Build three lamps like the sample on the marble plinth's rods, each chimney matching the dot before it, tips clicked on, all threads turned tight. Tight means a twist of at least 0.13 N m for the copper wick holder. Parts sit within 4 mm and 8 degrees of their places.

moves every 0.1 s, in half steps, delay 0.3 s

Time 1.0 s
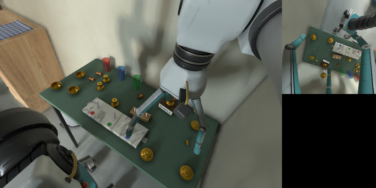C548 R524585300500600500427500568175t500404700i583548700m417548700e505517213

R497498500
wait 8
R496498501
R493498505t500506500i495497500m505497500
R493498507t500512500i490494500m510494500
Rt500512500i490494500m510494500
Rt500511500i491495500m509495500
Rt500511500i490495500m510495500
Rt500511500i490495500m510495500
Rt500511500i491495500m509495500
Rt500511500i491494500m509494500
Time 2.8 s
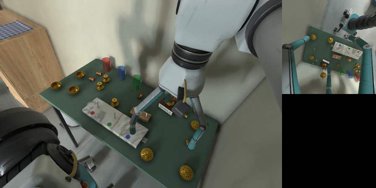C548 R523586301500600500427500568149t500420700i570540700m430540700e505517214

Rt500511500i491494500m509494500
R496496501t500511500i491494500m510494500
R493494500t500511500i490494500m510495500
Rt500511500i490495500m510494500
Rt500511500i490495500m510494500
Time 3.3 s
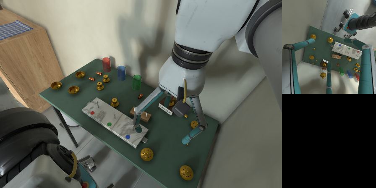C548 R523586301500600500427500568113t500438700i555531700m445531700e505517214

Rt500512500i490494500m510494500
Rt500512500i490494500m510494500
Rt500512500i490494500m510494500
Rt500512500i489494500m511494500
Rt500513500i489494500m511494500
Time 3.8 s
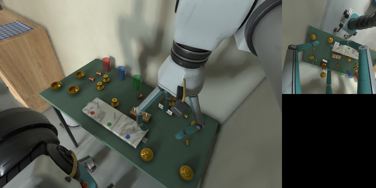C548 R523585301500600500427500568076t500457700i539523700m461523700e504517214

Rt500506500i490494500m510495500
Rt500504500i495497500m505497500
Rt500504499i497498499m503498499 B499505500
Rt500502500i499499500m501499500 B497517500
B495532500
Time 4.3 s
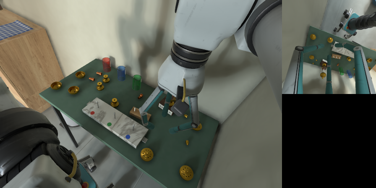C548 R523585301500600500427500568041t500474700i523514700m477514700e504517214

B493546500
B492555500
B491556500
B492550500
B493539500
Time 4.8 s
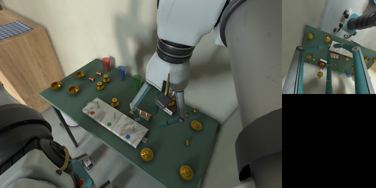C548 R512585309499600500427499568037t500475700i522512700m478512700e489515226

B496523500
hold
hold
hold
hold
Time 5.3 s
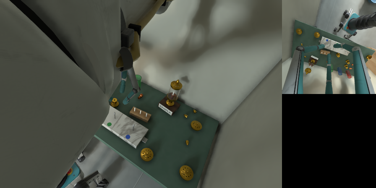C548 R491584323501600499427501568037t500475700i522512700m478512700e475518233

hold
hold
hold
hold
hold
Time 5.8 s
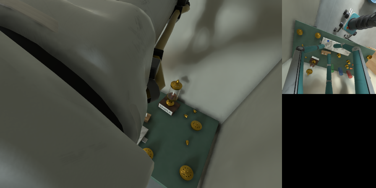C548 R495585320499600500427499568037t500475700i522512700m478512700e475517234

hold
B500500500
R497498500
R497498500
R500500497502502503500
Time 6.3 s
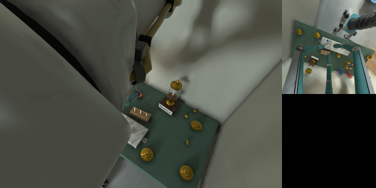C548 R493585321500600500427500568037t500475700i522512700m478512700e475517234

R507504493505504504500
R512506489507504507500
R515510487511504509500
R517512486513506511500
R520518483515506514500
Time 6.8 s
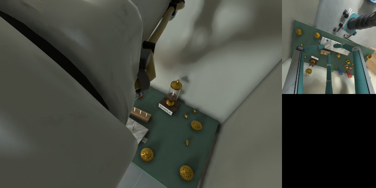C548 R494586321498600502428498569037t500475700i522512700m478512700e476519232

R522524482516506516500e526568457
R521530485518506519500e530578459
R522538489518504522500e534586461
R521544495519502523500e542598465
R518552502520500525500e548610471
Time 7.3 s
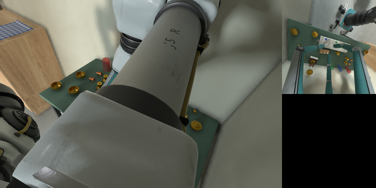C548 R498589318490599511431486571037t500475700i522512700m478512700e480528226

R513558508520498525500e553620477
R507564517520496528500e555624488
R501570529518492529500e560626501
R494574543518488532500e563628516
R483576556516484530500e566630531
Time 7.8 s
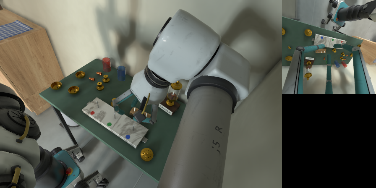C548 R501599318472592526437462568037t500475700i522512700m478512700e490553218

R474576567515480528500e568624547
R466574580516474526500e568616564
R459572591513470522500e568606582
R454568604516468518500e566596600
R452564612515464511500e564586614
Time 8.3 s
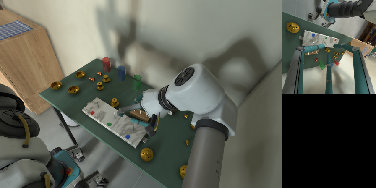C548 R498614329450580533442441555037t500475700i522512700m478512700e505580226

R451560621516462506500e559570625
R450556629517460500500e556556637
R450550636520460493500e549540644
R448546640521458488500e542530652
R446544642522458482500e533516656
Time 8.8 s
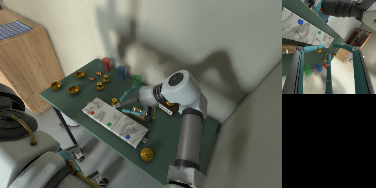C548 R489628351434570526438429533037t500475700i522512700m478512700e518598250

R441542638519456479500e523504660
R438538633519456474500e513490660
R434536628517456473500e504478657
R433534619518456470500e495468651
R434534611517456468500e485460648
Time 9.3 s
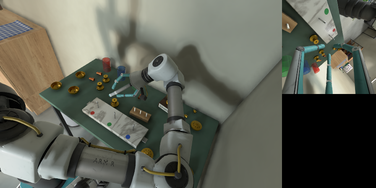C548 R478638379434574515426433502037t500475700i522512700m478512700e525601284

R438532603514456465500e478454641
R442530595512458465500e469448635
R447526587512460465500e463444624
R454524580512462465500e458442613
R461522572511462463500e454442604
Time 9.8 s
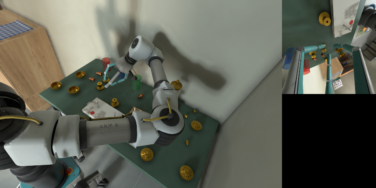C548 R466647402448585504418452469037t500475700i522512700m478512700e522593316

R466520566509464464500e451444594
R471516560507466465500e448446586
R477512553508470467500e452452571
R483508549508474470500e452454564
R489506543506476471500e455460554
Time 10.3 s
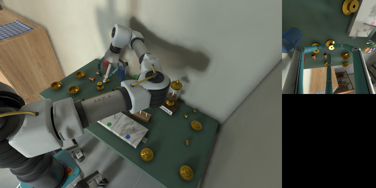C548 R460653417468595499420473446037t500475700i522512700m478512700e515583334

R491504536504478475500e458464547
R492504530504482478500e463470538
R494502526504486482500e470476531
R495500521502488486500e474482526
R498498514502492489500
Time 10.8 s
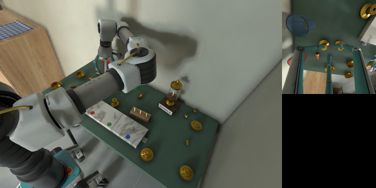C548 R458655427491600499430493429037t500475700i522512700m478512700e503572350

hold
R498498504502498496500
hold
hold
hold
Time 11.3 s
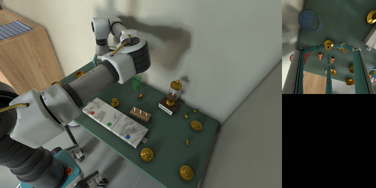C548 R459656431499600500434499425037t500475700i522512700m478512700e500569353

R496518498
R496538498
R496552498
R497548500
R497532500
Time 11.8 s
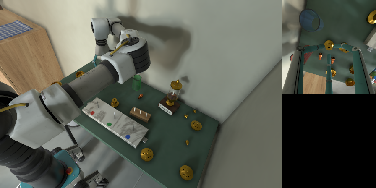C548 R459657431500600500434500424037t500475700i522512700m478512700e500569353

hold
R497504500
hold
hold
hold
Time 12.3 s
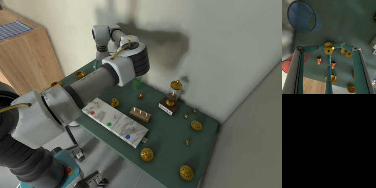C548 R459665431500600500434500424037t500475700i522512700m478512700e500574354

Rt500506500i494497500m505497500
Rt500512500i490494500m510494500
Rt500504499i495497499m505497499
Rt500509497i489494496m511494496
Rt500501500i497499500m503498500
Rt500505499i495498499m505497499
Rt500509498i490494497m511494497
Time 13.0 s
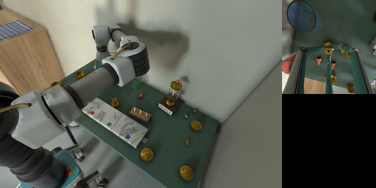C548 R459665431500600500434500424020t500483699i514508699m486508699e500574354

Rt500514495i484491493m516490493
R497486500
R496464498t500508497i490494496m510494496
R497436485
R497412468t500509497i489492495m512493495
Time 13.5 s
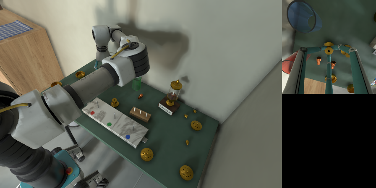C548 R459665431500600500434500424014t500486699i511506699m489507699e500574354

R497410434t500510496i487491494m514492494
R497428396t500512496i485490493m516491493
R497446365
R497458345e561462395
R496462336
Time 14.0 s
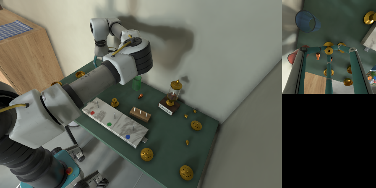C548 R458652425500600501434501425013t500487698i511506698m489507699e505565346

R495464334
R496466339
R495472349
R495486376
R495506413
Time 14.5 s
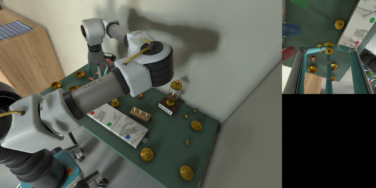C548 R458644393500600502434501424013t500487698i511506698m489507699e517558323

R495516452
R495516479
hold
R496500498
hold
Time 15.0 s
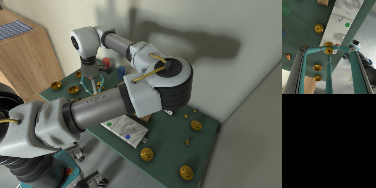C548 R458643372500600501434501424013t500487698i511506698m489507699e521558311

hold
R498498501497500502500
R498502504492500506500e501508502
R498506504492500506500e501506502
R498510504e503510500
R498510501e502508499
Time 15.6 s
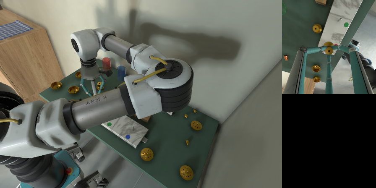C548 R458644371500600500434500424013t500487698i511506698m489507699e521559311

R497510500
R497508500
R497504500
hold
hold
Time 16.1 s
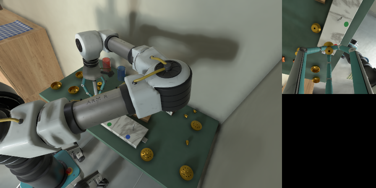C548 R458646372497600496435495425013t500487698i511506698m489507699e521560312

R497516500
R497536500t500511497i484491493m516492494
R497554500
R497558500
R497548500
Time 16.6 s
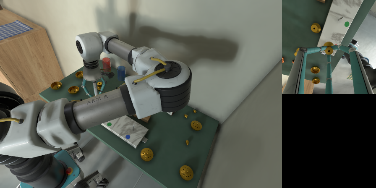C548 R458649372497600497435495425013t500487698i511506698m489507699e521561312

R497536500
R497520500
hold
hold
hold
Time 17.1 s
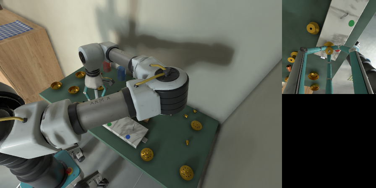C548 R458659372497600496435495425013t500487699i511507698m489507699e522566314

Rt500505498i492495497m508495497
Rt500501500i500500501m500500501
Rt500499500i501500500m499501500
Rt500499500i501501500m499501500
Rt500498500i502501499m499501499
Rt500497500m498501500
Rt500491500i508504500m492504500
Rt500486501i513507501m487507501
Rt500482501i516509501m484509501
Rt500483500i516509500m485509500
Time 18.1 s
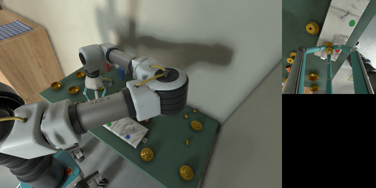C548 R458660372497600496435495425023t500481699i515509698m485509699e522567314

Ri510506500
Rt500495500
hold
Rm499500500
Ri501500500
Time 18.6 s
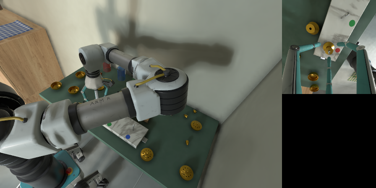C548 R458660372497600497435495425069t500459700i535520699m465521699e522567314

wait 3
R497486500
R497464500
R496442501
R492428503e493462490
R474438516
R450460536
R417492556500500497500
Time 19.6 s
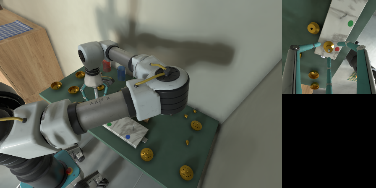C548 R458654372497600497435495425069t500459700i535520699m465521699e521564313

R392512577
R375526587503500498500e424502645
R367530592503500498500e413504643
R369532591
R374534585503500498500
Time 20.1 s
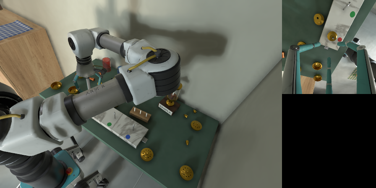C548 R445649382498600497434496425069t500459700i535520699m465521699e512560334

R395538570504500499500
R426542548504500499500
R460538526504500499500
hold
hold
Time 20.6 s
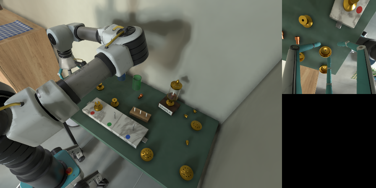C548 R420657399500600498434498424069t500459700i535520699m465521699e493563358

R496502501
R497500500
hold
hold
hold
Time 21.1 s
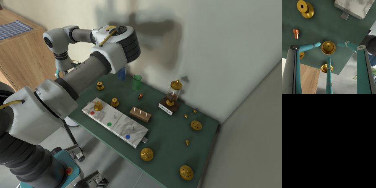C548 R417661402500600500435500424069t500459700i535520699m465521699e491565360

R496510501
R495522503
R497530502
R497530502
R497520500
R497510500
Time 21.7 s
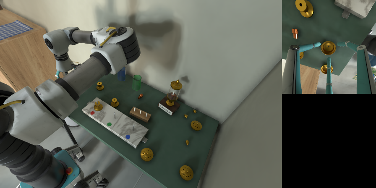C548 R416664402500600499435500424069t500459700i535520699m465521699e491566361

hold
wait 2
Rt500505500i496498500m504497500
hold
Rt500505500i496498500m504498500
Rt500505500i496498500m504498500
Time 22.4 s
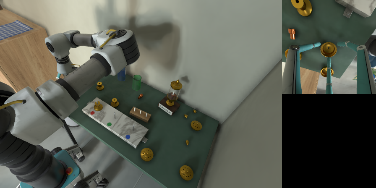C548 R416667402500600500435500424069t500459700i535520699m465521699e491568361

Rt500505500i496498500m504498500
Rt500499500i496498500m500499500
Rt500503499m504497499
Rt500510498i490494498m511493498
Rt500517496i484490495m519490495
Rt500517496i481489494m521488494
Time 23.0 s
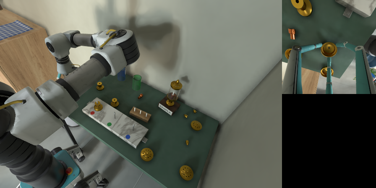C548 R416667402500600500435500424058t500464700i530517700m468518700e491568361

R500488497
R509470491t500515497i481489495m520486495
R530450476
R561440454m519486495
R592436432
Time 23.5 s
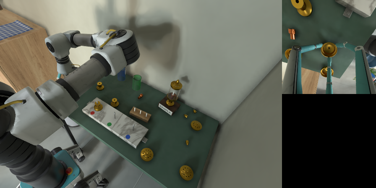C548 R417666402500600499435500424055t500467699i529517699m470519699e491567361

R610436417
R620436410e595466361
R623436407e589472349
R617440412e578476344
R607448419e564488352
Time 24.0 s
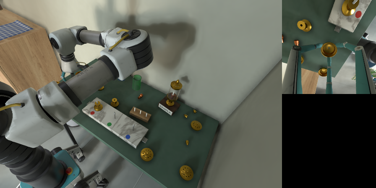C548 R430655392500600500434500424055t500467699i528517699m470518700e503561347

R584468435e544498383
R556496455
R531510475
hold
R500504497
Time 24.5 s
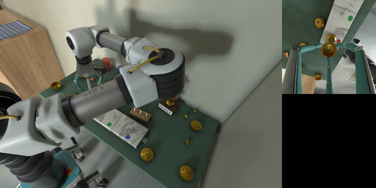C548 R455644374500600500435500424055t500467699i528517699m470518700e520557313

hold
hold
hold
hold
R500502500
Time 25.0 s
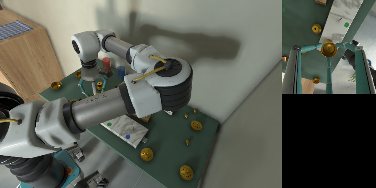C548 R458646371500600500435500424055t500467699i528517699m470518700e520558312

R501506502500500503500
R501510502i481490495m520485494
R500510500
R498510501
R497510500
R497510500
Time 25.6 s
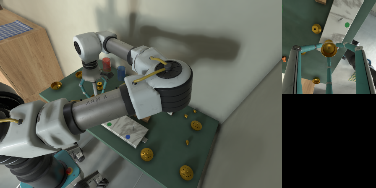C548 R458647372499600499434499424055t500467699i528517699m470518699e521559311

R497510500
R497510500
R497510500
R497508500
hold
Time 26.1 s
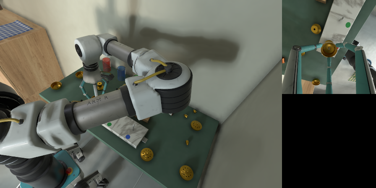C548 R458650372499600499435499424055t500467699i528517699m469518699e521561311

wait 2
Rt500507499i491494498m510493498
Rt500499500i500500501m500500501
Ri501501500m499500500
Rt500499500i501501500m499501500
Rt500498500i502501499m499501499
Rt500497500i502501500m498501500
Rt500495500i505502500m496502500
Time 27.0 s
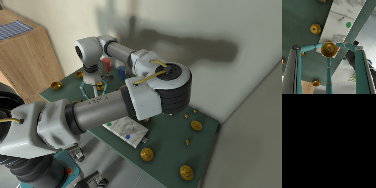C548 R458651372499600499435499424059t500465699i530518699m467519700e521562312

Rm497501500
Rm499500500
hold
R497488500i501500500
R497474500
R497468500
R497476500
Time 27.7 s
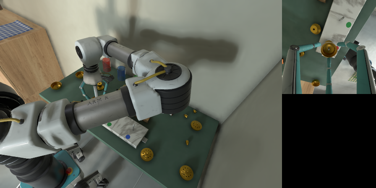C548 R458651372499600499435499424068t500460699i534520699m464520700e521562312

hold
hold
hold
R494482509500510500500t500502501i498499501m503499500
R491472521500520500500t500508501i493496501m508496500
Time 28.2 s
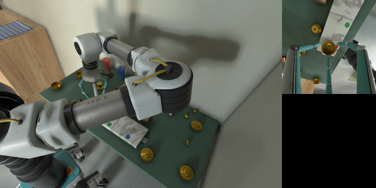C548 R458647371499600499435499424068t500460699i535520699m465520700e521560311

R480476551500536500500t500512500i490494500m511494500
R472492581500550500500t500513500i489494500m511494500e471484573
R462510613500564500500t500502499i498499499m501499499e457488602
R456522635500572497500t500506499i492495498m507496498
R450526644500576497500t500503500i498499500m502498500
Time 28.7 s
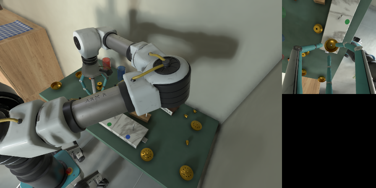C548 R456644378498600499423498436045t500472700i526515700m475515700e519557317

R448530648500576497500i497498501m503498501
R451528648502576499500i500500501m500500501
R453530644502576499500t500508498i490494497m510494497
R458538631503574498500t500502500i498499500m502499500
R463548607502570499500t500505498i493496498m507496498
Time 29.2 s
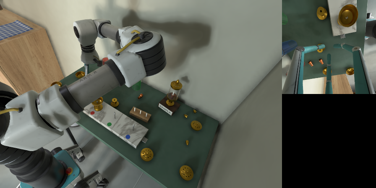C548 R447650407499600499401499484036t500476700i521512700m479512700e505558343

R475554572503558498500t500497501i504502501m496502501
R486552539503542500500m497502501
R493538515503524500500
hold
Ri500500501
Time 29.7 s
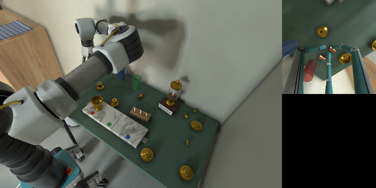C548 R441659428500600499405500530028t500479699i518510699m482510699e492564359

R497500500502500499500
hold
hold
R497512500
R499526498
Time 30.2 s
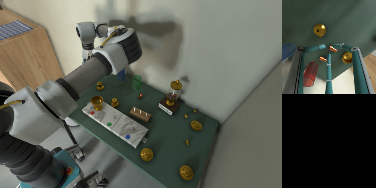C548 R441662429500600500406500535031t500478699i519511700m481511699e492566359

R499536498
R498534501
R497524500
hold
hold
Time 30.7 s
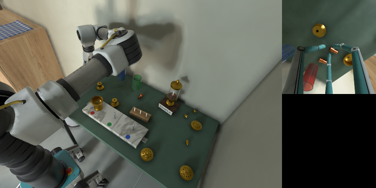C548 R441667429500600500406500534031t500478699i519511700m481511699e492568360

hold
R498498501
hold
Rt500505500i495497500m505497500
Rt500511500i491495500m510494500
Rt500503499i495497498m504497498
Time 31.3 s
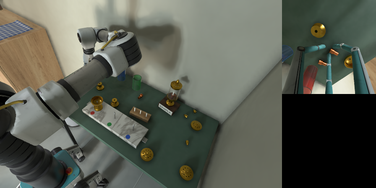C548 R441669429500600500406500534031t500478699i519511700m481511699e492569360

Rt500507498i489494496m510494496
R497498500t500510495i481490492m518491492
Rt500514495i478489491m522489492
hold
hold
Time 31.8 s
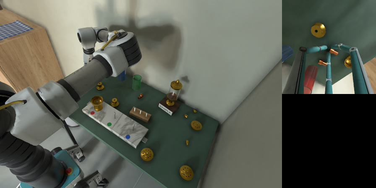C548 R441669429500600500406500534013t500490697i513504698m486505698e492569360

R499488498503490500500
R501468494509474506500m520494492
R506448484520454510500
R511434470529434516500i479495492m521495492
R516434454536420516500e595494393
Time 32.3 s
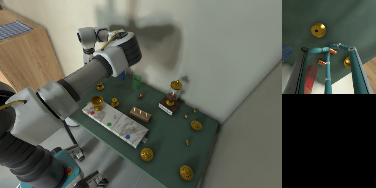C548 R441667429499600502405498530008t500495695i513501698m486502698e493569359

R520438442542414514500e600506375
R523446432547414511500t500503499
R524452424549414507500
R526458415553416502500
R527464410558418498500
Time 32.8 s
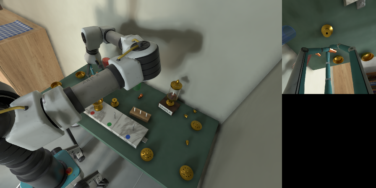C548 R444655421482596522404488475008t500495695i513501698m487502698e512567337

R530468408560422494500
R530470405562424490500i479496492m521496493
R530472405567426487500
R529472403569430483500m521496492e502568290
R529476406570436482500i478496492e481562295
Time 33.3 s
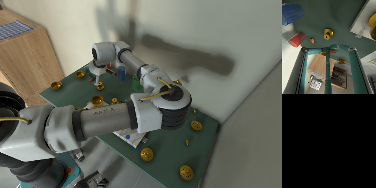C548 R449646404464582544434511426008t500495695i513501698m487502698e526578301

R526476413571442479500
R525482421568448478500
R523486429566454475500
R520490434564458476500
R517496441563464475500
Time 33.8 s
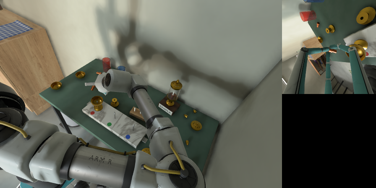C548 R453641388451564559471552420008t500495695i513501698m487503698e525589267

R514502448561468476500
R515508455561472476500i478497492
R512518465559474475500
R507530473557478477500
R506530484543486481500
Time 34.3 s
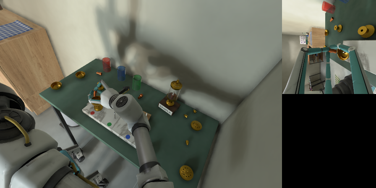C548 R458638374442542569504587451008t500495695i513501698m487503698e512594237

R501522492526492489500m522495492
hold
hold
R496498501502500499500
hold
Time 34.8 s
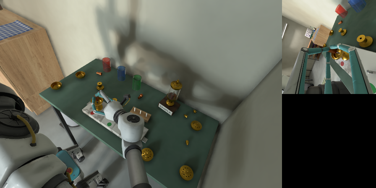C548 R459643371439530573519595477008t500495695i513502698m487503698e509595232

hold
hold
Ri477497492
R498502501501500504500
R497506502500500507500
R496510501499500508500m522496492
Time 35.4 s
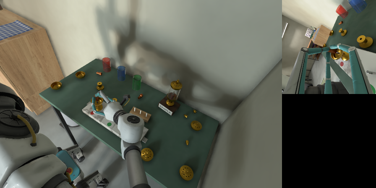C548 R459643371439529573519596477008t500495695i512502698m487503698e509595232

R496510501499500506500
R497510500
R497510500
R497510500
R497510500
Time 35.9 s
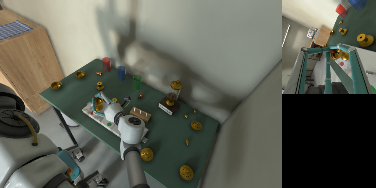C548 R459644371437527573515596477008t500495695i512502698m487503698e509597233

hold
Rm523496491
hold
hold
Rt500502499i484497494m516497494
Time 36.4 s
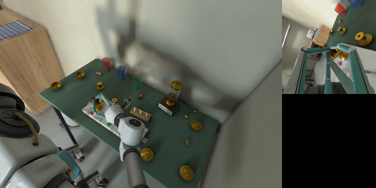C548 R459647371437527573515596477008t500496695i512502698m487503698e509598233

Rt500501500i495499499m505499499
Rt500499500i501500500m499500500
Rt500498500i501501500m499500500
Rt500497500i501501500m499501500
Rt500497500i501501499m499501499
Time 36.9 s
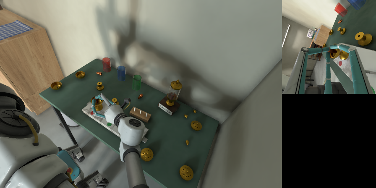C548 R459647371437527573515596477009t500495695i513502698m486504698e509598233

Rt500492501i504504500m496504500
Rt500490503i504505501m496505501
Rt500490503i503506501m498505501
Rt500493503
R497494502t500496502m500502501
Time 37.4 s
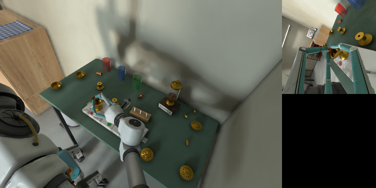C548 R459647371437527573515596477019t500488696i517505698m482506698e509597233

R497480502t500497501i501502501
R497466502503498493500i501503501
R497466502509490471500i501501501
R496474501514482448500
R495482503519474427500
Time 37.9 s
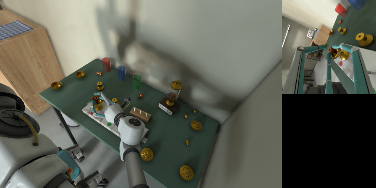C548 R459644371437527573515596477031t500478699i519511700m481511700e509597233

R493486505522468418500
R493488505522460413500
R493488505520456414500
R495490506517450417500
R495490506516448420500
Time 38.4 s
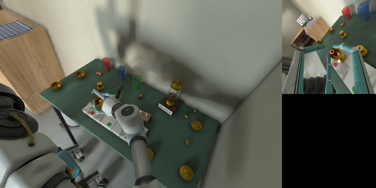C548 R458642371442546567560580497032t500478699i520511700m481511700e511594235

R496490508515442421500
R494490509513438422500m503502499
R493490507511434426500m503502499
R491490509508432428500
R492490506504430433500m499500500e533486604
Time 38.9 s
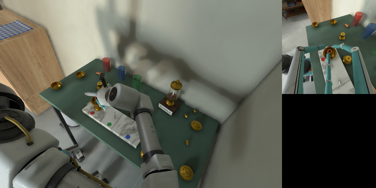C548 R458641371452568555588539529032t500478699i520511700m480511700e516595244

R490490507501426436500e531480613
R490492507499424440500e525476615
R490492507495420442500e520474618
R490492507493418446500
R491492509490416448500
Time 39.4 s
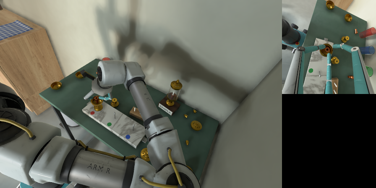C548 R458641372468588536565493575032t500478699i520511700m481511699e525593271

R490492507486414453500
R490494507483414458500
R490494507481414462500
R490496507478418466500e483468603
R492506506481434474500
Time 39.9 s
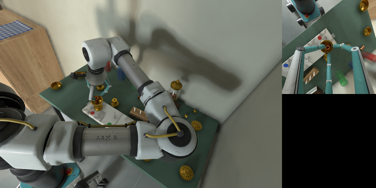C548 R458641372486598515506485599032t500478699i520511700m481511699e527587297

R492514503486454483500
hold
hold
hold
hold
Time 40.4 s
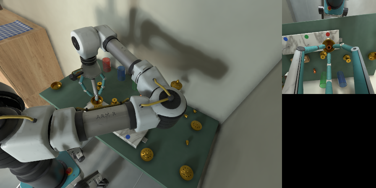C548 R458643372500600500462500593032t500478699i520511700m481511699e523583314

R497510500500490500500
R498522501500482500500
R497528500500482500500
R497526500502488499500
R496516501
hold
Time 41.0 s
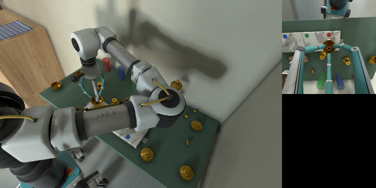C548 R458645372500600500456500590032t500478699i520511700m481511699e523585314

R497502500
hold
hold
hold
Rt500505500i494497499m504497500
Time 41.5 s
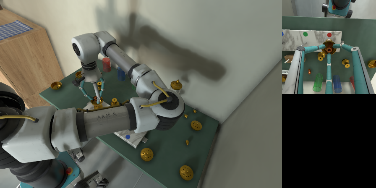C548 R458648372500600501453500588032t500478699i520511700m481511699e523586314

Rt500511500i489494499m509495500
Rt500511500m510494500
Rt500502499i496498499m504498499
Rt500504497i491495496m507496496
Rt500507496i487492494m510494495
R497498500500524500500
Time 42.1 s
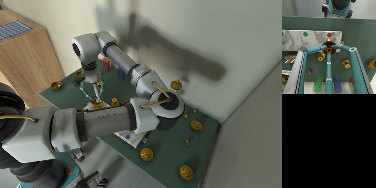C548 R458648372500600501453500588017t500486700i513508700m487507700e523586314

R497496500500568500500
R497496500500610500500
R497496500500634500500e503494493
R497496500500642500500
R497496500500644500500
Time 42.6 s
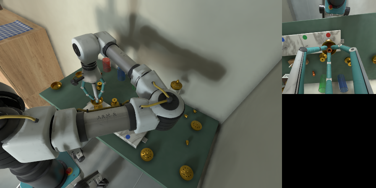C548 R458648372500600501472500596015t500487698i513507699m488507698e523586314

R497496500500646500500
R497496500500646500500e503494493
R497496500500646500500
R498496501500646500500
R498496501500646500500
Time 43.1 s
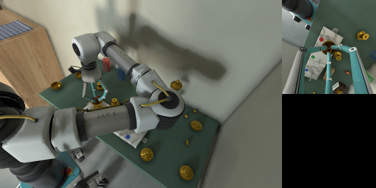C548 R458648372500600500574500568015t500486698i513507699m489507698e523585314

R498496501500646500500
R497496500502646499500e501492494
R497496500502646499500t500509497i486494495m510494496
R497496500502644499500t500511497i485493494m512493495
R498496501500644500500t500513496i483491493m514492494
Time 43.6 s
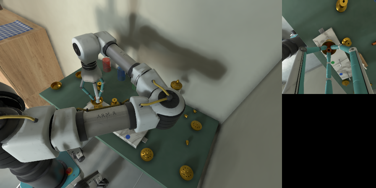C548 R458648372500600500598500481015t500486698i513506699m488506698e523585314

R498496501500646500500t500508498i489494496m508496497e501494494
R498496501500646500500i489493495m509495496
R499496498500646500500t500510497i487492494m512494495
R499496498500646500500t500511496i485490493m514492494
R499496498500646500500t500507498i490493496m509495497e501492492
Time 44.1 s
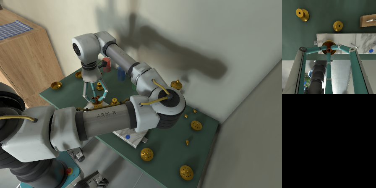C548 R458648372500600500524500403015t500486698i512507699m487506698e524583314

R497496500500646500500t500509497i489492495m511494495
R497496500499646498500t500510496i487491494m514493494
R497496500500646500500t500512496i484490493m515491493
R497496500500644500500t500510497i486492494m513491495
R497496500500644500500t500510497i484493494m513489494e501492494
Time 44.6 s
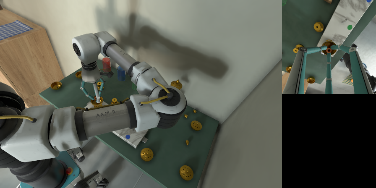C548 R458648372500600500429500430015t500486698i512506699m488507698e524582313

R497496500500644500500m512488494
R497496500500646500500m513488494
R497496500500622500500i483493493
R497496500500578500500
hold
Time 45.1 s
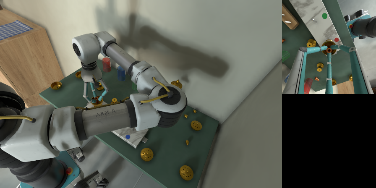C548 R458648372500600500403500525014t500487698i512505699m488508698e524581313

Rt500511496i483493493m513487493
hold
hold
Rt500508497i487494495m510491495
Rt500503499i496498498m504497498
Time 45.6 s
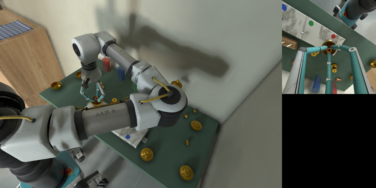C548 R458648372500600500417500556014t500487698i512506699m488507698e524581313

Rt500499500i501500500m500501500
Rt500499500i501500500m499501500
Rt500498500i501500500m499501500
R497496500i501500500
R497496500499492498500m499500500
R497498500499454498500
R497498500500410500500t500501500e501500494
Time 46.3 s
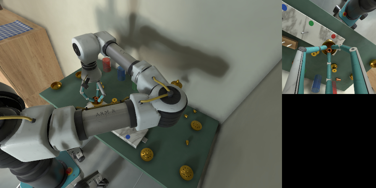C548 R458648372500600500417500556019t500484698i514507699m486508698e524580313

R497498500500376500500
R497498500500360500500t500499500i501501500
R497498500500356500500t500498501i502502500m499501501
R497498500500354500500
R498498501500354500500t500498501e501506494
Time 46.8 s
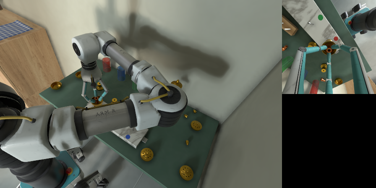C548 R458648372500600500400500500020t500484698i515507699m485508699e524581313

R498498501500354500500m499501500
R497498500500354500500
R497498500500354500500t500499500
R497498500502354499500
R497498500502354499500e499504496
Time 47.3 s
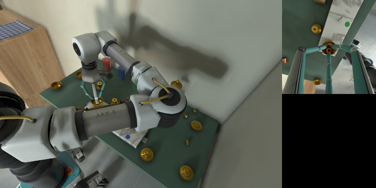C548 R458648372500600500441500419025t500481699i517509699m484509699e524582313

R497498500502354499500
R497498500499354498500
R497498500499354498500
R497498500500354500500e499504496
R496498501500354500500
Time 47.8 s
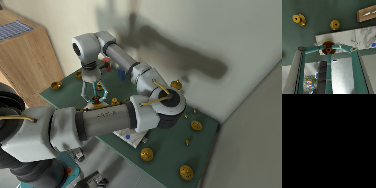C548 R458648372500600500549500413026t500481699i517509699m483510699e524583313

R497498500500354500500
R497498500500354500500
R498498501500354500500
R498498501500354500500e501504494
R497498500500354500500
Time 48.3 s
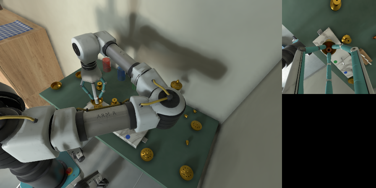C548 R458648372500600500600500498026t500481699i517509699m483510699e524584314

R497498500499354498500
R497498500499354498500
R496498501499354498500e502504496
R496498501500354500500
R497498500500354500500
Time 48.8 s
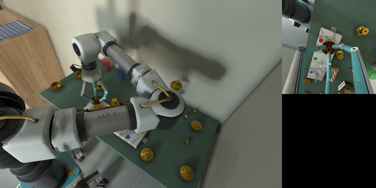C548 R458648372500600500561500579026t500481699i517509699m483510699e524585314

R497498500500360500500
R497498500499400498500
R497498500499444498500
hold
hold
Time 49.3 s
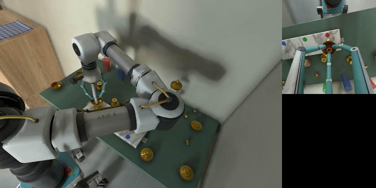C548 R458648372500600500464500593026t500481699i517509699m483510699e523586314

hold
hold
Rt500504500i496498500m504498500
hold
Rt500504500m504498500
Rt500504500i500501500m504497500
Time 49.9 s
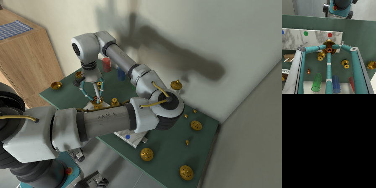C548 R458648372501600500450500587024t500481699i516509699m484509699e523587314

Rt500504500i501501500m504497500
Rt500504500m499500500
Rt500504498i493496498m506496497
Rt500508497i487492496m512493495
Rt500510496i485492495m515491494
Rt500509497i487493496m514492495
R497498500500524500500
R497498500500568500500e503494490
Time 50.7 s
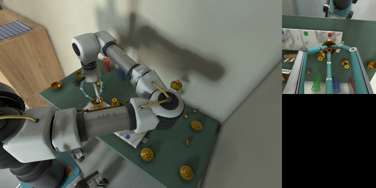C548 R458648372501600500450500587015t500487699i513507699m488507699e523587314

R497498500500610500500i487494495
R497498500500636500500
R496498501500644500500
R498498501500646500500
R498498501502646499500e503494493
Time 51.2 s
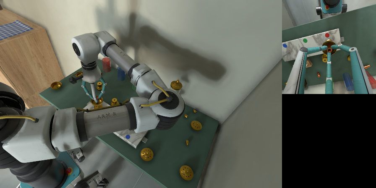C548 R458648372500600500497500600014t500488699i514507699m489507699e523586314

R498498501502646499500
R498498501502646499500i486495495m511493495
R498498501500646500500t500512496i484494495m513492495
R498498501500646500500t500513495i483493493m515491493e501494492
R498498501500646500500t500515495i481491493m517490493
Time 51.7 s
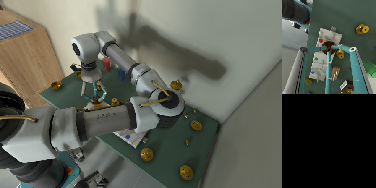C548 R458648372500600500579500562014t500487699i514507699m489506699e523585314

R498496501502646499500
R498496501502646499500i482491493
R500496500502646499500t500514495
R500498500502648499500e501494494
R500498500500648500500
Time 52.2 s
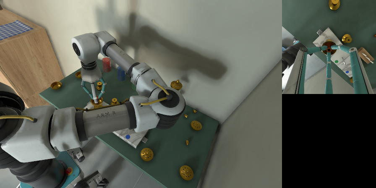C548 R457648372500600500589500454014t500487699i513507699m489506699e523584314

R500496500500646500500
R500496500500646500500
R500496500500646500500e501492492
R499496498499646498500
R499496498499646498500
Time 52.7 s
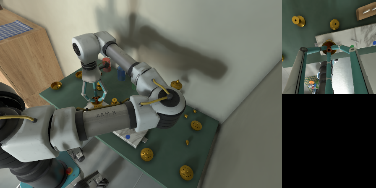C548 R457648372500600500505500400014t500487699i512507699m488506699e524583314

R499498498499646498500
R499496498500646500500i483490493m518490492
R499496498500646500500e501490492
R499496498500646500500
R499496498500646500500
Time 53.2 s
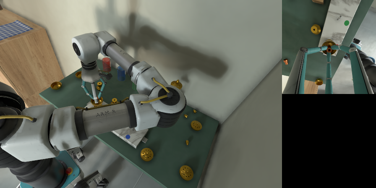C548 R458648372500600500423500437014t500487699i512507699m488506699e523582314

R498496497500648500500
R496496498500622500500t500512496i484491494m516490493
R496496498499578498500t500509497i488493495m512492495
Rm513492495
R497496500
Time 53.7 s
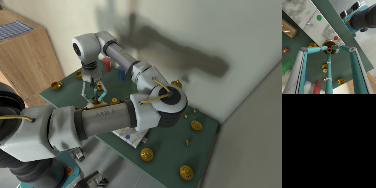C548 R458648372500600500406500535014t500488699i513507699m488506699e524581313

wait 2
Rt500507498i491495497m510494496
Rt500502499i497498499m503498499
R496498498t500499500i501500500m499500500
Rt500499500i501501500m499501500
Rt500498500i502501500m499501500
Rt500498500i502501500m499501500
R497498500t500497500m498501500
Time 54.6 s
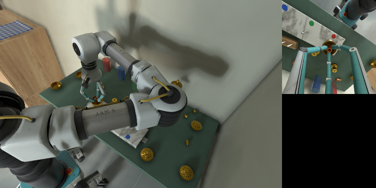C548 R458648372500600500417500556017t500486699i514508699m487507700e523580313

Rt500498500
Rm498501500
Rt500499500
R497498500500492500500t500498501i500501500
R497498500500454500500
R497498500500410500500e503502493
R497498500500376500500i501500500
R497498500500360500500
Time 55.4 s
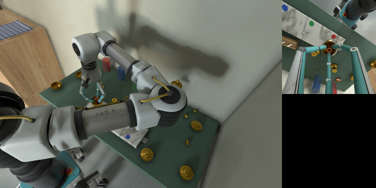C548 R458648372500600500416500554025t500481699i516509700m483509700e523581313

R497498500500356500500
R496498501500354500500e501506494
R497498502500354500500
R497498502500354500500
R497498500500354500500
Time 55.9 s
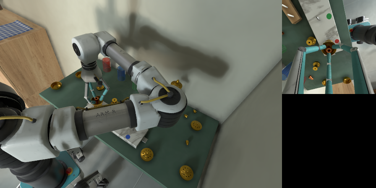C548 R458648371500600500405500469026t500481700i517510700m483509700e524582313

R497498500500354500500
R497498500500354500500e503504493
R497498500500354500500
R497498500502354499500
R497498500500354500500
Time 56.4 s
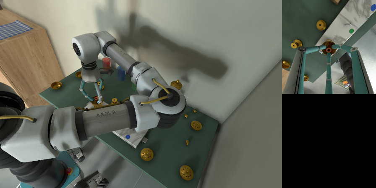C548 R458648372500600500479500402026t500481700i517510700m483509700e523583314

R497498500500354500500
R498498501500354500500e501504494
R498498501500354500500
R497498500500354500500
R497498500500354500500
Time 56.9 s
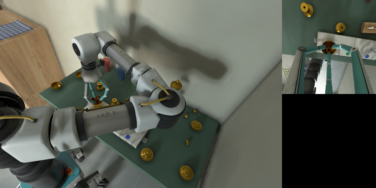C548 R458648371500600500566500425026t500481700i517510700m483509700e523584314

R497498500500354500500
R497498500500354500500e501502494
R497498500500354500500
R497498500500354500500
R497498500500354500500
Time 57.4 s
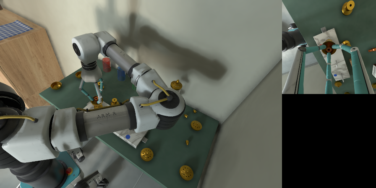C548 R458648372500600500596500529026t500481700i517510700m483509700e523585314

R497498500500354500500
R497498500499354498500e500502497
R497498500499354498500
R497498500499362498500
R496498501500400500500
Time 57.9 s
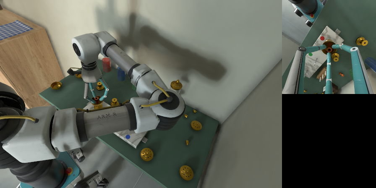C548 R458648372500600500533500594026t500481700i517510700m483509700e524586314

R496498501500444500500
hold
R497498500
hold
hold
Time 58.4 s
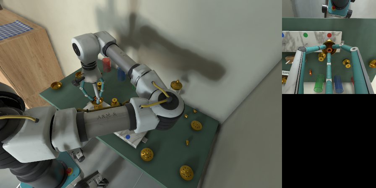C548 R458648372500600500452500588026t500481700i517510700m483509700e523586314

Rt500506500i495498500m505497500
hold
Rt500506500i495498500m505497500
Rt500505500i499499500m501500500
Rt500506498i493496497m509496497
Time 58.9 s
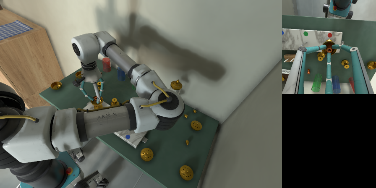C548 R458648372500600500450500587018t500485700i514508700m486508700e523586314

Rt500511495i485491494m516491493
Rt500515493i480488491m521488490
hold
R496496501500526500500t500511496i484492493m517491493
R496496501500570500500t500509497i486494495m514493495
R496496501500610500500e503494493
R497496500500634500500
R497496500500642500500
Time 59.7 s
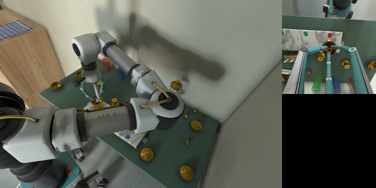C548 R458648372500600500456500590014t500488699i513506699m488506699e523587314

R498496501500646500500
R498496501502646499500
R498496501502646499500e503494490
R498496501502646499500t500511496i483494494m515491494
R500496500500646500500t500513496i481494493m517490493
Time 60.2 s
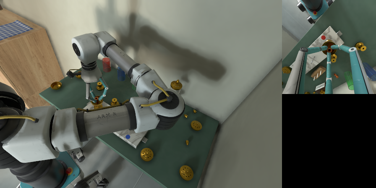C548 R458648371500600500538500593014t500488699i513507699m488507699e523586314

R500496500500646500500t500514495i479493492m519489492
R500496500500646500500e503494490
R500496500500646500500
R499496498500648500500
R499496498500648500500
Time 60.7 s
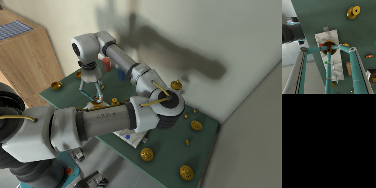C548 R457648372500600500599500514014t500487699i513506699m488506699e523585314

R499496498499646498500e504492492
R499496498499646498500
R499496498499646498500
R499496498502646499500
R499496496502646499500
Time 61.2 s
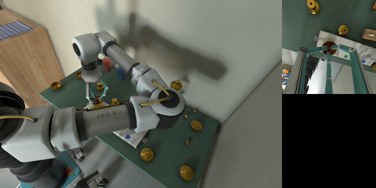C548 R457648372500600500554500416014t500487699i513506699m488506699e523583314

R499496496500646500500e501492492
R498496497500646500500
R498496497500646500500
R498496497500646500500
R498496497500646500500
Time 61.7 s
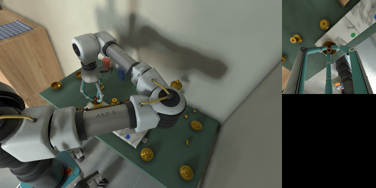C548 R458648372500600501454500411014t500487699i512506699m487505699e524582313

R496496498500646500500i480493492m521491492e501490494
R496496498500646500500
R496496498500646500500
R496496498498622501500
R497496500498578501500
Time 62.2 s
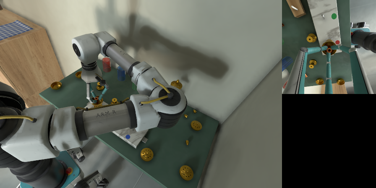C548 R458648372500600501401500484014t500488699i512507699m487505700e524582313

hold
hold
Rt500511497i483493494m518492493
Rt500508498i486495495m515494494
Rm516494494
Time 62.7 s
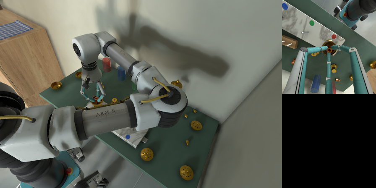C548 R458648372500600500417500555014t500488699i512507699m487506700e524581313

hold
Rt500504498i493497497m508497497
R496496501t500501500i499500500m500499500
Rt500499500i501500500m499500500
Rt500499500i501501500m499501500
Rt500498500i502501500m499501500
Rt500498500i502502500m498502500
Rt500495500i503502500m497502500
Rt500496500i502501500
Rm499501499
hold
R497498500500476500500
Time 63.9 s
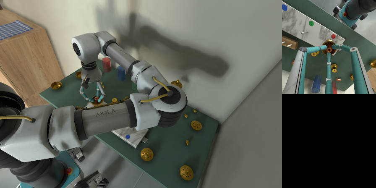C548 R458648372500600500417500556024t500482699i516510700m483509700e523580313

R497498500500432500500
R497498500500390500500e503502493
R497498500500366500500
R497498500502358499500
R497498500502354499500
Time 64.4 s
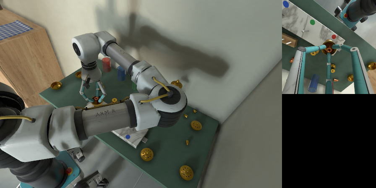C548 R458648372500600500407500538026t500481700i517510700m483509699e523581313

R497498500500354500500
R497498500499354498500e500504497
R496498501499354498500
R496498501500354500500
R497498500500354500500
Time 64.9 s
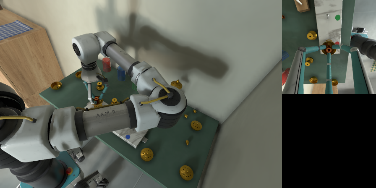C548 R458648372500600500419500441026t500481700i517510700m483509699e524582313

R497498500500354500500
R497498500500354500500e503504493
R497498500500354500500
R498498501500354500500
R498498501500354500500
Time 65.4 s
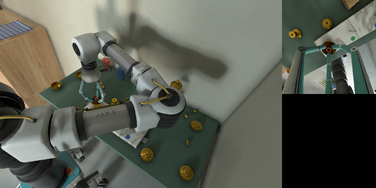C548 R458648372500600500499500400026t500481700i517510700m483509699e523583314

R497498500500354500500
R497498500500354500500e503504493
R497498500500354500500
R497498500500354500500
R497498500500354500500
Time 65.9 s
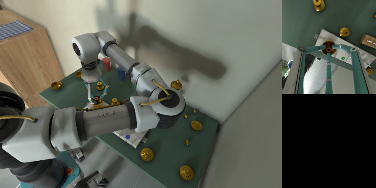C548 R458648372500600500591500458026t500481700i517510700m483509699e523585314

R497498500500354500500e501504492
R497498500500354500500
R497498500500354500500
R496498501500354500500
R497498500500354500500
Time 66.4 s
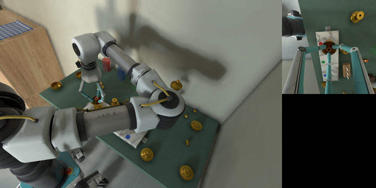C548 R458648372500600500582500557026t500481700i517510700m483509699e523585314

R497498500499354498500e502502496
R497498500499354498500
R497498500499378498500
R496498501500424500500
R497498500500464500500
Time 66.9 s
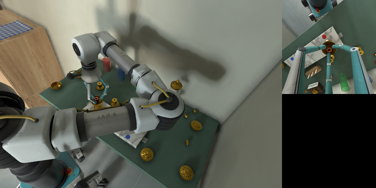C548 R458648372500600500493500600026t500481700i517510700m483509699e523586314

hold
hold
hold
Rt500503500i497498500m502499500
Rt500505500i496497500m507497500
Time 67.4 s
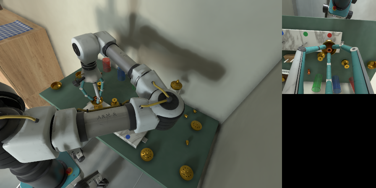C548 R458648372500600500450500587026t500481700i517510700m483509699e523586314

Rt500505500i496497500m504498500
Rt500505500i495497500m504498500
Rt500501500i498499500m502499500
Rt500506498i491495497m509495497
Rt500511495i485491493m516491493
Rt500515494i480489491m520488491
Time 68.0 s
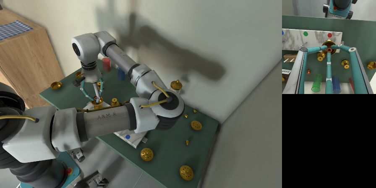C548 R458648372500600500450500587016t500486700i513507700m486508700e523586314

R497498500500508500500m520489492
R497498500500546500500t500513496
R497498502500592500500
R497498502500626500500m520490492e501494494
R496498501500640500500
R497498500500644500500t500513495i479493492m518489492
R497498500500646500500
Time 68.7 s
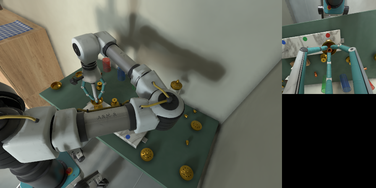C548 R458648372500600500479500598014t500488699i513505699m488507699e523587314

R497498500500646500500
R498498501502644499500e503494493
R498498501502632499500
R498496501500616500500i478494492m517488493
R498496501500604500500
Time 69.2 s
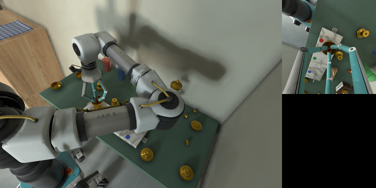C548 R457648372500600500579500561014t500488698i513505699m489507699e523586314

R498498501500600500500
R499498498500598500500
R499498498500598500500e501494492
R499498498500598500500i478495491m517488492
R499498498499598498500
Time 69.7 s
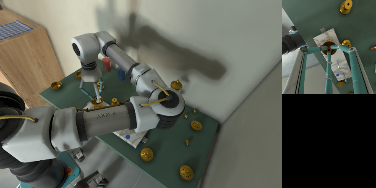C548 R457648372500600500599500488014t500488698i513505699m488507699e523585314

R499496498499596498500
R499496498500594500500
R499496498500576500500i477496492m516488493
R499496498502558499500
R499496498499542498500
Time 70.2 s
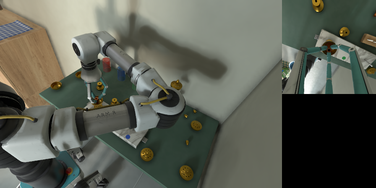C548 R457648372500600500574500433014t500487698i513505699m489507699e523584314

R499496498499534498500i476498492m515486493
R497498500500490500500
hold
Ri476499492m515484492
hold
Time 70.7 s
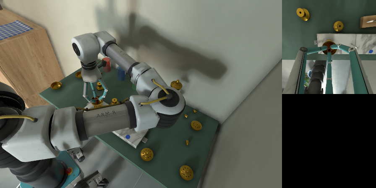C548 R457648372500600500545500411014t500488698i513504699m489508699e523584314

hold
R498498497500516500500
R499498496500532500500
R499498496500546500500
R499498496500554500500
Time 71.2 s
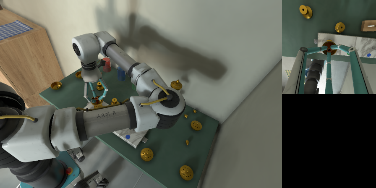C548 R457648372500600500553500415013t500488698i512505699m488506699e524584314

R498498497500558500500t501513496i476499492m516486492
R498498497500556500500
R498498497499540498500i475501491m515485492
hold
hold
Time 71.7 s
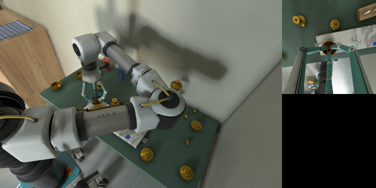C548 R457648372500600501519501402014t500487699i513504699m489507699e524584313

R498498497500504500500t501513496m514483492
hold
hold
R497498500500500500500
Rt501513496i475502492m513482492
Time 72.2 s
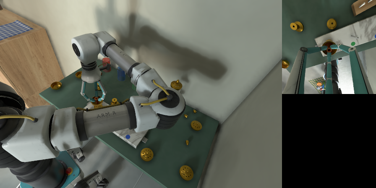C548 R457648372500600501510501401014t500487699i513504699m489507699e524584313

hold
hold
R497498500500500500500
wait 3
Rt501509497i484498495m510488495
Rt500502499i495500499m503496499
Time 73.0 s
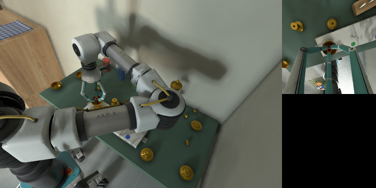C548 R457648372500600501511501401014t500488699i513504699m488507699e524585313

Rt500499500i500501500m499500500
Rt500499500i501502500m499501500
Rt500499500i501502500m498501500
Rt500498500i501502500m498501500
Rt500494500i504504500m495502500
Rt500493500i503505500
Rt500495500m497502500
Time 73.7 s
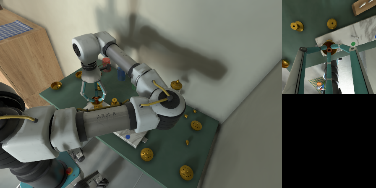C548 R457648372500600501511501401019t500485699i516505699m486508699e524585313

hold
Ri500501500m499501500
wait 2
Rt500497500i503502500m497502500
R499498498499502498500
R498496497m498501500
hold
R497492500500502500500
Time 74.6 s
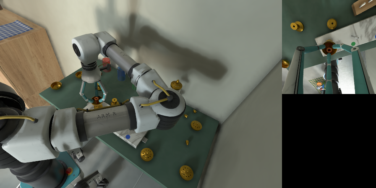C548 R457648372500600501510501401034t500477699i520511699m480512699e524585313

R497478500
R496462505
R495460523
R489472550
R485498586
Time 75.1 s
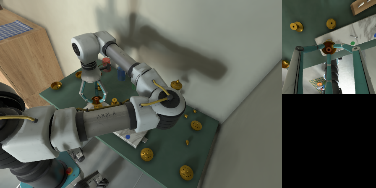C548 R458647372500600501509501400037t500475699i522512699m479512699e524583314

R482518616
R477534637
R476540645500500500500
R478544641
R479546626
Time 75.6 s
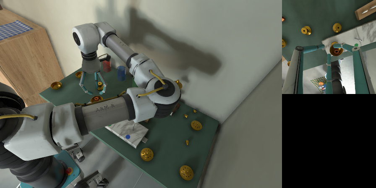C548 R456644386500600500509500400037t500475699i522512699m479512699e518583328

R485548592
R491544556
R496532525
hold
hold
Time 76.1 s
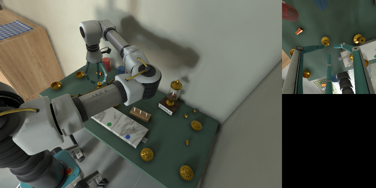C548 R452654412500600499509499400037t500475699i522512699m478512699e508587345

hold
R497500500
R499516498
R499532498
R499544498
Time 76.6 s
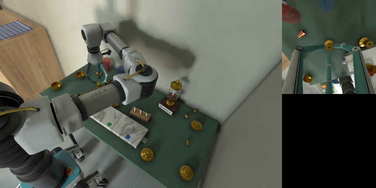C548 R452657414500600500509500400037t500475699i522512699m478512699e508589345

R499542498
R499528498
hold
R497504500
hold
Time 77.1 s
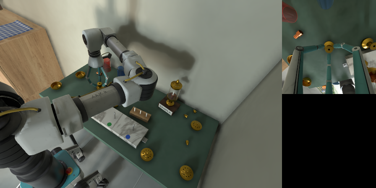C548 R452664414500600500509500400037t500475699i522512699m478512699e508592344

hold
hold
Rt500504500i495497500m505497500
Rt500510500i490495500m510494500
Rt500511500i490495500
Rt500502500i496498499m504498499
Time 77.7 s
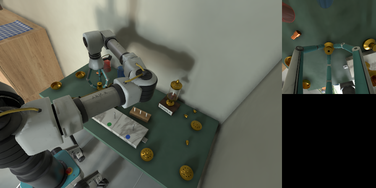C548 R452665414500600500509500400037t500475699i522512699m478512699e508593344

Rt500506498i491494497m509495497
Rt500511496i485491494m515491494
R497484500t500513496i484491494m516491494
R498460497
R506428484
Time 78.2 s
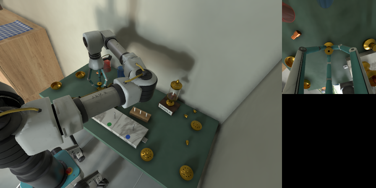C548 R452665414500600500509500400016t500484699i512507699m488507699e508593344

R518398463t500510497
R534388431
R549398396e555448409
R562422370e567462376
R572446353i485494494m516490493e568478351
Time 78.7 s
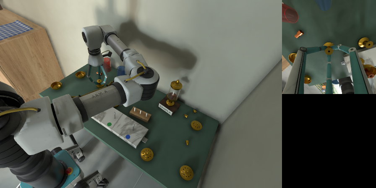C548 R454654410500600500509500400013t500486698i511506699m489507699e512586340

R576464348i485497494e560490339
R576472345
R573480347i485499495m515488493
R570492354
R558510378
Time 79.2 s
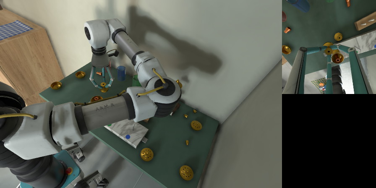C548 R468641383500600501509501400012t500487698i510503698m488508699e524581310

R540530415
R521534453i487498496
R506524481
hold
R497500500i487499496m517488492
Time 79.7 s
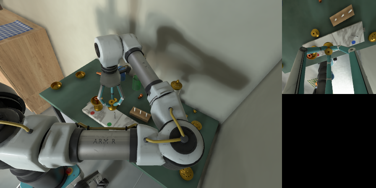C548 R481642357500600501509501400012t500487698i509505698m487508699e527584282

hold
hold
hold
hold
R501498504492500503500
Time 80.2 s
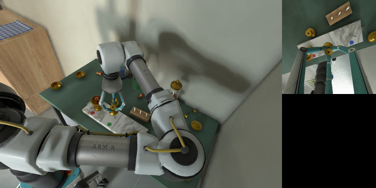C548 R481645356500600500509500400013t500488698i508506698m486507699e527584281

R505500507486500505500
R505504507486500505500t499508497i488499496m519489492
R502506503
R497508500
R497510500t499507498
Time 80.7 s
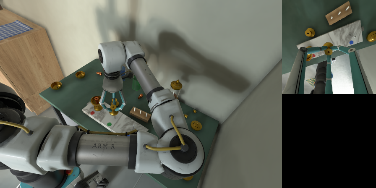C548 R482645356498600497509497400013t500488698i508506698m486507699e527585283

hold
hold
hold
R497496500t499507498i489499497m520489491
hold
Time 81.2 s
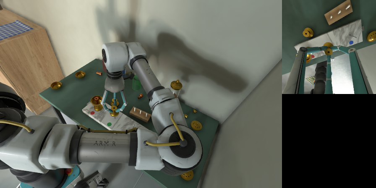C548 R482647356497600493509494401013t500488698i508506698m486507699e527586284

hold
R497514500
R497534500e499510491
R497552500
R497556500
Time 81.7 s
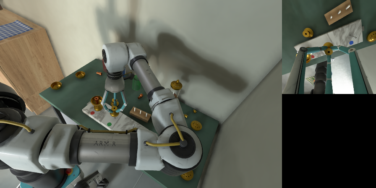C548 R483648356497600494509494401013t500488698i508506698m487508699e527586284

R497548500
R497534500
R497518500500500500500
hold
hold
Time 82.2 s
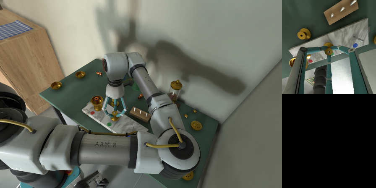C548 R483658356497600493509494401013t500488698i508506698m487508699e527590283

hold
R497498500t499505498i491500497m515491493
Rt500502499i497500499m505497498
Rt500499500i501500500m499500500
Rt500499500i501501500m499501500
Rt500498500i502501500m499501500
Rt500497500i502502500m499501500
Rt500494500i507504500m496502500
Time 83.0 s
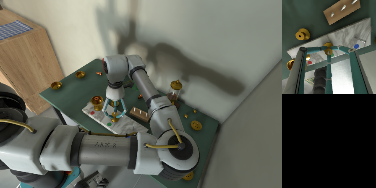C548 R482660356497600493509494401015t500486698i509507698m485509699e527590283

Rt500488501i512506501m491505500
Rt500484501i516508501m487507500
Rt500481501i517509501m485509500
Rt500486500i514507500m488507500
Rt500492500m493504500
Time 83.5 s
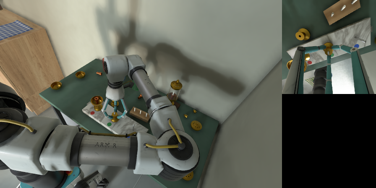C548 R482660356497600493509494401035t500476699i519512699m478513699e527590283

Ri504502500
hold
hold
hold
hold
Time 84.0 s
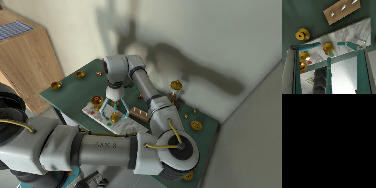C548 R482660356497600493509494401069t500459699i535520699m465521699e527590283

hold
R497494500
R497474500
R496448501
R492412503
R483386510
R456384524502500499500e500446549
R424402542
R390444559502500499500
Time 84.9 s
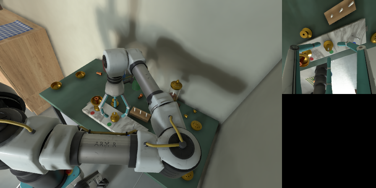C548 R482651356497600493509494401069t500459699i535520699m465521699e527588284

R369482571502500499500
R356514578503500498500
R355528579
R352534578e442506657
R352536578503500500500
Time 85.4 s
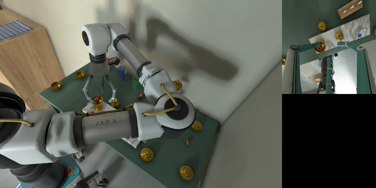C548 R461637368498600495509495401069t500459699i535520699m465521699e524579311

R354538577504500499500
R354538577
R354538577504500499500
R352538578
R354538577504500499500
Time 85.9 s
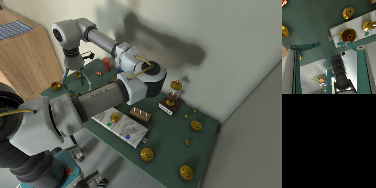C548 R435644383499600496509496400069t500459699i535520699m465520699e512580339

R356540578
R363542573506500501500
R374544568
R402544552
R434542535504500499500
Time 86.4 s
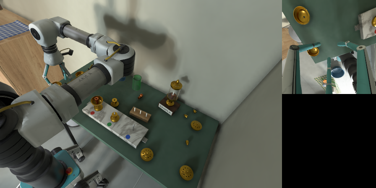C548 R402653402500600498509498400069t500459699i535520699m465520699e483584368

R466530517
R485516506503500500500
hold
hold
hold
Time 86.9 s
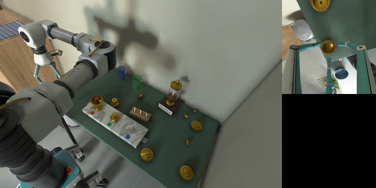C548 R389661409500600500509500400069t500459699i535520699m465520699e470587375

hold
hold
hold
R502498499
hold
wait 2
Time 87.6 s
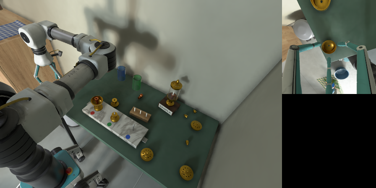C548 R389661409500600500509500400069t500459699i535520699m465520699e471587375

hold
R499510498
R499522498
R499530498
R499530498
R499520498
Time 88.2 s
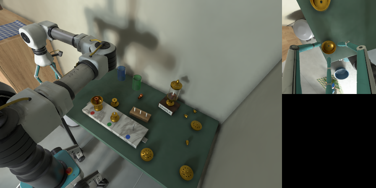C548 R389663409500600500509500400069t500459699i535520699m465520699e471588375

hold
R497502500
hold
hold
hold
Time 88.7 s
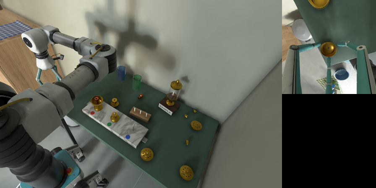C548 R389667409500600500509500400069t500459699i535520699m465520699e471590375

Rt500502500i498499500m502499500
Rt500505500i496498500m504498500
hold
Rt500505500i496497500m504497500
Rt500505500i496497500m504497500
Ri496497500m504497500
Rt500501500i499500500m501499500
Rt500506499i492496498m508495498
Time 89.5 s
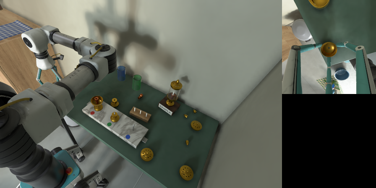C548 R389667409500600500509500400058t500465699i531517700m469518700e471590375

Rt500512497i485491496m516491496
Rt500516496i480488494m521488494
R500496497i481489495
R511480492m520487495
R527462483
R560446464
R592440447
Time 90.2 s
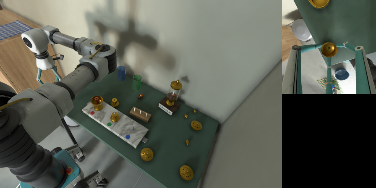C548 R389666409500600500509500400055t500467699i529517699m470518699e471590375

R619438430
R637438420
R642440416
R645442414
R643442415
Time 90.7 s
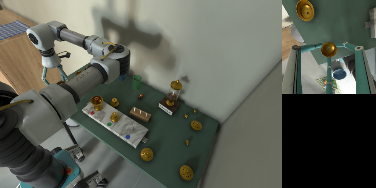C548 R408655398500600501509501400055t500467699i529517699m470518699e490584363

R643442415
R642442416
R642444416i481489495m519486494
R642442416
R642444416e560484315
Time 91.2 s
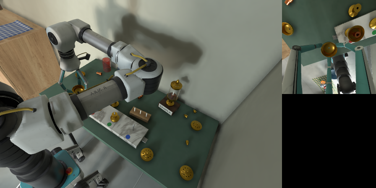C548 R439643381499600501509501400055t500467699i529517699m470518699e515579335

R643454415
R640472417
R621512429
R593550444
R556572465
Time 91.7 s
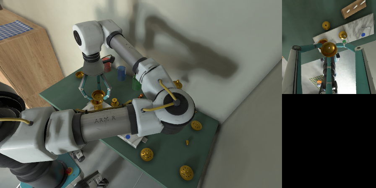C548 R466634365499600501509501400055t500467699i529517699m470517699e525576305

R527570483
R508548494
hold
hold
hold
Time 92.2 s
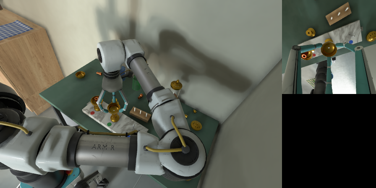C548 R482644355499600500509500400055t500467699i528517699m470518699e527583281

hold
R497498500
hold
R496498501
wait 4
R497498502
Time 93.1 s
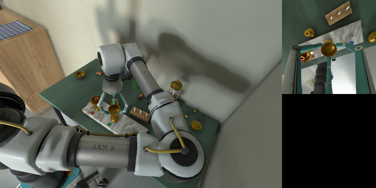C548 R482646355500600500509500400055t500467699i528517699m470518699e527584280

R498502504
R498504504498500501500
R497508502
R497508500
R497510500
R497510500
R497510500
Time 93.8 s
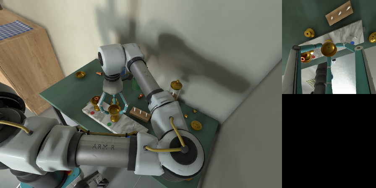C548 R482647356499600499509499400055t500467699i528517699m470518699e527585281

R497510500
R497510500
R497508500
hold
hold
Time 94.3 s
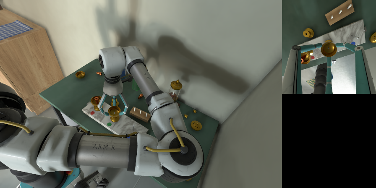C548 R482650356499600499509499400055t500467699i528517699m470518699e527586281

hold
Rt500507499i491494498m510493498
Rt500500501i500500501m500500501
Rt500499500i501501500m499500500
Rt500499500i501501500m499501500
Rt500498499i501501499m499501499
Rt500498500i502501500m498501500
Rt500495500i505503500m496502500
Rm497501500
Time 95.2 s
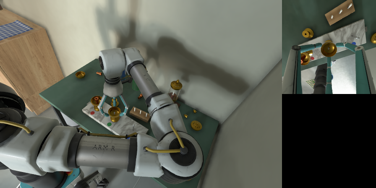C548 R482651356499600499509499400059t500464699i530518699m468519700e527587281

hold
hold
R496490501e500490493
R496476501
R496470501
R498476501
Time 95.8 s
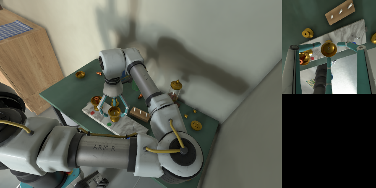C548 R482651356499600499509499400069t500459699i535521699m465520699e527587281

hold
hold
hold
R493482507502512499500t500502500i498499500m502499500
R488472521502526499500t500508500i493496500m507496500
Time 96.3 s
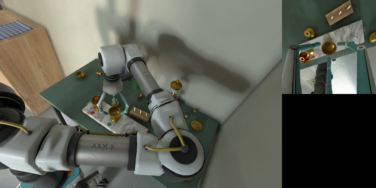C548 R482647356499600499509499400069t500459699i535521699m465520699e527584281

R477476553502546499500t500511500i490494500m510494500
R465490586502560499500t500511500i490494500m510494500
R453506617503576498500t500511500i490494500m510494500
R445516637505584497500t500503500i496498499m504498499
R441520645506590498500t500508498i489494497m511494497e472502647
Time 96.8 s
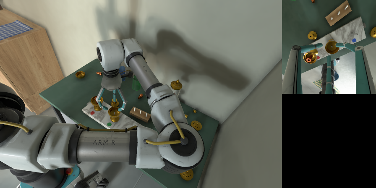C548 R480644361499600500493500400051t500468699i527516699m472516700e527583285

R439522649506592498500t500502500i498499500m502499500e463502644
R440522651507592500500t500505499i495497499m506497499e454504639
R440522651507592500500t500498502i503501502m497502502
R441524648510592500500t500502500i497498500m504498500
R441524648510592500500t500499501i503501501m497502501
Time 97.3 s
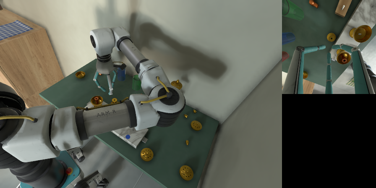C548 R469648393502600502432503427028t500479698i517510698m483510698e521583321

R441522648510592500500i502501501
R441522648510592500500
R443524641511588502500
R448526628510582503500
R462532596510568503500
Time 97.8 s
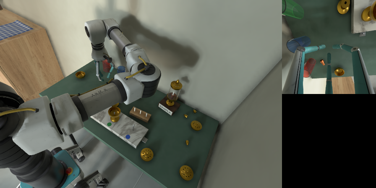C548 R458653421504600505403505477030t500478699i518511699m481511699e510585343

R474538560507552503500
R488530528506532501500
hold
hold
hold
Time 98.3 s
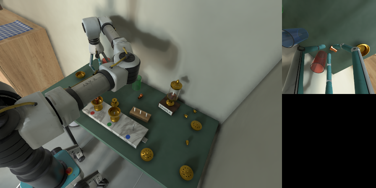C548 R450660443506600507404503528031t500478699i519511700m481511699e493588361

hold
R496516501502498499500
R496532501
R496542501
R497538500
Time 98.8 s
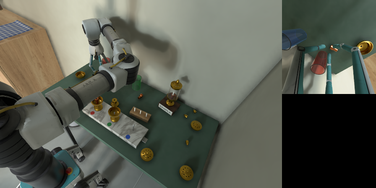C548 R450661443506599508405503532031t500478699i519511700m481511699e493589361

R497524500
R497512500
hold
hold
hold
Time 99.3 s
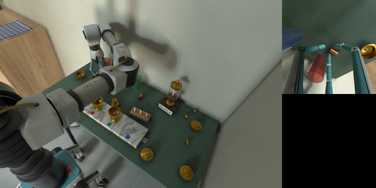C548 R450668443506599509405503531031t500478699i519511700m481511699e492593361

Rt500502500i497498500m502499500
Rt500508500i492496500m506496500
Rt500503500i499499500m502499500
Rt500505498i493496497m507496498
Rt500509496i486492494m514492495
Rt500516494i478488491m521488491
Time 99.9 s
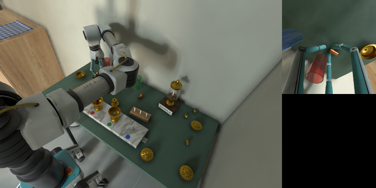C548 R450669444506599509405503531021t500484699i515508700m484509699e492593361

Ri479490492m521489492
hold
R499496498500498500500
R499476496506486501500m520494492
R502456486512472504500
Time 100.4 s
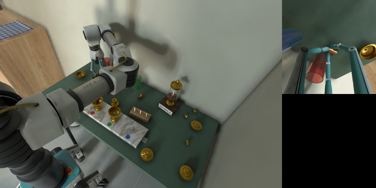C548 R450669444506599509405503531009t500495695i512502698m486503698e492593361

R514440461521452505500t500504499
R528438429529436506500i479495492
R540444401535424504500i479496492m520495493
R545454380540420501500
R546462369543420494500
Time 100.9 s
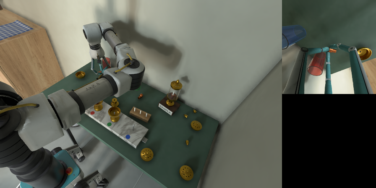C548 R452661439501598520400499509008t500495695i512501697m487503697e502591352

R547466366545422490500e590516286
R545466367547424486500e570518271
R545466367550426484500e545516259
R545468367552428480500e519514248
R545468370554432476500i478497492
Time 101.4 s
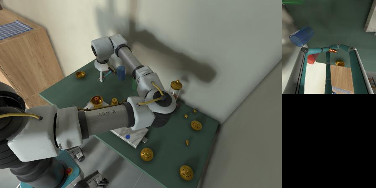C548 R461652415485588545411509455008t500495695i512501697m487503697e524594311

R544470375553438474500
R540472383552444473500
R536476396549452472500
R532478411546460475500
R529480420541466475500
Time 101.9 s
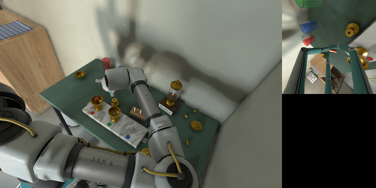C548 R469645390472570565444543429008t500495695i512502697m487503698e523595260

R527482427540470477500
R526482433538474478500m521495493
R525484435537476476500
R526484437535478477500i478497492
R525488438537478476500m521494492
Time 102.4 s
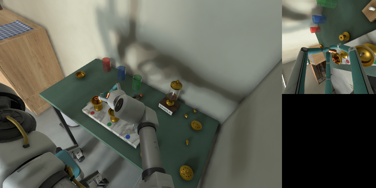C548 R475640373464555576471571436008t500495695i512502698m487504698e508588230

R523494439540478474500e439472438
R521502441545478470500
R519510444547480469500
R514528458545482470500
R509540474539486475500
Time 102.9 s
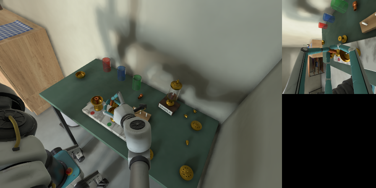C548 R480638360460540582494589454008t500495695i512502698m486504698e495580216

R505532489524492483500i478497492
hold
R497504500
Rm522495492
hold
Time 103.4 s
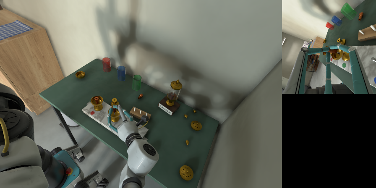C548 R483643355458526587511596476008t500495695i512502698m486504698e493583213

hold
R496500501498500504500
R497504502494500509500i477497492
R497508502494500509500
R497510502
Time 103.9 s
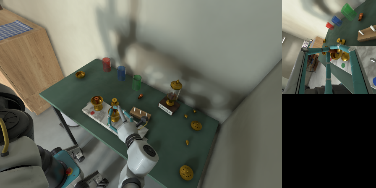C548 R482643355458526587512596476008t500495695i512502698m487504698e493583214

R497512502
R498512501
R497510500
hold
hold
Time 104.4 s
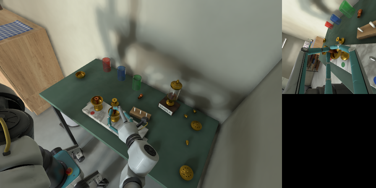C548 R482645355456527586508596474008t500495695i512503698m486504698e494583215

hold
Rt500502499i481495493m520494493
Rt500501499i490499497m509498497
Rt500499500i500501500m500501500
Ri501501500m499501500
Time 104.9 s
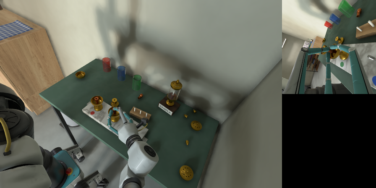C548 R482647355456527586508596474008t500495695i512502698m486504698e495584215

R498498501t500498500i501501500m499501500
Rt500497501i501501500m499501500
Rt500496501i503502500m497501500
Rt500491502i504504500m496504500
Rt500489503i504505501m497504501
Rt500490503i502505501m499503501
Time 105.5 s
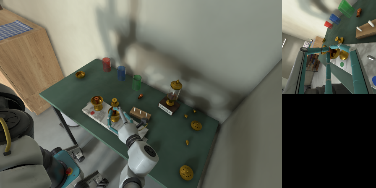C548 R482647355456527586508596474014t500492695i515504698m484506698e495584215

Rt500494502i501503501
R497486500t500497501i501504501m501501500
R497470500500498497500m500501500
R496464501500494480500i501503501
R496470501501486457500t500499500i501500500
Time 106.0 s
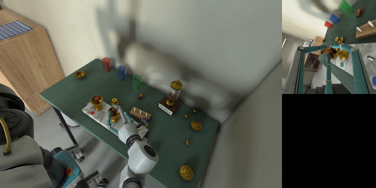C548 R482647355456527586508596474029t500479699i518508699m481510699e495584215

R495480503502478434500
R495484503502470420500i500499500
R495486506500464414500
R495488506500458414500
R495490506498452415500
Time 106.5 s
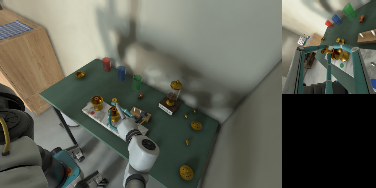C548 R482642355457535583527593475032t500478699i519511700m481511699e493582214

R495490506498448418500
R497490507496446419500
R496490508496442422500m502502500
R496490508493438424500m503502500
R494490509491434428500
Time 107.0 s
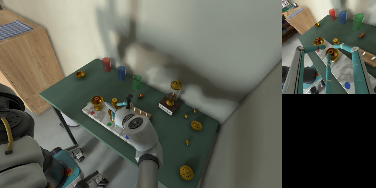C548 R482642355463562570584554496032t500478699i519511700m479510699e498581218

R496490508488430432500
R494490509486428436500m500499500
R494490509484426440500e562512594
R493490507482424444500
R493490507481420450500
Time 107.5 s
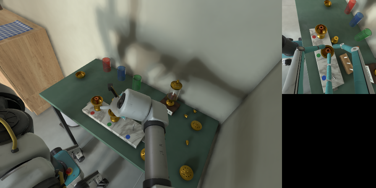C548 R482642355473582551593507537031t500478699i519511700m481512699e510586232

R491492509479418453500
R493492510477416457500
R491492509475416461500e538490618
R493492510473414465500
R491494509471414469500
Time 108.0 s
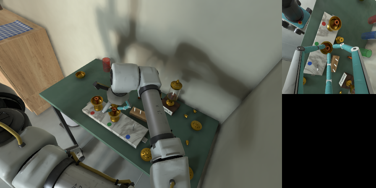C548 R482641356485595528556485581031t500478699i519511700m481511699e522587256

R493502507474428477500
R493512505481448484500
R494514502489470491500
R494510499
R497504500
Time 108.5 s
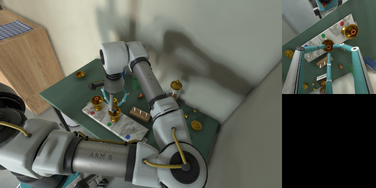C548 R482641356497600504499496600031t500478699i519511700m481511699e527585279

hold
hold
R498510501500492500500
R497520502500484500500
R496526501500484500500
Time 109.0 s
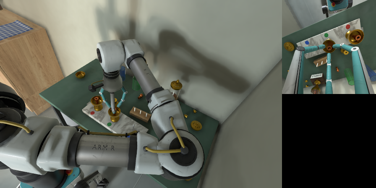C548 R482643356500600500490500599031t500478699i519511700m481511699e527585281

R496524501499488498500
hold
R497506500
hold
hold
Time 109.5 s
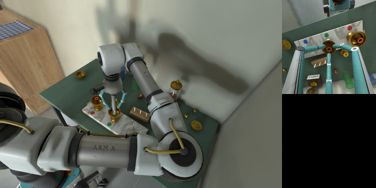C548 R482647356500600500482500598031t500478699i519511700m481511699e527587281

hold
hold
Rt500505500i495497500m505497500
Rt500511500i490494500m510495500
Rt500511500i490495500m509495500
Rt500503499i494497498m505497498
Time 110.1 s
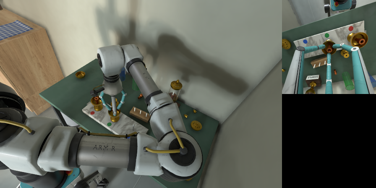C548 R482648356500600500481500598031t500478699i519511700m481511699e527587281

Rt500505497i489494494m510494495
Rt500507496i487492493m512493494
R497498500500524500500
R497496500500568500500m511494496e501494487
R497496500500610500500i488493496
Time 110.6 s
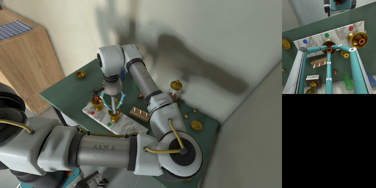C548 R482648356500600500481500598015t500486698i513507699m488507699e527587281

R497496500500634500500m510494496
R497498500500642500500
R497496500502644499500
R496496501502646499500e500496490
R496496501502646499500
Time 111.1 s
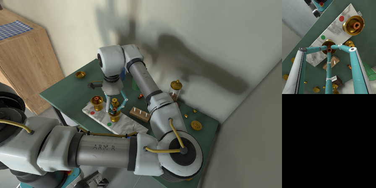C548 R482648356500600500549500587015t500486698i513507699m489507698e527587281

R498496501500646500500
R498496501500646500500
R498496501500646500500e500496490
R497496500500646500500
R497496500500646500500t500509497i487495495m510494496
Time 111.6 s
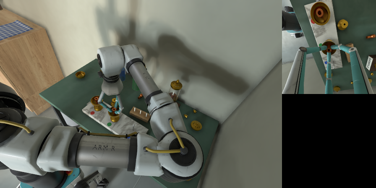C548 R482648356500600500600500503015t500486698i513506699m489506698e527587281

R498496501500644500500t500510497i485493494m512493495
R498496501500644500500t500508498i488495496m509495497e500496490
R498496501500646500500i488494495m511495496
R497496500499646498500t500510497i486492495m513493495
R497496500499646498500t500512496i485491494m516492494
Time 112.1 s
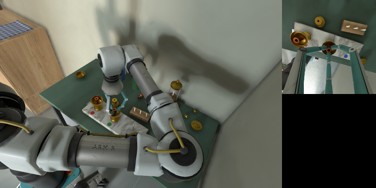C548 R482648356500600500562500421015t500486698i512506699m488506698e527586281

R497496500499646498500i484490493m516491493e499496496
R497496500502646499500
R499496498502646499500
R499496498500644500500
R500496500500644500500e500494493
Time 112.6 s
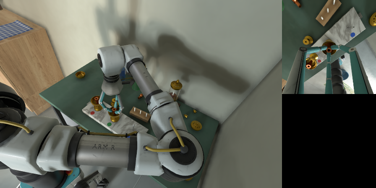C548 R481648356500600500464500407014t500486698i512506699m488506699e527586281

R500496500500646500500
R499496498500646500500
R497496500500646500500
R497496500500646500500e500496493
R497496500500646500500
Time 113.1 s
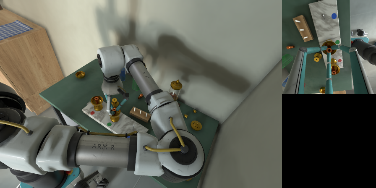C548 R482648356500600500400500494014t500487698i512507699m488506699e527585280

R497496500500620500500
R497496500500576500500
Rt500507498i489492496m510494496
R497496500500512500500
hold
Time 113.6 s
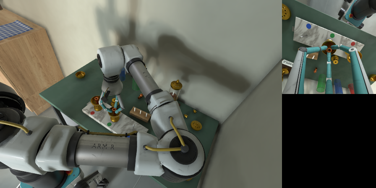C548 R482648356500600500434500575014t500487698i512507699m489506699e527584281

hold
Rt500505498i491495496m507495497
R498496497t500502499i497498499m502498499
Rt500499500i501500500m499500500
Rt500499500i501500500m499501500
Rt500498500i502501500m499500500
Rt500497500m499500500
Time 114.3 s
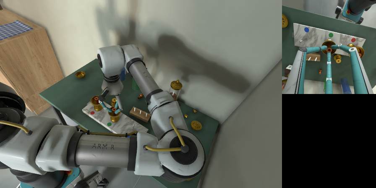C548 R482648356500600500438500578016t500486698i513507699m488507699e527584280

Rt500499500
hold
R497498500500492500500
R496498501500454500500
R496498501500410500500
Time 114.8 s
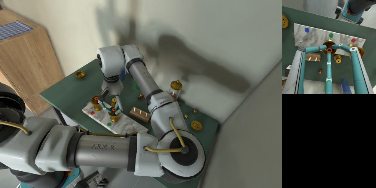C548 R482648356500600500438500578021t500483698i516508700m486508699e527584280

R497498500500374500500e498500494
R497498500499360498500
R497498500499356498500
R497498500500354500500m501500499
R497498500500354500500e498502494
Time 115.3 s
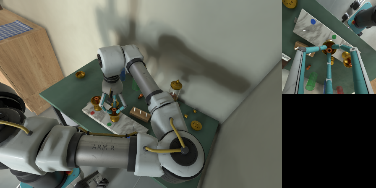C548 R482648356500600500404500529021t500484698i516508700m485508699e527584280

R497498500500354500500
R497496500500354500500
R496498501500354500500
R497498500500354500500e500502493
R497498500502354499500
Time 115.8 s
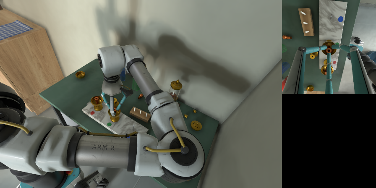C548 R482648356500600500426500433021t500484698i516508700m485508698e527585280

R497496500502354499500
R497498500500354500500
R497498500500354500500e498502494
R498498501500354500500
R497496500500354500500
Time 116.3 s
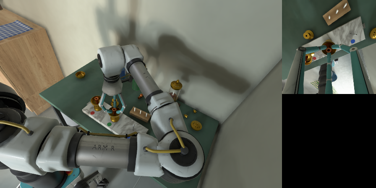C548 R482648356500600500521500402021t500483698i516508700m486508698e527586280

R497498500500354500500
R497498500500354500500e500502493
R497498500500354500500
R497498500500354500500
R497498500502354499500
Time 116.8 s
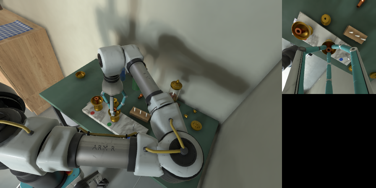C548 R482648356500600500591500459021t500483698i516508700m486508698e527586281

R496498501500354500500e500502493
R496498501500354500500
R496498501500354500500t500499501i501501500m499501501
R497498500500354500500m498501501
R497498500500354500500t500498501e500502493
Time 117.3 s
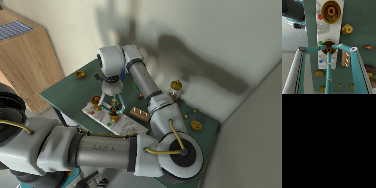C548 R482648356500600500575500566021t500484698i516508700m486508698e527586281

R498496501500360500500
R498496501500400500500t500498500
R498498501500444500500t500499500i500501500
R497498500
hold
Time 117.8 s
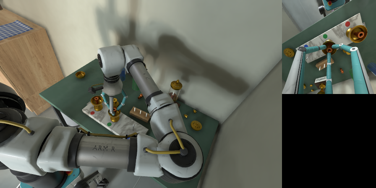C548 R482648356500600500487500599025t500481699i517509700m484509699e527587281

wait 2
Rt500505500i495497500m504498500
hold
Rt500505500i495497500m504498500
Rt500505500i500500499m500500501
Rt500501499i496498498m503499499
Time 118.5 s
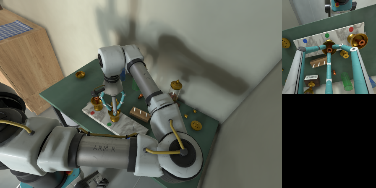C548 R482648356500600500478500598021t500483699i515509700m486508699e527587281

Rt500506497i489493495m510494496
Rt500511495i482489493m517490493
Rt500509497i485492495m513492495
R497498500502524499500m513493495
R497498500499570498500
R497498500499610498500
R497496500500634500500i485494495e498496494
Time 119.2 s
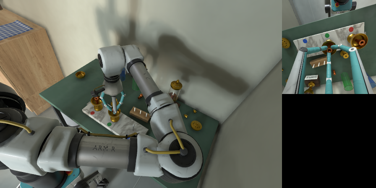C548 R482648356500600500479500598014t500488698i513507699m488507699e527587281

R498496501500642500500
R497496500502646499500
R498498501500648500500t500510497i482493493m514492494e500496490
R498498501500648500500t500511496i480492492m516491493
R500498500500646500500t500513496i478491492m517490493
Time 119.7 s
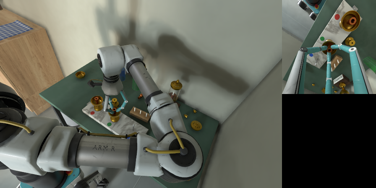C548 R482648356500600500555500584014t500488698i514506699m489507699e527587281

R500498500500646500500i479492492
R499496498500646500500e499496491
R499496498500648500500
R499496498499648498500
R499496498499646498500
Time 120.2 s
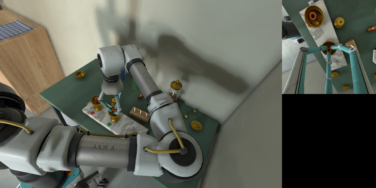C548 R481648356500600500599500484014t500487699i513506699m488506699e527586281

R499496498499646498500e500496493
R499498498500646500500t500514495i480493493m518492493
R499496498500646500500
R498496497500646500500
R498496497499646498500e501496492
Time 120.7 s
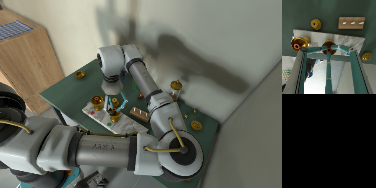C548 R481648356500600500536500407014t500487699i512506699m488505699e527586281

R498496497499648498500m519492492
R498496497500648500500
R498496497500646500500
R498496497500646500500e500496493
R496496498500646500500
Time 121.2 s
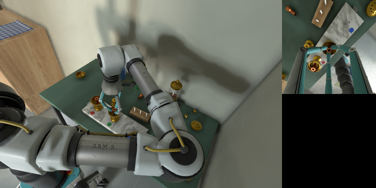C548 R482648356500600500446500416014t500487699i512506699m487506699e527585281

R496496498500646500500i482491493m521492492
R496496498500646500500e500496493
R496496498500646500500
R497496500500646500500
R497496500500622500500
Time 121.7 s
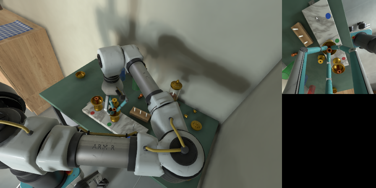C548 R482648356500600500401500514014t500488698i512507699m487506699e527585280

R497496500500578500500
Rt500507498i486494495m515494494
hold
hold
hold
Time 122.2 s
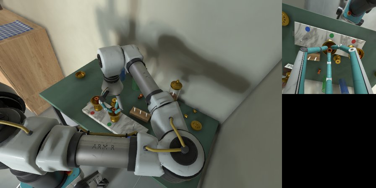C548 R482648356500600500437500578014t500489698i513507700m488507699e527585280

R496496501500500500500
hold
Rt500504499i492497498m507497498
Rt500501500i500501500m500501500
R496498501t500499500i501501500m499501500
Rt500499500i501501500m499501500
Rt500498500i502501500m499501500
Rt500498500i502501500m498501500
Rt500497500i502501500m498501500
Ri502501500
Rt500498500
Rt500498500m499500500
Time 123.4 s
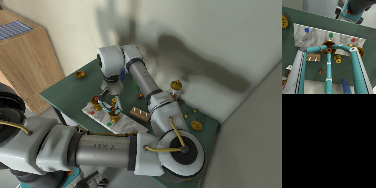C548 R482648356500600500438500578023t500483699i516509700m484509700e527585281

R497496500500476500500e499496491
R497496500500432500500
R497496500500390500500i500500499
R497498500500366500500
R498498501500356500500e500502493
R498498501500354500500
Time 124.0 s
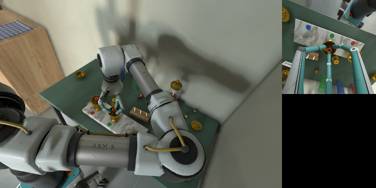C548 R482648356500600500418500557026t500481699i517510700m483509700e527584281

R497498500500354500500
R497498500500354500500
R497498500500354500500e500502493
R496498501502354499500
R496498501502354499500
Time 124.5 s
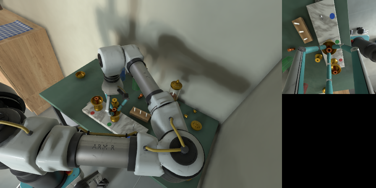C548 R482648356500600500405500469026t500481699i517510699m483509700e527585281

R497498500502354499500
R497498500499354498500e501502492
R497498500499354498500
R497496500500352500500
R497498500500352500500
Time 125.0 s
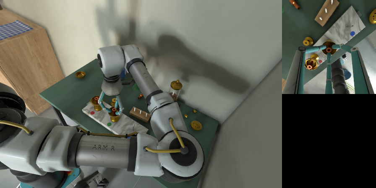C548 R482648356500600500489500401026t500481699i517510699m483509700e527586281

R497498500500354500500e499502491
R497498500500354500500
R496498501500354500500
R497498500500354500500
R498498501500354500500e500502493
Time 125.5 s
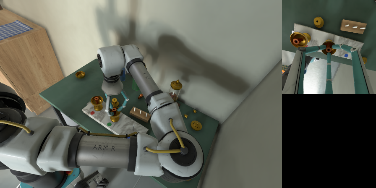C548 R482648356500600500581500441026t500481699i517510699m483509700e527586281

R497498500500354500500
R497496500500354500500
R497498500500354500500
R497498500500354500500e500502490
R497498502500354500500
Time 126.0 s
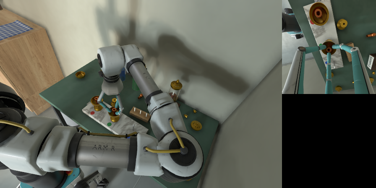C548 R482648356500600500592500540026t500481699i517510699m483509700e527587281

R497496502500354500500
R496498501500354500500
R497498500500378500500e498500494
R497498500500422500500
hold
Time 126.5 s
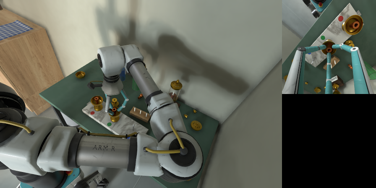C548 R482648356500600500512500599026t500481699i517510699m483509700e527587281

hold
hold
hold
Rt500502500i498499500m503499500
Rt500507500i493496500m505497500
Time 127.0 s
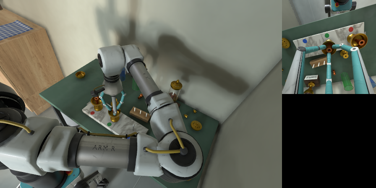C548 R482648356500600500478500598026t500481699i517510699m483509700e527587281

Rt500504500i492495500
Rt500504500i496498500m505497500
Rm504498498
Rt500508497i490495495m511494495
Rt500513495i483491492m517490492
Rt500510497i487493495m514492495
R497496500502508499500m514493495
R497496500502546499500t500508497
R497498500500590500500i487493495
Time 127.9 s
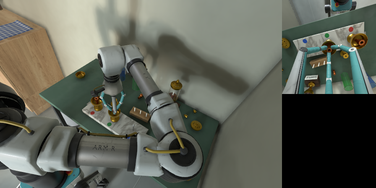C548 R482648356500600500478500598014t500487699i512507699m488506699e527587281

R497498500500624500500
R496496501500640500500e499498496
R496496501500644500500
R497496500500646500500i485495495m512492496
R498498501500646500500e500496493
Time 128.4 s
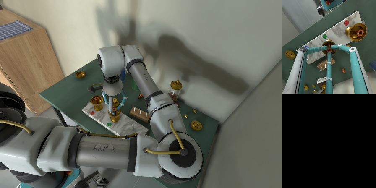C548 R482648356500600500527500596014t500487698i513506699m489508699e527587281

R498498501500646500500
R498496501500646500500
R497496500500648500500
R497496500500648500500e498496494
R497498500500646500500t500511497i483495494m514491494
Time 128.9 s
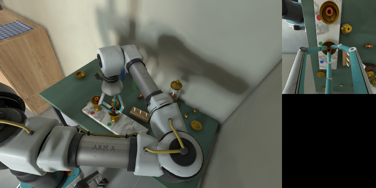C548 R481648356500600500597500526014t500487698i513506699m488507699e527586281

R497498500500646500500t500509497i485497495m512492495
R499496498500646500500
R499496498500646500500i485496495e498496494
R499496498500646500500
R497496500500646500500t500511497i484495494m514492494
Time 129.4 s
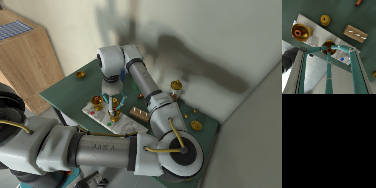C548 R481648356500600500571500429014t500487699i513506699m488506699e527586281

R497496500500646500500t500513496i482494493m517491493
R497496500499646498500t500514495i480493492m519490492e501496494
R497496500499646498500t500512496i482494493m517491493
R497496500500648500500t500514495i481493492m519490492
R496496498500648500500i481492492
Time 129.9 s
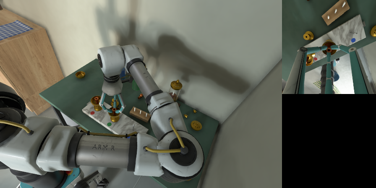C548 R482648356500600500485500401014t500487699i512506699m488506699e527586281

R496496498500646500500t500508497i486495495m513493494e500494490
R496496498500646500500i486496495
R497496500500646500500t500510497i484495495m516492494
R497496500500646500500t500509498i486496496m514493495
R497496500500646500500t500510497i485494494m516492494
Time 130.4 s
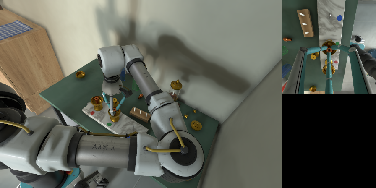C548 R482648356500600500407500463014t500487699i512506699m488506699e527585281

R497496500500638500500t500509497i485494494m515492494e498494494
R496496501500600500500t500508497i486494494m514493494
R496496501500556500500i486494495
hold
hold
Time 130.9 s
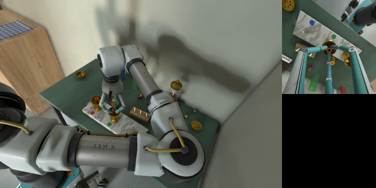C548 R482648356500600500426500568014t500488699i512507699m488507699e527584280

hold
R497496500
hold
hold
R497494500
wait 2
Rt500504499i492498498m507496498
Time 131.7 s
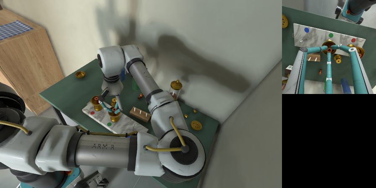C548 R482648356500600500438500578015t500487699i513507699m488507699e527584280

Rt500499500i499500500m500499500
Ri501500500m499500500
R496496501t500498500i501501500m499501500
Rt500498500i502501500m499501500
Rt500497500m498502500
hold
R497498500t500498500i502501499
hold
Rt500498501i501501500m499500500
R497498500500476500500
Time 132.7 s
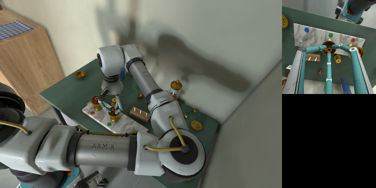C548 R482648356500600500438500578024t500482699i516509699m484510700e527584281

R497498500500432500500
R497498500500390500500
R497498500500366500500
R497498500500356500500e500502493
R497498500499354498500
R497498500500354497500
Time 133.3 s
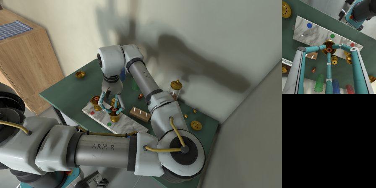C548 R482648356500600500413500548026t500480700i517509700m483510700e527585280

R496496501500354500500
R496498501500354500500e500502493
R497498500500354500500
R498498501500354500500
R497498500500354500500
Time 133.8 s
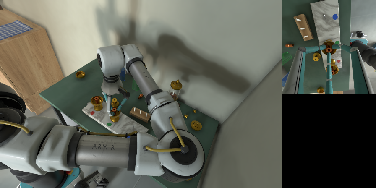C548 R481648356500600500414500449026t500480700i517509700m483510700e527585281

R497498500500354500500e498502494
R497498500500354500500
R497496500502354499500
R497498500500354500500
R498498501500354500500
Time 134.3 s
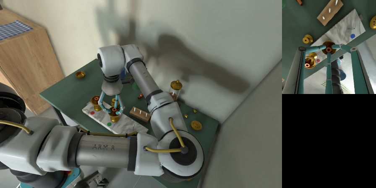C548 R482648356500600500500500400026t500480700i517509700m483510700e527585281

R498498501500354500500e500500493
R496498501500354500500
R497498500500354500500
R497496500500354500500
R497498500500354500500e499502491
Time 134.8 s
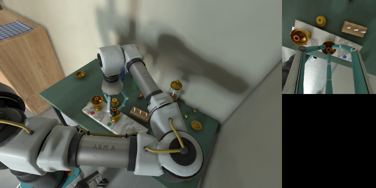C548 R482648356500600500586500449026t500480700i517509700m483510700e527586281

R497498500500354500500
R496498501500354500500
R496498501500354500500
R497498500500354500500
R497498500500354500500e498500494
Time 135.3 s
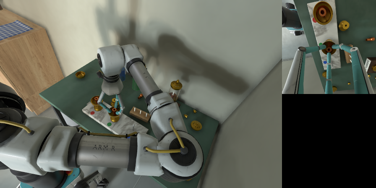C548 R482648356500600500592500539026t500480700i517509700m483510700e527586281

R497496500500354500500
R497498500500378500500
R498498501500422500500
hold
hold
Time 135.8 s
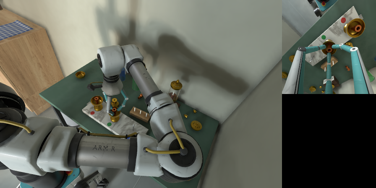C548 R481648356500600500513500599026t500480700i517509700m483510700e527587281

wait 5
R496498501
hold
hold
Rt500506500i495498500m505497500
hold
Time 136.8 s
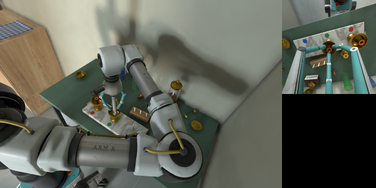C548 R481648356500600500479500598026t500480700i517509700m483510700e527587281

Rt500506500i495497500m505497500
Rt500501500i495497500m501499500
Rt500506498i493496498m508495497
Rt500512495i487492494m515491493
Ri487492494m516491494
Rm515491494
R497498500500524500500
R497498500500568500500t500510497m514491495
R497498500500610500500e498496494
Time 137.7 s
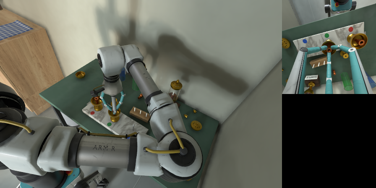C548 R481648356500600500479500598014t500487699i511507699m488508700e527587281

R497498500500634500500i486494495
R497498500500644500500m513490495
R497498500500646500500
R497498500500646500500e498496494
R497496500499646498500
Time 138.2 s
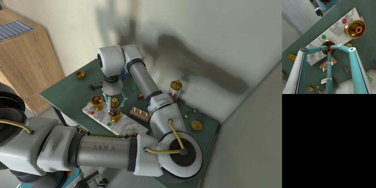C548 R481648356500600500537500593014t500487699i512506700m488508700e527587281

R497496500500638500500i485495494m512489494
R497498500500624500500
R497498500500610500500
R497498500500602500500
R497496500500598500500e498494494
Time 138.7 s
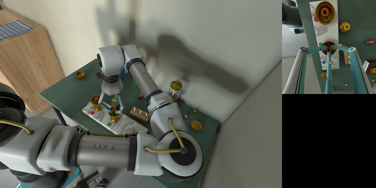C548 R481648356500600500597500526014t500487699i513506700m488508700e527586281

R497496500500598500500i483496494m512491495
R497496500500598500500
R497498500500598500500
R497496500499596498500t500511497i482496494m513490495
R497496500499596498500
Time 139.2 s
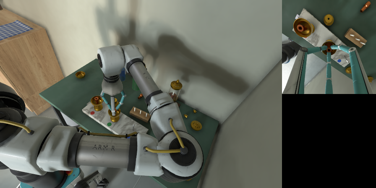C548 R481648356500600500585500447014t500487699i513506699m488507699e527586281

R497496500499586498500t500512496m513489494e501496494
R499498498500568500500t500513495i480495492m515488493
R499498498500548500500t500514495i477495491m517486492
R497498500500486500500
hold
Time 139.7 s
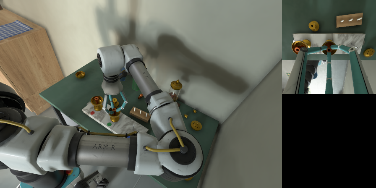C548 R481648356500600500535500406014t500487699i513505699m489508699e527586281

Ri477496492m516485492
hold
hold
R497496500500514500500
R498496497500532500500
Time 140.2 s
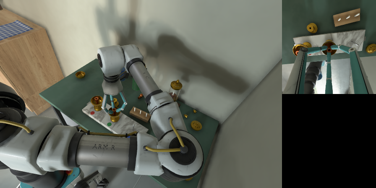C548 R481648356500600500536500407014t500487699i512506699m488506699e527586281

R498496497500546500500i477495491m518487492
R498498497499554498500
R499498498499556498500
R499498498499556498500
R499496498500540500500i476498491m516486492
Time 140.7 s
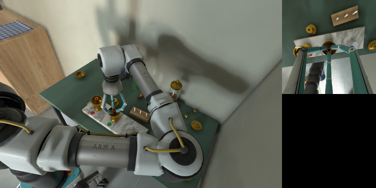C548 R481648356500600500520500402014t500487699i512505699m489507699e527586281

R498496497500524500500
Ri475499491m515484492
hold
hold
Ri474500491m514483492
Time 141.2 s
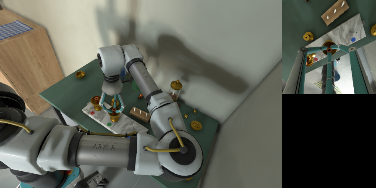C548 R481648356500600500491500400014t500487699i513504699m489508699e527586281

R497498500500500500500
hold
hold
Rt501514495m514482492
hold
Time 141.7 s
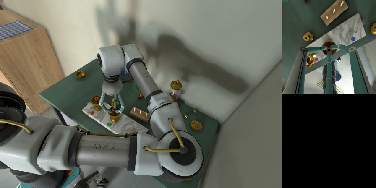C548 R482648356500600500491500400014t500487699i513505699m489508699e527587281

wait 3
Rt501510497i484497495m511488495
Rt500503499i495500499m503496499
Rt500499500i500501500m499500500
Rt500499500i501501500m499501500
Rt500498500i501502500m498501500
Rt500498500i501502500m498501500
Rt500494500i504504500m495503500
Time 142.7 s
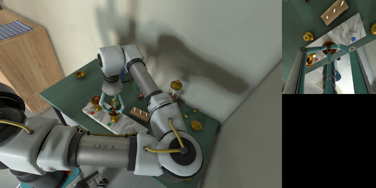C548 R481648356500600500491500400018t500485699i515505699m487508700e527587281

Ri504504500
Rt500496500m496502500
Ri501502500
hold
hold
Rt500497500i502502500m497501500
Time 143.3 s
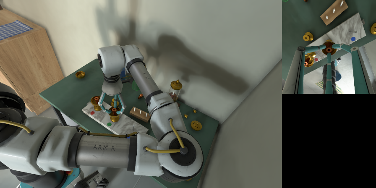C548 R482648356500600500490500400031t500479699i519510700m481511700e527587281

hold
R497496500t500497500
hold
R498492497
R497472500499502498500
R497454502499504498500
R493446522500510500500
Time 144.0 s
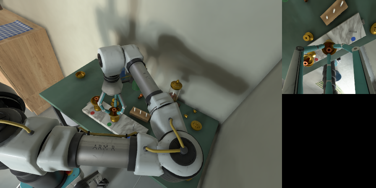C548 R482648356500600500490500400037t500475699i521512700m478512700e527586281

R491460543500516500500
R486496574500522500500
R483534600500524500500
R482562616500526500500
R481574614502526499500
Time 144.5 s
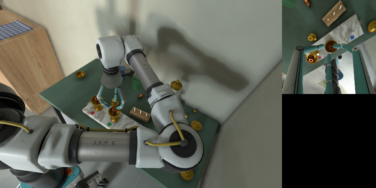C548 R481641361500600500483500402037t500475699i521512700m478512700e527583288

R485572586502522499500
R489562554502516499500
R495540523
hold
R497504502
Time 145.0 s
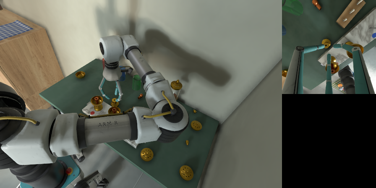C548 R478655382500600499466499406037t500475699i521512700m478512700e525590307

hold
hold
R497514500
R497532500e501510492
R497542500502502499500
R498540501
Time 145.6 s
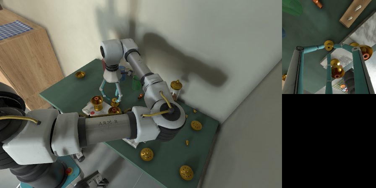C548 R478657383500600500465500406037t500475699i521512700m478512700e525592308

R498526501
R497514500500500500500
hold
hold
hold
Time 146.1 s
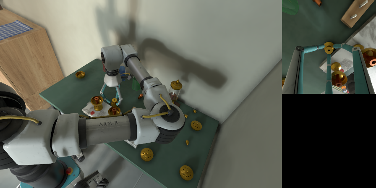C548 R478665383500600500464500407037t500475699i521512700m478512700e525594307

Rt500503500i497498500m503498500
Rt500508500i493496500m508496500
Rt500504500i499499500m502499500
Rt500505499i493496498m507496498
Rt500502500i498499500m503498500
Rt500504500i496498500m504498500
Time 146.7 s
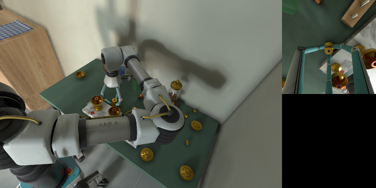C548 R478665383500600500464500407025t500481699i516510700m484510700e525594307

Rt500503501i498499501m503499501
Rt500501500i499499500m502499500
Rt500506498i493496497m508495497
Rt500507497i491495496m510494496
R497494500t500506498m509495497
R497476500t500507498i491495497m510495496
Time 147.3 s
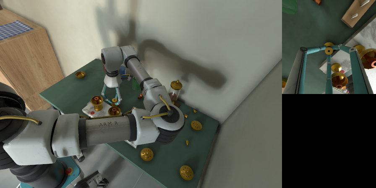C548 R478665383500600500464500407016t500485699i512507699m488507700e525594307

R500452497t500508498i490494497m511494496
R505418489
R511392477t500508497i488493495m512493495
R528380453t500509496i486492494m514492494
R544386427t500510496i484491493m516491493
R561412400t500511496m517491493
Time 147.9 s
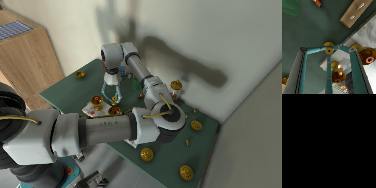C548 R479659382500600500464500407014t500487699i512507699m489507699e525592307

R571438383
R579466373e496486333
R581484369t500510497m516492493
R577502377
R568518388
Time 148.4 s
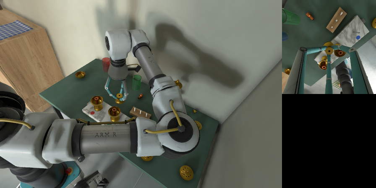C548 R490638365500600501464501407013t500487698i511507699m489506699e527583282

R548532419
R528536450
R511528477
hold
hold
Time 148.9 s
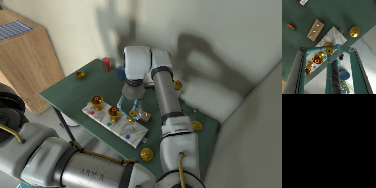C548 R504641342500600501464501407013t500487698i512507699m489506699e522584255

hold
Ri483490493m517493494
hold
R497498502497500500500
R496502505491500501500
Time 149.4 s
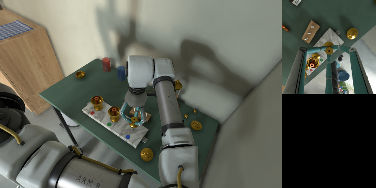C548 R505644340500600500464500407013t500487698i512506699m489506699e521584254

R496506505488500501500
R498508504
R497510500
R496508498
R497506500
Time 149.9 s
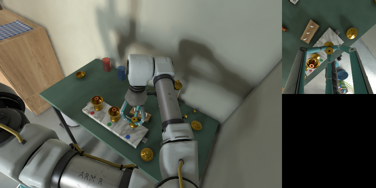C548 R505646340499600495464495407013t500487698i512506699m490506699e522585258

hold
hold
R497498500
hold
Ri482491492
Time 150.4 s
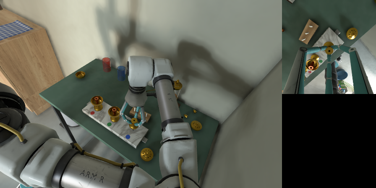C548 R505647340499600495464495407013t500487698i512506699m490506699e522586258

R497498500
R496514501
R496534501
R497550500
R497556500
R497546500
R497534500
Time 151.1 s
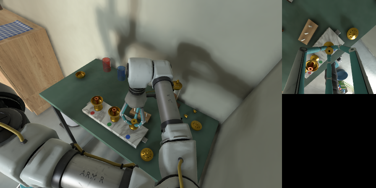C548 R505650340499600495464495407013t500487698i512506699m490506699e522586258

R498518501
hold
hold
hold
R497498500t500507498i487494495m513494495
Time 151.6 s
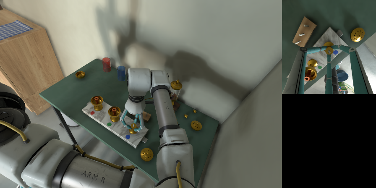C548 R505660340499600495464495407013t500487698i511506699m490506699e522589257

Rt500502499i495498498m504498498
Rt500499500i501500500m499500500
Rt500499500i501501500m499501500
Rt500498500i501501500m499501500
Rt500498500i502501500m498501500
Rt500494500i505503500m494504500
Rt500488501i510506500m489506500
Rt500483501i514508500m485508500
Rt500481501i516509500m484509500
Ri512507500m487507500
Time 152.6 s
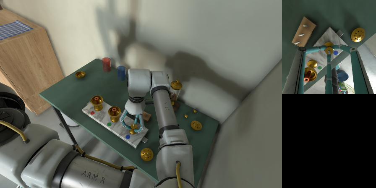C548 R505660340499600495464495407025t500481698i516509699m484510699e522589257

hold
hold
hold
hold
hold
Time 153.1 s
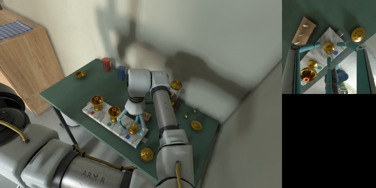C548 R505660340499600495464495407068t500460700i535520699m465520699e522589257

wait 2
R496492501
R496472501
R497444502
R492406506e503470505
R482378516
R457378543
R431402572500500500500
R404446600
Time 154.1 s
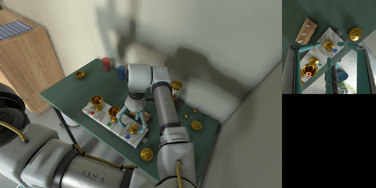C548 R505653340499600495464495407068t500460700i535520699m465520699e522587257

R389484616503500500500e517490655
R379512623e507498665
R377526624e495504666
R378530626e481510670
R378532626503500500500e467512668
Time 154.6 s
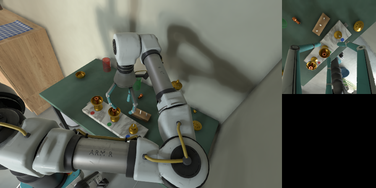C548 R489636358500600496464496407068t500460700i535520699m465520699e527581287

R377532627
R376532625504500499500
R378534626
R378534626
R378532626
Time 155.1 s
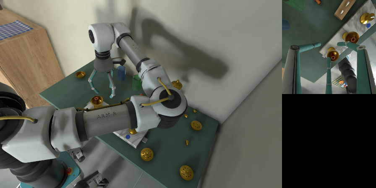C548 R465642384500600496464496407068t500460700i535520699m465520699e520583324

R378532626504500499500
R378532626
R378534626506500501500
R384536620
R392540611
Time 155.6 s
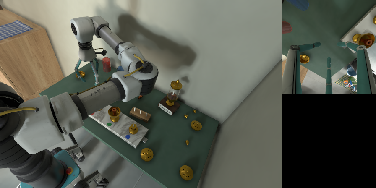C548 R440650411500600497464497407068t500459700i535520699m465520699e501586354

R416542585504500499500
R443542558
R469530529
hold
hold
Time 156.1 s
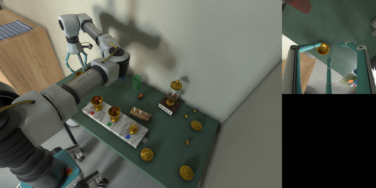C548 R419658434500600498464499407068t500459700i535520699m464520699e479589371

hold
hold
hold
hold
hold
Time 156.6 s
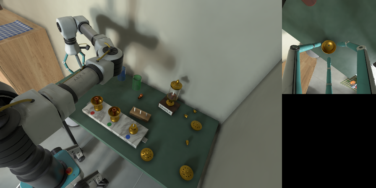C548 R417661437500600500464500407068t500459700i535520699m464520699e477590372

R499498498
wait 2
R500510500
R502522499
R502530499
R500528500
R499518498
R497510500
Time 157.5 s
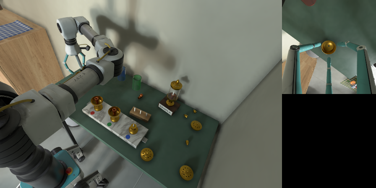C548 R417663436500600500464500407068t500459700i535520699m464520699e478592371

hold
hold
hold
Rt500503500i498499500m502499500
Rt500505500i496498500m504498500
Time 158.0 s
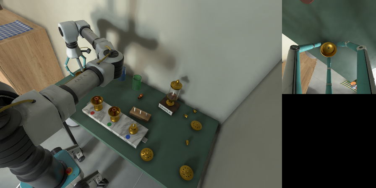C548 R417667436500600500464500407068t500459700i535520699m464520699e478593371

Rt500505500
Rt500505500i496498500m504498500
Rt500505500i496498500m504498500
Rt500500499m500500501
Rt500503500m503498500
Rt500509498i491494498m511493497
Rt500515497i484490496m519489495
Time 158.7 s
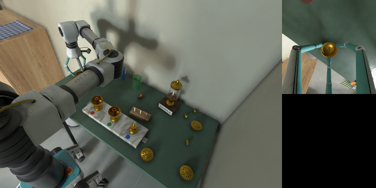C548 R417667436500600500464500407058t500465699i530518699m468519700e478593371

Rt500516496i481489495m520488494
R499494498
R500476497m519487495
R507452490
R527428469
R551416444
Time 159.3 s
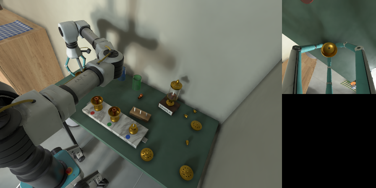C548 R417666436500600500464500407055t500468699i529517699m470519699e478593371

R577422415
R597436394
R606454383
R611464377
R611470377
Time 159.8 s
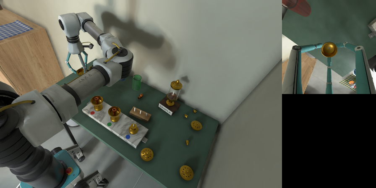C548 R428652425500600501464501407055t500468699i529517699m470519699e492586362

R611472377
R609472378i481490495m518486495
R609472378
R609472378
R609472378
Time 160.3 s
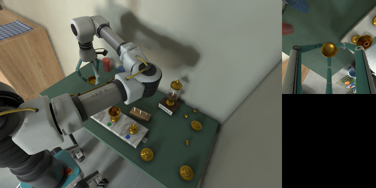C548 R452645399500600501464501407055t500468699i529517699m470518699e514584336

R609472378
R609472378
R609472378e522492320
R609472378e508492318
R609476378e493492318
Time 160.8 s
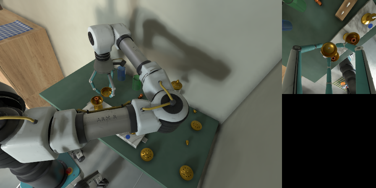C548 R475640374500600501464501407055t500467699i528517699m469518699e526583303

R608486379
R600508389
R586532404
R558550434
R531554464
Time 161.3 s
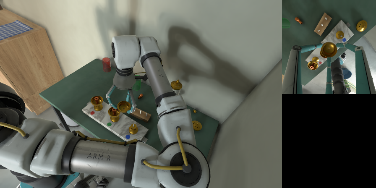C548 R496636351500600501464500407055t500467699i528517699m469518699e526582273

R510540486t500514497i482488495m519488495
hold
hold
hold
hold
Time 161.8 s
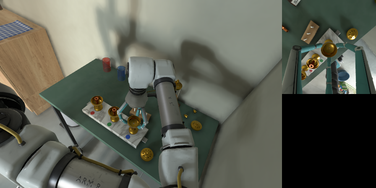C548 R506646340500600500464500407055t500467699i528517699m470518699e521585254

hold
hold
R497496502
Rm519487494
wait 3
R497500502
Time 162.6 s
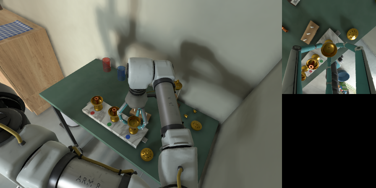C548 R506646340500600500464500407055t500467699i529517699m470518699e521585254

R497504502
R497508502
R497508502i481490495
R497510500
R497510500
R497510500
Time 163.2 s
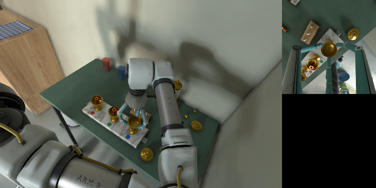C548 R506647340500600500464500407055t500467699i529517699m470518699e521586254

R497510500
R497510500
R497510500
R497508500
hold
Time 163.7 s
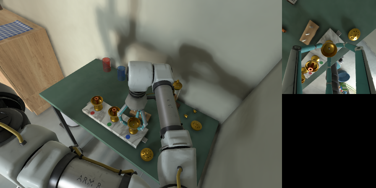C548 R506650340500600500464500407055t500467699i528517699m470518699e521586254

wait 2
Rt500507499i491494498m510493498
Rt500500501i500500501m501500500
Rt500499500i501500500m499501500
Rt500499500i501501500m499501500
Rt500498499i502501499m498501500
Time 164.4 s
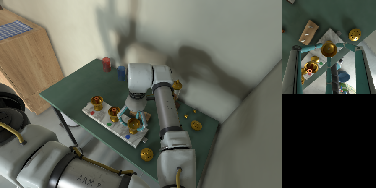C548 R506651340500600500464500407058t500465699i530518699m468519699e521587254

Rt500498500i502501500m498501500
Rt500495500i505502500m496502500
Rm497501500
Rt500496500m499500500
hold
R496488501
R497472500
R497466500
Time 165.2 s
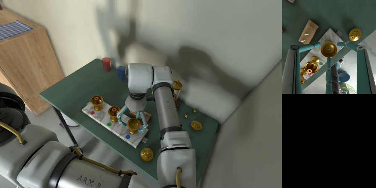C548 R506652340500600500464500407069t500459699i535520699m464521699e521587253

R498474501
hold
hold
hold
hold
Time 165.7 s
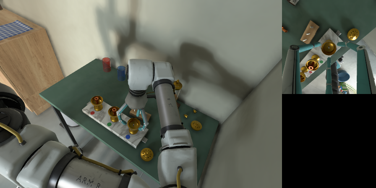C548 R506647340500600500464500407069t500459699i535520699m465520699e521586254

R499484508t500505500i496497500m505497500
R501474522500504500500t500511500i491495500m509495500
R506478553500508500500t500512500i490494500m510494500e516492550
R512496582497510500500t500511500i490494500m510494500
R518516615499512498500t500501500i499499500m501499500
R521528637500514500500t500506499i493496499m507496499
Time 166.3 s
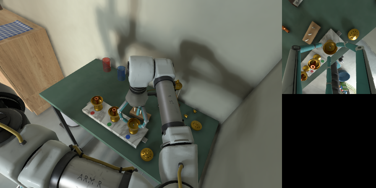C548 R506645342500600500463500407054t500467699i529517699m471517699e522586255

R522534649502516499500t500502500i499499500m501499500
R525534652502516499500t500504500i496498500m504498500
R526536653502516499500i498499500m502499500
R525536652502516499500t500508498i489494497m511494497
R523538643502514499500t500501500i499500500m501500500e485512626
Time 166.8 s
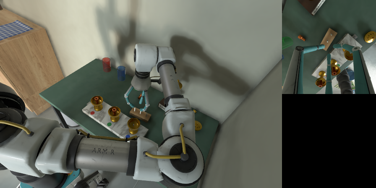C548 R511649367499600499455499411036t500476699i521512699m479512699e527587278

R520538628502514499500t500507499i492496498m508496498
R514540596503512498500t500497501i505503502m495503502
R509542560t500498501
R504532527
R500516510502502499500
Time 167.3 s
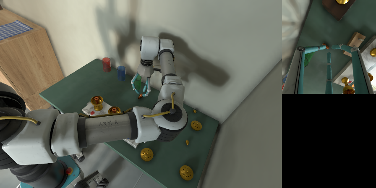C548 R517658399499600499445498417021t500482698i514508698m486508698e524590311

hold
hold
hold
R497510500
R498524501500500497500
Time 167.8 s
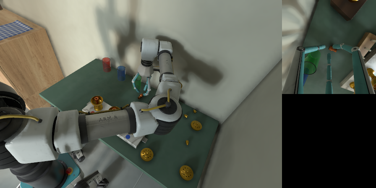C548 R518663402499600500443499418031t500478699i519511699m481511699e523592314

R498534501
R498532501
R497520500
hold
hold
hold
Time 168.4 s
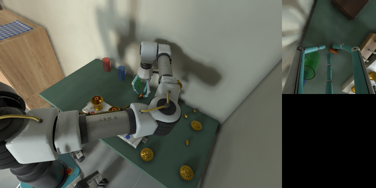C548 R518667403500600500443500418031t500478699i519511699m481511699e523594314

R497498500t500503500i498499500m502499500
Rt500508500i493496500m507496500
Rt500501500i499499500m501499500
Rt500505498i493496498m508495498
Rt500510496i486492494m515492494
Rt500518494i478487491m523487491
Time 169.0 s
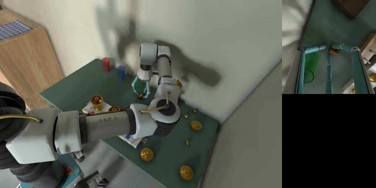C548 R518669403501600500443500418026t500481699i517510699m483510699e523595314

hold
hold
R497494500503500500500t500505498i479494492
R498474494510496500500
R496452483521490502500
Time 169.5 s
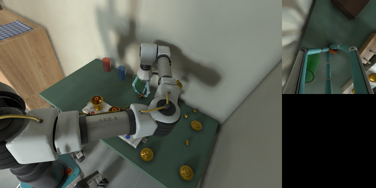C548 R518669403501600500443500418009t500495695i513502697m487503698e523595314

R492434451537480501500m520494492
R486428414550472501500m521494492
R480432379560468499500m521495492
R476438360564466496500
R474444354564468494500i479495493
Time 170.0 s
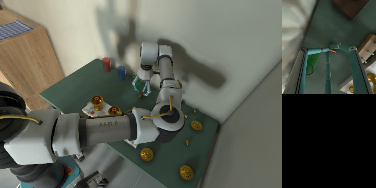C548 R517662400500599513449511415008t500495695i513502697m487502698e526594296

R471450356562468490500
R471454363559472490500
R472456370557474487500
R477458381554478486500i479496492e354414309
R482462392548482485500m522495492e355428345
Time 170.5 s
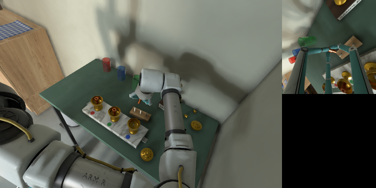C548 R513649374496584555470551419008t500495695i513502698m487503698e515590241

R489464402546486485500e359458377
R491472408544488486500e360500393
R489484412547490484500i478496492e358540407
R488494418549488482500e363574421
R488514438549490482500e387592445
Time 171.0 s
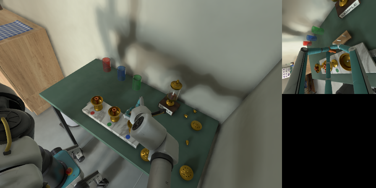C548 R508641354493562578486577437008t500495695i513502698m487503698e491578213

R491536460543492484500t500504499e422598470
R492538481531494488500e455580488
R494526492i478497492m522495492
hold
hold
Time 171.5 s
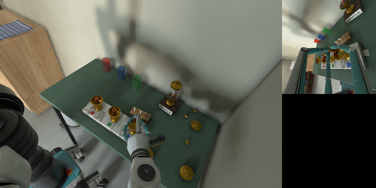C548 R506640339492533594500594467008t500495695i513502698m487503698e464593198

R496498501
hold
R497500502i478496492
R496502501
R494506502497500500500m523496492
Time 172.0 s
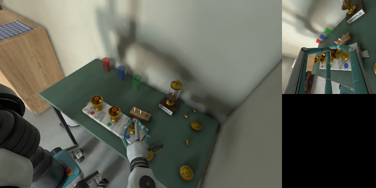C548 R506643338492529595503596471008t500495695i513503698m487503698e463595197

R494508502
R495510503
R497510502i477497492m523495491
R497510500
R497510500m523494491
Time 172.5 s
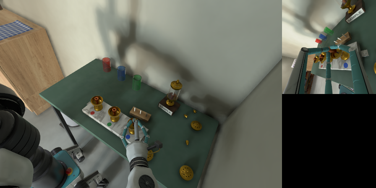C548 R505644339492530595503595470008t500495695i513503698m487504698e464595198

R497508500
hold
hold
hold
Rt500503499i482495493m519495493
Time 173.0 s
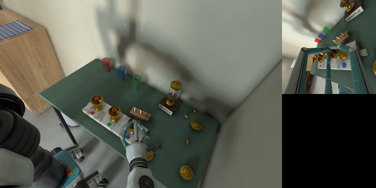C548 R505647339492530595503595470008t500495695i513503698m487504698e464596198

Rt500501500i492499498m508498498
Rt500499500i500501500m499500500
R497498500t500499500i501501500m499501500
Rt500498500i501501500m499501500
Rt500497500i501501500m499501500
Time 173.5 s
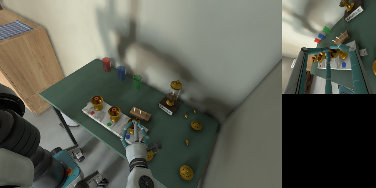C548 R505647339492530595503595470010t500495696i514504698m486504699e464596198

Rt500494501i503502500m497502500
Rt500490502i504505500m496504500
Rt500490503i503505501m497504501
Rt500492503m498504501
Rt500495502
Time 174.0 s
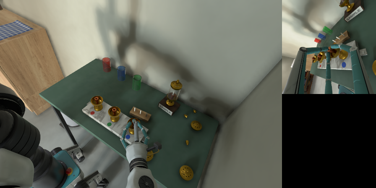C548 R505647339492530595503595470020t500488697i518507698m483507699e464596198

R498484501500500497500i500502501
R498468501499498496500t500498500i500503501m499503501
R498464501491492477500i500502500m499502500
R497470502482484454500
R496480505472474434500i500499500m500499500
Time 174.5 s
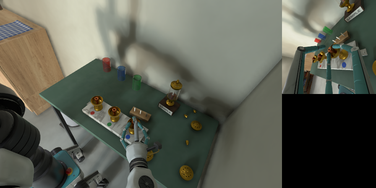C548 R506645339492530595504595470031t500479700i519511700m481511700e464596198

R497484507469464422500
R497486507465458420500
R496486508465452420500
R496488508465448424500e553464529
R497488510465444427500m500501500e556480531
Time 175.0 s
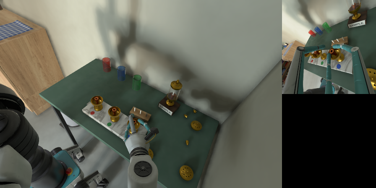C548 R506642339492550586549577459031t500478699i519511700m481511700e470584200

R500488510465438430500e563494534
R501488509462436433500e571502545
R500488510462432436500
R499488508461428442500
R497488510462424446500
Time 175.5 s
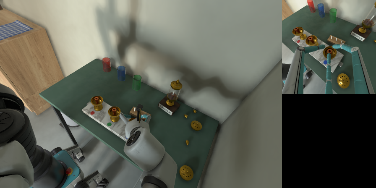C548 R505642339493574567592530476032t500478699i519511700m480511700e483578206

R497490510462422451500
R496490512461420456500
R498490511459418460500
R496490512458416466500
R495492511459414470500
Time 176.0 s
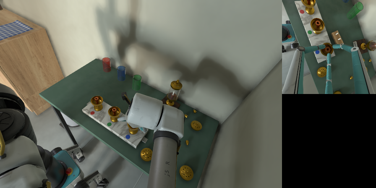C548 R506641339496589545598495520032t500478699i519511700m480511700e497581218

R495492511459412477500e568510609
R497494510460414482500
R496502508465428488500
R496512505473448493500
R495514503485470496500
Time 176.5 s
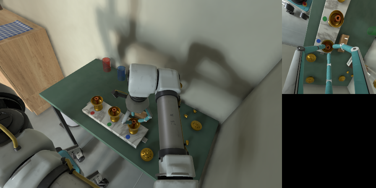C548 R506641340498599512560491579032t500478699i519511700m480511700e517585245

hold
hold
hold
R497508500500480500500
R497518500500462500500
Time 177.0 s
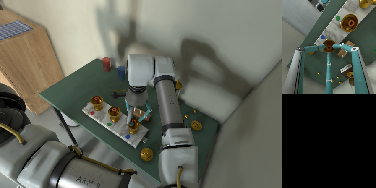C548 R506643340500600500539500592032t500478699i519511700m480511700e521586254

R497526500498458501500
R496526501500468500500
R497518502500482500500
hold
R497500500
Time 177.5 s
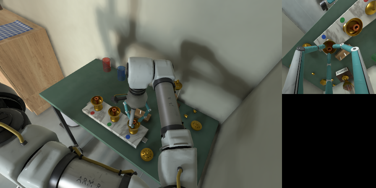C548 R506647340500600500520500598032t500478699i519511700m480511700e521587254

hold
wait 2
Rt500503500i497498500m503498500
Rt500508500i492496500m508495500
Rt500504500i498499499m503498499
Rt500505499i493496498m507496498
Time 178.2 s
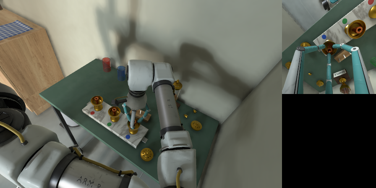C548 R506648340500600500517500599031t500478699i519511700m480511700e521587253

Rt500509497i487492495m512493495
Rt500515495i480488493m519489493
Rt500511497i483490494m515492495
Rt500507497i487492495m511494496
R497496500499506498500
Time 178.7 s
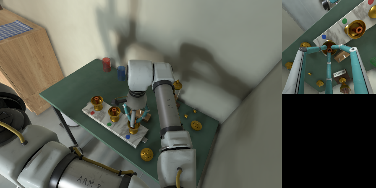C548 R506648340500600500517500599016t500486699i513508699m488507699e521587253

R497498500499546498500
R497496500499590498500t500507498
R497496500500626500500e497496492
R497496500500640500500
R497498500500644500500
R497498500500644500500
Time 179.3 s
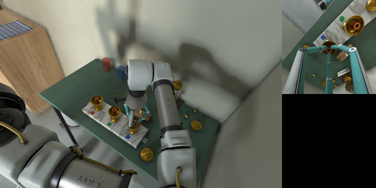C548 R506648340500600500545500589015t500486698i513507699m489507699e521587254

R497496500500646500500i486494495
R497496500500646500500e497496492
R497496500499646498500
R498496501499646498500
R498496501500646497500
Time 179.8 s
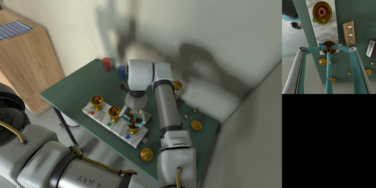C548 R506648340500600500600501508015t500486698i513506699m489506698e521587254

R498498501502646499500
R497496500502646499500t500511497i485493494m512494495
R498496501500646500500t500512496i483492493m514492494e498496494
R498496501499646498500t500513495i482491492m517491493
R500496500499646498500
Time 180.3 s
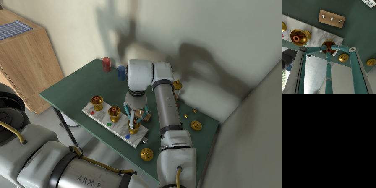C548 R505648340500600500558500418015t500486698i512507699m488506698e521587254

R499496498499646498500t500513496i483490493
R499496498500646500500i483489493
R499496498500646500500e497496492
R499496498502646499500
R499496498499646498500
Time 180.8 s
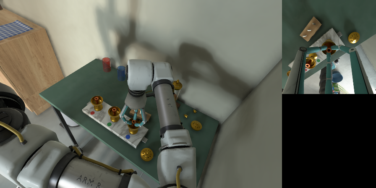C548 R505648340500600500459499409014t500486698i511507699m488505699e521587254

R499496498499646498500
R499496498499646498500
R499496498500646500500
R498496497500646500500e497496492
R499496498500646500500t500511496i483487492m518491492
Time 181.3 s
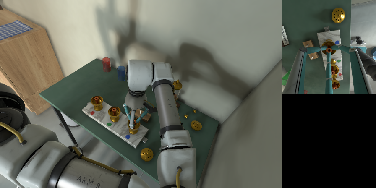C548 R506648340500600500402500479014t500487698i511507699m488506699e521587254

R497496500499646498500
R496496498499638498500
R496496498500598500500
R496496498500554500500
Ri481489492m516490493
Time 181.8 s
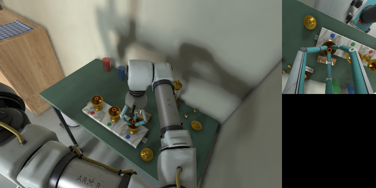C548 R506648340500600500440500580014t500487698i513507699m489507698e521587254

hold
hold
hold
Rt500506498i490494496m508495497
Rt500499500i500499500m501500500
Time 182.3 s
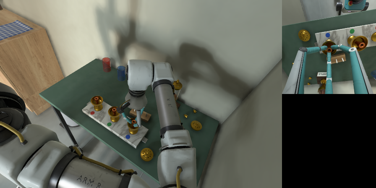C548 R506648340500600500470500595014t500487698i512507699m489507698e521587254

Ri501500500m499500500
Rt500498500i501501500m499501500
Rt500498500i502501500m499501500
R497496500
Rm499500499
hold
R497498500500476500500
R497498500500432500500i501500500m499500500
R497498500500390500500t500498501m498501501e497496490
R497498500500366500500i501501500
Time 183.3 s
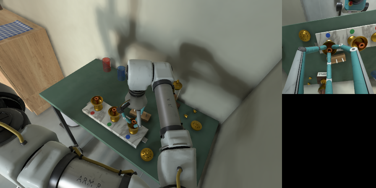C548 R506648340500600500470500595021t500483698i516509699m486508698e521587254

R497496500500356500500t500498501
R496498501500354500500
R496498501500354500500t500499500
R496498501500354500500e498498494
R497496500500354500500
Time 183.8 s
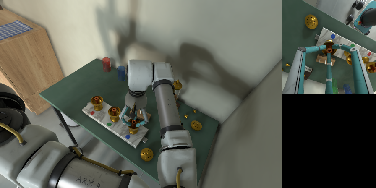C548 R506648340500600500410500544025t500481699i517510700m484509699e521586253

R498496501500354500500
R497498500500354500500
R498498501500354500500
R497498500500354500500
R497498500500354500500e497496492
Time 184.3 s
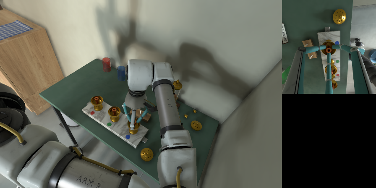C548 R506648340500600500411500454025t500481699i517510700m484509699e521586254

R497496500500354500500m499501500
R497496500500354500500
R496498501500354500500
R497498500500354500500
R498498501500354500500
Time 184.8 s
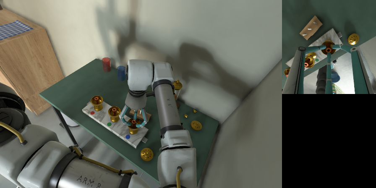C548 R506648340500600499505499400026t500481699i517510700m484510699e521586254

R497496500500354500500e497498490
R497498500500354500500
R497498500500354500500
R497498502500354500500
R497498500500354500500
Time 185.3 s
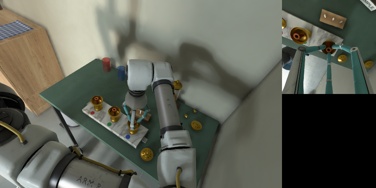C548 R506648340500600500589500454026t500481699i517510700m483510699e521587254

R497496500498352501500e499498491
R497496500498354501500
R497496500500354500500
R497498502500354500500
R497498500500378500500
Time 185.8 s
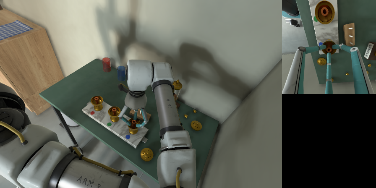C548 R506648340500600500584500554026t500481699i517510700m483510699e521587254

R497498500500422500500
hold
hold
hold
hold
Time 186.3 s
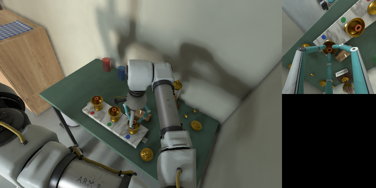C548 R506648340500600500517500599026t500481699i517510700m483510699e521587253

Rt500503500i498498500m502499500
Rt500505500i496497500m506496500
Ri496497500m508495500
Rt500505500i499500500m503498500
Rt500505500m499501500
Rt500504499i493497498m506497498
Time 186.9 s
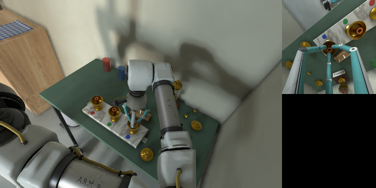C548 R506648340500600500514500599018t500485699i515508700m487507699e521587253

Rt500508497i485492495m514492495
R497498502t500511495i481489492m517490493
R497498502500508500500t500508496i485492494m513493495
R496498501500546500500
R497496500500590500500e497492492
R497496500500624500500i486494495
R497496500499640498500
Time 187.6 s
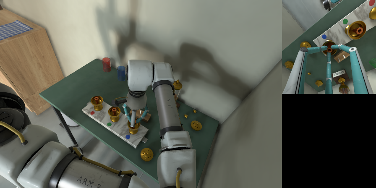C548 R506648340500600500517500599014t500488698i513506699m488506699e521587254

R498496501499646498500
R498496501500646500500
R498496501500646500500t500509497i484494494m513493495
R497496500502646499500t500511497i482493494m515492494
R498496501499648498500t500513496i480492493m517492493e500496493
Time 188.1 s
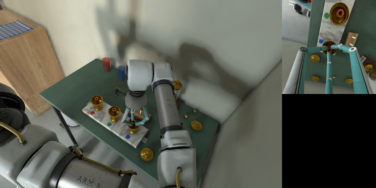C548 R505648340500600499587500549014t500487698i514506699m489506699e521587254

R499496498499648498500t500514495i480492492m518491492
R499496498500646500500
R499496498502646499500m518492493
R499496498502646499500
R499496498499646498500e498496494
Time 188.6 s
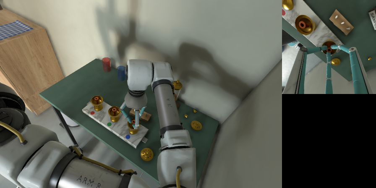C548 R505648340500600499586500450014t500487699i513506699m489505699e521587254

R499496498499648498500
R499496498500648500500
R500496497500648500500
R500496497500646500500
R498496497499646498500
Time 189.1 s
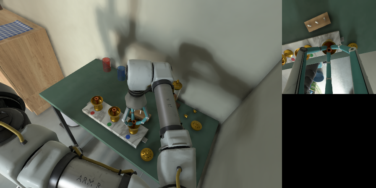C548 R505648340500600500500500400014t500487699i513506699m488505699e521587254

R498496497499646498500e499496498
R498496497499646498500i482491493m520492492
R498496497500646500500
R498496497500646500500
R498496497500646500500
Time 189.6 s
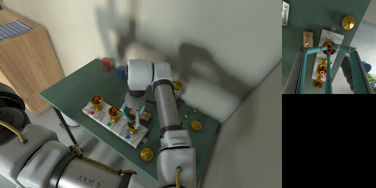C548 R506648340500600500420500441014t500487698i512506699m488505699e521587254

R496496498500646500500e498496494
R496496498500648500500
R496496498500648500500
R496496498500640500500
R496496498500600500500
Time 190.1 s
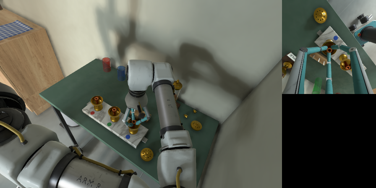C548 R506648340500600500413500549014t500488698i513506699m488506699e521586253

Rt500509497i483492494m517492493
R496496501500520500500t500507498i486494495m514493494
hold
hold
Rm514493495
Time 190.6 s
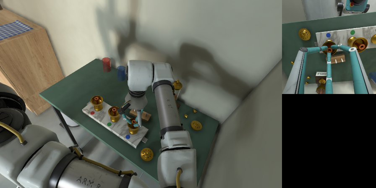C548 R506648340500600500469500595014t500488698i513507699m489507699e521587253

Rt500504499i493497498m507497498
Rt500501500i500500501m501500500
Rt500499500i501501500m499501500
Rt500498500i501501500m499501500
Ri502501499m499501499
Rt500497500i502501500m498501500
Ri502501500m498501500
Ri501501500m498501500
Rt500498500
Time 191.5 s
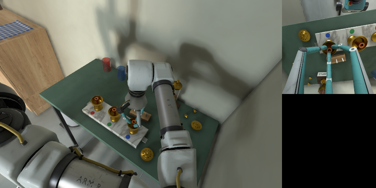C548 R506648340500600500470500595021t500484699i516508700m485508699e521587253

Ri500501500m499501500
R497498500500476500500
R497498500500432500500
R497498500500390500500t500499501e497496495
R497496500500366500500
R497496500500356500500
R497498500499354498500
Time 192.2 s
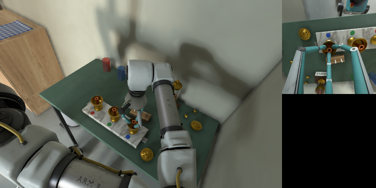C548 R506648340500600500458500591025t500481699i517509700m484509699e521587253

R497498500499354498500
R497498502500354500500
R496496501500354500500e498496494
R497498500500354500500
R497498500500354500500
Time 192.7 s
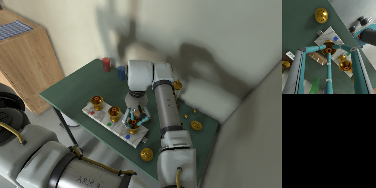C548 R506648340500600500401500515026t500480700i517509700m484509699e521587254

R497498500500354500500
R497498500500354500500
R498496501500354500500
R496496501500354500500e498496494
R496496501500354500500
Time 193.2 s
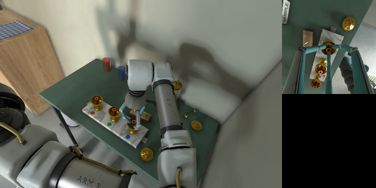C548 R506648340500600500437500422026t500480700i517509700m484509699e521587254

R497498500500354500500
R497498500500354500500
R497498500500354500500
R498498501500352500500
R498496501500352500500e498498494
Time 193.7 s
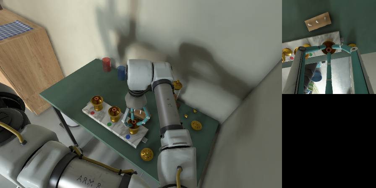C548 R505648340500600500535499406026t500480700i517509700m484509699e521586254

R497498500500354500500
R497498500500354500500
R496498501500354500500
R496498501498354501500
R497496500498354501500e498498494
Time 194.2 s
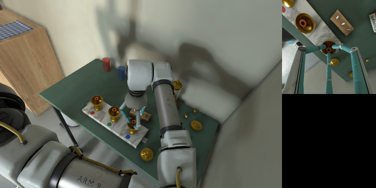C548 R506648340500600500599500484026t500480700i517509700m484509699e521587254

R498496501500354500500
R497496500500354500500
R497498500500378500500
R497498500500422500500
hold
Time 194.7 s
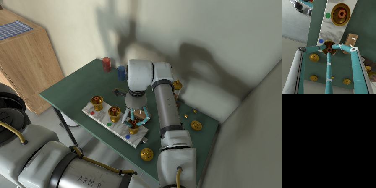C548 R506648340500600500556500583026t500480700i517509700m484509699e521587254

hold
hold
hold
Rt500504500i497499500m502499500
Rt500506500i495498500m504498500
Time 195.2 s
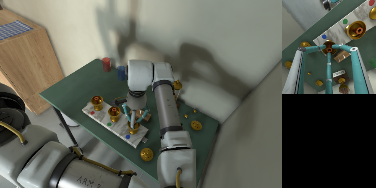C548 R506648340500600500514500599026t500480700i517509700m484509699e521587253

Rt500506500i495497500
Rt500506500i495497500m504498501
Rt500501499i498499499m500499500
Rt500506498i492496497m506496498
Rt500510496i486492494m513493494
Rt500514495i482489492m518491492
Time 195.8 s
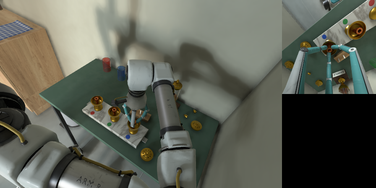C548 R506648340500600500515500599017t500486700i513508700m486508700e521587253

R498498501500508500500m517491493
R497498502500546500500t500510496i486492494m513494495
R497496502500590500500t500509497
R497496502499626498500i485493495e500494493
R497496500499640498500i485494495
R497496500500644500500
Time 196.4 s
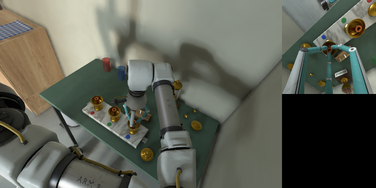C548 R506648340500600500535500594014t500488699i513506699m488507699e521587254

R498496501502646499500i484495495m511493496
R498498501502646499500t500511496i482494493m513492494
R498496501499646498500t500513496i480493493m515491494
R500496500500646500500t500515495i479492492m517490493e498496497
R500496500500648500500
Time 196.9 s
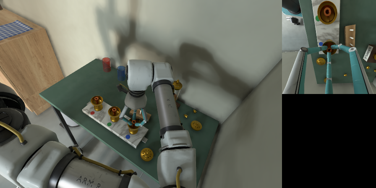C548 R505648340500600500595500530014t500488699i513506699m489507699e521587254

R499496498500648500500
R499496498499646498500
R499496498499646498500
R499496498499646498500e498496494
R498496497499648498500
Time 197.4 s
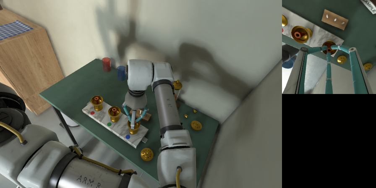C548 R505648340500600500574500433014t500488699i512506699m488506699e521587254

R498496497500646500500
R498496497500646500500
R498496497500646500500m519492493
R498496497499646498500
R498496497499646498500e498496494
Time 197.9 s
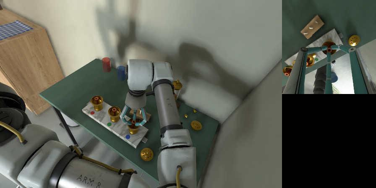C548 R506648340500600500470500405014t500488699i512506699m488506699e521587254

R496496498499646498500
R495496496500648500500
R495496496500648500500t500514495m519490492
R496496498500646500500
R496496498500646500500e498496494
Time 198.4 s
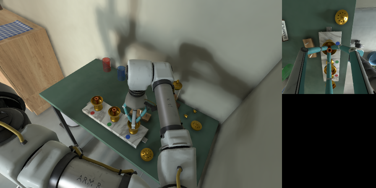C548 R506648340500600500402500478014t500488699i512507699m488507699e521586254

R494496499500646500500
R494496499500646500500t500511496i482493493m517492493
R496496501500638500500t500513495i480492492m519491492
R496496501500600500500i479492492m520490492
R496496501500556500500t500511496i482493493m517492493
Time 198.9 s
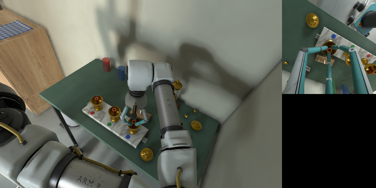C548 R506648340500600500432500573014t500488699i512507699m488507699e521586253

Rt500509498i485495495m514494495
hold
Rt500509497
hold
Rt500505498i492497497m507497497
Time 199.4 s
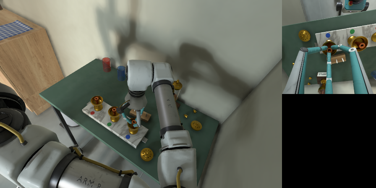C548 R506648340500600500470500595014t500488699i512507699m488507699e521587254

Rt500500501i499500500m500499500
R497496502t500499500i501501500m499500500
Rt500499500i501501500m499501500
Rt500498500i502501500m499502500
Rt500498500i502501500m498502500
Rt500495500i503502500m497502500
R497498500i502501500m498501500
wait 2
R497498500500476500500
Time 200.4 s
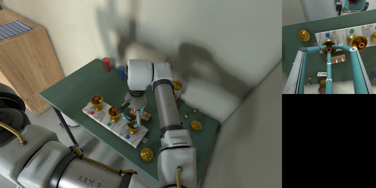C548 R506648340500600500470500595024t500482700i516509700m484510699e521587254

R497498500500430500500
R497498500500390500500e497496492
R497498500500366500500
R497496500500358500500
R497496500500354500500
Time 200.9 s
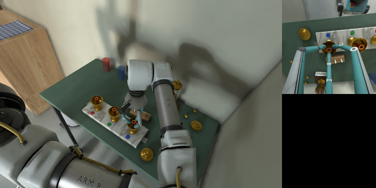C548 R506648340500600500451500587026t500480700i517510700m484510699e521587254

R497496500500354500500
R496498501500354500500
R497498502500354500500e499498498
R497498502500352500500
R498496501500352500500
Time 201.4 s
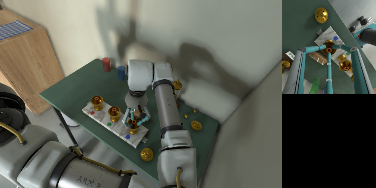C548 R506648340500600500401500515026t500480700i517510700m484510699e521587254

R497498500500354500500
R497498500500354500500
R497498500500354500500e498500494
R497498500500354500500
R497496500500354500500
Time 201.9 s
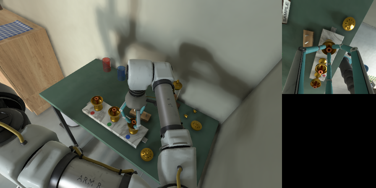C548 R506648340500600499446499416026t500480700i517510700m484510699e521587254

R497498500500354500500
R497498500500354500500e497496492
R497498500501354502500
R497496500501354502500
R497498500500354500500
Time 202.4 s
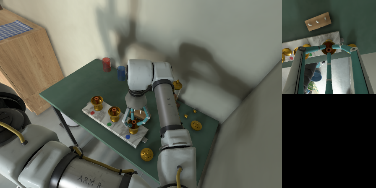C548 R506648340500600499545499411026t500480700i517510700m484510699e521587254

R496498501500354500500
R497498502500352500500
R497496502500352500500e498498494
R497498500500354500500
R497498500500354500500
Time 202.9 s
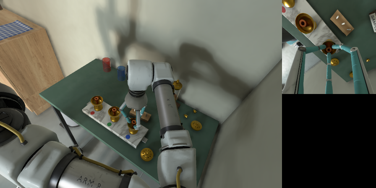C548 R506648340500600500600500494026t500480700i517510700m484510699e521587254

R497498500500354500500
R498496501500354500500
R497496500500378500500
R497498500500422500500
R497498500
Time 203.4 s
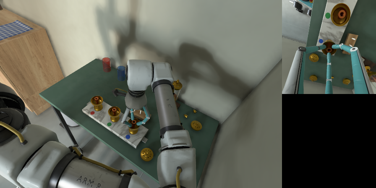C548 R506648340500600500555500583026t500480700i517510700m484510699e521587254

hold
hold
hold
Rt500504500i497498500m502498500
Rt500506500i495497500m504497500
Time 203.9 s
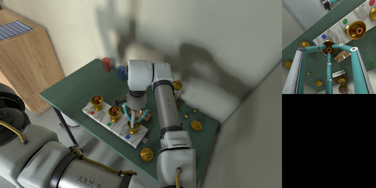C548 R506648340500600500514500599026t500480700i517510700m484510699e521588254

Rt500506500i495497500
Rt500506500i495497500m504498500
Rt500501499i499500499m504498500
Rt500505498i493496497m505497498
Rt500511496i486492494m512493495
Rt500513496i485491494m513492494
R497496500500508500500t500512496
R497496500500546500500e498492497
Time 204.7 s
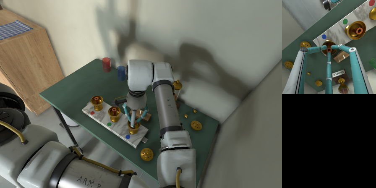C548 R506648340500600500514500599016t500486700i513507700m488507700e521588254

R497496500500590500500
R497496500500626500500
R496496501500640500500
R497496502500646500500i484494494
R497496502499646498500
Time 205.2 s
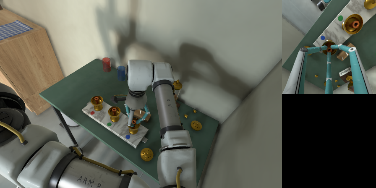C548 R506648340500600500551500586014t500487699i513506699m489507699e521587254

R498496501499646498500e499496496
R498496501499644498500t500512496i483494494m513491494
R498496501502632499500t500513495i482493493m515490493
R497496500502616499500t500515494i480492492m517489492
R497496500502604499500i478493491m517488492
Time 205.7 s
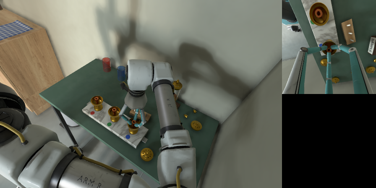C548 R505648340500600499599500510014t500487699i513506699m488507699e521587254

R500496500500596500500t500515495i477495492m515486493
R500496500500578500500i476497492m514484493
R497498500500494500500
Ri474499492m512482493
hold
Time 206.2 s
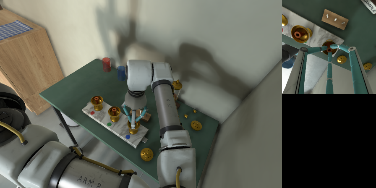C548 R505648340500600500574500432014t500488699i514503699m491509699e521587254

hold
hold
R499498498500516500500i475498491m514483492
R499498498500532500500
R499498498500548500500i474499491
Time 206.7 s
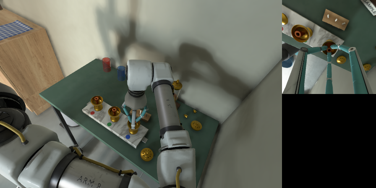C548 R505648340500600500582500443014t500488699i513505699m489508699e521588254

R499498498500554500500
R499498498499558498500t501514495i473500491m513482492
R500498497499556498500
R500498497499540498500
R499498498500524500500
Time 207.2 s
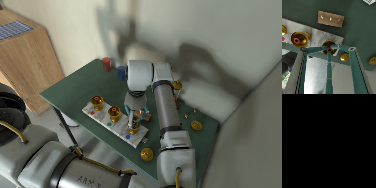C548 R505648340500600500563500422014t500488699i514504699m490508699e521588254

Rt501516495i478495492m512481492
hold
Rt501516495i480493492
Rt501516494i498487497m512481492
Rt500508498i503496501m506491497
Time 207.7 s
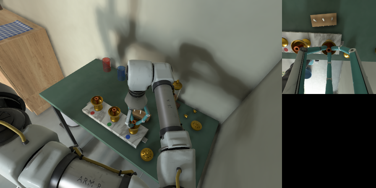C548 R505648340500600500548500412013t500486699i499513697m490507698e521588254

Rt500499500i506502502m500506501
Rt500498501i507503503m495510503
R503498500t500497500i508503503m495509502
Rt500497500i509503503m498507501
Rt500497499i506501501m500507500
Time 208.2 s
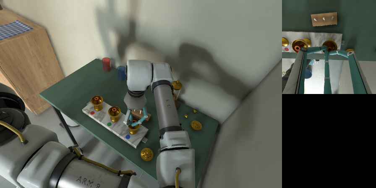C548 R505648340500600500548500412015t500485700i492512693m488500698e521588254

Rt500494500i515502502m496507501
Rt500496500i516499502
Ri514497503
hold
Ri503498501
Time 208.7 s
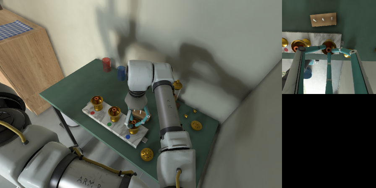C548 R506648340500600500548500412027t500478699i511515698m483510699e521588254

Rm499500500
Ri501499500
hold
hold
R497496500t500498500i502501500m498501500
R497494500
R497492500
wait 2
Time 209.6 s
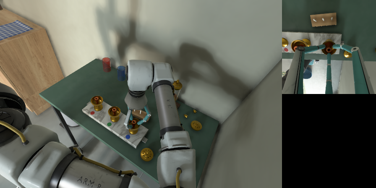C548 R505648340500600500548500412034t500477699i520512700m480512699e521588254

hold
R498500501t500502500i498498500m502499500
R498504501500494500500i497498499
R498504501500466500500t500507498i491495497m509495497e498496497
R497502500500434500500t500503500i498499500m503498500
R497498500500410500500t500504499i495497499m505497499
R497498500500404500500t500499501i503502502m498501502
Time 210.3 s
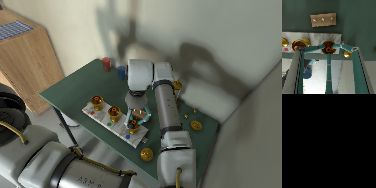C548 R506648340500600500548500412031t500478699i519511699m481511699e521588254

R497496500500430500500i502501501m498501501
R496496501500460500500
hold
R496498501
hold
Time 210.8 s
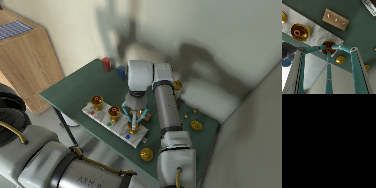C548 R506648340500600500587500452025t500481699i516509699m484509699e521588254

hold
Rt500504500i496498500m504498500
hold
Rt500504500i496498500m504498500
Rt500504500i496497500m504497500
Rt500499500i500499500m504497500
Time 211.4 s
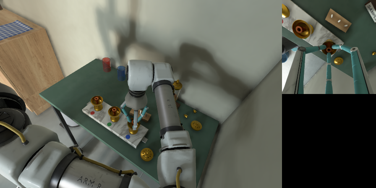C548 R506648340500600500589500455021t500483699i515509699m485509699e521588254

Rt500503499i496497498m504498498
Rt500509497i489494495m511494495
Rt500512496i486492494m513493494
R497498500500508500500
R497496500500522500500m512492495
R497496500500536500500t500509497
R497496500500544500500i487494495m511491495
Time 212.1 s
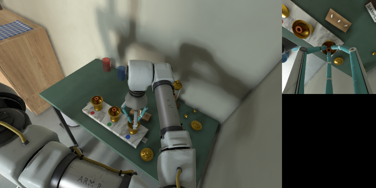C548 R506649340500600500589500454015t500486699i512507699m489507699e521588254

R498496501500546497500
R498496501500546497500
R498496501499538498500
R497496500500524500500
R497496500500512500500
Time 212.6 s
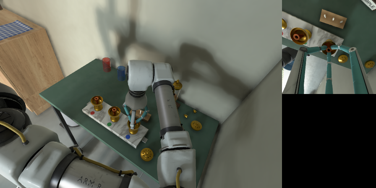C548 R506649340500600500572500431015t500486699i512506699m489507699e521588254

hold
hold
hold
hold
hold
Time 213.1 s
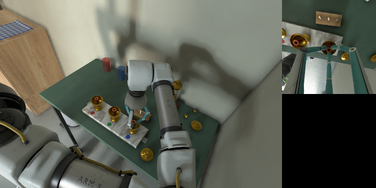C548 R506649340500600500564500423015t500486699i512506699m489507699e521588254

hold
Rt500510497i487495496m511491495
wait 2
R499496498500530500500e497492492
R499496498500560500500
R499496498500584500500
R497496500500592500500t500512496i485494495m513490495
R497496500500596500500t500513495i483494493m515489493
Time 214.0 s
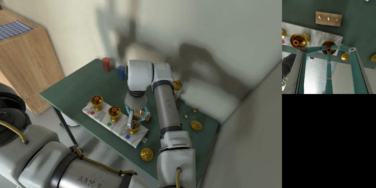C548 R506648340500600500562500422015t500486699i512507699m488507699e521588254

R497496500500596500500t500515495i480493493m517488493
R499496498500596500500
R499496498499594498500i479495492
R499496498499576498500t500514495m515486492
R497498500500478500500
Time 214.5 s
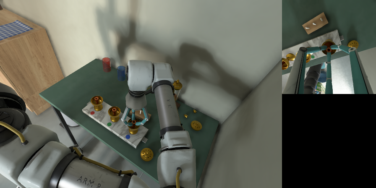C548 R505649340499600500498500400014t500486699i513505699m489507699e521588253

Ri478496492m514484492
hold
hold
Ri481494493
R496496501500506500500
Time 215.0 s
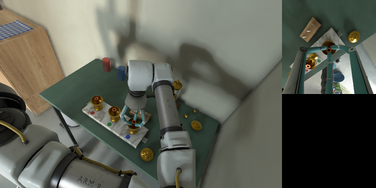C548 R506649340499600500484500401014t500486699i511506699m488507699e521588253

R496496501500522500500
R497496500500536500500
R496498498500548500500
R497498500500554500500
R497498500500558500500
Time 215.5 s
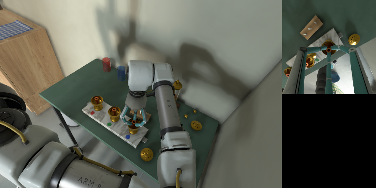C548 R506649340499600500481500402014t500486699i511508699m489507699e521588254

R497496500500552500500
R496496501499534498500m513482492
hold
R496496501500506500500i481497493m512480492
R497496500500502500500
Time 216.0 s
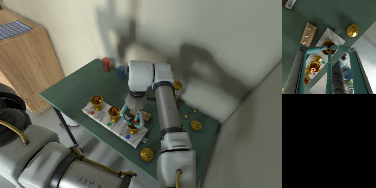C548 R506649340499600500450500414014t500486699i511505699m490509699e521588253

hold
R496496501500502500500i480498493m511479492
R496496501500514500500
R496496501500528500500i480499493m511478492e498492497
R496496501500542500500
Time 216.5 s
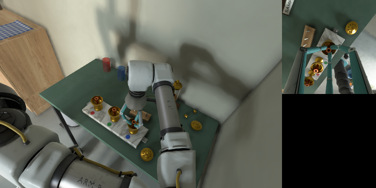C548 R506649340499600500444500417013t500486699i511504699m490509699e521589253

R496496501500550500500
R496498501500540500500
R496496501500526500500
Ri480501493
R497496502500504500500
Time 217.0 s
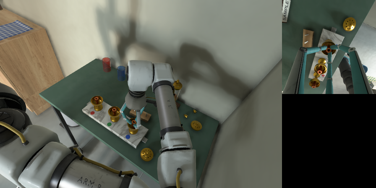C548 R505649340499600500426500432013t500486699i511504699m491509699e521588253

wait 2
Rt500509498i488499497m508489496
Rt500501500i498500500m501498500
Rt500499500i500501500m499500500
R497498500t500498500i501501500m498500500
Rt500498499i501502499m497500499
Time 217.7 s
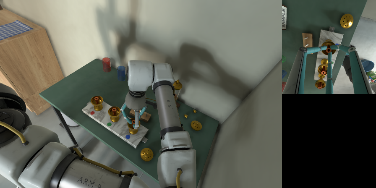C548 R505649340499600500422500438014t500486699i512505699m491510699e521588254

Rt500498500m497500500
Rt500495500i504504500m494501500
Ri505504501m494501501
hold
Ri502502500m497500500
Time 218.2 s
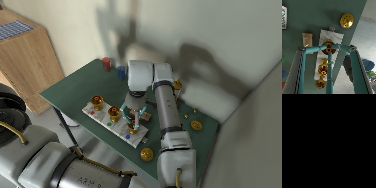C548 R505649340499600500422500438022t500482699i515507699m487511699e521588253

Rm498499500
Rt500500501i500501500
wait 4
R497494500
R497486500
R497478500
R497472500
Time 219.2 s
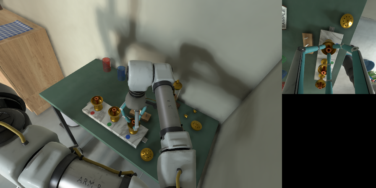C548 R505648340499600500422500438031t500479700i519511699m481511699e521588253

R496470501
R498478501
R497486502
hold
hold
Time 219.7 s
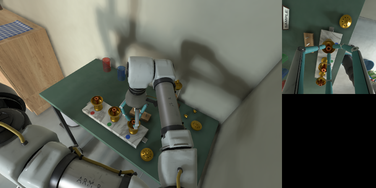C548 R505644340499600500422500438031t500479700i519511699m481511699e521587254

R497498500
hold
hold
hold
R497500500
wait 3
R497484507t500504500i498499500m502499500
R498474518t500506500i496498500m504498500
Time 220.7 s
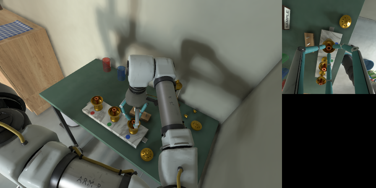C548 R506644340499600500422500438031t500479700i519511699m481511699e521587254

R498478546t500506500i496498500
R499496574i496498500m504498500
R499516606t500502499i499499500m501500500
R501530625t500506498i494496498m506497498
R500544620500500497500t500501500i498499500m501499500e516518612
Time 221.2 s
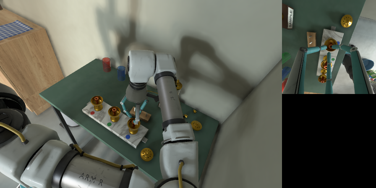C548 R506641346499600500422500438020t500485700i515509699m485509699e523587261

R499554602t500501500i497499500m502498500e508520590
R499558567t500497501i501501501m499500501e503520552
R498554536
R499538513
hold
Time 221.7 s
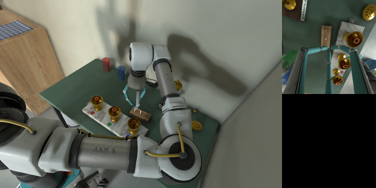C548 R506651368500600499422499438013t500488699i511507699m488507699e527590283

hold
hold
hold
R497512500
R497526500500502500500
R497534500
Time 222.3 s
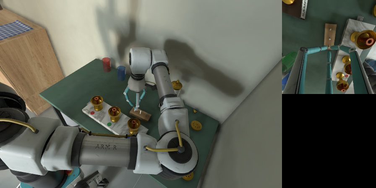C548 R507656370500600500422500438015t500486699i512507699m488507699e527592284

R497532500
R497522500500500500500
hold
hold
hold
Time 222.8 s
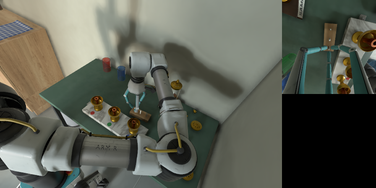C548 R507660370500600500421500439015t500486699i512507699m488507699e527594283

hold
Rt500505500i496498500m504498500
hold
Ri496498500
Rt500502499i497498499m503499499
Rt500506498i492495497m508496497
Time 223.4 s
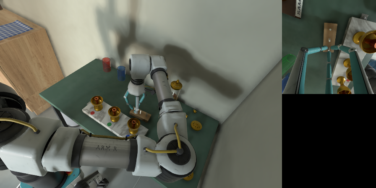C548 R507662369500600500421500438011t500489700i510506699m490506699e526595283

Rt500501500i499499500m501500500
Rt500504499i495497499m505497499
Rt500508497i490494496m509494496
Rt500510496i488493494m512493494
Rt500508497i490494496m510494496
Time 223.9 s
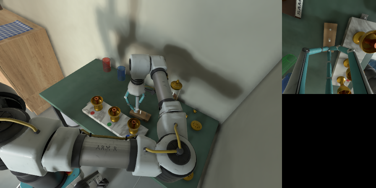C548 R507662369500600500421500438004t500492699i507504699m493505699e526595283

R497484500t500507498i492495497m509495497
R497460500t500508497i490494495m511494495
R481432501m511493495
R454412501t500507498i490495496m509494496
R415410504
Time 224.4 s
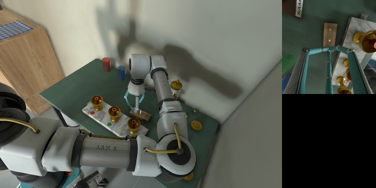C548 R507660369500600500421500438001t500493699i506504699m493504699e527594283

R374418506t500508497m511493495
R347430506t500508497m510494496e498472580
R333436506t500507497i491495496m509495496e494460595
R334442505t500506498m508495497e489442599
R345448503i492495497e484444598
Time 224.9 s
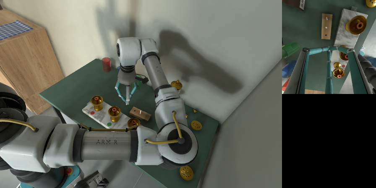C548 R493645370500600500421500438001t500493699i506504699m493504698e527590289

R374468502i491495496m509494496
R410496501
R447512501
R474512499
hold
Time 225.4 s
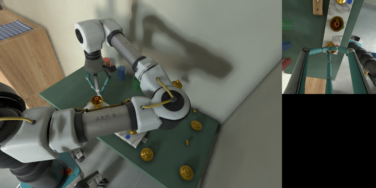C548 R462635372501600500421501438002t500493699i506504699m493504699e524580310

R494500499500500500500
hold
hold
R498500501
R501502502498500501500
R504506502498500504500
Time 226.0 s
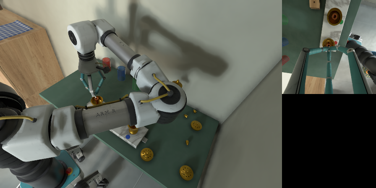C548 R457637371500600500421500438002t500493699i506504698m493504699e523580315

R502510503
R501512502
R497512500
R497512500
R497512500
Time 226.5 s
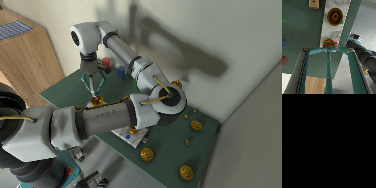C548 R458639372498600499421498438002t500493699i506504698m493504699e523582314

R497514500
R497514500
R497512500
R497508500
hold
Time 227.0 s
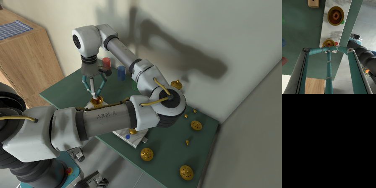C548 R458642372498600499421498438002t500493699i506504698m493504699e524583314

hold
hold
hold
hold
hold
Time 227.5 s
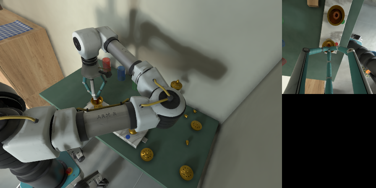C548 R458643372498600499421498438002t500493699i506504698m493504699e524584314

Rt500505498i494497497m507496497
Rt500502499i498499499m502499499
Rt500499500i501500500m499500500
Rt500499500i501500500m499500500
Rt500498500i502501500m499501500
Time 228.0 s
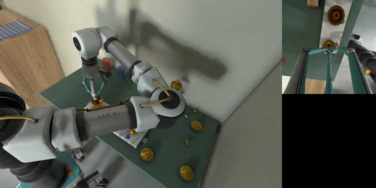C548 R458643372498600499421498438002t500493699i506504698m493504699e524584314

Rt500498500i502501500m498501500
Rt500497500i502502500m497501500
Rt500497500i503501500m498501500
R496494501t500497500i503501500m498501500
R497474500t500498501i502501501
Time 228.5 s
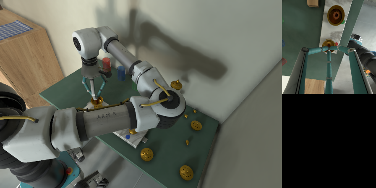C548 R458643372498600499421498438009t500490699i509505699m490506699e524584314

R500454500i501501501
R516452498
R538466495t500499500m500500501
R576494493
R611518487500500497500
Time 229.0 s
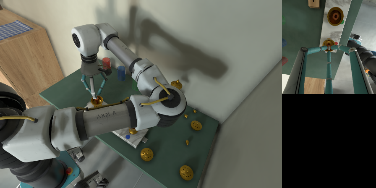C548 R459638372498600499421498438014t500487700i512507700m488507699e524581314

R640536483
R658542481
R666546482
R666546482500500497500e502516396
R652544483
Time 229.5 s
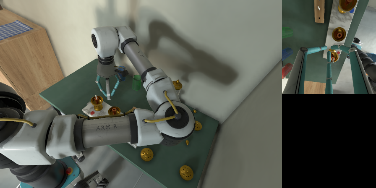C548 R478640370499600499421499438015t500486700i512507700m488507700e526583300

R629540484502500496500
R589542491
R553546494
R523534498
hold
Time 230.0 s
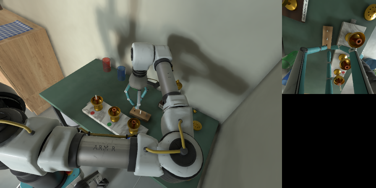C548 R511651366499600500421499438015t500486700i512507700m488507700e527588279

hold
hold
hold
hold
hold
hold
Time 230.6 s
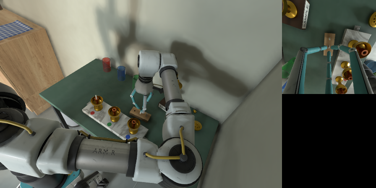C548 R515655366500600500421500438015t500486700i512507700m488507700e527589278

R496496501
hold
hold
R497512500
R497526500
R497536500
R497534500
R497524500
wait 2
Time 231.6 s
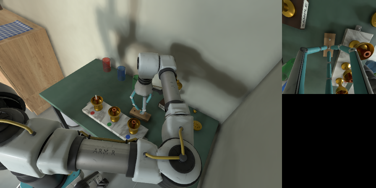C548 R515659366500600500421500438015t500486700i512507700m488507700e526591278

hold
hold
Rt500505500i496497500m505498500
hold
Rt500505500
Rt500504499i494497498m506496498
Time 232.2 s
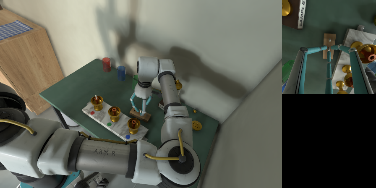C548 R515662366500600500421500438013t500487700i511507700m489506700e526592278

R498484501t500501500i499500500m500499500
R497458500
R480428497m499500500
R452404488
R415396477e502462499
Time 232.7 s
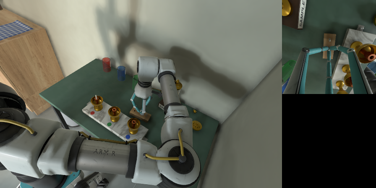C548 R515660366500600500421500438005t500491700i508504700m493504700e526591278

R381400464t500501500e501458504
R363412460
R362426458
R386452464
R418484475
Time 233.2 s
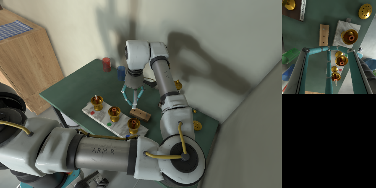C548 R498641361501600501421501438005t500491700i508505700m492504700e527584279

R451504486t500501499
R475510493
hold
hold
Rt500501500
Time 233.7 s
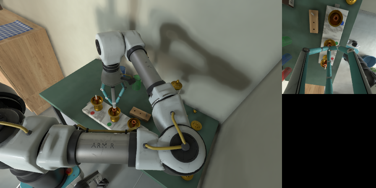C548 R482636356501600500421501438005t500492699i507505700m492504700e527582283

Ri500499500
Rt500499501
Rt500487504i511506504m490506504
Rt500461507i533519506m467519506
Rt500434504i548528505m452528505
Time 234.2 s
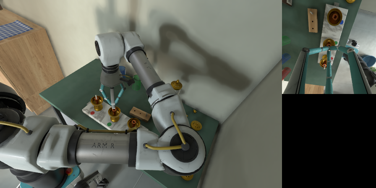C548 R481637356500600500421500438005t500492699i508505700m492504700e527582283

Rt500434497i547528500m450529499
Ri543525494m462522495
Rt500478494i529517493m471517493
hold
hold
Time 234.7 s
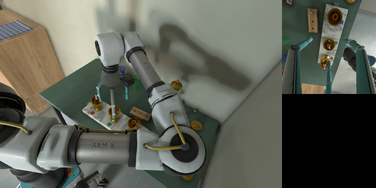C548 R482637356500600500421500438136t500417704i560535705m439535705e527582283

hold
hold
hold
Rt500504500i496498500m504498500
Rt500510500i491495500m509495500
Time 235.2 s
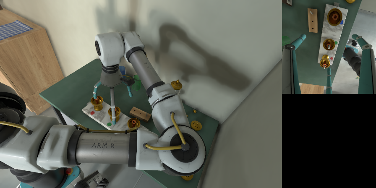C548 R482637356500600500421500438175t500404699i583548699m417548699e527582283

Rt500512500i489494500m511494500
Rt500512500i490494500m510494500
Rt500512500i490494500m510494500
Rt500512500i490494500m510494500
Rt500512500i490494500m511494500
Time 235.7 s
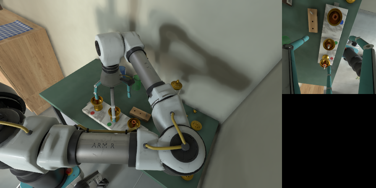C548 R482637356500600500421500438152t500417700i571541700m429541699e527582283

Rt500512500i490494500m511494500
Rt500512500i490494500m511494500
Rt500512500i490494500m511494500
Rt500512500i490494500m511494500
Rt500512500i490494500m511494500
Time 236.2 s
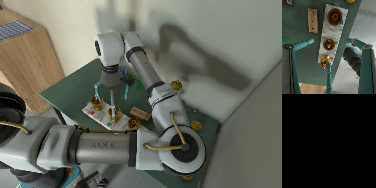C548 R482637356500600500421500438118t500435700i557533699m444533699e527582283

Rt500512500i490494500m510494500
Rt500512491i490494495m510494492
Rt500512481i490494486m510494483
Rt500512470i490494476m510494473
Rt500511477i490494474m509494476
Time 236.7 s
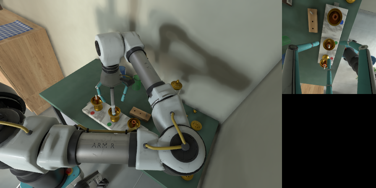C548 R482637356500600500421500438075t500457698i539523698m463522698e527582283

Rt500511488i491495483m509495486
Rt500511497i491495492m509495495
Rt500511500i492496498m509495499
Rt500505500i490494499m505497499
Rt500505500i496497500m504497500
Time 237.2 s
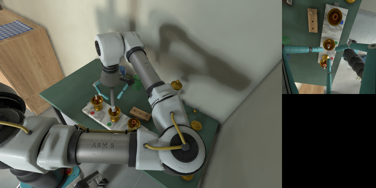C548 R482637356500600500421500438039t500475668i523513669m478513668e527582283

Ri496497500m504498500
Rt500503499i499499499m503498499
Rt500501500i499500500m501500500
Ri499500500m500499500
Rm501500501
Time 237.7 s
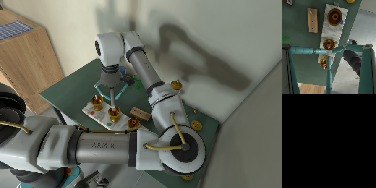C548 R482637356500600500421500438017t500486667i513507667m487508667e527582283

hold
Rm501500500
hold
hold
hold
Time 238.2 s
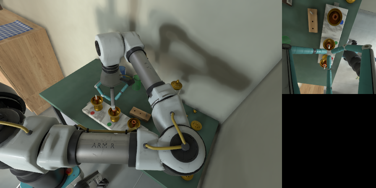C548 R482637356500600500421500438016t500486667i512507667m488507668e527582283

hold
hold
hold
hold
hold
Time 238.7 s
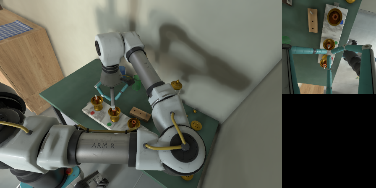C548 R482637356500600500421500438015t500486667i512507667m488507667e527582283

hold
hold
hold
hold
hold
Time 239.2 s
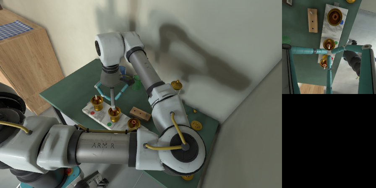C548 R482637356500600500421500438015t500486667i512507667m488507667e527582283

hold
hold
hold
hold
hold
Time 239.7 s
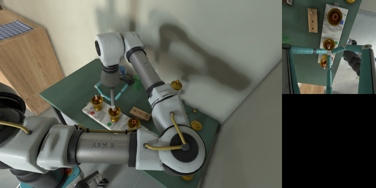C548 R482637356500600500421500438015t500486667i512507667m488507667e527582283

hold
hold
hold
hold
hold
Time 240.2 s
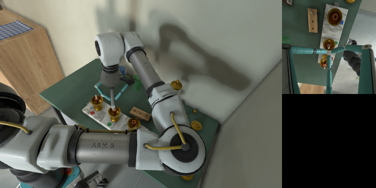C548 R482637356500600500421500438015t500486667i512507667m488507667e527582283

hold
hold
hold
hold
hold
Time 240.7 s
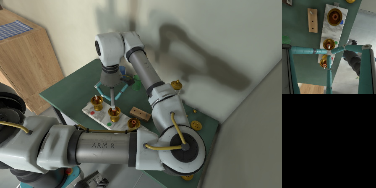C548 R482637356500600500421500438015t500486667i512507667m488507667e527582283

hold
hold
hold
hold
hold
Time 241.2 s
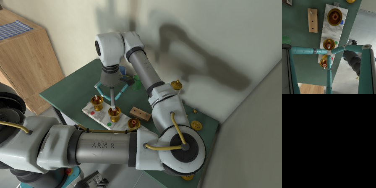C548 R482637356500600500421500438015t500486667i512507667m488507667e527582283

hold
hold
hold
hold
hold
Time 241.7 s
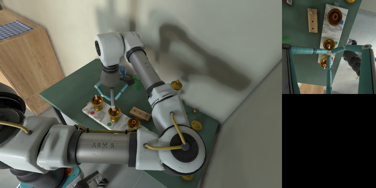C548 R482637356500600500421500438015t500486667i512507667m488507667e527582283

hold
hold
hold
hold
hold
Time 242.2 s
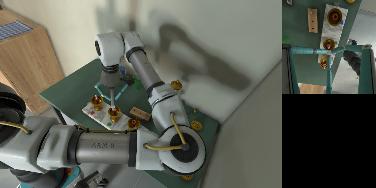C548 R482637356500600500421500438015t500486667i512507667m488507667e527582283

Rt500497504i502501504m497501504
Rt500479519i516509519m483509519
Rt500450531i542524531m457524531
Rt500432526i554531527m446531527
Rt500444511i547527512m454527512
Rt500471501i525514502
Rt500489499i514508499m486508499
Ri508505499m492505499
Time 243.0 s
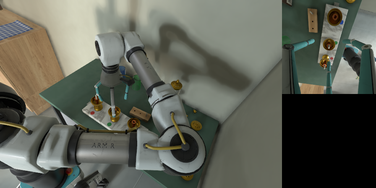C548 R482637356500600500421500438150t500414701i569540701m431539701e527582283

Ri505503499
Rt500506500i494497500m506496500
Rt500512500i490494500m510494500
Rt500511500i491495500
Rt500511499i491495499m509495499
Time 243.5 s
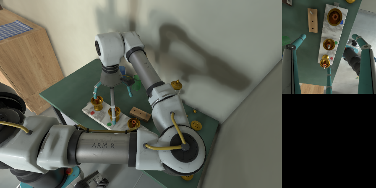C548 R482637356500600500421500438175t500403700i583548700m417548700e527582283

Rt500511499i491495499m509495499
Rt500511500i491495500m509495500
Rt500512500i490494500m510494500
Rt500513500i489494500m511494500
Rt500512500i490494500m510494500
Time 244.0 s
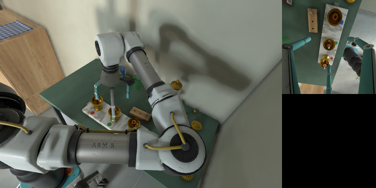C548 R482637356500600500421500438137t500425699i565538699m435537699e527582283

Rt500512500i490494500m510494500
Rt500513500i489494500m511494500
Rt500512500i490494500m510494500
Rt500512500i490494500m510494500
Rt500512500i490494500m510494500
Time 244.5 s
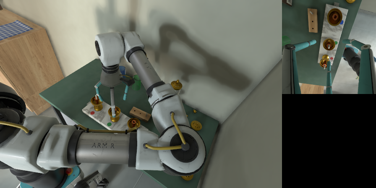C548 R482637356500600500421500438098t500445699i549528699m451528699e527582283

Rt500512500i490494500m510494500
Rt500512500i490494500m510494500
Rt500512500i490494500m510494500
Rt500512500i490494500m511494500
Rt500512500i490494500m511494500
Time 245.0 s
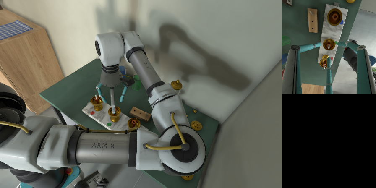C548 R482637356500600500421500438061t500465699i533519699m467519700e527582283

Rt500512500i489494500m511494500
Rt500505500i490494500m510494500
Rt500505500i496498500m504497500
Ri495497500m504498500
Rt500504499i496498499m504498499
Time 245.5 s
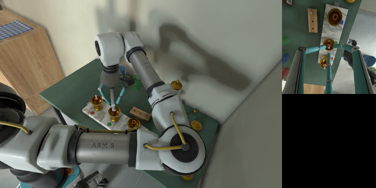C548 R482637356500600500421500438024t500483699i517510700m484509700e527582283

Rt500507498i490494497m510495497
Rt500501500i499499500m501499500
Rt500498501i502501501m498501501
hold
hold
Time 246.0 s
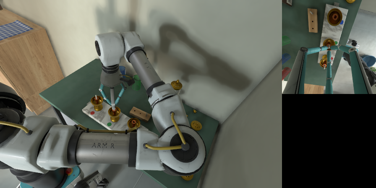C548 R482637356500600500421500438007t500490698i509505698m492505698e527582283

hold
R507486503
R522478504
R556492509
R590518512
R623546518
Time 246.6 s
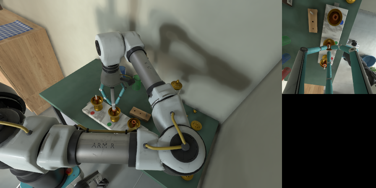C548 R482636356500600500421500438015t500486699i512507699m488507699e527582283

R644562520
R650568521
R642570519
R606566515e498518487
R569560510
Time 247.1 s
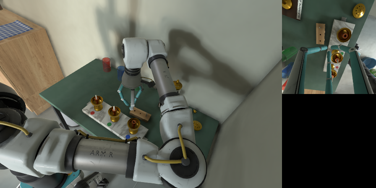C548 R507644360499600500421499438015t500486699i512507699m488507699e526586275

R532540504
hold
hold
hold
hold
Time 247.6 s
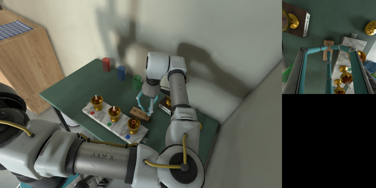C548 R522655362500600500421500438015t500486699i512507699m488507699e526589273

R498512501
R498526501
R498536501
R497534502
R496524501
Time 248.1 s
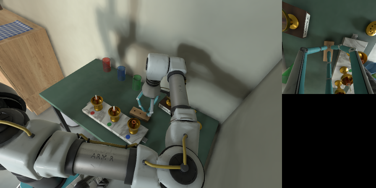C548 R523657362500600500421500438015t500486699i512507699m488507699e526590273

hold
hold
hold
hold
Rt500505500i496498500m504498500
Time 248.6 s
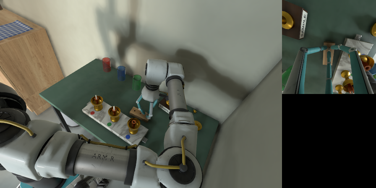C548 R522662362500600500421500438015t500486699i512507699m488507699e526591273

hold
Ri496498500m504498500
Rt500503499i496498499m504498499
Rt500507497i491495496m509495496
Rt500502499i498499499m502499499
Rt500505499i494496498m506496498
Rt500508498i489494496m511493496
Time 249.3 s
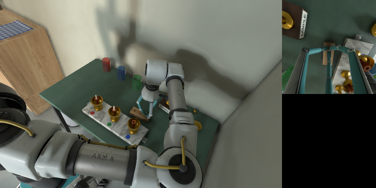C548 R522662362500600500421500438004t500492699i508504699m493504699e526591273

R497486500t500510497i487493495m513492495
R497464500t500509497i488493495m512493495
R490434490t500506497i491495496m509495496
R477406475t500505498i493496497m507497497
R457394450t500504499i494497498m506497498
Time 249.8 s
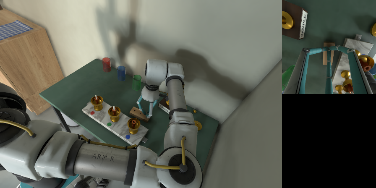C548 R522661362500600500421500438001t500493699i507504699m494503699e526591273

R437394422t500505498i492495497m508496497
R427408407t500507498i491494496m510495496e482468420
R425424406t500506498i492495497m509495497
R438452424m508496497
R456484448t500505498i492496497m507496497
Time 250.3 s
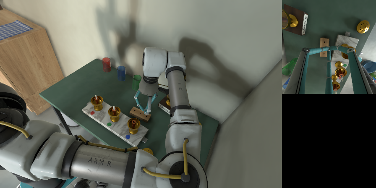C548 R516643353501600501421501438002t500493699i507504699m494504699e524585264

R475504471498500501500t500504498i493497497m506497497
R486508488t500503499i494497498
hold
Rt500507498i490494496m510495496
Rt500509497i488493495m511494495
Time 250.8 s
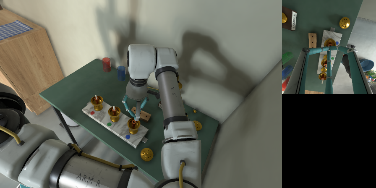C548 R506636341501600501421501438002t500493699i507504699m494504699e522583256

Rt500508497i489494495m511494496
R497498500t500506498i490495496m509495496
R497502500i491495496m509495497
R497508500499500498500m508496497
R498510501t500505498i492495497
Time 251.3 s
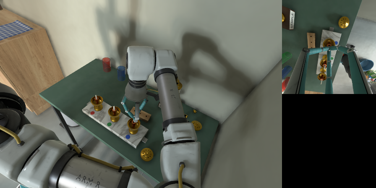C548 R506637340500600500421500438001t500493698i507504699m494504699e522583255

R497512502
R497512502
R496512501497500500500i492496497
R497512500
R498512501i491495496
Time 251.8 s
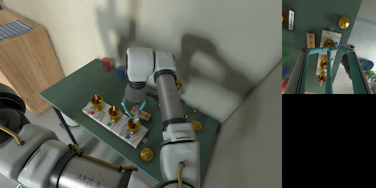C548 R506639340501600500421501438002t500493698i507504699m494504699e522584255

R498512501
R497512500499500498500
Rt500506498i491495496m510495496
hold
Ri490494496
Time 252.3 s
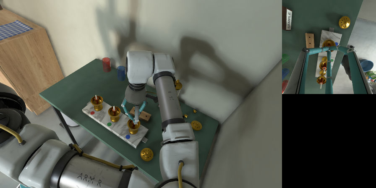C548 R506642340501600498421500438002t500493698i507504699m494504699e522584256

hold
hold
Rt500503499i495497498m505498498
Rt500501500i500501500m500500501
Rt500499500i501501500m499500500
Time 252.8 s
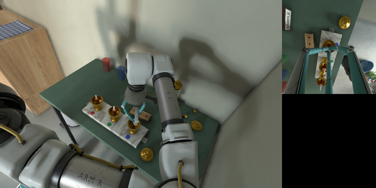C548 R506643340502600498421500438002t500493698i507504699m494504699e522585256

Rt500498500i501501500m499501500
Rt500497500i502500500m498501499
Rt500497500i502501500m498501500
Rt500491500i507504500m492504500
Rt500486500i512507500m488507500
Rt500482500i515509500m484509500
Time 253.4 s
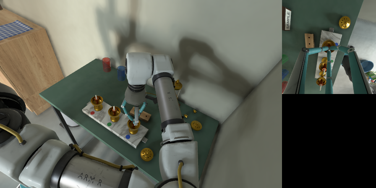C548 R506643340502600498421500438007t500490699i509505699m492505699e522585256

Rt500482500i516509500m484510500
Rt500487500i513507500m487507500
hold
Rm497502500
hold
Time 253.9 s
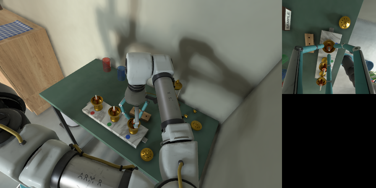C548 R506643340502600498421500438052t500467699i527516699m472516699e522585256

R497486502
R497464502
R493444510
R485430528503502498500
R472440557503504498500e517476562
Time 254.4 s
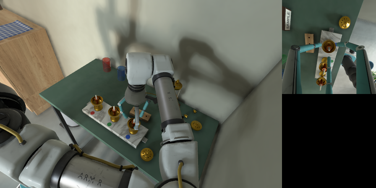C548 R506642340502600498421500438062t500463699i533519699m468519699e522584257

R457464595506506498500
R443488624506506498500
R434502642508508497500
R432508649507508495500
R430510650507508495500
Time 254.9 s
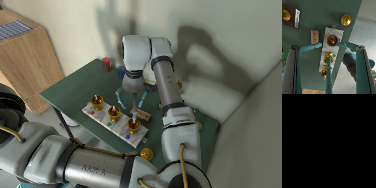C548 R501632351502600500420502440062t500463699i533519699m468519699e526580272

R430510650509506496500
R430510650509506496500e479498643
R430508650509506496500e468494641
R430508650509506496500e458492638
R431508652509506496500
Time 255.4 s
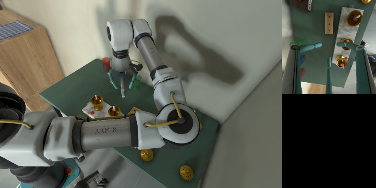C548 R490633379505600504417506444062t500463699i533519699m468519699e526580300

R430508650510506497500
R430510650510508497500
R432510649510508497500
R432510649509508496500
R433508651509506496500
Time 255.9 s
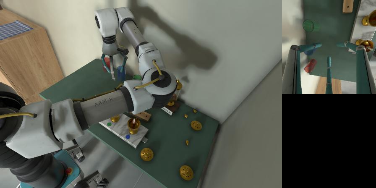C548 R476636411508599509415511448062t500463699i533519699m468519699e517578330

R434510648509506496500
R437512638510506497500
R446520614
R464530580508504497500
R480530544
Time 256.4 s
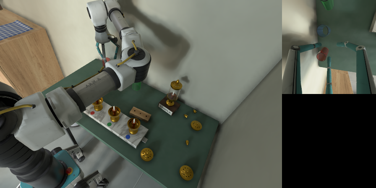C548 R462638445510599514412515454062t500463699i533519699m468519699e494578360

R491520519
hold
hold
R497500500
hold
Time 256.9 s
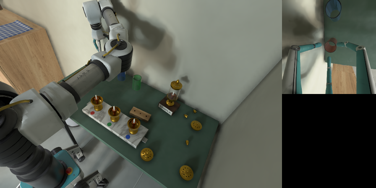C548 R456643459512598517412518457062t500463699i533519699m468519699e486580367

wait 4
R499500498
hold
hold
R497498500
hold
R497500500
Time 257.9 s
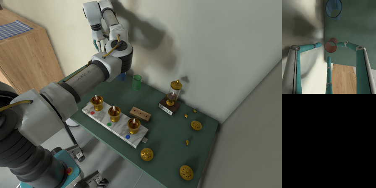C548 R456644459512598517412518457062t500463699i533519699m468519699e486580366

R497512500
R497528500
R496544498
R496550498501500502500
R494546499
R497538500
R497524500
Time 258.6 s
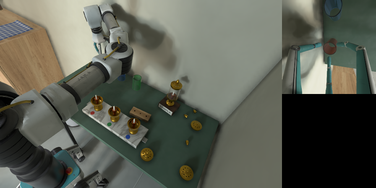C548 R456649459512598517412518457062t500463699i533519699m468519699e487582366

hold
hold
hold
Rt500502500i498499500m502499500
Rt500504500i496498500m504498500
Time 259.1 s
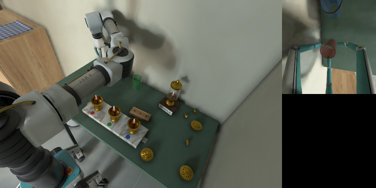C548 R456655459511598518412518457062t500463699i533519699m468519699e487586366

hold
Rt500504500i496498500m504498500
Rt500504500i496498500m504497500
Rt500499500i496498500
Rt500499500i500500501m500499500
Rt500504500i495497499m505497499
Rt500510498i489494497m511494497
Rt500512498i486492496m515492496
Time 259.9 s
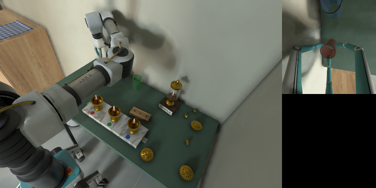C548 R456655459511598518412518457052t500466699i527516699m472516700e487586366

R497496500m514491496
R497478490
R497458475
R499440440
R499432402
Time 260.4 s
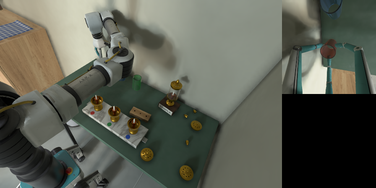C548 R456655459511598518412518457049t500469699i526515699m473516699e487586366

R500430370
R502430351
R501430342
R501430340
R499430341
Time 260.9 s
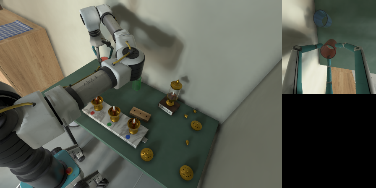C548 R457642440511598519412519457049t500469699i526515699m473516699e500580354

R499430341
R499430341i486493497
R499430341e546440399
R499432344e539436396
R498436352e535440394
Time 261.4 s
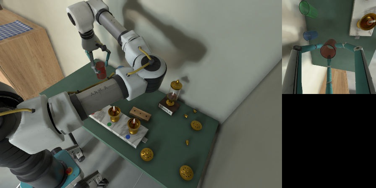C548 R457628407511597519412519457049t500469699i526515699m473516699e514573335

R499456371e526472413
R499482395e523490425
R497530426e521518446
R498568452e518540463
R496586473
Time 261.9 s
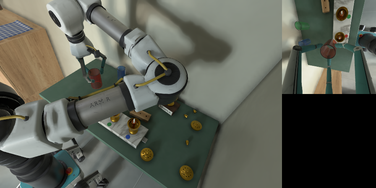C548 R457618378511598519412519457049t500469699i526516699m473516699e521564316

R496576488
R497548495
hold
R497506500
hold
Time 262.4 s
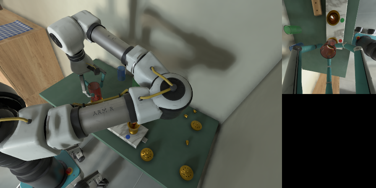C548 R457631371511598518412518457049t500469699i526516699m473516699e523570312

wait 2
R498500501
R498504501498500501500
R498508501
R498510501
R497510500
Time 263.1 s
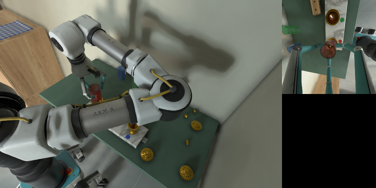C548 R458633371511598518412518457049t500469699i526516699m473516699e523572312

R497512500
hold
R497506500
hold
hold
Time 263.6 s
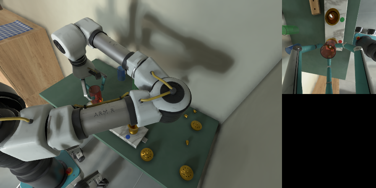C548 R458636371511598517411517457049t500469699i526516699m473516699e524574312

R497498500
hold
Rt500508499i490495498m511494498
Rt500503499i497498499m504498499
Rt500499500i501500500m499500500
Ri501501500m499500500
Rt500498500i501501500m498501500
Rt500498500i502501500m498501500
Rt500494500i506503500m495503500
Ri507503500
hold
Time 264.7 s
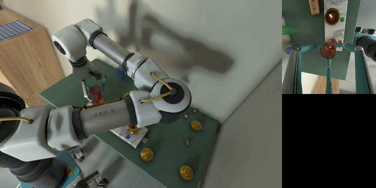C548 R458636371510598517411517457054t500466699i528517699m471517699e524574312

hold
R497494500
R497476500m499500500
R497454500
R504434495497498500500
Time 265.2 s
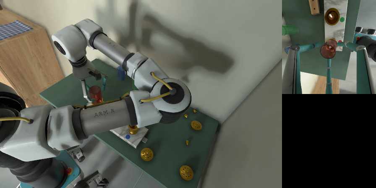C548 R458636371510598517411517457066t500461699i534520699m466520699e524574312

R514428485496496501500
R541444461494494502500
R567472435494492502500
R594502411492490503500
R607524399491488501500e512544307
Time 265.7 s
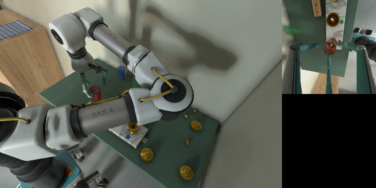C548 R459626370510598516412516455066t500461699i534520699m466519699e523570311

R615538393490488503500
R615542393491488501500
R614544392491490501500
R613544393491490501500
R613544393491490501500
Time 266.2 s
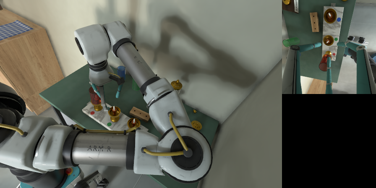C548 R480628351507599511415511448066t500461699i534520699m466519699e527576279

R614544394492488503500
R614550394492488503500
R611558397492488503500
R598574410491488501500
R580586426491488501500
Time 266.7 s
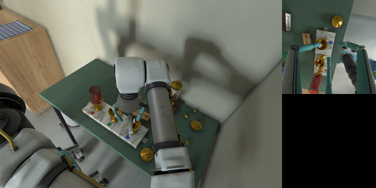C548 R506639326503600506420505440066t500461699i534520699m466519699e512583236

R551584451493490500500
R527570473496492501500
R507544490
hold
hold
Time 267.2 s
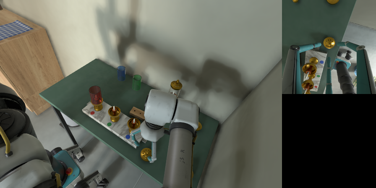C548 R521654312500600501424501435066t500461699i534520699m466519699e504583225

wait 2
R498498501
R498502501
R498520501
R500542503
R500554503
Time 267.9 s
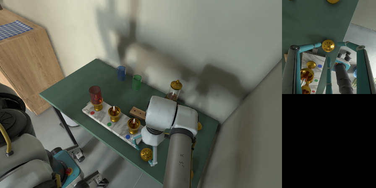C548 R522658311500600500425500434066t500461699i534520699m466519699e503583224

R500554503
R496536501
R496518501500500500500
hold
hold
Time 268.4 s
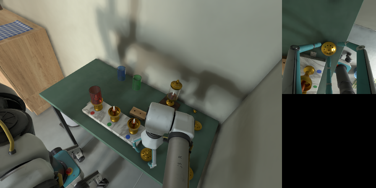C548 R522667312500600500425500434066t500461699i534520699m466519699e504584225

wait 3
R498496501
hold
hold
Rt500504500i496498500m504498500
hold
Rt500504500i496498500m504498500
Rt500504500i496498500m504498500
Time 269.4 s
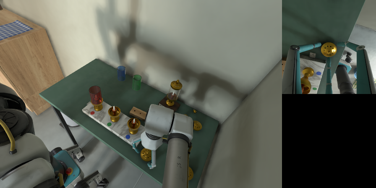C548 R522669312500600500425500434066t500461699i534520699m466519699e504584225

Rt500504500i496498500m504498500
Rt500504500i496497500m504498500
Ri495497499m505497499
Rt500509498i487492497m513492497
Rt500515496i479488494m520488494
Rt500517496i478488494m521487494
R496484501t500516496
R496460501
R490424507i480487494
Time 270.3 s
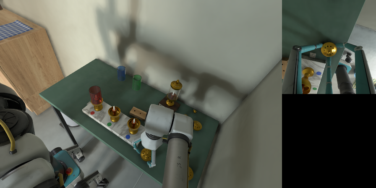C548 R522669312500600500425500434052t500468699i528517699m472517699e504584225

R480386517
R460366536
R436364558
R410384581e562494586
R392410599
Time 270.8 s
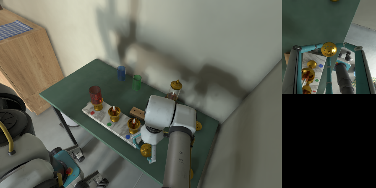C548 R520656313500600500425500434052t500468699i528517699m472517699e504584225

R380432610
R372446613
R369454616
R369456616
R369456616e531470692
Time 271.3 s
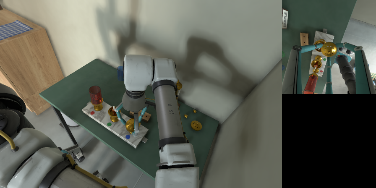C548 R499635334500600500425500434052t500468699i528517699m472517699e520582251

R369458616e514462692
R372460613e496458687
R377466607e479442667
R397482590e474450632
R424500566e477464588
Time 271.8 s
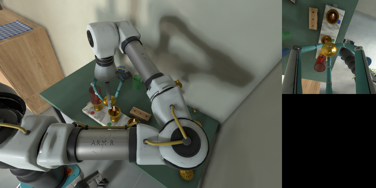C548 R473626358500600500425500434052t500468699i528517699m472517699e527575293

R453510538e486492549
R478510518
hold
hold
hold
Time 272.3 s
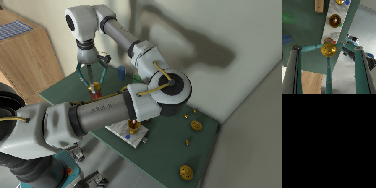C548 R458626372500600500425500434052t500468699i528517699m472517699e522568313

hold
R497498500
R496502501
R496506501
R497510500
R497510500
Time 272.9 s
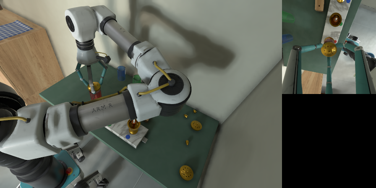C548 R458626372500600500425500434052t500468699i528517699m472517699e522569314

R497510500
R497508500498500501500
R497510500
R498508501
hold
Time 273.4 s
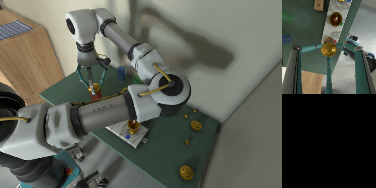C548 R458629372500600500425500434052t500468699i528517699m472517699e523570314

hold
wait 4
R494500499
hold
hold
R497500500
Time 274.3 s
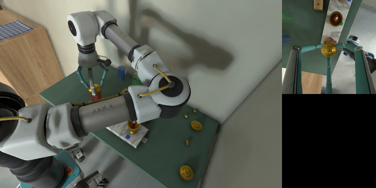C548 R458630372499600499425499434052t500468699i528517699m472517699e523571314

hold
Rt500514497i480486494m521487494
Rt500511498i485489496m516490496
Rt500504499i495497499m505497499
Rt500499500i500501500m499500500
Rt500499500i501501500m499501500
Rt500499500i501501500m498501500
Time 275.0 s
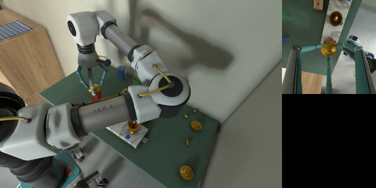C548 R458630372499600499425499434053t500468699i528516700m471517699e523571314

Rt500498500i502501500m498501500
Rt500495500i505503500m496502500
Rt500495500
Rt500496501i503501500
hold
R497494500
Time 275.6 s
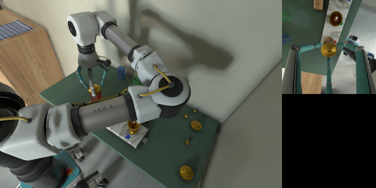C548 R458630372499600499425499434064t500462699i533520700m467519699e523571314

R497478500
R497462500
R496450501
R496448501
R497462500
R498478501
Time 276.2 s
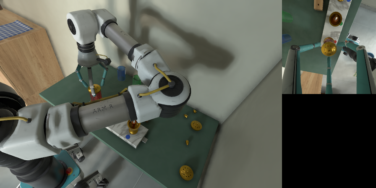C548 R458627372499600499425499434066t500460700i534520700m466520699e522569314

hold
hold
hold
hold
R509484499502504499500t500506500i495497500m504497500
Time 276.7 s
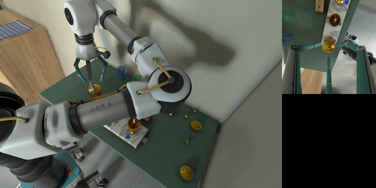C548 R458621372499600499425499434066t500460700i534520700m466520699e522566314

R527472500502508499500t500511500i490494500m509494500
R564464501503514498500t500512500i490494500m510494500
R603468503503518498500t500513500i489494500m510494500e518496418
R636476504503522498500t500502500i498499500m502499500e516484398
R656482502505524497500t500506498i492495498m508496498e513492395
R663484502505526497500t500503500i497498500m503499500e510500404
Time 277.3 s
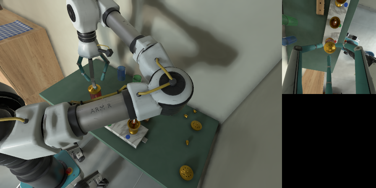C548 R464617372500600501422500437044t500472700i525514700m475514699e523565307

R666486502505526497500m503498500
R667488504505526497500t500501500i499499500m501499500
R667488504507526495500t500506498i492495498m508495498
R667486504507526495500t500500501i499500500m501500501
R667486504507526495500t500499501i502501501
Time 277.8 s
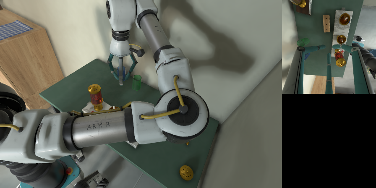C548 R497614373501600503412502452030t500479700i518511699m481511699e525565289

R667486504505526497500
R666488505505526497500
R664486503507524495500e500496510
R664486503507524495500e499492523
R667486504507526495500e498488538
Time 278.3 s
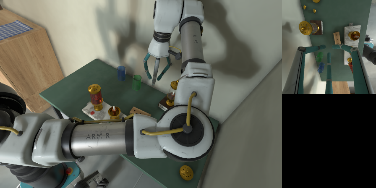C548 R533612374503600507405505469028t500480700i518510699m482510700e526567285

R666494505507526495500e497492551
R656520505507528495500e498502556
R642552502509532496500
R614594502509534496500
R587626502509534496500
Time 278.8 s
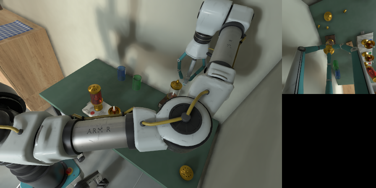C548 R568610375505599510401506487028t500480700i518510700m482510700e525565293

R558650503508532497500
R537658501509530499500
R522656499509528499500
R512646499509524499500
R503620500506520498500
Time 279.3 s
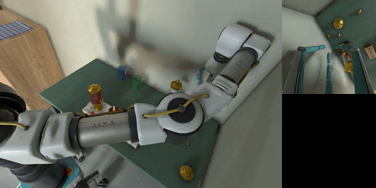C548 R588629375508599513401507509028t500480700i518510700m482510700e526573297

R499590498504514499500
R497552500
R496524498
hold
R496498501
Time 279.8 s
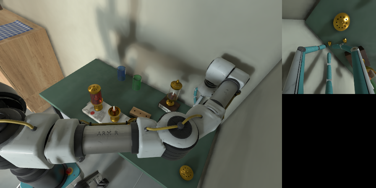C548 R592658375511598516403507525028t500480700i518510700m482510700e527586293

hold
hold
Rt500498500i501501500m506496498
hold
Rm506496498
Rm506497498
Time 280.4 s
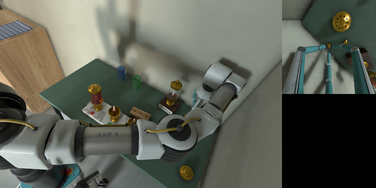C548 R592661375511598517404507527028t500480700i518510700m482510700e527588293

Rm506497498
Rm506497498
Rm506497498
Rm506497498
Rm505497498
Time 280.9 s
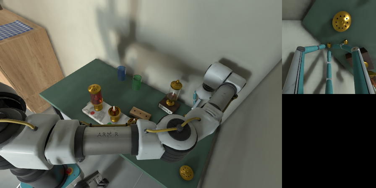C548 R592661375511598517404507527022t500478700i519511700m493504696e527588293

Rm505496497
Rm505496497
Rm505497497
Rm506497497
Rm506497497
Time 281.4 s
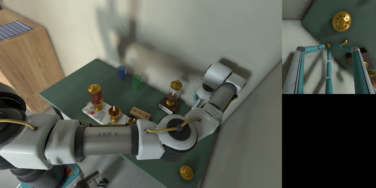C548 R592661375511598517404507527017t500478700i519511700m501499693e527588293

Rm505497497
Rm505497497
Rm505497497
R497494500m505497497
Rm505497497
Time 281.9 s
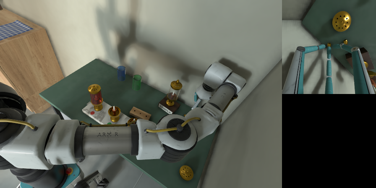C548 R592661375511598517404507527023t500478700i519511700m508495689e527588293

Rm505497497
Rm504498497
Rm503498497
hold
Rm502499498
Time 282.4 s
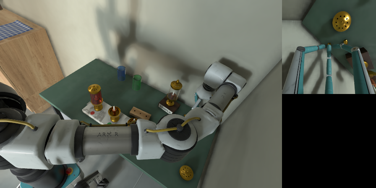C548 R592661375511598517404507526029t500478700i519511700m517490684e527588293

Rm501499498
Rm501499498
Rm501499498
Rm501500498
Rm501500498
Rm501500498
Rm501499498
Rm501499498
Rm501499498
Rm501499498
Rm501499498
Rm501500498
Rm501500498
Rm501500498
R496502501m501499498
R499516506m501499498
R500530510m501499498
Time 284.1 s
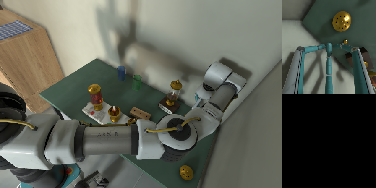C548 R592661375511598517404507527035t500478700i519511700m524486672e527588293

R499538508m501500498
R498532504m501500498
R497518500502500499500m501500498
Rm501499498
Rm501499498
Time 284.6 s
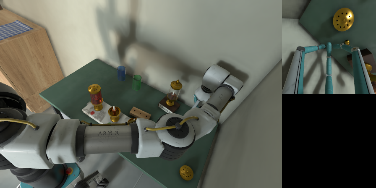C548 R593666377511598517404506526036t500478700i519511700m525485669e527590295

Rm501499498
hold
Rt500504500i496498500m500500499
Rt500502501i498499501
Rt500502501i498499501
Rt500503500i497498500
Rt500504500i496498500
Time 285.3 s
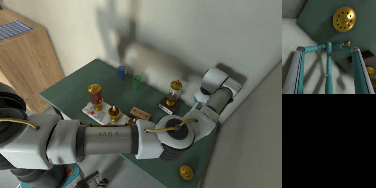C548 R593668377511598517404507526034t500480700i517510700m527484666e527591295

Rt500504500i496498500
Rt500504500i496498500
Rt500505499i496498499
hold
Rt500506499i496497499
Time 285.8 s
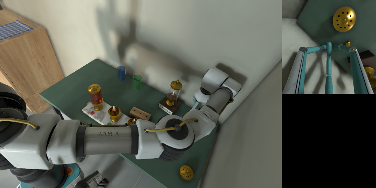C548 R593668377511598517404507526028t500484700i513508700m526485666e527591295

Rt500506499i495495498
Rt500506498i496494498
Ri496493498
hold
Rt500504499
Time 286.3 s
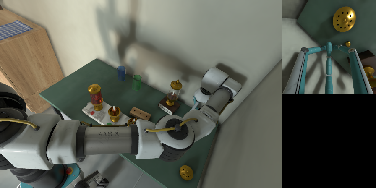C548 R593668377511598517404507526024t500488700i511508700m526485666e527591295

R494490499
R492472496
R482454486
R457450464
R430458439
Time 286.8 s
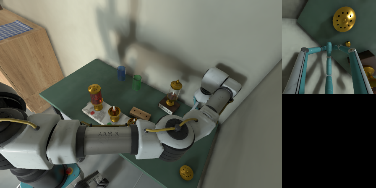C548 R592668377511598517404507526024t500489700i511507700m526485666e527590294

R404474416
R389488402
R391506406
R407524421
R437540449
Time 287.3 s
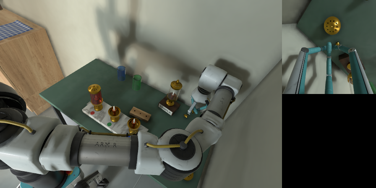C548 R584660369512598518404507527024t500489700i511507700m526485666e527587280

R463544472
R483534490
R492516496
hold
hold
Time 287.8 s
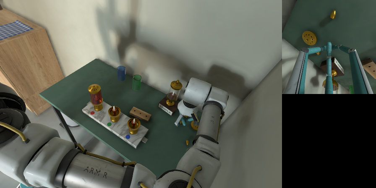C548 R567666354512598518404507527024t500489700i511507700m526485666e523589259

hold
hold
hold
Rt500497500i503502500
Rt500498499i502501499
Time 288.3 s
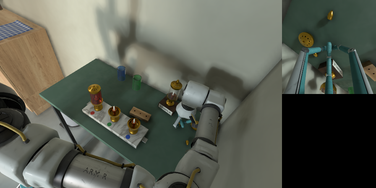C548 R566667353512598518404507527022t500490699i510506700m526485666e523589259

Rt500498499
Rt500498499i502501499
Rt500497500i503501500
Rt500497500i504502501
Rt500495501i505503501
Rt500495501
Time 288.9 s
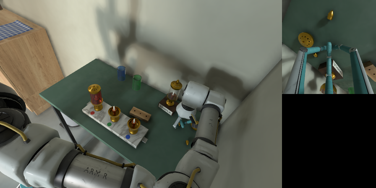C548 R566668354511598517404507526026t500487698i513508699m526485666e523589259

Rt500495501
Rt500496500i501501500
hold
Rt500499500
hold
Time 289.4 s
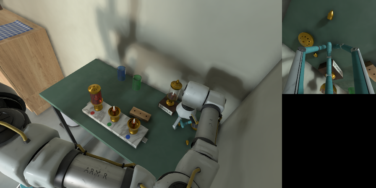C548 R566668354511598517404507526035t500480699i518511700m526485666e523589259

hold
R497482500
R497466500
R498454501
R497454500
R497468500
hold
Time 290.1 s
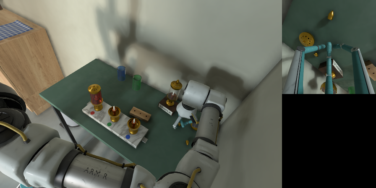C548 R566665354512598518404507526037t500478699i519511700m526485666e523588259

R496492501
hold
hold
hold
R497492500496484498500t500501500i499499500m466520529
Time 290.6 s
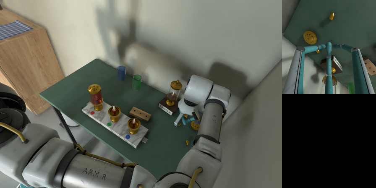C548 R566660354511598517404507526037t500478699i519511700m526485666e523587259

R498488501492466496500m461523530
R498488501488440494500t500501500m466520523
R498492501484420492500m481511509
R500496503484406492500
R500498503484400492500e506496523
R501500502484396492500
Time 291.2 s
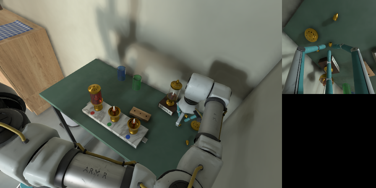C548 R566659354510598515401509505024t500479699i518510700m489507696e523587261

R501502502484396494500
R500504500484396494500
R498504501485396496500
R498504501486396498500
R500504503487396499500
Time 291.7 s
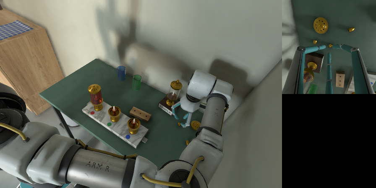C548 R567660354507599510418511443029t500479699i518510700m482510699e524587265

R501506502488396501500
R500506503490398503500e504498527
R498508501491410501500
R498508501494428502500
R498504501496456501500
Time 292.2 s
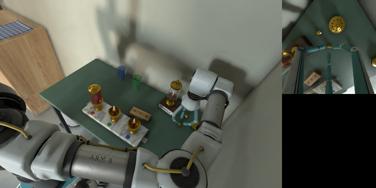C548 R567661354502600504479504402029t500479699i518510700m482510699e526587270

R497502500498478501500
hold
hold
hold
R497510502502496499500
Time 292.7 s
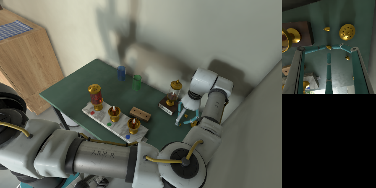C548 R567663354500600500526500403029t500479699i518510700m482510699e526587274

R496522505502492499500
R496532505500492500500
R495530503
R497522502
hold
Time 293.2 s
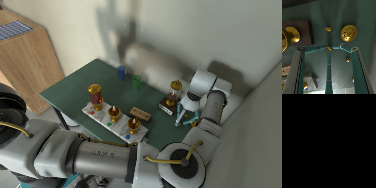C548 R567666354500600500528500404029t500479699i518510700m482510699e526587274

R497500500
hold
hold
Rt500505500i495497500m504498500
hold
Rt500505500m504498500
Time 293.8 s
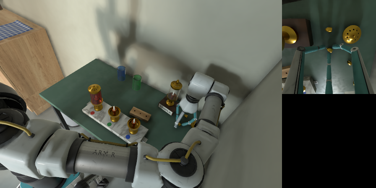C548 R567670354500600500530500405029t500479699i518510700m482510699e526589275

Rt500505500i495497500m504498500
Rt500505500m504498500
Rt500500501i499500500m504497500
Rt500503498i495497497m504497498
Rt500508497i489494495m509494496
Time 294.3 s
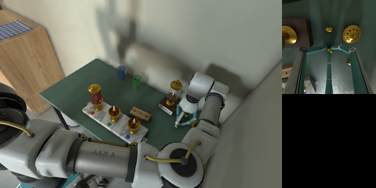C548 R567669354500600500530500405016t500486700i512507700m487508700e526589275

Rt500510496i487493495m511494495
Rm512494496
R493486500502498499500
R488466501503498500500m512494495
R471450504509496509500i488493495m513493495
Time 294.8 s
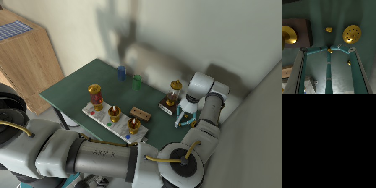C548 R567670354500600500530500405014t500487699i511506699m487507699e526589275

R443442503517492517500
R411442507527486527500t500509497i487493495
R384438509536482536500m513493495
R365434510543480543500
R356432512547480545500
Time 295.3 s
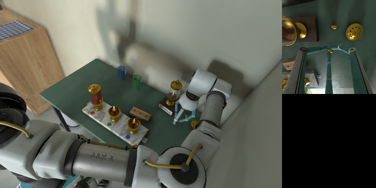C548 R561662355494600506532507406014t500487699i511506699m488507699e526588272

R352432512551480544500
R351432515553482543500
R351432515553482543500
R351434515555482542500e467502426
R350434516555484539500
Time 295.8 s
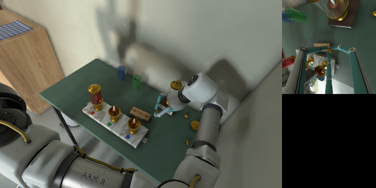C548 R531649360465588533538545419013t500488699i511506699m488507699e522590256

R350436516557486538500
R348438517557488538500
R348440517559490539500m514493494
R349440519558492537500
R349442519558494537500
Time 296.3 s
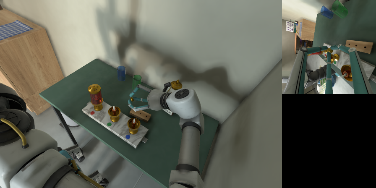C548 R496632365437553557526584452013t500488699i511506699m488507699e514591238

R361446518553496533500
R380456517547498528500
R410474512535500522500
R441502507524500513500
R468518503513500508500
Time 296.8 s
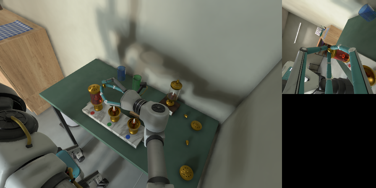C548 R466618370426511567505599489013t500488699i511506699m488507699e510593233

R484518502
hold
hold
hold
hold
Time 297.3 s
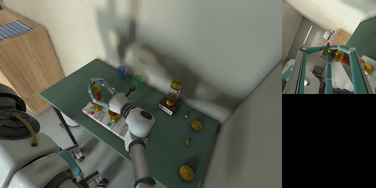C548 R458619371426499567499600500013t500488699i511506699m488507699e510597235

hold
R498498501498500497500i486494495m514494495
R498502501498500494500
R498506501497500492500
R498508501
R498508501498500497500
R497510500
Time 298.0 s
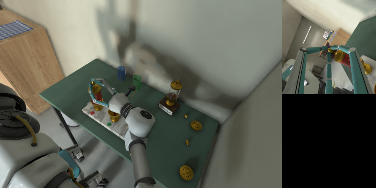C548 R458619371426501567501600499013t500488698i511506699m488508699e511597235

R496510501
R496510501
R496508501
hold
R497502500
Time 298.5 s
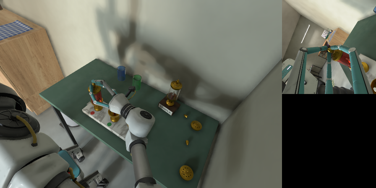C548 R458622371426503567502600498013t500488698i511506699m488508699e511597235

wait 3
Rt500506498i489495496m511495496
Rt500502500i496498499m504498499
Rt500499500i501500500m499500500
Rt500499500i501501500m499501500
Rt500499500i502501500m499502500
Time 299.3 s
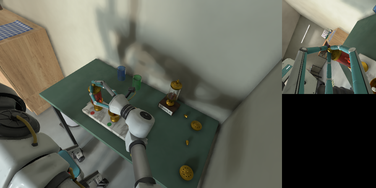C548 R458623371426503567502600498014t500487699i511506699m488507699e511598235

Rt500499500i501501500m499501500
Rm499501500
hold
R497494500m501500500
R497478500499500498500
R496460501498500497500i501501500m501500500
R496454501488500487500t500499500i502501500m499500500
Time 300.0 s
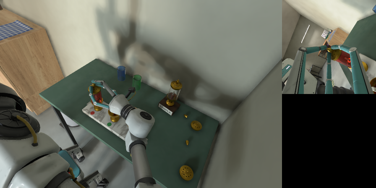C548 R459623371426503567502600498019t500484699i513507699m485509699e511598235

R494456502477498475500
R494466502468500462500t500498500i501501500
R492474503461500456500
R491480504459500453500
R492484506456500453500e535476559
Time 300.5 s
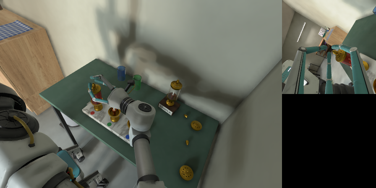C548 R458616371427518566514598488022t500483699i515509699m485509699e511593234

R493486507455502451500e542470573
R493486507455502451500
R491486509455502451500
R491486511455502451500
R490486510455502451500
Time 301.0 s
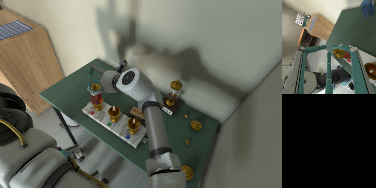C548 R457616371438555555542583464023t500482699i515509699m485509699e516589243

R487488509457502450500
R487488509457502450500e515412652
R487488509457500450500e500406655
R487490509457500450500e484402654
R484492509458500451500e472410647
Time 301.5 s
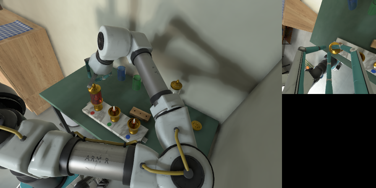C548 R458616372463587533565549442023t500482699i515509699m485509699e526578271

R486500508464502460500e468430624
R489506505472502468500e472450591
R492506503
R496502501493500490500
hold
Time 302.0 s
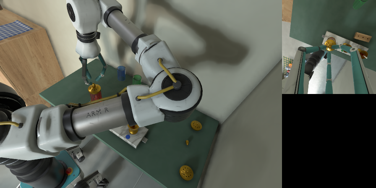C548 R457616372496600503574505433023t500482699i515509699m485509699e521557307

hold
hold
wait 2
R496500498
R494502499
hold
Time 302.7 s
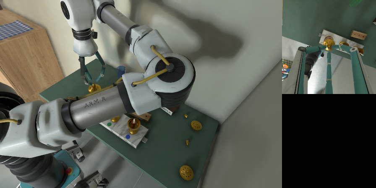C548 R458617372500600500574500433023t500482699i515509699m485509699e520555310

hold
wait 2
Rt500504500i496497500m504498500
hold
Ri496497500m504498500
Rt500504500i496498500m504498500
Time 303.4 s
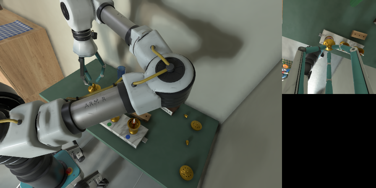C548 R457617372500600500574500433021t500483699i515509699m485509699e520555311

Ri496498500m504498500
Rt500504500i496498500m504498500
Rt500504500i496498500m504497500
Ri496498500m503497500
Rt500504500i496498500m504497500
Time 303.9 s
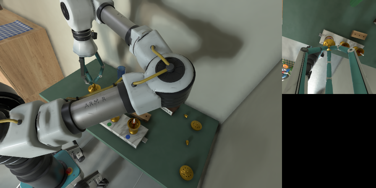C548 R457617372500600500574500433008t500489699i508505699m492505699e520555311

Rt500504500i496498500m504498500
R498500501
R500504500t500502499i496498498
R501508502t500505498i492495497m507496497
R500510500
R500512500
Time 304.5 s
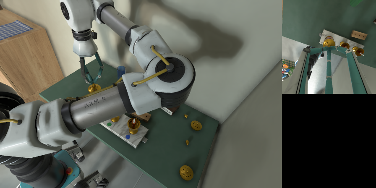C548 R457617372500600500574500433000t500494700i505503701m495503700e520556311

R497512500m507496497
R497514500t500506498i491495496m509495496
R497518500
R497522500
R497524500
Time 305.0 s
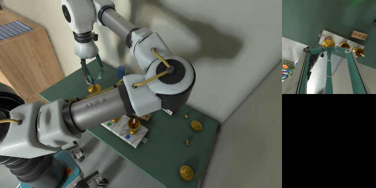C548 R458619372500600501574500433000t500496699i503501700m497502699e520557310

R497526500
R498500501500500500500
hold
hold
hold
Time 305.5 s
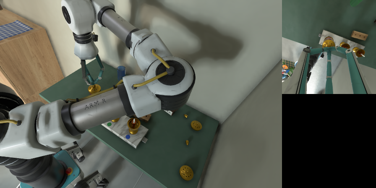C548 R458619372500600501574500433000t500496698i503502699m497503698e521557310

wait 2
R496500498
R496498498497500500500t500501499i495497497m505497498
R497492500t500486501i510506499m490506500
R500480503497498500500t500471501i525514500m475514501
R506468508500496500500t500469501i529517501m472517501
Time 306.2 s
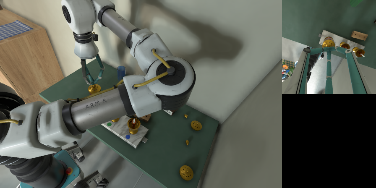C548 R458619372500600501574501433000t500496698i503502700m497502699e521557310

R522480524502490499500
R543502543503482498500
R568528567503472498500
R589546587505464497500m499500500e509540506
R601554597504460495500
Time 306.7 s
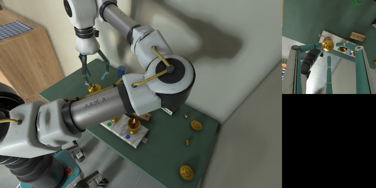C548 R461616375501600501577500436062t500463699i532519700m468519700e520557311

R608558603505458494500
R609560604505456494500
R610562606505456494500
R611560605504456492500
R608560603504456492500e490530544
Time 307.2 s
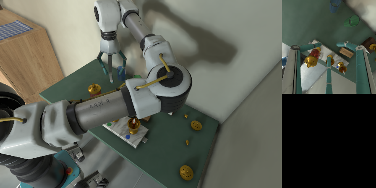C548 R480625392502600503590500457063t500462699i533519700m467519700e521563313

R598554592504460492500e489526543
R581548580504466492500
R556548554505478494500
R530546532505488497500
R512534513503494498500
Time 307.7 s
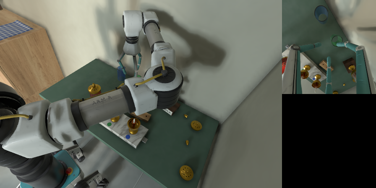C548 R502638413504600506599497486063t500462699i533519700m467519700e520571322

hold
hold
hold
hold
hold
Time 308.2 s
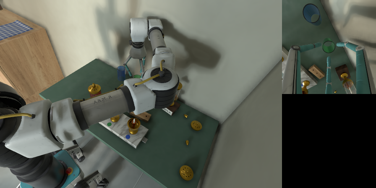C548 R508646419505600508600495494063t500462699i533519700m467519700e519575325

hold
hold
R500496500
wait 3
R497518500
R496540501
R496556501
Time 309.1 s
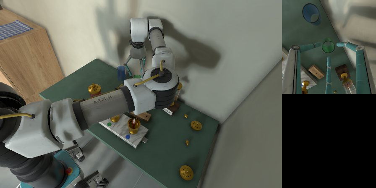C548 R509646419506600508600495494063t500462699i533519700m467519700e519575325

R497552502
R497534500502500499500
R497516500
hold
hold
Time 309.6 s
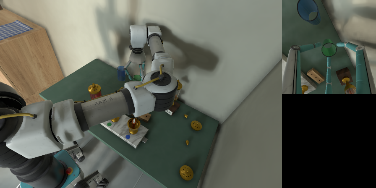C548 R509655419506600508600495494063t500462699i533519700m467519700e519580326

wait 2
Rt500505500i496497500m504497500
hold
Rt500505500i495497500m505498500
Rt500505500i495498500m505498500
Rt500499500i495498500m505498500
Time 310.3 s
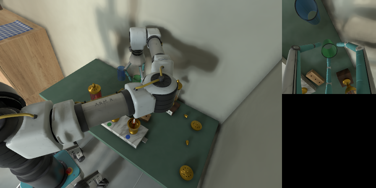C548 R509656419506599509600495494061t500463699i532519700m468518700e520580325

Rt500499500i500500499m505497500
Rt500504499i496497499m504498499
Rt500509498i490494497m509495497
Rt500513497i484491496m514492495
Ri484491496
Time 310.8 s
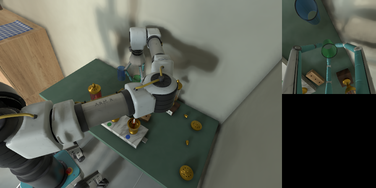C548 R509655419506599509600495494051t500466699i529516700m474515700e520580325

R495486496
R492466489
R483444466
R468430432
R458422400
R447418378
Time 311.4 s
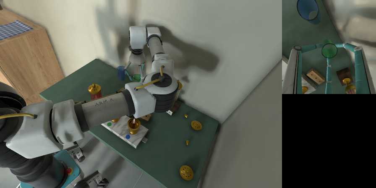C548 R508653418506599509600495494048t500469699i527516699m475515699e520579325

R442416367
R440418364e516462398
R439418362
R439416362
R440418364
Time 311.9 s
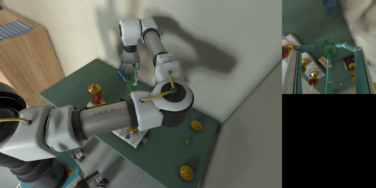C548 R498636394506599510600494494048t500469699i527516699m475514699e525571304

R442420367
R447436381
R456458401e495488427
R467502426
R477548450
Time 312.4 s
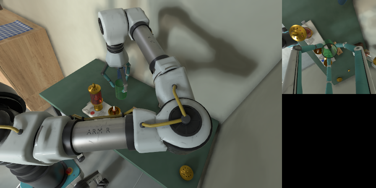C548 R486620366507599510600494494048t500469699i527516699m475514699e525565285

R484578470
R490582485
R493560493498500501500
R496532498
R497512500t500511498m514493497
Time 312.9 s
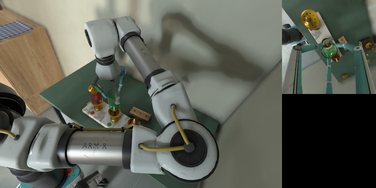C548 R482628355506599509600494494048t500469699i527516699m475514699e525569277

hold
hold
hold
R496498501
R496502501
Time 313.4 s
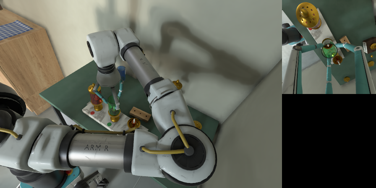C548 R482633355506599508600495494048t500469699i527516699m475515699e526571276

R496506501497500500500
R496510501
R496512501
R496512501
R497510500
R497506500
hold
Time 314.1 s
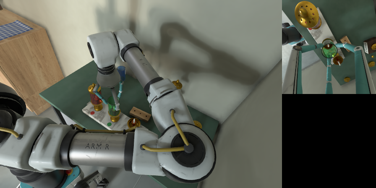C548 R482635355506600507600495494048t500469699i527516699m475515699e526572277

hold
hold
hold
hold
hold
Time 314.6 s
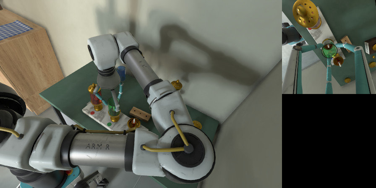C548 R482636355506600507600495494048t500469699i527516699m475515699e526572277

hold
hold
hold
hold
Ri484491496m514493496
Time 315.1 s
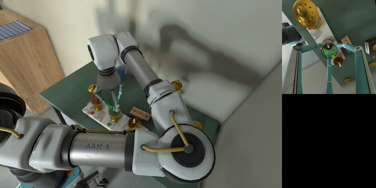C548 R482636355506600507600495494048t500469699i527516699m475515699e526573277

hold
hold
hold
hold
hold
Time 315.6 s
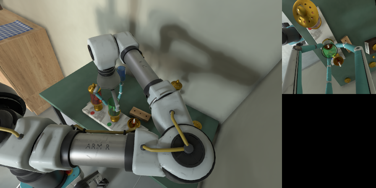C548 R482636355506600507600495494048t500469699i527517699m475515699e526573277

hold
hold
hold
hold
Rt500508499i487493497m512494497
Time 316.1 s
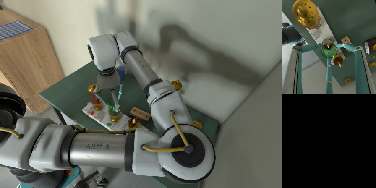C548 R482636355506600507600495494048t500469699i527517699m475515699e526573277

Rt500503500i495497499m504498499
Rt500499500i501500500m499500500
Ri501501500m499501500
Rt500498500i502501500m499501500
Rt500498500i502501500m498501500
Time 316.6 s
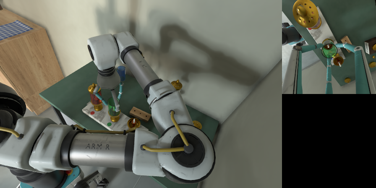C548 R482636355506600507600495494049t500468699i527517699m475515700e526572277

Rt500495500i504502500m495503500
Rt500494500i505502500m493504500
Rm494503500
hold
R497496502
R497476502e499488488
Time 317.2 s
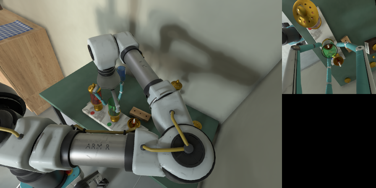C548 R482636355506600507600495494065t500461699i533520699m467520700e526572277

R498450501
R503416500500502500500
R512396499500506500500
R539414499500508500500
R566450497498508501500
R604496495498508501500
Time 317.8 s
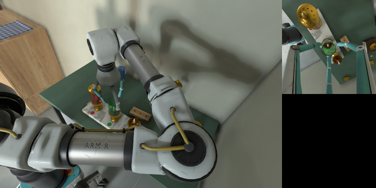C548 R482628355506600507600495493066t500461699i534520699m466520700e525568277

R634528495497508500500e495534435
R653548494497510500500e493534439
R661554496497510500500
R663556494497512500500
R665556493499510498500
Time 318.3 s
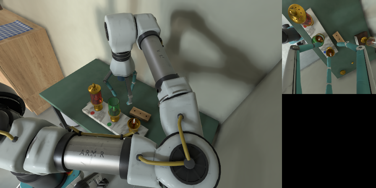C548 R497621355505600506599496488066t500461699i534520699m466520700e524569270

R665558493499510498500
R666558495499510498500
R666556495499510498500e506516518
R664556496498510497500e508510531
R664554496498510497500
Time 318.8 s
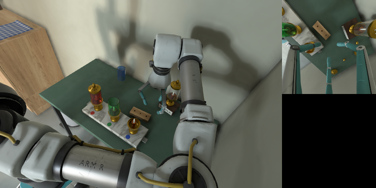C548 R535634354504600504598497480066t500461699i534520699m466520700e524577264

R663556494498510497500
R659556495499510498500
R647556496499510498500
R611556497500508497500
R572552501499506496500
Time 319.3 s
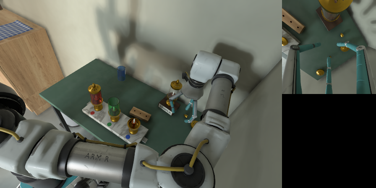C548 R570646352504600501596497473066t500461699i534520699m466520700e526579273

R533538501499504496500
hold
R501504502
hold
hold
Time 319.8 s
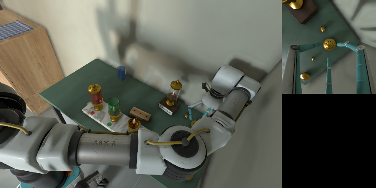C548 R589657351504600501595497469066t500461699i534520699m466520700e527583282

hold
hold
hold
R496496501
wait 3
R497510500
R497524500
R496540501
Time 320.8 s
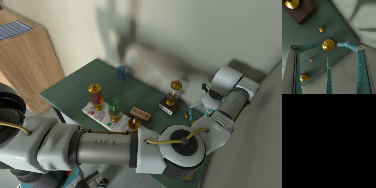C548 R589658352505600501595496468066t500461699i534520699m466520700e527583283

R496546501
R496544501
R497536500
R497520500
hold
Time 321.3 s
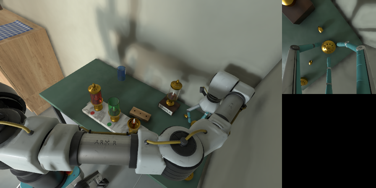C548 R589666352505600500595496468066t500461699i534520699m466520700e527586283

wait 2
Rt500502500i498499500m502498500
Rt500504500i496497500m504497500
Rt500504500m504497500
Rt500504500i496497500m505498500
Rt500504500i496498500m505498500
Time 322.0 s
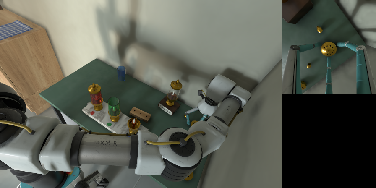C548 R589669352505600501595496468064t500462699i533519699m467519700e527587283

Rt500504500i496498500m505498500
Rt500503500i495498499m504497499
Rt500509498i487493497m512492497
Rt500515496i479488494m520488494
Rt500517495i478487493m522488493
R494494499t500515496
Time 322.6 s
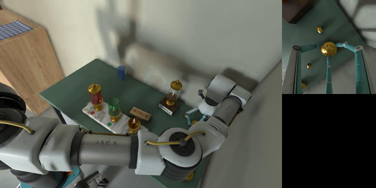C548 R589669352505600501595496468054t500466700i529517700m471517700e527587283

R488474501
R474450501
R440422501
R402410501
R367406504
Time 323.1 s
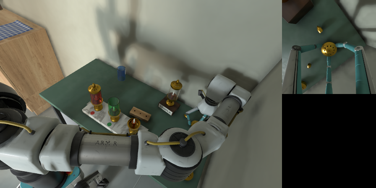C548 R589667352505600501595496468052t500468698i528516699m472516699e527586282

R346412504
R334418505500500503500e489474444
R331422505e490474455
R329424504
R330424506
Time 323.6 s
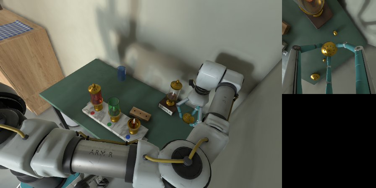C548 R567650353506600501595495468052t500468698i528516699m472516699e525580269

R330422506
R330422506
R329422504
R329424504e502466530
R329426504e503462542
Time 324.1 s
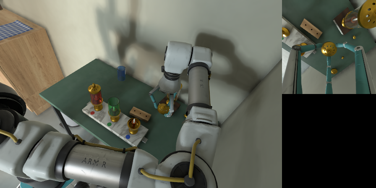C548 R532635354505600501595495468052t500468698i528516699m472516699e524575266

R330434506e502456555
R341458505
R360488504
R401522502
R440542501
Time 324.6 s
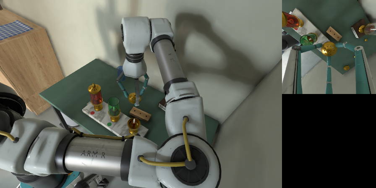C548 R498620355505600501595495468052t500468698i528516699m472516699e525567275

R473538500
hold
hold
hold
hold
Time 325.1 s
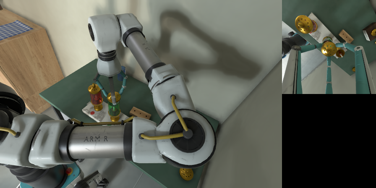C548 R482625355505600500595496468052t500468698i528516699m472516699e526567282

hold
hold
R498498501
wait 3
R496498501
R496502501499500498500t500514497m522489493
R494506502
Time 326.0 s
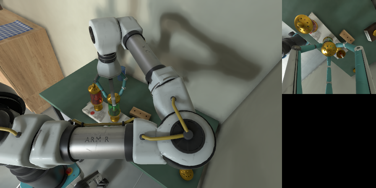C548 R482626355504600501595496468052t500468698i528516699m472516699e526567282

R494510502
R494510502500500497500
R496510501
R496510498
R496510498
R497510500
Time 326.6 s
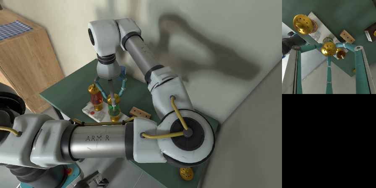C548 R482628356505600500595495468052t500468698i529516699m473516699e526568283

hold
hold
hold
Rt500511499i483491496m516491496
Rt500504500i494497499m505497499
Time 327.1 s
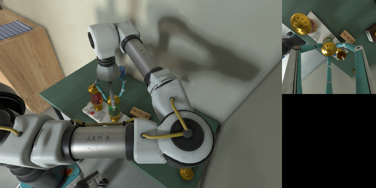C548 R481630356506600500595495468052t500467699i529516699m473516699e526569283

Rt500499500i501500500m499500500
Ri501501500m499501500
Rt500498500i501501500m499501500
Rt500498500i502501500m499501500
Rt500495500i504502500m495503500
Ri504502500
Rm496502500
Rt500499501i501501500
R497494500
R497478500
R497460500e495480493
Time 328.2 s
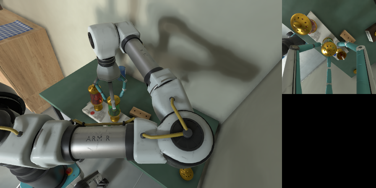C548 R482630356506600500595495468066t500460699i534520699m466520699e526569283

R496448501
R496446501
R496460501
hold
hold
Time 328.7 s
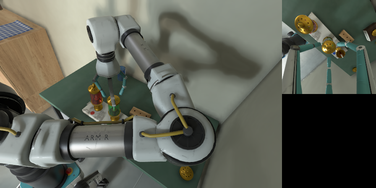C548 R481623356506600501595495468067t500460700i534520699m466520699e525565283

R497496500
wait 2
R508486501500502500500t500506500i495497500m504497500
R527476503500504500500t500512500i490495500m509494500
R562472508503508500500t500512500i490494500m510494500
R597478512504512499500t500513500i490494500m510494500
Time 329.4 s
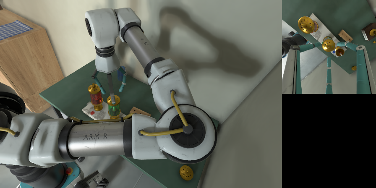C548 R481620356506600500595495468067t500460700i534520699m466520699e525564283

R631490515504514499500t500506500i496497500m509495500
R650498518506514498500t500505500i496498500m504498500
R659502519505514497500e498516460
R662504520505514497500t500507498i492496498m505497498
R663504519505516497500t500501500i498499500m501499500
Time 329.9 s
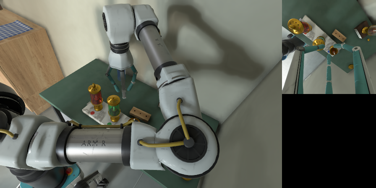C548 R496616358505600502593496463035t500477700i522512700m479512699e525566277

R663504519506516498500t500499500
R663504519506516498500i502501501
R660506518506514498500
R659512519505514497500
R654524520507516495500
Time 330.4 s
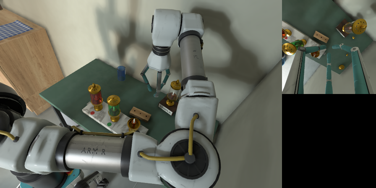C548 R533618362505600505588498452028t500480699i518510699m482510699e525569273

R640554518508518497500e506516535
R619588516508520497500
R590620509508520497500
R562642508508518497500
R538648505508516497500
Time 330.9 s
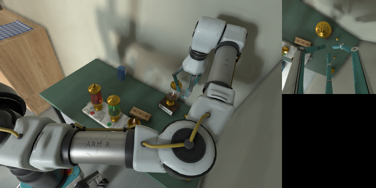C548 R566624366506599508581500442029t500479699i518511699m482510699e526572280

R521640502506514498500
R508614501506512498500
R501586502504508499500
R497550500
R497522500502502499500
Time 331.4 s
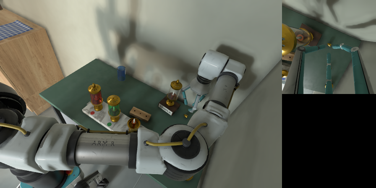C548 R577650367508599511574502433029t500479699i518511699m482510699e527581281

R497504500
hold
hold
hold
hold
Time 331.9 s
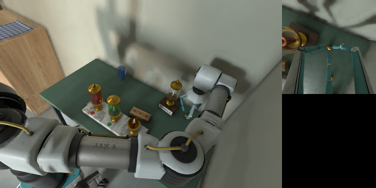C548 R578662367509599513572503430029t500479699i518511699m482510699e527586280

R494496499
hold
hold
R497496500
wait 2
R497512500
R497528500
R497540500
R497538500
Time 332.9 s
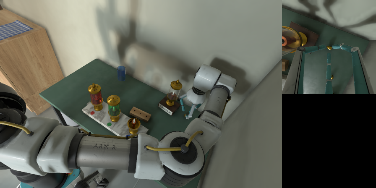C548 R578662367509599513572503430029t500479699i518511699m482510699e527586280

R498524501
hold
hold
hold
Rt500502500i498499500m502499500
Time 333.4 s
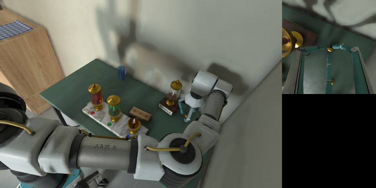C548 R578669367509599513572503430029t500479699i518511699m482510699e527589280

Rt500505500i496498500m504498500
hold
Rt500505500i496498500m504498500
Rt500505500i496497500m504498500
Rt500505500i496497500m504498500
Rt500499500i500499500m500500501
Rt500504498i495497498m505497498
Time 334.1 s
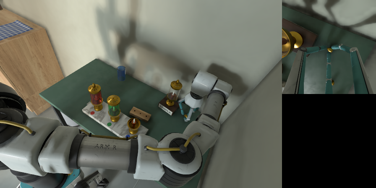C548 R578669367509599513572503430018t500485699i514508699m486508699e527589280

Rt500508497i489494496m510494496
Rt500512496i486492494m514492494
R497492500t500509497i486494494
R497472500502500503500t500506498i486495494m514494494
R497444500505500507500t500504499i486496495m515495495
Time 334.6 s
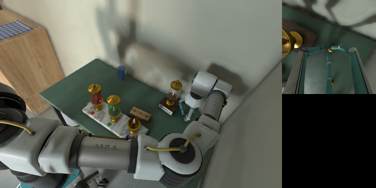C548 R578669367509599513572503430013t500488699i512506699m488506699e527589280

R498404497508500511500m515497495
R495370496512498516500e500462497
R491344494514498520500i486497495m515497495
R485334493517496520500i485497495
R473344493518496522500t500502499m516497495
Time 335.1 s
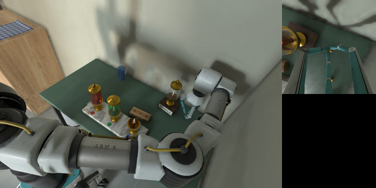C548 R578659367505599516572508431008t500493697i511505698m489504698e527585279

R456366490517496520500
R428408485514498520500
R400440483513498518500m517497494
R371464477514498520500t500501500i484497495
R348470473515496521500i484498495
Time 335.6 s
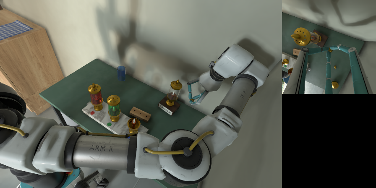C548 R572629367490596528571526434008t500493697i511505698m489505699e526578275

R335472472516496523500m516498494e475516403
R328470473516496523500t500501500
R325472472516498523500
R325474472517498524500
R328474473517496524500i484498495m517498494
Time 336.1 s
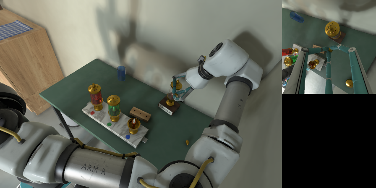C548 R547622363479591536568540438008t500493697i511506699m489505699e523580261

R328472473517496524500t500499500
R334472474516496523500
R342476475517496524500
R374488479523496533500t500505498i488493495m512494495
R410502483531496540500
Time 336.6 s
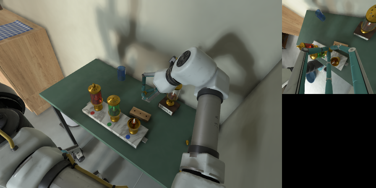C548 R508615358464580547561559446009t500492698i511506699m489506698e514582239

R446514487536496548500
R471522491542494551500i487496496e453508440
R487526495543496553500e467510460
R495530496543496553500e479512478
R496532498543498553500i486497495m513496496e494512495
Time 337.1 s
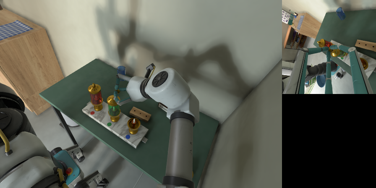C548 R486613355447562557547578459008t500493697i511504699m489504698e506583227

R496532498543498550500e504516509
R499532498539498544500
R500528500530498535500
R498518501519500523500t500503499m514496495
hold
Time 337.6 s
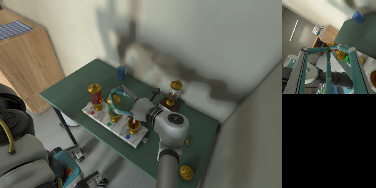C548 R483616354428514568511599490007t500494697i511505699m489505699e503586223

hold
hold
hold
Rm515497495
R497502500503500505500i486497495
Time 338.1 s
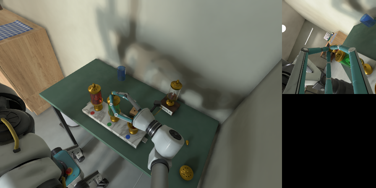C548 R483619355427497569497600501007t500494697i511505699m489505699e505588226

R498508501504500509500
R498514501505500511500
R497514502504500509500
R496514501505500507500
R496512501502500503500t500502500
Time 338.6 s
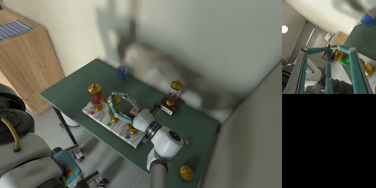C548 R483619355428494569494600503007t500494697i511505699m489505699e505589226

R497512500i485497495
R497512500
hold
R497492500
Rm515497495
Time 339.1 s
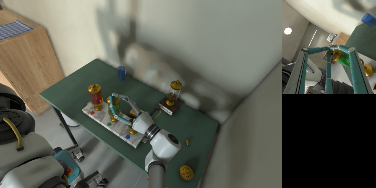C548 R483622355428489568490599505008t500492698i511504699m489504698e507590228

hold
hold
hold
hold
R498490501t500501499m516498494
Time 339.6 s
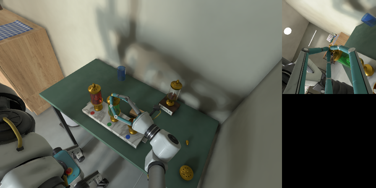C548 R483622355428490568491599505006t500494697i510505699m489504698e506590228

R498486501
R497486500
hold
hold
hold
R498500504504500509500
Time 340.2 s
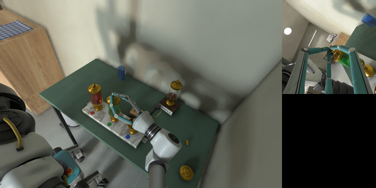C548 R483620355428490568491599505006t500494697i510505699m490504698e506590228

R498502504510500517500
R497504507512500523500t500500501
R499504506513500522500
R498502504509500516500
Rt500500499m516499494
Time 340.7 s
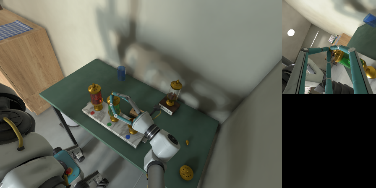C548 R483620355429482568483598509006t500494697i510505699m490504698e508591230

Ri486496494
Ri486496495
Rt500504499i488494495m511495496
hold
R496500501502500499500t500503499
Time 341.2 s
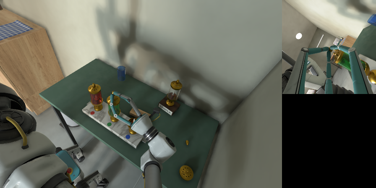C548 R484620356430474567476596513006t500494697i511505698m490505698e509593232

R494502502505500497500i488496495
R495506503507500495500m512497496
R495506503
R497506502i488496496
R497506500m512498496
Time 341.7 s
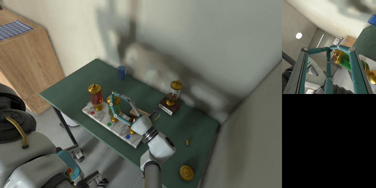C548 R483621356430474566477596515005t500495696i511504698m490503698e509594233

R497506500
R497506500
R497506500i487497495
R497508500
Rm512499496
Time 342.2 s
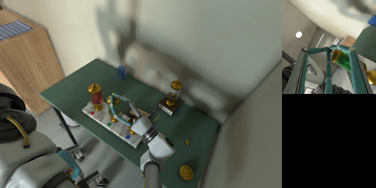C548 R483622356430473566478596516005t500495696i511503698m490503698e510594233

R497496500i488496496m511497496
hold
hold
hold
hold
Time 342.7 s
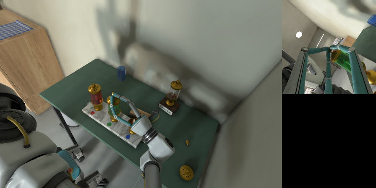C548 R483623356430473566478596516006t500494697i511503698m490503698e510595234

Rm511496496
hold
R497492500
R497486500
hold
hold
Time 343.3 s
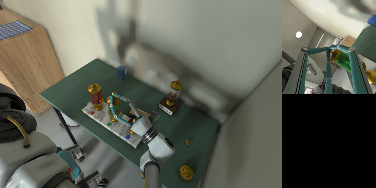C548 R483622356430473566478596516006t500494697i511503698m490503698e510594233

hold
hold
R497498502508500497500
R498498501514500492500
R498500501517500490500
R499500498517500490500
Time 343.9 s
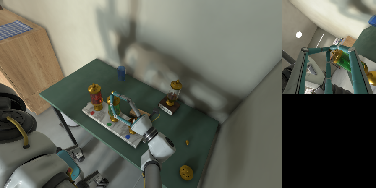C548 R483621356430473566478596516006t500494697i511503698m490503698e510594233

R497500500513500494500
R497498500508500497500i487496495
hold
hold
hold
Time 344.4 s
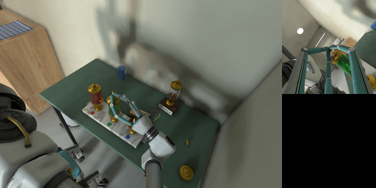C548 R483621356428470563484595526006t500494697i511503698m490503698e511596235

R496498501
R494500502502500499500
R492502503503500498500
R495504503
R497506502
R497506500502500499500
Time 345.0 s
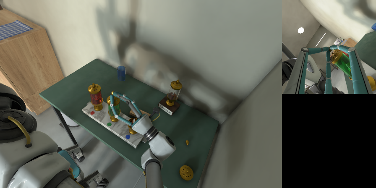C548 R483621356428470563484595527006t500494697i510503698m490503698e511596235

R497506500
R496506501
R496506501
R496508501i488496496m512498496
R497496500
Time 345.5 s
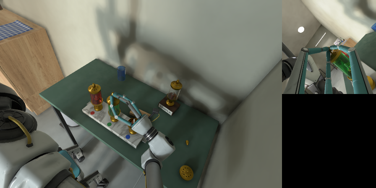C548 R483623356428469562485595529006t500494697i510503698m490502698e512597236

Rm512501497
hold
Ri489496496m511499496
Rm511498496
hold
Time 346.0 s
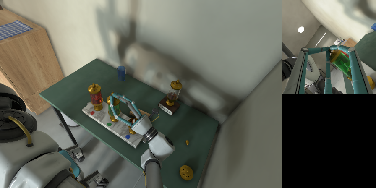C548 R483623356428469562485595529006t500494697i510503698m490502698e512597237

R497496500
R497490500
R497486500
hold
hold
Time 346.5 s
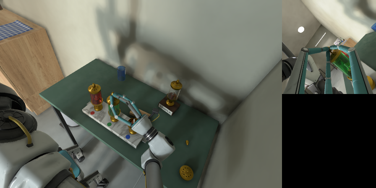C548 R483623356428469562485595529005t500494697i510503698m490502698e512597236

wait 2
R497498500502500499500
R499500498503500498500
R502502499505500497500
R500504500505500497500
R499504498
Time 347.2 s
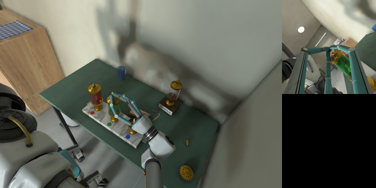C548 R483621356428469562485594529005t500494697i510503698m490502698e511597236

R497504500
R497506500
R497506500
R497506500
R497498500
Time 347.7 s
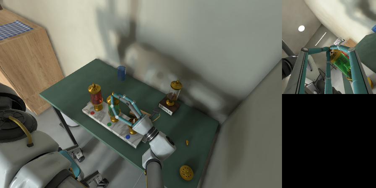C548 R483623356427469561486594531005t500494697i510503698m490502698e512597237

Rt500504499
hold
hold
hold
hold
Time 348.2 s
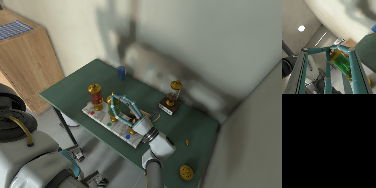C548 R484623356427469561486594531004t500495696i510504698m491500698e512597237

R496490501
R496484501
hold
R497490500
hold
hold
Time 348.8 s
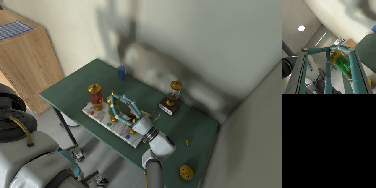C548 R483622356427469561486594531004t500495696i510504698m491501698e512597237

hold
R497498500506500498500
R497500500514500495500
R497502500517500493500
R497502500517500493500
hold
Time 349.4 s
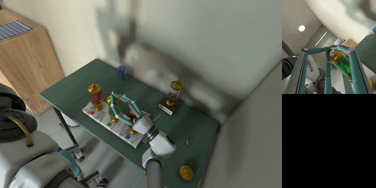C548 R483621355427468561487593534004t500495696i510504698m491501698e512597237

R497498500508500497500
hold
hold
R496498501500500500500
hold
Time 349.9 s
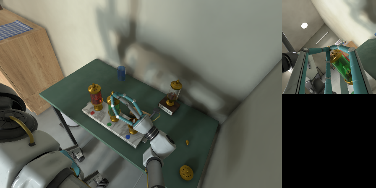C548 R483622355426466558490591541004t500495696i510504698m491501698e513599239

R497498500
R500500500
R502502499502500499500
R500504500
R497506500
R497506500
R497506500
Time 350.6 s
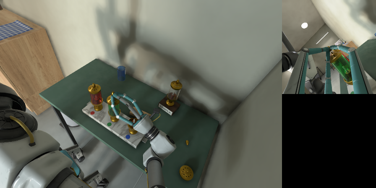C548 R484622355426465558490590542004t500495696i510504698m491501698e513599239

R498506501
R497508502
R496496501
hold
hold
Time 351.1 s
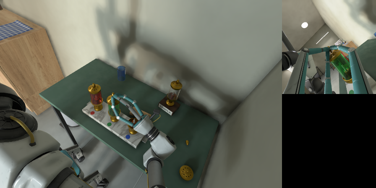C548 R484623355426465558490590542004t500495696i509503698m490499697e513600240

hold
hold
hold
R498492501
R498486501
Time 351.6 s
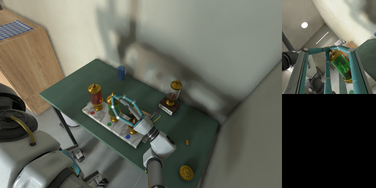C548 R484623355426465558491590542003t500495696i509504698m490498697e513600240

hold
R496490501
hold
hold
R497498500
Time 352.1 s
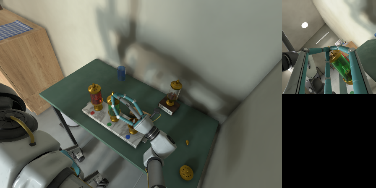C548 R484622355426465558491590542003t500496696i509504698m490499697e513599239

hold
hold
hold
hold
R497500500
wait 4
R497496500505500497500
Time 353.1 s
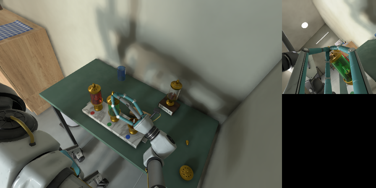C548 R484622355426465558491590542003t500496696i509504698m490499697e513599239

R499498498509500496500
R498498497514500495500
R498498497514500495500
R498498497510500497500
R499496498506500498500
hold
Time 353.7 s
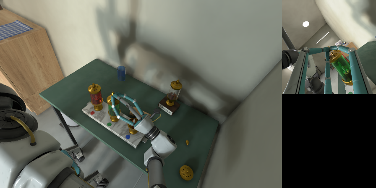C548 R484622355425464556492588547003t500496696i509504698m490499697e513600240

hold
R496498501
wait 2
R495500503
R495502503
R495504503
R497506502
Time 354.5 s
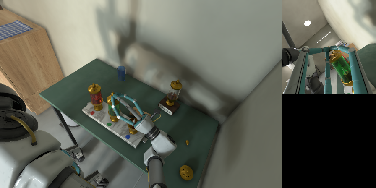C548 R484622354425463554493586550003t500496696i509504698m490499697e514601241

R497506500
R498508501
R497496500
R497494502
hold
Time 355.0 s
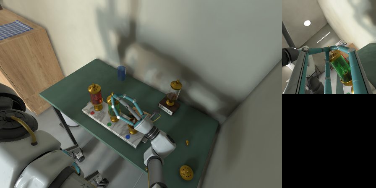C548 R484623355425463554493586550003t500495696i508504698m490498697e514601242

hold
hold
hold
R497494500
R497490500
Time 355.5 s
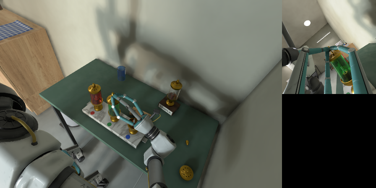C548 R484623355425463555493587550003t500495696i508504698m490498697e514601241

hold
hold
hold
hold
R497486500494500492500
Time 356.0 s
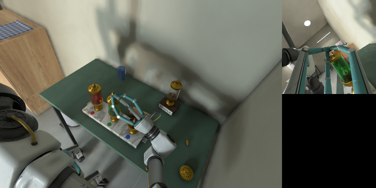C548 R484622355425463555493587550003t500496696i509504698m490499697e514601241

R497478500488500484500
R499472498479502471500
R499476498472502461500
R500478497466502453500
R502480499464500450500
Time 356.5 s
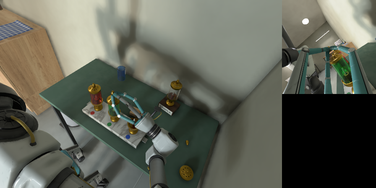C548 R484620355422471556500589545003t500496696i509504698m490499697e512598238

R503480498463500448500
R504482499463502448500
R506482498463502445500
R506484498463502445500
R509486499463502445500
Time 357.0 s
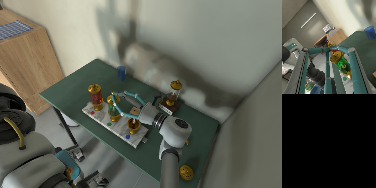C548 R484619355420509559529593524003t500496696i509504698m490499697e509590231

R512488499463502448500
R514492500463502448500
R519496499462504446500
R529502496462504446500
R544508493463504448500
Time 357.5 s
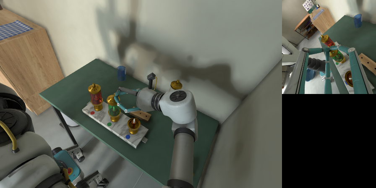C548 R487619354433553551562578501003t500496696i509504698m490499697e509586231

R570522485468504454500e523486540
R595538479474504464500e513486522
R620552471481506477500e504496509
R633562466487504485500
R639568465491504491500
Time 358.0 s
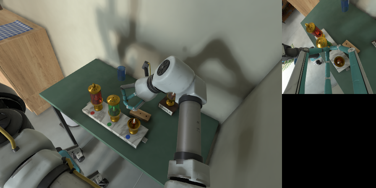C548 R501625351461585534586547481003t500496696i509504698m490499697e515583241

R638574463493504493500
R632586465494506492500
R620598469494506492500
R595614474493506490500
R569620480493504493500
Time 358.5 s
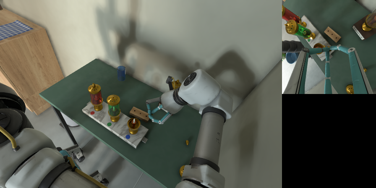C548 R527638344467590529588540476003t500496696i509504698m490499697e516585242

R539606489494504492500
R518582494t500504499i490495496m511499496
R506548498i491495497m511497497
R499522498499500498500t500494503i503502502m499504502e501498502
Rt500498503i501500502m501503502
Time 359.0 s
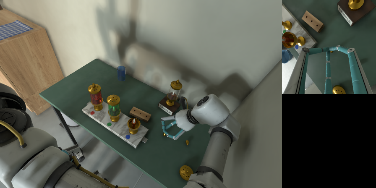C548 R545663339472593526589535471000t500496696i505503697m493501697e517590245

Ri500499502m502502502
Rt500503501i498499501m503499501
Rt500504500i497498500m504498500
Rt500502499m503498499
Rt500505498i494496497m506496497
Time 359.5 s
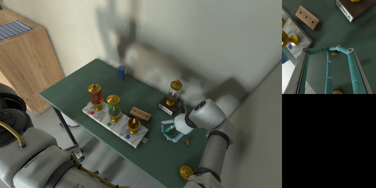C548 R545666339473593525589534471001t500494699i506504699m494504700e517589245

Rt500505498i493496497m506496497
R497488500494510499500t500502499i496498498m503498498
R497478500487522499500t500494500i504502500m496502500
R502468499478542496500t500486500i511506500m489506500
R506466498469560495500t500486500i512507500m488507500
R514470495464574491500
R519476492465580488500
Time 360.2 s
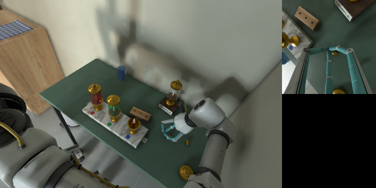C548 R545665339474594524588533466001t500493699i506503699m494503699e517589245

R522486489468582486500
R517496490471582484500
R513508494476574483500
R506516498480562485500
R500516500487542489500
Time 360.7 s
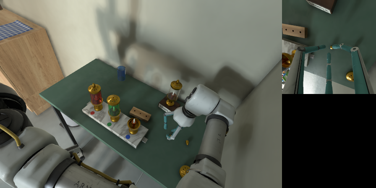C548 R550660336490599510557514419028t500479699i518510699m482510699e519586249

hold
R497502500
R497498500499502498500
hold
hold
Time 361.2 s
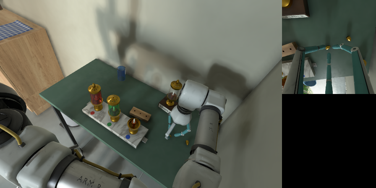C548 R552663335500600501526501403028t500479699i518510699m482510699e520587251

R496512501
R496526501
R496534501e503504508
R498532501
R498520501
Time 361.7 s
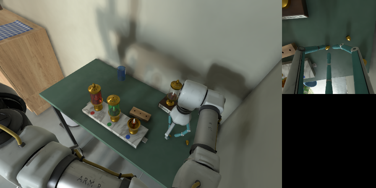C548 R552664335500600500525500403028t500479699i518510699m482510699e520587252

hold
hold
hold
hold
Rt500504500i496498500m504498500
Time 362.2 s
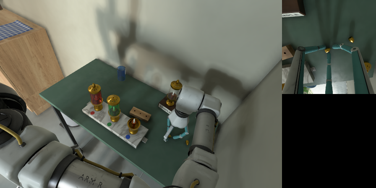C548 R552670335500600500525500403028t500479699i518510699m482510699e520587252

hold
Rt500504500m504498500
Rt500504500i497498500m504498500
Rt500504500i497498500m504498500
Rt500504500i497498500m504498500
Rt500501500i500499500m500499500
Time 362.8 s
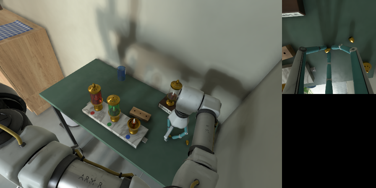C548 R552670335500600500525500403019t500484699i514508699m486508699e520587252

Rt500504498i495497498m505496498
Rt500508497i490494496m511493496
Rt500511496i486492495m514491494
R496486501499508506500
R491468501499522513500i488493495
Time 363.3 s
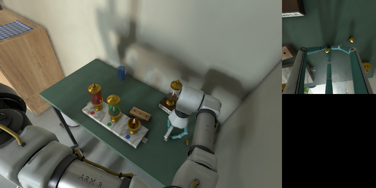C548 R552670335500600500525500403015t500486699i512507699m488508700e520587252

R480448507499542523500t500509497i491495496m511493495
R462438512496562532500t500507498i493496497m509494496
R448436517492576540500
R436436521487582544500
R433438523481582546500
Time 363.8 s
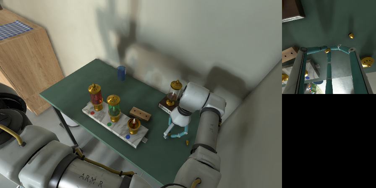C548 R549663336490599501506501400013t500487699i511506699m489507699e521587254

R430438523476580546500
R429440521471578545500e509498526
R429442521466576546500e507498524
R429442521460574548500
R429442521456572549500
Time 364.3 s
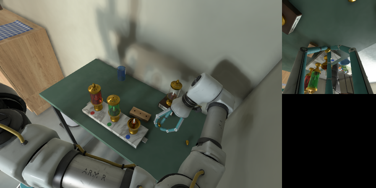C548 R533651341459591503452482414014t500487699i511506699m489507699e523587259

R427444522452568549500
R427444522449564549500
R427444522444562549500m508493496
R427444522442558549500
R426446521437552550500
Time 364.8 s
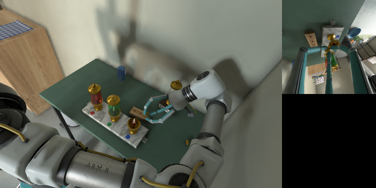C548 R517638346433574505432441457014t500487699i511506699m489507699e524587263

R426446521433548550500t500508498i491495497m510492496e503506510
R426446521430544550500t500509497i490495496m512491495
R425446522427540549500t500510497i489494496m513491495
R425446522426534551500
R425448522423530550500
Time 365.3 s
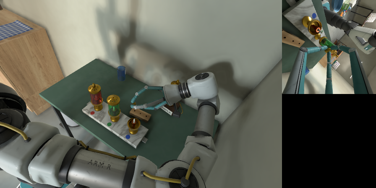C548 R501625350413549507453413515014t500486699i510507699m488507699e524588264

R431460520421524551500
R438480517421520551500
R453506514426514548500e501522512
R470530509436508541500e502524516
R483534504455504530500t500509497i492494497m511492496
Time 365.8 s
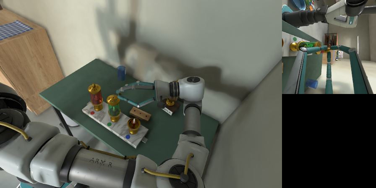C548 R488615354403522508487423562013t500487699i510506698m488507699e524590265

R491526501473502517500t500507498i494496498m509493497
hold
hold
hold
R497498500502500499500
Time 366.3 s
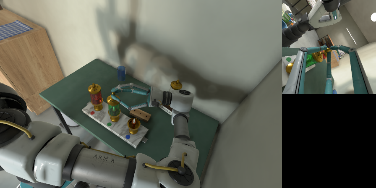C548 R483619356400501508507451587014t500486699i510507699m488507699e525594267

R496502501504500502500
R494506502507500503500
R494510502
R496510501504500502500
R496510501
R497510500
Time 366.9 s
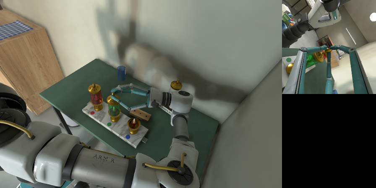C548 R482619356400500508507449586014t500486699i510507699m488507699e525595268

R497510500
R497510500
hold
hold
R497500500i495495498m510493496
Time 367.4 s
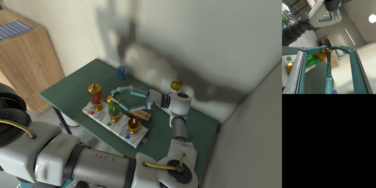C548 R482622356400499508508448585014t500486699i510507699m488507699e525597268

hold
hold
Rt500504499i497498499m505496498
Rt500499500i499500500m499500500
Ri500501500
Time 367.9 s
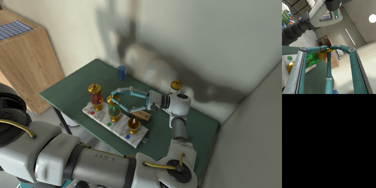C548 R482623356400499508508448585014t500486699i511506699m488507699e525597269

Rt500498500i501501500m498501500
Rt500498500i502501500m498501500
Rt500498500
hold
Ri502501500m499500500
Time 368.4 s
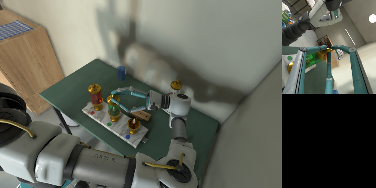C548 R482623356400499508508448585020t500483699i514508699m485509699e525597269

R497486500
R496468501500500497500t500499500
R496454501504500488500
R496454501507498473500
R496462501512498455500
R493470500515496442500
R493476500515496435500
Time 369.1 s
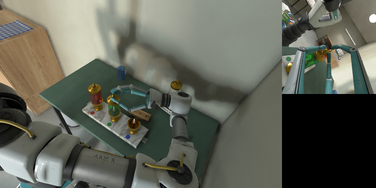C548 R482620356400500508507448585023t500482699i515509699m485509699e525595268

R490480500516494432500
R490482503514492434500
R488482501514490434500
R487484502511486433500e497444500
R487484502511486433500
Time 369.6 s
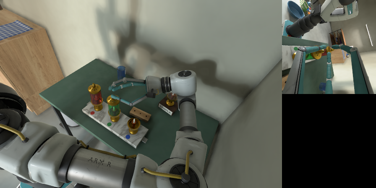C548 R482616356409541507480442579023t500482699i515509699m485509699e524584264

R484484502510484431500
R484486502508482433500
R483486500506482432500
R484488502504480433500
R483488500504480433500
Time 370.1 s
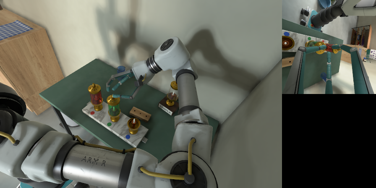C548 R482616356434575505450451572023t500482699i515509699m485509699e524575264

R481490501502478434500
R483496500500480441500
R484502502498484450500
R488506501497490465500
R493504500499494481500
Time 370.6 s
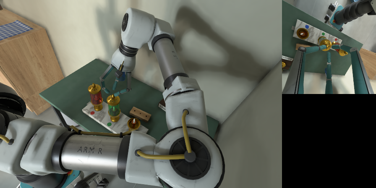C548 R482615356476597502424480561023t500482699i515509699m485509699e523563272

hold
hold
hold
hold
Rt500502500i498498500m502499500
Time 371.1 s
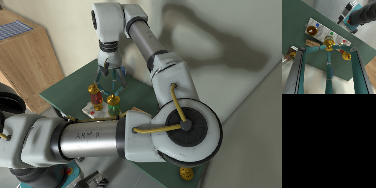C548 R481617356500600500417500555023t500482699i515509699m485509699e523556279

Rt500505500i496497500m504498500
hold
Rt500505500i496498500m504498500
Rt500505500i496498500m504498500
Ri496498500m504498500
Rt500505500i496498500m504498500
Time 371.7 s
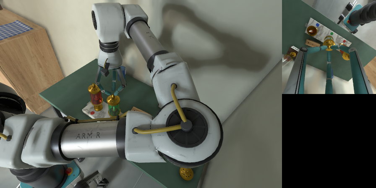C548 R481617356500600500416500555013t500487699i511506699m489507699e523556279

Rt500505500i496498500m504497500
Ri496497500m504497500
Rt500504500i496497500m504497500
Rt500506498i493496497m507496497
R497504500
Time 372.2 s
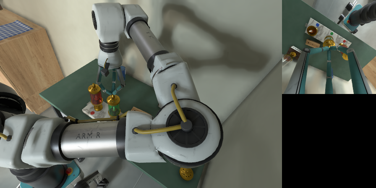C548 R481617356500600500416500555000t500494700i506503700m494503700e523556279

R496508501t500506498i493496497
R496512501
R496512501
R497514500
R497514500
R497516500t500507498i492496497m508495497
R498520501e500504493
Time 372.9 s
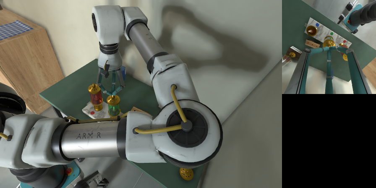C548 R481619356500600500416500555000t500496699i503502699m496503699e523557279

R500524500t500506498e500506493
R498526501i492495497e501508494
Re504514495
R498498501
hold
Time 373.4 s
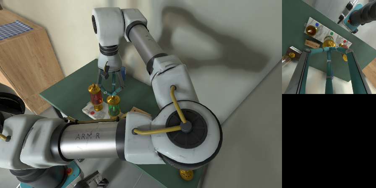C548 R481619356500600500417500555000t500497699i503502699m496502698e523556279

hold
hold
hold
R497502500
R497498500
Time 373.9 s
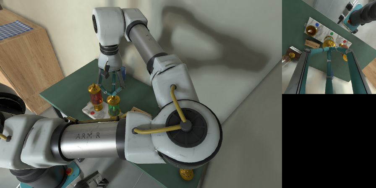C548 R481619357500600500417500555000t500496699i503502699m497502699e523556279

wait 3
R497498500
hold
Ri492496496
Rt500506497
Ri493496496m507495496
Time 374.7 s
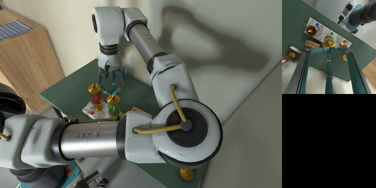C548 R481619356500600500416500555000t500496699i503503699m496502699e523556279

Rt500501499i498499499m502497499
Rt500497500i502502500m497501500
Rt500491501i507505501m492504501
Rt500486501i512508501m487507501
Rt500483500i514508500m485509500
Rt500484500i515508500m485509500
Rt500484500i515508500m486509500
Rt500484500i515508500m486508500
Rt500488500i511506500m490506500
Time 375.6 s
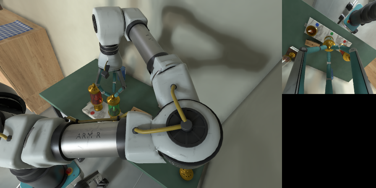C548 R481619356500600500416500555029t500479699i517511699m482510700e523556279

hold
hold
hold
R497506500500494500500i500499500
R497524500499482498500
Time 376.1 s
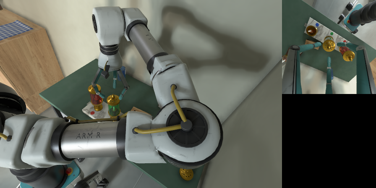C548 R481619356500600500416500555068t500460699i535520700m465520700e523556279

R497540500499476498500
R497548500500476497500
R497546500502482499500
R497540500
R497528500
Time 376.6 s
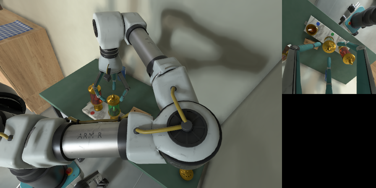C548 R482623356500600499412500547068t500460699i535520700m465520700e523558280

hold
R497504500
R497500500
hold
hold
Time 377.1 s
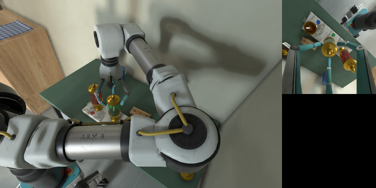C548 R482630356501600500409500542068t500460699i535520700m465520700e524562279

Rt500503500i497499500m503499500
Rt500505500i495498500m505498500
Rt500505500m504497500
Rt500505500i496497500m504497500
Rt500505500i496497500m504497500
Rt500505500i496497500m505498500
Rt500501499i497499499m503499499
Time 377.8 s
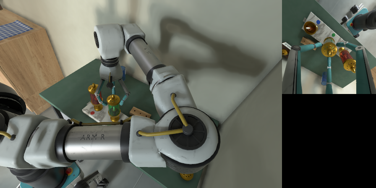C548 R482630356500600500409500542058t500465699i530518700m469518700e524562279

Rt500505499i492496498m508495498
Rt500510497i486492496m513492496
Rt500512497i485492496m515491496
Rt500511498
R497496500
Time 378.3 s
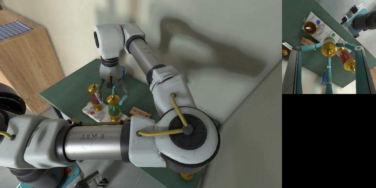C548 R482630356500600500409500542054t500467699i529517700m471517700e524562279

R498496497
R499496496
hold
R498498497
hold
hold
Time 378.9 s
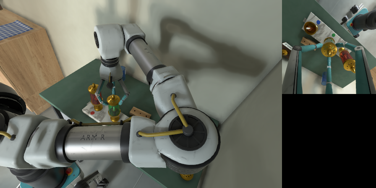C548 R482630356500600500409500542053t500468699i528517699m471517699e524562279

hold
Rt500507499i489494498m511494498
Rt500502499i496498499m504498499
Rt500499500i501500500m499500500
Rt500499500i501501500m499501500
Rt500498500i502501500m499501500
Rt500498500i502501500m498501500
Rt500495500i504502500m496502500
hold
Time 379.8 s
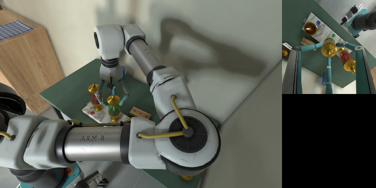C548 R482630356500600500409500542056t500467699i530517699m470517699e524562278

Rt500496500
hold
R497494500
R497472500
R497446502
R496424505
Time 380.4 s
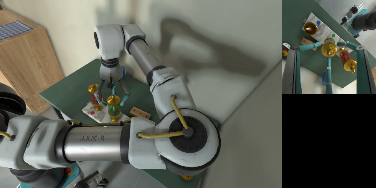C548 R482630356500600500409500542066t500460699i534520699m466520699e524562278

R496418512e491464504
R497442541502498499500
R497476576503496498500
R497514620505496497500
R498536649507494495500
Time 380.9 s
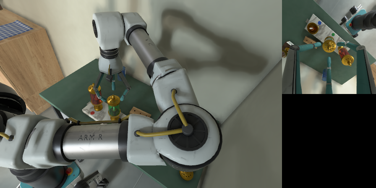C548 R482620356501600500409500542066t500460699i534520699m466520699e523558279

R497548664508494494500
R497552669508494494500
R499554670510494493500
R499554670510494493500e466520632
R499554670510494493500e460524627
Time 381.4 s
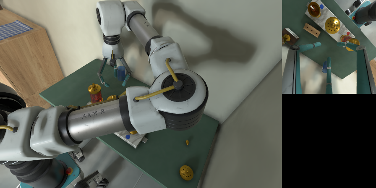C548 R482623383503600503408501538066t500460699i534520699m466520699e521555306

R499552670510494493500e452526625
R498552666510494493500
R499554653508494494500
R499554616508496494500
R499552574
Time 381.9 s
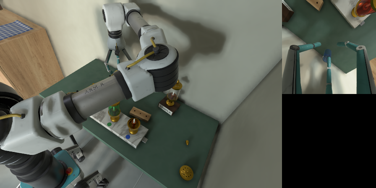C548 R483634419506599508406503535066t500460699i534520699m466520699e512560334

R499538537506498498500
hold
hold
hold
hold
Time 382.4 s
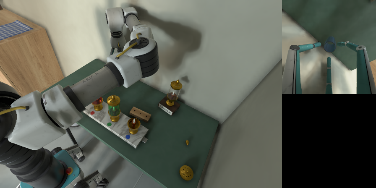C548 R483644439508599512405504532066t500460699i534520699m466520699e506566346

R497522500t500501500i498499500m502499500
R496544501t500506500i492496499m508496499
R494560499t500501500i499499500m502499500
R496556501i501501500
R496538498502500499500t500498501m497502501
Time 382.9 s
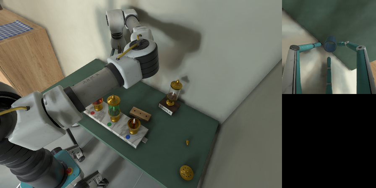C548 R483646439508599513405504532065t500461699i533519699m466519699e506568346

R497518500m498501500
hold
hold
hold
Rt500506499i496498500m504498500
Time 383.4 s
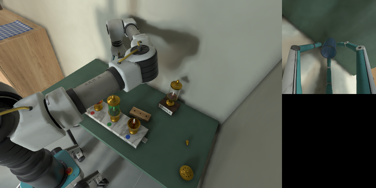C548 R483655439509599513405504532063t500462700i532519699m468519700e507571346

hold
Rt500506500i496498500m504498500
Rt500504500i496497500m504497500
Rt500504500m504497500
Rt500501500i500499500m501500500
Rt500505499i495497499m506497499
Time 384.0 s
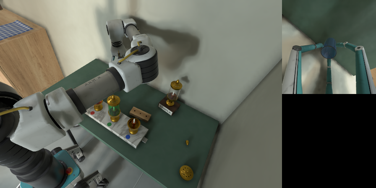C548 R483656439509599513405504532052t500469700i528517699m471517699e507571346

Rt500509498i489494497m511494497
Rt500512497i485492496m515491496
hold
R498488494
R500468486t500510498
R507450458
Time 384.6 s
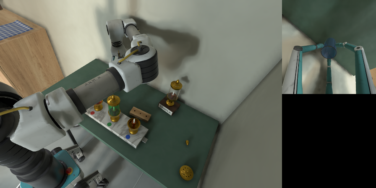C548 R483656439509599513405504532049t500471699i527516699m473516699e507571346

R516440422
R526438385
R531438360e560460374
R532438349
R532438345
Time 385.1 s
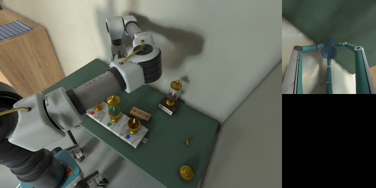C548 R485648431509599514405504532049t500471699i527516699m473516699e512566336

R532438345
R532438345
R532438345
R532438345
R532440345e501502340
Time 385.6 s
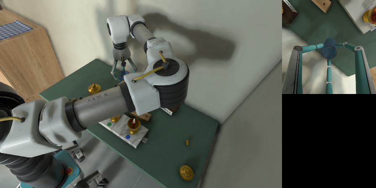C548 R491637403509599515405504532049t500471699i527516699m473516699e521560312

R533440346e493512335
R531440348e483518338
R532440352e475528344
R529452364
R524472385
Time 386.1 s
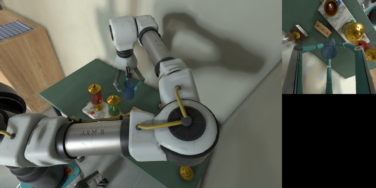C548 R499624368509599514405504532049t500471699i527516699m473516699e523561271

R517512414
R511556443
R506582467
R500584483497500500500
R497562492
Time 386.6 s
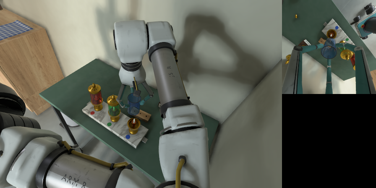C548 R505619343509599514405504532049t500471699i527516699m473516699e517569248

R496534498
hold
hold
hold
hold
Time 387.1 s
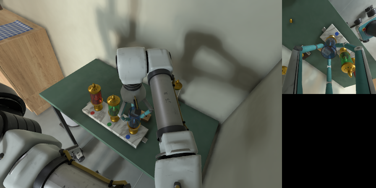C548 R506633340509599513405504532049t500471699i527516699m473516699e516574245

hold
hold
R498496501t500509498m515493496
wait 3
Ri485493496m514492496
R496500501
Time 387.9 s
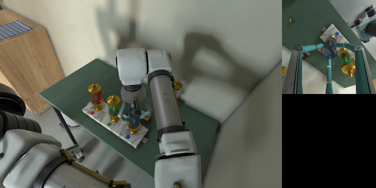C548 R506633340509599513405504532049t500471699i527516699m473517699e517574245

R496506501
R497510500
R497512500
R497512500501500502500
R497510500
R497506500
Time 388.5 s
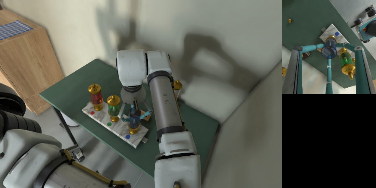C548 R506634340509599513405504532049t500471699i527516699m473516699e516574245

hold
hold
hold
hold
hold
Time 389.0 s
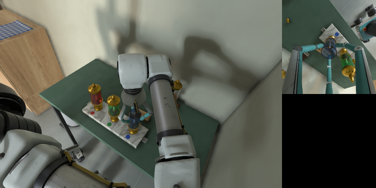C548 R506636340508599513405503532049t500471699i527516699m473516699e516575244

hold
Ri485494496m514492496
hold
hold
Rt500506499i490496498m509495498
Rt500501500i498499500m502499500
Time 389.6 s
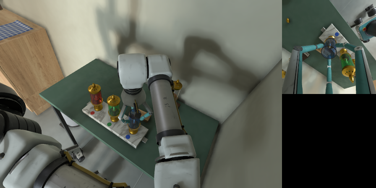C548 R506636340508599513405503532049t500471699i527517699m473516699e516575244

Rt500499500i501500500m500501500
Rt500498500i502500500m499501500
Rt500498500i502501500m499501500
Rt500498500i502501500m498501500
Rt500493500i506503500m495503500
Rt500492500i505502500m495502500
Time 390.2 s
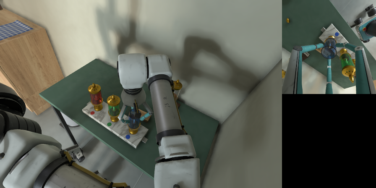C548 R506636340508599513405503532052t500469699i529517699m471517700e516575244

hold
hold
R498492501
R497472502
R498446501
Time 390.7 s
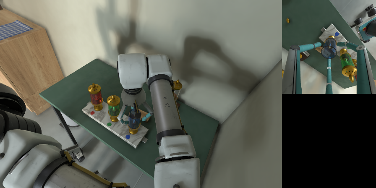C548 R506636340508599513405503532066t500461699i534520699m466520700e516575244

R497422500
R501416494497500500500e497474502
R513436488497502500500
R530468476496504501500
R551504458494508499500
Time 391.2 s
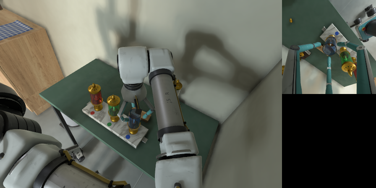C548 R506628340508599513405503532066t500460699i534520699m466520700e517572245

R573532441492510499500
R593550427490514497500
R607560416489516498500
R613564410488516496500
R616564408488516496500
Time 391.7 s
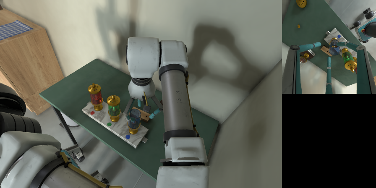C548 R514624334508599510407504535066t500460699i534520699m466520700e514573241

R616564408489516495500
R617564409489516495500
R615564410488516494500
R611562414488516494500
R598556423489514495500
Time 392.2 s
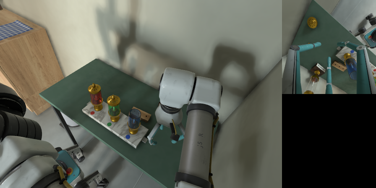C548 R540639313510600501412508546066t500460699i534520699m466520700e507583228

R580550436492512496500
R552550456494508495500
R527546476
R510532490
hold
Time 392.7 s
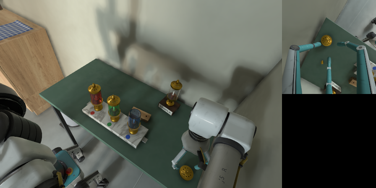C548 R561651296511599493417514554066t500460699i534520699m466520700e505585226

hold
hold
R496512501
R494528499
R494546499
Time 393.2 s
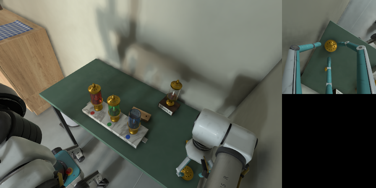C548 R564657294513599491418516555066t500460699i534520699m466520700e505585226

R496552498
R496550498
R497540500
R497524500
hold
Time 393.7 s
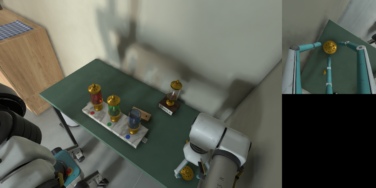C548 R563664294513599491418516555066t500460699i534520699m466520700e505585226

hold
hold
Rt500502500i498499500m502499500
Rt500504500i496498500m504498500
Rt500504500
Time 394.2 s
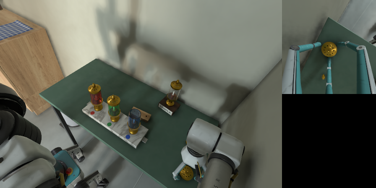C548 R563669294513599491418516555066t500460699i534520699m466520699e505586226

Rt500504500i496498500m504498500
Rt500504500i496498500m504498500
Rt500504500i496498500m504498500
Rt500500501i499499500m501499500
Rt500506499i492495498m509495498
Rt500513497i484490496m517490496
Rt500517496i478488494m522488494
R495494503t500516496m521488494
R489476508
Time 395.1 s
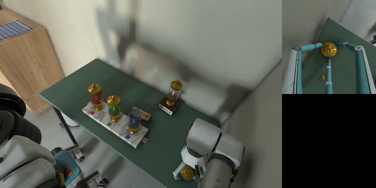C548 R563669294513599491418516555054t500467699i529517699m471517699e505586226

R476452517500498500500
R449426539500496500500
R423406560500494500500
R399396579500492500500
R387392586500492500500
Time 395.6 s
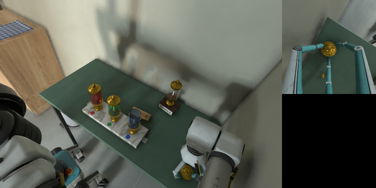C548 R561665296513599491417516554049t500471698i528515699m472515699e505585226

R382392589501492502500
R380392590500492500500
R381394592498492501500
R380394593498490501500
R380396593500490503500
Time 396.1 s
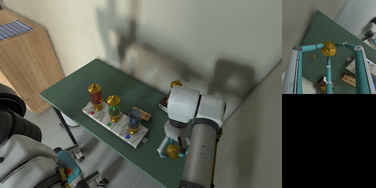C548 R541644312514599493415516550049t500471698i528515699m472515699e510582233

R380402590501490502500
R388428584500492500500i480489494m521491494
R400462574498492501500
R429504553498492501500
R456532531
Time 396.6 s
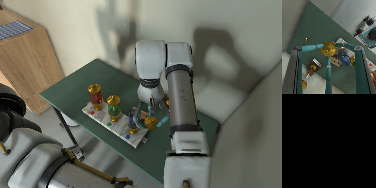C548 R519625330514599493412516545049t500471698i528515699m472515699e519575250

R479534512501496502500
R491522501
hold
hold
hold
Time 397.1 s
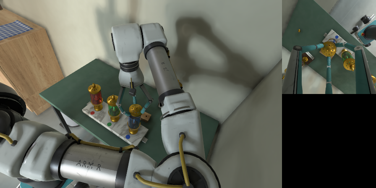C548 R506625340514599493410516540049t500471698i528515699m472515699e523572264

hold
R496498501499500496500
R492502503495500489500
R488504504494500485500
R489508505494500485500e503486522
R492508503e500490510
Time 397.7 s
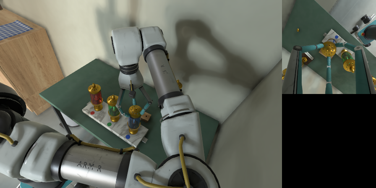C548 R506626340515599493410516540049t500471698i528515699m472515699e523572263

R496508501e498490497
R496510501499500498500e499496491
R497510500
R496508501
hold
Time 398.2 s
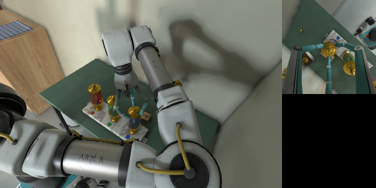C548 R505628340522597490411525539049t500471698i528515699m472515699e524569268

hold
R497498500
Ri479491494
hold
hold
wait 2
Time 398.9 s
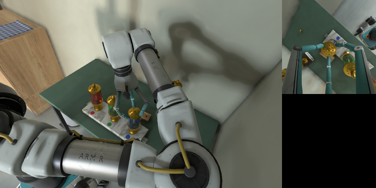C548 R505630340523597490411525539050t500471698i529516699m471515699e524569268

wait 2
Rt500508498i486493496m515494496
Rt500502499i496498499m504498499
Rt500499500i501500500m499500500
Rt500498500i501501500m499501500
Rt500498500i501501500m499501500
Rt500497500i502501500m498501500
Rt500493501i505503500m495503500
Rt500492501m496503500
Rt500494501m497503500
hold
R497494500
R497476500
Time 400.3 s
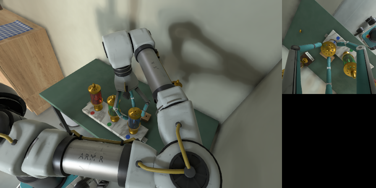C548 R505630340523597490411525539064t500462699i534519699m466519699e524569268

R496456501
R496442501
R496442501e490464493
R497458500e490466490
Re492476489
hold
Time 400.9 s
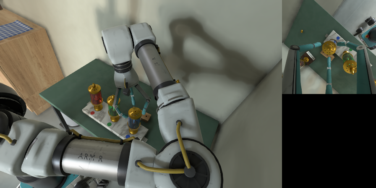C548 R505623341522597490411525539066t500461699i534519699m466520699e524566268

hold
hold
R497496500
R504486499498494501500t500505500i495498500m505497500
R517480496498488504500t500511500i490495500m510495500e495500476
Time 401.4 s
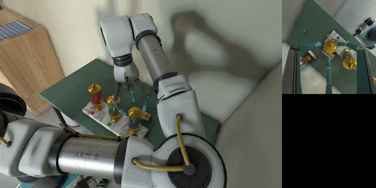C548 R505620340523597490411525539066t500461699i534519699m466520699e523563268

R542496490497480507500t500511500i490495500m510495500e491506453
R569520483499472508500t500511500i490494500m510494500e488522438
R600552478497464510500t500501500i499499500m501499500
R623570476496460512500t500505499i494496499m506496499
R632582472496456512500t500501500i499499500m501499500
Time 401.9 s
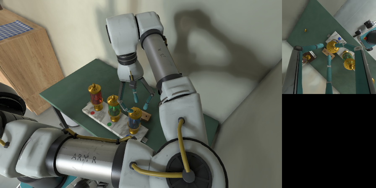C548 R511619339520597491407522530042t500473699i524514699m476514699e522563263

R638586470496454512500t500503501i497498501m504498501
R638586470497454510500t500502501i498499501m502499501
R638586470497452510500t500502499i496498499m504498499
R638586470500452510500t500508498i490494497m510494497
R638586470500452510500t500502499i498499499m503499499
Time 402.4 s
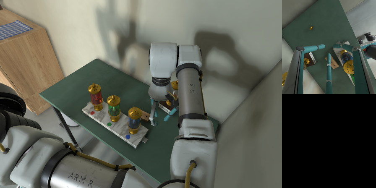C548 R537636334513599493401513500033t500477700i520511700m481511700e519574251

R631584470501456509500t500504500i495497499m505497499
R617580475503458508500t500497502i505503502m495503502
R586572483502466506500
R552560490502474503500t500497501
R524538495500484500500
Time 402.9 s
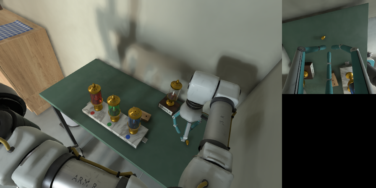C548 R563652328506600496404505471019t500482698i513507698m487507698e520579250

hold
hold
hold
hold
R496514501
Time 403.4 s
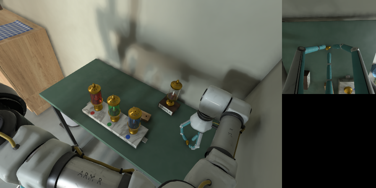C548 R572662327504600497410503457028t500479700i518510699m483510700e521582253

R497528502
R497538502
R497534502502500499500
R496522501
hold
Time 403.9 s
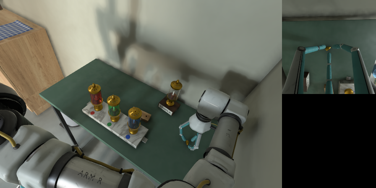C548 R572666327504600497410503457028t500479700i518510699m483510700e521583254

hold
hold
Rt500503500i498499500m502499500
Rt500506500i496498500m504497500
Ri496498500
Rt500506500i496498500m504498500
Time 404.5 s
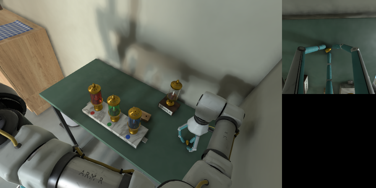C548 R572669327505600498410503457027t500480700i518510699m483510699e521584254

Rt500506500i496498500m504498500
Rt500501500i496498500m501500500
Rt500504498i496497498m505497498
Rt500508497i491494496m510494496
Rt500512495i487492494m515491494
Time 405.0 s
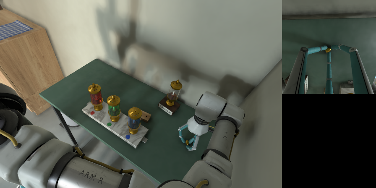C548 R572669327505600498410503457017t500486700i513508700m486508700e521584254

Rt500511496i488493495
R497492500500502500500
R494472499501512502500m513490495e500492500
R487448502501526502500e499484498
R460418506502550503500e496476491
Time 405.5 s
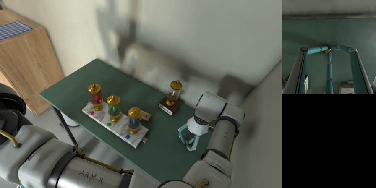C548 R572670327505600498410503457013t500488699i511506699m488508699e521584254

R428398512503570505500
R395390518505586507500
R376388522505594507500
R365390525503596508500
R363390524501598509500i488495496m513489494
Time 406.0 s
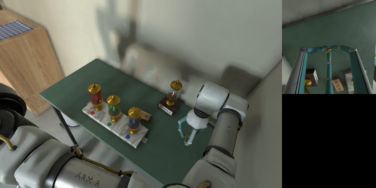C548 R565657328502600498401502486013t500488699i511506699m488508699e520580252

R361390525500598510500
R361392525500598510500
R361392525498596511500
R367396524496594512500
R385410521498584518500
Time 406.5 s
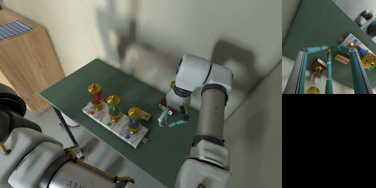C548 R535632334497600501418497557013t500488699i511507699m488507699e518576248

R408430516500570527500e497482502
R440456509506550540500
R465476503511534553500
R487494499517522562500i490493496m513490494
R496504498519516565500
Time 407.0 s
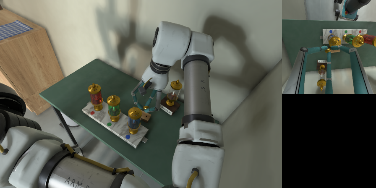C548 R513616338487599505459491591013t500488699i510507699m487507699e519572251

R500510497519514565500
R502512496519512565500
R503514498519510565500
R503514498519508565500
R502516499518506563500
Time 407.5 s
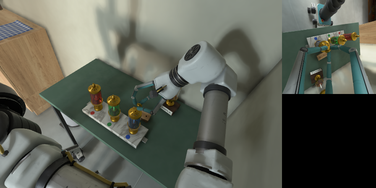C548 R508615339445581521485465593013t500488699i511507699m488507699e516578243

R500518497520506562500
R500520497518504563500
R500522497518504563500
R502522499519502560500
R500522500516504557500
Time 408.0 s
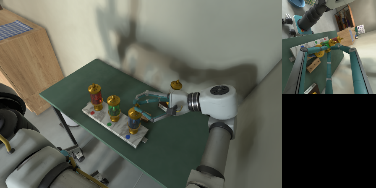C548 R507616339417544533509452587013t500488699i511507699m488507699e515585241

R500520500516502550500e509526523
R497518500512502541500
R497512500509500526500
R496506501
hold
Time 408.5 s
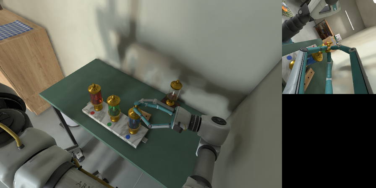C548 R507618340408507537529449581013t500488699i511507699m488507699e517590244

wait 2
R497500500
R494504499501500502500
R493506497
R493508497
R494510499
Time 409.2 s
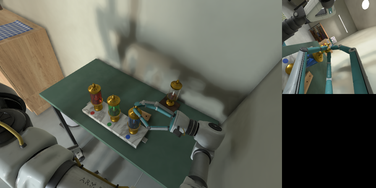C548 R507619340407499537533450580013t500488699i511507699m488507699e518592246

R497512500
R497512500
R497510500t499509497i491494497m513489494
R496508501
hold
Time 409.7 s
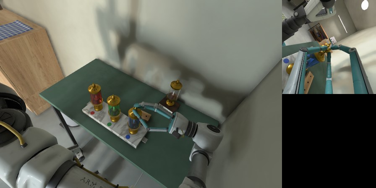C548 R507621339407498537533449580013t500488699i511507699m488507699e518593247

hold
hold
R497498500t499507498i493496497m510492496
Rt500502499i497499499m503497499
Rt500499500i501500500m499500500
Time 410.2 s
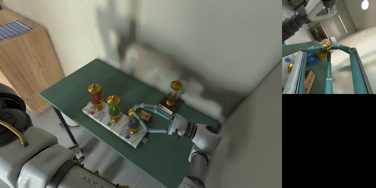C548 R507623339407497537533450580014t500487699i511506699m488507699e518593247

Rt500499500i501501500m499500500
Rt500498500i502501500m498501500
Rt500498500
hold
Rt500499500
R496494501t500499500i501501500
R496476501502500499500t500498500
R497458500501500494500i501501500m499500500
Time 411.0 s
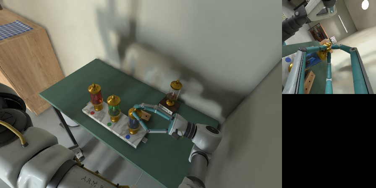C548 R507623339407498537533450580020t500484699i514508699m485509699e518593247

R497452500499500478500
R496456501498500462500
R493466500496498446500i501500500
R491474501496496436500
R492480503496494432500
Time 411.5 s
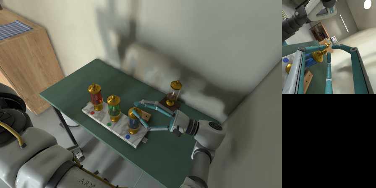C548 R507617339407506537528447580023t500482699i515509699m484509699e517590244

R491480504495492430500
R491482504493490431500
R490482503493490431500
R488482504493488431500
R486484505491486433500
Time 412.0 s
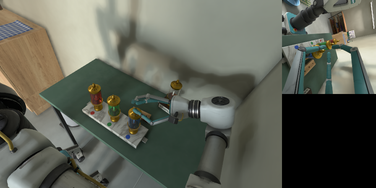C548 R506616340419549532498443582023t500482699i516509699m484509699e515584241

R485484506488484432500
R485486506487482433500e512466523
R485486506485480434500e513460528
R485488506484480436500
R485488506484480436500
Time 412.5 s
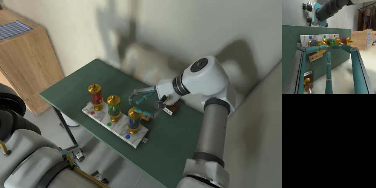C548 R506616340449584521465458584023t500482699i516509699m484509699e516579243

R485490506482480437500
R485496506483482446500
R488504504485486459500
R492506503490492475500
hold
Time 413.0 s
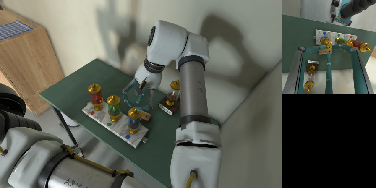C548 R506615340489599505441490580023t500482699i516509699m484509699e519570252

hold
hold
hold
hold
hold
R494500499
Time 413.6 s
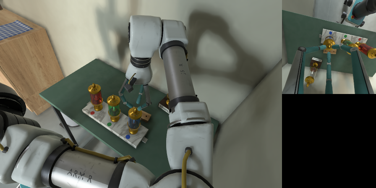C548 R506616340500600500438500578023t500482699i516509699m484509699e520568256

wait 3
Rt500502500i498499500m502499500
Rt500504500i496498500m504498500
hold
Rt500504500i496498500m504498500
Rt500504500i496498500m504498500
Rt500504500m504498500
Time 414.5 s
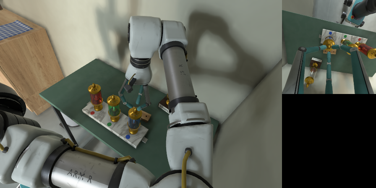C548 R506617340500600500438500578018t500485699i513508699m487507699e520568256

Rt500504500i496498500m504498500
Rt500504500i496498500m504498500
Rt500504500i496498500m504498500
Rt500504500i496498500m504498500
Rt500504500i496498500m504498500
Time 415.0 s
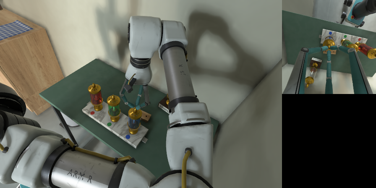C548 R506617340500600500438500578005t500491699i508505699m493504699e520568256

R497502500t500501499i499499499m502499499
R497506500t500505498i494496497m507496497
R497510500
R497512500t500505499
R497514500i494496498
R497514500
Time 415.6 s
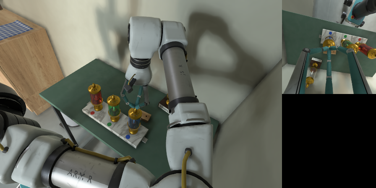C548 R506618340500600500438500578000t500494699i505503699m495503700e520568256

R497514500t500506498i492495497m508495497
R497518500i492496497
R497522500
R497524500
R499526498
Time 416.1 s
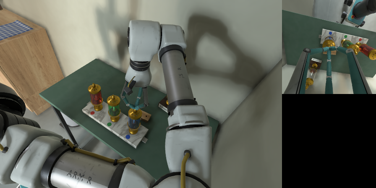C548 R506619340500600500438500578000t500496699i504502698m497502699e520569255

R500498500500500500500
hold
hold
Rt500505498i491495497
hold
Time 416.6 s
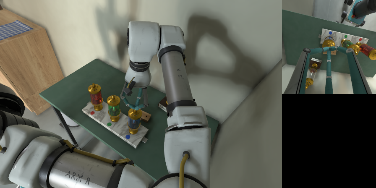C548 R506619340500600501438499578000t500496699i504502698m497502699e520569255

R496502501
Rt500505498i493496497m507495497
R496498498t500502499i497498499m503498499
R496494498t500501500i501500500m500501500
R495474496t500499500i501501500m499501500
R491452491t500498500i502501500m498501500
R477428472t500494500i504503500m495502500
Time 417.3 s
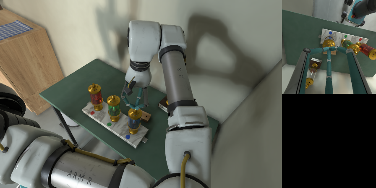C548 R506619340500600501438499578000t500496699i503502699m497502699e520569255

R459416446t500489500i509505500m490505500
R451420432497500500500t500485500i514508500m486508500
R456434435t500487500i512507500m488507500
R470458458
R483478480t500497501
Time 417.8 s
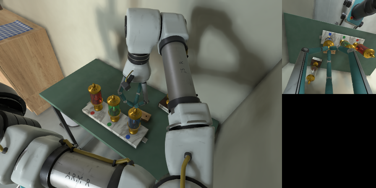C548 R502608334500600501438499578013t500486699i511507699m489507699e519567252

hold
R496496498
hold
hold
hold
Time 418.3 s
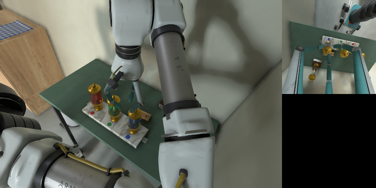C548 R498601327500600500438500578035t500476700i521512699m479512699e518566250

hold
hold
hold
hold
hold
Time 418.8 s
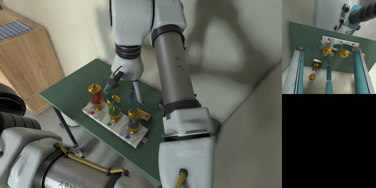C548 R498601327500600500438500578035t500476700i521512699m479512699e518566250

hold
hold
hold
hold
hold
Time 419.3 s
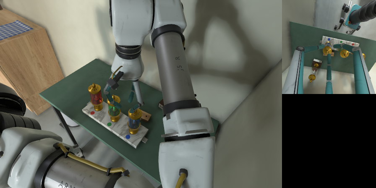C548 R498601327500600500438500578035t500476700i521512699m479512699e518566250

done
